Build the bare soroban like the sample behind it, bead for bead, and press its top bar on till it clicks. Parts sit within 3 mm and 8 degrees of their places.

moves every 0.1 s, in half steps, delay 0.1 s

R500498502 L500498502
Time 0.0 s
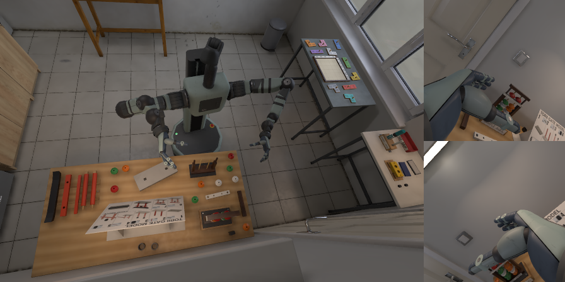C565 R492680315591500458458512410081t513490603i518589604m503590605r489590602e418718387 L592735345418496443443501582081t513510603i518411604m503411605r489410602e643717453

Rm500499500
Ri498500500m500484499r500491501
Ri496500500m500463488r500464495
Ri496500500m501452468r502446473
Ri497500500m502463463r502455456
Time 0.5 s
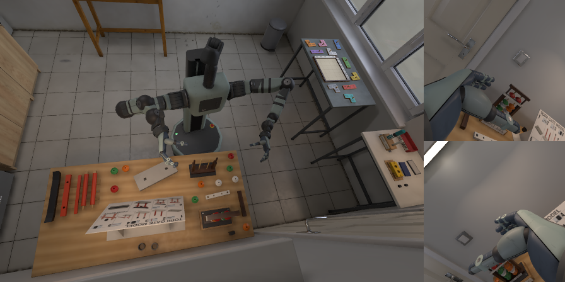C565 R492680315591500458458512410074t513490603i515589604m503564600r489567602e418718387 L592735345418496443443501582081t513510603i518411604m503411605r489410602e643717453

Rm502483472r502478459
Rr501496477
Rm500498494
Rm500499495r500500497
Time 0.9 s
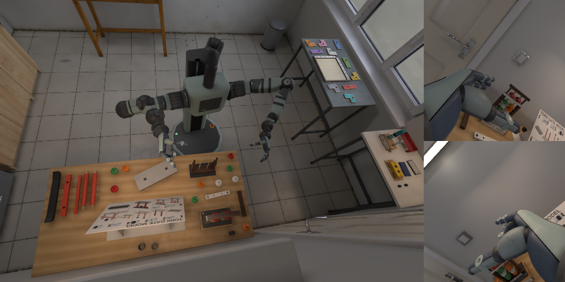C565 R492680315591500458458512410061t513490603i513589604m505537566r492534557e418718387 L592735345418496443443501582081t513510603i518411604m503411605r489410602e643717453

R490510505t500503501i500497501
R473528508t500507501i500493501
R451550509t500510501i500490501
R433566509500502502500t500506500i500493500
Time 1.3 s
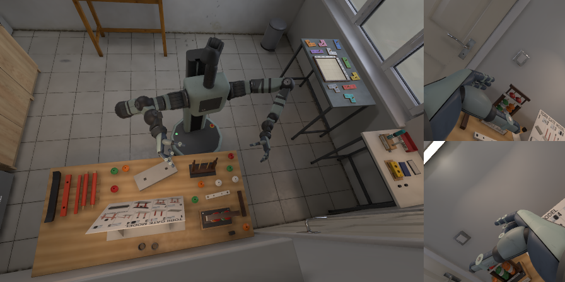C565 R488684316591500457458512410054t513494604i513584605m505536562r491533555e416721388 L592735345418496443443501582081t513510603i518411604m503411605r489410602e643717453

R427576511502502502500t500505500i500495500
R427578513502502502500t500505500i500496500
R427578511502502504500t500512501i500487501m500500499r500500499
R427576511504502506500t500502500i500498500m500501500r500501500
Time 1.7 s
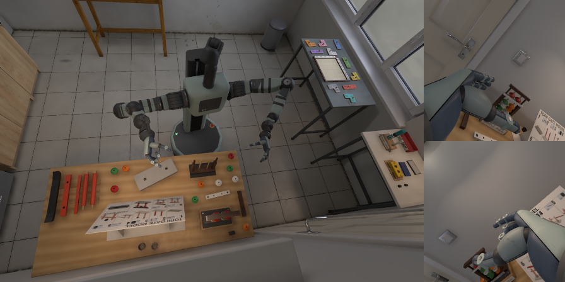C565 R472700317590502456456512411042t513501604i513576605m505536562r491533555e407737396 L592735345418496443443501582081t513510603i518411604m503411605r489410602e643717453

R427578511504502506500
R427578511504504504500t500497500m500500501r500500501
R429578509504504506500
R429578509503506508500
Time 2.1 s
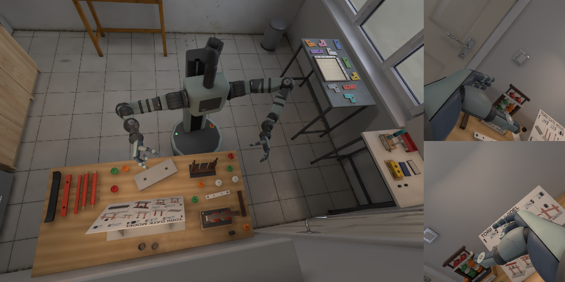C565 R457717319588506454453513412040t513503605i513575605m505537562r491534555e403753407 L592735345418496443443501582081t513510603i518411604m503411605r489410602e643717453

R429578509505508508500
R429578513505508508500
R427574515505510510500
R425572517507510513500
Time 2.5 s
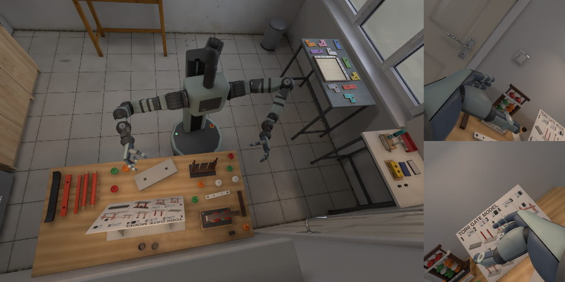C565 R441734321585514449448513416040t513503605i513575605m505536563r491534556e403765417 L592735345418496443443501582081t513510603i518411604m503411605r489410602e643717453

R426570521507512513500
R424570525507514513500
R424568527509514515500
R424564529509516515500
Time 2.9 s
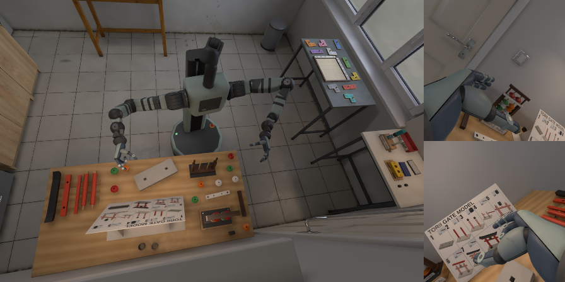C565 R424750325578524443439512421040t513503605i513575605m505536563r491534556e405772427 L592735345418496443443501582081t513510603i518411604m503411605r489410602e643717453

R424564529509516517500
R424566531511518517500
R426566531511518517500
R426566531511518517500
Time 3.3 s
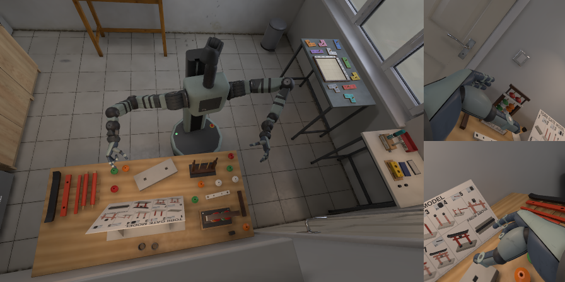C565 R408765331567538436429510430040t513503605i513575605m505536563r491534556e407775436 L592735345418496443443501582081t513510603i518411604m503411605r489410602e643717453

R428570529511518517500
R430572525511518519500
R440574520509518519500
R451576515509516517500
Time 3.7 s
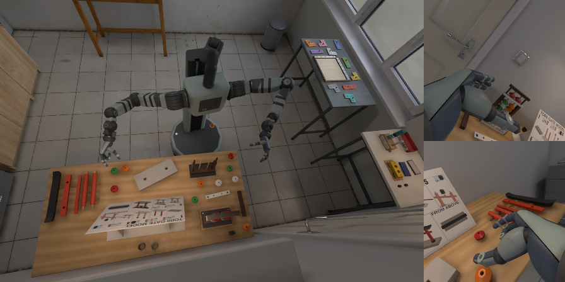C565 R392781337553551432420505441040t513503605i513575605m505536563r491534556e410776443 L592735345418496443443501582081t513510603i518411604m503411605r489410602e643717453

R468568506507514513500
R484556497505510508500
R496536496504506506500
hold
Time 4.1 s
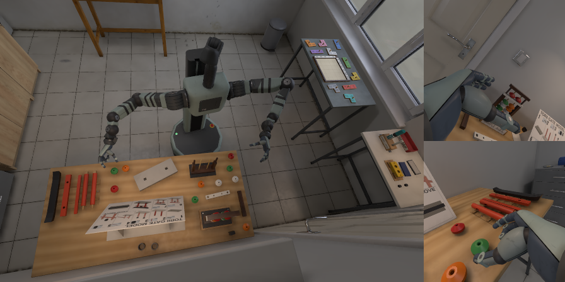C565 R385795337543558431415501448040t513503605i513575605m505536563r491534556e412780446 L592735345418496443443501582081t513510603i518411604m503411605r489410602e643717453

hold
hold
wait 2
R502496504
hold
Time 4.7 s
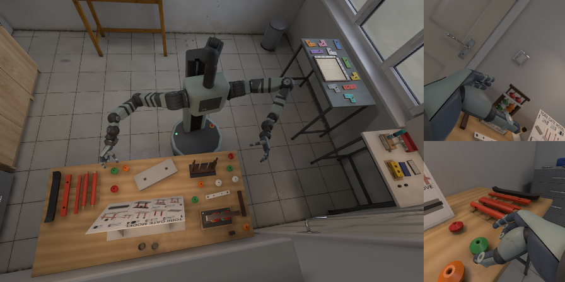C565 R386796337542559431414500448040t513503605i513575605m505536563r491534556e412781446 L592735345418496443443501582081t513510603i518411604m503411605r489410602e643717453

hold
R500500500
R503514492
R505528482
R510532477
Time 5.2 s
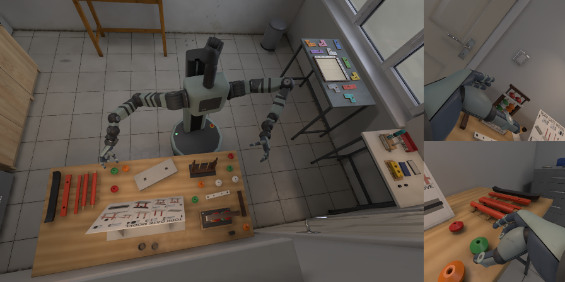C565 R386797337542559431414500448040t513503605i513575605m505536563r491534556e413781446 L592735345418496443443501582081t513510603i518411604m503411605r489410602e643717453

R514528477
R511522483
R509516489
hold
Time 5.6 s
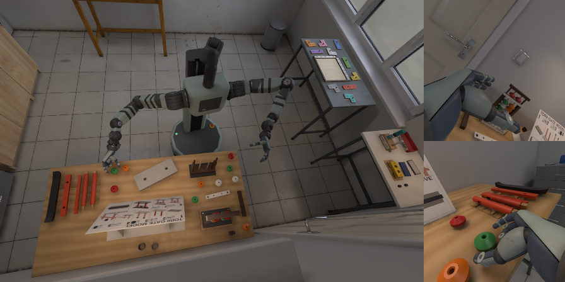C565 R388803332542559431414500448040t513503605i513575605m505536563r491534556e413783443 L592735345418496443443501582081t513510603i518411604m503411605r489410602e643717453

R502502500
hold
hold
Rt500499499i500497500
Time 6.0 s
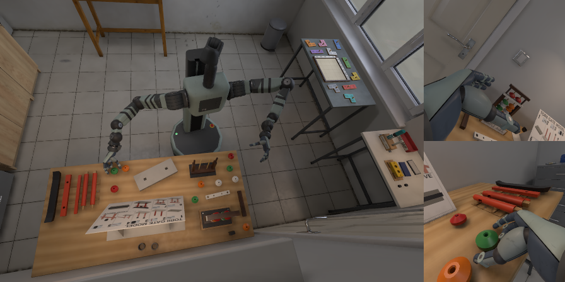C565 R388804331542559431414500448040t513503605i513575605m505536563r491534556e413784442 L592735345418496443443501582081t513510603i518411604m503411605r489410602e643717453

Rt500503499i500494500
Rt500506500i500491500
Rt500509500i500489500
Rt500511500i500490500
Rt500510500i500495500
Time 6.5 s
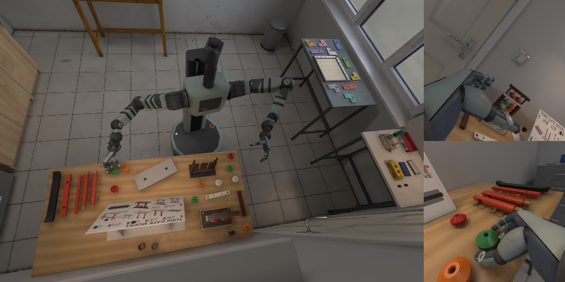C565 R388804331542559431414500448031t513508605i513566605m505536563r491534556e413784442 L592735345418496443443501582081t513510603i518411604m503411605r489410602e643717453

Rt500501500i499500500
Rt500501500i500495499m500500499r500500499
Rt500505499i501490498m500500497r500500497
Rt500509499i501488498
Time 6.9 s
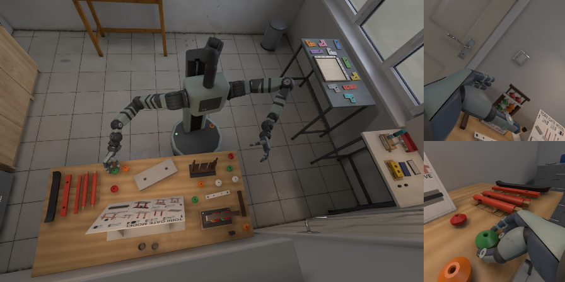C565 R388804331542559431414500448026t513512605i513563605m505536562r491534556e413784442 L592735345418496443443501582081t513510603i518411604m503411605r489410602e643717453

Rt500510499m500500497
Rt501513498i501489498m500500497r500500498
Rr500500498
Rm500500497r500500498
Rr500500498
R502494500
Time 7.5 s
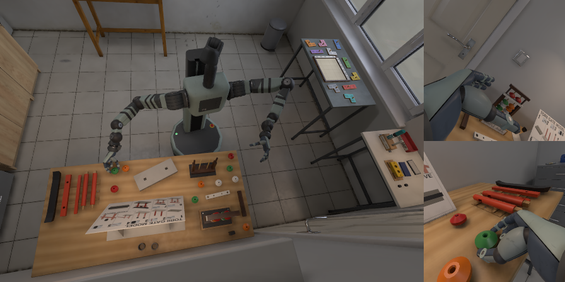C565 R388804331542559431414500448024t513512604i513561605m505537557r491534551e413784442 L592735345418496443443501582081t513510603i518411604m503411605r489410602e643717453

R504480498m500500498r500501498
R510462497
R529446486500498500500
R552436476500496500500t500512499i501488498m500501498r500501498
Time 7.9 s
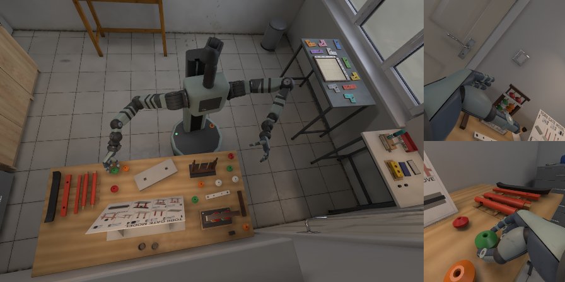C565 R389801330542559431414500448024t513512604i513561605m505537555r491535549e412782442 L592735345418496443443501582081t513510603i518411604m503411605r489410602e643717453

R571436465500494500500
R581442458500494500500
R590450452500492500500
R592456452500492500500
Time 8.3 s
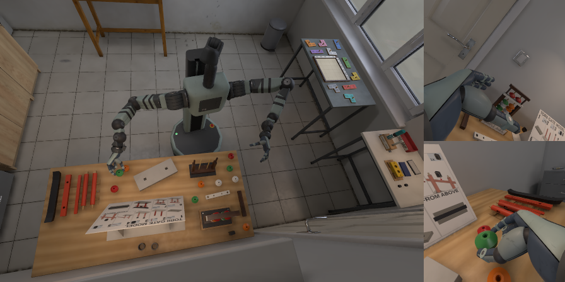C565 R403788323544559432416500445024t513512605i512561605m505538553r491536547e408777435 L592735345418496443443501582081t513510603i518411604m503411605r489410602e643717453

R594458455500492500500
R593462457500492500500
R596462455500492498500
R596464455500492498500
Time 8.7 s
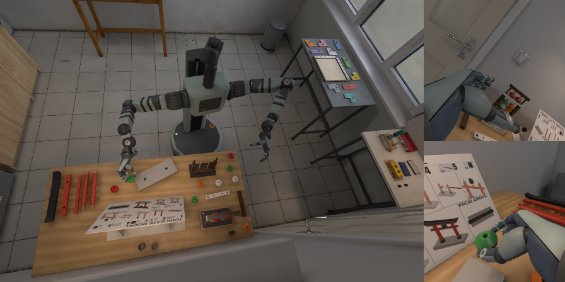C565 R423780312548559435420500441024t513512605i512561605m505538553r491536547e404769422 L592735345418496443443501582081t513510603i518411604m503411605r489410602e643717453

R597462457500494500500
R597460461498494500500
R597458465498494500500
R597458467500494500500
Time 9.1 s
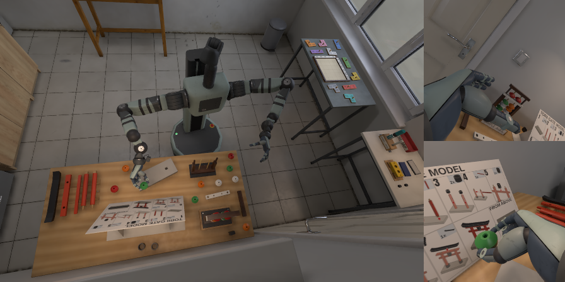C565 R444772302551559437423500437024t513512605i512561605m505538553r491536547e404755406 L592735345418496443443501582081t513510603i518411604m503411605r489410602e643717453

R596456471
R598454475500496500500
R600452481
R601450487500498500500
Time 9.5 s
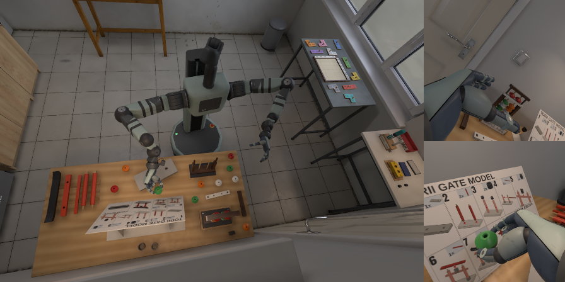C565 R464763295553559439425500434024t513512605i512561605m505538553r491536547e411736389 L592735345418496443443501582081t513510603i518411604m503411605r489410602e643717453

R601450493
R602452497
R604456501
R606460506
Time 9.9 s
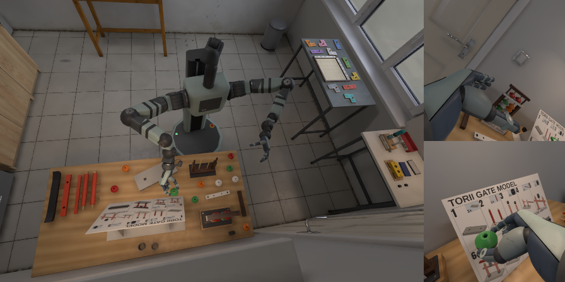C565 R486753293554559440426500433024t513512605i512561605m505538553r491536547e427718376 L592735345418496443443501582081t513510603i518411604m503411605r489410602e643717453

R606464510e604434473
R607464512e611434486
R605466512e616436498
R605468512e618442508
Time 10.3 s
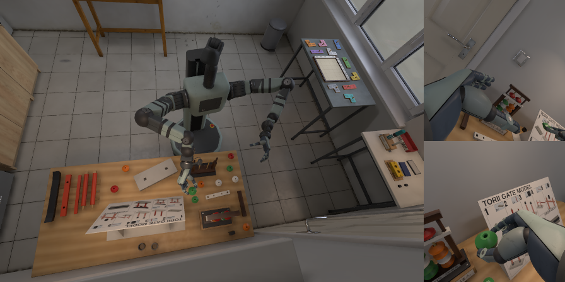C565 R509746294554559440426500433024t513512605i512561605m505538553r491536547e449704370 L592735345418496443443501582081t513510603i518411604m503411605r489410602e643717453

R599472511500500500500e611456512
R591476513t499512498r500501499
R574482509
R552488508
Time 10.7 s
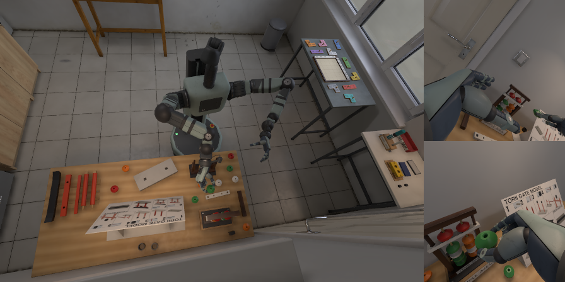C565 R531740296554559440425500433024t512512605i512561605m505538553r491536547e472694372 L592735345418496443443501582081t513510603i518411604m503411605r489410602e643717453

R526492504
hold
hold
hold
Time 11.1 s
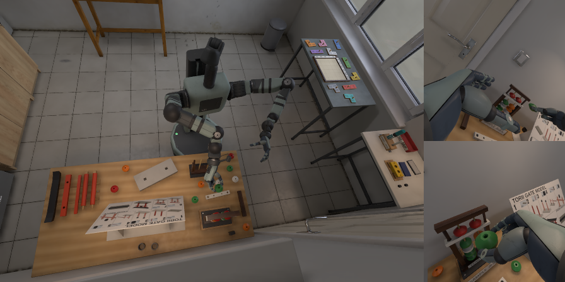C565 R538738296554559440425500433024t511512605i512561605m505538553r491536546e479694372 L592735345418496443443501582081t513510603i518411604m503411605r489410602e643717453

hold
hold
R496500502
R494500502t502512498
hold
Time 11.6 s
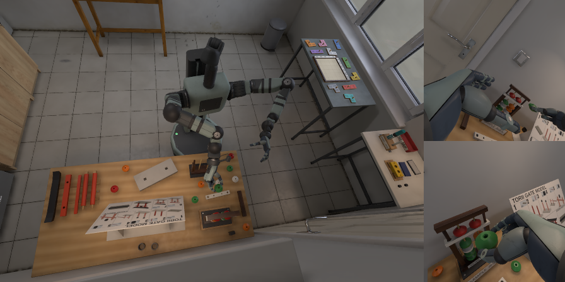C565 R538738296554559440425500433024t511512604i512561605m505538553r491536546e479694372 L592735345418496443443501582081t513510603i518411604m503411605r489410602e644717453

hold
hold
B497502498
B489508493
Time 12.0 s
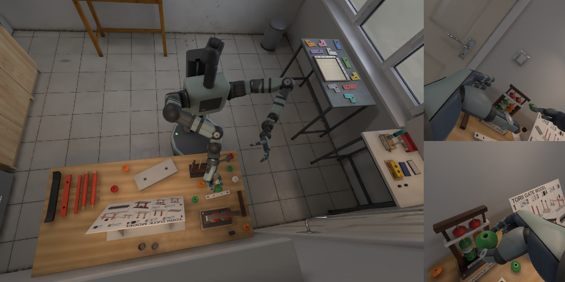C565 R538738296554559440425500433024t512512604i512561605m505538553r491536546e478694372 L592735345418496443443501582081t513510603i518411604m503411605r489410602e644717453

B478516487
B467523480
B458530475
B453534471
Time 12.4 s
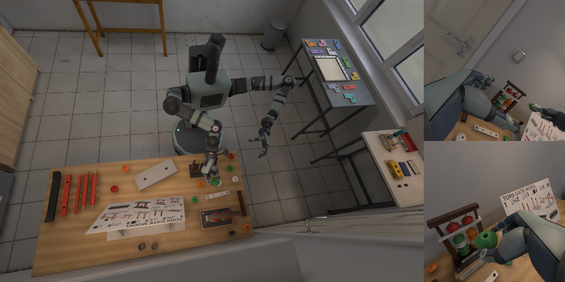C565 R534739308551559437423500437024t512512604i512561605m505538553r491536546e478694384 L590735354416496447447501585081t513510603i518411604m503411605r489410602e646717459

B451536469
B452536470
B455533472
B461528476
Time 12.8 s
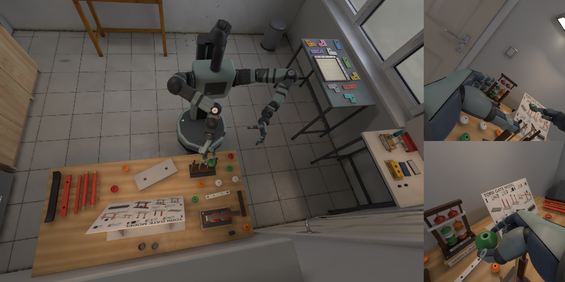C565 R529738332545559433417500444024t512512604i512561605m505538553r491536546e480694412 L589735373411496454454501589081t513510603i518411604m503411605r489410602e654717471

B471521482
L494500498 B482513489
hold
hold
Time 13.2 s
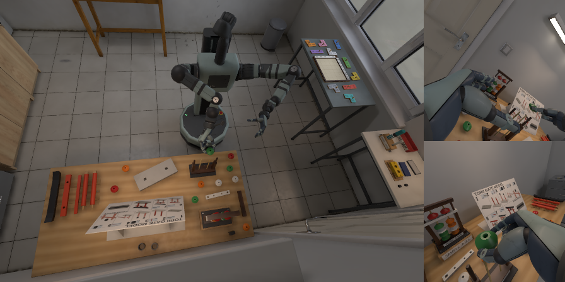C565 R527738345542559431415500448024t512512604i512561605m505538553r491536546e482694429 L589735383409496459458501591081t513510603i518411604m503411605r489410602e659717479

hold
hold
hold
hold
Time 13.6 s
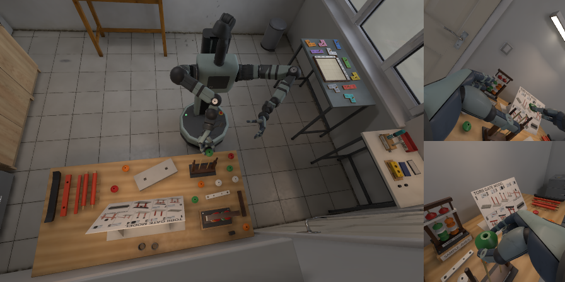C565 R526739344542559431415500448024t512512604i512561605m505538553r491536546e482694429 L589735382409496458458500591081t513510603i518411604m503411605r489410602e659717479

hold
hold
hold
hold
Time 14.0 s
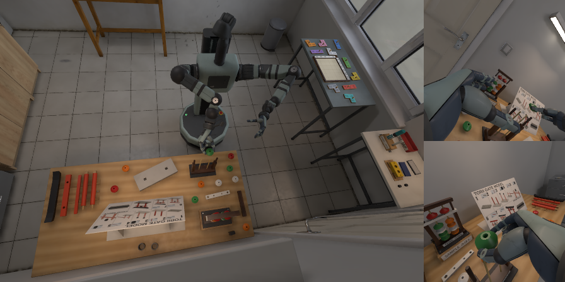C565 R527738344542559431415500448024t512512604i512561605m505538553r491536546e482694430 L589735382409496458458501591081t513510603i518411604m503411605r489410602e659717479

R502514494
R509530485498498500500
R512540479
R509538481498498498500
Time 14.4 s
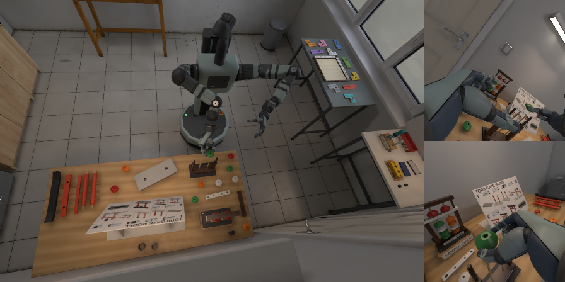C565 R528743342543558431415500447024t512512604i512561605m505538553r491536546e483696428 L589735382409496458458501591081t513510603i518411604m503411605r489410602e659717479

R505528488
R500516498
R498512504
R498514504
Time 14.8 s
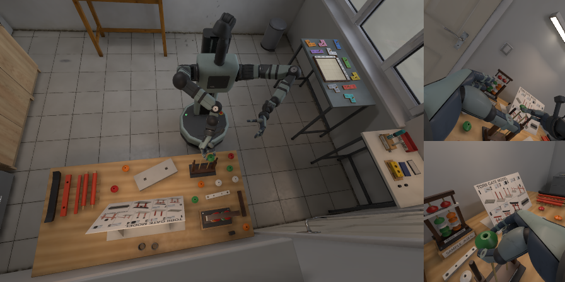C565 R530748339544558431415500447024t512512604i512561605m505538553r491536546e485699425 L589735382409496458458501591081t513510603i518411604m503411605r489410602e659717479

R498520502
R498522502
R496528502
R496532502
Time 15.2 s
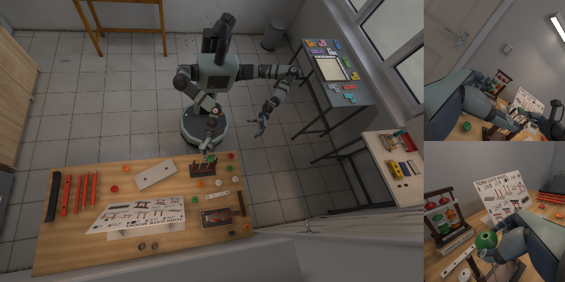C565 R530753340544558431415500447024t512512604i512561605m505538553r491536546e485700424 L589735382409496458458501591081t513510603i518411604m503411605r489410602e659717479

R498546502
R498560502
R498568502
R498568502
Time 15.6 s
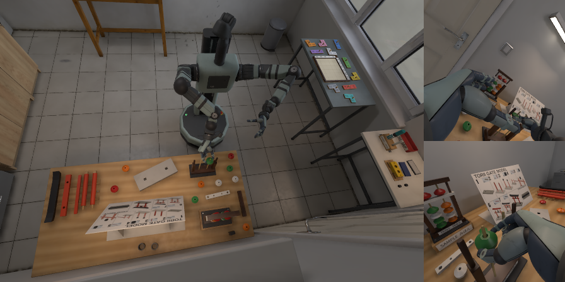C565 R529764340544558431415500447025t512512604i512560605m505538553r491536546e486705421 L589735382409496458458501591081t513510603i518411604m503411605r489410602e659717479

R498568502
R498566502
R498566500
R498566500
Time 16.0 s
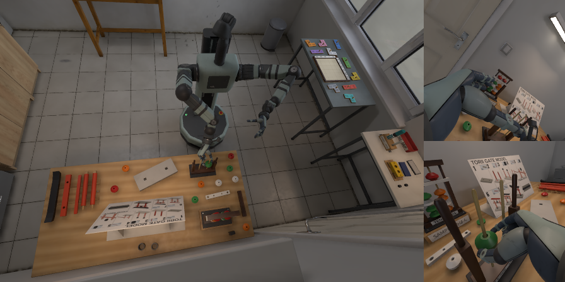C565 R530779340544558431415500447025t512512604i512560605m505538553r491536546e489712417 L589735382409496458458501591081t513510603i518411604m503411605r489410602e659717479

R498566502
R496564502
R498554502
R498538502
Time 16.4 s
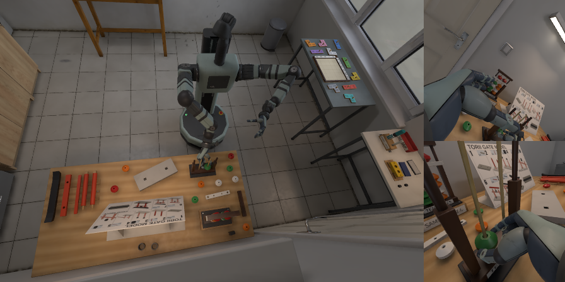C565 R530793340544558431415500447025t512512604i512560605m505538553r491536546e491720413 L589735382409496458458501591081t513510603i518411604m503411605r489410602e659717479

R498518502
R498506502
hold
hold
Rt500510499i501492498
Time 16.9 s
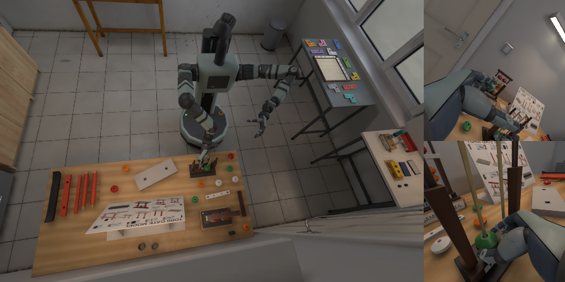C565 R530797340544558431415500447025t512512604i512560605m505538553r491536546e493724412 L589735382409496458458501591081t513510603i518411604m503411605r489410602e659717479

Rt500503500i500497500
Rt500499500i500501500
hold
Rt500499500i500501500
Rt500499500i500501500
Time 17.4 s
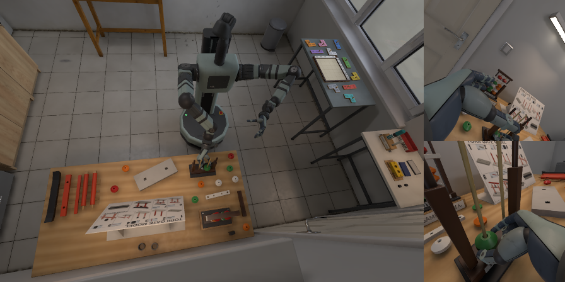C565 R530797340544558431415500447027t512510604i512562605m505538553r491536546e493724412 L589735382409496458458501591081t513510603i518411604m503411605r489410602e659717479

Rt500497500i500503500
hold
hold
Rt500497500
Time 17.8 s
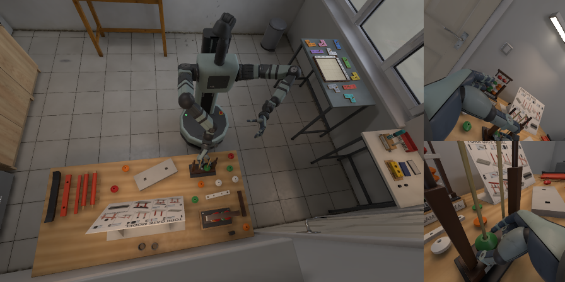C565 R529797340544558431415500447030t512508604i512565605m505538553r491536546e493724412 L589735382409496458458501591081t513510603i518411604m503411605r489410602e659717479

R498498504
R493496512t501497500
R484492523
R471486542t501500500i500501500m500500502r500499502e470486504
R462482555500498500500t500503500i500503500m500500505r500498505e457478507
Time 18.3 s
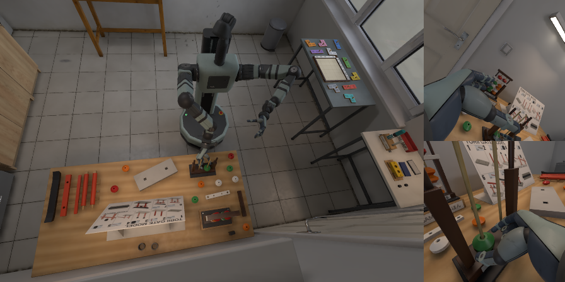C565 R528796342544558431415500447033t512506604i512565605m505538553r491536546e491723412 L589735382409496458458501591081t513510603i518411604m503411605r489410602e659717479

R466478550500486500500t500504500m500498506r500498506e443470512
R475480536500474500500t500504500i501502500m500499506r500498506
R478484526500466500500t500503500m500500505r500499504
R482488521500464500500r500500503
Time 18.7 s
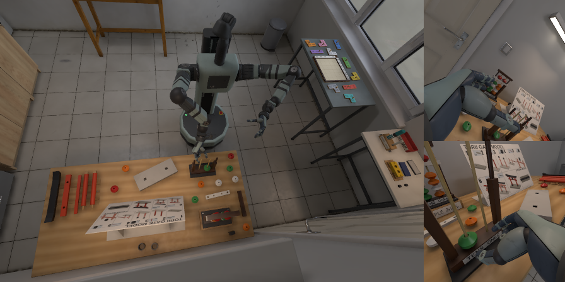C565 R522792351550558436421500439030t513509604i512568605m505536559r491534552e479716415 L589735382409496459458501591081t513510603i518411604m503411605r489410602e659717479

R485492519500462500500
R487494517500462500500m500500501
R487494515500464500500
R489496515498466498500
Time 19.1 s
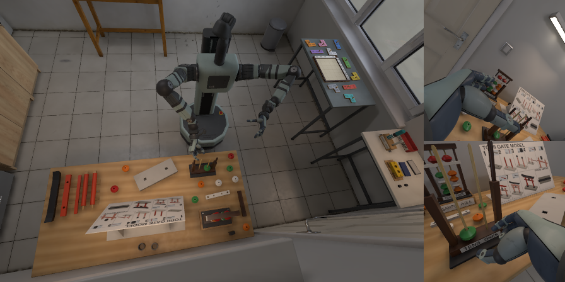C565 R519790356565558451440500420029t513511604i513568605m505537562r491534555e461712422 L589735382409496459458501591081t513510603i518411604m503411605r489410602e659717479

R491498513498472498500
R493498510498480500500
hold
R500498502500496500500
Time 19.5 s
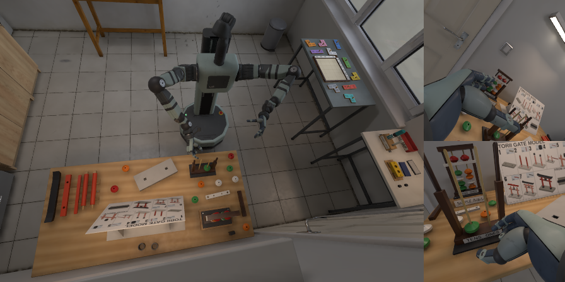C565 R517790359574557464457500410029t513511604i513568605m505537562r491534555e452713426 L589735382409496458458501591081t513510603i518411604m503411605r489410602e659717479

R500498502
R500498502
hold
hold
hold
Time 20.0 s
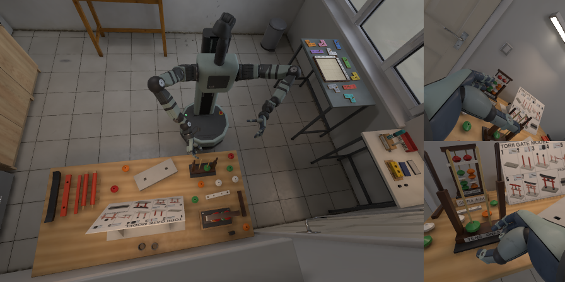C565 R517790359574557466458500409029t513511604i513568605m505537562r491534555e451713427 L589735382409496458458501591081t513510603i518411604m503411605r489410602e659717479

R502498502
hold
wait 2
B500499498
B500498491
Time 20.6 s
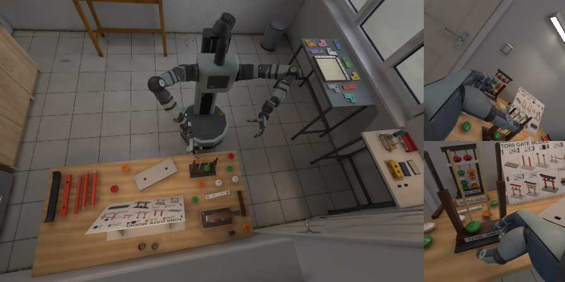C565 R518790359574557466458500409029t513511604i513568605m505537562r491534555e452713426 L589735382409496458458501591081t513510603i518411604m503411605r489410602e659717479

B500496482
B501493471
B501490462
B501488453
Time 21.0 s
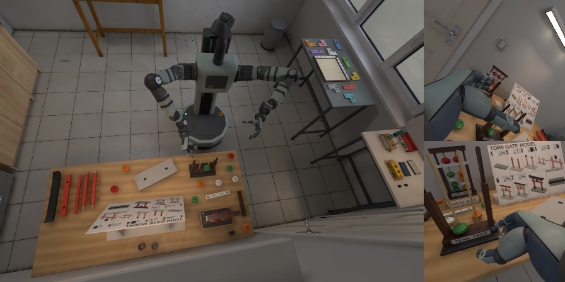C565 R506790360572558461453500412029t513511604i513568605m505537562r491534555e446713430 L579735379407496464464501593081t513510603i518411604m503411605r489410602e656717473

B500487446
B500485439
B501483432
B501482426
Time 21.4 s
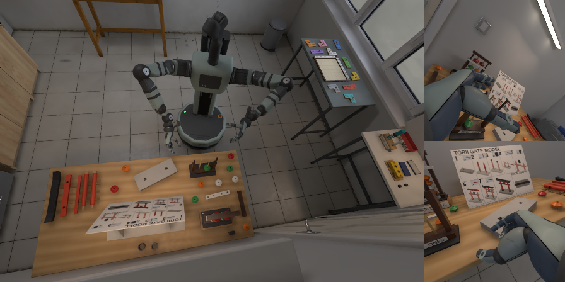C565 R476790366564558450439500421029t513511604i513568605m505537562r491534555e430713445 L551735373402496480480501598081t513510603i518411604m503411605r489410602e643717454

B500481423
B500480420
B501480418
B501480418
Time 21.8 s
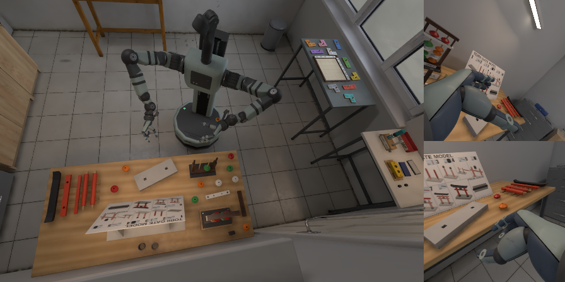C565 R437790383551557436422500437029t513511604i513568605m505537562r491534555e410713470 L511735372400496504504501600081t513510603i518411604m503411605r489410602e620717430

B500480418
B500480420
B500481424
B500482428
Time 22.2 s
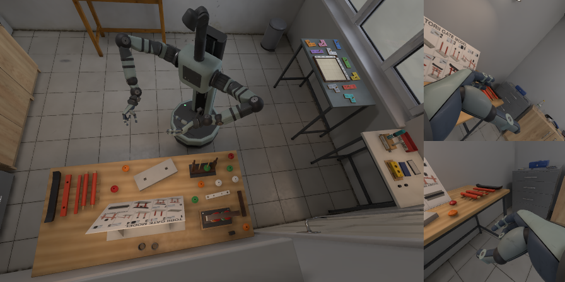C565 R401790410534557426409500458029t513511604i513568605m505537562r491534555e396713501 L470735382404496528528501596081t513510603i518411604m503411605r489410602e591717412

B500484434
B501486440
B501488448
B501489456
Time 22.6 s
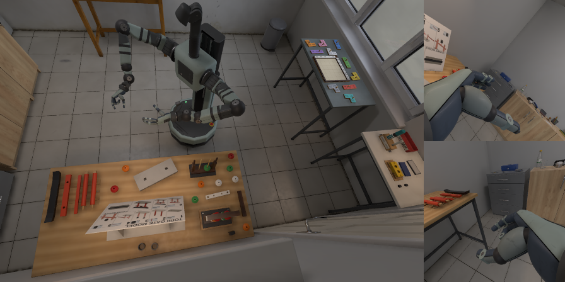C565 R379790437520557420403500476029t513511604i513568605m505537562r491534555e391713528 L441735396411496545545501589081t513510603i518411604m503411605r489410602e563717402

B500491465
B500494474
B500496483
hold
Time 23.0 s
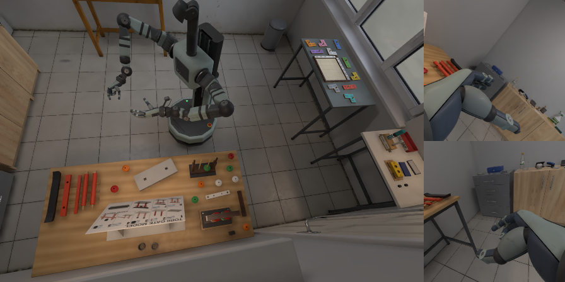C565 R369790453512557419401500486029t513511604i513568605m505537562r491534555e390713544 L427735406416496554554501584081t513510603i518411604m503411605r489410602e548717399

hold
hold
hold
hold
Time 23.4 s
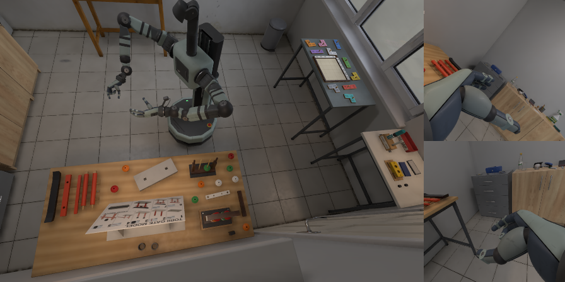C565 R369790453511557419401500486029t513511604i513568605m505537562r491534555e390713545 L427735406416496554554501584081t513510603i518411604m503411605r489410602e546717399

hold
Lm500501500
Li498500500m500513500r500507501
Li497500500m500540488r500532497
Li496500500m501547471r501553476
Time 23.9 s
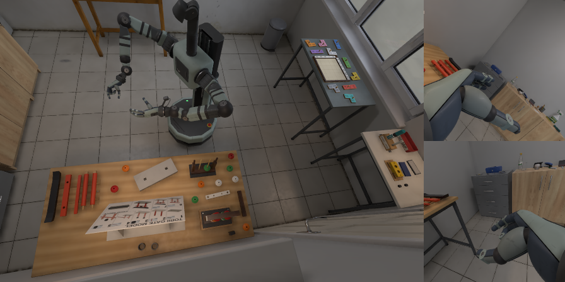C565 R369790453511557419401500486029t513511604i513568605m505537562r491534555e390713545 L427735406416496554554501584081t513510603i517411604m503413605r489411602e546717399

Li497500500m502537460r502548460
Li498500500m502517468r502525458
Lr501506474
Lr501499490
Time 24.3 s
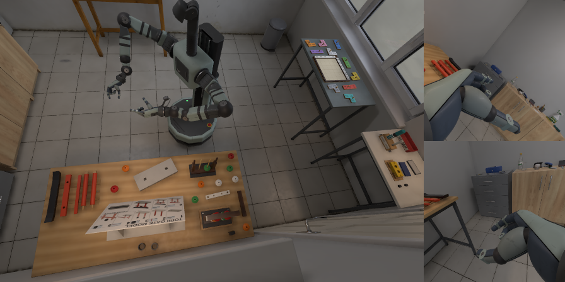C565 R369790453511557419401500486029t513511604i513568605m505537562r491534555e390713545 L427735406416496554554501584061t513510603i513411604m505462568r491467567e546717399

Lm500500498r500500496
L501506492500496498500t500497501i500503501m500500499
L496518476498490494500t500493501i500507501
L491534453499482488500t500490501i500510501
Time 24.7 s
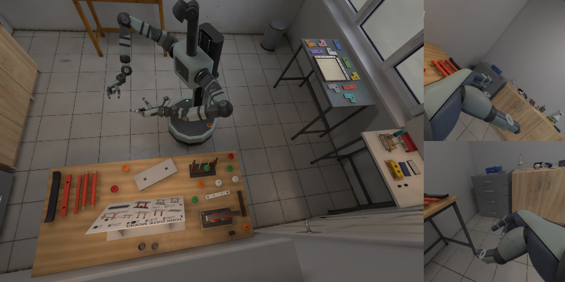C565 R369790453511557419401500486029t513511604i513568605m505537562r491534555e390713545 L427736405416497553553500585060t513510603i513412604m505463563r492466556e546717399

L485548435499476482500t500494500i500506500
L482554422500472478500t500495500i500505500
L480552422500470478500t500495500i500504500
L479550424500468478500t500488501i500512501m500500499r500500499
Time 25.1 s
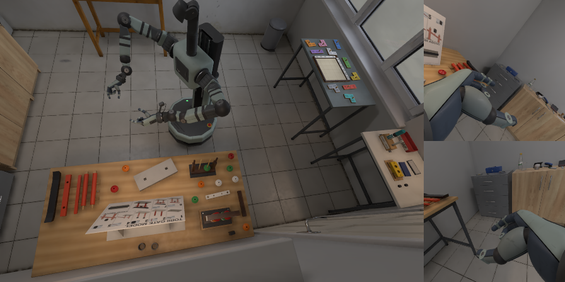C565 R369790453511557419401500486029t513511604i513568605m505537562r491534555e390713545 L423745392408508539539495592046t513501604i513421605m505463562r492466555e541715399

L477548428500468478500t500498500i500502500m499500500r500499500
L477546430498470478500m499500500r500500501
L479546430498470478500t500503500m500500501r500500501
L481548430500468478500
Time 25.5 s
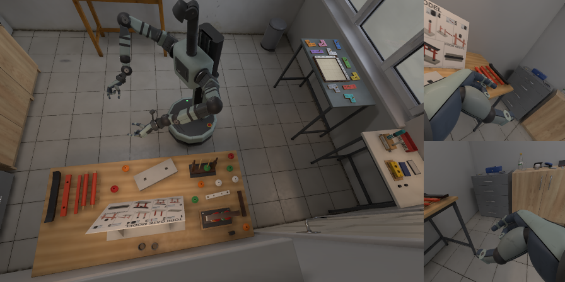C565 R369790453511557419401500486029t513511604i513568605m505537562r491534555e390713545 L418757375404523518516492598038t513496605i513427605m505463562r492466555e529711399

L483548431500468478500m501500500
L487550431498470478500
L491552429498470478500
L497560430500468478500
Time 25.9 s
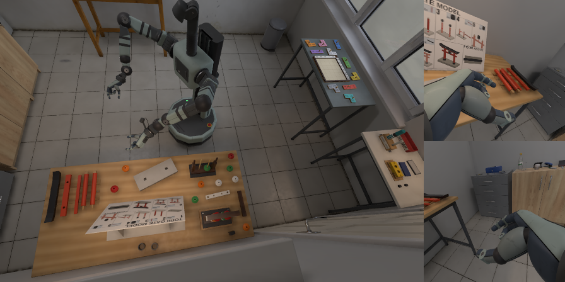C565 R369790453511557419401500486029t513511604i513568605m505537562r491534555e390713545 L414768359408539496493492599040t513497605i513425605m505463563r492466556e514711401

L503566434500468478500
L506572444500472478500
L503576458499474480500
L496572472499478484500
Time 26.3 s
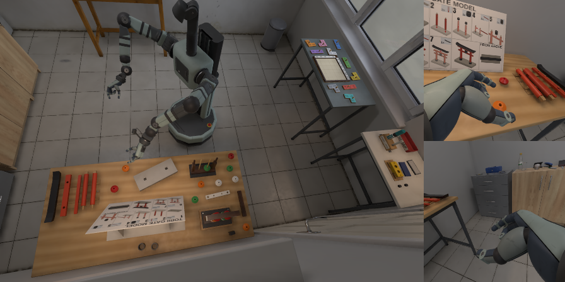C565 R369790453511557419401500486029t513511604i513568605m505537562r491534555e390713545 L414783344418553477470496595040t513497605i513425605m506463562r492466556e499718402

L489558483499484488500
L491536491498490494500
L496514498
hold
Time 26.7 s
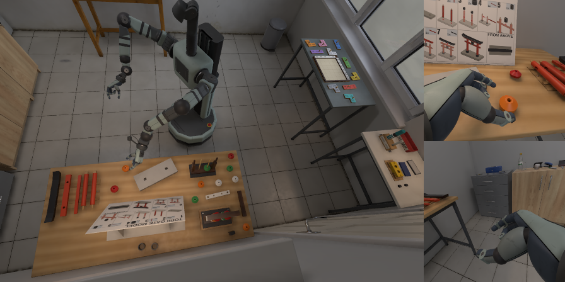C565 R369790453511557419401500486029t513511604i513568605m505537562r491534555e390713546 L412796339427560467459500591040t513497605i513425605m506463562r492466556e487729404

hold
hold
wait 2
L504496502
hold
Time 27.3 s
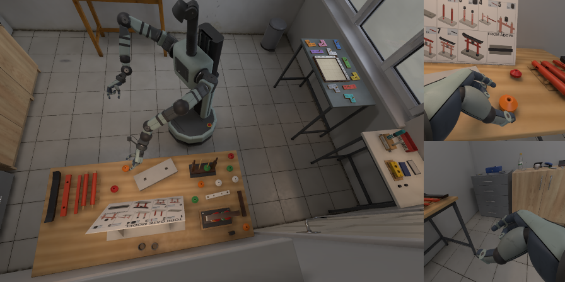C565 R369790453511557419401500486029t513511604i513568605m505537562r491534555e390713546 L412796339427560467458500591040t513497605i513425605m506463562r492466556e487730405

hold
hold
L497514490
L491530481500500498500
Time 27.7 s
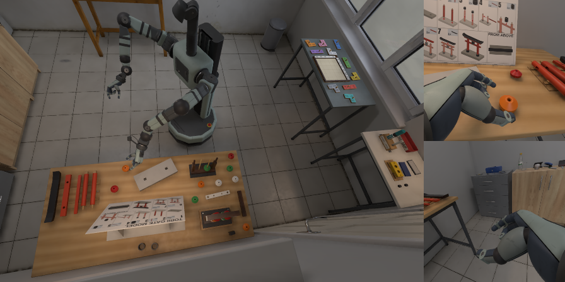C565 R369790453511557419401500486029t513511604i513568605m505537562r491534555e390713546 L412796339427560467458500591040t513497605i513425605m506463562r492466556e487729404

L485534483
L481528487
L483522491
L488516495
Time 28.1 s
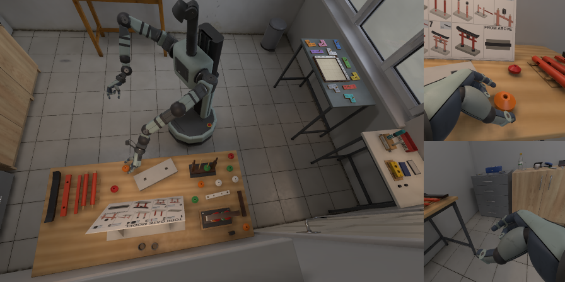C565 R369790453511557419401500486029t513511604i513568605m505537562r491534555e390713545 L409803335428561467458500591040t513497605i513425605m506463562r492466556e483737406

L494508498
hold
hold
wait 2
Lt500501499i500503500
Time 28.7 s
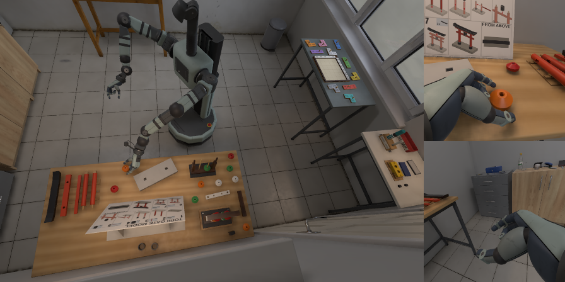C565 R369790453511557419401500486029t513511604i513568605m505537562r491534555e390713546 L407805334428560467458500591040t513497605i513425605m506463562r492466556e480742407

Lt500497499i500506500
Lt500494500i500509500
Lt500491500i500511500
Lt500489500i500510500
Lt500490500i500505500
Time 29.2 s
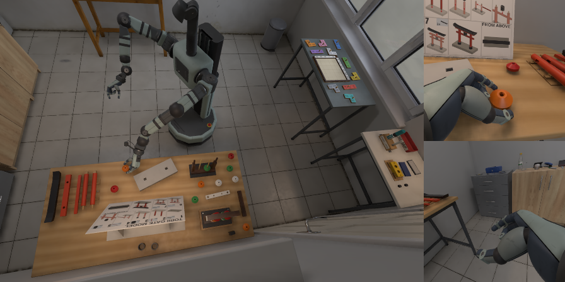C565 R369790453511557419401500486029t513511604i513568605m505537562r491534555e390713546 L407805334428560467458500591029t513491605i513435605m506463562r492466556e480742407

Lt500499500i499500500
Lt500499500i500505499m500500499r500500499
Lt500495499i501510498m500500497r500500497
Lt500491499i501512498
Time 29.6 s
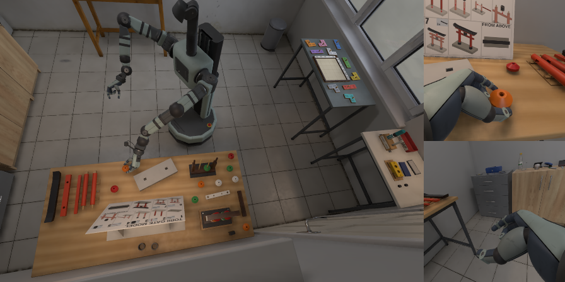C565 R369790453511557419401500486029t513511604i513568605m505537562r491534555e390713546 L407805334428560467458500591025t513488605i513437605m506463562r492466555e480742407

Lt500490499m500500497
Lt501487498i501511498m500500497r500500498
Lr500500498
Lm500500497r500500498
Lr500500498
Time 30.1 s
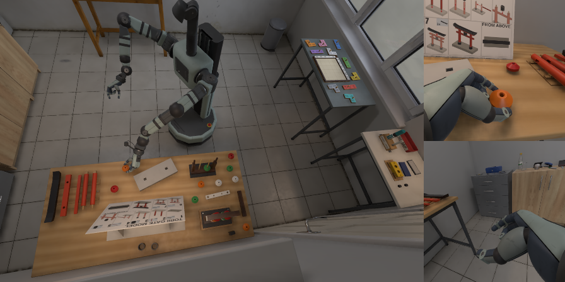C565 R369790453511557419401500486029t513511604i513568605m505537562r491534555e390713546 L407805334428560467458500591024t513488604i513439605m506463557r492466552e480742407

L504494502
L506480502500496500500m500500498r500500498
L510462503500490502500
L522440508500484502500
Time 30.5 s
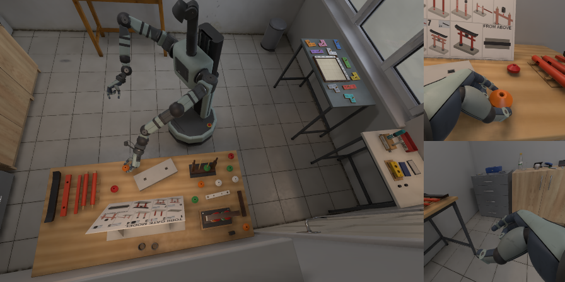C565 R369790453511557419401500486029t513511604i513568605m505537562r491534555e390713546 L408802334428560465456500590024t513488604i513439605m506463555r492466550e480740407

L537426511500480500500t500488499m500499498r500499498
L553416514500478500500
L563418517500478500500
L571422517500478500500
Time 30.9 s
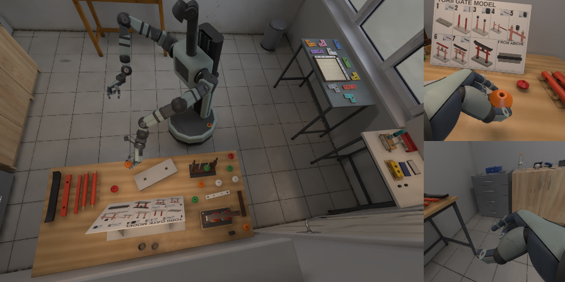C565 R369790453511557419401500486029t513511604i513568605m505537562r491534555e390713546 L416787336434560455444500583024t512488605i513439605m506462553r492465548e484729407

L577428520500478500500t501488498r500499499
L581430520500480500500
L581432522500482500500
L580432526502482500500
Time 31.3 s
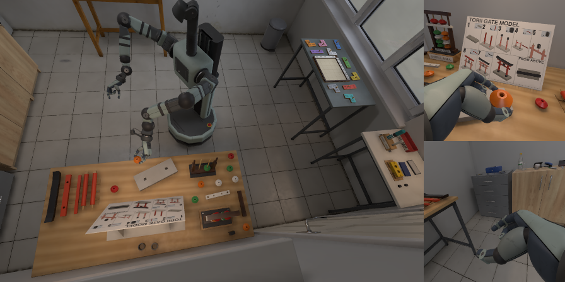C565 R369790453511557419401500486029t513511604i513568605m505537562r491534555e390713546 L432771340441560446432500574024t512488605i513439605m506462553r492464547e493715406

L580434528502480500500e532436524
L578434532500480500500e521426544
L575434538500480498500e518424555
L579440540500478498500e518430559
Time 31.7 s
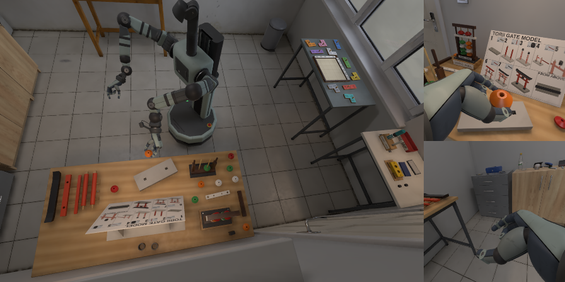C565 R369790453511557419401500486029t513511604i513568605m505537562r491534555e390713545 L449757345449560438423500564024t512488604i513439605m506462553r492464547e502701411

L584446536500478500500e517434563
L590458525500476500500e520444562
L597468511502476500500e520454558
L602478499502476500500e525468542
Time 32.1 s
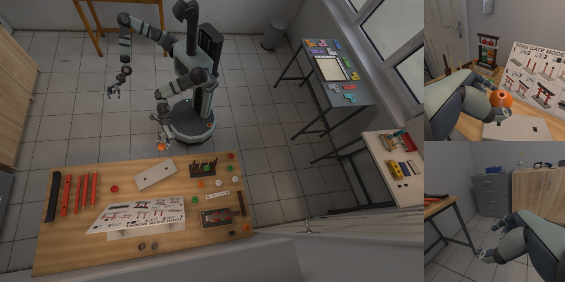C565 R369790453511557419401500486029t513511604i513568605m505537562r491534555e390713545 L468747351460560430413500550024t512488604i513439605m506462553r492464547e507687424

L605482494500478500500
L605488488500478498500e537486509
L605492484500480500500e533488510
L603494483500482500500
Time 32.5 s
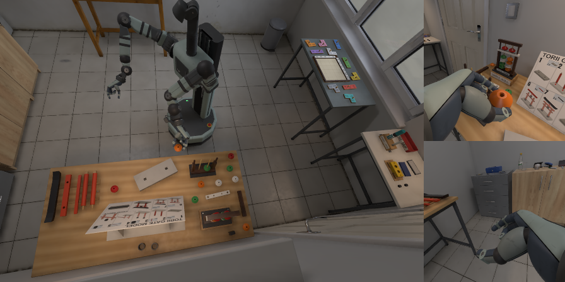C565 R369790453511557419401500486029t513511604i513568605m505537562r491534555e390713545 L490744349472560425406500535024t512488604i513439605m506462553r492464547e515681430

L603494483500484500500
L599496483500488500500
L589500482500492500500
L571504485500494500500
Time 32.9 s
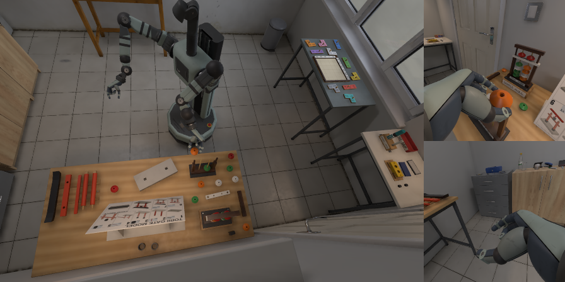C565 R369790453511557419401500486029t513511604i513568605m505537562r491534555e390713545 L512743345479560423403499525024t512488604i513439605m506462553r492464547e526680430

L549508489e520502495
L526506496e504500498
hold
hold
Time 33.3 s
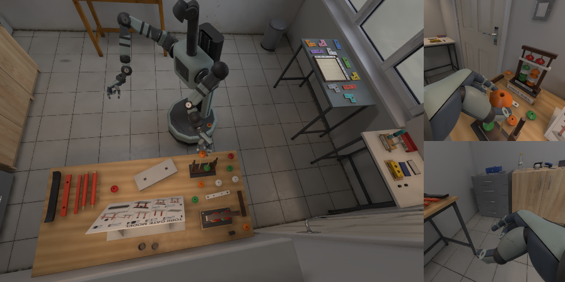C565 R369790453511557419401500486029t513511604i513568605m505537562r491534555e390713545 L520744343481560422403499523024t512488604i513439605m506462553r492464547e533680430

hold
L499506482500500498500
L497514464
L496518470
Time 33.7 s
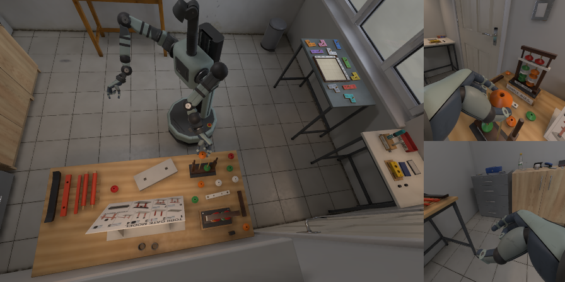C565 R369790453511557419401500486029t513511604i513568605m505537562r491534555e390713545 L520745340482560422403500523024t512488604i513439605m506462553r492464547e532681429

L499516490
L502514502
L504514504
L502518504
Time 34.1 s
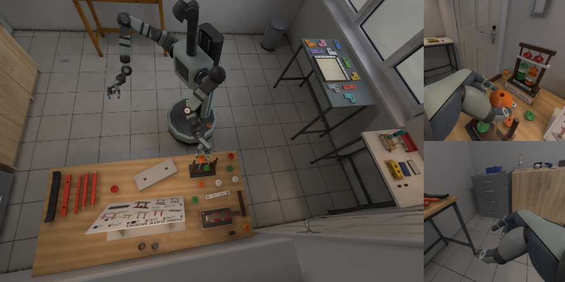C565 R369790453511557419401500486029t513511604i513568605m505537562r491534555e390713545 L520749338481560422403500523024t512488604i513439605m506462553r492464547e530683425

L500522502
L500526500
L502530502
L502544502
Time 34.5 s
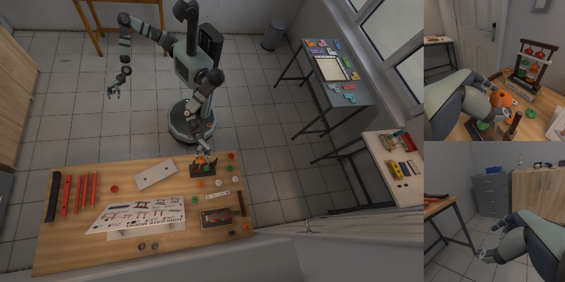C565 R369790453511557419401500486029t513511604i513568605m505537562r491534555e390713545 L519754337481560422403500524024t513488604i513439605m506462553r492464547e529685422

L502556502
L502564502
L500564502
L500562502
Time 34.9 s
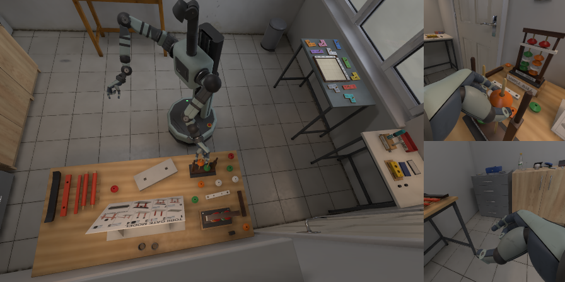C565 R369790453511557419401500486029t513511604i513568605m505537562r491534555e390713545 L520766338482560422403501524024t513488604i513439605m506462553r492464547e525689416

L502562502
L502564500
L500564500
L500564502
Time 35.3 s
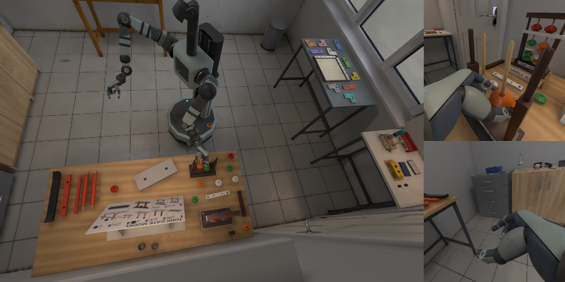C565 R369790453511557419401500486029t513511604i513568605m505537562r491534555e390713545 L520780337481560422403500524024t513488604i513439605m506462553r492464547e520697409

L502560502
L502548502
L502534502
L502518502
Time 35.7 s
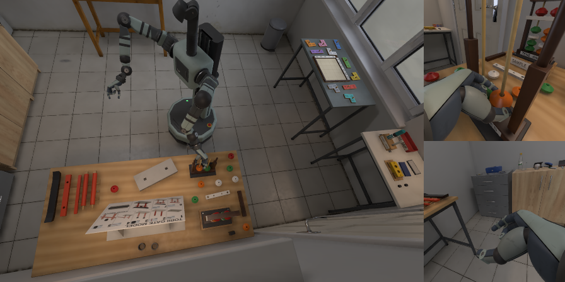C565 R369790453511557419401500486029t513511604i513568605m505537562r491534555e390713545 L520792337481560422403500524024t513488604i513439605m506462553r492464547e515706403

hold
hold
hold
Lt500494499i500506499
Lt500499500i500500501
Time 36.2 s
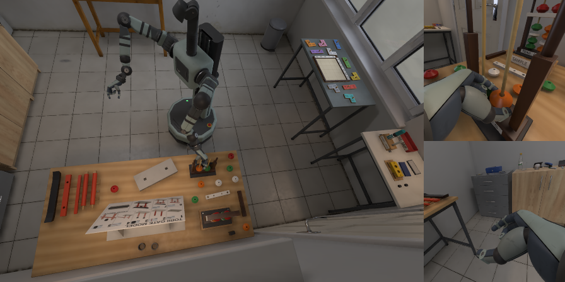C565 R369790453511557419401500486029t513511604i513568605m505537562r491534555e390713545 L520794338481560422403500524024t513488604i513439605m506462553r492464547e514708402

Lt500501500i500499500
hold
Lt500501500i500499499
Lt500502500i500499500
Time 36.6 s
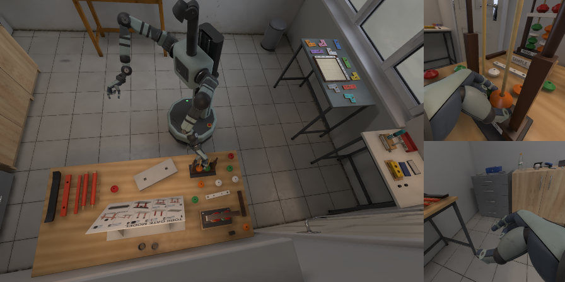C565 R369790453511557419401500486029t513511604i513568605m505537562r491534555e390713545 L520794338481560422403500524027t512489604i512437605m506462553r492464547e514707402

Lt500503500i500497500
Li500498500
Lt501504500
hold
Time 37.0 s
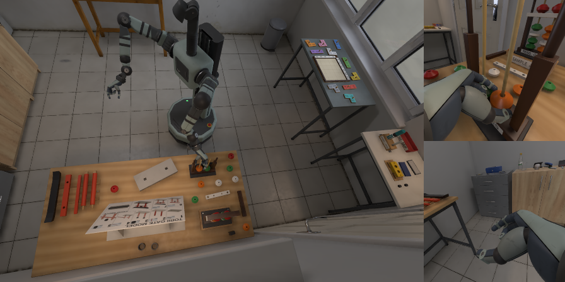C565 R369790453511557419401500486029t513511604i513568605m505537562r491534555e390713545 L520794338481560422403500524029t512490604i512435605m506462553r492464547e514707402

L501496508
L503494518
L509488537t501503500
L516482559t500499500i500498500m500501502r500501502
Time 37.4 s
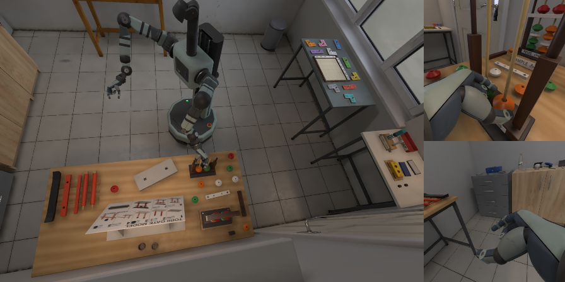C565 R369790453511557419401500486029t513511604i513568605m505537562r491534555e390713545 L520793340481560422403500524032t513493604i512435605m506462553r492464547e514707403

L527474566t500497500m500501506r500501504e519472515
L546466557t499496500m500501507r500500505e543466519
L569464539m500501506r500501505e565462523
L589466520500496500500t500498500m500500504r500501505
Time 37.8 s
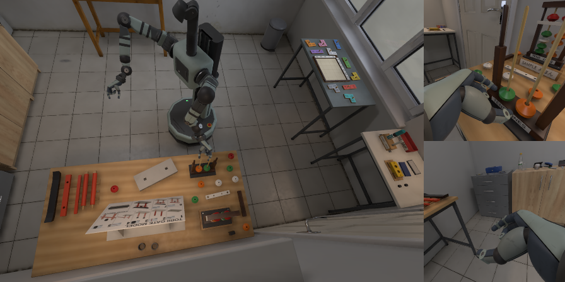C565 R369790453511557419401500486029t513511604i513568605m505537562r491534555e390713545 L528787352481560422403500524030t513490604i512433605m506464559r492465551e519701406

L598470505500494502500t500499500
L599476495m500499502e575470538
L597478485500500500500r500500501e549466544
L596474475498506500500e537468545
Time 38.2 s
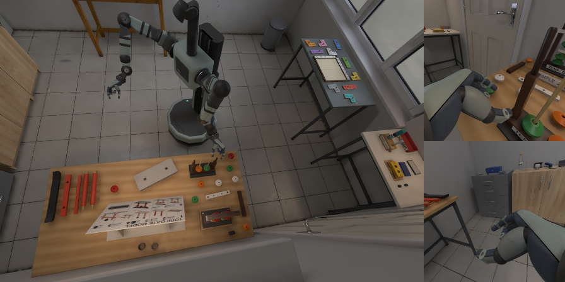C565 R369790453511557419401500486029t513511604i513568605m505537562r491534555e390713545 L548782352482560422402499521029t512489604i512433605m506463562r492466555e537693413

L589476460498514500500e535478537
L578478447498524500500e525492520
L559484438498530500500e512508495
L533492434498534500500e502524472
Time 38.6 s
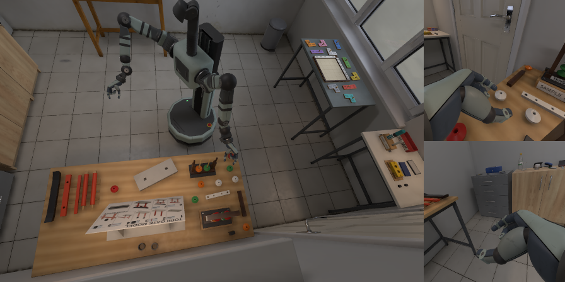C565 R369790453511557419401500486029t513511604i513568605m505537562r491534555e390713545 L565777343473559424406499533029t512489604i512433605m506463562r492466555e545689420

L509504436498536500500e497538456
L494518445498538500500e494550447
L485532457498536500500e496560444
L478542466498536502500e512564451
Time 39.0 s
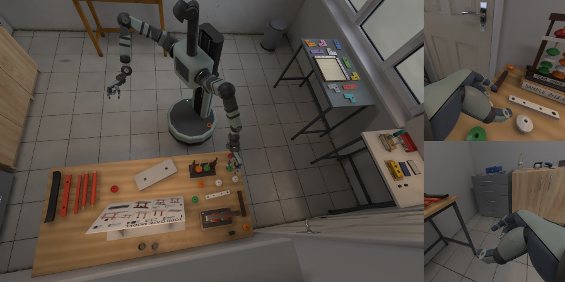C565 R369790453511557419401500486029t513511604i513568605m505537562r491534555e390713545 L566779330455559433417500556029t512489604i512433605m506463562r492466555e544696412

L474548472498534502500
L476554476498532502500
L477552480500528502500
L481546485500522502500
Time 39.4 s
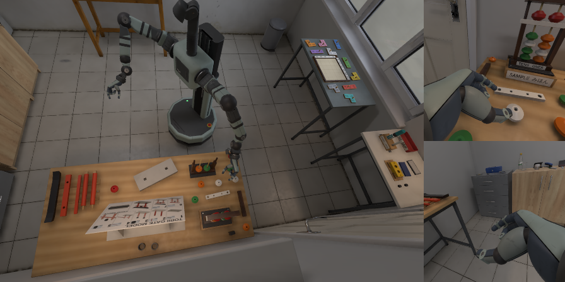C565 R369790453511558419401500486029t513511604i513568605m505537562r491534555e390713545 L561791324439558446433500575029t512489604i512433605m506463562r492466555e549710404

L487532491498514500500
L494514498
hold
hold
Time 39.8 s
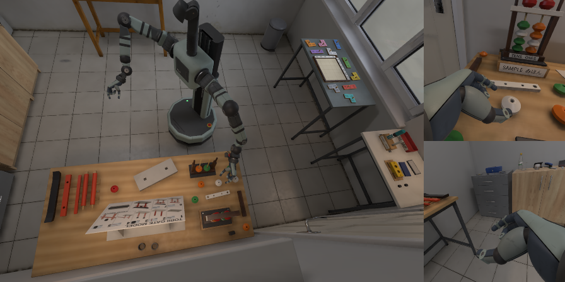C565 R369790453511558419401500486029t513511604i513568605m505537562r491534555e390713545 L558797322435557451440500580029t512489604i512433605m506463562r492466555e554718401

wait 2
L500498502
L498498502
L498498504
hold
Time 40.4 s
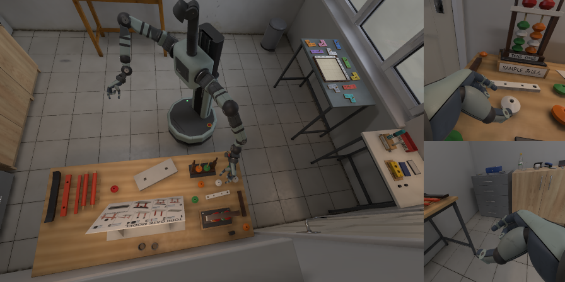C565 R369790453511557419401500486029t513511604i513568605m505537562r491534555e390713545 L558797322435557451440500580029t512489604i512433605m506463562r492466555e554718401

hold
hold
L494510494t500503500i500496500
L487522485t500506500i500493500
L483528483t500507500i500492500
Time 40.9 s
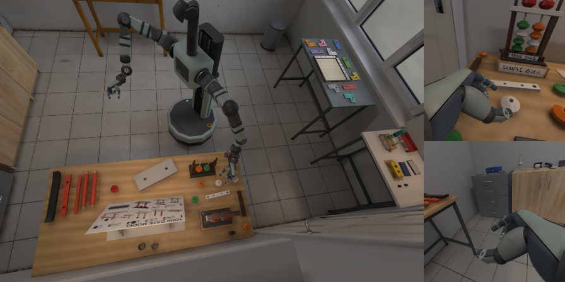C565 R369790453511557419401500486029t513511604i513568605m505537562r491534555e390713545 L557797321435557451440500580029t512490604i512432605m506463562r492466555e554719401

L481526485
L483520489t500503500
L486514493
L492506497
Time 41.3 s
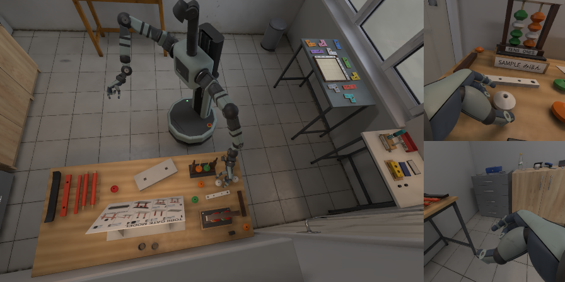C565 R369790453511558419401500486029t513511604i513568605m505537562r491534555e390713545 L554803318435557451440500580040t512496604i512425605m506463562r492466555e555724400

hold
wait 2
Lt500496500i500505500
Lt500493500i500508500
Lt500490500i500511500
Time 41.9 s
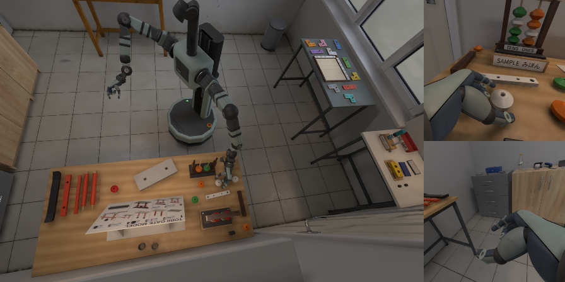C565 R369790453511557419401500486029t513511604i513568605m505537562r491534555e390713545 L553805317435558451440500580040t512496604i512425605m506463562r492466555e555725400

Lt500489500i500511500
Lt500490500i500505500
hold
Lt501500500i501504500
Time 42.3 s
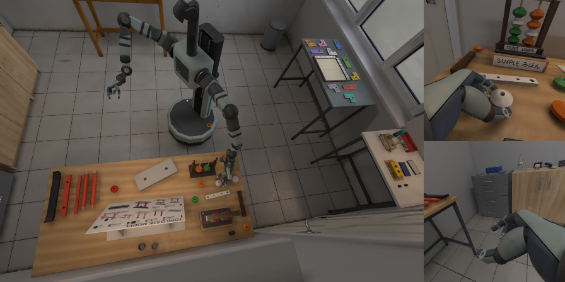C565 R369790453511557419401500486029t513511604i513568605m505537562r491534555e390713545 L553805317435558451440500580025t512487605i512436605m506463562r492466555e555725400

Lt501497499i501510499m500500498r500500498
Lt501493499i502513498m500500497
Li501510498r500500497
Lt501487498i501511498m500500497
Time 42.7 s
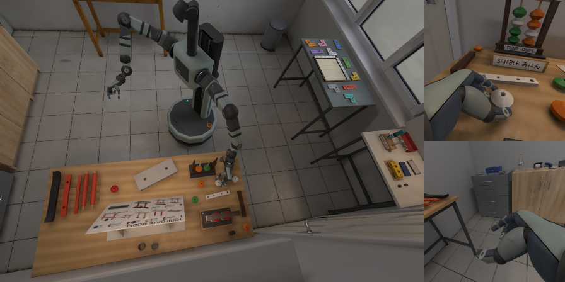C565 R369790453511558419401500486029t513511604i513568605m505537562r491534555e390713545 L553805317435558451440500580025t513488605i513438605m506463561r492466554e555725400

Lt501486498m500500497r500500498
Lr500500498
Li501511498m500500497r500500498
hold
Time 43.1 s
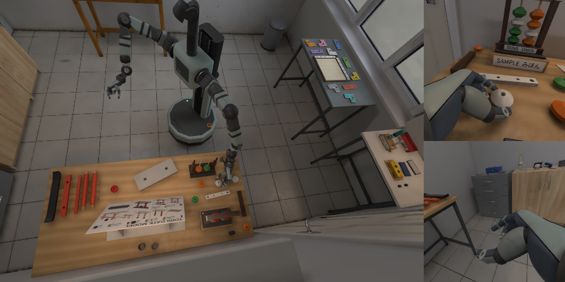C565 R369790453511557419401500486029t513511604i513568605m505537562r491534555e390713545 L553805317435558451440500580024t513487605i512438605m506463557r492466551e555725400

L502488502t500488498m500500498r500500498
L504470500500498502500m500500498r500499498
L510448497500494502500
L525430490500488500500
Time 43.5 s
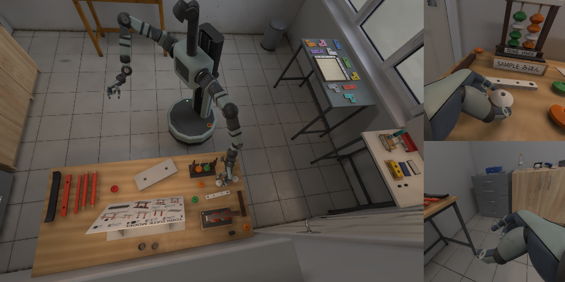C565 R369790453511558419401500486029t513511604i513568605m505537562r491534555e390713545 L553801317435557450439500579024t512487604i512438605m506463554r492466549e554723400

L542418479500480500500t501488498i502512498m500499498r500499499
L554416470500472500500
L553414466500466500500
L540410469500462500500
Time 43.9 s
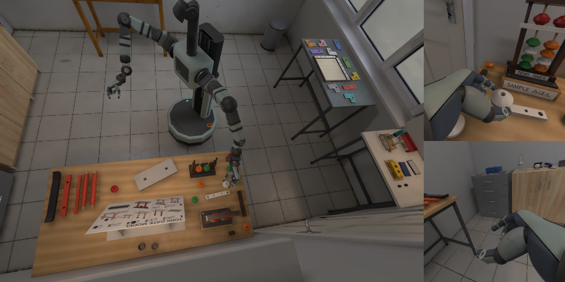C565 R369790453511557419401500486029t513511604i513568605m505537562r491534555e390713545 L563784311444557440427500568024t512486604i513438605m506462552r492464548e551713403

L513404483500462500500
L478402500500464500500
L451404515500466498500
L432412527500472498500
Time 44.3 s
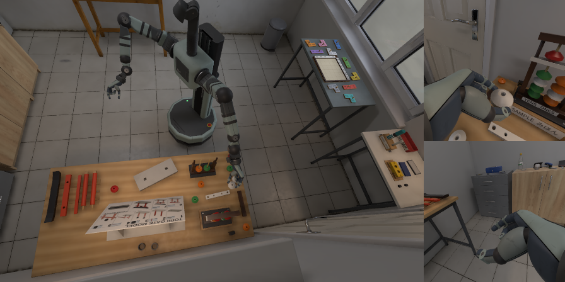C565 R369790453511558419401500486029t513511604i513568605m505537562r491534555e390713545 L564764307462557427411499546024t512486604i513438605m506462552r492464548e542700408

L423422537500480500500
L421430542500486500500
L418438548500492500500
L416446554500496500500
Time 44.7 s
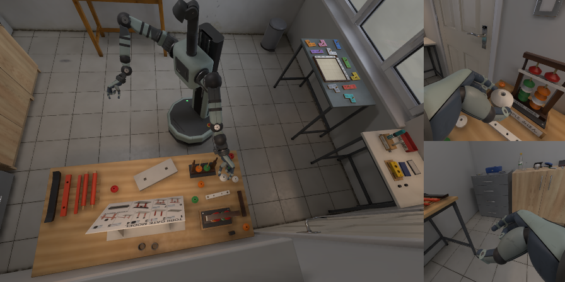C565 R369790453511557419401500486029t513511604i513568605m505537562r491534555e390713545 L548748315472557423406500533024t512486604i513438605m506462552r492464548e526687418

L417456562
L421468570500498500500e439474568
L426484577502496500500e437482568
L436500578502492500500
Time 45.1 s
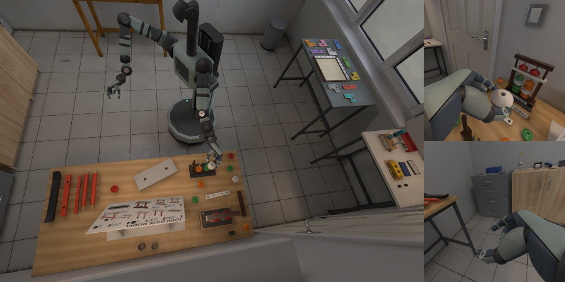C565 R369790453511557419401500486029t513511604i513568605m505537562r491534555e390713545 L530740329474557422405500531024t512486604i513438605m506462552r492464548e513680433

L453514569500490500500
L470524552500490500500
L484522531500492500500
L495512512t502488498r500499499
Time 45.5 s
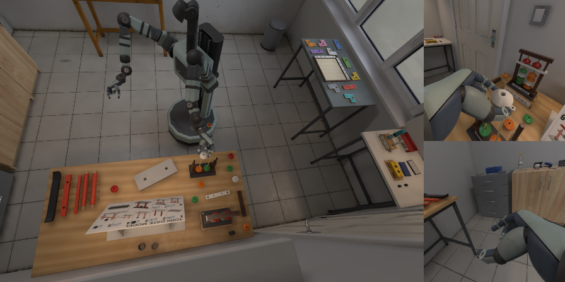C565 R369790453511557419401500486029t513511604i513568605m505537562r491534555e390713545 L521743342480557420403500525024t512486604i513438605m506462552r492464548e502679443

hold
hold
L502498500
hold
L500500498
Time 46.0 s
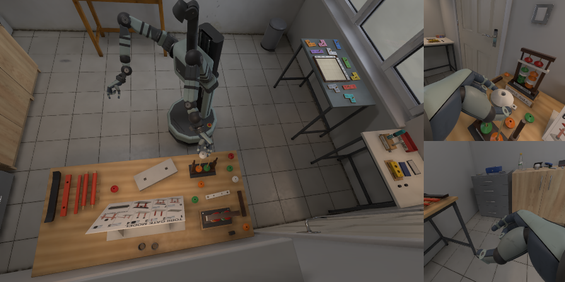C565 R369790453511557419401500486029t513511604i513568605m505537562r491534555e390713545 L521744342481557420403500524024t513486604i513438605m506462552r492463547e501679444

L495510484502498500500
L492520471
L494522477500498498500
L499516492
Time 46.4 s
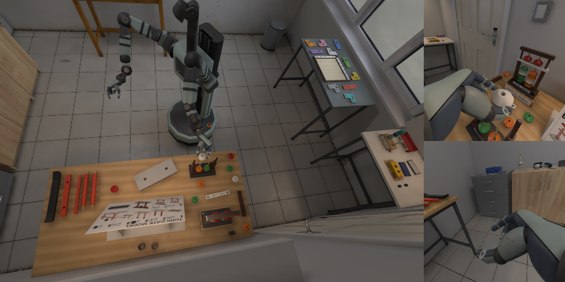C565 R369790453511557419401500486029t513511604i513568605m505537562r491534555e390713545 L520746339481558421403500523024t513486604i513438605m506462552r492463547e499681440

L502512502
L504514504
L502518502
L502522500
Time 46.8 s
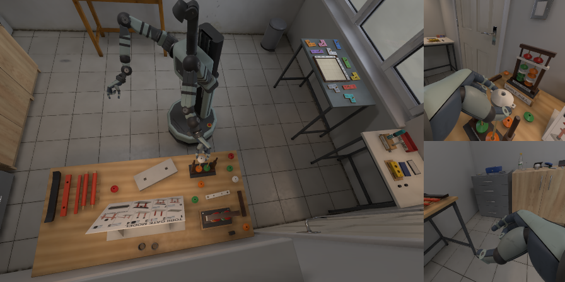C565 R369790453511557419401500486029t513511604i513568605m505537562r491534555e390713545 L519750338482558420403501523024t513486604i513438605m506462552r492463547e498683438

L502528500
L502534500
L502548502
L502562502
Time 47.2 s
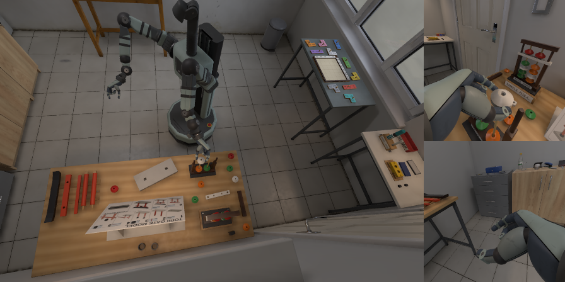C565 R369790453511557419401500486029t513511604i513568605m505537562r491534555e390713545 L519756338482558420403501523024t513486604i513438605m506462552r492463547e496685434

L502570500
L500570500
L500570500
L502568500
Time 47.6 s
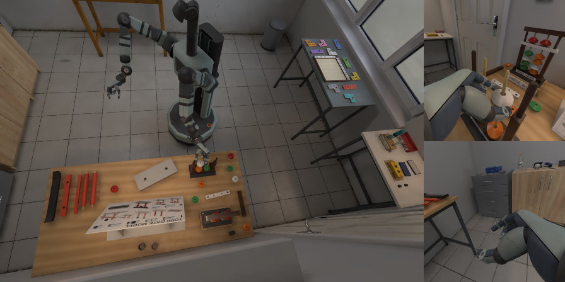C565 R369790453511557419401500486029t513511604i513568605m505537562r491534555e390713545 L519770338482558420403501523024t513486604i513438605m506462552r492463547e492693426

L502568502
L502566502
L502556500
L502540500
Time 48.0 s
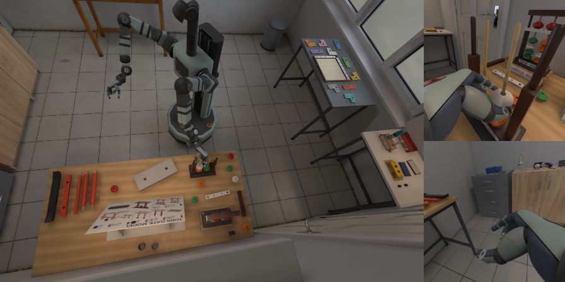C565 R369790453511557419401500486029t513511604i513568605m505537562r491534555e390713545 L519785338482558420403501523024t513486604i513438605m506462552r492463547e488703418

L502518502
hold
hold
R508478499t500498500i500502500 Lt501491499i501509498
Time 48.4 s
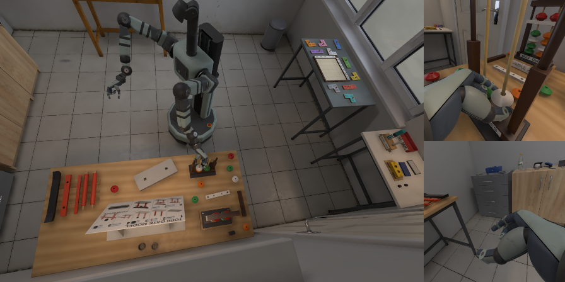C565 R369790453511557419401500486029t513511604i513568605m505537562r491534555e390713545 L519790338482558420403501523024t513487604i513438605m506462552r492463547e487708415

R517454493t500495500i500505500 Lt500497500i500503500
R527430488t500492500i500508500 L503496512t500501500i500499500e491500507
R535416486500498500500i500506500 L508494527e489494513
R537408487500496500500t500496500 L513486549t500501500i500499500
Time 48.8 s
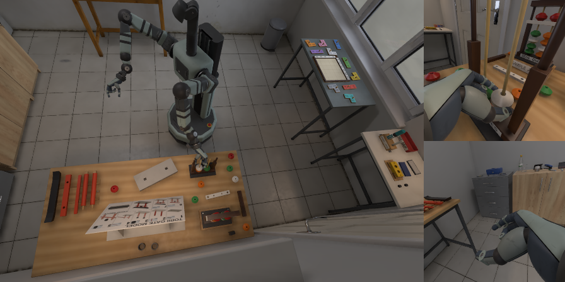C565 R371782452511557419401500486035t512507604i513572606m505537562r491534555e393707546 L519790339482558420403501523025t513487605i513437606m506462552r492463547e486707416

R535408486502496500500 L519480566t500502500i500497500m500501502r500501501
R535408484502492500500 L533474565i500496500m500501505r500501504
R535410486500490500500 L552472552500502502500m500502506
R533414486500488500500 L572480529500504502500m500501506r500501504
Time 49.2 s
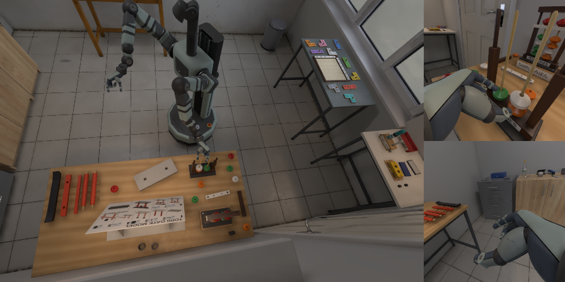C565 R379762448514558420402500482041t512503604i513575606m505537562r491534555e403695549 L524786350482558420403501523027t513489604i513435605m506463554r492464548e486702421

R531420488500488500500 L587492510m500500505r500501504
R525436492500490500500 L595500493500506500500m500500504r500501504
R519452493500494500500 L593496483500508500500r500501504
R510474497 L584476474500514500500
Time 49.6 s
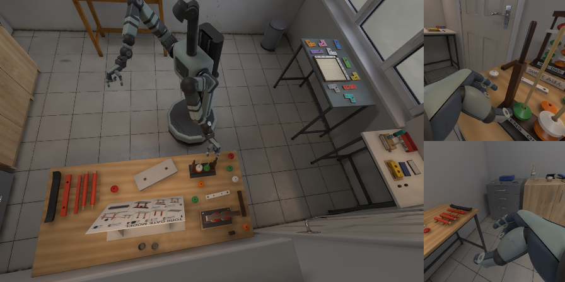C565 R385746446521558421403500475041t512503604i513575606m505537562r491534555e410688553 L541784353479558421403500526028t513489604i513433605m506464561r492466553e500697415

R504490500 L570452471500518500500e623448523
L550434480500520500500e573454539
L529426488500518498500e519466541
L512432495500514498500e490478531
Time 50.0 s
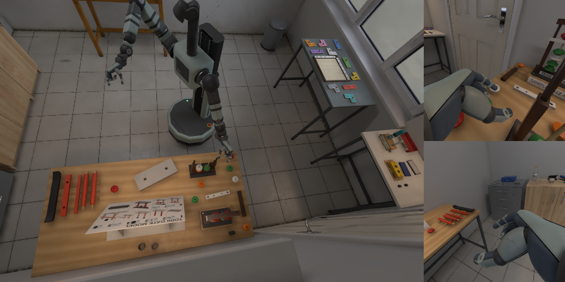C565 R387742445521558421404500474041t512503604i513575606m505537562r491534555e412687553 L556776348470557424407499536028t513489604i513433605m506464562r492466556e523688418

L506450498500510500500e481488519
L504474500
hold
hold
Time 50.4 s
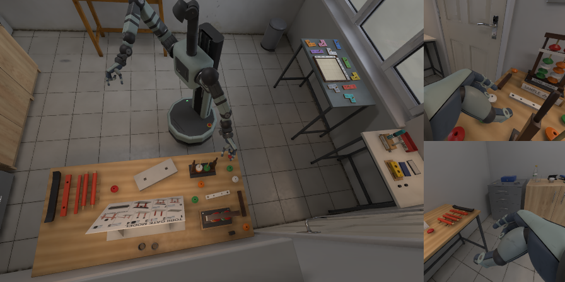C565 R386743445522558421404500474041t512503604i513575606m505537562r491534555e412687553 L557765347465558426410500543028t513489604i513433605m506464562r492466556e521684423

L500498502
hold
hold
R500500504
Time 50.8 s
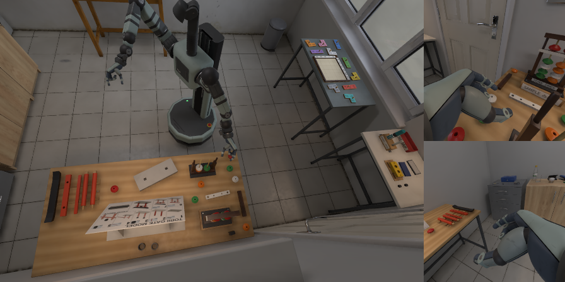C565 R386743445522558421404500474041t512503604i513575606m505537562r491534555e412687553 L557765347465558426410500543028t513489604i513433605m506464562r492466556e521684423

hold
R500498504
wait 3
B500502501
B499508505
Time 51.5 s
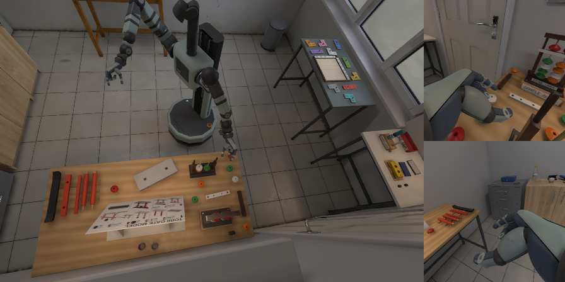C565 R386743445522558421404500474041t512503604i513575606m505537562r491534555e412687554 L557765347465558426410500543028t513489604i513433605m506464562r492466556e521684423

B498516509
B497525514
B495534519
B494541524
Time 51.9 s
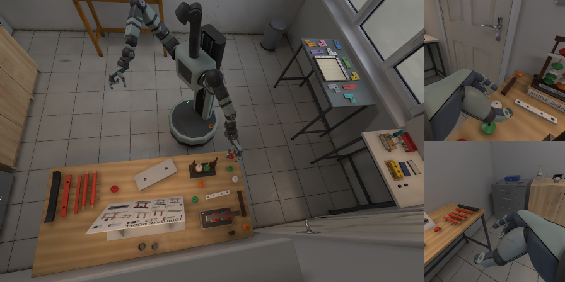C565 R394743437524558422404500471041t512503604i513575606m505537562r491534555e415687547 L568765344467557425408500540028t513489604i513433605m506464562r492466556e527684419

B493548528
B492553532
B491558535
B491562537
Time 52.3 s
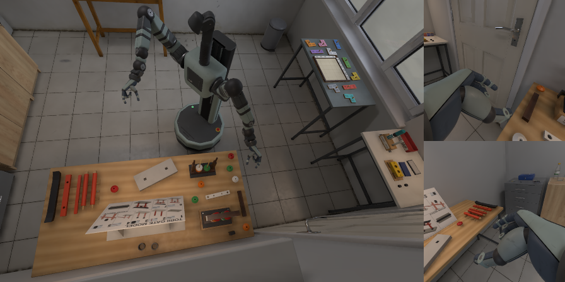C565 R418743414531558424407500462041t512503604i513575606m505537562r491534555e428687527 L600765336474558423405500532028t513489604i513433605m506464562r492466556e551684409

B490566538
B489568539
B489568540
B490568540
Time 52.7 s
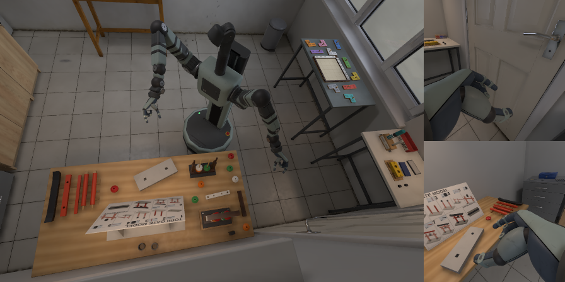C565 R453743386539558428412500452041t512503604i513575606m505537562r491534555e450687501 L642765330483558420402500521028t513489604i513433605m506464562r492466556e584684397

B490566539
B490564538
B491560536
B492556533
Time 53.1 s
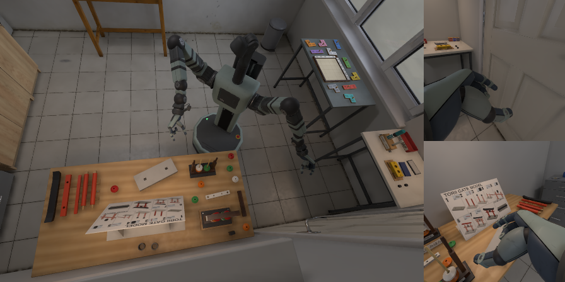C565 R491743363547558434418500442041t512503604i513575606m505537562r491534555e474687476 L685766329492558419400500510028t513489604i513433605m506464562r492466556e620684389

B492550529
B493543525
B495536521
B497529517
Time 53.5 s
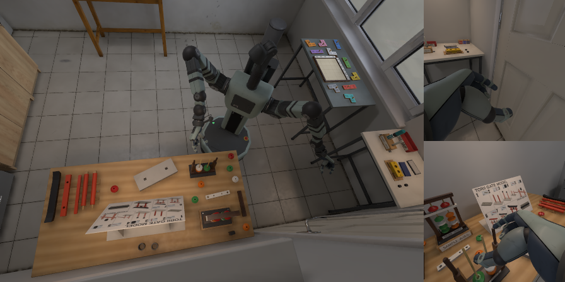C565 R520743349552558438423500436041t512503604i513575606m505537562r491534555e495687460 L716766331499558418400499501028t513489604i513433605m506464562r492466556e648684386

R496500502500498500500 B497520512
B498511507
hold
hold
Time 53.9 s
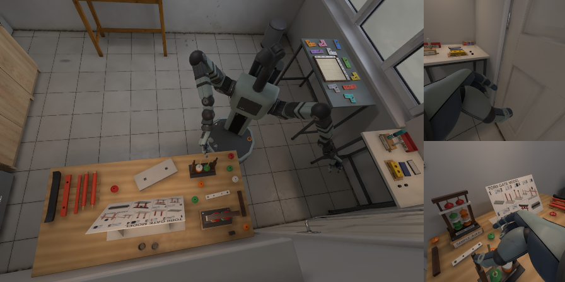C565 R531743344555558440426500433041t512503604i513575606m505537562r491534555e504688453 L728766333501558418400499498028t513489604i513433605m506464562r492466556e660684385

hold
hold
hold
hold
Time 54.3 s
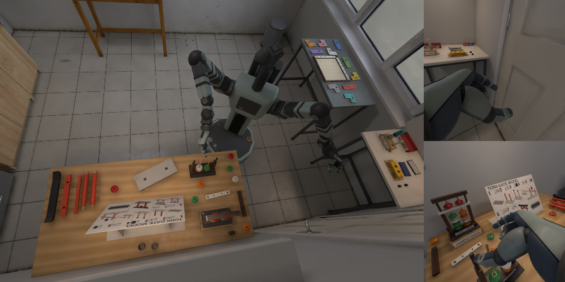C565 R530743345555558440426500433041t512503604i513575606m505537562r491534555e504688453 L727765333501558418400500498028t513489604i513433605m506464562r492466556e660684385

hold
hold
R522492508500496500500
R549488512500492500500
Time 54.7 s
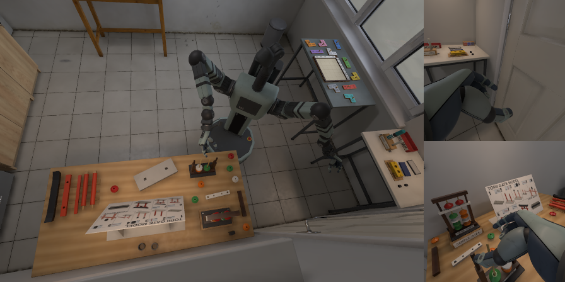C565 R530743345555558440426500432041t512503604i513575606m505537562r491534555e504688453 L727765333501558418400500498028t513489604i513433605m506464562r492466556e660684385

R577498518500488500500
R591514523500482500500
R591536523500478500500
R583556520500478500500
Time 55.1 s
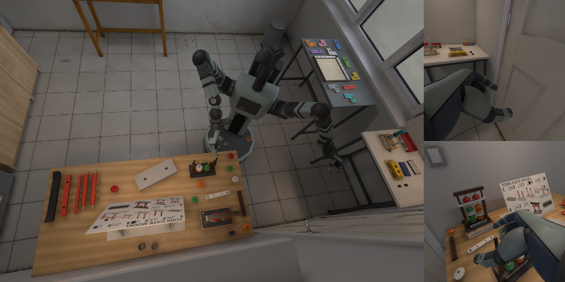C565 R547744348561558446434500425041t512503604i513575606m505537562r491534555e509685451 L727765333501557418400500498028t513489604i513433605m506464562r492466556e660684385

R571574515500480500500
R559586512500484500500
R538596507
R518602501
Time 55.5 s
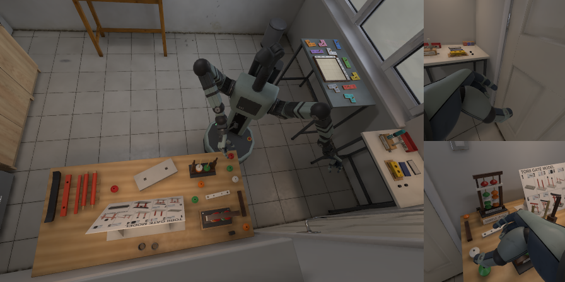C565 R562760351567559455444500417041t512503604i513575606m505537562r491534555e511688439 L727765333501558418400500498028t513489604i513433605m506464562r492466556e660684385

R500606494500502500500
R489604487500504500500
R491598483500504500500
R497588482
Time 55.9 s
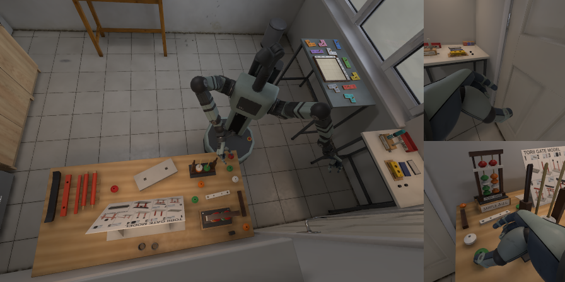C565 R562783349566559454443500418041t512503604i513575606m505537562r491534555e508701422 L727765333501558418400500498028t513489604i513433605m506464562r492466556e660684385

R503570486
R507550490
R504524496
R500506500
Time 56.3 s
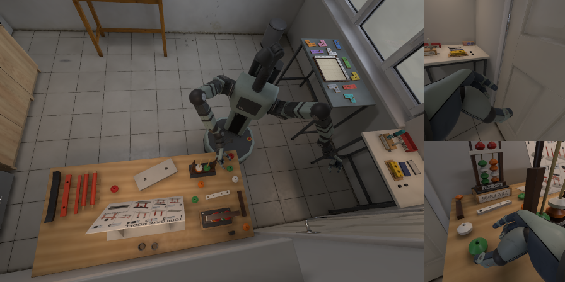C565 R563797346566559454442500418041t512503604i513575606m505537562r491534555e508714412 L727765333501558418400500498028t513489604i513433605m506464562r492466556e660684385

R500498502
hold
R500500500
R506508496
R513518493
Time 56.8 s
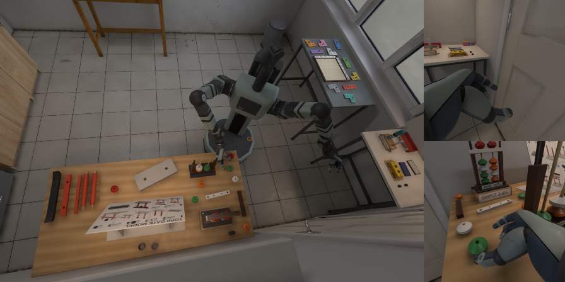C565 R563797346566559453442500418041t512503604i513575606m505537562r491534555e508715412 L727765333501558418400500498028t513489604i513433605m506464562r492466556e660684385

R519526489
R519526485
R517522489
R513516493
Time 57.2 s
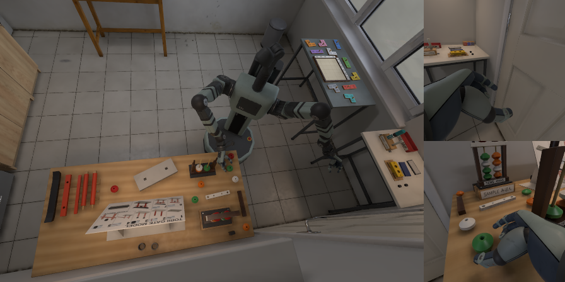C565 R567802343566559454442500418041t512503604i513575606m505537562r491534555e511720407 L727765333501558418400500498028t513489604i513433605m506464562r492466556e660684385

R506508496
hold
hold
Rt500502500i500499500
Rt500506500i500496500
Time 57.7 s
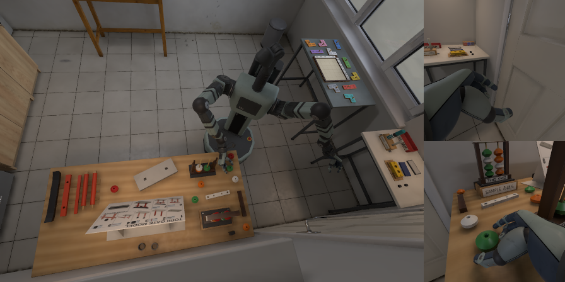C565 R569805342566559454442500418040t512503604i513575605m505537562r491534555e513722405 L727765333501558418400500498028t513489604i513433605m506464562r492466556e660684385

Rt500509500i500492500
Rt500511500i500490500
Rt500510500i500489500
Rt500499500i500499500
Rt500503499i500496499m500500499
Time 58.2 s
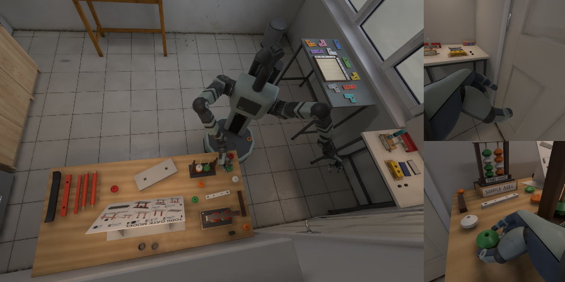C565 R569805342566559454442500418025t512513605i513565606m505537562r491534555e513722405 L727765333501558418400500498028t513489604i513433605m506464562r492466556e660684385

Rt501508499i501492499m500500497r500500497
Rt501512498i501488498
Rm500500497
Rt501512498i501488498m500500497r500500498
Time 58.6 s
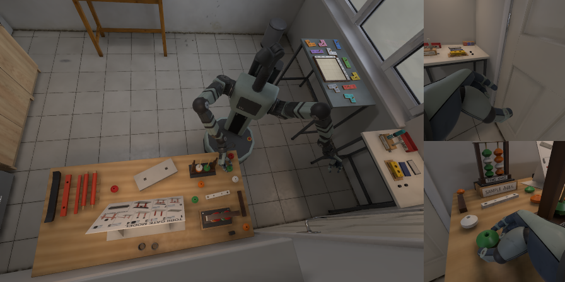C565 R569805342566559454442500418024t513514604i513564605m505537560r491534553e513722405 L727765333501558418400500498028t513489604i513433605m506464562r492466556e660684385

Rr500500498
Rm500500497r500500498
R500496504r500500498
R500480504
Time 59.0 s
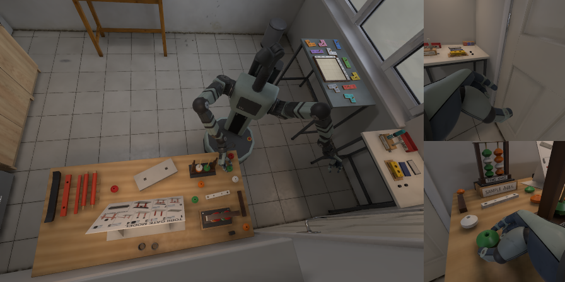C565 R569805342566559454442500418023t513515604i513563605m505537557r491534551e513722405 L727765333501558418400500498028t513489604i513433605m506464562r492466556e660684385

R498460504500502500500m500500498r500501498
R494436506
R491414507
R487400511m500501498r500501498
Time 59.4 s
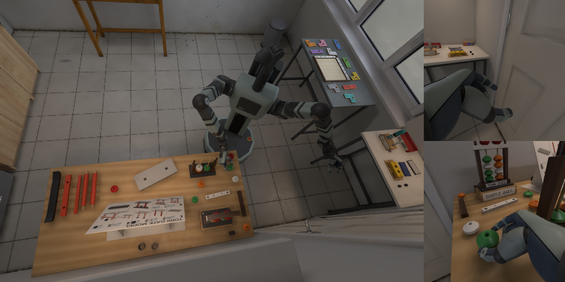C565 R568797342566559453442500419023t513515604i513563605m505537554r491535549e512716409 L727765333501558418400500498028t513489604i513433605m506464562r492466556e660684385

R481394515
R475392516500502500500
R471392518500504500500
R469396516500508500500
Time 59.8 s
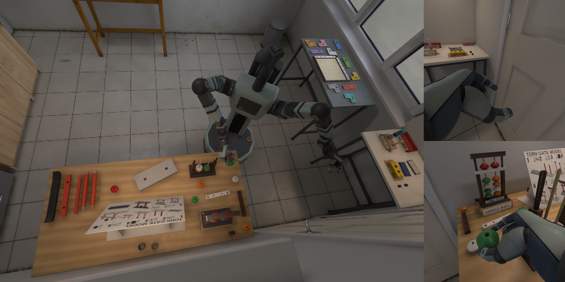C565 R564775344566559453441500419024t513515604i513563605m505538553r491536547e510699422 L727765333501557418400500498028t513489604i513433605m506464562r492466556e660684385

R467396514500512500500e499450576
R459400509500516500500e503458572
R446408504500522500500e507464565
R426430497500528500500
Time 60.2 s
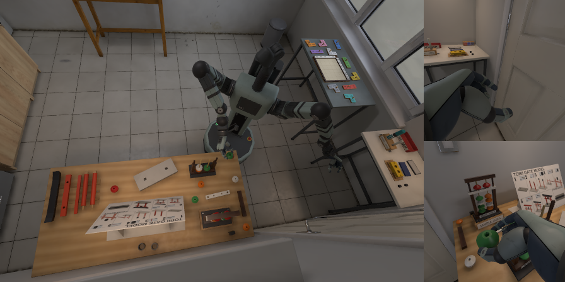C565 R557753347561559447435500424024t513515604i513563605m505538553r491536547e510688439 L727765333501558418400500498028t513489604i513433605m506464562r492466556e660684385

R410454492498528500500
R403478489500526500500
R407496489500522500500
R428510493500516500500
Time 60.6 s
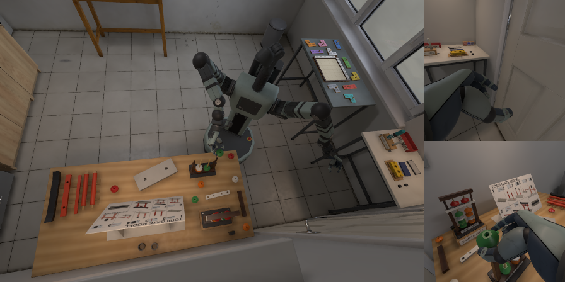C565 R539742345550559436421500438024t513515604i513563605m505538553r491536547e509685448 L727765333501558418400500498028t513489604i513433605m506464562r492466556e660684385

R452516497500510500500
R476510498
R492502501498502502500
R500500502
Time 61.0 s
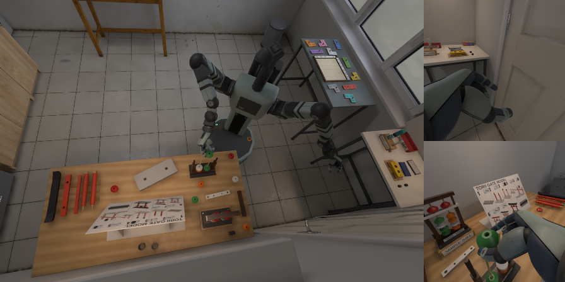C565 R527745343545559433416501445024t513515604i513563605m505538553r491536547e505688448 L727765333501558418400500498028t513489604i513433605m506464562r492466556e660684385

hold
R502500500
R509506489
R518514479498500500500
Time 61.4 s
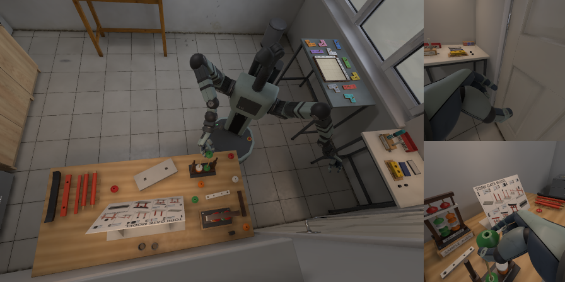C565 R527745343544559432416500445024t513515604i513563605m505538553r491536547e506688448 L727765333501558418400500498028t513489604i513433605m506464562r492466556e660684385

R515516485
R506514496498500500500
R500512502t499511499
R498514504
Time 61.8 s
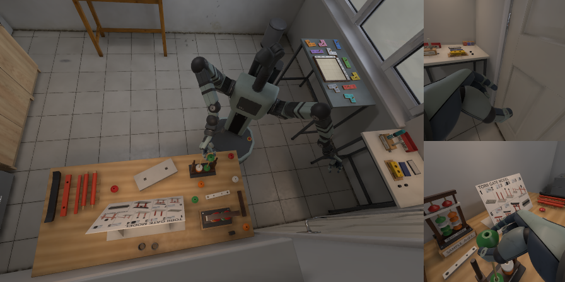C565 R530748339544558431416499446024t513515604i513563605m505538553r491536547e507688443 L727765333501558418400500498028t513489604i513433605m506464562r492466556e660684385

R498518502
R500522502
R500528502t502512498
R500532502
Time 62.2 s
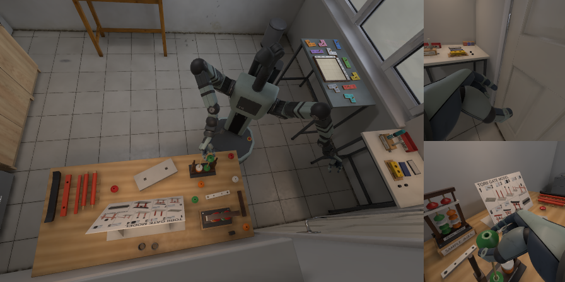C565 R530752339544558431416499445024t511514605i513563605m505538553r491536547e507689441 L727765333501558418400500498028t513489604i513433605m506464562r492466556e660684385

R498546504
R498558504
R500562502
R500564502
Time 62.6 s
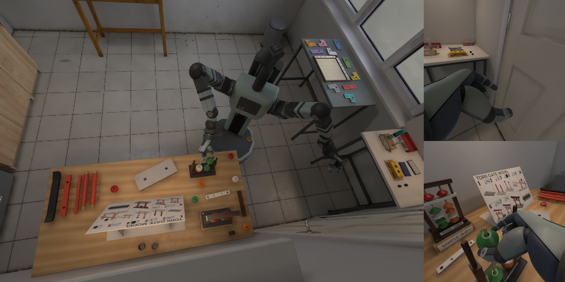C565 R530762339544558431416499445024t512514605i513563605m505538553r491536547e505693436 L727765333501558418400500498028t513489604i513433605m506464562r492466556e660684385

R500564502
R500564502
R498564502
R498562502
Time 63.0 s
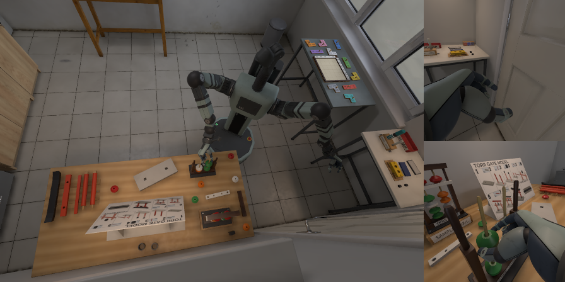C565 R530776339544558431416499445024t512514605i513563605m505538553r491536547e503700428 L727765333501558418400500498028t513489604i513433605m506464562r492466556e660684385

R500550502
R500536502
R500518502
hold
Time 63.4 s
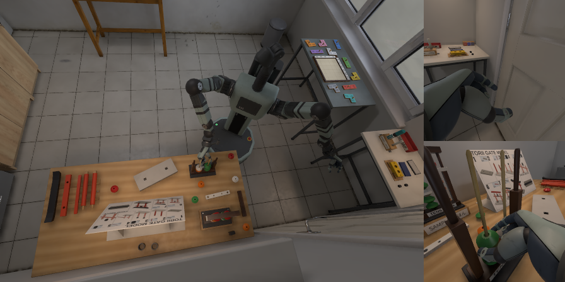C565 R530787339544558431416499445024t512514605i513563605m505538553r491536547e502707422 L727765333501558418400500498028t513489604i513433605m506464562r492466556e660684385

hold
Rt500509499i501492499
Rt500503500i500497500
Rt500499500i500501500
hold
Rt500499500i500501500
Rt500499500i500501500
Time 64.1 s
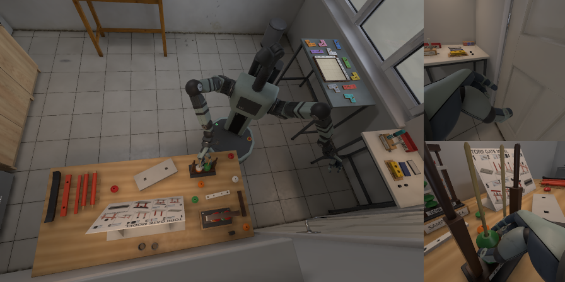C565 R530788339544558431416499445026t512513605i513564605m505538553r491536547e502708422 L727765333501558418400500498028t513489604i513433605m506464562r492466556e660684385

Rt500497500i500503500
Rt500496500i500502500
hold
Rt501496500
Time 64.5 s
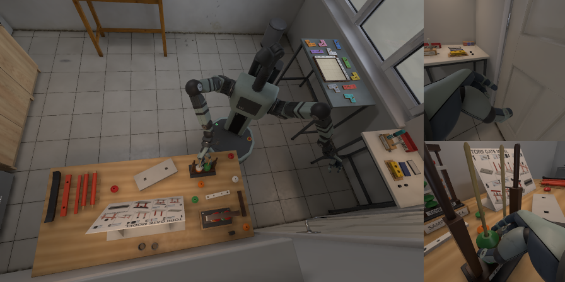C565 R530788339544558431416499446028t512512605i513567605m505538553r491536547e502708422 L727765333501558418400500498028t513489604i513433605m506464562r492466556e660684385

R500498504t501495500
R493496514
R486492525t501495500
R473486542
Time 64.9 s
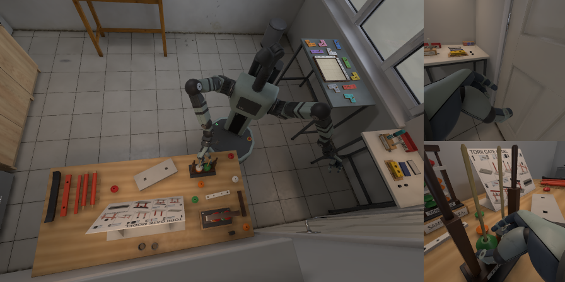C565 R529787341544558431416499445031t513509605i513567605m505538553r491536547e501707423 L727765333501558418400500498028t513489604i513433605m506464562r492466556e660684385

R466476556t500501500m500499504r500499503
R474454558500494500500t500503500m500498506r500499504
R490430551500488500500i500501500m500498506r500499504
R513412539500482500500t500503500m500500505r500499505
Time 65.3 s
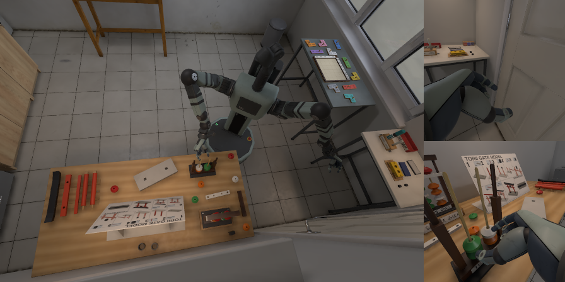C565 R524780351546558433418499443030t513509605i513567605m505536557r491535550e495704436 L727765333501557418400500498028t513489604i513433605m506464562r492466556e660684385

R532406526500476500500m500501504r500499505e502464580
R549408516500474500500m500501503e511468563
R560414508500472500500e519468543
R572424503500472500500m500500501r500500501
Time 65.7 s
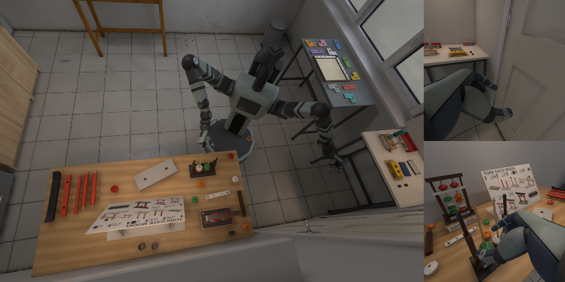C565 R532761357557558441429499430029t513511605i513568605m505537562r491534555e495696453 L727765333501557418400500498028t513489604i513433605m506464562r492466556e660684385

R582436498500474500500
R593458491500476498500
R597482483500480498500
R594514475500486500500
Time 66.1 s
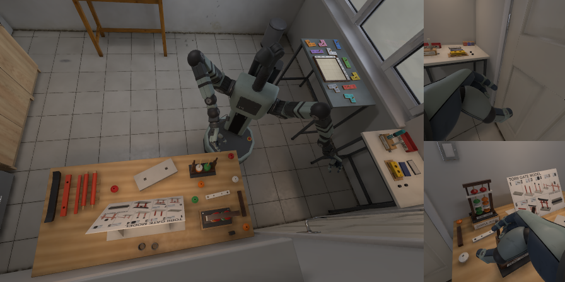C565 R550749355567558453443500418029t513511605i513568605m505537562r491534555e502689454 L727765333501557418400500498028t513489604i513433605m506464562r492466556e660684385

R583538464500490500500
R563562456
R542578451
R524586450498504498500
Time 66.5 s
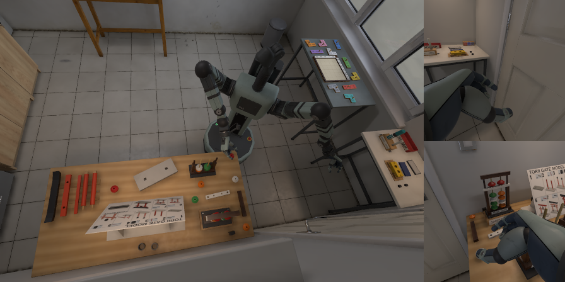C565 R567759347570558458448500415029t513511605i513568605m505537562r491534555e513688436 L727765333501558418400500498028t513489604i513433605m506464562r492466556e660684385

R512590451498508498500
R505592452500508500500
R503592454500508500500
R505588458
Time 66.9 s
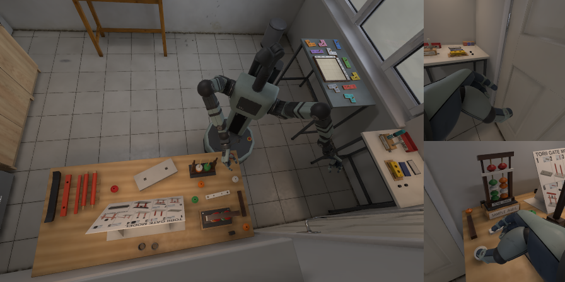C565 R569779336568557454444500417029t513511605i513568605m505537562r491534555e517699416 L727765333501558418400500498028t513489604i513433605m506464562r492466556e660684385

R506582466500504500500
R508564476
R509548485
R504524494
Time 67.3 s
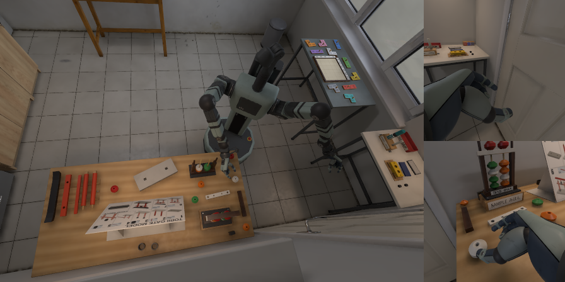C565 R571795329567557453442501418029t513511605i513568605m505537562r491534555e521713405 L727765333501558418400500498028t513489604i513433605m506464562r492466556e660684385

hold
hold
hold
R506508498t499498500i500502500
R515516493t499495500i500505500
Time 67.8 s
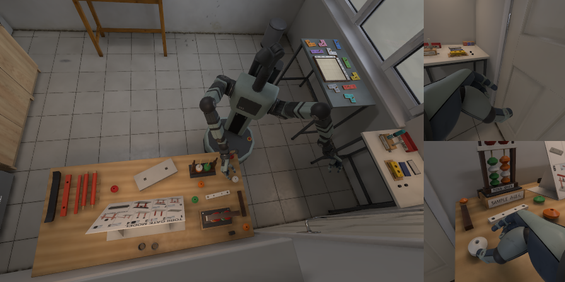C565 R572797328567557453442500419029t513511605i513568605m505537562r491534555e522716403 L727765333501557418400500498028t513489604i513433605m506464562r492466556e660684385

R521524489t499492500i500508500
R519526487
R517522489t500496500
R513516493498500500500
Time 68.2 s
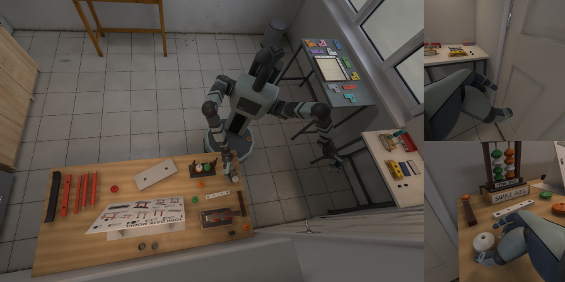C565 R576803325567557453442500418039t512504605i512575605m505537562r491534555e525721400 L727765333501558418400500498028t513489604i513433605m506464562r492466556e660684385

R506508498
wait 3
Rt500503500i500497500
R500498502t500506500i500493500
Rt500509500i500490500
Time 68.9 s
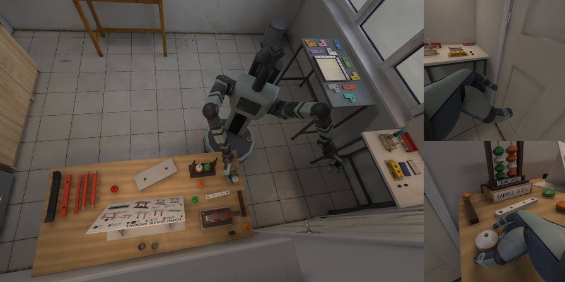C565 R577804324567557452442500418040t512503605i512575605m505537562r491534555e527724398 L727765333501558418400500498028t513489604i513433605m506464562r492466556e660684385

Rt500510500i500489500
Rt500509500i500490500
Rt500508500i500495500
Rt500499500i500498500
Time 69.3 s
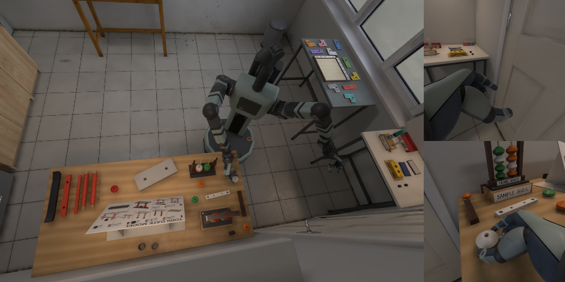C565 R577804324567557452442500418025t512513605i512564606m505537562r491534555e527724398 L727765333501558418400500498028t513489604i513433605m506464562r492466556e660684385

Rt501503499i501494499m500500499r500500499
Rt501507499i502489498m500500497r500500497
Rt501510499i501489498
Rt501513498i501488498m500500497
Rm500500497r500500498
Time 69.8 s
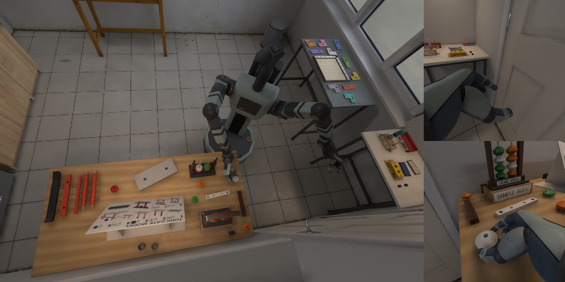C565 R577804324567557452442500418024t513512605i513562605m505537560r491534553e527724398 L727765333501558418400500498028t513489604i513433605m506464562r492466556e660684385

Ri501488498r500500498
Rm500500497r500500498
hold
R498490502m500500498r500500498
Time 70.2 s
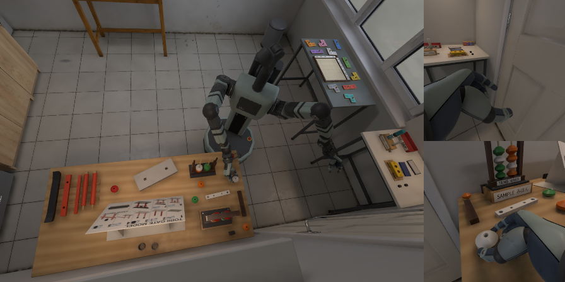C565 R577804324567557452442500418023t513513604i512562605m505537556r491534551e527724398 L727765333501558418400500498028t513489604i513433605m506464562r492466556e660684385

R498472504500502500500m500500498
R495450510500504500500
R491428517500506500500t500512498m500501498r500501498
R484414527500508500500
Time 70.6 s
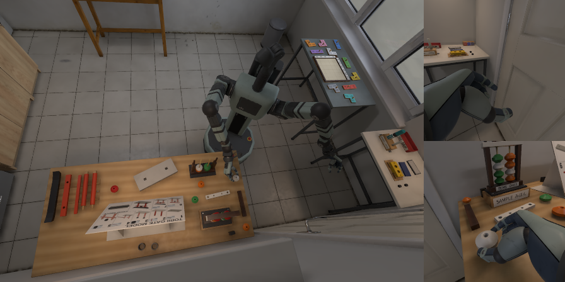C565 R577797325566557451441500420023t513513604i512562605m505537554r491534549e526719400 L727765333501558418400500498028t513489604i513433605m506464562r492466556e660684385

R477406534500508500500
R471406542500508500500
R467408546500508500500r500501499
R462410547500508500500
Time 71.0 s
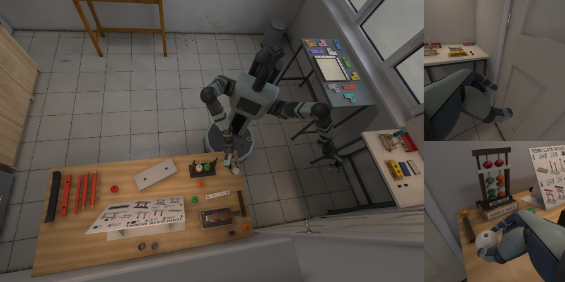C565 R571778332563557447436500423024t512513604i512562605m505538553r491535547e522704410 L727765333501558418400500498028t513489604i513433605m506464562r492466556e660684385

R460412547500508500500
R459414545500510500500
R455414541500512500500
R448414532500516500500
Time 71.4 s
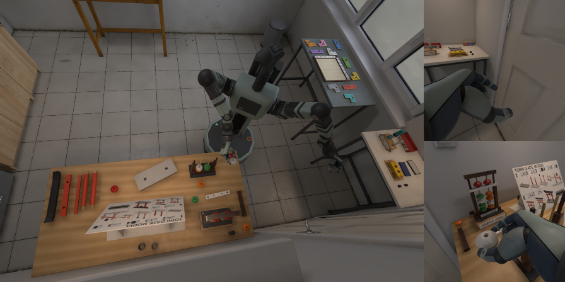C565 R563759342559557443431500428024t512513604i512562605m505538553r491536547e517691426 L727765333501557418400500498028t513489604i513433605m506464562r492466556e660684385

R436420523500518500500
R425432515500518500500
R411452506500518500500
R406474497500516500500
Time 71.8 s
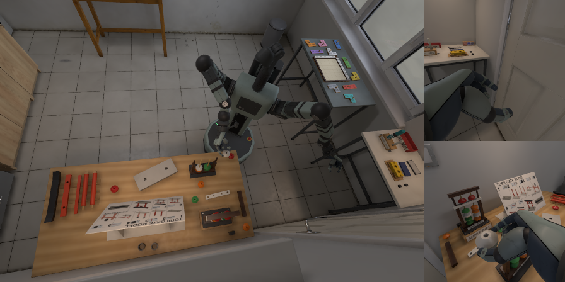C565 R548744346551557436422500437024t512513604i512562605m505538553r491536547e513684443 L727765333501557418400500498028t513489604i513433605m506464562r492466556e660684385

R406492491500514500500
R420504490500510500500
R442514494500506500500
R466516498500504500500
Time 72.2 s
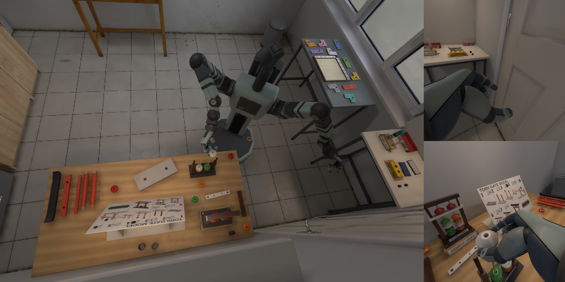C565 R530743344545557432417500445024t512513604i512562605m505538553r491536547e505688448 L727765333501558418400500498028t513489604i513433605m506464562r492466556e660684385

R486508501
hold
hold
hold
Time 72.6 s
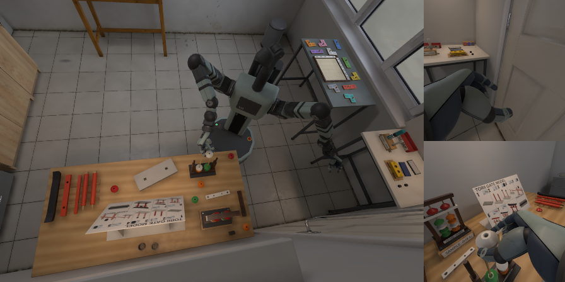C565 R527744343545557431416500446024t512513604i512562605m505538553r491536547e503689449 L727765333501558418400500498028t513489604i513433605m506464562r492466556e660684385

R511508489
R520516475498502500500
R515518481
R506514494
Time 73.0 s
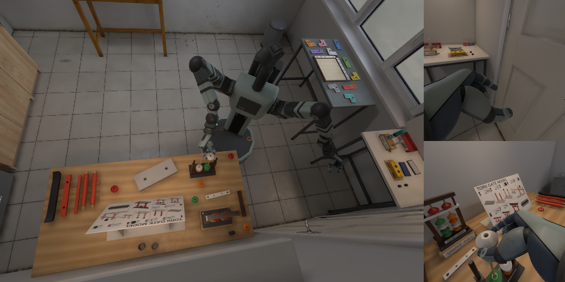C565 R530747340544557431416500446024t512513604i512562605m505538553r491536547e505689444 L727765333501558418400500498028t513489604i513433605m506464562r492466556e660684385

R500512504
R498514504
R498518502
R500524502
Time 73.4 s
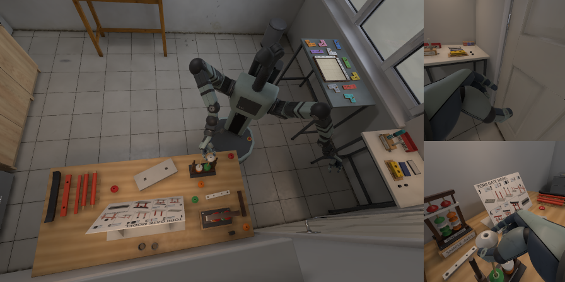C565 R530750340544557430416500447024t512513604i512562605m505538553r491536547e505690442 L727765333501557418400500498028t513489604i513433605m506464562r492466556e660684385

R500528502
R500534504
R498550504
R498564502e484534467
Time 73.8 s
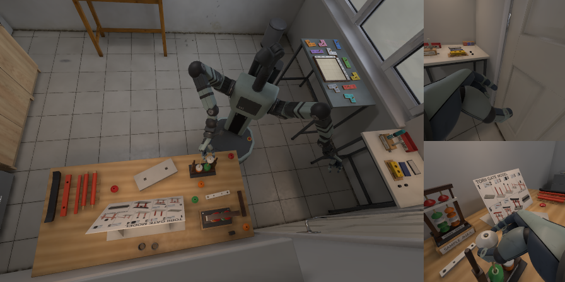C565 R530757340544557431416500446024t512513604i512562605m505538553r491536547e504692439 L727765333501558418400500498028t513489604i513433605m506464562r492466556e660684385

R500570502
R500570502
R500570502
R500568502
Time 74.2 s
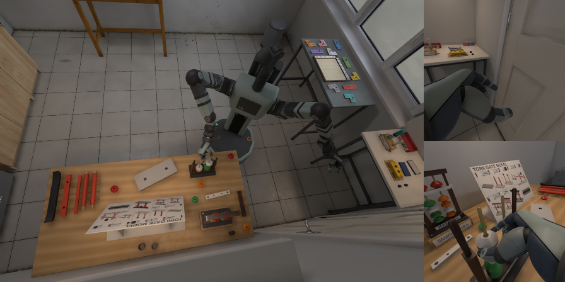C565 R530772339544557431416500446024t512513604i512562605m505538553r491536547e502699432 L727765333501558418400500498028t513489604i513433605m506464562r492466556e660684385

R500556502
R498540502
R500520502
hold
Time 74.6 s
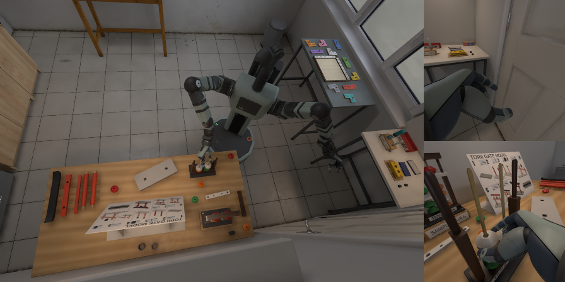C565 R530783339544557431416500446024t512513604i512562605m505538553r491536547e500706426 L727765333501558418400500498028t513489604i513433605m506464562r492466556e660684385

hold
hold
Rt500506499i501494499 L482510493500506500500t500503500i500496500
R498498504t500501500i500499500 L463522481500514500500t500506500i500493500
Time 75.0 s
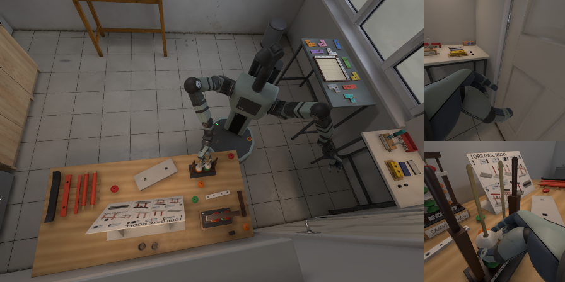C565 R530783339544557431416500446024t512513604i512562605m505538553r491536547e500707425 L727765333501557418400500498028t513489604i513433605m506464562r492466556e660684385

R493496512t500499500i500501500 L442536468498522500500t500507500i500492500
R484492523i500501500 L429546459498528500500
R473486544t500499500i500501500 L423548456498530500500
R462480557t500498500i500504500m500499502r500499502 L421546454498532500500
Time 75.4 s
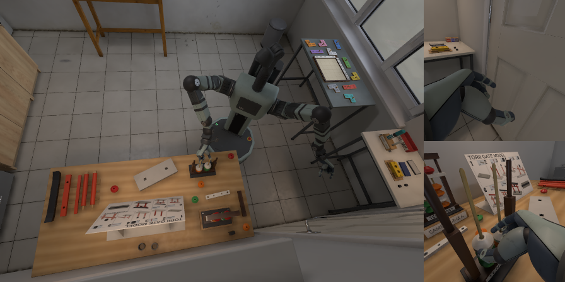C565 R528782343544557431416500446026t512512604i512563605m505538553r491536547e498706428 L714774325487557419401500515039t513496605i513425605m506464562r492466556e663687382

R444478556500502500500i500505500m500499505r500499504 L421544452498532502500
R431480543500506500500t500499500m500499506r500498505 L422544448498532502500
R424492531500512500500m500499506r500499505 L422542446498532500500
R424504523500516500500m500500505r500499505 L422540444498530500500
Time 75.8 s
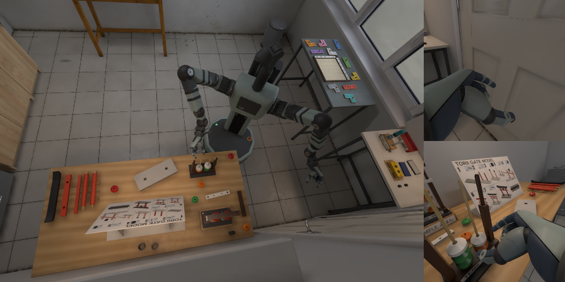C565 R515778353542557429414500449029t512510604i512568605m505536558r492534551e490706444 L696784314468556423408499538040t513496605i513425605m506464562r492466556e667694376

R436510519500514500500 L420536444500528500500
R455508519500512500500 L418530446500524500500e477532464
R475504512t501501500e489512513 L416524448498522500500e466526467
L414518446498520502500
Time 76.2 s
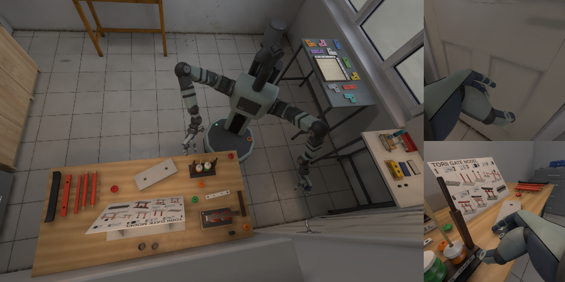C565 R503780357535557426409500458029t512510604i512568605m505536562r492533555e485709452 L678792303454556431417500555040t513496605i513425605m506464562r492466556e666701369

R500500502 L414512446500516502500
L412508448500512500500
L409502449500510500500
L407496451500508500500
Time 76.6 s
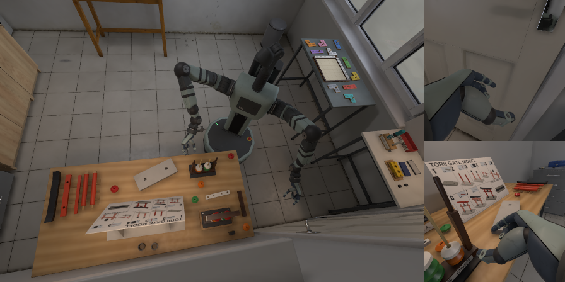C565 R502780357534557426409500458029t513511604i512568605m505536562r492533555e484710453 L659795291446555436423500564040t513496605i513425605m506464562r492466556e658705364

L407492451500506500500
L407490453
L407488453
L407488453e443520490
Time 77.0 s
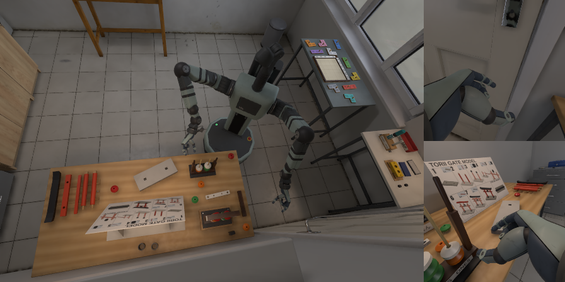C565 R502780357534557426409500458029t513511604i512568605m505536562r492533555e484710453 L639793280444555438426500567040t513496605i513425605m506464562r492466556e648707362

L407488453e440524492
L405488455498498500500
L407490455
L407496453
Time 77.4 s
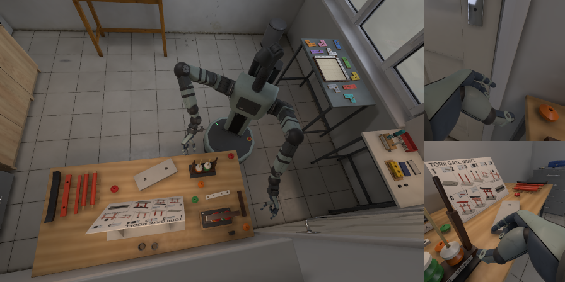C565 R502780357534557426409500458029t513511604i512568605m505536562r492533555e485710453 L618791270444555437425500567040t513496605i513425605m506464562r492466556e637711361

L415506454500498500500
L425514458
L446522468
L467526480
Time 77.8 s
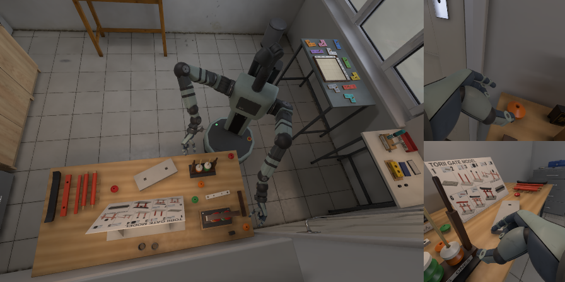C565 R502780357534557426409500458029t513511604i512568605m505536562r492533555e485710453 L601793261445555437425500566040t513496605i513425605m506464562r492466556e626721358

L487518491
hold
hold
hold
hold
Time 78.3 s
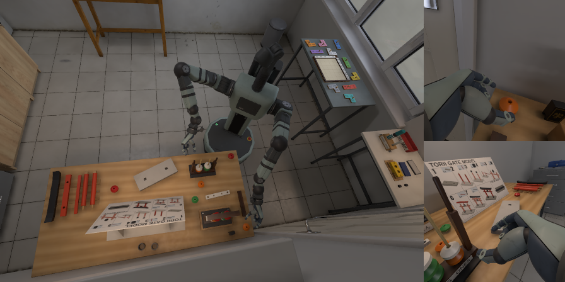C565 R502780357534557426409500458029t513511604i512568605m505536562r492533555e485710453 L598797259445555437425500566040t513496605i513425605m506464562r492466556e623728357

hold
L504498500
R504498500 L506498500
hold
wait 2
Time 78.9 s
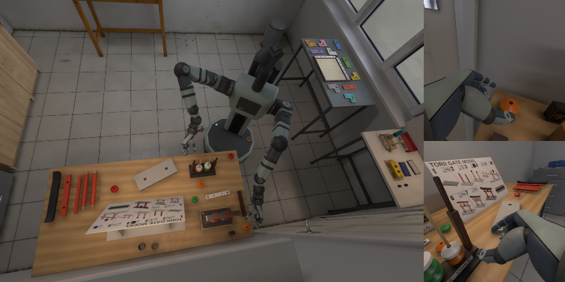C565 R503780357534557426409500458029t513511604i512568605m505536562r492533555e485710453 L598797258445555437425500566040t513496605i513425605m506464562r492466556e623728357

L496512494
L491526485
L487534483
L487528483
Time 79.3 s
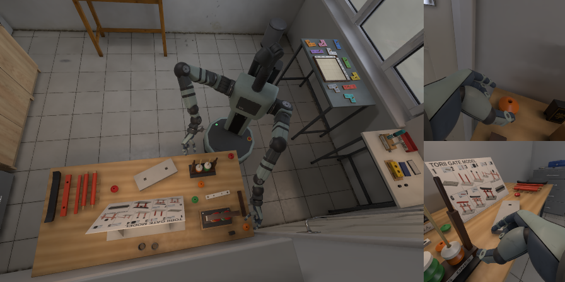C565 R503780357534557426409500458029t513511604i512568605m505536562r492533555e485710453 L597799257445555437425500566040t513496605i513425605m506464562r492466556e622732357

L489522485
L491514489
L494508496
hold
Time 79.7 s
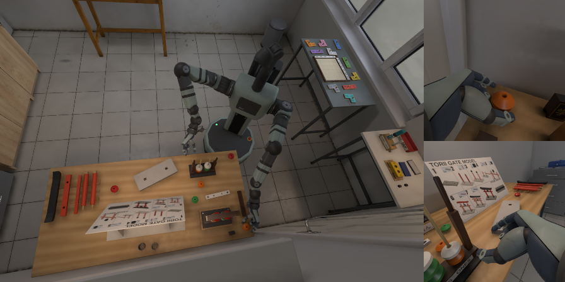C565 R503780357534557426409500458029t513511604i512568605m505536562r492533555e485710453 L594805253445555437425500566040t513496605i513425605m506464562r492466556e621742356

hold
hold
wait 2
L502498504
hold
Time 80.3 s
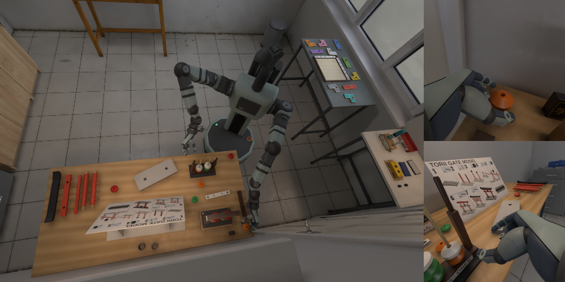C565 R503780357534557426409500458029t513511604i512568605m505536562r492533555e485710453 L594805253445555437425500566040t513496605i513425605m506464562r492466556e620743356

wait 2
Lt500496500i500503500
Lt500492500i500507500
Lt500489500i500510500
Lt500489500i500511500
Lt500498500i500504500
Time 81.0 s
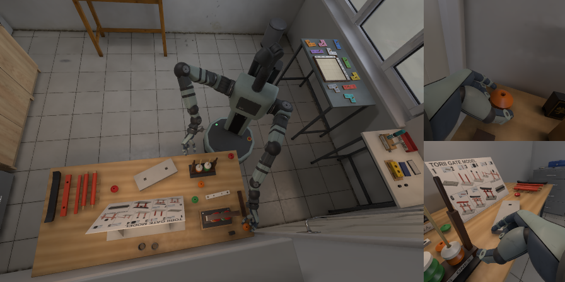C565 R503780357534557426409500458029t513511604i512568605m505536562r492533555e485710453 L594805253445555437425500566030t513490605i513431605m506464562r492466556e620743356

Lt500497500i500504500r500500499
Lt500493499i500508499m500500498r500500497
Lt500490498i501510498m500500497
hold
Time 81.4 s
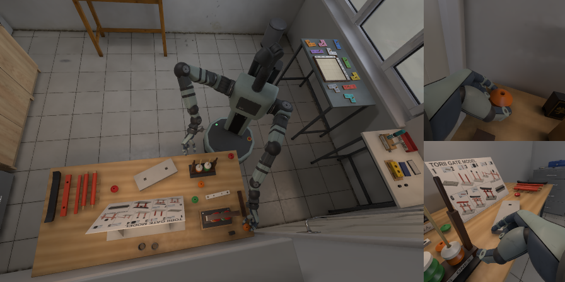C565 R503780357534557426409500458029t513511604i512568605m505536562r492533555e485710453 L594805253445555437425500566023t513486605i513436605m506464561r492466554e620743356

Lt500487498i501512498m500500497r500500498
Lt501487498m500500497r500500498
Lr500500498
Lt501488498m500500497r500500498
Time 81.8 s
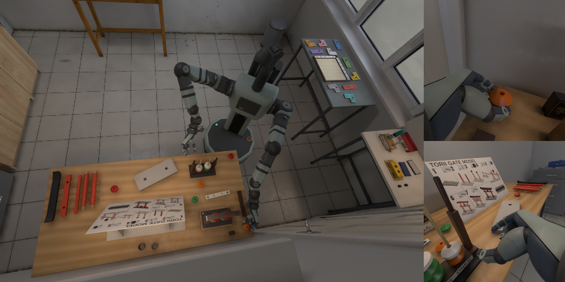C565 R503780357534557426409500458029t513511604i512568605m505536562r492533555e485710453 L594805253445555437425500566023t513485604i512436605m506464557r492466551e620743356

L504488502
L508472503m500500497r500500498
L520452507
L539436513500498502500
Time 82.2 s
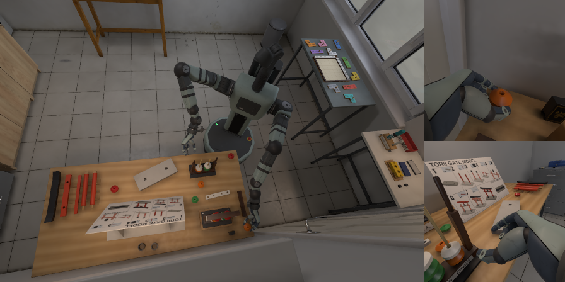C565 R502780357534557426409500458029t513511604i512568605m505536562r492533555e485710453 L595802253445555437425500566023t513485604i512436605m506464554r492466549e621740356

L563432517m500499499r500499498
L582442524e542420507
L594454529e549426512
L600462533
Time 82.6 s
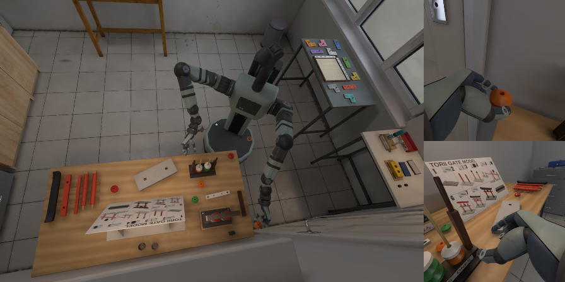C565 R503780357535557426409500458029t513511604i512568605m505536562r492533555e485710453 L609789257445554436424500565023t513485604i512436605m506463553r492465547e628723357

L600468535m500499500r500499500
L599472539500500500500
L599474543
L597474547
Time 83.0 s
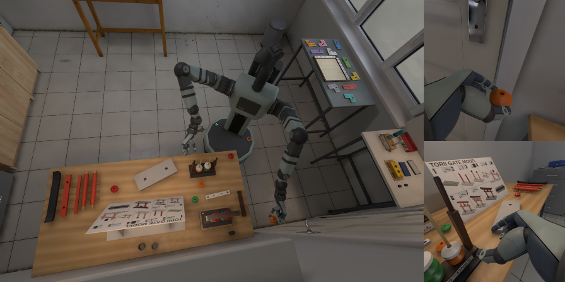C565 R503780357534557426409500458029t513511604i512568605m505536562r492533555e485710453 L630782264445554436424500565023t513485604i512436605m506462553r492464547e641709361

L595472549
L593470551500498500500
L592470555e552462536
L590470557500498500500
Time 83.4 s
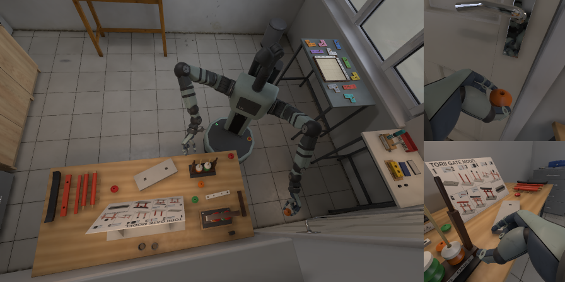C565 R503780357534557426409500458029t513511604i512568605m505536562r492533555e485710453 L650776275446554436423500564023t513485604i512436605m506462553r492464547e655700368

L588468558500496500500
L586466558500496500500
L586466560500496500500
L586466560500494500500e527474546
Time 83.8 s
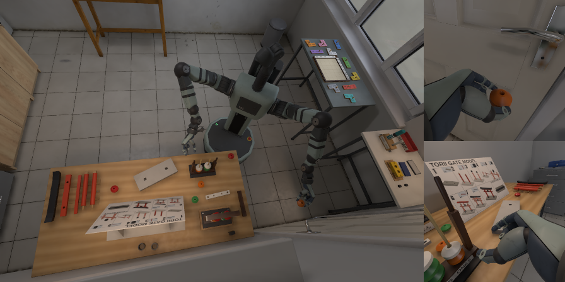C565 R503780357534557426409500458029t513511604i512568605m505536562r492533555e485710453 L669770287447554434422500562023t513485604i512436605m506462553r492464547e666692377

L584464560500494500500e494474534
L582460560500494498500e474476520
L580458562500494498500e471482512
L580458562500492500500e474488504
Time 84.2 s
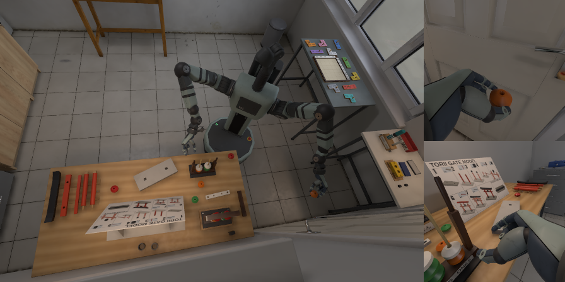C565 R503780357534557426409500458029t513511604i512568605m505536562r492533555e485710453 L687762299451555432419500559023t513485604i512436605m506462553r492464547e668686385

L582456560500492500500e478496496
L582456558500492500500e487502491
L582454558500494500500e500504496
L580450558500494500500e512504501
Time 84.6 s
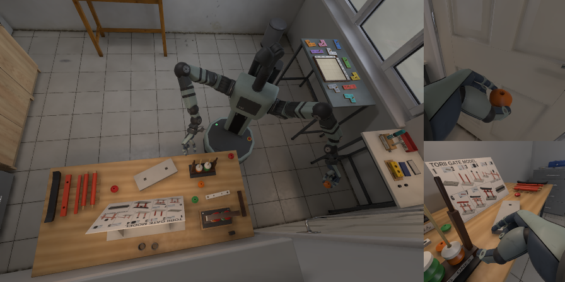C565 R503780357534557426409500458029t513511604i512568605m505536562r492533555e485710453 L704753311455555429416500554023t513485604i512436605m506462553r492464547e663685386

L578450556500494500500e518504501
L572452553500494500500e524504504
L561460545e527502512
L546468533498496502500
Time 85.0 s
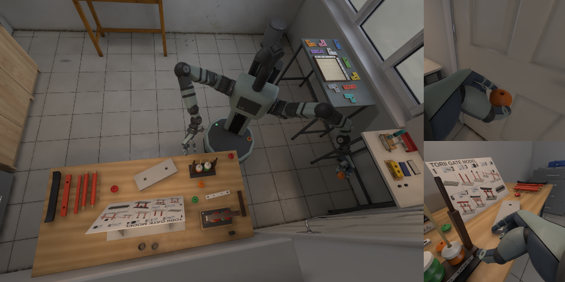C565 R503780357534557426409500458029t513511604i512568605m505536562r492533555e485710453 L720743323458555428414500550023t513485604i512436605m506462553r492464547e667685386

L530478522
hold
hold
hold
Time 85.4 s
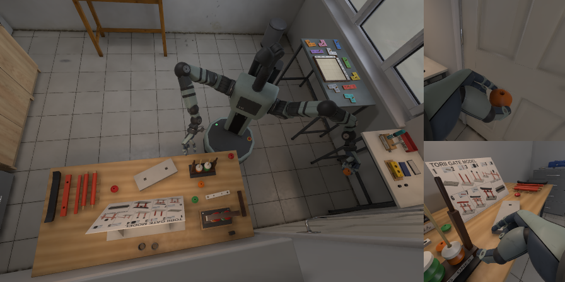C565 R503780357534557426409500458029t513511604i512568605m505536562r492533555e485710453 L726739326458554427413500549023t513485604i512436605m506462553r492464547e671685390

Lt500488498i502512498
hold
L498498504
hold
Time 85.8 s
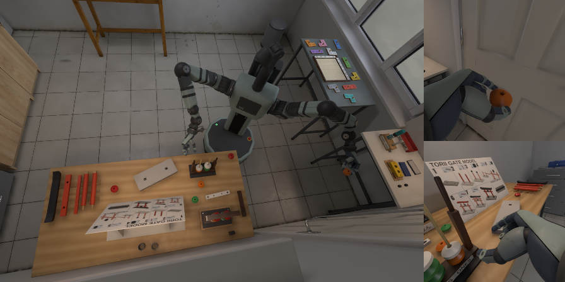C565 R503780357534557426409500458029t513511604i512568605m505536562r492533555e485710453 L726739326458554427413500549023t512485604i513436605m506462553r492464547e671685389

hold
hold
B500499500
B501496501
B503491502
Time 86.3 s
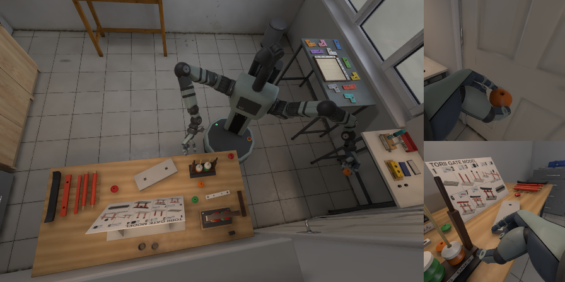C565 R503780357534557426409500458029t513511604i512568605m505536562r492533555e485710453 L725739326458554427413500549023t512485604i513436605m506462553r492464547e670685390

B505486503
L494496502500500498500 B507481503
L496496502 B509476504
B510471505
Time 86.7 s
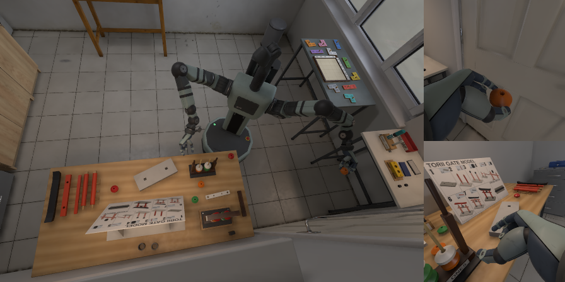C565 R498780356535557426410500457029t513511604i512568605m505536562r492533555e479710452 L721739327459554427413500549023t512485604i513436605m506462553r492464547e665685390

B512467506
B513463506
B515460507
B516456508
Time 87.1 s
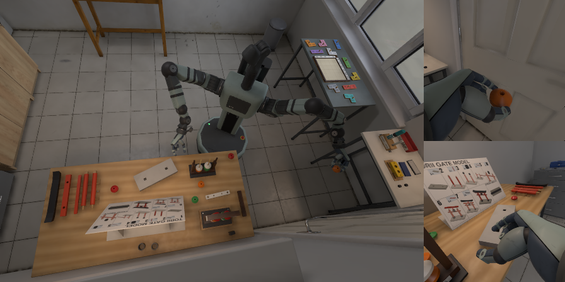C565 R485780355536557426410500456029t513511604i512568605m505536562r492533555e464710451 L708739330460554426412500547023t512485604i513436605m506462553r492464547e651685392

Lt502488498 B517452509
B518448509
B520445510
B522441511
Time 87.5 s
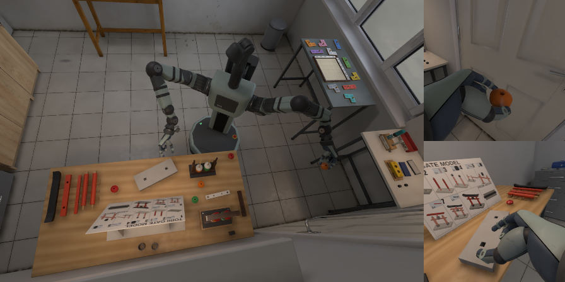C565 R466780353538557427411500454029t513511604i512568605m505536562r492533555e443710448 L690739333462554425411500545023t513485604i513436605m506462553r492464547e632685394

B522439511
B523437511
B524435511
B525432512
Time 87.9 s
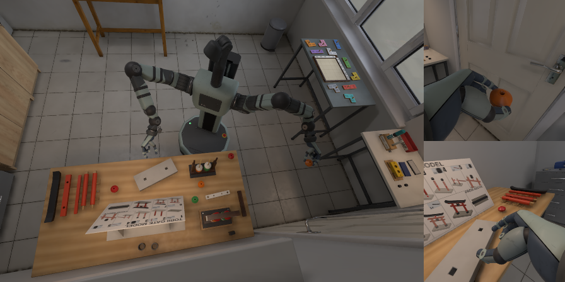C565 R442780349540557429413500451029t513511604i512568605m505536562r492533555e417710444 L667739337465554424409500542023t513485604i513436605m506462553r492464547e606685396

B525431513
B525430513
B525429513
B526428513
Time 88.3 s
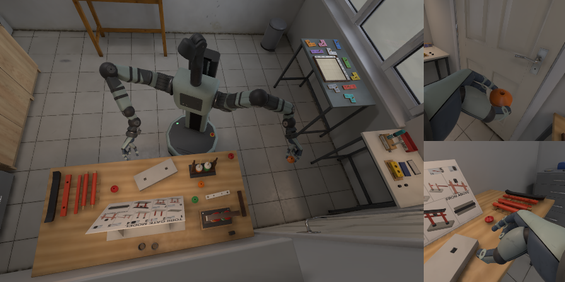C565 R415780344543557430415500447029t513511604i512568605m505536562r492533555e386710438 L640739340468554422408500538023t513485604i513436605m506462553r492464547e578685397

B526429513
B526429512
B526429512
B526429513
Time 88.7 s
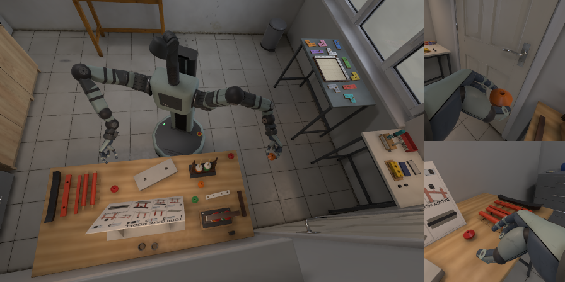C565 R387780338546557432417500444029t513511604i512568605m505536562r492533555e355710431 L612739343471554421406500535023t513485604i513436605m506462553r492464547e548685397

B526430513
B525432512
R500498502 B524434512
B523436512
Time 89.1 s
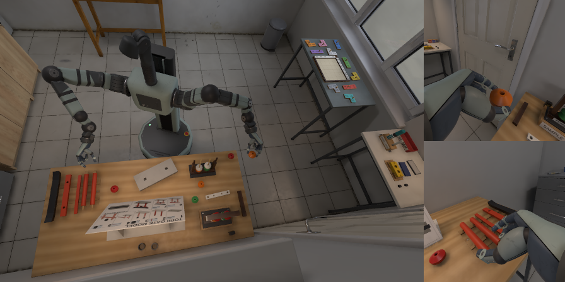C565 R360780331548557434419500441029t513511604i512568605m505536562r492533555e324710422 L584739344474554420405500531023t513485604i513436605m506462553r492464547e518685396

B522438511
B521441510
B520444510
B519447510
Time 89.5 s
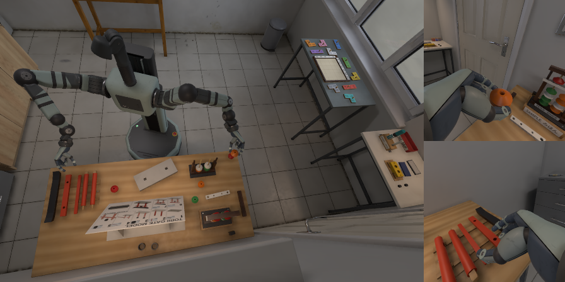C565 R336780325550557435421500439029t513511604i512568605m505536562r492533555e297710414 L560739345476554419404500528023t513485604i513436605m506462553r492464547e492685394

B518449509
B517453508
B516458508
B514462507
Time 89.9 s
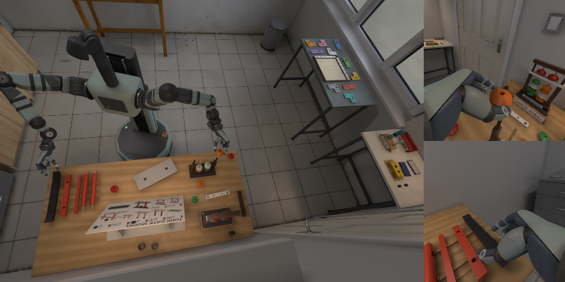C565 R317780318552557437423500436029t513511604i512568605m505536562r492533555e275710407 L540739345479554419403500526023t513485604i513436605m506462553r492464547e471685392

B512466506
B510470505
B509474505
B508479504
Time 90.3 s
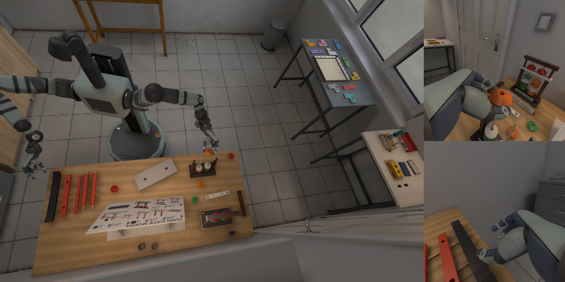C565 R304780313553557438424500435029t513511604i512568605m505536562r492533555e261710401 L526739344480554418403500524023t513485604i513436605m506462553r492464547e456685390

B506484503
B504489502
B502494501
hold
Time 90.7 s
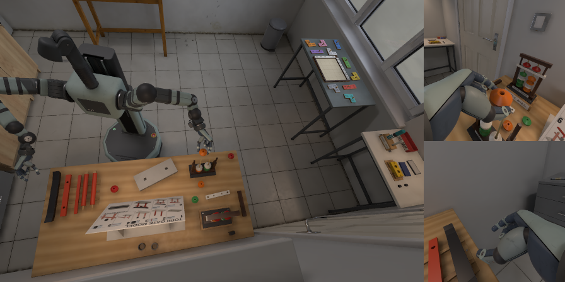C565 R297780311554557438425500434029t513511604i512568605m505536562r492533555e253710398 L519739344481554418403500523023t513485604i513436605m506462553r492464547e449685389

hold
hold
hold
hold
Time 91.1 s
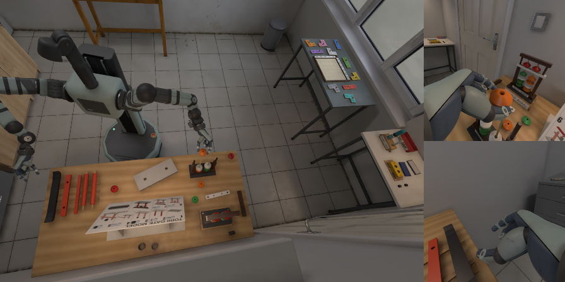C565 R297780311554557438425500434029t513511604i512568605m505536562r492533555e253710398 L520739344481554418403500523023t513485604i513436605m506462553r492464547e449685389

L497514490
L496530478
L496538472502498500500
L496536474
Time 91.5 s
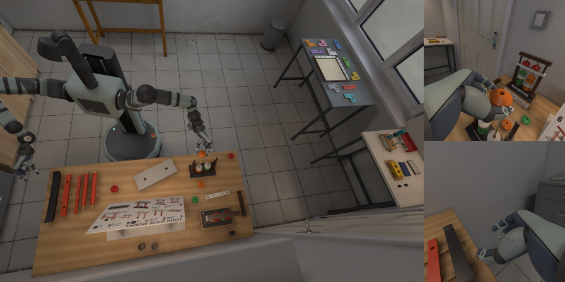C565 R297780311554557438425500434029t513511604i512568605m505536562r492533555e253710398 L519742341481554418403500523023t513485604i513436605m506462553r492464547e449686387

L495526484
L498518496
L498512502
L500514504
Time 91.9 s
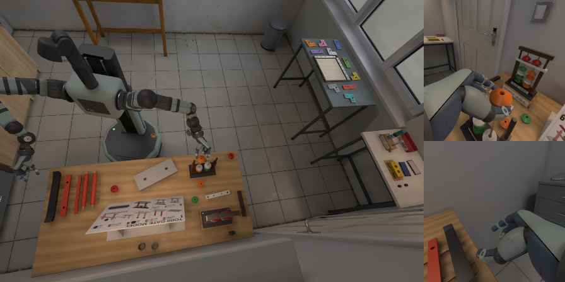C565 R297780311554557438425500434029t513511604i512568605m505536562r492533555e253710398 L519749337482555419402500522023t513485604i513436605m506462553r492464547e450688384

L500518502
L500520502
L498526502
L498532502
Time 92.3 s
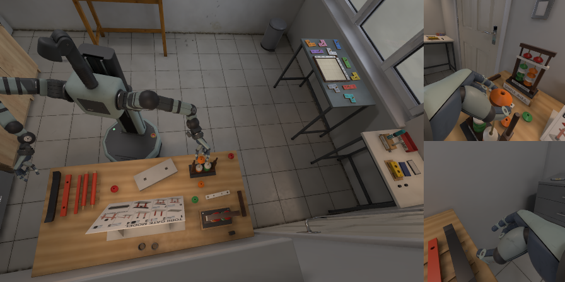C565 R297780311554557438425500434029t513511604i512568605m505536562r492533555e253710398 L519753337482555419402500522023t513485604i513436605m506462553r492464547e452690384

L500546500
L500558500
L500566500
L500566500e535538488
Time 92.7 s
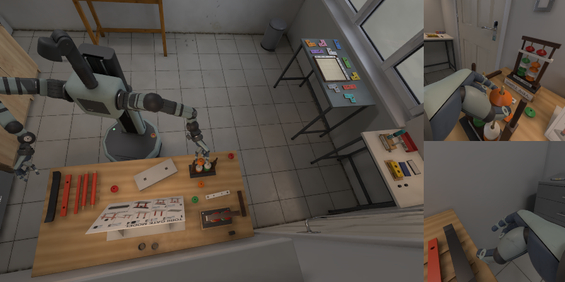C565 R297780311554557438425500434029t513511604i512568605m505536562r492533555e253710398 L519762337482555419402500522023t513485604i513436605m506462553r492464547e457694383

L500566500t502488498i500512498
L500564500
L500552500
L500538500
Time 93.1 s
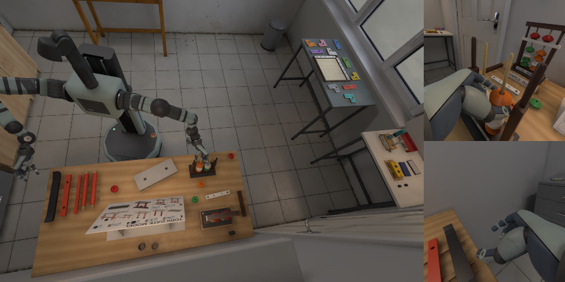C565 R297780311554557438425500434029t513511604i512568605m505536562r492533555e253710398 L519776337482555419402500522023t514485604i512437605m506462553r492464547e464701381

L498518500
L498506500
hold
hold
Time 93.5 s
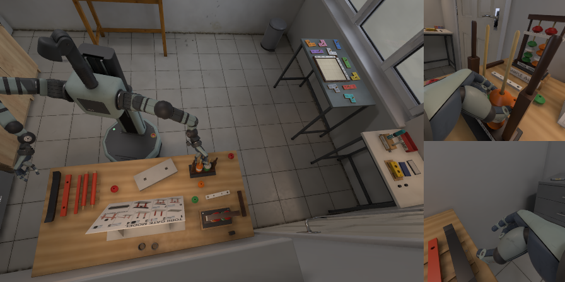C565 R297780311554557438425500434029t513511604i512568605m505536562r492533555e253710398 L519781337482555419402500522023t514486604i512437605m506462553r492464547e467705382

Lt500491499i502508499
Lt500497500i501503500
Lt500501500i500499500
hold
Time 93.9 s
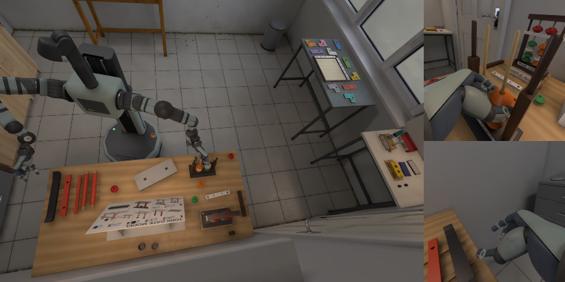C565 R297780311554557438425500434029t513511604i512568605m505536562r492533555e253710398 L519782337482555419402500522024t514486604i512436605m506462553r492464547e467705382

L498498500t500501500i499499500
Lt500502500
Lt500504500i500498500
Lt500505500i500498500
hold
Lt500506500
L498496502
L499494512t500506500
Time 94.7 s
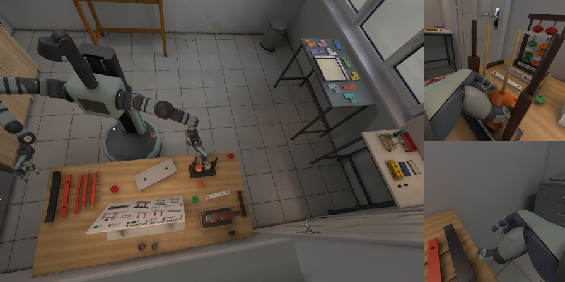C565 R297780311554557438425500434029t513511604i512568605m505536562r492533555e253710398 L519782337482555419402500522027t515487604i511433605m506462553r492464547e467705382

L502490526t499507500
L507484549
L513474567500498500500t499500500m500500501r500500501
L521452564500486500500t500497500i501499500m500501504r500501504
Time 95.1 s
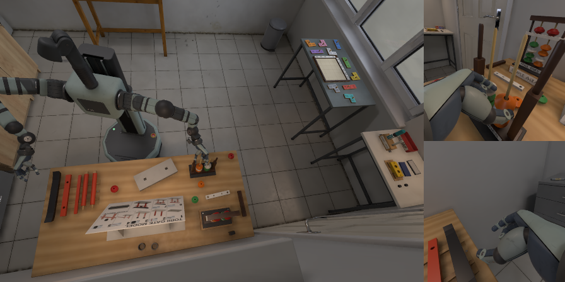C565 R297780311554557438425500434029t513511604i512568605m505536562r492533555e253710398 L520780342482555419402500522033t514493604i511433605m506462553r492464547e468704384

L529428546500474500500t499496500m500502506
L534408523500466500500m500501506r500501505
L538400505500462500500m500500505r500501504
L537400489500462500500m500500504r500501504e406466447
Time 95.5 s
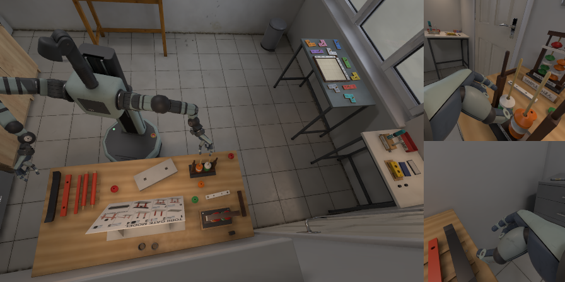C565 R297780311554557438425500434029t513511604i512568605m505536562r492533555e253710398 L527767352495555417400500506029t513490604i512432605m506464558r492465551e461696384

L536404475502462500500
L531410456502460500500
L522418439500460500500
L508438422498460500500
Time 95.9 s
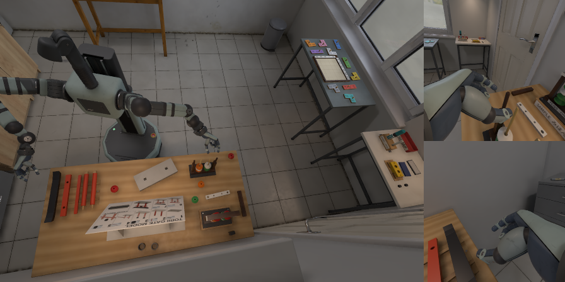C565 R297780311554557438425500434029t513511604i512568605m505536562r492533555e253710398 L535747347518556419402500478029t513489604i512432605m506464562r492466555e442691373

L493460409500460500500
L479486402500460502500e430552437
L471504402500460500500e440562440
L463524407500462500500e452564448
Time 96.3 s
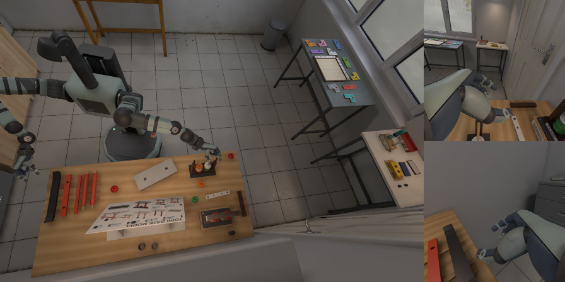C565 R297780311554557438425500434029t513511604i512568605m505536562r492533555e253710398 L535737328540557428413500451029t513489604i512432605m506464562r492466555e425698361

L458538415500462500500e463566455
L455552427500460500500
L452566436500460500500
L451580456500462500500
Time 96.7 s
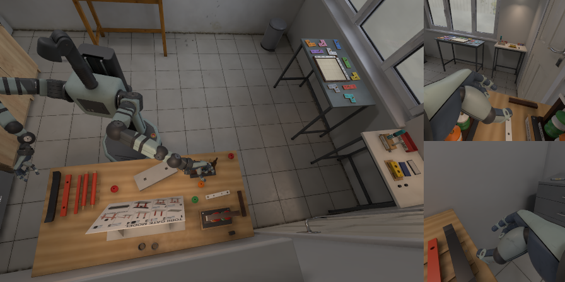C565 R297780311554557438425500434029t513511604i512568605m505536562r492533555e253710398 L526745310559557442430500429029t513489604i512432605m506464562r492466555e417712351

L453592479500462502500
L462598505500464502500
L468600524500466500500
L477600536500468500500
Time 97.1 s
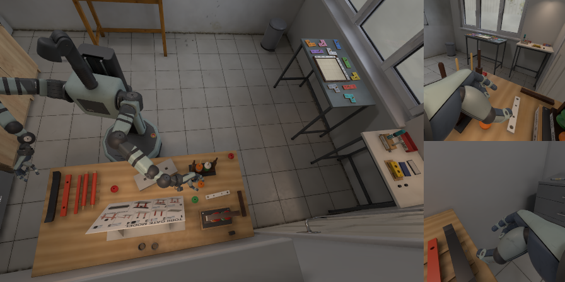C565 R297780311554557438425500434029t513511604i512568605m505536562r492533555e253710398 L517764305572557461452500412029t513489604i512432605m506464562r492466555e415725346

L485598539500470500500
L497594538500474500500
L504588532500480502500e538546495
L510572523500484502500
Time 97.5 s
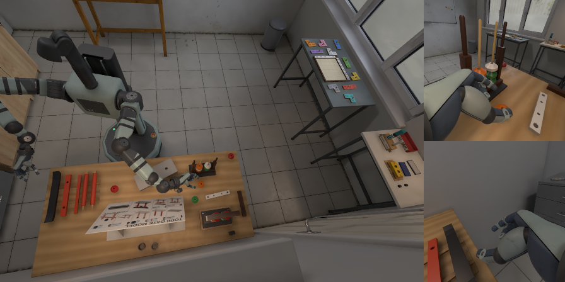C565 R297780311554557438425500434029t513511604i512568605m505536562r492533555e253710398 L514785312579557477472500404029t513489604i512432605m506464562r492466555e417736344

L513550511500490500500
L510526505500496500500
L504508502500498500500
hold
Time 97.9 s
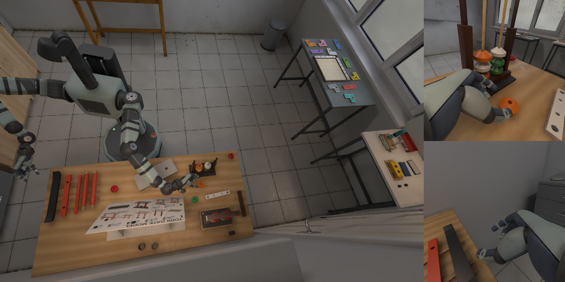C565 R297780311554557438425500434029t513511604i512568605m505536562r492533555e253710398 L516797316580557484481500402029t513489604i512432605m506464562r492466555e424744344

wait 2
L500498502
L502502502t499503500i500497500
L508512501t499507500i500493500
L516520499t500507500i500493500
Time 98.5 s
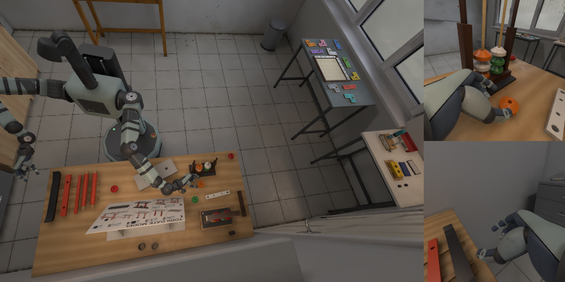C565 R297780311554557438425500434029t513511604i512568605m505536562r492533555e253710398 L516797315581557484481500402029t513490604i512432605m506464562r492466555e424744344

L522526498
L522524498
L520520499
L512512501
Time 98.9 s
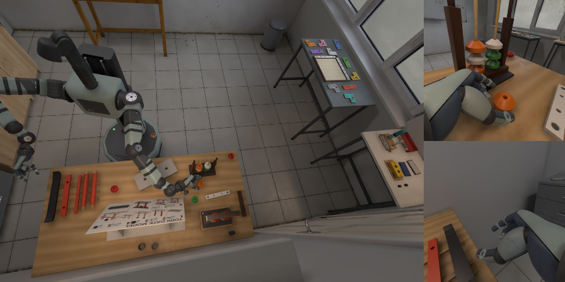C565 R297780311554557438425500434029t513511604i512568605m505536562r492533555e253710398 L520802315581557484481500402039t513496604i512425605m506464562r492466555e430750344

hold
L500500502
hold
hold
Lt500495500i500503500
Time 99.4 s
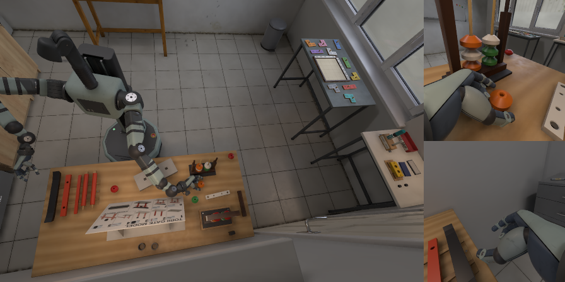C565 R297780311554557438425500434029t513511604i512568605m505536562r492533555e253710398 L522804314581557484481500402039t513496604i512425605m506464562r492466555e432752345

Lt500491500i500507500
Lt500488500i500510500
Lt500488500i500511500
Lt500499500i500502500
Lt500496500i501505500m500500499r500500499
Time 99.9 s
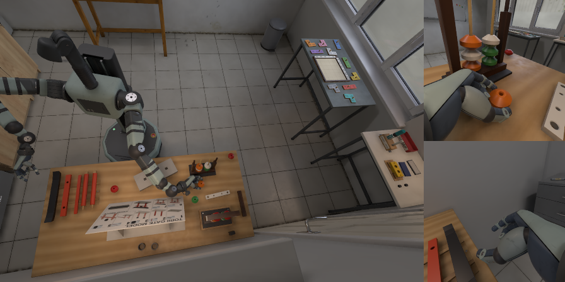C565 R297780311554557438425500434029t513511604i512568605m505536562r492533555e253710398 L522804314581557484481500402025t513486604i512434605m506464562r492466555e432752345

Lt500492499i501509499m500500497r500500497
Lt500490499i501510499
Lt501487498i501512498m500500497
Lm500500497r500500498
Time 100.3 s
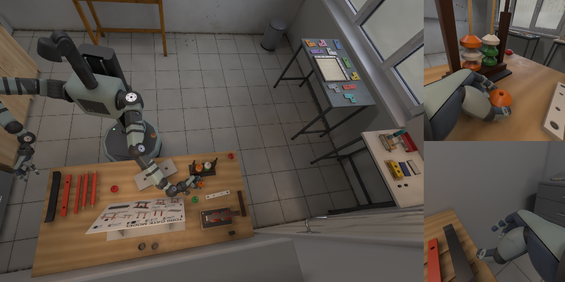C565 R297780311554557438425500434029t513511604i512568605m505536562r492533555e253710398 L522804314581557484481500402023t512485604i513436605m506464560r492466553e432752345

Li501512498r500500498
Lm500500497r500500498
Lr500500498
L500488502500502500500
L500470500500504500500m500500498r500500498
L497448488500510500500
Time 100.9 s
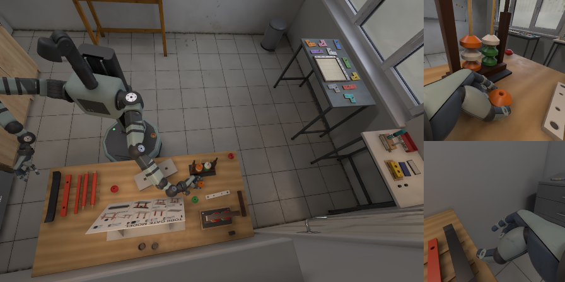C565 R297780311554557438425500434029t513511604i512568605m505536562r492533555e253710398 L522803314580557484480500402023t513485604i512436605m506464556r492466550e432752345

L494428471500518500500
L491418457500526500500m500499498r500499499
L490414443500532500500
L492418437500536500500
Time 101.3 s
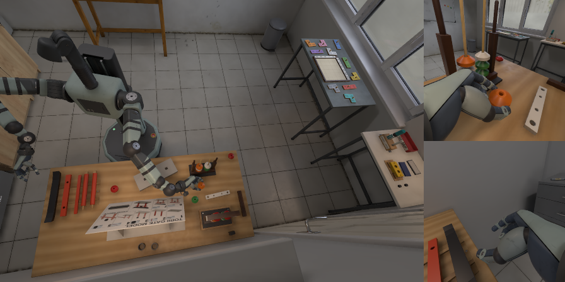C565 R297780311554557438425500434029t513511604i512568605m505536562r492533555e253710398 L521790308578557474468500405023t513485604i512436605m506463554r492466548e427742344

L496424442500538500500
L501424454498540500500r500499499
L506422466498540500500
L513418485500538500500
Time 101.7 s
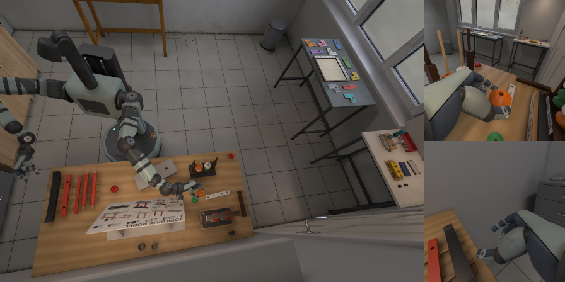C565 R297780311554557438425500434029t513511604i512568605m505536562r492533555e253710398 L520774295568557454444500417023t513485604i512436605m506463553r492465548e423730345

L518418505500538500500
L522418526500540500500
L525422542500540500500
L526426554498538500500
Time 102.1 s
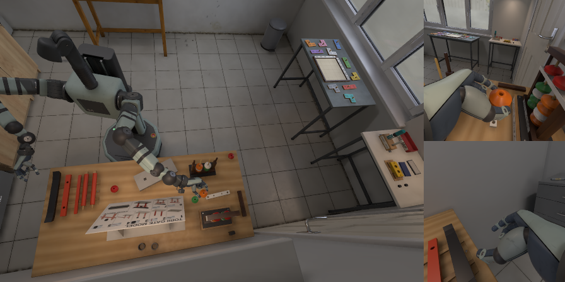C565 R297780311554557438425500434029t513511604i512568605m505536562r492533555e253710398 L523756294552558437422500437023t513485604i512436605m506463553r492464547e422714350

L525432564498538500500
L521440574500540500500
L516448583500540500500
L509460591500540500500
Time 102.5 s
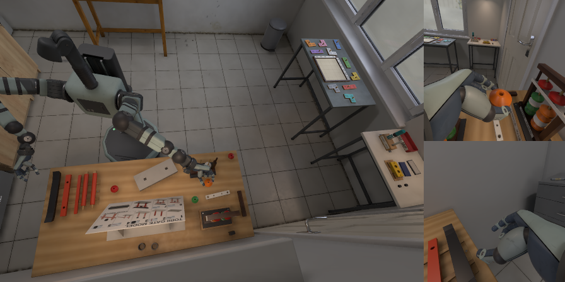C565 R297780311554557438425500434029t513511604i512568605m505536562r492533555e253710398 L527742306531557424408500461023t513485604i512436605m506463553r492464547e426698362

L499476592500540500500
L489494591500540500500
L482510587500540498500
L476522578500538498500e550486556
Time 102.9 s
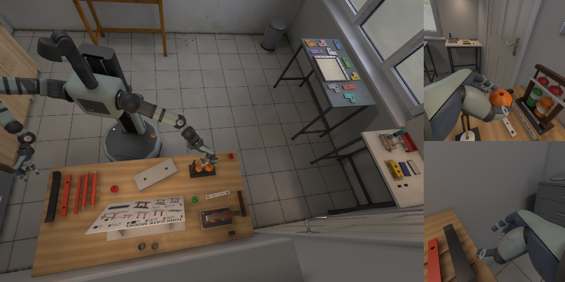C565 R297780311554557438425500434029t513511604i512568605m505536562r492533555e253710398 L527737325508557418401500489023t513485604i512436605m506463553r492464547e435685378

L475528566500536500500e550504530
L478530551500532500500e547516511
L484526533500526500500e542518507
L489518519502516500500e530510506
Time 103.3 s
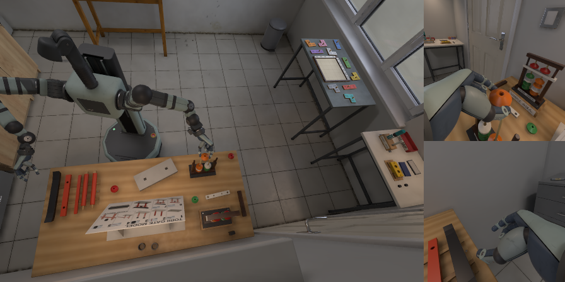C565 R297780311554557438425500434029t513511604i512568605m505536562r492533555e253710398 L522742339488557419401501515023t513485604i512436605m506463553r492464547e446685386

Le514504505
L498500504500502500500
hold
hold
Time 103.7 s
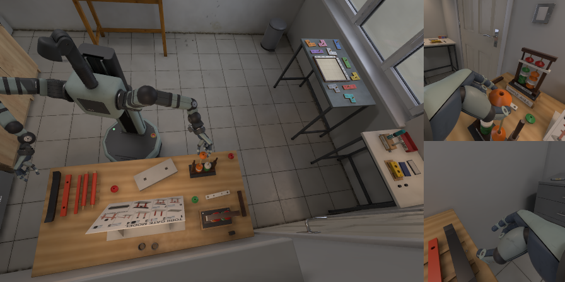C565 R297780311554557438425500434029t513511604i512568605m505536562r492533555e253710398 L520745342482558420402500522023t513485604i512436605m506463553r492464547e450686387

L493506485
L486514473
L488516477
L495514492
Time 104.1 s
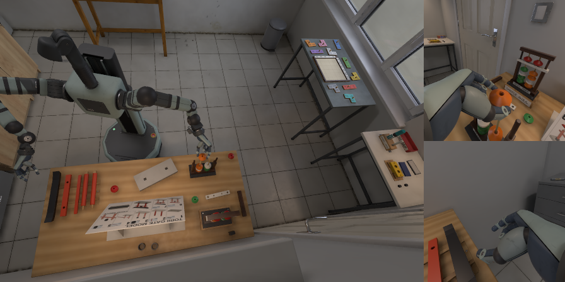C565 R297780311554557438425500434029t513511604i512568605m505536562r492533555e253710398 L519746339482557420403500522023t513485604i512436605m506463553r492464547e449687385

L498514502
L500514504
L500516504
L500520502
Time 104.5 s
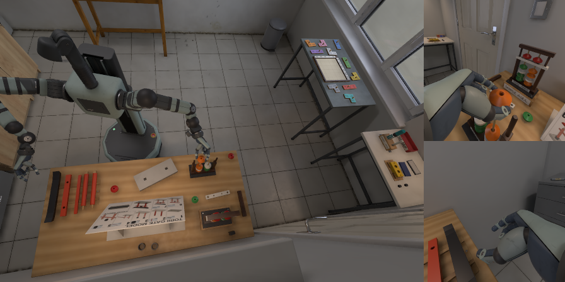C565 R297780311554557438425500434029t513511604i512568605m505536562r492533555e253710398 L518750337482557420402500522023t513485604i512436605m506463553r492464547e450688384

L500524502
L500528502
L498540502
L498550502
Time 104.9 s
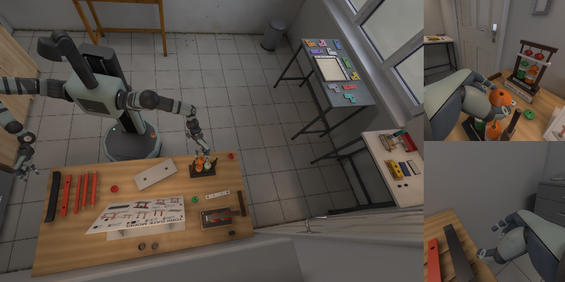C565 R297780311554557438425500434029t513511604i512568605m505536562r492533555e253710398 L518755337482557420402500522023t513485604i512436605m506463553r492464547e452690384

L500556502
L500556502e527532488
L500556502
L498552502
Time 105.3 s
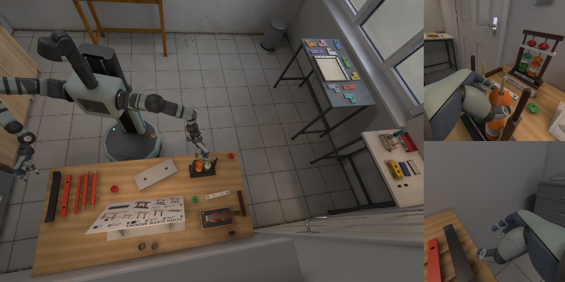C565 R297780311554557438425500434029t513511604i512568605m505536562r492533555e253710398 L518767337482557420402500522023t513485604i512436605m506463553r492464547e458695382

L498542502
L498532500
L498516502
hold
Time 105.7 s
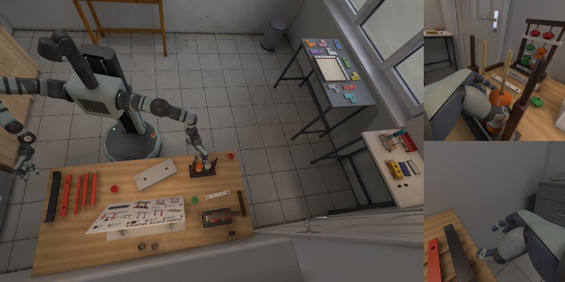C565 R297780311554557438425500434029t513511604i512568605m505536562r492533555e253710398 L518776337482558420403500522023t513485604i512436605m506463553r492464547e463700381

hold
hold
R478490502500506500500t500496500i501503500 Lt501494499i501506499
R454478501500514500500t500493500i501507500 L500498502t500499500i500501500
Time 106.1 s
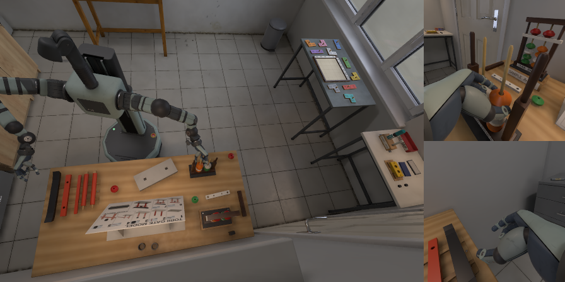C565 R297780311554557438424500434029t513511604i512568605m505536562r492533555e253710398 L518777337482558420403500522023t513485604i512436605m506463553r492464547e464701382

R430466501500524500500t500492500i500507500 L501494512t500501500i500499500
R414460502500532500500 L504490526
R410458503500536500500 L510486551t500501500i500499500
R412458504500536500500 L509482569500502500500t500502500i500498500m500500502r500500501
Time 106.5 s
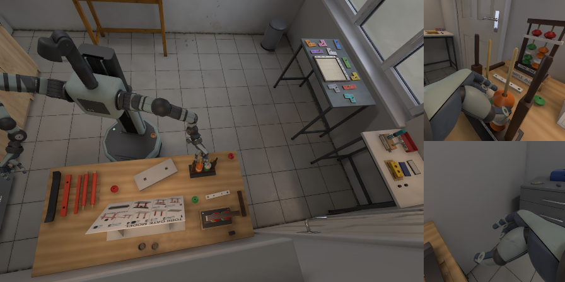C565 R281773310541557429413500450040t513504604i513575606m505536562r492533555e252707404 L519776341482558420403500522025t513486604i512434605m506463553r492464547e464700383

R415458506500538500500 L483486569500512500500t500503500m500501505r500501504
R419460508500538500500 L450496559500524500500e522492554
R421458510500536500500 L425510537500534500500m500500505r500501505e522494554
R421454514500536500500 L415522516500538500500m500500505r500501505e520500550
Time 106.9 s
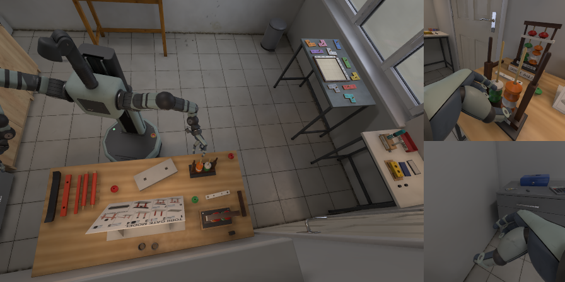C565 R263764311521557421403500475041t513503604i512575605m505536562r492533555e256701408 L513774354473558423406500533028t513488604i512432605m506464557r492465550e468699391

R426450519500534500500 L416526498500540500500e518506531
R436448521500532500500 L421524486500540500500m500500503r500500503
R450454520500526500500 L425522479500540500500
R465466518500518502500 L430520473500540500500
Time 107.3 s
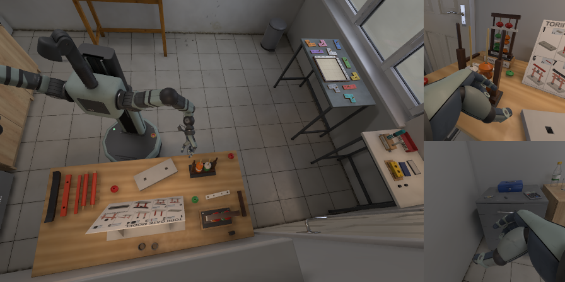C565 R247754315501557418400500499041t513503604i512575605m505536562r492533555e259695410 L495780353452558434419500559028t513489604i512432605m506463562r492466555e472700398

R481482511500510500500 L434516465500540500500e502516472
R494494506500504500500 L437512455500538500500e498514468
L440508446500538500500e494510470
L440502438500540500500
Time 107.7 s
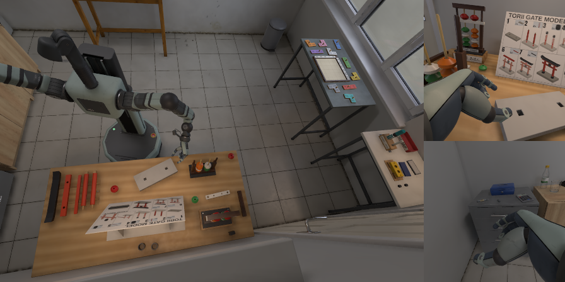C565 R244750317496557418400500505041t513503604i512575605m505536562r492533555e261693411 L480783345435558450439500579028t513489604i512432605m506463562r492466555e473703393

L441498428500540500500
L442492418500538500500
L440486411500534500500
L439478407500528500500
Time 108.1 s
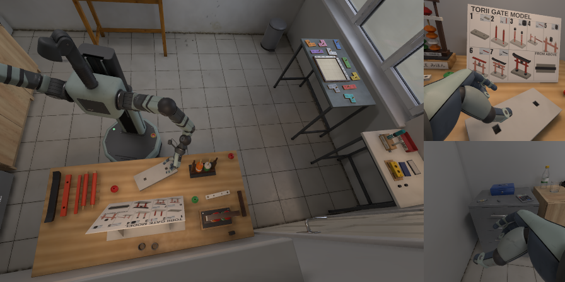C565 R244750317496557418400500505041t513503604i512575605m505536562r492533555e261693411 L467783329423557471465500594028t513489604i512432605m506463562r492466555e471705387

L436472409500522500500
L434466413500516500500
L432460421
L427456429
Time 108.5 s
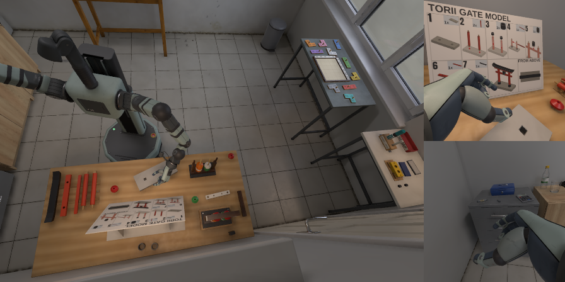C565 R244750317496557418400500505041t513503604i512575605m505536562r492533555e261693411 L453777310420557484480499598028t513489604i512432605m506463562r492466555e465704379

L420450438498494500500
L416446448498490500500
L411442459500486500500
L406442469500482500500
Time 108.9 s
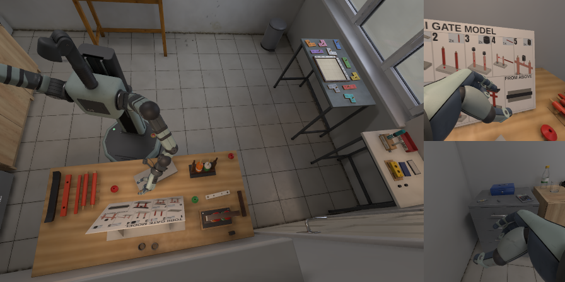C565 R244751317496557418400500505041t513503604i512575605m505536562r492533555e261693411 L436767297421557480475500597028t513489604i512432605m506463562r492466555e453697374

L405440479500480500500
L405438487500482500500
L404438493498482500500e392454530
L406440497498484500500e389462536
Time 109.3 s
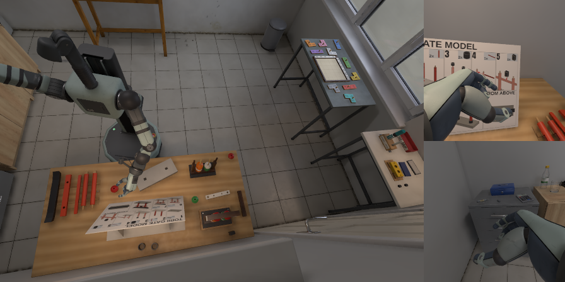C565 R244751317496557418400500505041t513503604i512575605m505536562r492533555e261693411 L416754292424557469462500593028t513489604i512432605m506463562r492466555e433685378

L410444502500488500500
L417448504500492500500
L435458505
L456468505
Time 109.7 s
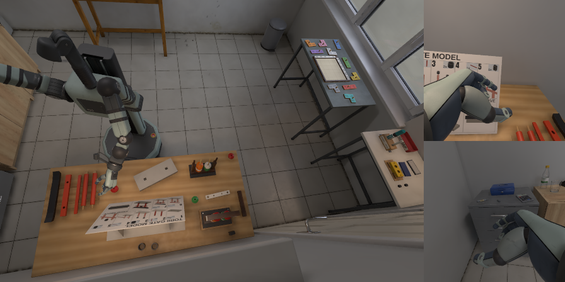C565 R243751317496557418400500505041t513503604i512575605m505536562r492533555e261693411 L397743292427558463455501589028t513489604i512432605m506463562r492466555e412678387

L478482504
hold
hold
hold
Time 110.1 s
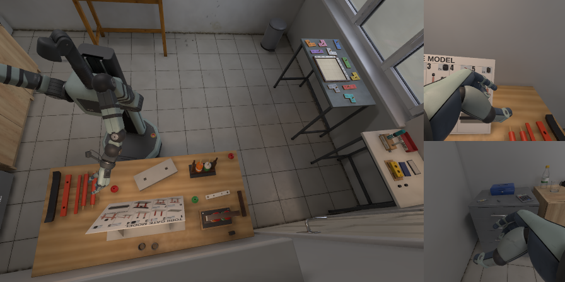C565 R244751317496557418400500505041t513503604i512575605m505536562r492533555e261693411 L392740293427558463455500589028t513489604i512432605m506463562r492466555e406677391

hold
hold
hold
L504498500
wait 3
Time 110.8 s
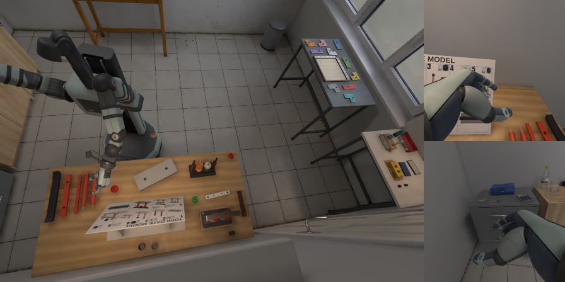C565 R244751317496557418400500505041t513503604i512575605m505536562r492533555e261693411 L393740292427557463455500589028t513489604i512432605m506463562r492466555e407677391

B500502500
B499507501
L504500502 B497515502
B495524503
B493532504
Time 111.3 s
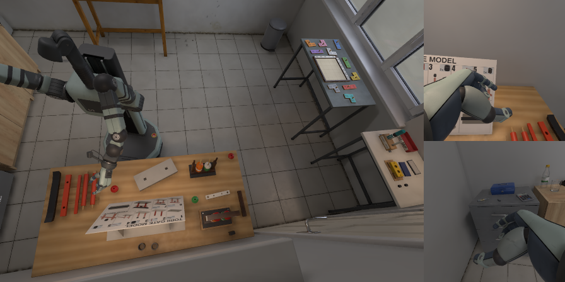C565 R246751317496557418400501505041t513503604i512575605m505536562r492533555e264693411 L395740292427558463454501589028t513489604i512432605m506463562r492466555e410677391

B492539505
B491545505
B490551506
B489556507
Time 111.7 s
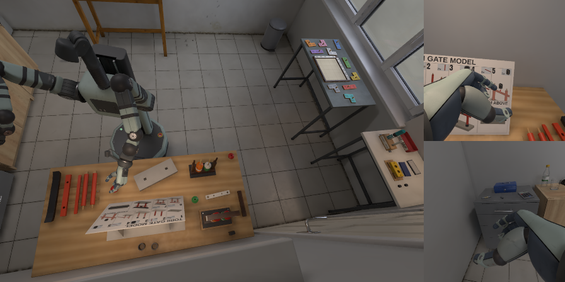C565 R265750317497557418400500503041t513503604i512575605m505536562r492533555e281693411 L414740295428557462453500588028t513489604i512432605m506463562r492466555e427677393

B488561508
B487565508
B486568508
B486570508
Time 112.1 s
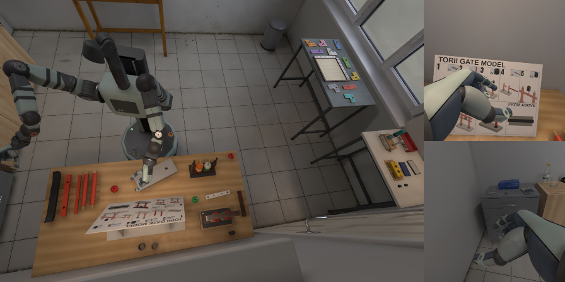C565 R293751317499557418400500501041t513503604i512575605m505536562r492533555e307693412 L443740298429558460451500587028t513489604i512432605m506463562r492466555e454677397

B486570508
B486571509
B486570509
B486568508
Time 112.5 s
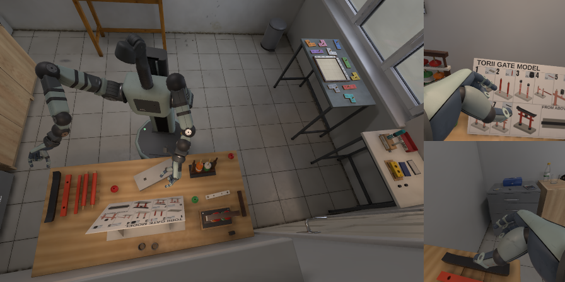C565 R327751318501557418400500499041t513503604i512575605m505536562r492533555e339693414 L478740303430557458449500586028t513489604i512432605m506463562r492466555e485677402

B487565507
B488561507
B488557507
B489552507
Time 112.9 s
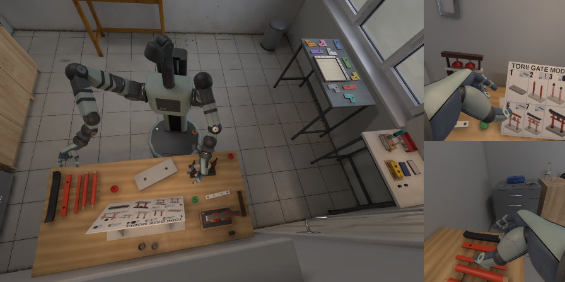C565 R359750320503557418400500496041t513503604i512575605m505536562r492533555e368693416 L510740309431557457447500585028t513489604i512432605m506463562r492466555e515677408

B491546506
B493539505
B494532504
B495524503
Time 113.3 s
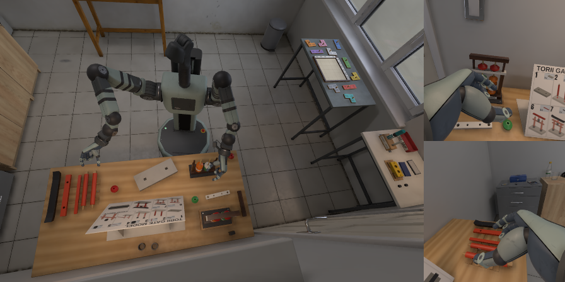C565 R382750322504557418400500495041t513503604i512575605m505536562r492533555e389693418 L533740313431557455446500584028t513489604i512432605m506463562r492466555e536677412

R496500502 B496516502
B498508501
B500505500
B501508501
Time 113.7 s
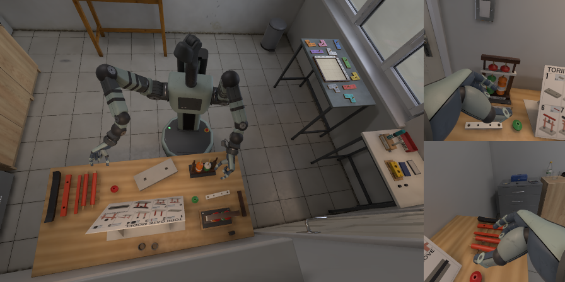C565 R390750323505557418400500494041t513503604i512575605m505536562r492533555e397693419 L541740315432557455445500584028t513489604i512432605m506463562r492466555e544677414

B503515502
B504523503
B505532504
B505539506
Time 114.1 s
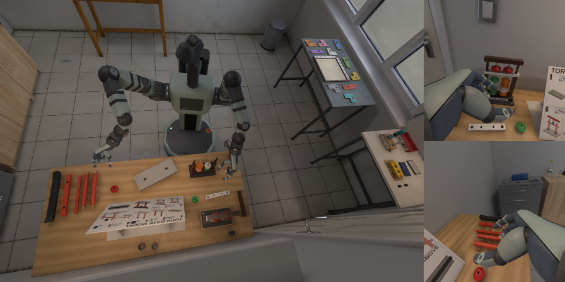C565 R395751321506557418400501493041t513503604i512575605m505536562r492533555e403693417 L546740314432558455445501583028t513489604i512432605m506463562r492466555e550677413

B507545506
B508551507
B508556507
B509560508
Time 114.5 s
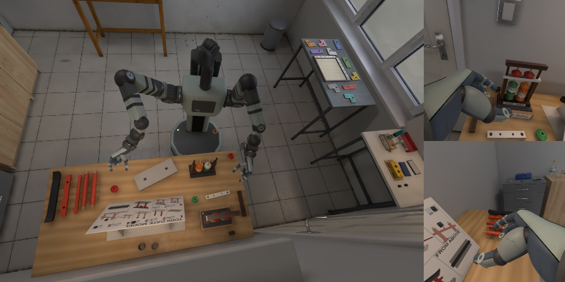C565 R417751317507557418400500491041t513503604i512575605m505536562r492533555e422693413 L568740313433558453443500582028t513489604i512432605m506463562r492466555e570677411

B509564509
B510568510
B510570510
B511572510
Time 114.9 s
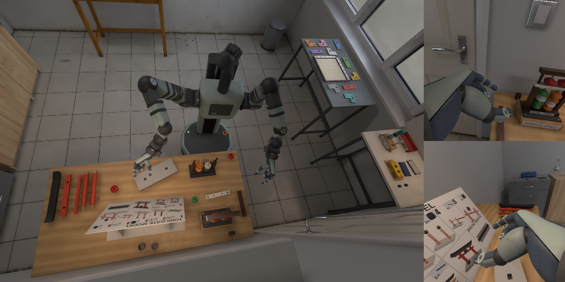C565 R448751311509557418401500489041t513503604i512575605m505536562r492533555e451693407 L599740311434558452441500581028t513489604i512432605m506463562r492466555e598677410

B510572510
B510571510
B510570509
B510568509
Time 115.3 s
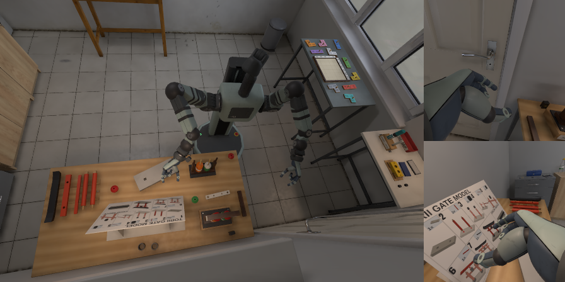C565 R484751305512557419401500486041t513503604i512575605m505536562r492533555e483693402 L635740310435557450439500579028t513489604i512432605m506463562r492466555e630677409

B510565509
B509561509
B509556508
B508551507
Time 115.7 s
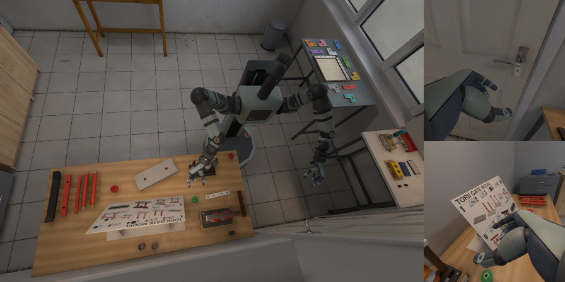C565 R516750301514557419401500483041t513503604i512575605m505536562r492533555e512693397 L667740309437557448437500577028t513489604i512432605m506463562r492466555e659677408

B507544506
B505538505
B504531504
B504524503
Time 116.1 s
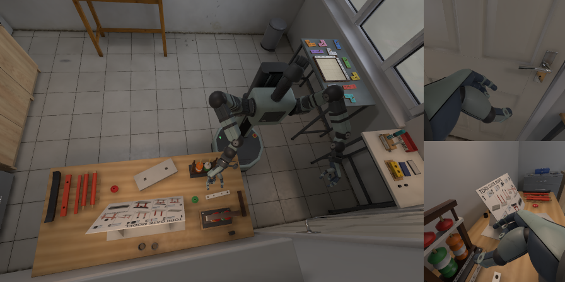C565 R539750299515557419402500482041t513503604i512575605m505536562r492533555e533693395 L690740310438557447435500576028t513489604i512432605m506463562r492466555e680677409

B503516502
B501508501
hold
L496496504500500500500
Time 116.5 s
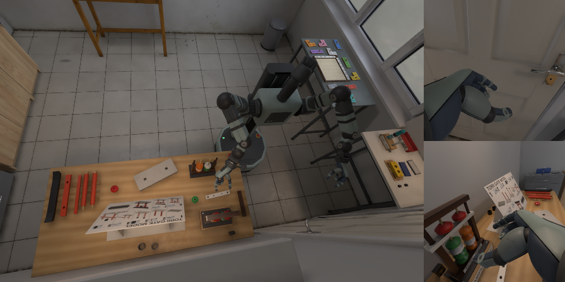C565 R548750298516557419402500481041t513503604i512575605m505536562r492533555e541693394 L699740310438557446435500576028t513489604i512432605m506463562r492466555e688677409

hold
hold
hold
hold
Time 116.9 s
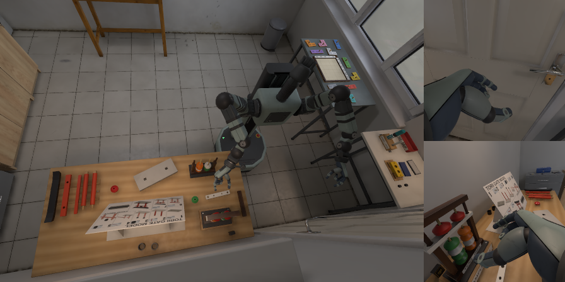C565 R547751298516557419402500481041t513503604i512575605m505536562r492533555e541693394 L697740310438557446435500576028t513489604i512432605m506463562r492466555e688677409

hold
hold
R492508495500508500500
R485520485500518500500
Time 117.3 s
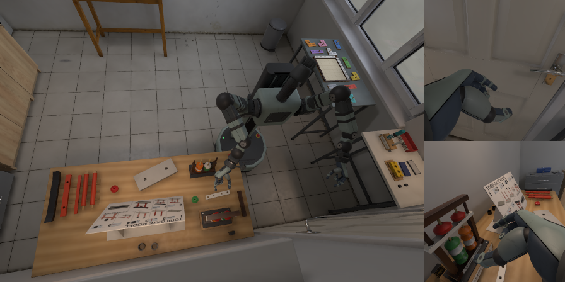C565 R547751298515557419402500481041t513503604i512575605m505536562r492533555e541693394 L698740310438557446435500576028t513489604i512432605m506463562r492466555e688677409

R484530473500528500500
R486536465500534500500
R493536461500538500500
R492538465500538500500
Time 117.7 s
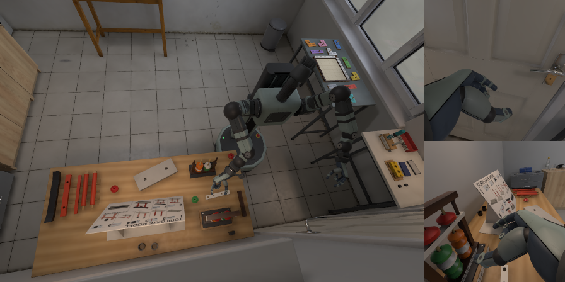C565 R542758291498557418400500503041t513503604i512575605m505536562r492533555e551694382 L698740310438557446435500576028t513489604i512432605m506463562r492466555e688677409

R483546481500538500500
R468554502500536502500e556542442
R450562522500530502500e529538460
R437566538500522500500e494536475
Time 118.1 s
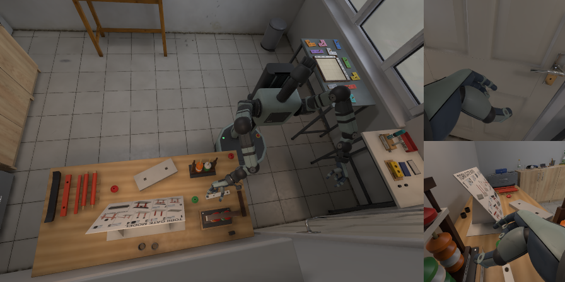C565 R537769289476557422404500529041t513503604i512575605m505536562r492533555e564702367 L698740310438557446435500576028t513489604i512432605m506463562r492466555e688677409

R431570543
R433574543500498500500
R439576534500490500500
R450574520500490500500
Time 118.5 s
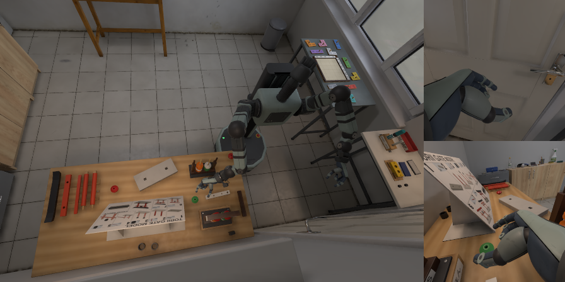C565 R522785297472558423406500534041t513503604i512575605m505536562r492533555e559708364 L698740310438557446435500576028t513489604i512432605m506463562r492466555e688677409

R468564506500492500500
R484546497
R494522498
R500506500
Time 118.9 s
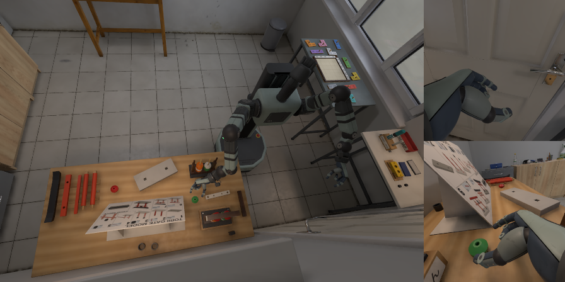C565 R516797298476558422404500529041t513503604i512575605m505536562r492533555e553716363 L698740310438557447435500576028t513489604i512432605m506463562r492466555e688677409

hold
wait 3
R502496502
hold
R502496502
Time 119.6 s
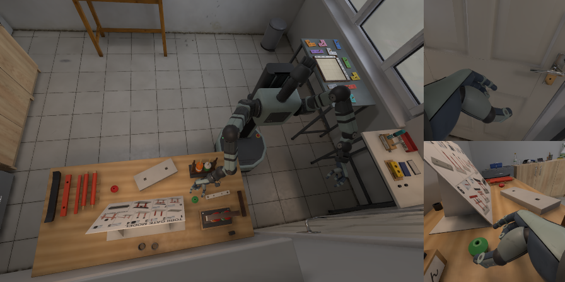C565 R516797297476558422404500529041t513503604i512575605m505536562r492533555e553717362 L698740310438557446435500576028t513489604i512432605m506463562r492466555e688677409

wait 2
R500506494
R499516488
R497524482
R496524478
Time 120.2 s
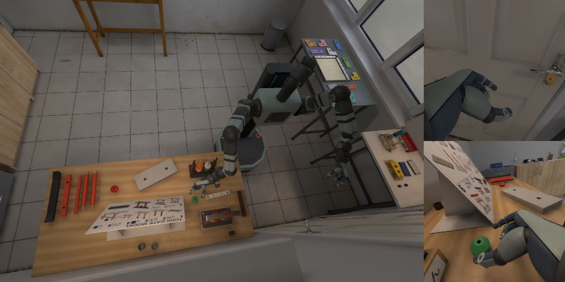C565 R516799296476558422404500529041t513503604i512575605m505536562r492533555e554719361 L698740310438557446435500576028t513489604i512432605m506463562r492466555e688677409

R495522480
R497516486
hold
hold
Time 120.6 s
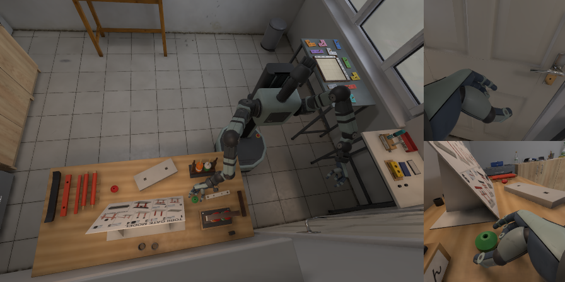C565 R515804292476558422404500530041t513503604i512575605m505536562r492533555e555724358 L698740310438557447435500576028t513489604i512432605m506463562r492466555e688677409

hold
R500498502
Rt500502500i500499500
Rt500506500i500496500
Rt500509500i500492500
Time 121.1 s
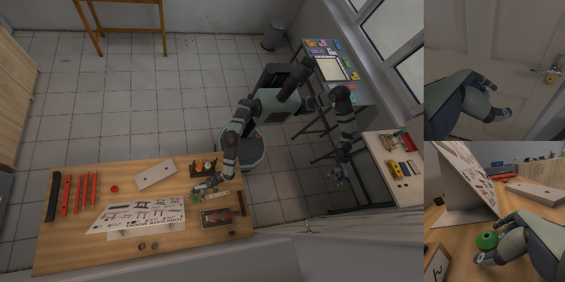C565 R514804291476558422404500529040t513503604i512575605m505536562r492533555e555725358 L698740310438557446435500576028t513489604i512432605m506463562r492466555e688677409

Rt500511500i500490500
Rt500510500i500489500
Rt500499500i500499500
Rt500503499i501496499m500500499
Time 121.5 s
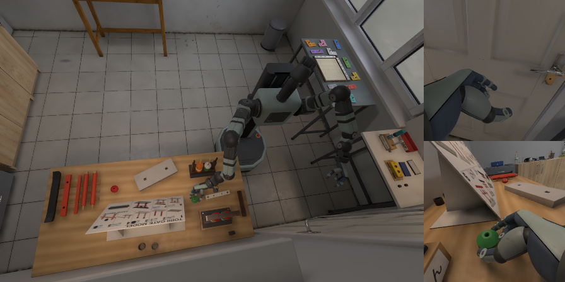C565 R514804291476558422404500530025t513513605i512565606m505536562r492533555e555725358 L698740310438557446435500576028t513489604i512432605m506463562r492466555e688677409

Rt500507499i501492499m500500497r500500498
Rt500512498i501488498
Rm500500497r500500497
Rt501512498i501488498m500500497
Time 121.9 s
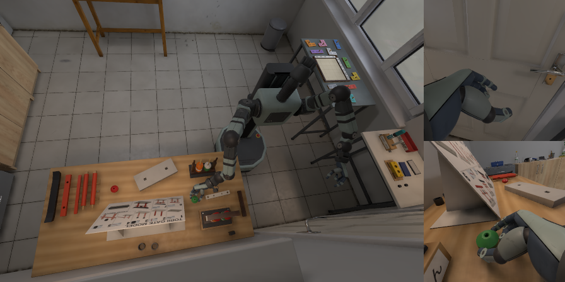C565 R514804291476558422404500530024t512514604i513563605m505537559r492533553e555725358 L698740310438557446435500576028t513489604i512432605m506463562r492466555e688677409

Rr500500498
Rm500500497r500500498
R502494502r500500498
R502480502
R504460502500498500500m500500498r500501498
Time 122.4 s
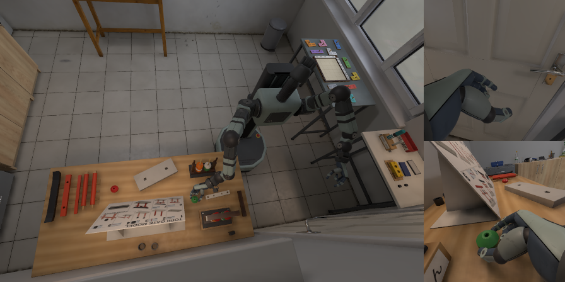C565 R514804291476558422404500530023t513514604i512563605m505537556r492533550e555724358 L698740310438557446435500576028t513489604i512432605m506463562r492466555e688677409

R506432502500496500500
R510412503498494500500
R512396503498492500500m500501499r500501498
R510392505500490500500
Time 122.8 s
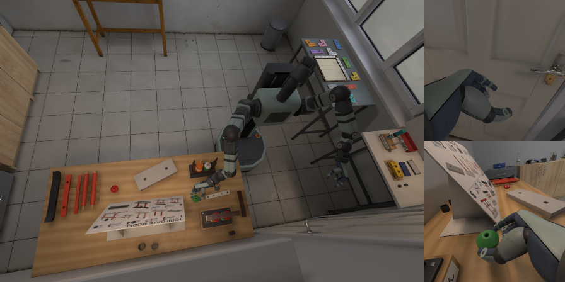C565 R516792291478557421404500527023t513514604i512563605m505537554r492534549e553715363 L698740310438557446435500576028t513489604i512432605m506463562r492466555e688677409

R508388505500486500500
R504388504500482500500
R495388508500482500500
R481392509500480502500
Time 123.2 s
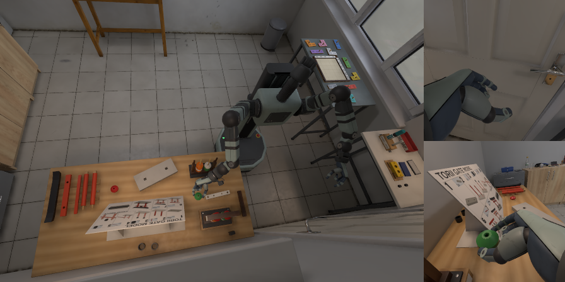C565 R517769291486557419401500517024t513514604i512563605m505538553r491535547e549700377 L698740310438557447435500576028t513489604i512432605m506463562r492466555e688677409

R457402513500478502500
R436418519500478500500
R424442525500480500500e463494570
R420462530500480500500e507474541
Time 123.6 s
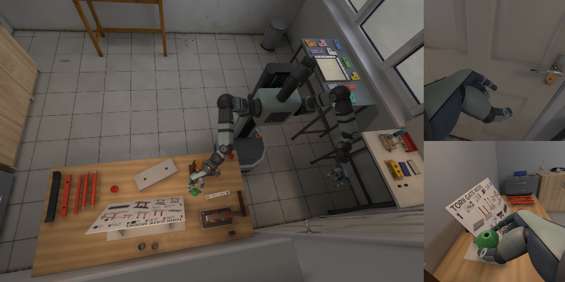C565 R509748294498557418400500502024t513514604i512563605m505538553r491535547e541693394 L698740310438557447435500576028t513489604i512432605m506463562r492466555e688677409

R429476545500480502500e549454520
R445482566498480502500e557454512
R472490582498480500500e551464512
R509496591500478500500e555464512
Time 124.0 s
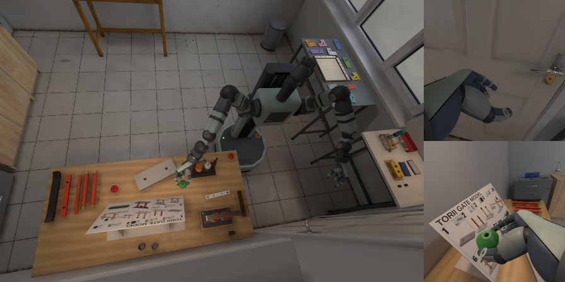C565 R494743303510558419401499488024t513514604i512563605m505538553r491535547e547686401 L698740310438557447435500576028t513489604i512432605m506463562r492466555e688677409

R543500593500476500500e561466510
R566498587498476500500e559470510
R576500580498476498500e553476510
R581502574500474500500e545482511
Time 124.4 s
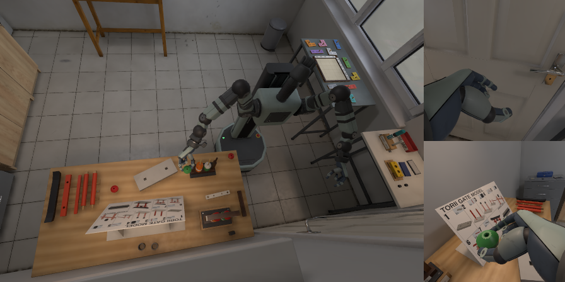C565 R501742322523557421404499471024t513514604i512563605m505538553r491535547e560678404 L698740310438557446435500576028t513489604i512432605m506463562r492466555e688677409

R581504570500474500500e538488507
R580504564500474500500e532492496
R570506555500474500500e523498486
R555510542500478500500e509504483
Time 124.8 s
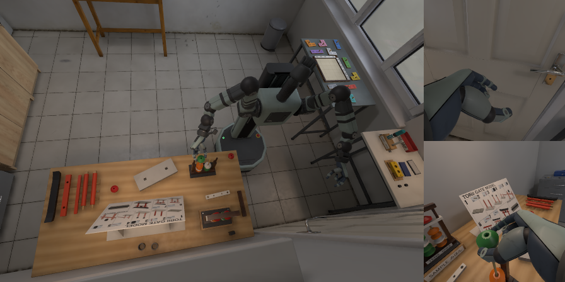C565 R518743337536557427411499455024t513514604i512563605m505538553r491535547e569675406 L698740310438557446435500576028t513489604i512432605m506463562r492466555e688677409

R538512527500484498500e501504486
R519506513e497502492
hold
hold
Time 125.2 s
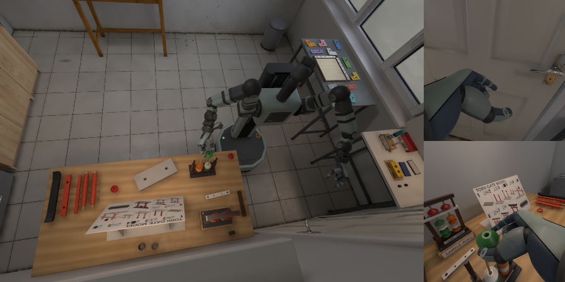C565 R527745343545557431416500445024t513514604i512563605m505538553r491535547e570676403 L698740310438557446435500576028t513489604i512432605m506463562r492466555e688677409

hold
hold
hold
R500502504
hold
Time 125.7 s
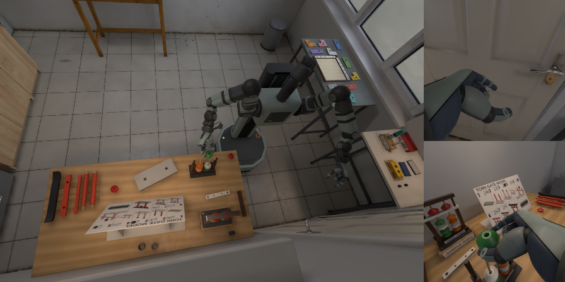C565 R527745343545557431416500445024t513514604i512563605m505538553r491535547e570676403 L698740310438557446435500576028t513489604i512432605m506463562r492466555e688677409

hold
hold
R513506487e512506471
R524512476e520512449
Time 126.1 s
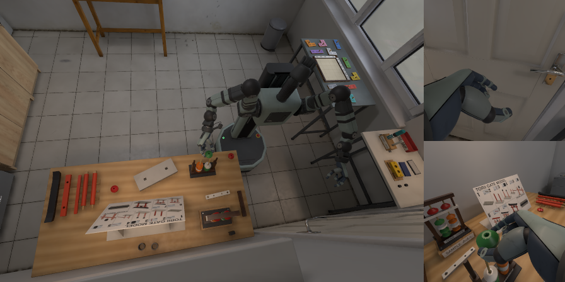C565 R527745343545557431416500445024t513514604i512563605m505538553r491535547e569676403 L698740310438557446435500576028t513489604i512432605m506463562r492466555e688677409

R519516481e513512459
R506514494500502500500e499508482
R500512504
R500514506
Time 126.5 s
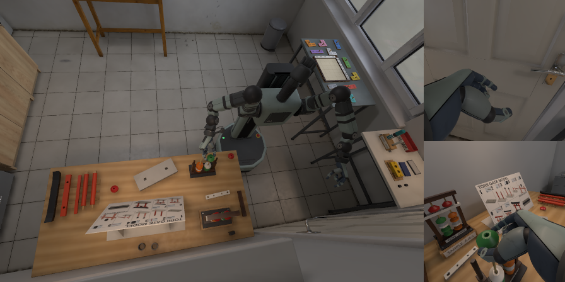C565 R530749339544557431416500446024t513514604i512563605m505538553r491535547e571678396 L698740310438557447435500576028t513489604i512432605m506463562r492466555e688677409

R502518502
R502522500
R502526500
R500532502
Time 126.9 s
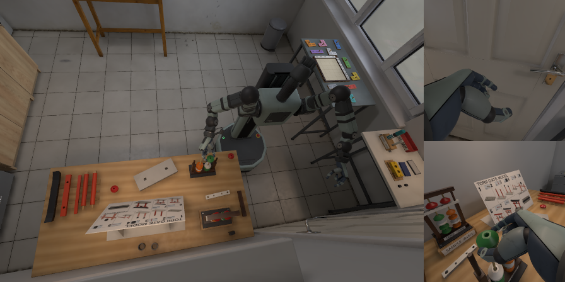C565 R530753339544557431416500446024t513514604i512563605m505538553r491535547e568679395 L698740310438557447435500576028t513489604i512432605m506463562r492466555e688677409

R500546504
R500560502
R502566502
R500564502
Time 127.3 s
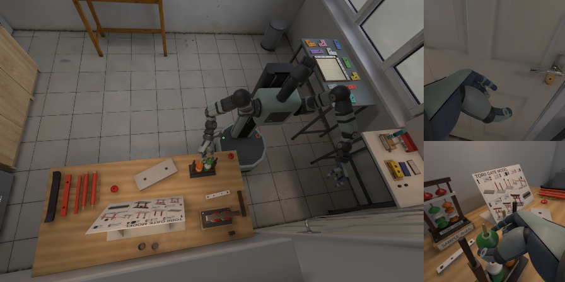C565 R530764339544557431416500446024t513514604i512563605m505538553r491535547e559683393 L698740310438557446435500576028t513489604i512432605m506463562r492466555e688677409

R500552502
R502536502e460524499
R502518502
R502504502
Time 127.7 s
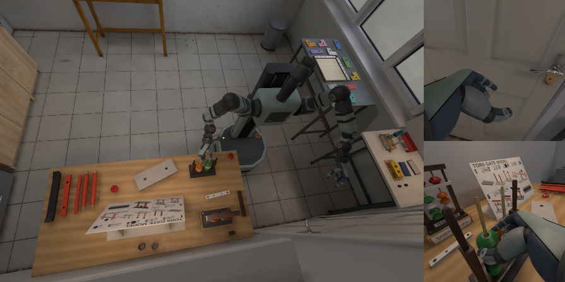C565 R530775339544557431416500446024t513514604i512563605m505538553r491535547e548690391 L698740310438557446435500576028t513489604i512432605m506463562r492466555e688677409

hold
hold
Rt501509499i501492499r500501500 L511512517502502496500
R500498504t500503500i500497500 L522528534507502488500
R495494512t500499500i500501500r500499500 L533544548511504483500
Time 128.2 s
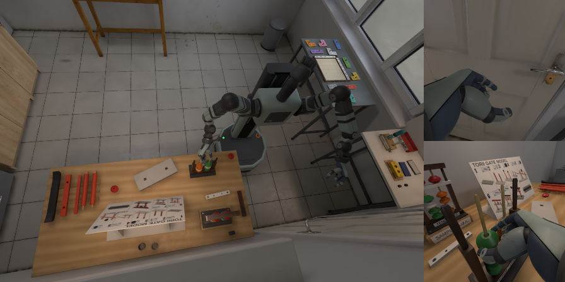C565 R530775339544557431416500446024t513513604i512563605m505538553r491535547e547690392 L698741311438558447435500576028t513489604i512432605m506463562r492466555e688677409

R488492523r500499500 L540554555516506477500
R475486542t500499500i500501500 L544560555518506475500
R462480557t500498500i500504500m500500502r500500502 L542562551520506473500
R448478552500510500500m500499505r500499504 L541562547520508471500
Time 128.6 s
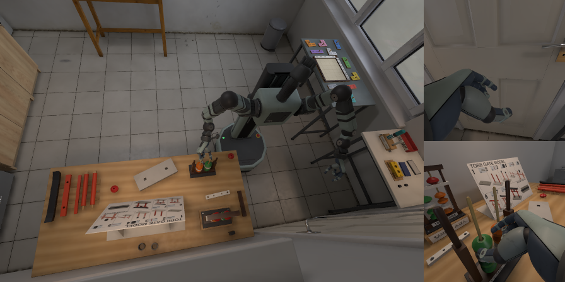C565 R527773344544557431416500446026t513513604i512563605m505538553r492535547e545690395 L706752322447572456438502578028t513489604i512432605m506463562r492466555e690677409

R437482538500522500500t500499500m500500505r500500506 L539562545520508471500
R434490519500528500500m500500505r500499505 L537564543518506475500
R437500511500528500500m500500505r500500504 L533560540516506477500
R451508513500522500500r500499503 L525548536513504481500
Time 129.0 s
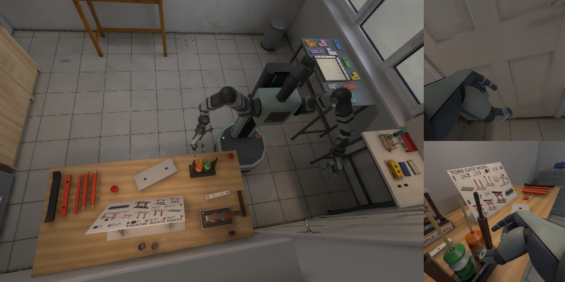C565 R514770352535557426410500457029t513511604i512567605m505537558r492534552e544689399 L715766332461587470443503582028t513489604i512432605m506463562r492466555e690678406

R469510516500518500500r500500502 L516532527509502487500
R485506511 L509516517505502492500
hold
hold
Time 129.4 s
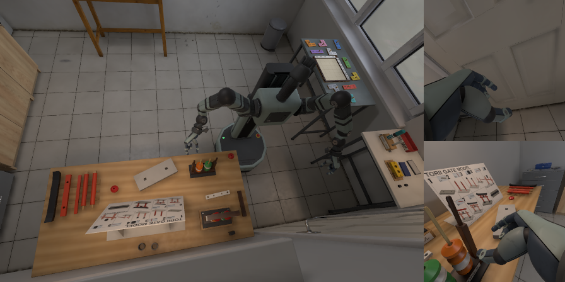C565 R505772354525557422405501469028t513511604i512567605m505537562r492534555e542690398 L719774338470593477445503584028t513489604i512432605m506463562r492466555e690680403

hold
hold
hold
B499498500
L502500502 B498491498
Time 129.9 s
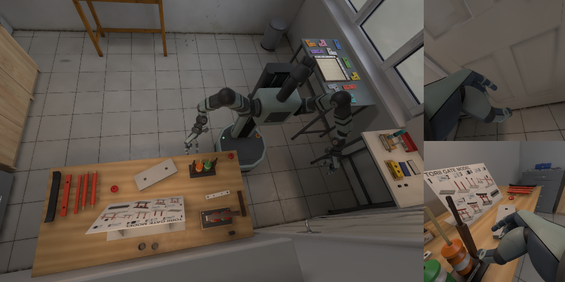C565 R506772354525557422405500469028t513511604i512567605m505537562r492534555e542690398 L719774338470593477445503584028t513489604i512432605m506463562r492466555e690680403

R500498504 B496481496
B493470494
B491461493
B489454491
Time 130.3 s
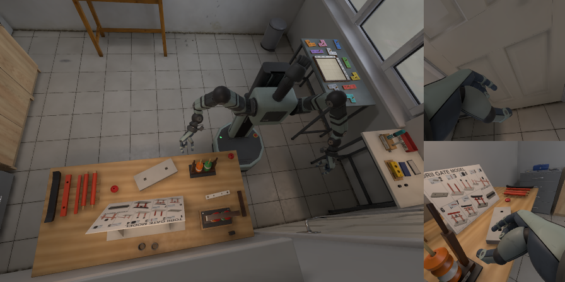C565 R496771357524557422404500471028t513511604i512567605m505537562r492534555e535690400 L709775338469593478447502584028t513489604i512432605m506463562r492466555e682680403

B488448489
B486442488
B485438488
B485436487
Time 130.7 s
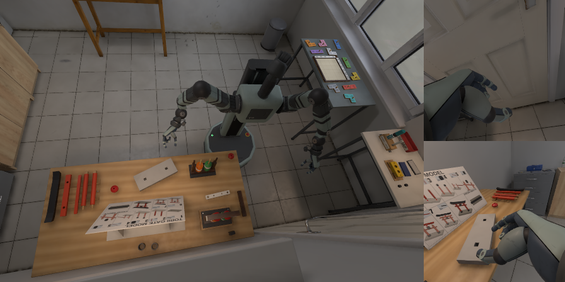C565 R469772364522557421404500474028t513511604i512567605m505537562r492534555e511690405 L681775338469593479449503586028t513489604i512432605m506463562r492466555e658680404

B485436487
B485437487
B485439488
B486444489
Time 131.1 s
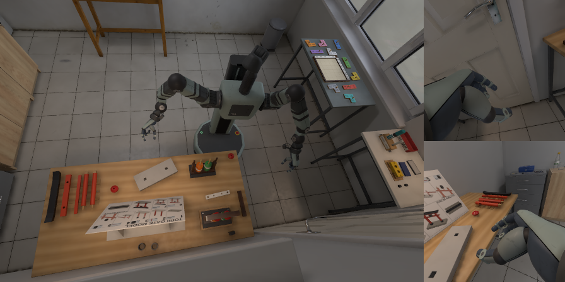C565 R437772373519557420403500477028t513511604i512567605m505537562r492534555e481690413 L648774339468593480453503588028t513489604i512432605m506463562r492466555e629680406

B488450490
B490457491
B492465493
B494475495
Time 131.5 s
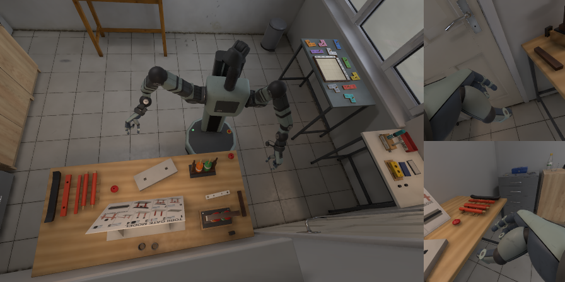C565 R414772381517557420402501480028t513511604i512567605m505537562r492534555e458690420 L624774341468593481455503589028t513489604i512432605m506463562r492466555e605680408

B497484497
B499493499
B503494499
B509488497
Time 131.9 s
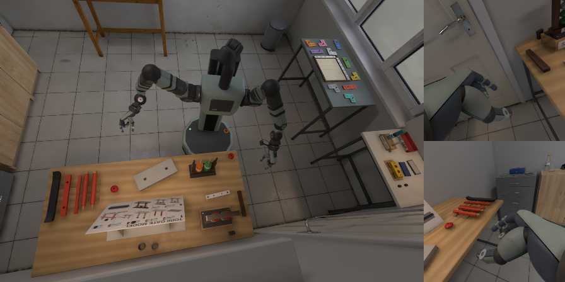C565 R408772383516557420402500481028t513511604i512567605m505537562r492534555e450690423 L618774341468593481456503590028t513489604i512432605m506463562r492466555e597680409

B516478495
B521468493
B526460491
B530454490
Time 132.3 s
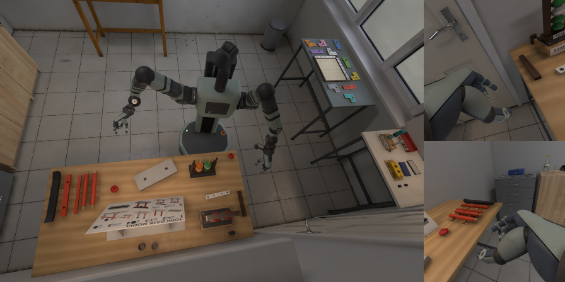C565 R397771378514557419402500482028t513511604i512567605m505537562r492534555e441690418 L606775333467593482457503590028t513489604i512432605m506463562r492466555e588680403

B534450489
B536446489
B537444488
B538443488
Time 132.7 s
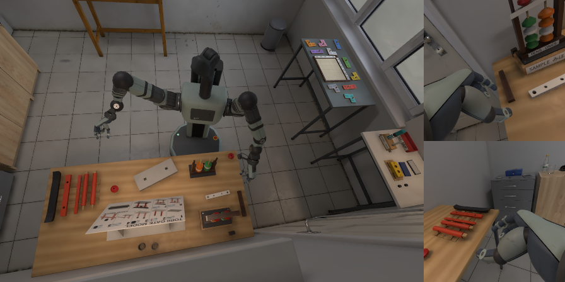C565 R372772368512557419401500486028t513511604i512567605m505537562r492534555e419690407 L580775316467593483460503592028t513489604i512432605m506463562r492466555e565680387

B537444487
B536446488
B532451489
B529457491
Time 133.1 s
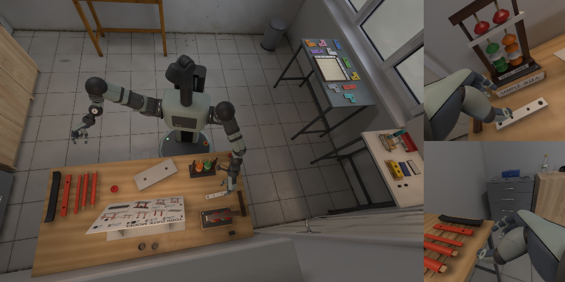C565 R345772359509557419401501489028t513511604i512567605m505537562r492534555e393690396 L550774299466593484464503593028t513489604i512432605m506463562r492466555e538680371

B525463492
B520470494
B514478495
B508488497
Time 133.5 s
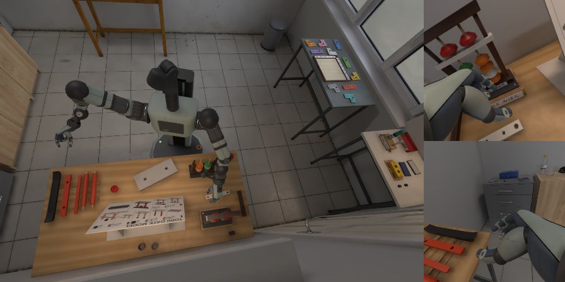C565 R328772353507557418400501491028t513511604i512567605m505537562r492534555e375690389 L532774289466593485466503594028t513489604i512432605m506463562r492466555e520680360

hold
hold
hold
R500500500
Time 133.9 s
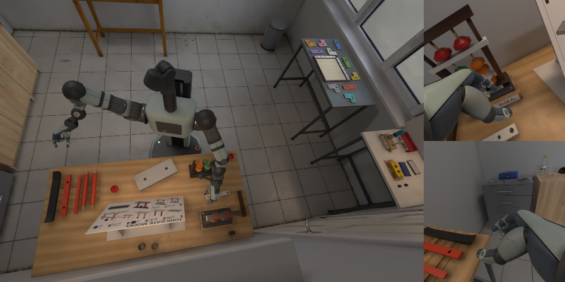C565 R326771353507557418400500492028t513511604i512567605m505537562r492534555e372690388 L530774288465593485466503594028t513489604i512432605m506463562r492466555e517680358

hold
hold
hold
hold
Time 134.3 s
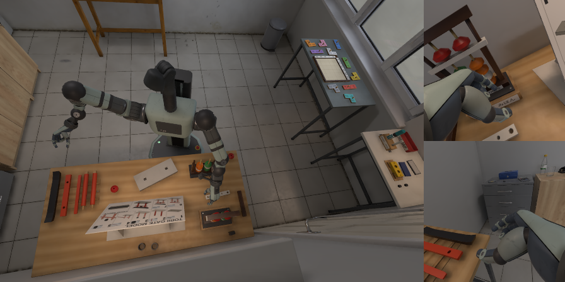C565 R326772353507557418400500492028t513511604i512567605m505537562r492534555e372690388 L530774288466593485466503594028t513489604i512432605m506463562r492466555e516680358

hold
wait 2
Lt500504501i501495501m499500507r500501502
Lt500512501i503487501m498492525r499503516
Lt500518500i504483500m498469540r498484539
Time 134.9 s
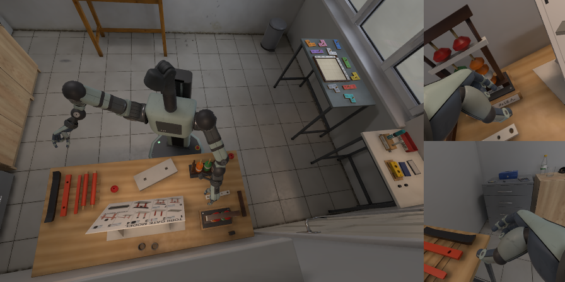C565 R326772353507557418400500492028t513511604i512567605m505537562r492534555e372690388 L530774288466593485466503594029t513489605i512431606m505464563r492466556e516680358

Lt500518498i505484498m498450535r497456544
Lm499460520r498443530
Lm500475503
Lm501488499r500481499
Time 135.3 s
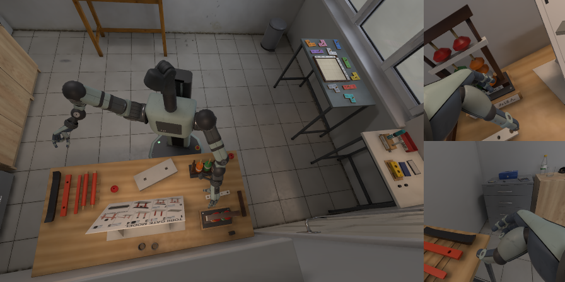C565 R326772353507557418400500492028t513511604i512567605m505537562r492534555e372690388 L530774288466593485466503594079t513509604i517412605m503422606r489432603e516680358

Lr500493499
L510502505500502500500t500498501i500503501m500504500r500501499
L531508508500506496500t500494501i500506501m500510500r500506500
L558518508503510492500t500491501i500509501m500513500r500510500
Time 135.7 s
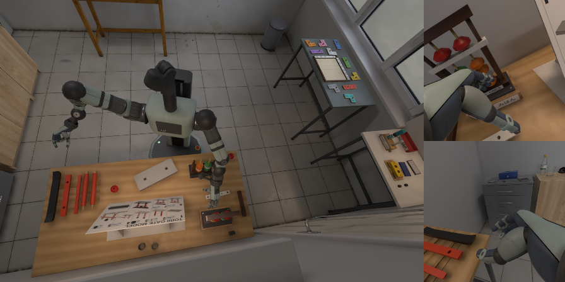C565 R326772353507557418400500492028t513511604i512567605m505537562r492534555e372690388 L530774288466593485467503594081t513510603i518412604m504412605r489412602e517680358

L585526496505518486500t500489501i500510500m500511500r500511500
L590532500507520480500t500490500i500510499m500511500r500511500
L566540537508512474500i500511499m500505500r500511500
L533546571508502471500t500495498i500505500m500505500r500505500
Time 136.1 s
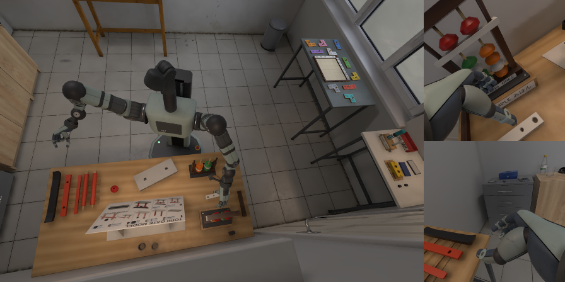C565 R326772353507557418400500492028t513511604i512567605m505537562r492534555e372690388 L546780289473596492478502597060t513498606i518424605m503427605r489425602e530682352

L505554575508494471500i500505500m500503500r500504500
L494562554508490473500t500494500
L496562524507494480500t500498500i500502500m500501500
L500548504505498488500t500493500i500503500m500502500
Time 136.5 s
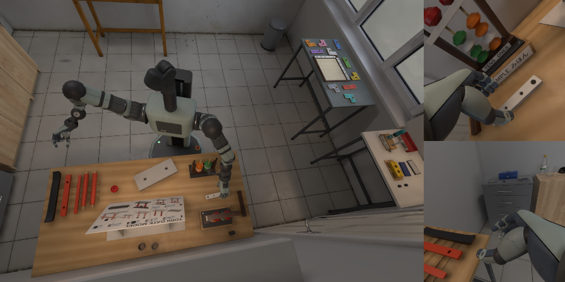C565 R326772353507557418400500492028t513511604i512567605m505537562r492534555e372690388 L550791302494600497476501597049t513493604i518431605m504432605r489431602e522685349

L502524498502500494500t500498500i500501500m500501500
L502504502t500496500i500502500
Lt500500501i500499500m500499500
L502498502
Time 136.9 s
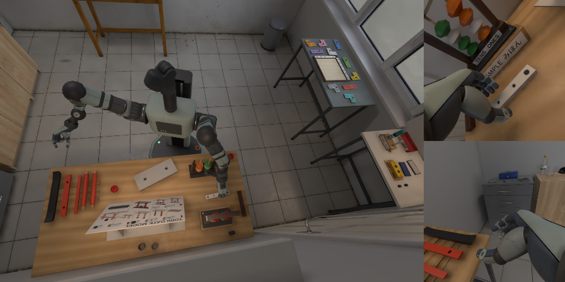C565 R326772353507557418400500492028t513511604i512567605m505537562r492534555e372690388 L550798302500600500475500597043t513489604i518433605m504433605r489432602e519689343

L502504494t500501500
L503514480500498500500
L504524474500496500500
L503528482e492530471
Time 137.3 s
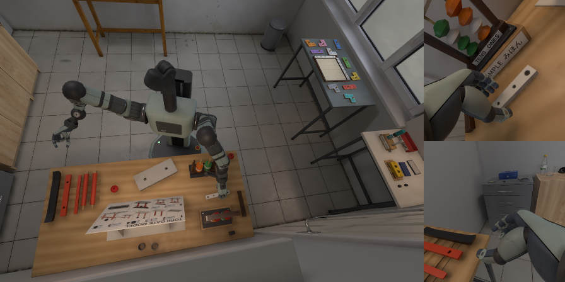C565 R326772353507557418400500492028t513511604i512567605m505537562r492534555e372690388 L550799301500600500475500597044t513489605i518432605m504432605r489432602e519690342

L502526496
L502520502
L502512502
hold
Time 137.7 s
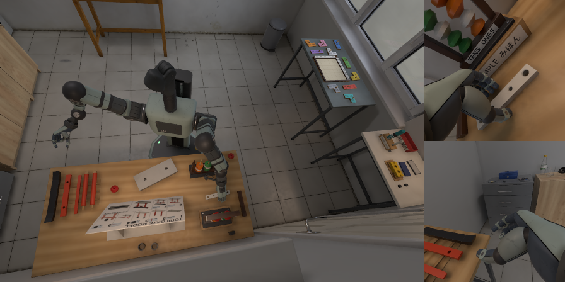C565 R326772353507557418400500492028t513511604i512567605m505537562r492534555e372690388 L550804298500600500474500597044t513489604i518432605m504432605r489432602e518695337

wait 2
Lt500497500i500503500m500503500r500503500
Lt500493500i500506500m500506500r500506500
Lt500490500i500510500m500509500r500509500
Lt500489500i500511500m500511500r500511500
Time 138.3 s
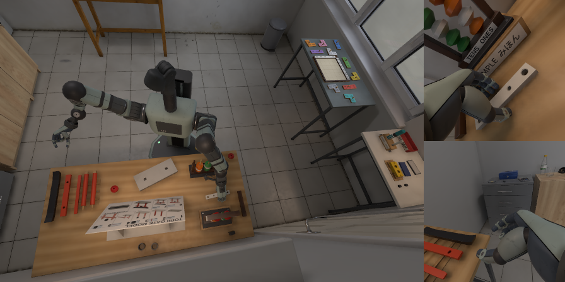C565 R326772353507557418400500492028t513511604i512567605m505537562r492534555e372690388 L550805298500600500474500597040t513487604i518435605m504435605r489434602e518696337

Lt500489500i500511500m500511500r500511500
Lt500498500i500501500m500501500r500506500
Lt500493498i500503499m500501499r500504500
Lt501486496i500505498m500501499r501503499
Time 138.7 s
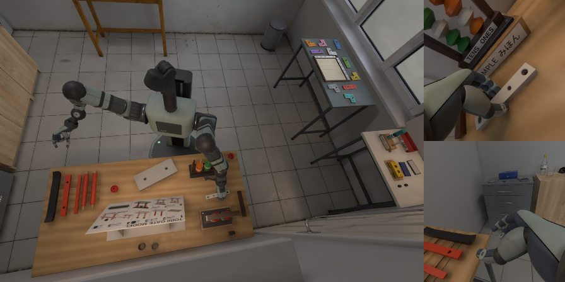C565 R326772353507557418400500492028t513511604i512567605m505537562r492534555e372690388 L550805298500600500474500597021t513479605i518445605m504445606r489445603e518696337

Lt501485496i499507498m500503499r501504499
Lt501486496i499509498m500505499
Lt500486496
Li500510498
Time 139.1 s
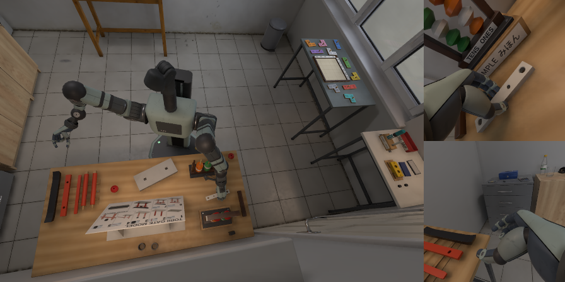C565 R326772353507557418400500492028t513511604i512567605m505537562r492534555e372690388 L550805298500600500474500597019t514476604i517444605m503445605r490446603e518696337

hold
L502494502r500503499
L502478500
L504456500500502500500
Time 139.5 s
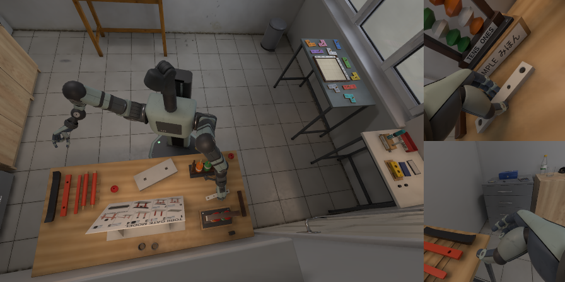C565 R326772353507557418400500492028t513511604i512567605m505537562r492534555e372690388 L550805298500600500474500597019t514477604i518445605m503445605r490447603e518695337

L504432496500504500500
L509414493500506500500
L515404483500508500500
L520404477500508500500
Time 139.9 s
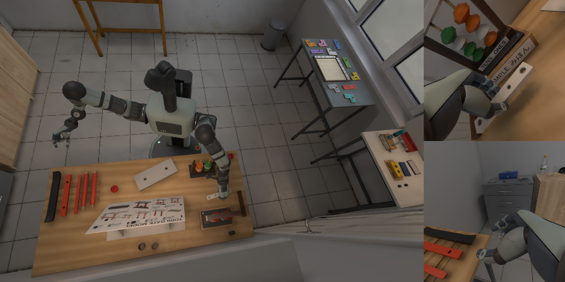C565 R326772353507557418400500492028t513511604i512567605m505537562r492534555e372690388 L551792297500600500476500597019t514477604i518445605m503445605r489447602e517687346

L520404471500508500500
L518402471500506500500
L512400475
L504400476
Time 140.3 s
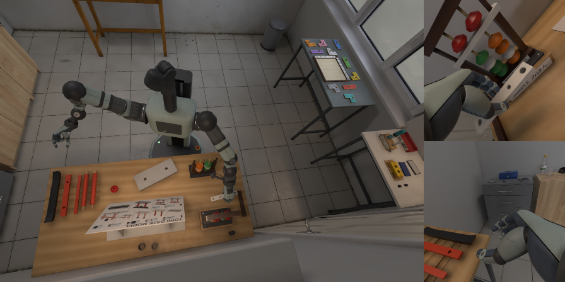C565 R326772353507557418400500492028t513511604i512567605m505537562r492534555e372690387 L555771291500600500482500598019t514477604i518445605m503445605r489447602e517680358

L496398476e486488529
L490402475500498500500
L488410477t498486496i500509497
L487422481
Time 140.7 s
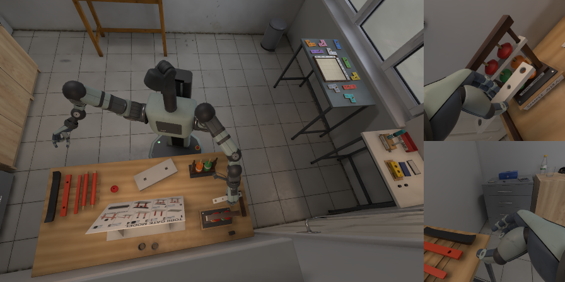C565 R326772353507557418400500492028t513511604i512567605m505537562r492534555e372690388 L554750286500600500481500598019t514477604i518445605m503445605r489447602e515677365

L491438487
L495458492
L498480496
hold
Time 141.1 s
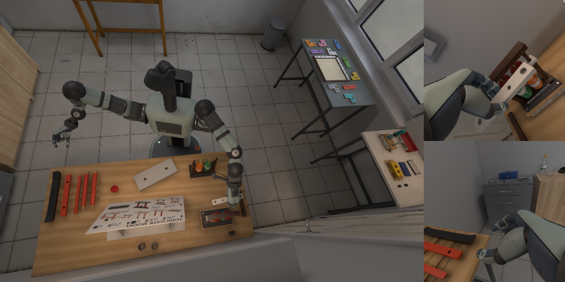C565 R326772353507557418400500492028t513511604i512567605m505537562r492534555e372690388 L551736282500600500481500598019t513477604i518445605m503445605r489446602e515676368

hold
hold
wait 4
B498499500
B492497500
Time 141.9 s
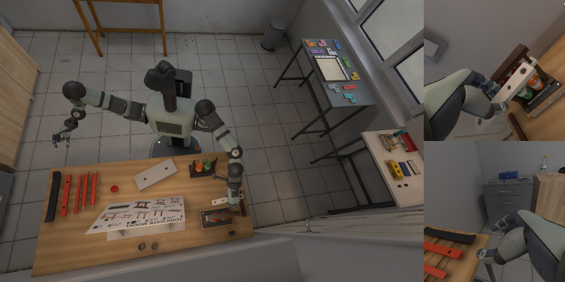C565 R326772353507557418400500492028t513511604i512567605m505537562r492534555e372690388 L551736282500600500481500598019t513477604i518445605m503445605r489446602e515676368

B483493499
B472488499
B462484499
B453480499
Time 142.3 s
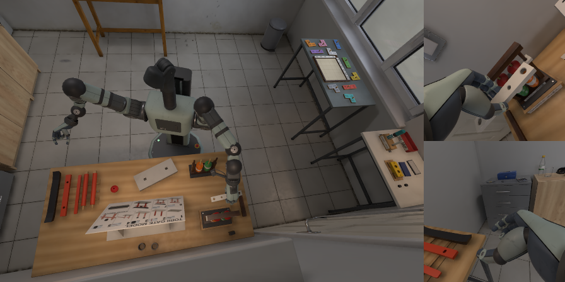C565 R324772359507558418400500492028t513511604i512567605m505537562r492534555e370690395 L549736288500600500481500598019t513477604i518445605m503445605r489446602e513676375

B447478498
B442475498
B439474498
B438474498
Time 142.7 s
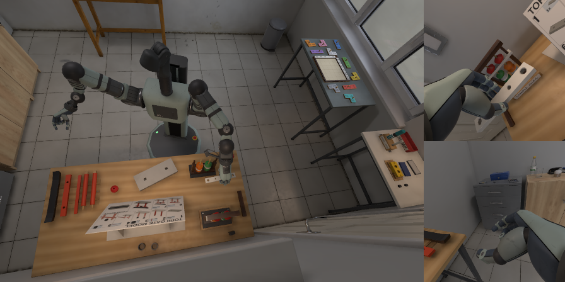C565 R316772384506557418400500493028t513511604i512567605m505537562r492534555e362690418 L541736311500600500481500598019t513477604i518445605m503445605r489446602e506676397

B438474498
B441475498
B445476499
B451479499
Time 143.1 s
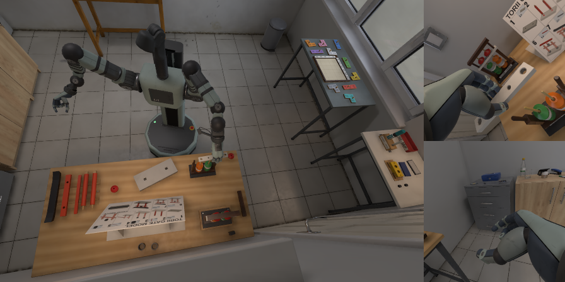C565 R307772412506557418400500493028t513511604i512567605m505537562r492534555e354690446 L532735338500600500482500598019t513477604i518445605m503445605r489446602e497676424

Lt500485495m500504498 B458482499
B467486499
B476490499
B487495499
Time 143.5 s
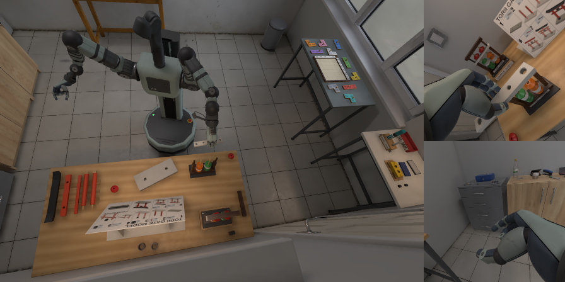C565 R301772432506557418400500493028t513511604i512567605m505537562r492534555e348690465 L525735358500600500482500598019t513477604i518446605m503446605r489447602e491676443

hold
hold
hold
hold
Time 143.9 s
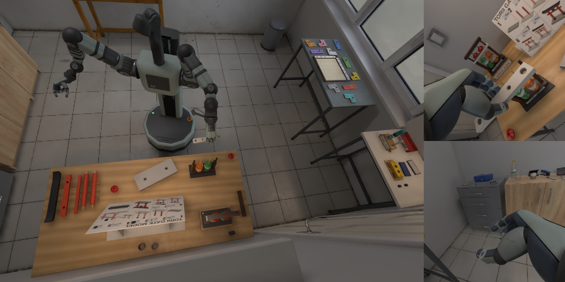C565 R301772435505557418400500494028t513511604i512567605m505537562r492534555e347690469 L525736360500600500482500598019t513477604i518446605m503446605r489447602e490676446

hold
hold
hold
hold
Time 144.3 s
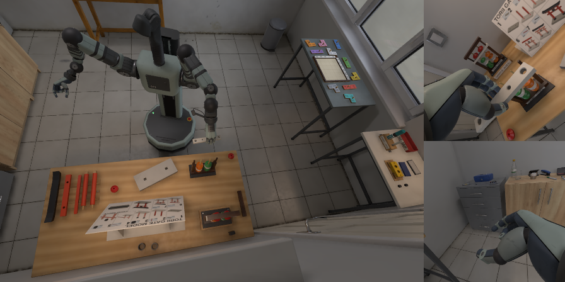C565 R300772435506557418400500494028t513511604i512567605m505537562r492534555e347690469 L524735360500600500482500598019t513477604i518446605m503446605r489447602e490676447

L503502482500502500500
L505506460500506500500
L505510436500512500500
L506516422500514500500
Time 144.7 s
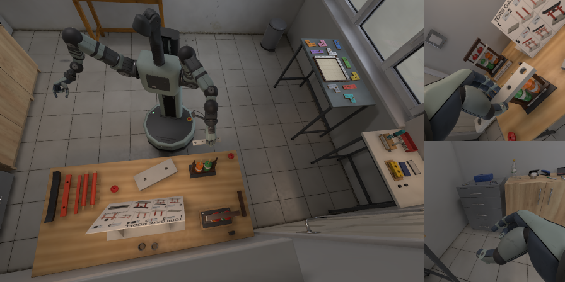C565 R300772435506557418400500494028t513511604i512567605m505537562r492534555e347690469 L525736356500600500484500599019t513477604i518446605m503446605r489447602e492677443

L508520422500510500500
L507522432
L503524452498502502500
L502526472498502502500
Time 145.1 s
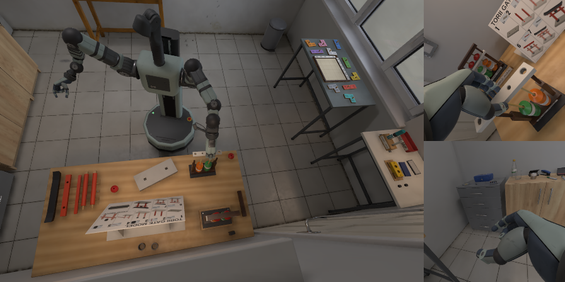C565 R301772435506557418400500493028t513511604i512567605m505537562r492534555e347690469 L526740340501600501491499600019t513477604i518446605m503446605r489447602e500683430

L503516490
hold
hold
hold
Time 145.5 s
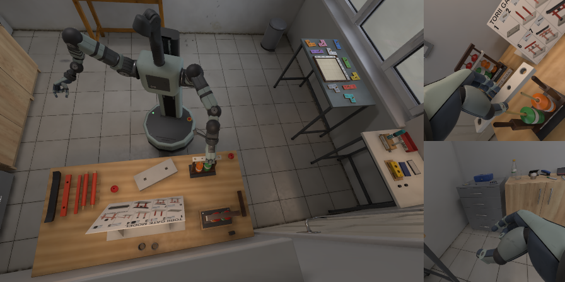C565 R301772435506557418400500494028t513511604i512567605m505537562r492534555e347690469 L526744336500600500492500600019t513477604i518446605m503446605r489447602e502685427

hold
hold
L500498502
Lt501485496
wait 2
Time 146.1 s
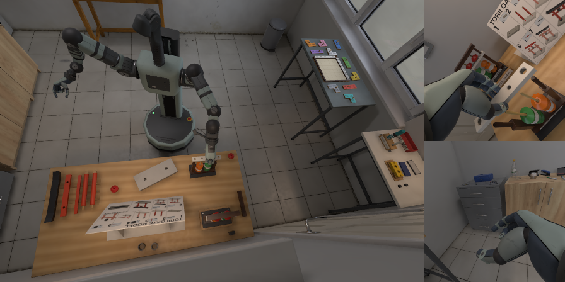C565 R301772435506557418400500494028t513511604i512567605m505537562r492534555e347690469 L525744336500600500492500600019t513477604i518446605m503446605r489447602e502685427

L500514504498494500500
L497526508496490500500
L497526508498492500500
L500516504
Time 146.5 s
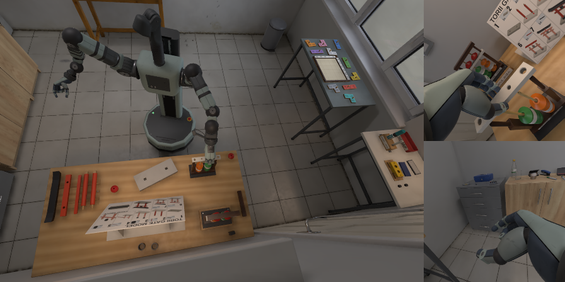C565 R301772435505557418400500494028t513511604i512567605m505537562r492534555e347690469 L525747336500600499489501599019t513478604i518446605m503446605r489447602e499685427

L502514502
L502514500
L502516502
L502520502
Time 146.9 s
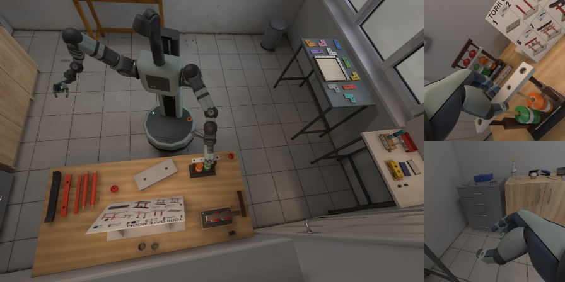C565 R301772435506557418400500494028t513511604i512567605m505537562r492534555e347690469 L525750337500600499487501599019t513478604i518446605m503446605r489447602e498686426

L500530500
L500536500
L500538500
L500542502
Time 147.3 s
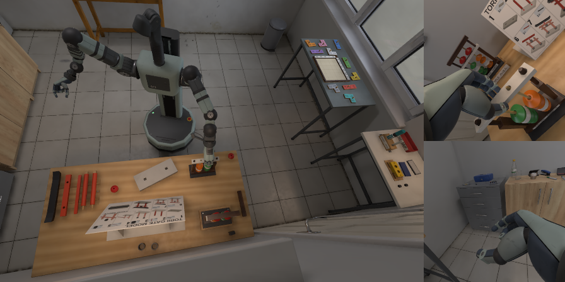C565 R301772435506557418400500493028t513511604i512567605m505537562r492534555e347690469 L525756337500600499487501599019t513478604i518446605m503446604r489447602e498687424

L500540502
L500534500
L500524500
L500516502
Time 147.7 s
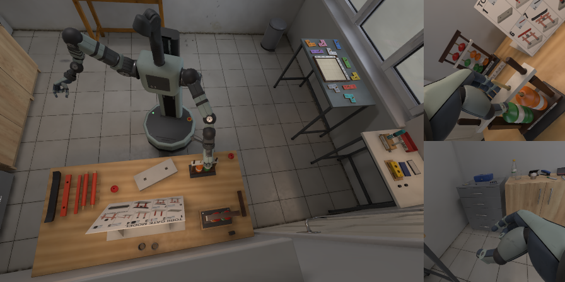C565 R301772435506557418400500493028t513511604i512567605m505537562r492534555e347690469 L525764337500600499487501599019t513478604i518446605m503446604r489447602e497689422

hold
L500502500
hold
hold
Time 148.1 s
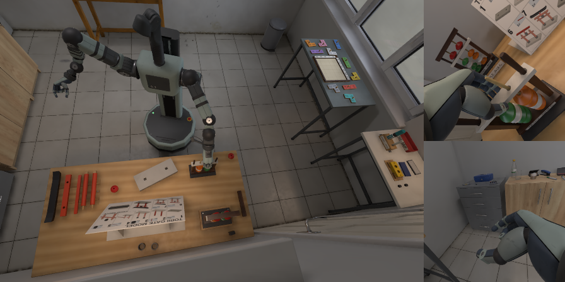C565 R301772435506557418400500493028t513511604i512567605m505537562r492534555e347690469 L525767337500600499487501599019t513478604i518446605m503446604r489447602e497690421

Lt500492498i500504499m500501500r500501500
Lt501500500i500501500m500501500r500501500
Lt500501500i500499500m500499500r500499500
Li500499500
Lt500500499i500498500m500498500r500498500
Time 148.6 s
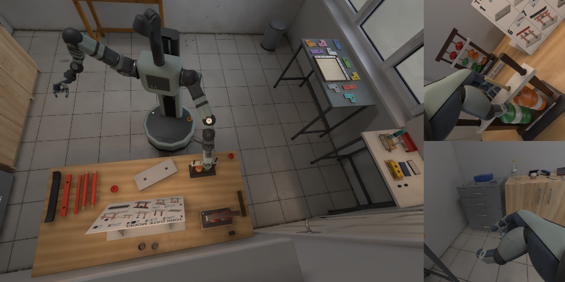C565 R301772435506557418400500494028t513511604i512567605m505537562r492534555e347690469 L524767337500600499487501599022t512480605i518445605m503446604r489447602e497690421

Lm500498500r500498500
Lt500504500i500495500m500495500r500494500
Lt500508500i500491500m500491500r500490500
Lt500510500i500489500m500489500r500489500
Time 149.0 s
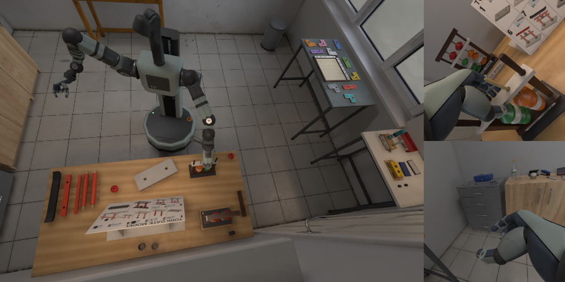C565 R300772435505557418400500494028t513511604i512567605m505537562r492534555e347690469 L524767337500600499487501599027t512482604i518442605m503442604r489442602e497690421

Lt500507500i500491500m500491501r500490500
hold
hold
hold
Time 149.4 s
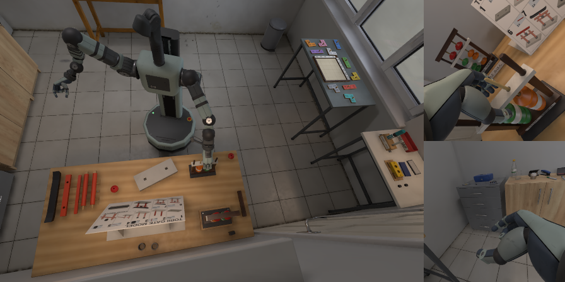C565 R300772435506557418400500494028t513511604i512567605m505537562r492534555e347690469 L524767337500600499487501599046t512491604i518432605m503432605r489431602e497690421

hold
L502486502
L502464502
L502432502
L502406504
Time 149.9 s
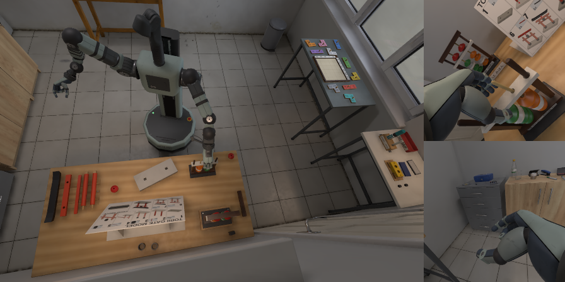C565 R301772435506557418400500494028t513511604i512567605m505537562r492534555e347690469 L524762337500600499487501599046t512491604i518432605m503432605r489431602e497689422

L502416504
L502456502
hold
hold
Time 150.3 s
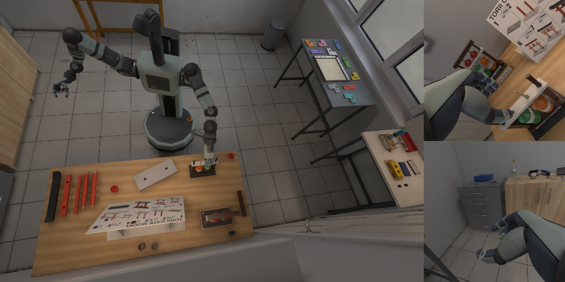C565 R300772435506557418400500494028t513511604i512567605m505537562r492534555e347690469 L524748337500600499487501599046t512491604i518432605m503432605r489431602e498685427

hold
hold
hold
Lt500502501i499497501m500504498r500501499
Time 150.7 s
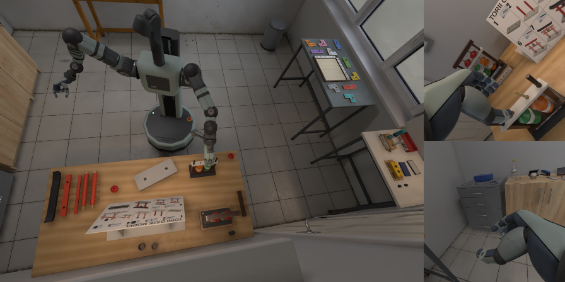C565 R300772435506557418400500494028t513511604i512567605m505537562r492534555e347690469 L524748337500600499487501599046t512491604i518432605m503432605r489431602e499685427

Lt501508501i498490501m501518490r500513496
Lt500515500i496484500m501529474r501529481
Lt501517499i496483498m502525466r502532465
Lt500513498m501514468r502522459
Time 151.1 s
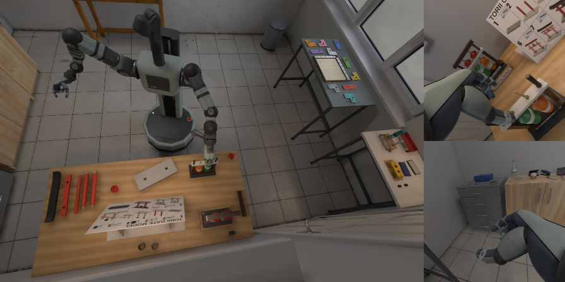C565 R300772435506557418400500494028t513511604i512567605m505537562r492534555e347690469 L524748337500600499487501599052t512501605i515418606m504455589r490452592e499685427

Lm501505484
Lm500502494
Lm500501496r500500496
L506496502500498502500t500498500i499502500m500500497
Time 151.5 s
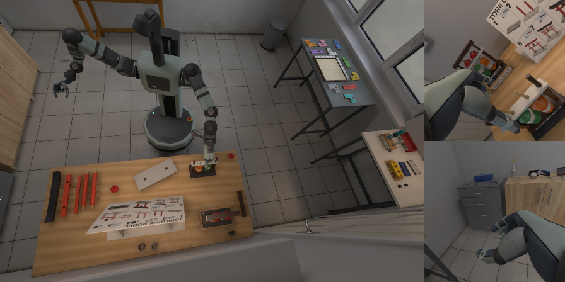C565 R300772435506557418400500494028t513511604i512567605m505537562r492534555e347690469 L524748337500600499487501599060t513511603i513411604m505464565r491466557e499685427

L520482507498496506500t500495501i499505501
L539470513493494512500t500492501i500508501
L571480521490490521500t500492501i500508501
L600502527490488527500t500493500i500507500
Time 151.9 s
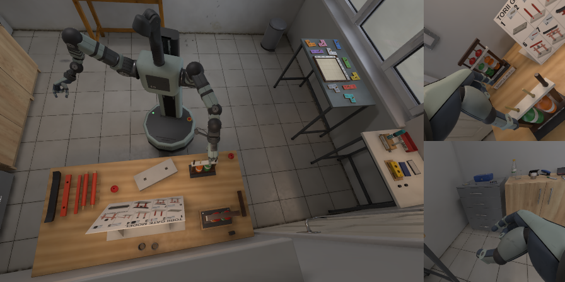C565 R300772435506557418400500493028t513511604i512567605m505537562r492534555e347690469 L529744338494600496484503599051t513505604i513418605m505464563r491466556e502684429

L610532530490486531500t500495500i500505500e598514507
L604552530488486533500t500498500i500502500
L590566531488484533500t500492501i500509501m500500499r500500498
L582572534488484533500t500498500i500501500r500500499
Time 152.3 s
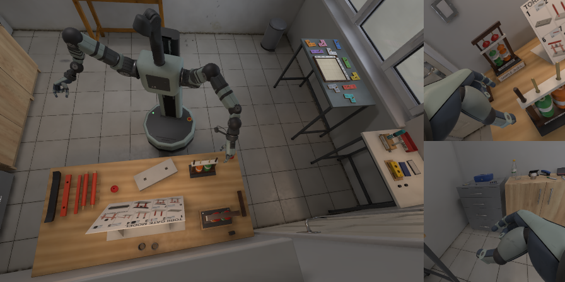C565 R301772435506557418400500493028t513511604i512567605m505537562r492534555e347690469 L551752344472595486473506596043t513499604i513423605m505464563r491466556e522686431

L575576542488482531500
L571576549488482531500r500500501
L568574557488482533500m500500501
L568572561488482531500e578558530
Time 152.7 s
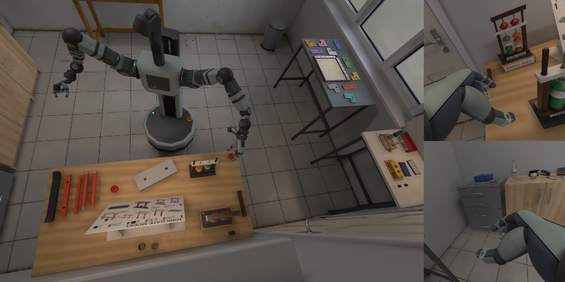C565 R301772435506557418400500493028t513511604i512567605m505537562r492534555e347690469 L566768352453584473459506591040t513497604i513425605m505464562r491466555e542695436

L564574565488482529500e567562523
L558576564488482529500e559568518
L546580555490484527500e555574516
L531580544492486524500e549574518
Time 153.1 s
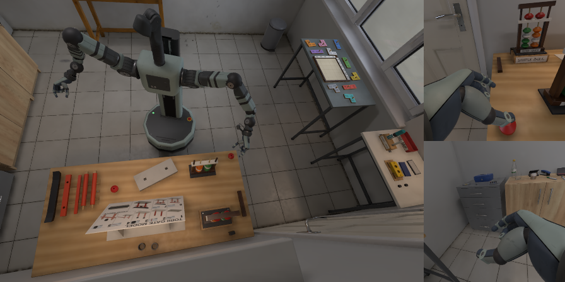C565 R301772435506557418400500493028t513511604i512567605m505537562r492534555e347690469 L579784365441569459446503584040t513497604i513424605m505464563r491466556e557708441

L512570525493490518500
L497552508495494512500
L494528500498496504500
hold
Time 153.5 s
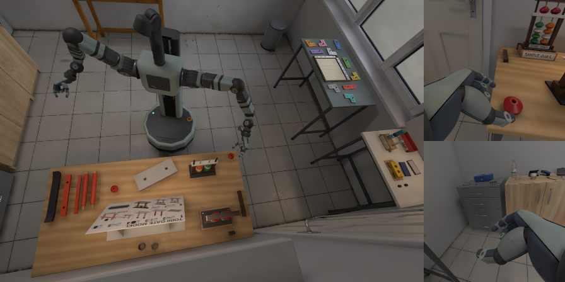C565 R301772435505557418400500493028t513511604i512567605m505537562r492534555e347690469 L581797369436560453440500580040t513497604i513424605m505464563r491466556e566721444

hold
hold
hold
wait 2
L498498500
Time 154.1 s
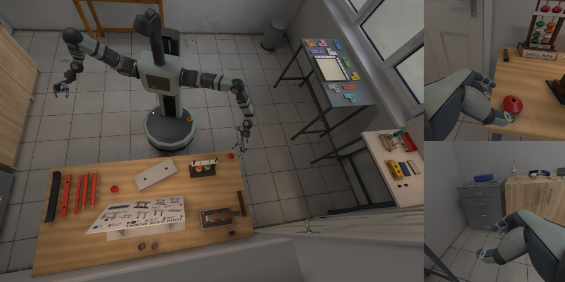C565 R301772435505557418400500494028t513511604i512567605m505537562r492534555e347690469 L581797368436560452440500580040t513497604i513424605m505464563r491466556e566722444

hold
L498498502
hold
hold
L488508495
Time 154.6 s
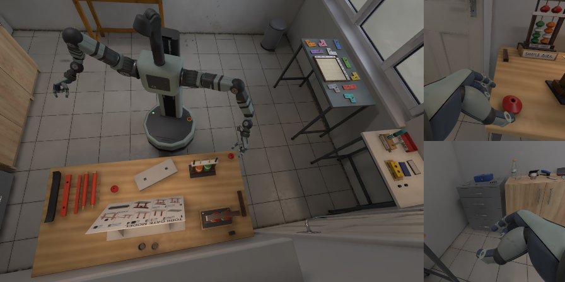C565 R301772435505557418400500494028t513511604i512567605m505537562r492534555e347690469 L580797368436560452440500580040t513497604i513424605m505464563r491466556e566722444

L479518488
L477526484
L479526484
L483522489
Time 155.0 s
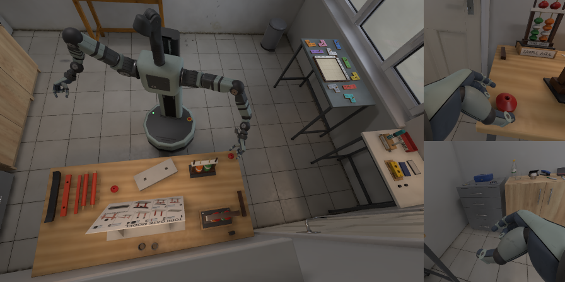C565 R301772435505557418400500494028t513511604i512567605m505537562r492534555e347690469 L576802365436560452440500580040t513497604i513424605m505464563r491466556e566724443

L486516493
L492508497
hold
hold
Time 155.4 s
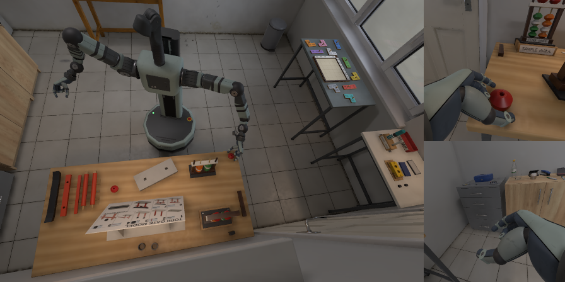C565 R301772435505557418400500494028t513511604i512567605m505537562r492534555e347690469 L574805364436560452440500580040t513497604i513424605m505464563r491466556e566726442

hold
Lt500496500i500505500
Lt500493500i500508500
Lt500490500i500511500
Lt500489500i500511500
Lt500490500i500505500
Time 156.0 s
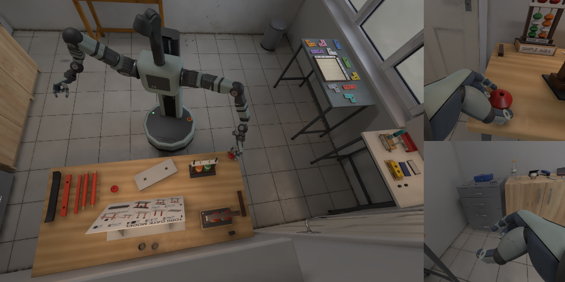C565 R301772435505557418400500494028t513511604i512567605m505537562r492534555e347690469 L574805364436560452440500580028t513490604i513433605m505464563r491466556e566726442

Li500505500
Lt500501500i500504500m500500499r500500499
Lt501497499i501509499m500500498r500500498
Lt501493499i502512498m500500497
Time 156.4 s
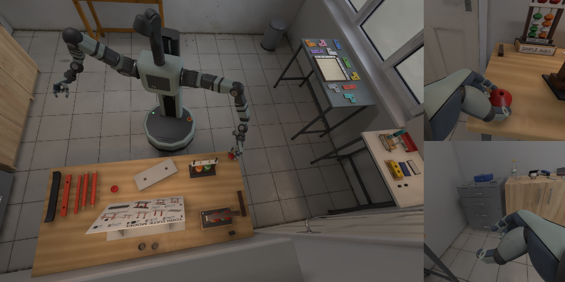C565 R301772435505557418400500494028t513511604i512567605m505537562r492534555e347690469 L574805364436560452440500580025t513487605i512436606m505464562r491466555e566726442

Lt500490499i501510498m500500497r500500497
Lt501487498i501512498m500500497
Lm500500497r500500498
Lr500500498
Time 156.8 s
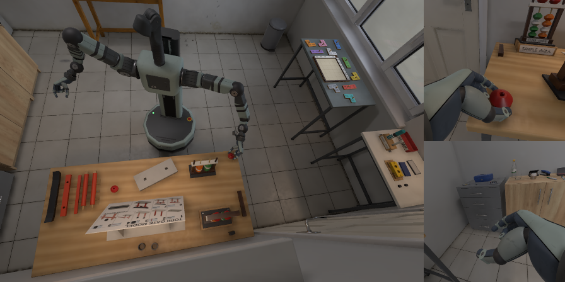C565 R301772435505557418400500494028t513511604i512567605m505537562r492534555e347690469 L574805364436560452440500580024t513487605i513438605m505464559r491466552e566726442

Lm500500497r500500498
hold
L498490500500498502500m500500497r500499498
L498472498500496502500
L497450488500490500500
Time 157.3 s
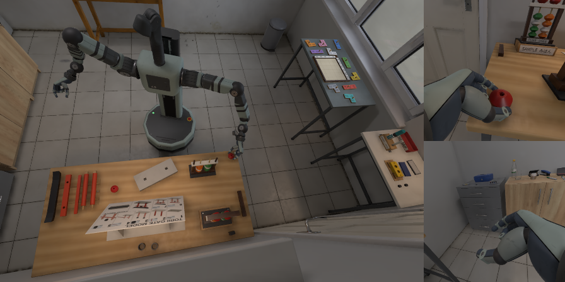C565 R301772435505557418400500494028t513511604i512567605m505537562r492534555e347690469 L574804364436560452439500580023t513487604i513438605m505464555r491466550e566726442

L492430471498484500500m500499499r500499498
L485422453500478500500
L483424435500476500500
L478426422500474500500
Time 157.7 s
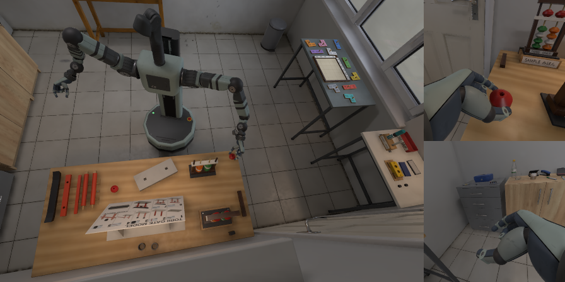C565 R301772435505557418400500494028t513511604i512567605m505537562r492534555e347690469 L573791357442560445431499572024t513487604i513438605m505463553r491464548e560714440

L476432418500472500500
L472430420500472500500
L469424428500474500500
L464414439500476500500
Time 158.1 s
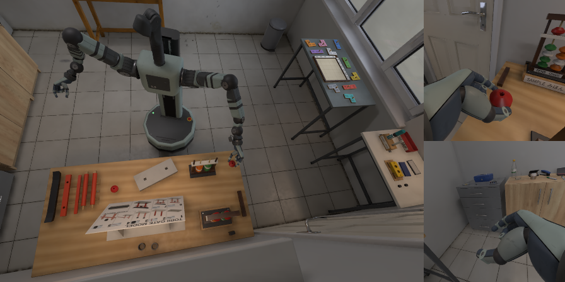C565 R301772435505557418400500494028t513511604i512567605m505537562r492534555e347690469 L568777340454560435418499558024t513486604i513438605m505463553r491464547e549703433

L461408453500476500500
L454404469500478500500
L443406484500478500500
L432416499500480500500
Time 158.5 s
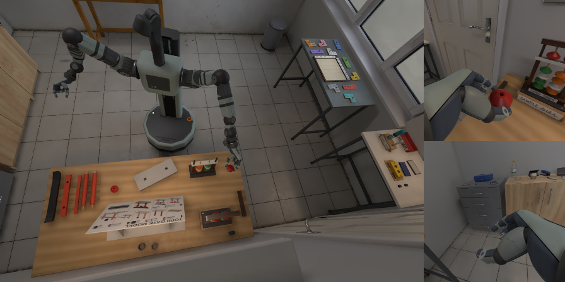C565 R301772435505557418400500494028t513511604i512567605m505537562r492534555e347690469 L560758329465560428410499543024t513486604i513438605m505463553r491464547e534692431

L417432516500482500500
L408450529500484500500
L401470539500486500500
L405488541500490500500
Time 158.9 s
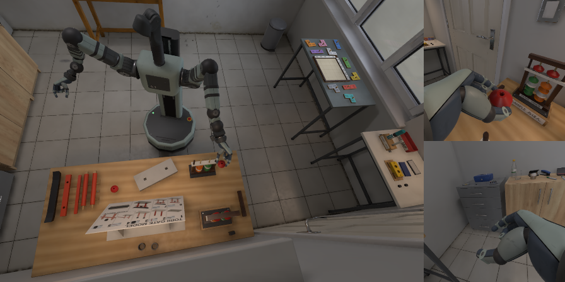C565 R301772435505557418400500494028t513511604i512567605m505537562r492534555e347690469 L543743331476560424405500530024t513486604i513438605m505463553r491464547e517682436

L409500542500492500500
L425510537502492500500
L446516528502494500500
L469516518500496500500
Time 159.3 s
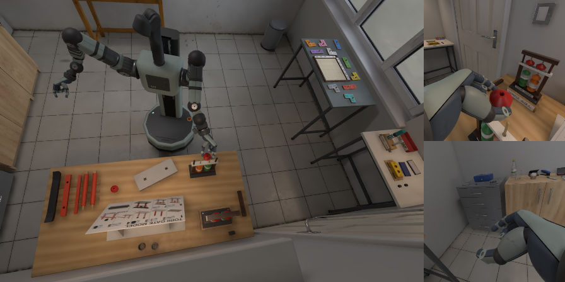C565 R300772435505557418400500494028t513511604i512567605m505537562r492534555e347690469 L524742339482560422403500523024t513486604i513438605m505463553r491464547e502677441

L489510507
hold
hold
L502498502
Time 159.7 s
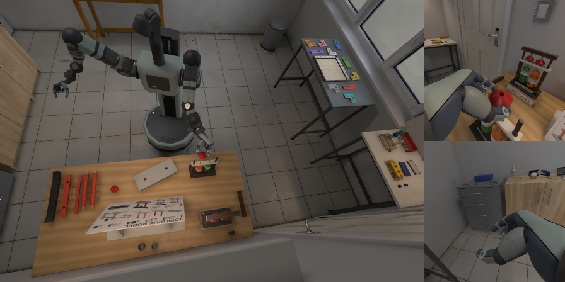C565 R300772435506557418400500494028t513511604i512567605m505537562r492534555e347690469 L520745341483560422402500521024t513486604i513438605m505463553r491464547e498677441

hold
hold
hold
hold
L501510486
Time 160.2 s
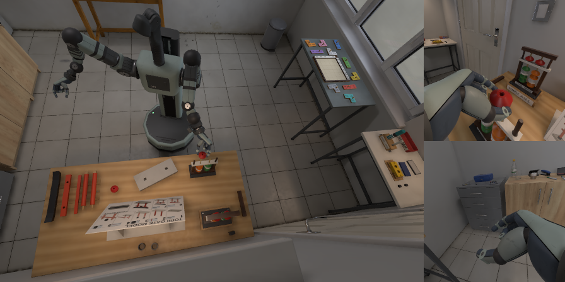C565 R300772435506557418400500494028t513511604i512567605m505537562r492534555e347690469 L520744341483560422402500522024t513486604i513438605m505463553r491464547e498677441

L498520474502502498500
L498522478
L499516492
L502512502
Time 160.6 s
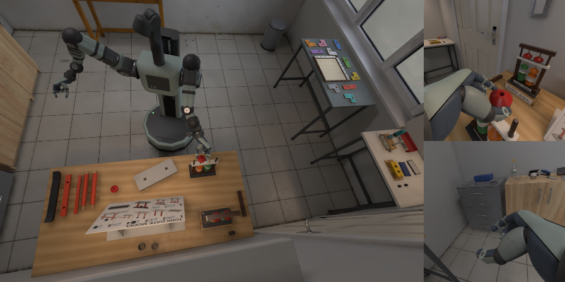C565 R300772435506557418400500494028t513511604i512567605m505537562r492534555e347690469 L519748337483561423403501522024t513486604i513438605m505463553r491464547e497679436

L502512504
L502518504
L502524502
L502524500
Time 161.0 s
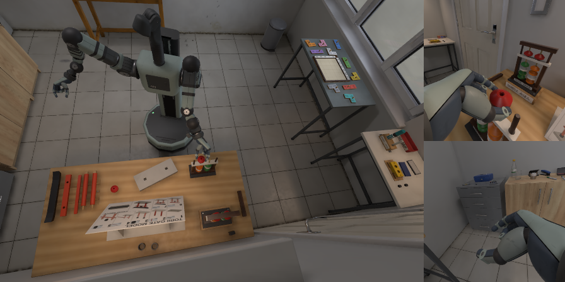C565 R300772435506557418400500494028t513511604i512567605m505537562r492534555e347690469 L519752337483561423403501522024t513486604i513438605m505463553r491464547e497680434

L502522500
L502530502
L502538502
L502536500
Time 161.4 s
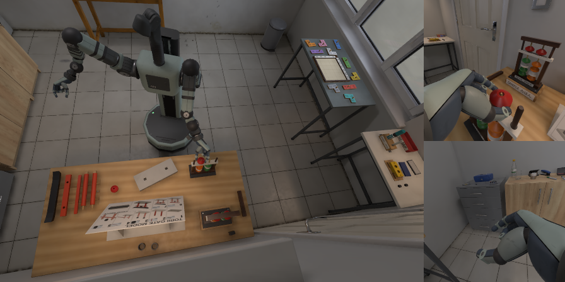C565 R300772435506557418400500494028t513511604i512567605m505537562r492534555e347690469 L519758337483561423403501522024t513486604i513438605m505463553r491464547e497682431

L502524502
L502512502
hold
hold
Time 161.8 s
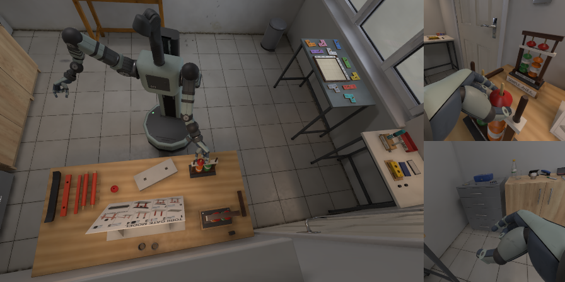C565 R300772435506557418400500494028t513511604i512567605m505537562r492534555e347690469 L519762337483561423403501522024t513487604i513438605m505463553r491464547e496685427

hold
hold
hold
L504500500
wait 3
R509516487500498500500t500497500i500504500 Lt500494499i501506499
R518536467500496500500t500493500i500507500 L504500502t500499500i500499500
R528554446500492500500t500492500i500508500 L505498512t500501500
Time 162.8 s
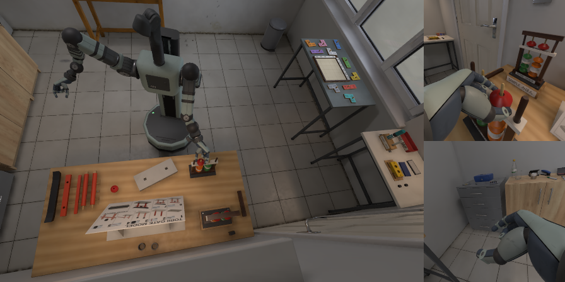C565 R301773434506557418400500493029t513511604i512568605m505537562r492534555e346691469 L519762337483561423403501523024t513487604i513438605m505463553r491464547e497685427

R537560428500488502500e469544462 L508494527i500499500
R544558419500486502500e476548444 L513486549t500501500i500499500
R548552417500484500500e486542447 L519480566t500502500i500497500m500500501r500500501
R552542414500482500500 L539478565498500502500i500496500m500501505r500501504
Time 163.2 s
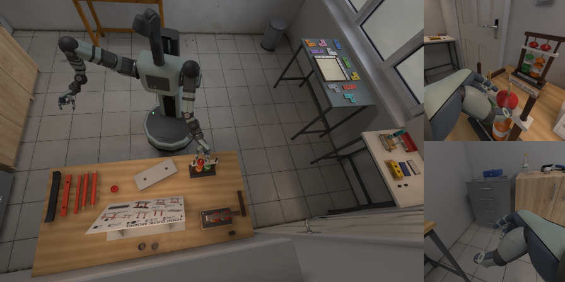C565 R308786419512557419401500485040t513503604i512575605m505537562r492534555e340699461 L520761342483561423403501522026t513488604i513437605m505463553r491464547e498682431

R554532412500482500500 L560480552t500501500m500500505
R557522408500482500500e511512461 L576492536t500499500m500500505r500501505
R559516406502482500500e519506459 L579506522t500499500m500500505r500501504
R559508404502482500500 L567512515498500500500r500501504
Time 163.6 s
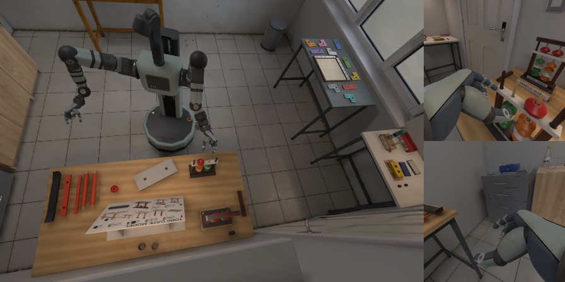C565 R319794400523557421404500472041t513503604i512576605m505537562r492534555e340704453 L531757353482560422403501522029t513490604i513433605m505463558r491465551e508678441

R559502406500484500500 L549510514
R561498408500486500500 L525506510
R561494408500486500500
R561490408500488502500 L502498502
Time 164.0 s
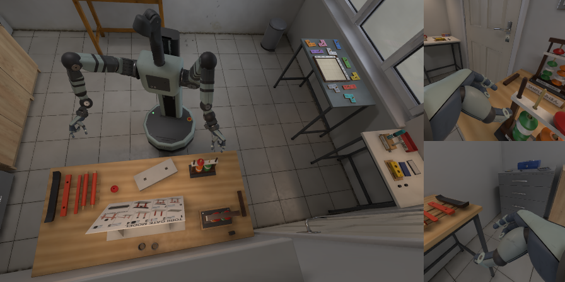C565 R332795379532558425408500461041t513503604i512576605m505537562r492534555e348704442 L542760356482559422403501523028t513489604i513433605m505463562r491466555e517679442

R563490410500490502500
R565486410500492500500
R565484410502494500500
R564484412
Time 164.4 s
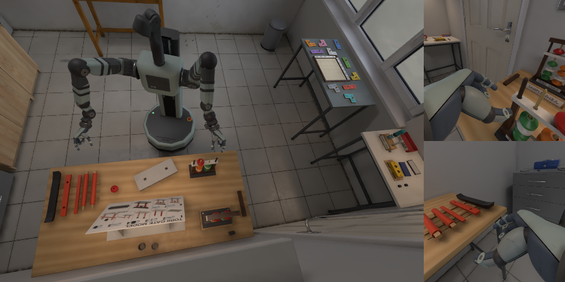C565 R346793359538558428411500453041t513503604i512576605m505537562r492534555e359703432 L542760356482560422403501522028t513489604i513433605m505463562r491466555e518679443

R566484415500498500500
R568484415
R570482415
R574484419
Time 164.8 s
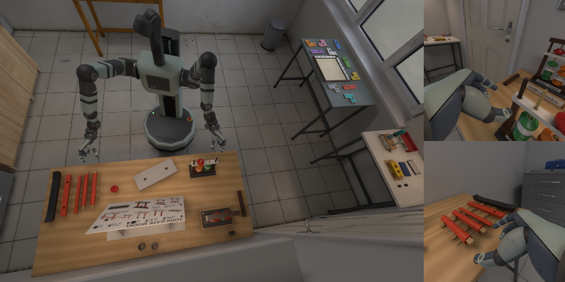C565 R360790340540558429413500452041t513503604i512576605m505537562r492534555e370705425 L542760356482560422403501522028t513489604i513433605m505463562r491466555e518679443

R576486423502500502500
R580494424
R581502428
R575518435500498500500
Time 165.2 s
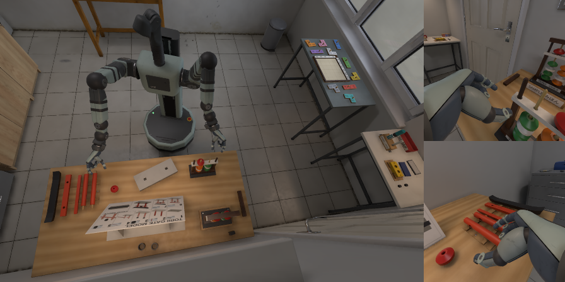C565 R376788322539559429413500451041t513503604i512576605m505537562r492534555e381710418 L542760356482559422403501522028t513489604i513433605m505463562r491466555e518679443

R564532444500496500500
R543540461498496500500
R524538478498496500500
R507524490
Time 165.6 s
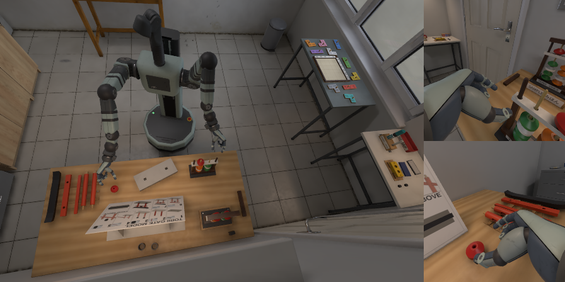C565 R390794310541559430414500450041t513503604i512576605m505537562r492534555e390723412 L542760356482560422403501522028t513489604i513433605m505463562r491466555e518679443

hold
hold
R500498504
hold
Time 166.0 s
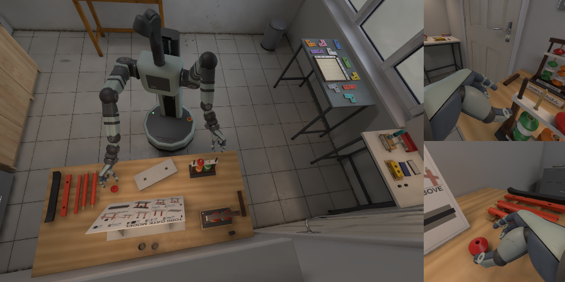C565 R391797309541559430414500449041t513503604i512576605m505537562r492534555e390726410 L542760356482559422403501522028t513489604i513433605m505463562r491466555e518679443

hold
R498498502 L496498502
R496496502
hold
L498498504
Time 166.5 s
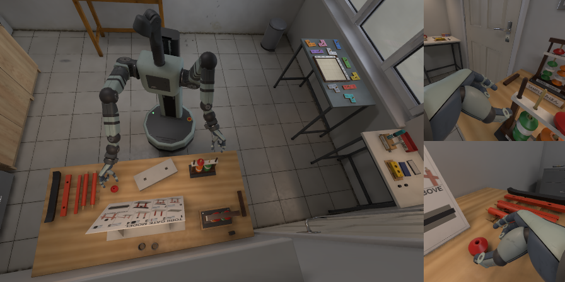C565 R391797309541559430414500449041t513503604i512576605m505537562r492534555e390726410 L542760356482559422403501522028t513489604i513433605m505463562r491466555e517679443

hold
hold
R504510496
R509520489
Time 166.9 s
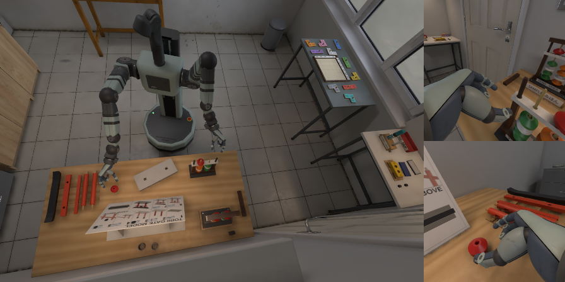C565 R391797309541559430414500449041t513503604i512576605m505537562r492534555e390726410 L542760356482560422403501522028t513489604i513433605m505463562r491466555e517678443

R513528483
R513526481
R511522483
R509516489
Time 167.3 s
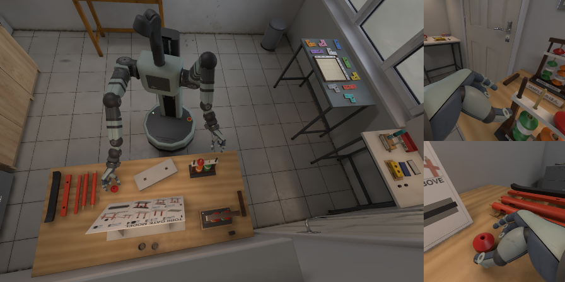C565 R394803304541559430414500449041t513503604i512576605m505537562r492534555e392734409 L542760356482560422403501522028t513489604i513433605m505463562r491466555e517679443

R504508496
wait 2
Rt500503500i500498500
Rt500507500i500495500
Rt500510500i500492500
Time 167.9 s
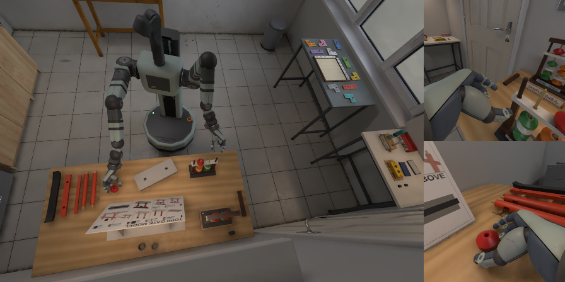C565 R395805303541559430414500449040t513503604i512575605m505537562r492534555e394738408 L542760356482559422403501522028t513489604i513433605m505463562r491466555e517678443

Rt500512500i500490500
Rt500511500i500489500
Rt500501500i500497500
Rt500504499i501494499m500500498r500500498
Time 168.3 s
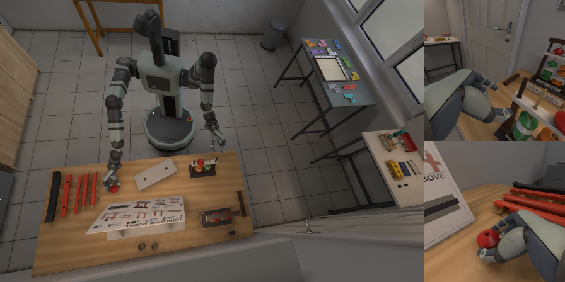C565 R394805303541559430414500449024t513514604i512566605m505537562r492534555e394738408 L542760356482559422403501522028t513489604i513433605m505463562r491466555e517678443

Rt501509498i502490498m500500497
Rr500500497
Rt501512498i501489498m500500497
Rm500500497r500500498
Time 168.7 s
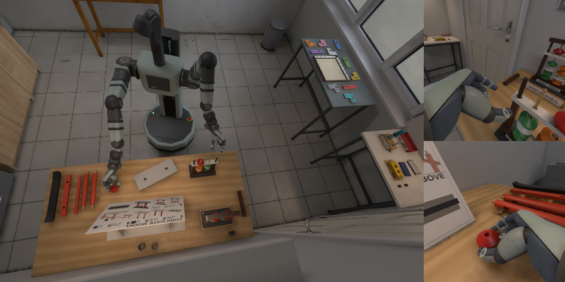C565 R394805303541559430414500449023t513514604i513564605m505537560r492534553e393738408 L542760356482560422403501522028t513489604i513433605m505463562r491466555e517678443

Rr500500498
Rm500500497r500500498
R500494502 L502498502
R500480504m500500498r500500498 L516498505
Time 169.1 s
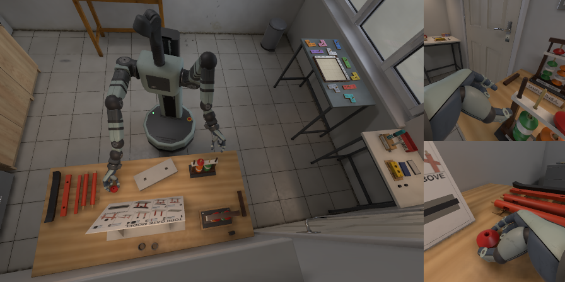C565 R394805303541559430414500449023t513515604i513564605m505537556r492534551e393738408 L542760356482560422403501522028t513489604i513433605m505463562r491466555e517678443

R503462508m500500498r500501498 L531500508e524504506
R515440521e511440511 L547500517498500502500e518502505
R526426534 L551500522e506500502
R538424551500502500500m500501499r500501498 L544496523e498498500
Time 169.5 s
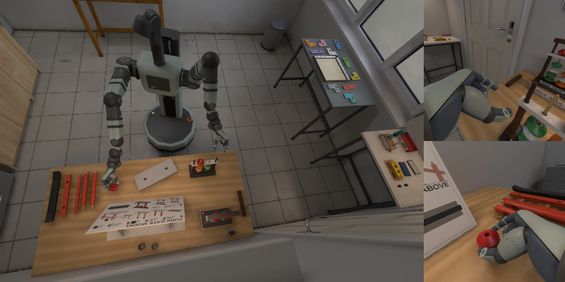C565 R396798305541559430414500449023t513515604i513564605m505537554r492535549e394731409 L548760357482559421403500522028t513489604i513433605m505463562r491466555e521679444

R550430564502504500500 L531494518e494500498
R557436570500506500500 L515496511e494500498
R557444574500506500500 L504498506e496502496
R557446576500504500500 Le498502496
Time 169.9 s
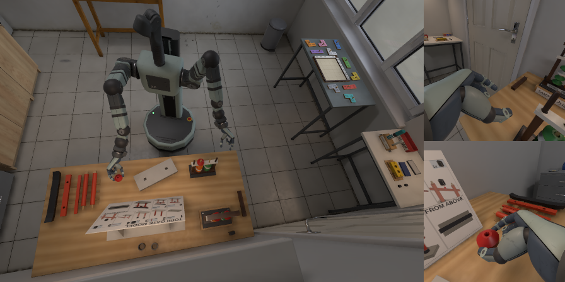C565 R406783317540559429413500451024t513515604i513564605m505538553r492536547e400712416 L555760361482559421403500523028t513489604i513433605m505463562r491466555e520678445

R557444576
R555442574500498500500
R553438570500492500500
R556434564500486500500
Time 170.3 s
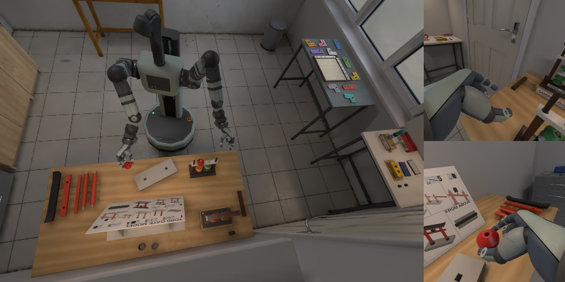C565 R418771332539559429412500452024t513515604i513564605m505538553r492536547e406698427 L555760361482559421403500523028t513489604i513433605m505463562r491466555e520678445

R558434558502480500500
R566438553502474500500
R575442546500470500500e473468534
R583448538500468500500e472480522
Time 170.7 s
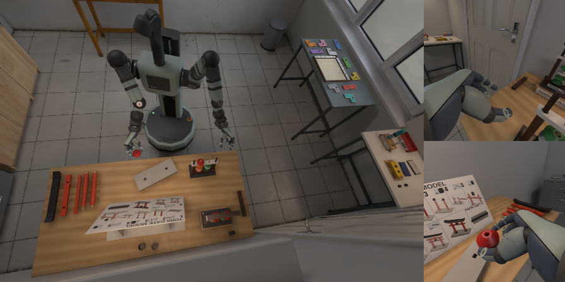C565 R432757345548559435420500440024t513515604i513564605m505538553r492536547e407686439 L555760361482559421403500523028t513489604i513433605m505463562r491466555e520678445

R588452532500466498500
R592458529500466498500 L500498502500502500500
R592460529500466500500
R588466526500470500500
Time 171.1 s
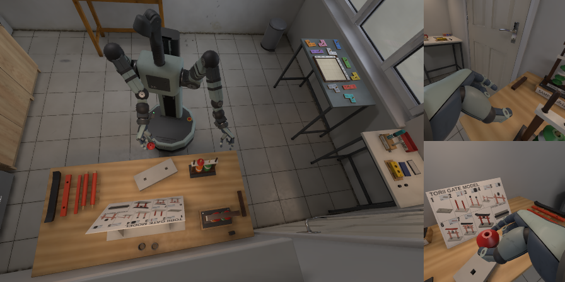C565 R451747352562559448436500423024t513515604i513564605m505538553r492536547e404683444 L555760361481559421403500523028t513489604i513433605m505463562r491466555e520678445

R583468522500476500500e508502497 L498498502
R567476517500482500500e503508486
R547484513500488500500e503508488
R524492508500494498500e502506494
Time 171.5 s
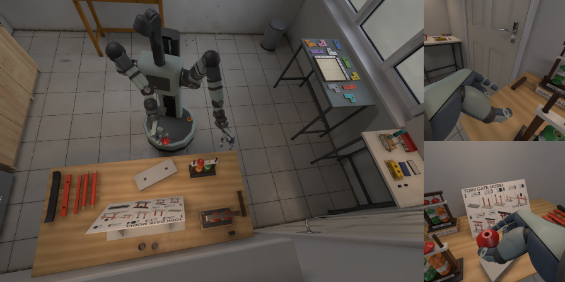C565 R469741357570559461451500413024t513515604i513564605m505538553r492536547e405683444 L555760361481559421403500523028t513489604i513433605m505463562r491466555e521678445

hold
hold
hold
hold
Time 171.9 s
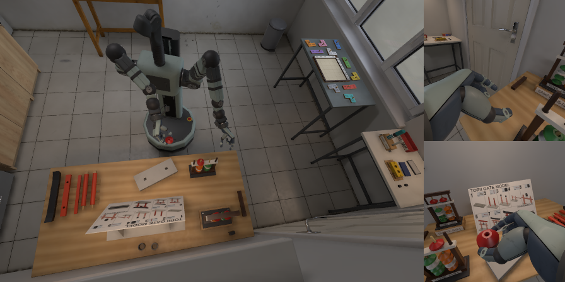C565 R472740358572559463454500411024t513515604i513564605m505538553r492536547e405683443 L555760361481559421403500523028t513489604i513433605m505463562r491466555e520679445

hold
B500502499
B499507496
B497514492
B496521488
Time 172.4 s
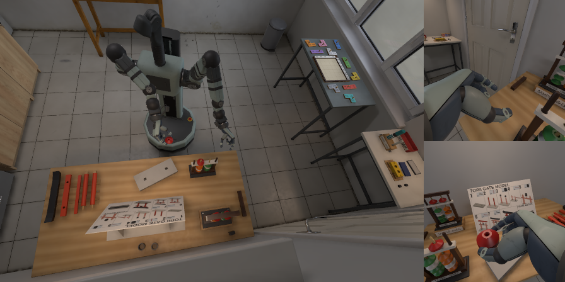C565 R473740358572559462453501412024t513515604i513564605m505538553r492536547e406683443 L555760360481559422403500524028t513489604i513433605m505463562r491466555e521679445

B495529484
B493536479
B492542476
B491547473
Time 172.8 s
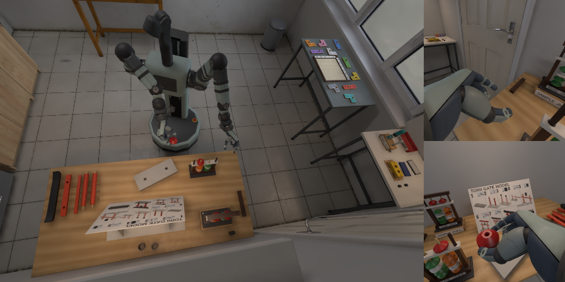C565 R479740357569559459448500414024t513515604i513564605m505538553r492536547e416683446 L562760355476559423404500529028t513489604i513433605m505463562r491466555e531679443

B491552470
B490557467
B490560465
B490563463
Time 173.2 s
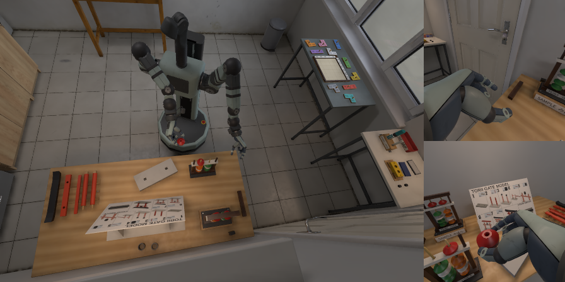C565 R490740356565559452441500419024t513515604i513564605m505538553r492536547e434683451 L572760347469559425407500538028t513489604i513433605m505463562r491466555e548679437

B489565462
B489567462
B489567462
Rt502512499i501490499r500501500 B489566462
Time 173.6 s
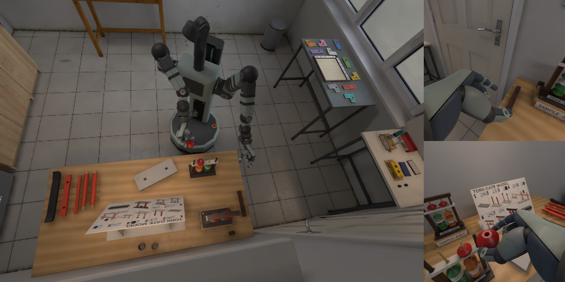C565 R503740354559559445432500427024t513515604i513564605m505538553r492536547e457683453 L583760335461559429412500548028t513489604i513433605m505463562r491466555e569679427

R498498502 B489564462
B489563463
B490560466
B491555468
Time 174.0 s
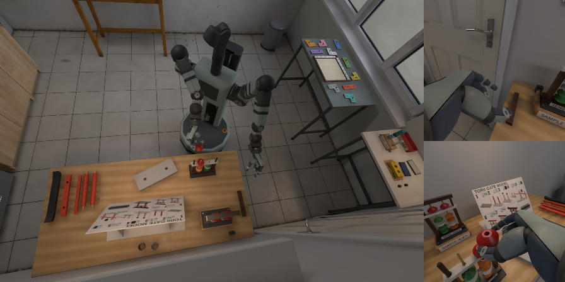C565 R515740349553559439424500435023t514516605i513565605m505538553r492537547e481683454 L593760322453559434418500558028t513489604i513433605m505463562r491466555e589679415

B491550471
B492546474
B493540477
B494533480
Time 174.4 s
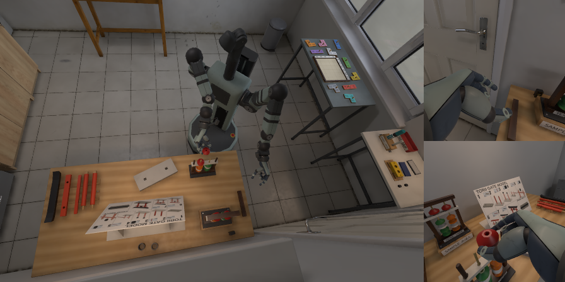C565 R524740345548559435419500441023t514516605i513565605m505538553r492537547e500683452 L599760311448559438423500564028t513489604i513433605m505463562r491466555e604679404

B494526484
Rt500510498i501488498 B496520489
B498512493
B499505497
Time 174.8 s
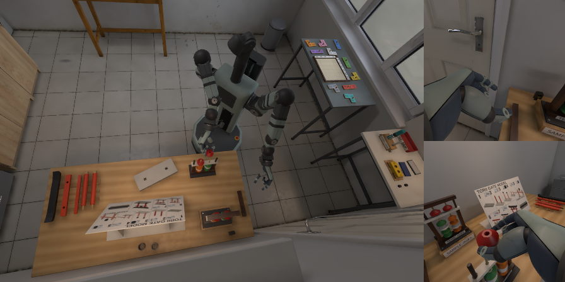C565 R528740343545559433417500445023t514516605i513565605m505538553r492537547e510683451 L602760306445559440426500567028t513489604i513433605m505463562r491466555e612678397

hold
hold
hold
hold
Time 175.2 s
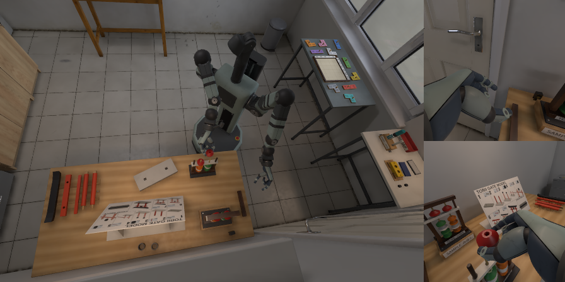C565 R528740343545559433416500445023t514515605i512564605m505538553r492537547e511683450 L601760306445559440426500568028t513489604i513433605m505463562r491466555e612678396

hold
hold
hold
R504512496
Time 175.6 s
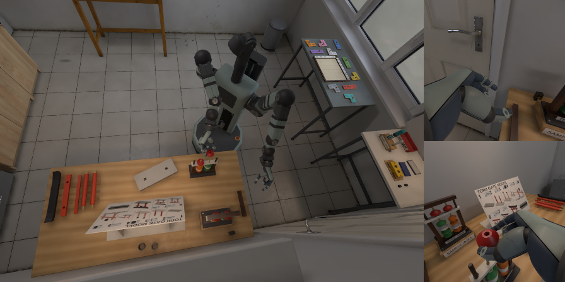C565 R528740343545559433417500445023t514515605i512564605m505538553r492537547e511683450 L602760305445559440426500568028t513489604i513433605m505463562r491466555e613679396

R509528489500502502500
R511536485e504524466
R511532485498502500500e492526465
R505524492498502500500t499511498e490520475
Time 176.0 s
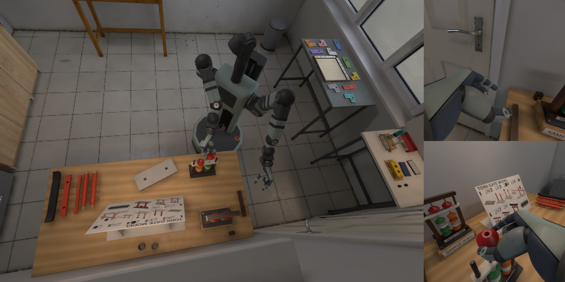C565 R530746340543559432416500446023t514515605i512564605m505538553r492537547e512686446 L602760305445559441426500568028t513489604i513433605m505463562r491466555e613679396

R500516500
R500512504
R500514504
R500518504
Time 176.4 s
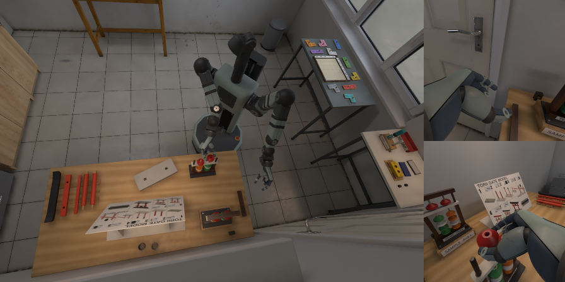C565 R530750339543559431416499446023t512515604i512564605m505538553r492537547e511689443 L602760305445559440426500568028t513489604i513433605m505463562r491466555e613679396

R500522502
R500526502
R500530502
R500532502
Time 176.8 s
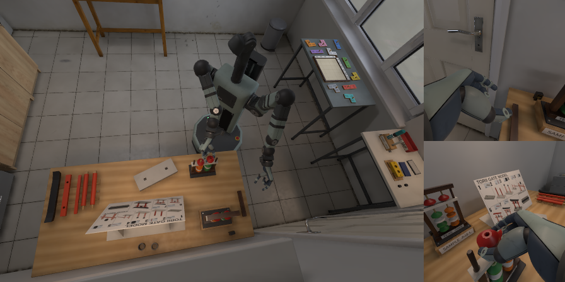C565 R530755339543559432416499446024t512515604i512564605m505538553r492537547e511690441 L602760305445559440426500568028t513489604i513433605m505463562r491466555e613679396

R500530502
R498518502
hold
hold
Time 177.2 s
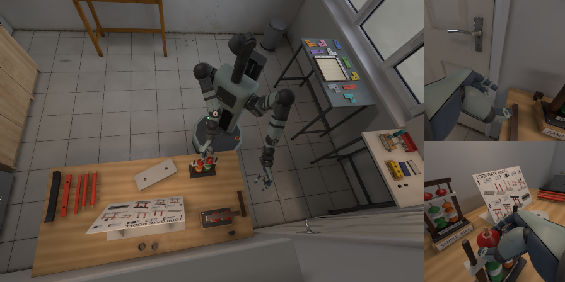C565 R530761339543559432416499446024t512515604i512564605m505538553r492537547e511693438 L602760305445559440426500568028t513489604i513433605m505463562r491466555e613679396

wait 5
Lt500501500i500498500m500500501
Lt500505501i501493501m500499510
Lt500513501i504486501m499490528
Lt500518500i505484500m499465540
Lt500516498i505485498m500454533
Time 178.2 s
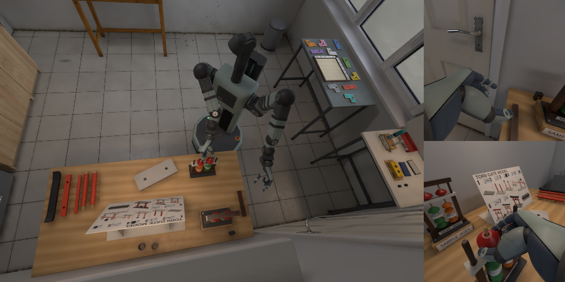C565 R530760339543559432416499446024t512515604i512564605m505538553r492537547e511693438 L602760305445559440426500568037t513494605i514426606m505463573r491466555e613679396

Lt500510498i504491498m501457516
Lm501475503
Lm501488499
hold
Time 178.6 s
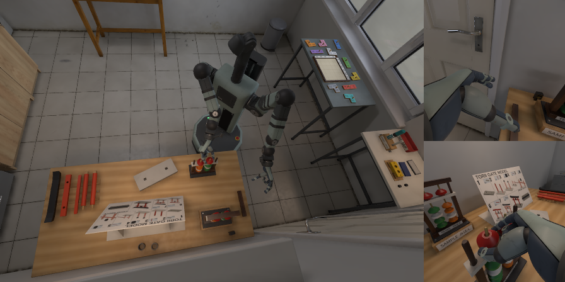C565 R530760339543559432416499446024t512515604i512564605m505538553r492537547e511693438 L602760305445559440426500568081t513510604i519411604m505415606r491466555e613679396

Rt501506499i501495499 L500500502498504498500t500497501i500506501m500505500e496502496
Rt501500500i500499500 L498502502498510494500t500493501i500509501m500509500e493504491
R495496508t500499500i500501500 L496504500497520490500t500490501i500511501m500512500e493506485
R491492517 L494508498495528486500t500489500i500511500m500512500e500510478
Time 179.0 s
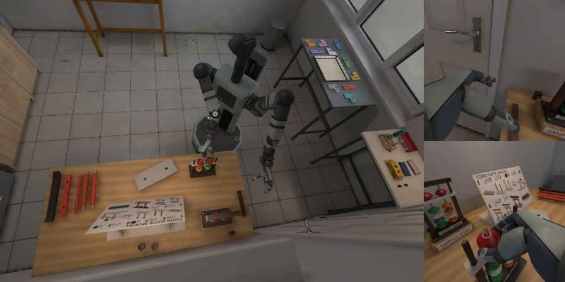C565 R530760339543559432416499446025t512514604i513564605m505538553r492537547e511693438 L602760305444560442429502570079t513508604i520416605m505416605r491466555e612679396

R479488535t499500500i500501500 L494510498495532484500t500489500i500511500m500512500e506514474
R468484554t500499500i500502500 L492510497495532484500t500489500i500510500m500507500e506516470
R462480559500494500500t500498500i500503500m500499504r500498503 L492510497493532483500t500494500i500504500m500505500e504518468
R462480549500484500500m500498506r500499504 L492510499493534483500t500495500i500503500m500503500e502522466
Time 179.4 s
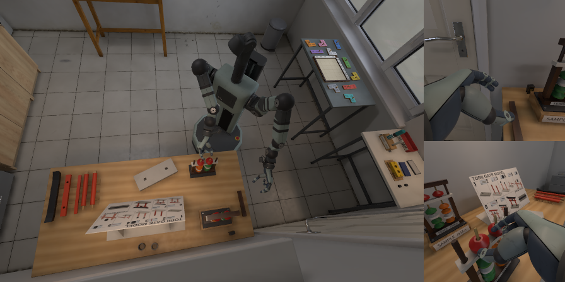C565 R526758345543559431416499446026t512513604i512565605m505538553r492537547e507689443 L600763304440564453446511584052t513494605i520429605m505429605r491466555e612681391

R461486539500480498500m500498506r500499504 L494510498493534483500t500496500e498524466
R457494537500480498500m500500505r500499505 L494510496495534484500t500499500e497524464
R460502533498484498500m500501504r500499504 L494512496495534484500t500499500m500501500e502524466
R466510526498490498500r500499504 L494510498495534484500
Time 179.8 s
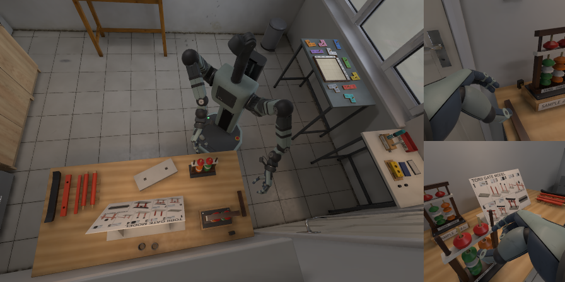C565 R518755355551559437423500436028t512511604i512567605m505536559r492535551e493687454 L599766304438570465470520593044t513489605i519432605m505432605r491466555e612686384

R479510517 L494510496493532483500
R491504509500498500500 L496510496493532483500
L496510496493532483500
L496512494495534484500
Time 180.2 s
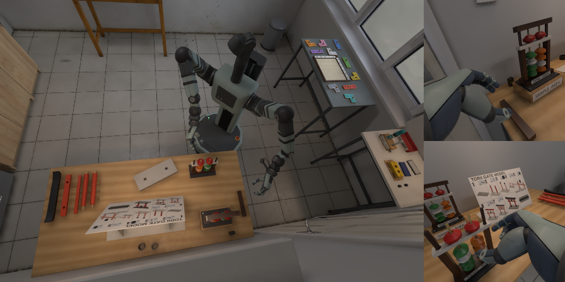C565 R513757358555558439426500433029t512511604i512567605m505537562r492534555e486688457 L598768303440577477497526596044t513489605i519432605m505432605r491466555e615690379

L494512494495534486500
L494510494493532485500
L496510494493532483500
L496510494493534483500
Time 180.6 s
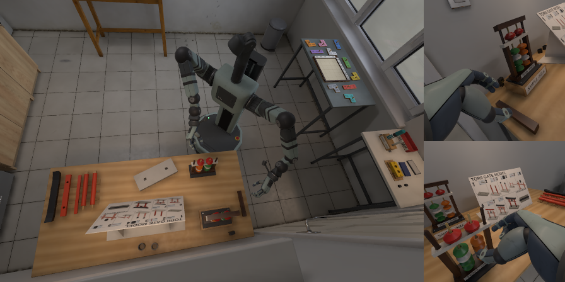C565 R513757358555558439426500433029t512511604i512567605m505537562r492534555e486688457 L597772301445583488523529593044t513489605i519432605m505433605r491466555e618696374

L498510494493534483500e518530479
L499512492493532483500
L499512492493532483500
L499512492493532483500
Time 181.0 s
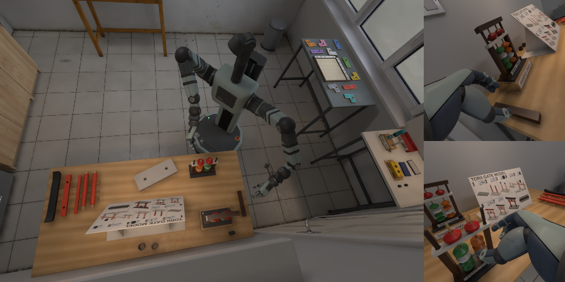C565 R513757358555558439426500433029t512511604i512567605m505537562r492534555e486688457 L597775299454589497549529582044t513489605i519432605m505433605r491466555e621702370

L497512490493532483500
L499512488493532483500
L499512488493532483500
L499514486493532483500e517548481
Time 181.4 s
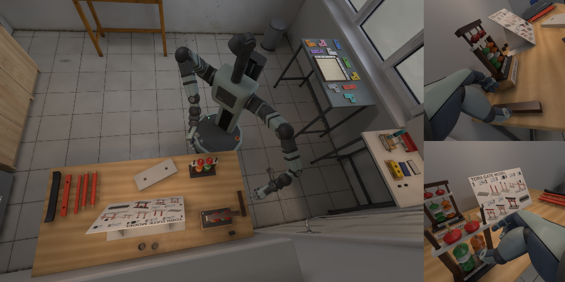C565 R513757358555558439426500433029t512511604i512567605m505537562r492534555e486688457 L597778297465594502571525566044t513489605i519432605m505433605r491466555e623709365

L495514484493532481500e518552479
L493516481491530481500
L491522481491530481500
L487528481491530479500e504574478
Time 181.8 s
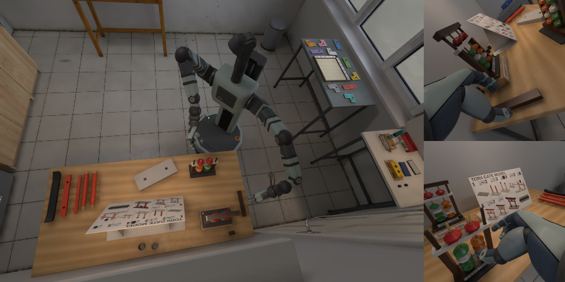C565 R513757358555558439426500433029t512511604i512567605m505537562r492534555e486688457 L597782293478598504587517547044t513489605i519432605m505433605r491466555e625720360

L487534483491528479500e499568482
L483542489493526481500
L482546493495522484500
L482544497495518488500
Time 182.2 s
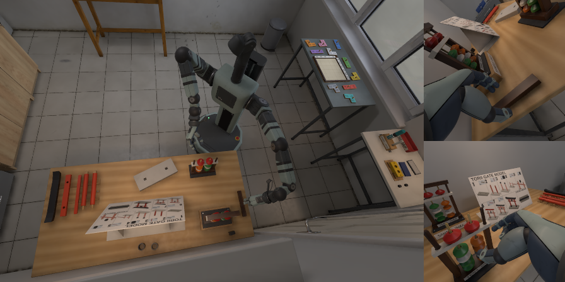C565 R513757358555558439426500433029t512511604i512567605m505537562r492534555e486688457 L594790288493600502596506526044t513489605i519432605m505433605r491466555e625734357

L488532501497510492500
L494514504498504496500
hold
hold
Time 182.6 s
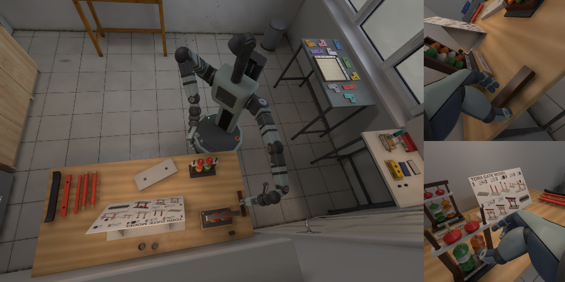C565 R513757358555558439426500433029t512511604i512567605m505537562r492534555e486688458 L592797287500600500598500518044t513489605i519432605m505433605r491466555e622740355

hold
hold
L498498506
L497496508
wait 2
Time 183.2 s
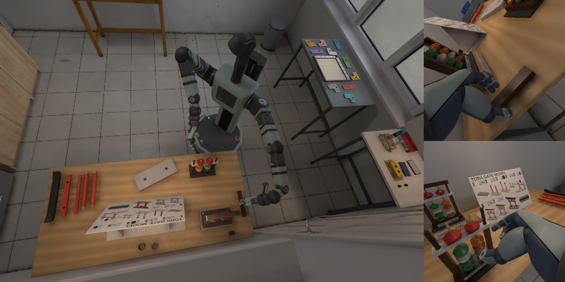C565 R513757358555558439426500433029t512511604i512567605m505537562r492534555e486688457 L592797288500600500598500518044t513489605i519432605m505433605r491466555e622739355

hold
L482510499498498500500
L466522496498494500500
L472528498500496500500
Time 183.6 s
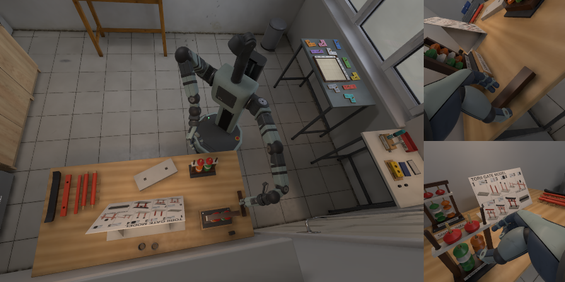C565 R513757358555558439426500433029t512511604i512567605m505537562r492534555e486688457 L591798287500600500598500518044t513489605i519432605m505433605r491466555e621739355

L490528503
L502522504
L502512504
hold
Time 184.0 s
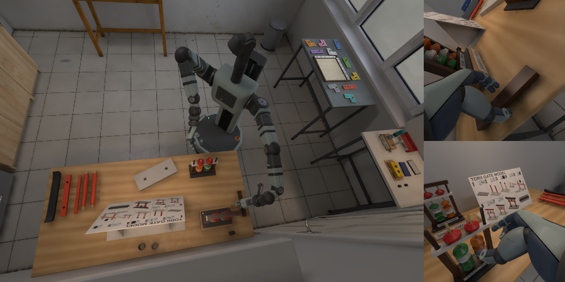C565 R513757358555558439426500433029t512511604i512567605m505537562r492534555e486688457 L587804286500600500598500520044t513489605i519432605m505433605r491466555e619743354

hold
hold
Lt500497500i500503500m500504500
Lt500493500i500507500m500507500
Lt500490500i500510500m500510500
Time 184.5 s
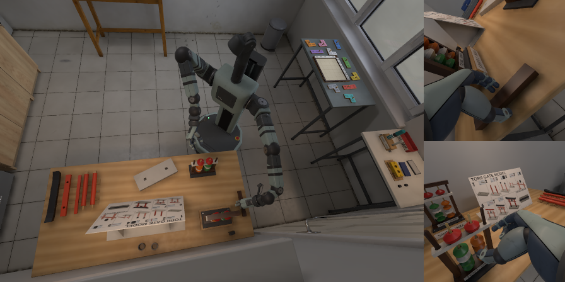C565 R513757358555558439426500433029t512511604i512567605m505537562r492534555e486688457 L587804286500600500598500520043t513489605i519433605m505433605r491466555e619743354

Lt500489500i500511500m500511500
Lt500489500i500511500m500511500
Lt500489500i500511500
Lt500500499i500501499m500501499
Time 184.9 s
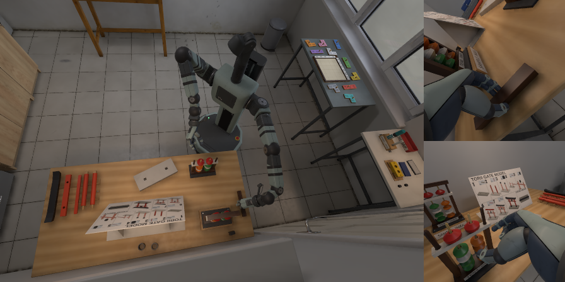C565 R513757358555558439426500433029t512511604i512567605m505537562r492534555e486688457 L587804286500600500598500520021t513478605i520444606m505445606r491466555e619743354

Lt500494498i500502499m500503498
Lt501489496i499504498m500505497r500500498
Lt501485496i499506498m500506498
Lt501487496r500500497
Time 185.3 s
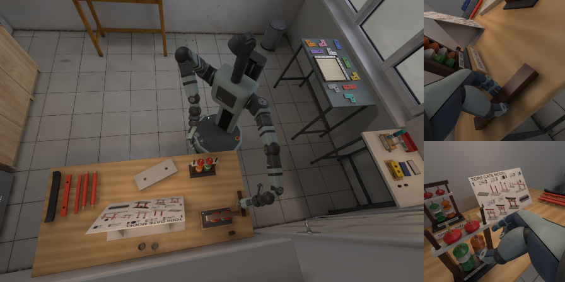C565 R513757358555558439426500433029t512511604i512567605m505537562r492534555e486688457 L587804286500600500598500520020t513478605i520446606m505445605r491466555e619743354

Lt501486497i499507498m499507498
Lr500500498
Lr500500498
hold
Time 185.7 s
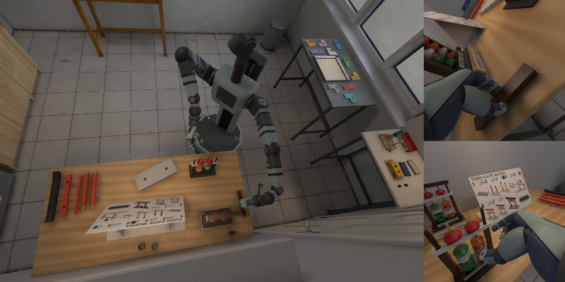C565 R513757358555558439426500433029t512511604i512567605m505537562r492534555e486688457 L587804286500600500598500520019t513478605i520446605m505446606r491466552e619743354

Lt501486496m500507497r500500498e500492500
Le502480500
Lr500499498e504472502
L500498504e508468505
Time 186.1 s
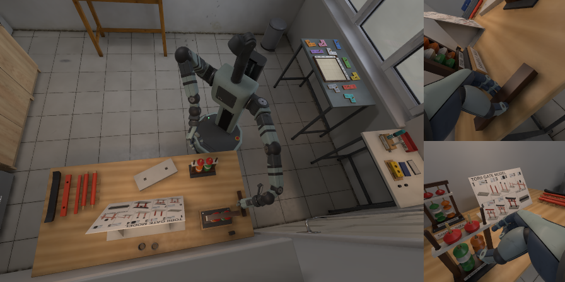C565 R513757358555558439426500433029t512511604i512567605m505537562r492534555e486688457 L587804286500600500598500520019t513478605i520446605m505446605r491466550e619741355

Le510474505
Lr500499498e512480505
hold
Le510492505
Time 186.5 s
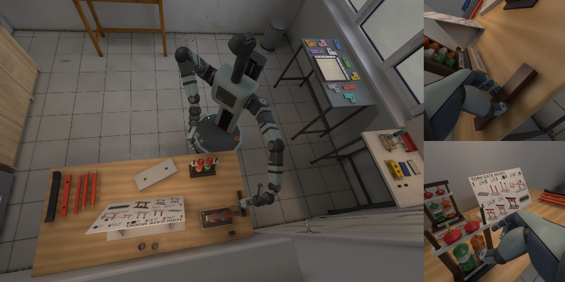C565 R513757358555558439426500433029t512511604i512567605m505537562r492534555e486688457 L587804287500600500598500520019t513478605i520446605m505446605r491465548e621734356

hold
R500504504 L500494504500498500500
R496522502 L500480502500494500500e510488505
R494546502 L496460502500490500500
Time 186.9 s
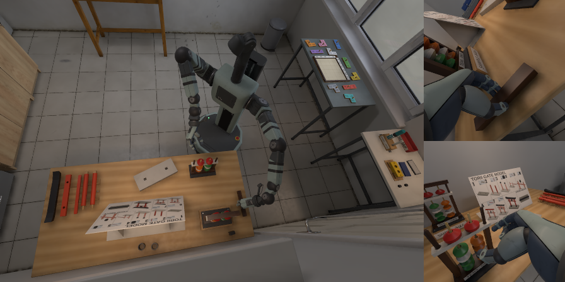C565 R513758358555558439426500433029t512511604i512567605m505537562r492534555e486688457 L587804287500600500598500521019t513478605i520446605m505446605r491465547e623732356

R496566504 L486438503500482500500
R500578504 L478424500500474500500
R502570504 L464420499500468500500
R504550502 L452428499500464498500
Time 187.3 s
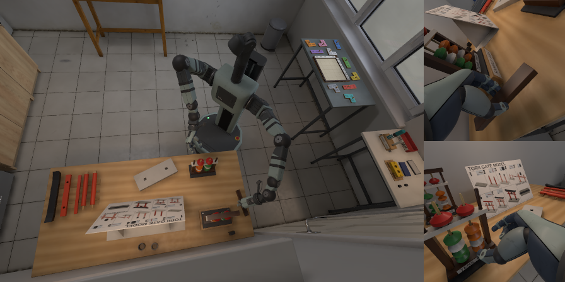C565 R513773358555558439426500433029t512511604i512567605m505537562r492534555e483695450 L584791286500600500594500535019t513478605i520446605m505446605r491465547e625723359

R502526502 L446438502500464498500
L443446508500464500500
L443450516498464502500
L442452522498464500500
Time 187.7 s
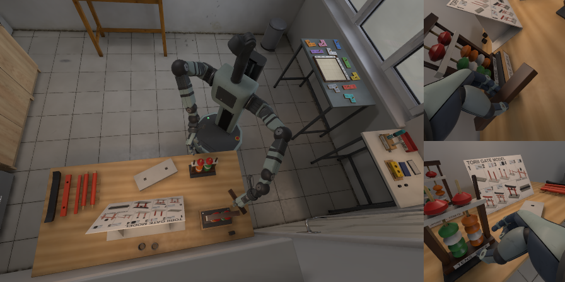C565 R513778358555558439426500433029t512511604i512567605m505537562r492534555e482699446 L572779286500600500581500559019t513478605i520446605m505446605r491465547e621712363

L444454528500464500500
L446454532500464500500
L447454536500464500500
L449454542500464500500
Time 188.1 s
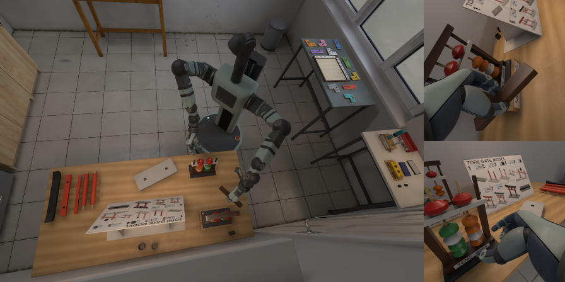C565 R513778358555558439426500433029t512511604i512567605m505537562r492534555e482699446 L561769292500600500562500578019t513478605i520446605m505446605r491465547e616703368

L448456548500464500500
L448454552500464500500
L446454556500464500500
L446452560500464500500
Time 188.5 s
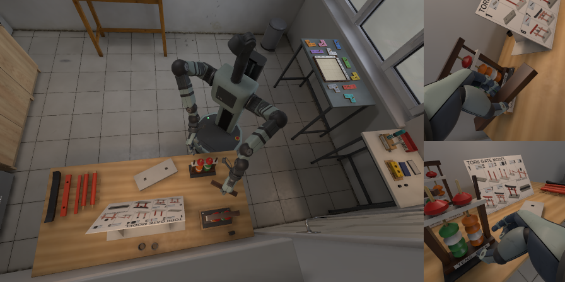C565 R513778358555558439426500433029t512511604i512567605m505537562r492534555e482699446 L550760302500600500539500592019t513478605i520446605m505446605r491465547e608694374

L445452566502462500500
L447452572502462500500
L447452574500464500500
L444452576500464500500
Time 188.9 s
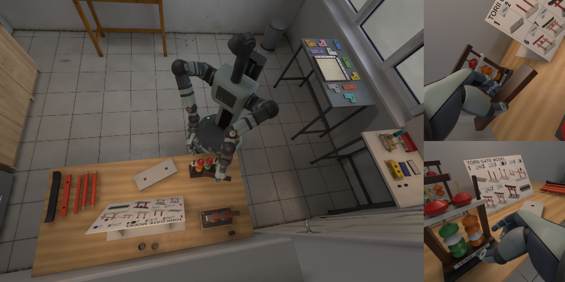C565 R513778358555558439426500433029t512511604i512567605m505537562r492534555e482699446 L538750316500600500512500599019t513478605i520446605m505446605r491465547e595687384

L448458576500466500500
L453464571500470500500
L464478556500476500500
L475490538500482500500
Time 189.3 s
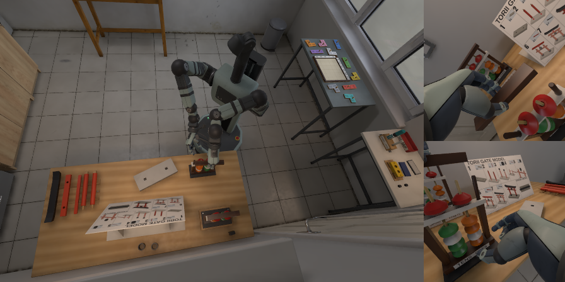C565 R513778358555558439426500433029t512511604i512567605m505537562r492534555e482699446 L528742331500600500489501599019t513478605i520446605m505446605r491465547e581684395

L488498521
hold
hold
hold
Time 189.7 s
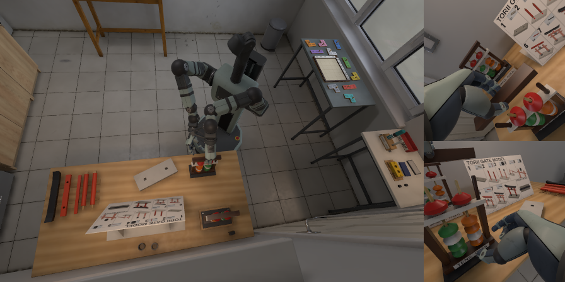C565 R513778358555558439426500433029t512511604i512567605m505537562r492534555e482699446 L525741335500600500483500599019t513478605i520446605m505446605r491465547e575685399

L502498500500498500500
hold
R502500502 L502498502
R504500502
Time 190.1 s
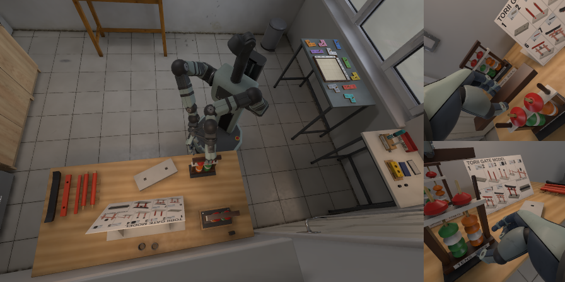C565 R513778358555558439426500433029t512511604i512567605m505537562r492534555e482699446 L525741334500600500482500598019t513478605i520446605m505446605r491465547e575685399

hold
hold
hold
L502502502
L502506504
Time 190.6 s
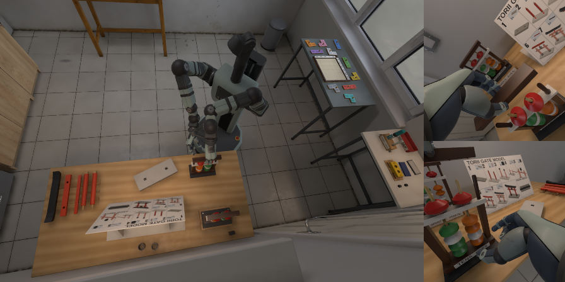C565 R513778358555558439426500433029t512511604i512567605m505537562r492534555e482699446 L525741334500600500482500598019t513478605i520446605m505446605r491465547e575685399

L500508506
L500508506500502500500
L500510506
L502510506
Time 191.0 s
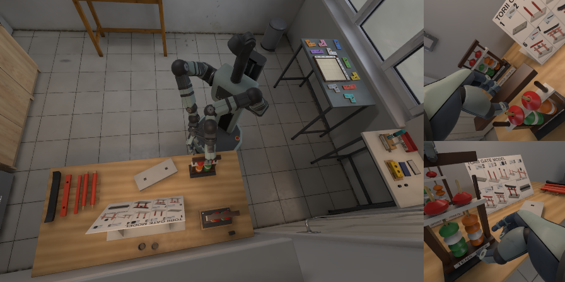C565 R513778358555558439426500433029t512511604i512567605m505537562r492534555e482699446 L525743335501600500483500599019t513478605i520446605m505446605r491465547e575685399

L501510508
L499508508
L500508506
L500510506
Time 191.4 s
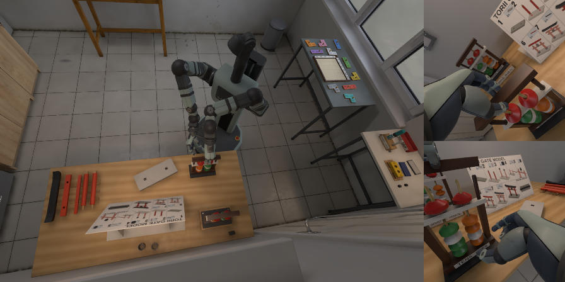C565 R513778358555558439426500433029t512511604i512567605m505537562r492534555e482699446 L525745336501600500483500599019t513478605i520446605m505446605r491465547e576685398

L500510506500500498500
L502510506
L502510504
L502510502
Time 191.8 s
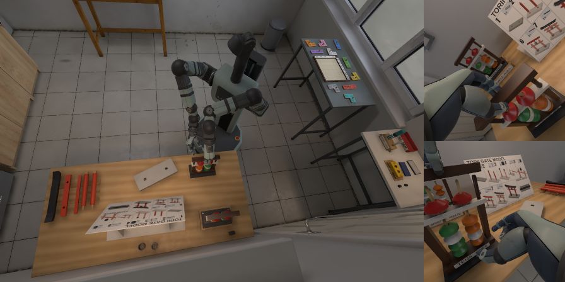C565 R513778358555558439426500433029t512511604i512567605m505537562r492534555e482699446 L524748337502600500483500599019t513478605i520446605m505446605r491465547e575685398

L502508502
L502508502
L502506502
L500506502
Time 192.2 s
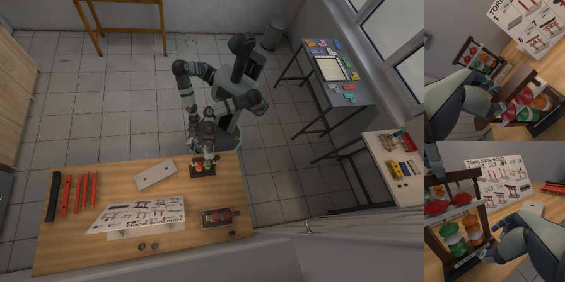C565 R513778358555558439426500433029t512511604i512567605m505537562r492534555e482699446 L525750337502600500483500599019t513477605i520446605m505446605r491465547e575686397

L500504502
L502502502
hold
hold
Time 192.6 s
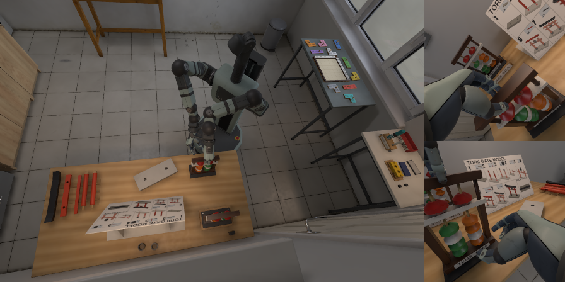C565 R513778358555558439426500433029t512511604i512567605m505537562r492534555e482699446 L525751337502600500483500599019t513477605i520446605m505446605r491465547e575686397

hold
hold
L502500500
L504500500
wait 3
L502500502t502476491i498513496m500511495r500499501
Lt504464482i497519492m499518491
L502502504t505460478i497522491m499520490
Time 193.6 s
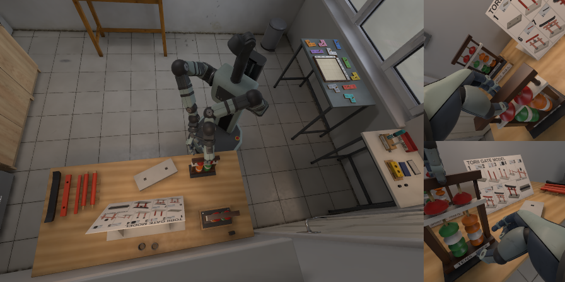C565 R513778358555558439426500433029t512511604i512567605m505537562r492534555e482699446 L525751337501600500483500599018t513477605i519446605m505446605r491464547e575686397

L502504502m499521490
L504508502r500500499
L504512502
L502516502
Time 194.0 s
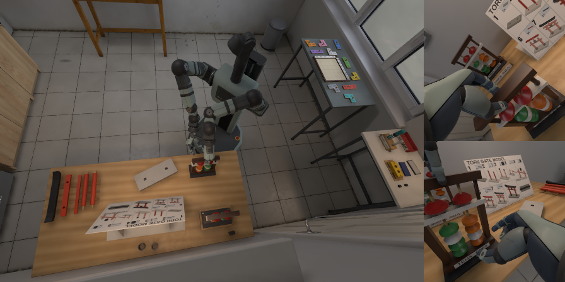C565 R513778359555558439426500433029t512511604i512567605m505537562r492534555e482699446 L525751337501600499483501599017t513476604i517446605m508446605r491464547e575686397

L502520502
L502522502
L502524502
hold
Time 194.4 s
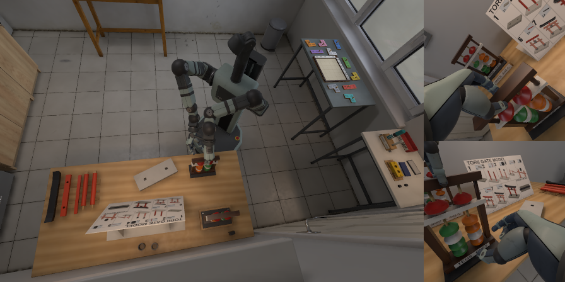C565 R513778359555557439426500433029t512511604i512567605m505537562r492534555e482699446 L525752337501600498483502598017t513476604i517446605m508446605r491464547e575686396

hold
L502512502
L502502502
L502496502
L502494502
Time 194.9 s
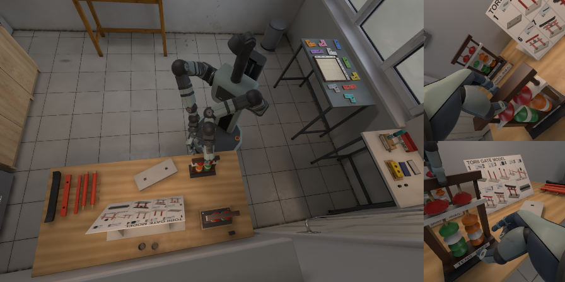C565 R513778358555558439426500433029t512511604i512567605m505537562r492534555e482699446 L525752337501600499483501599017t513476604i517446605m508446605r491464547e575686396

L504494502
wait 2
Lt503469486i500518493m497516492
Lt501488497i501506498m499506498
Lt500501500i500499500m500500501
Lm500499500
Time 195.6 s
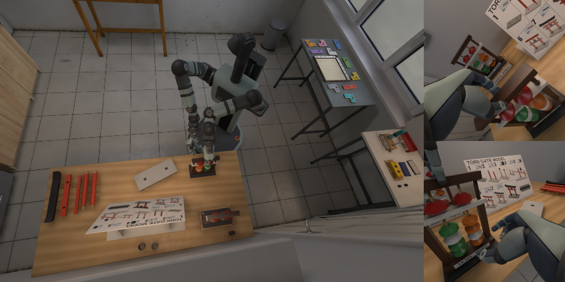C565 R513778358555558439426500433029t512511604i512567605m505537562r492534555e482699446 L525751337502600500483500599018t513477604i517446605m508446605r491464547e575686397

Li499499500
Lt500500499i499499500m500500499
Lt500502499i499497499m501498499
Lt500506500i500494500m500495500r500501502
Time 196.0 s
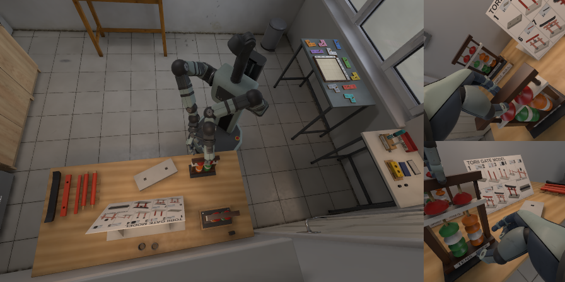C565 R513778358555558439426500433029t512511604i512567605m505537562r492534555e482699446 L525751337501600500483500599023t513479604i517444606m507444606r491464547e575686397

Lt499509500i501491500m500492500r500501504
Li502491500m499492499r500501504
Lt500504500m499495499r500501505
Li501498500m499498500r500501504
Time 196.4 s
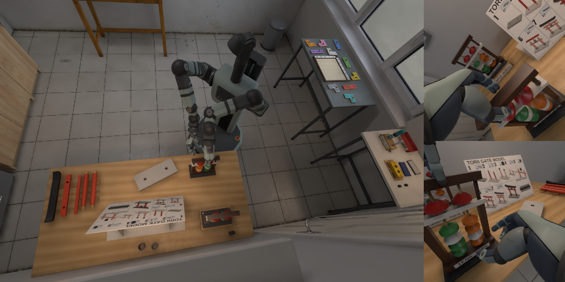C565 R513778358555558439426500433029t512511604i512567605m505537562r492534555e482699446 L525751337501600500483500599039t512487604i519436605m507435605r491465551e575686397

L500496502i501500500m499499500r500501504
L500486502m499500500
L502474502t500499500m499500500
L502460502
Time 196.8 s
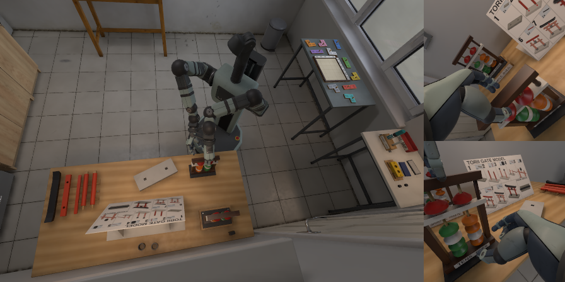C565 R513778358555558439426500433029t512511604i512567605m505537562r492534555e482699446 L525749337502600500483500599041t513488604i520435605m506434605r491466555e575686397

L506450500
L525448484
L547454463
L568466447
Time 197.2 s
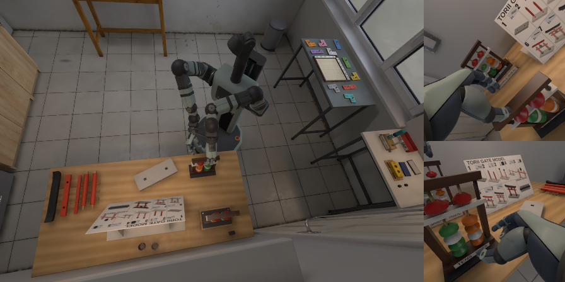C565 R513778359555557439426500433029t512511604i512567605m505537562r492534555e482699446 L528739335501600500483500599040t513487604i520435605m505434605r491466555e576684400

L581476436
L587482430
L585486430
L577488433
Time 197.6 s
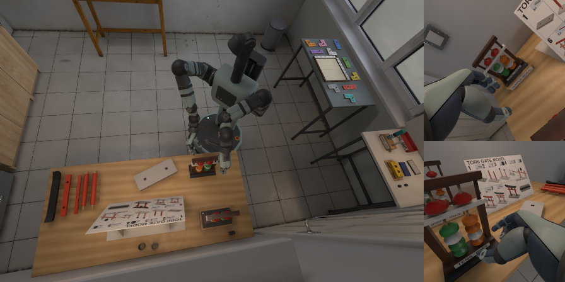C565 R513778358555558439426500433029t512511604i512567605m505537562r492534555e482699446 L544735321501600500483500599040t513487604i520435605m505434605r491466555e586682396

L569486439
L554484452498500500500
L537484467
L519490483
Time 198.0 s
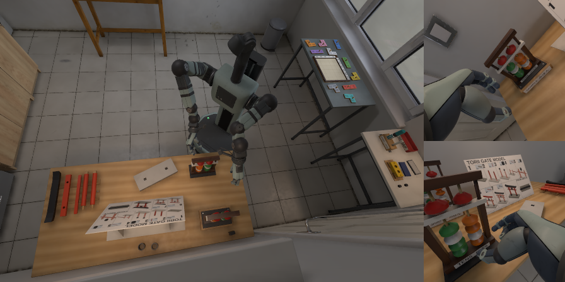C565 R513778358555558439426500433029t512511604i512567605m505537562r492534555e482699446 L557732308501600500483500599040t513487604i520435605m505434605r491466555e592683390

R500498502
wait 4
L500498504
L498498504
hold
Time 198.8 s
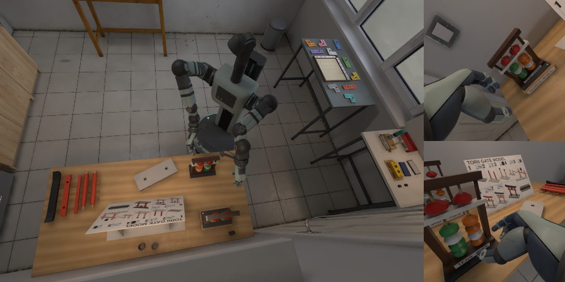C565 R513778358555558439426500433029t512511604i512567605m505537562r492534555e482699446 L559731306501600500483501599040t513487604i520435605m505434605r491466555e592684389

hold
hold
hold
hold
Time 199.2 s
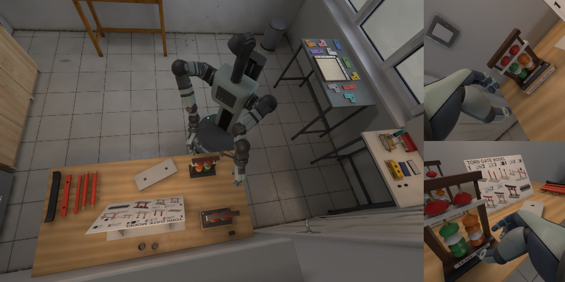C565 R513778358555558439426500433029t512511604i512567605m505537562r492534555e482699446 L559731307501600500483501599040t513487604i520435605m505434605r491466555e592684389

hold
hold
hold
hold
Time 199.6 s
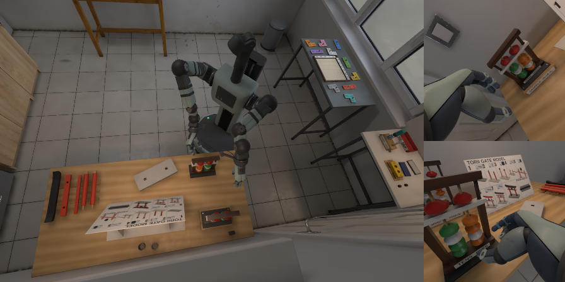C565 R513778358555558439426500433029t512511604i512567605m505537562r492534555e482699446 L559731307501600500483501599040t513487604i520435605m505434605r491466555e592684389

done
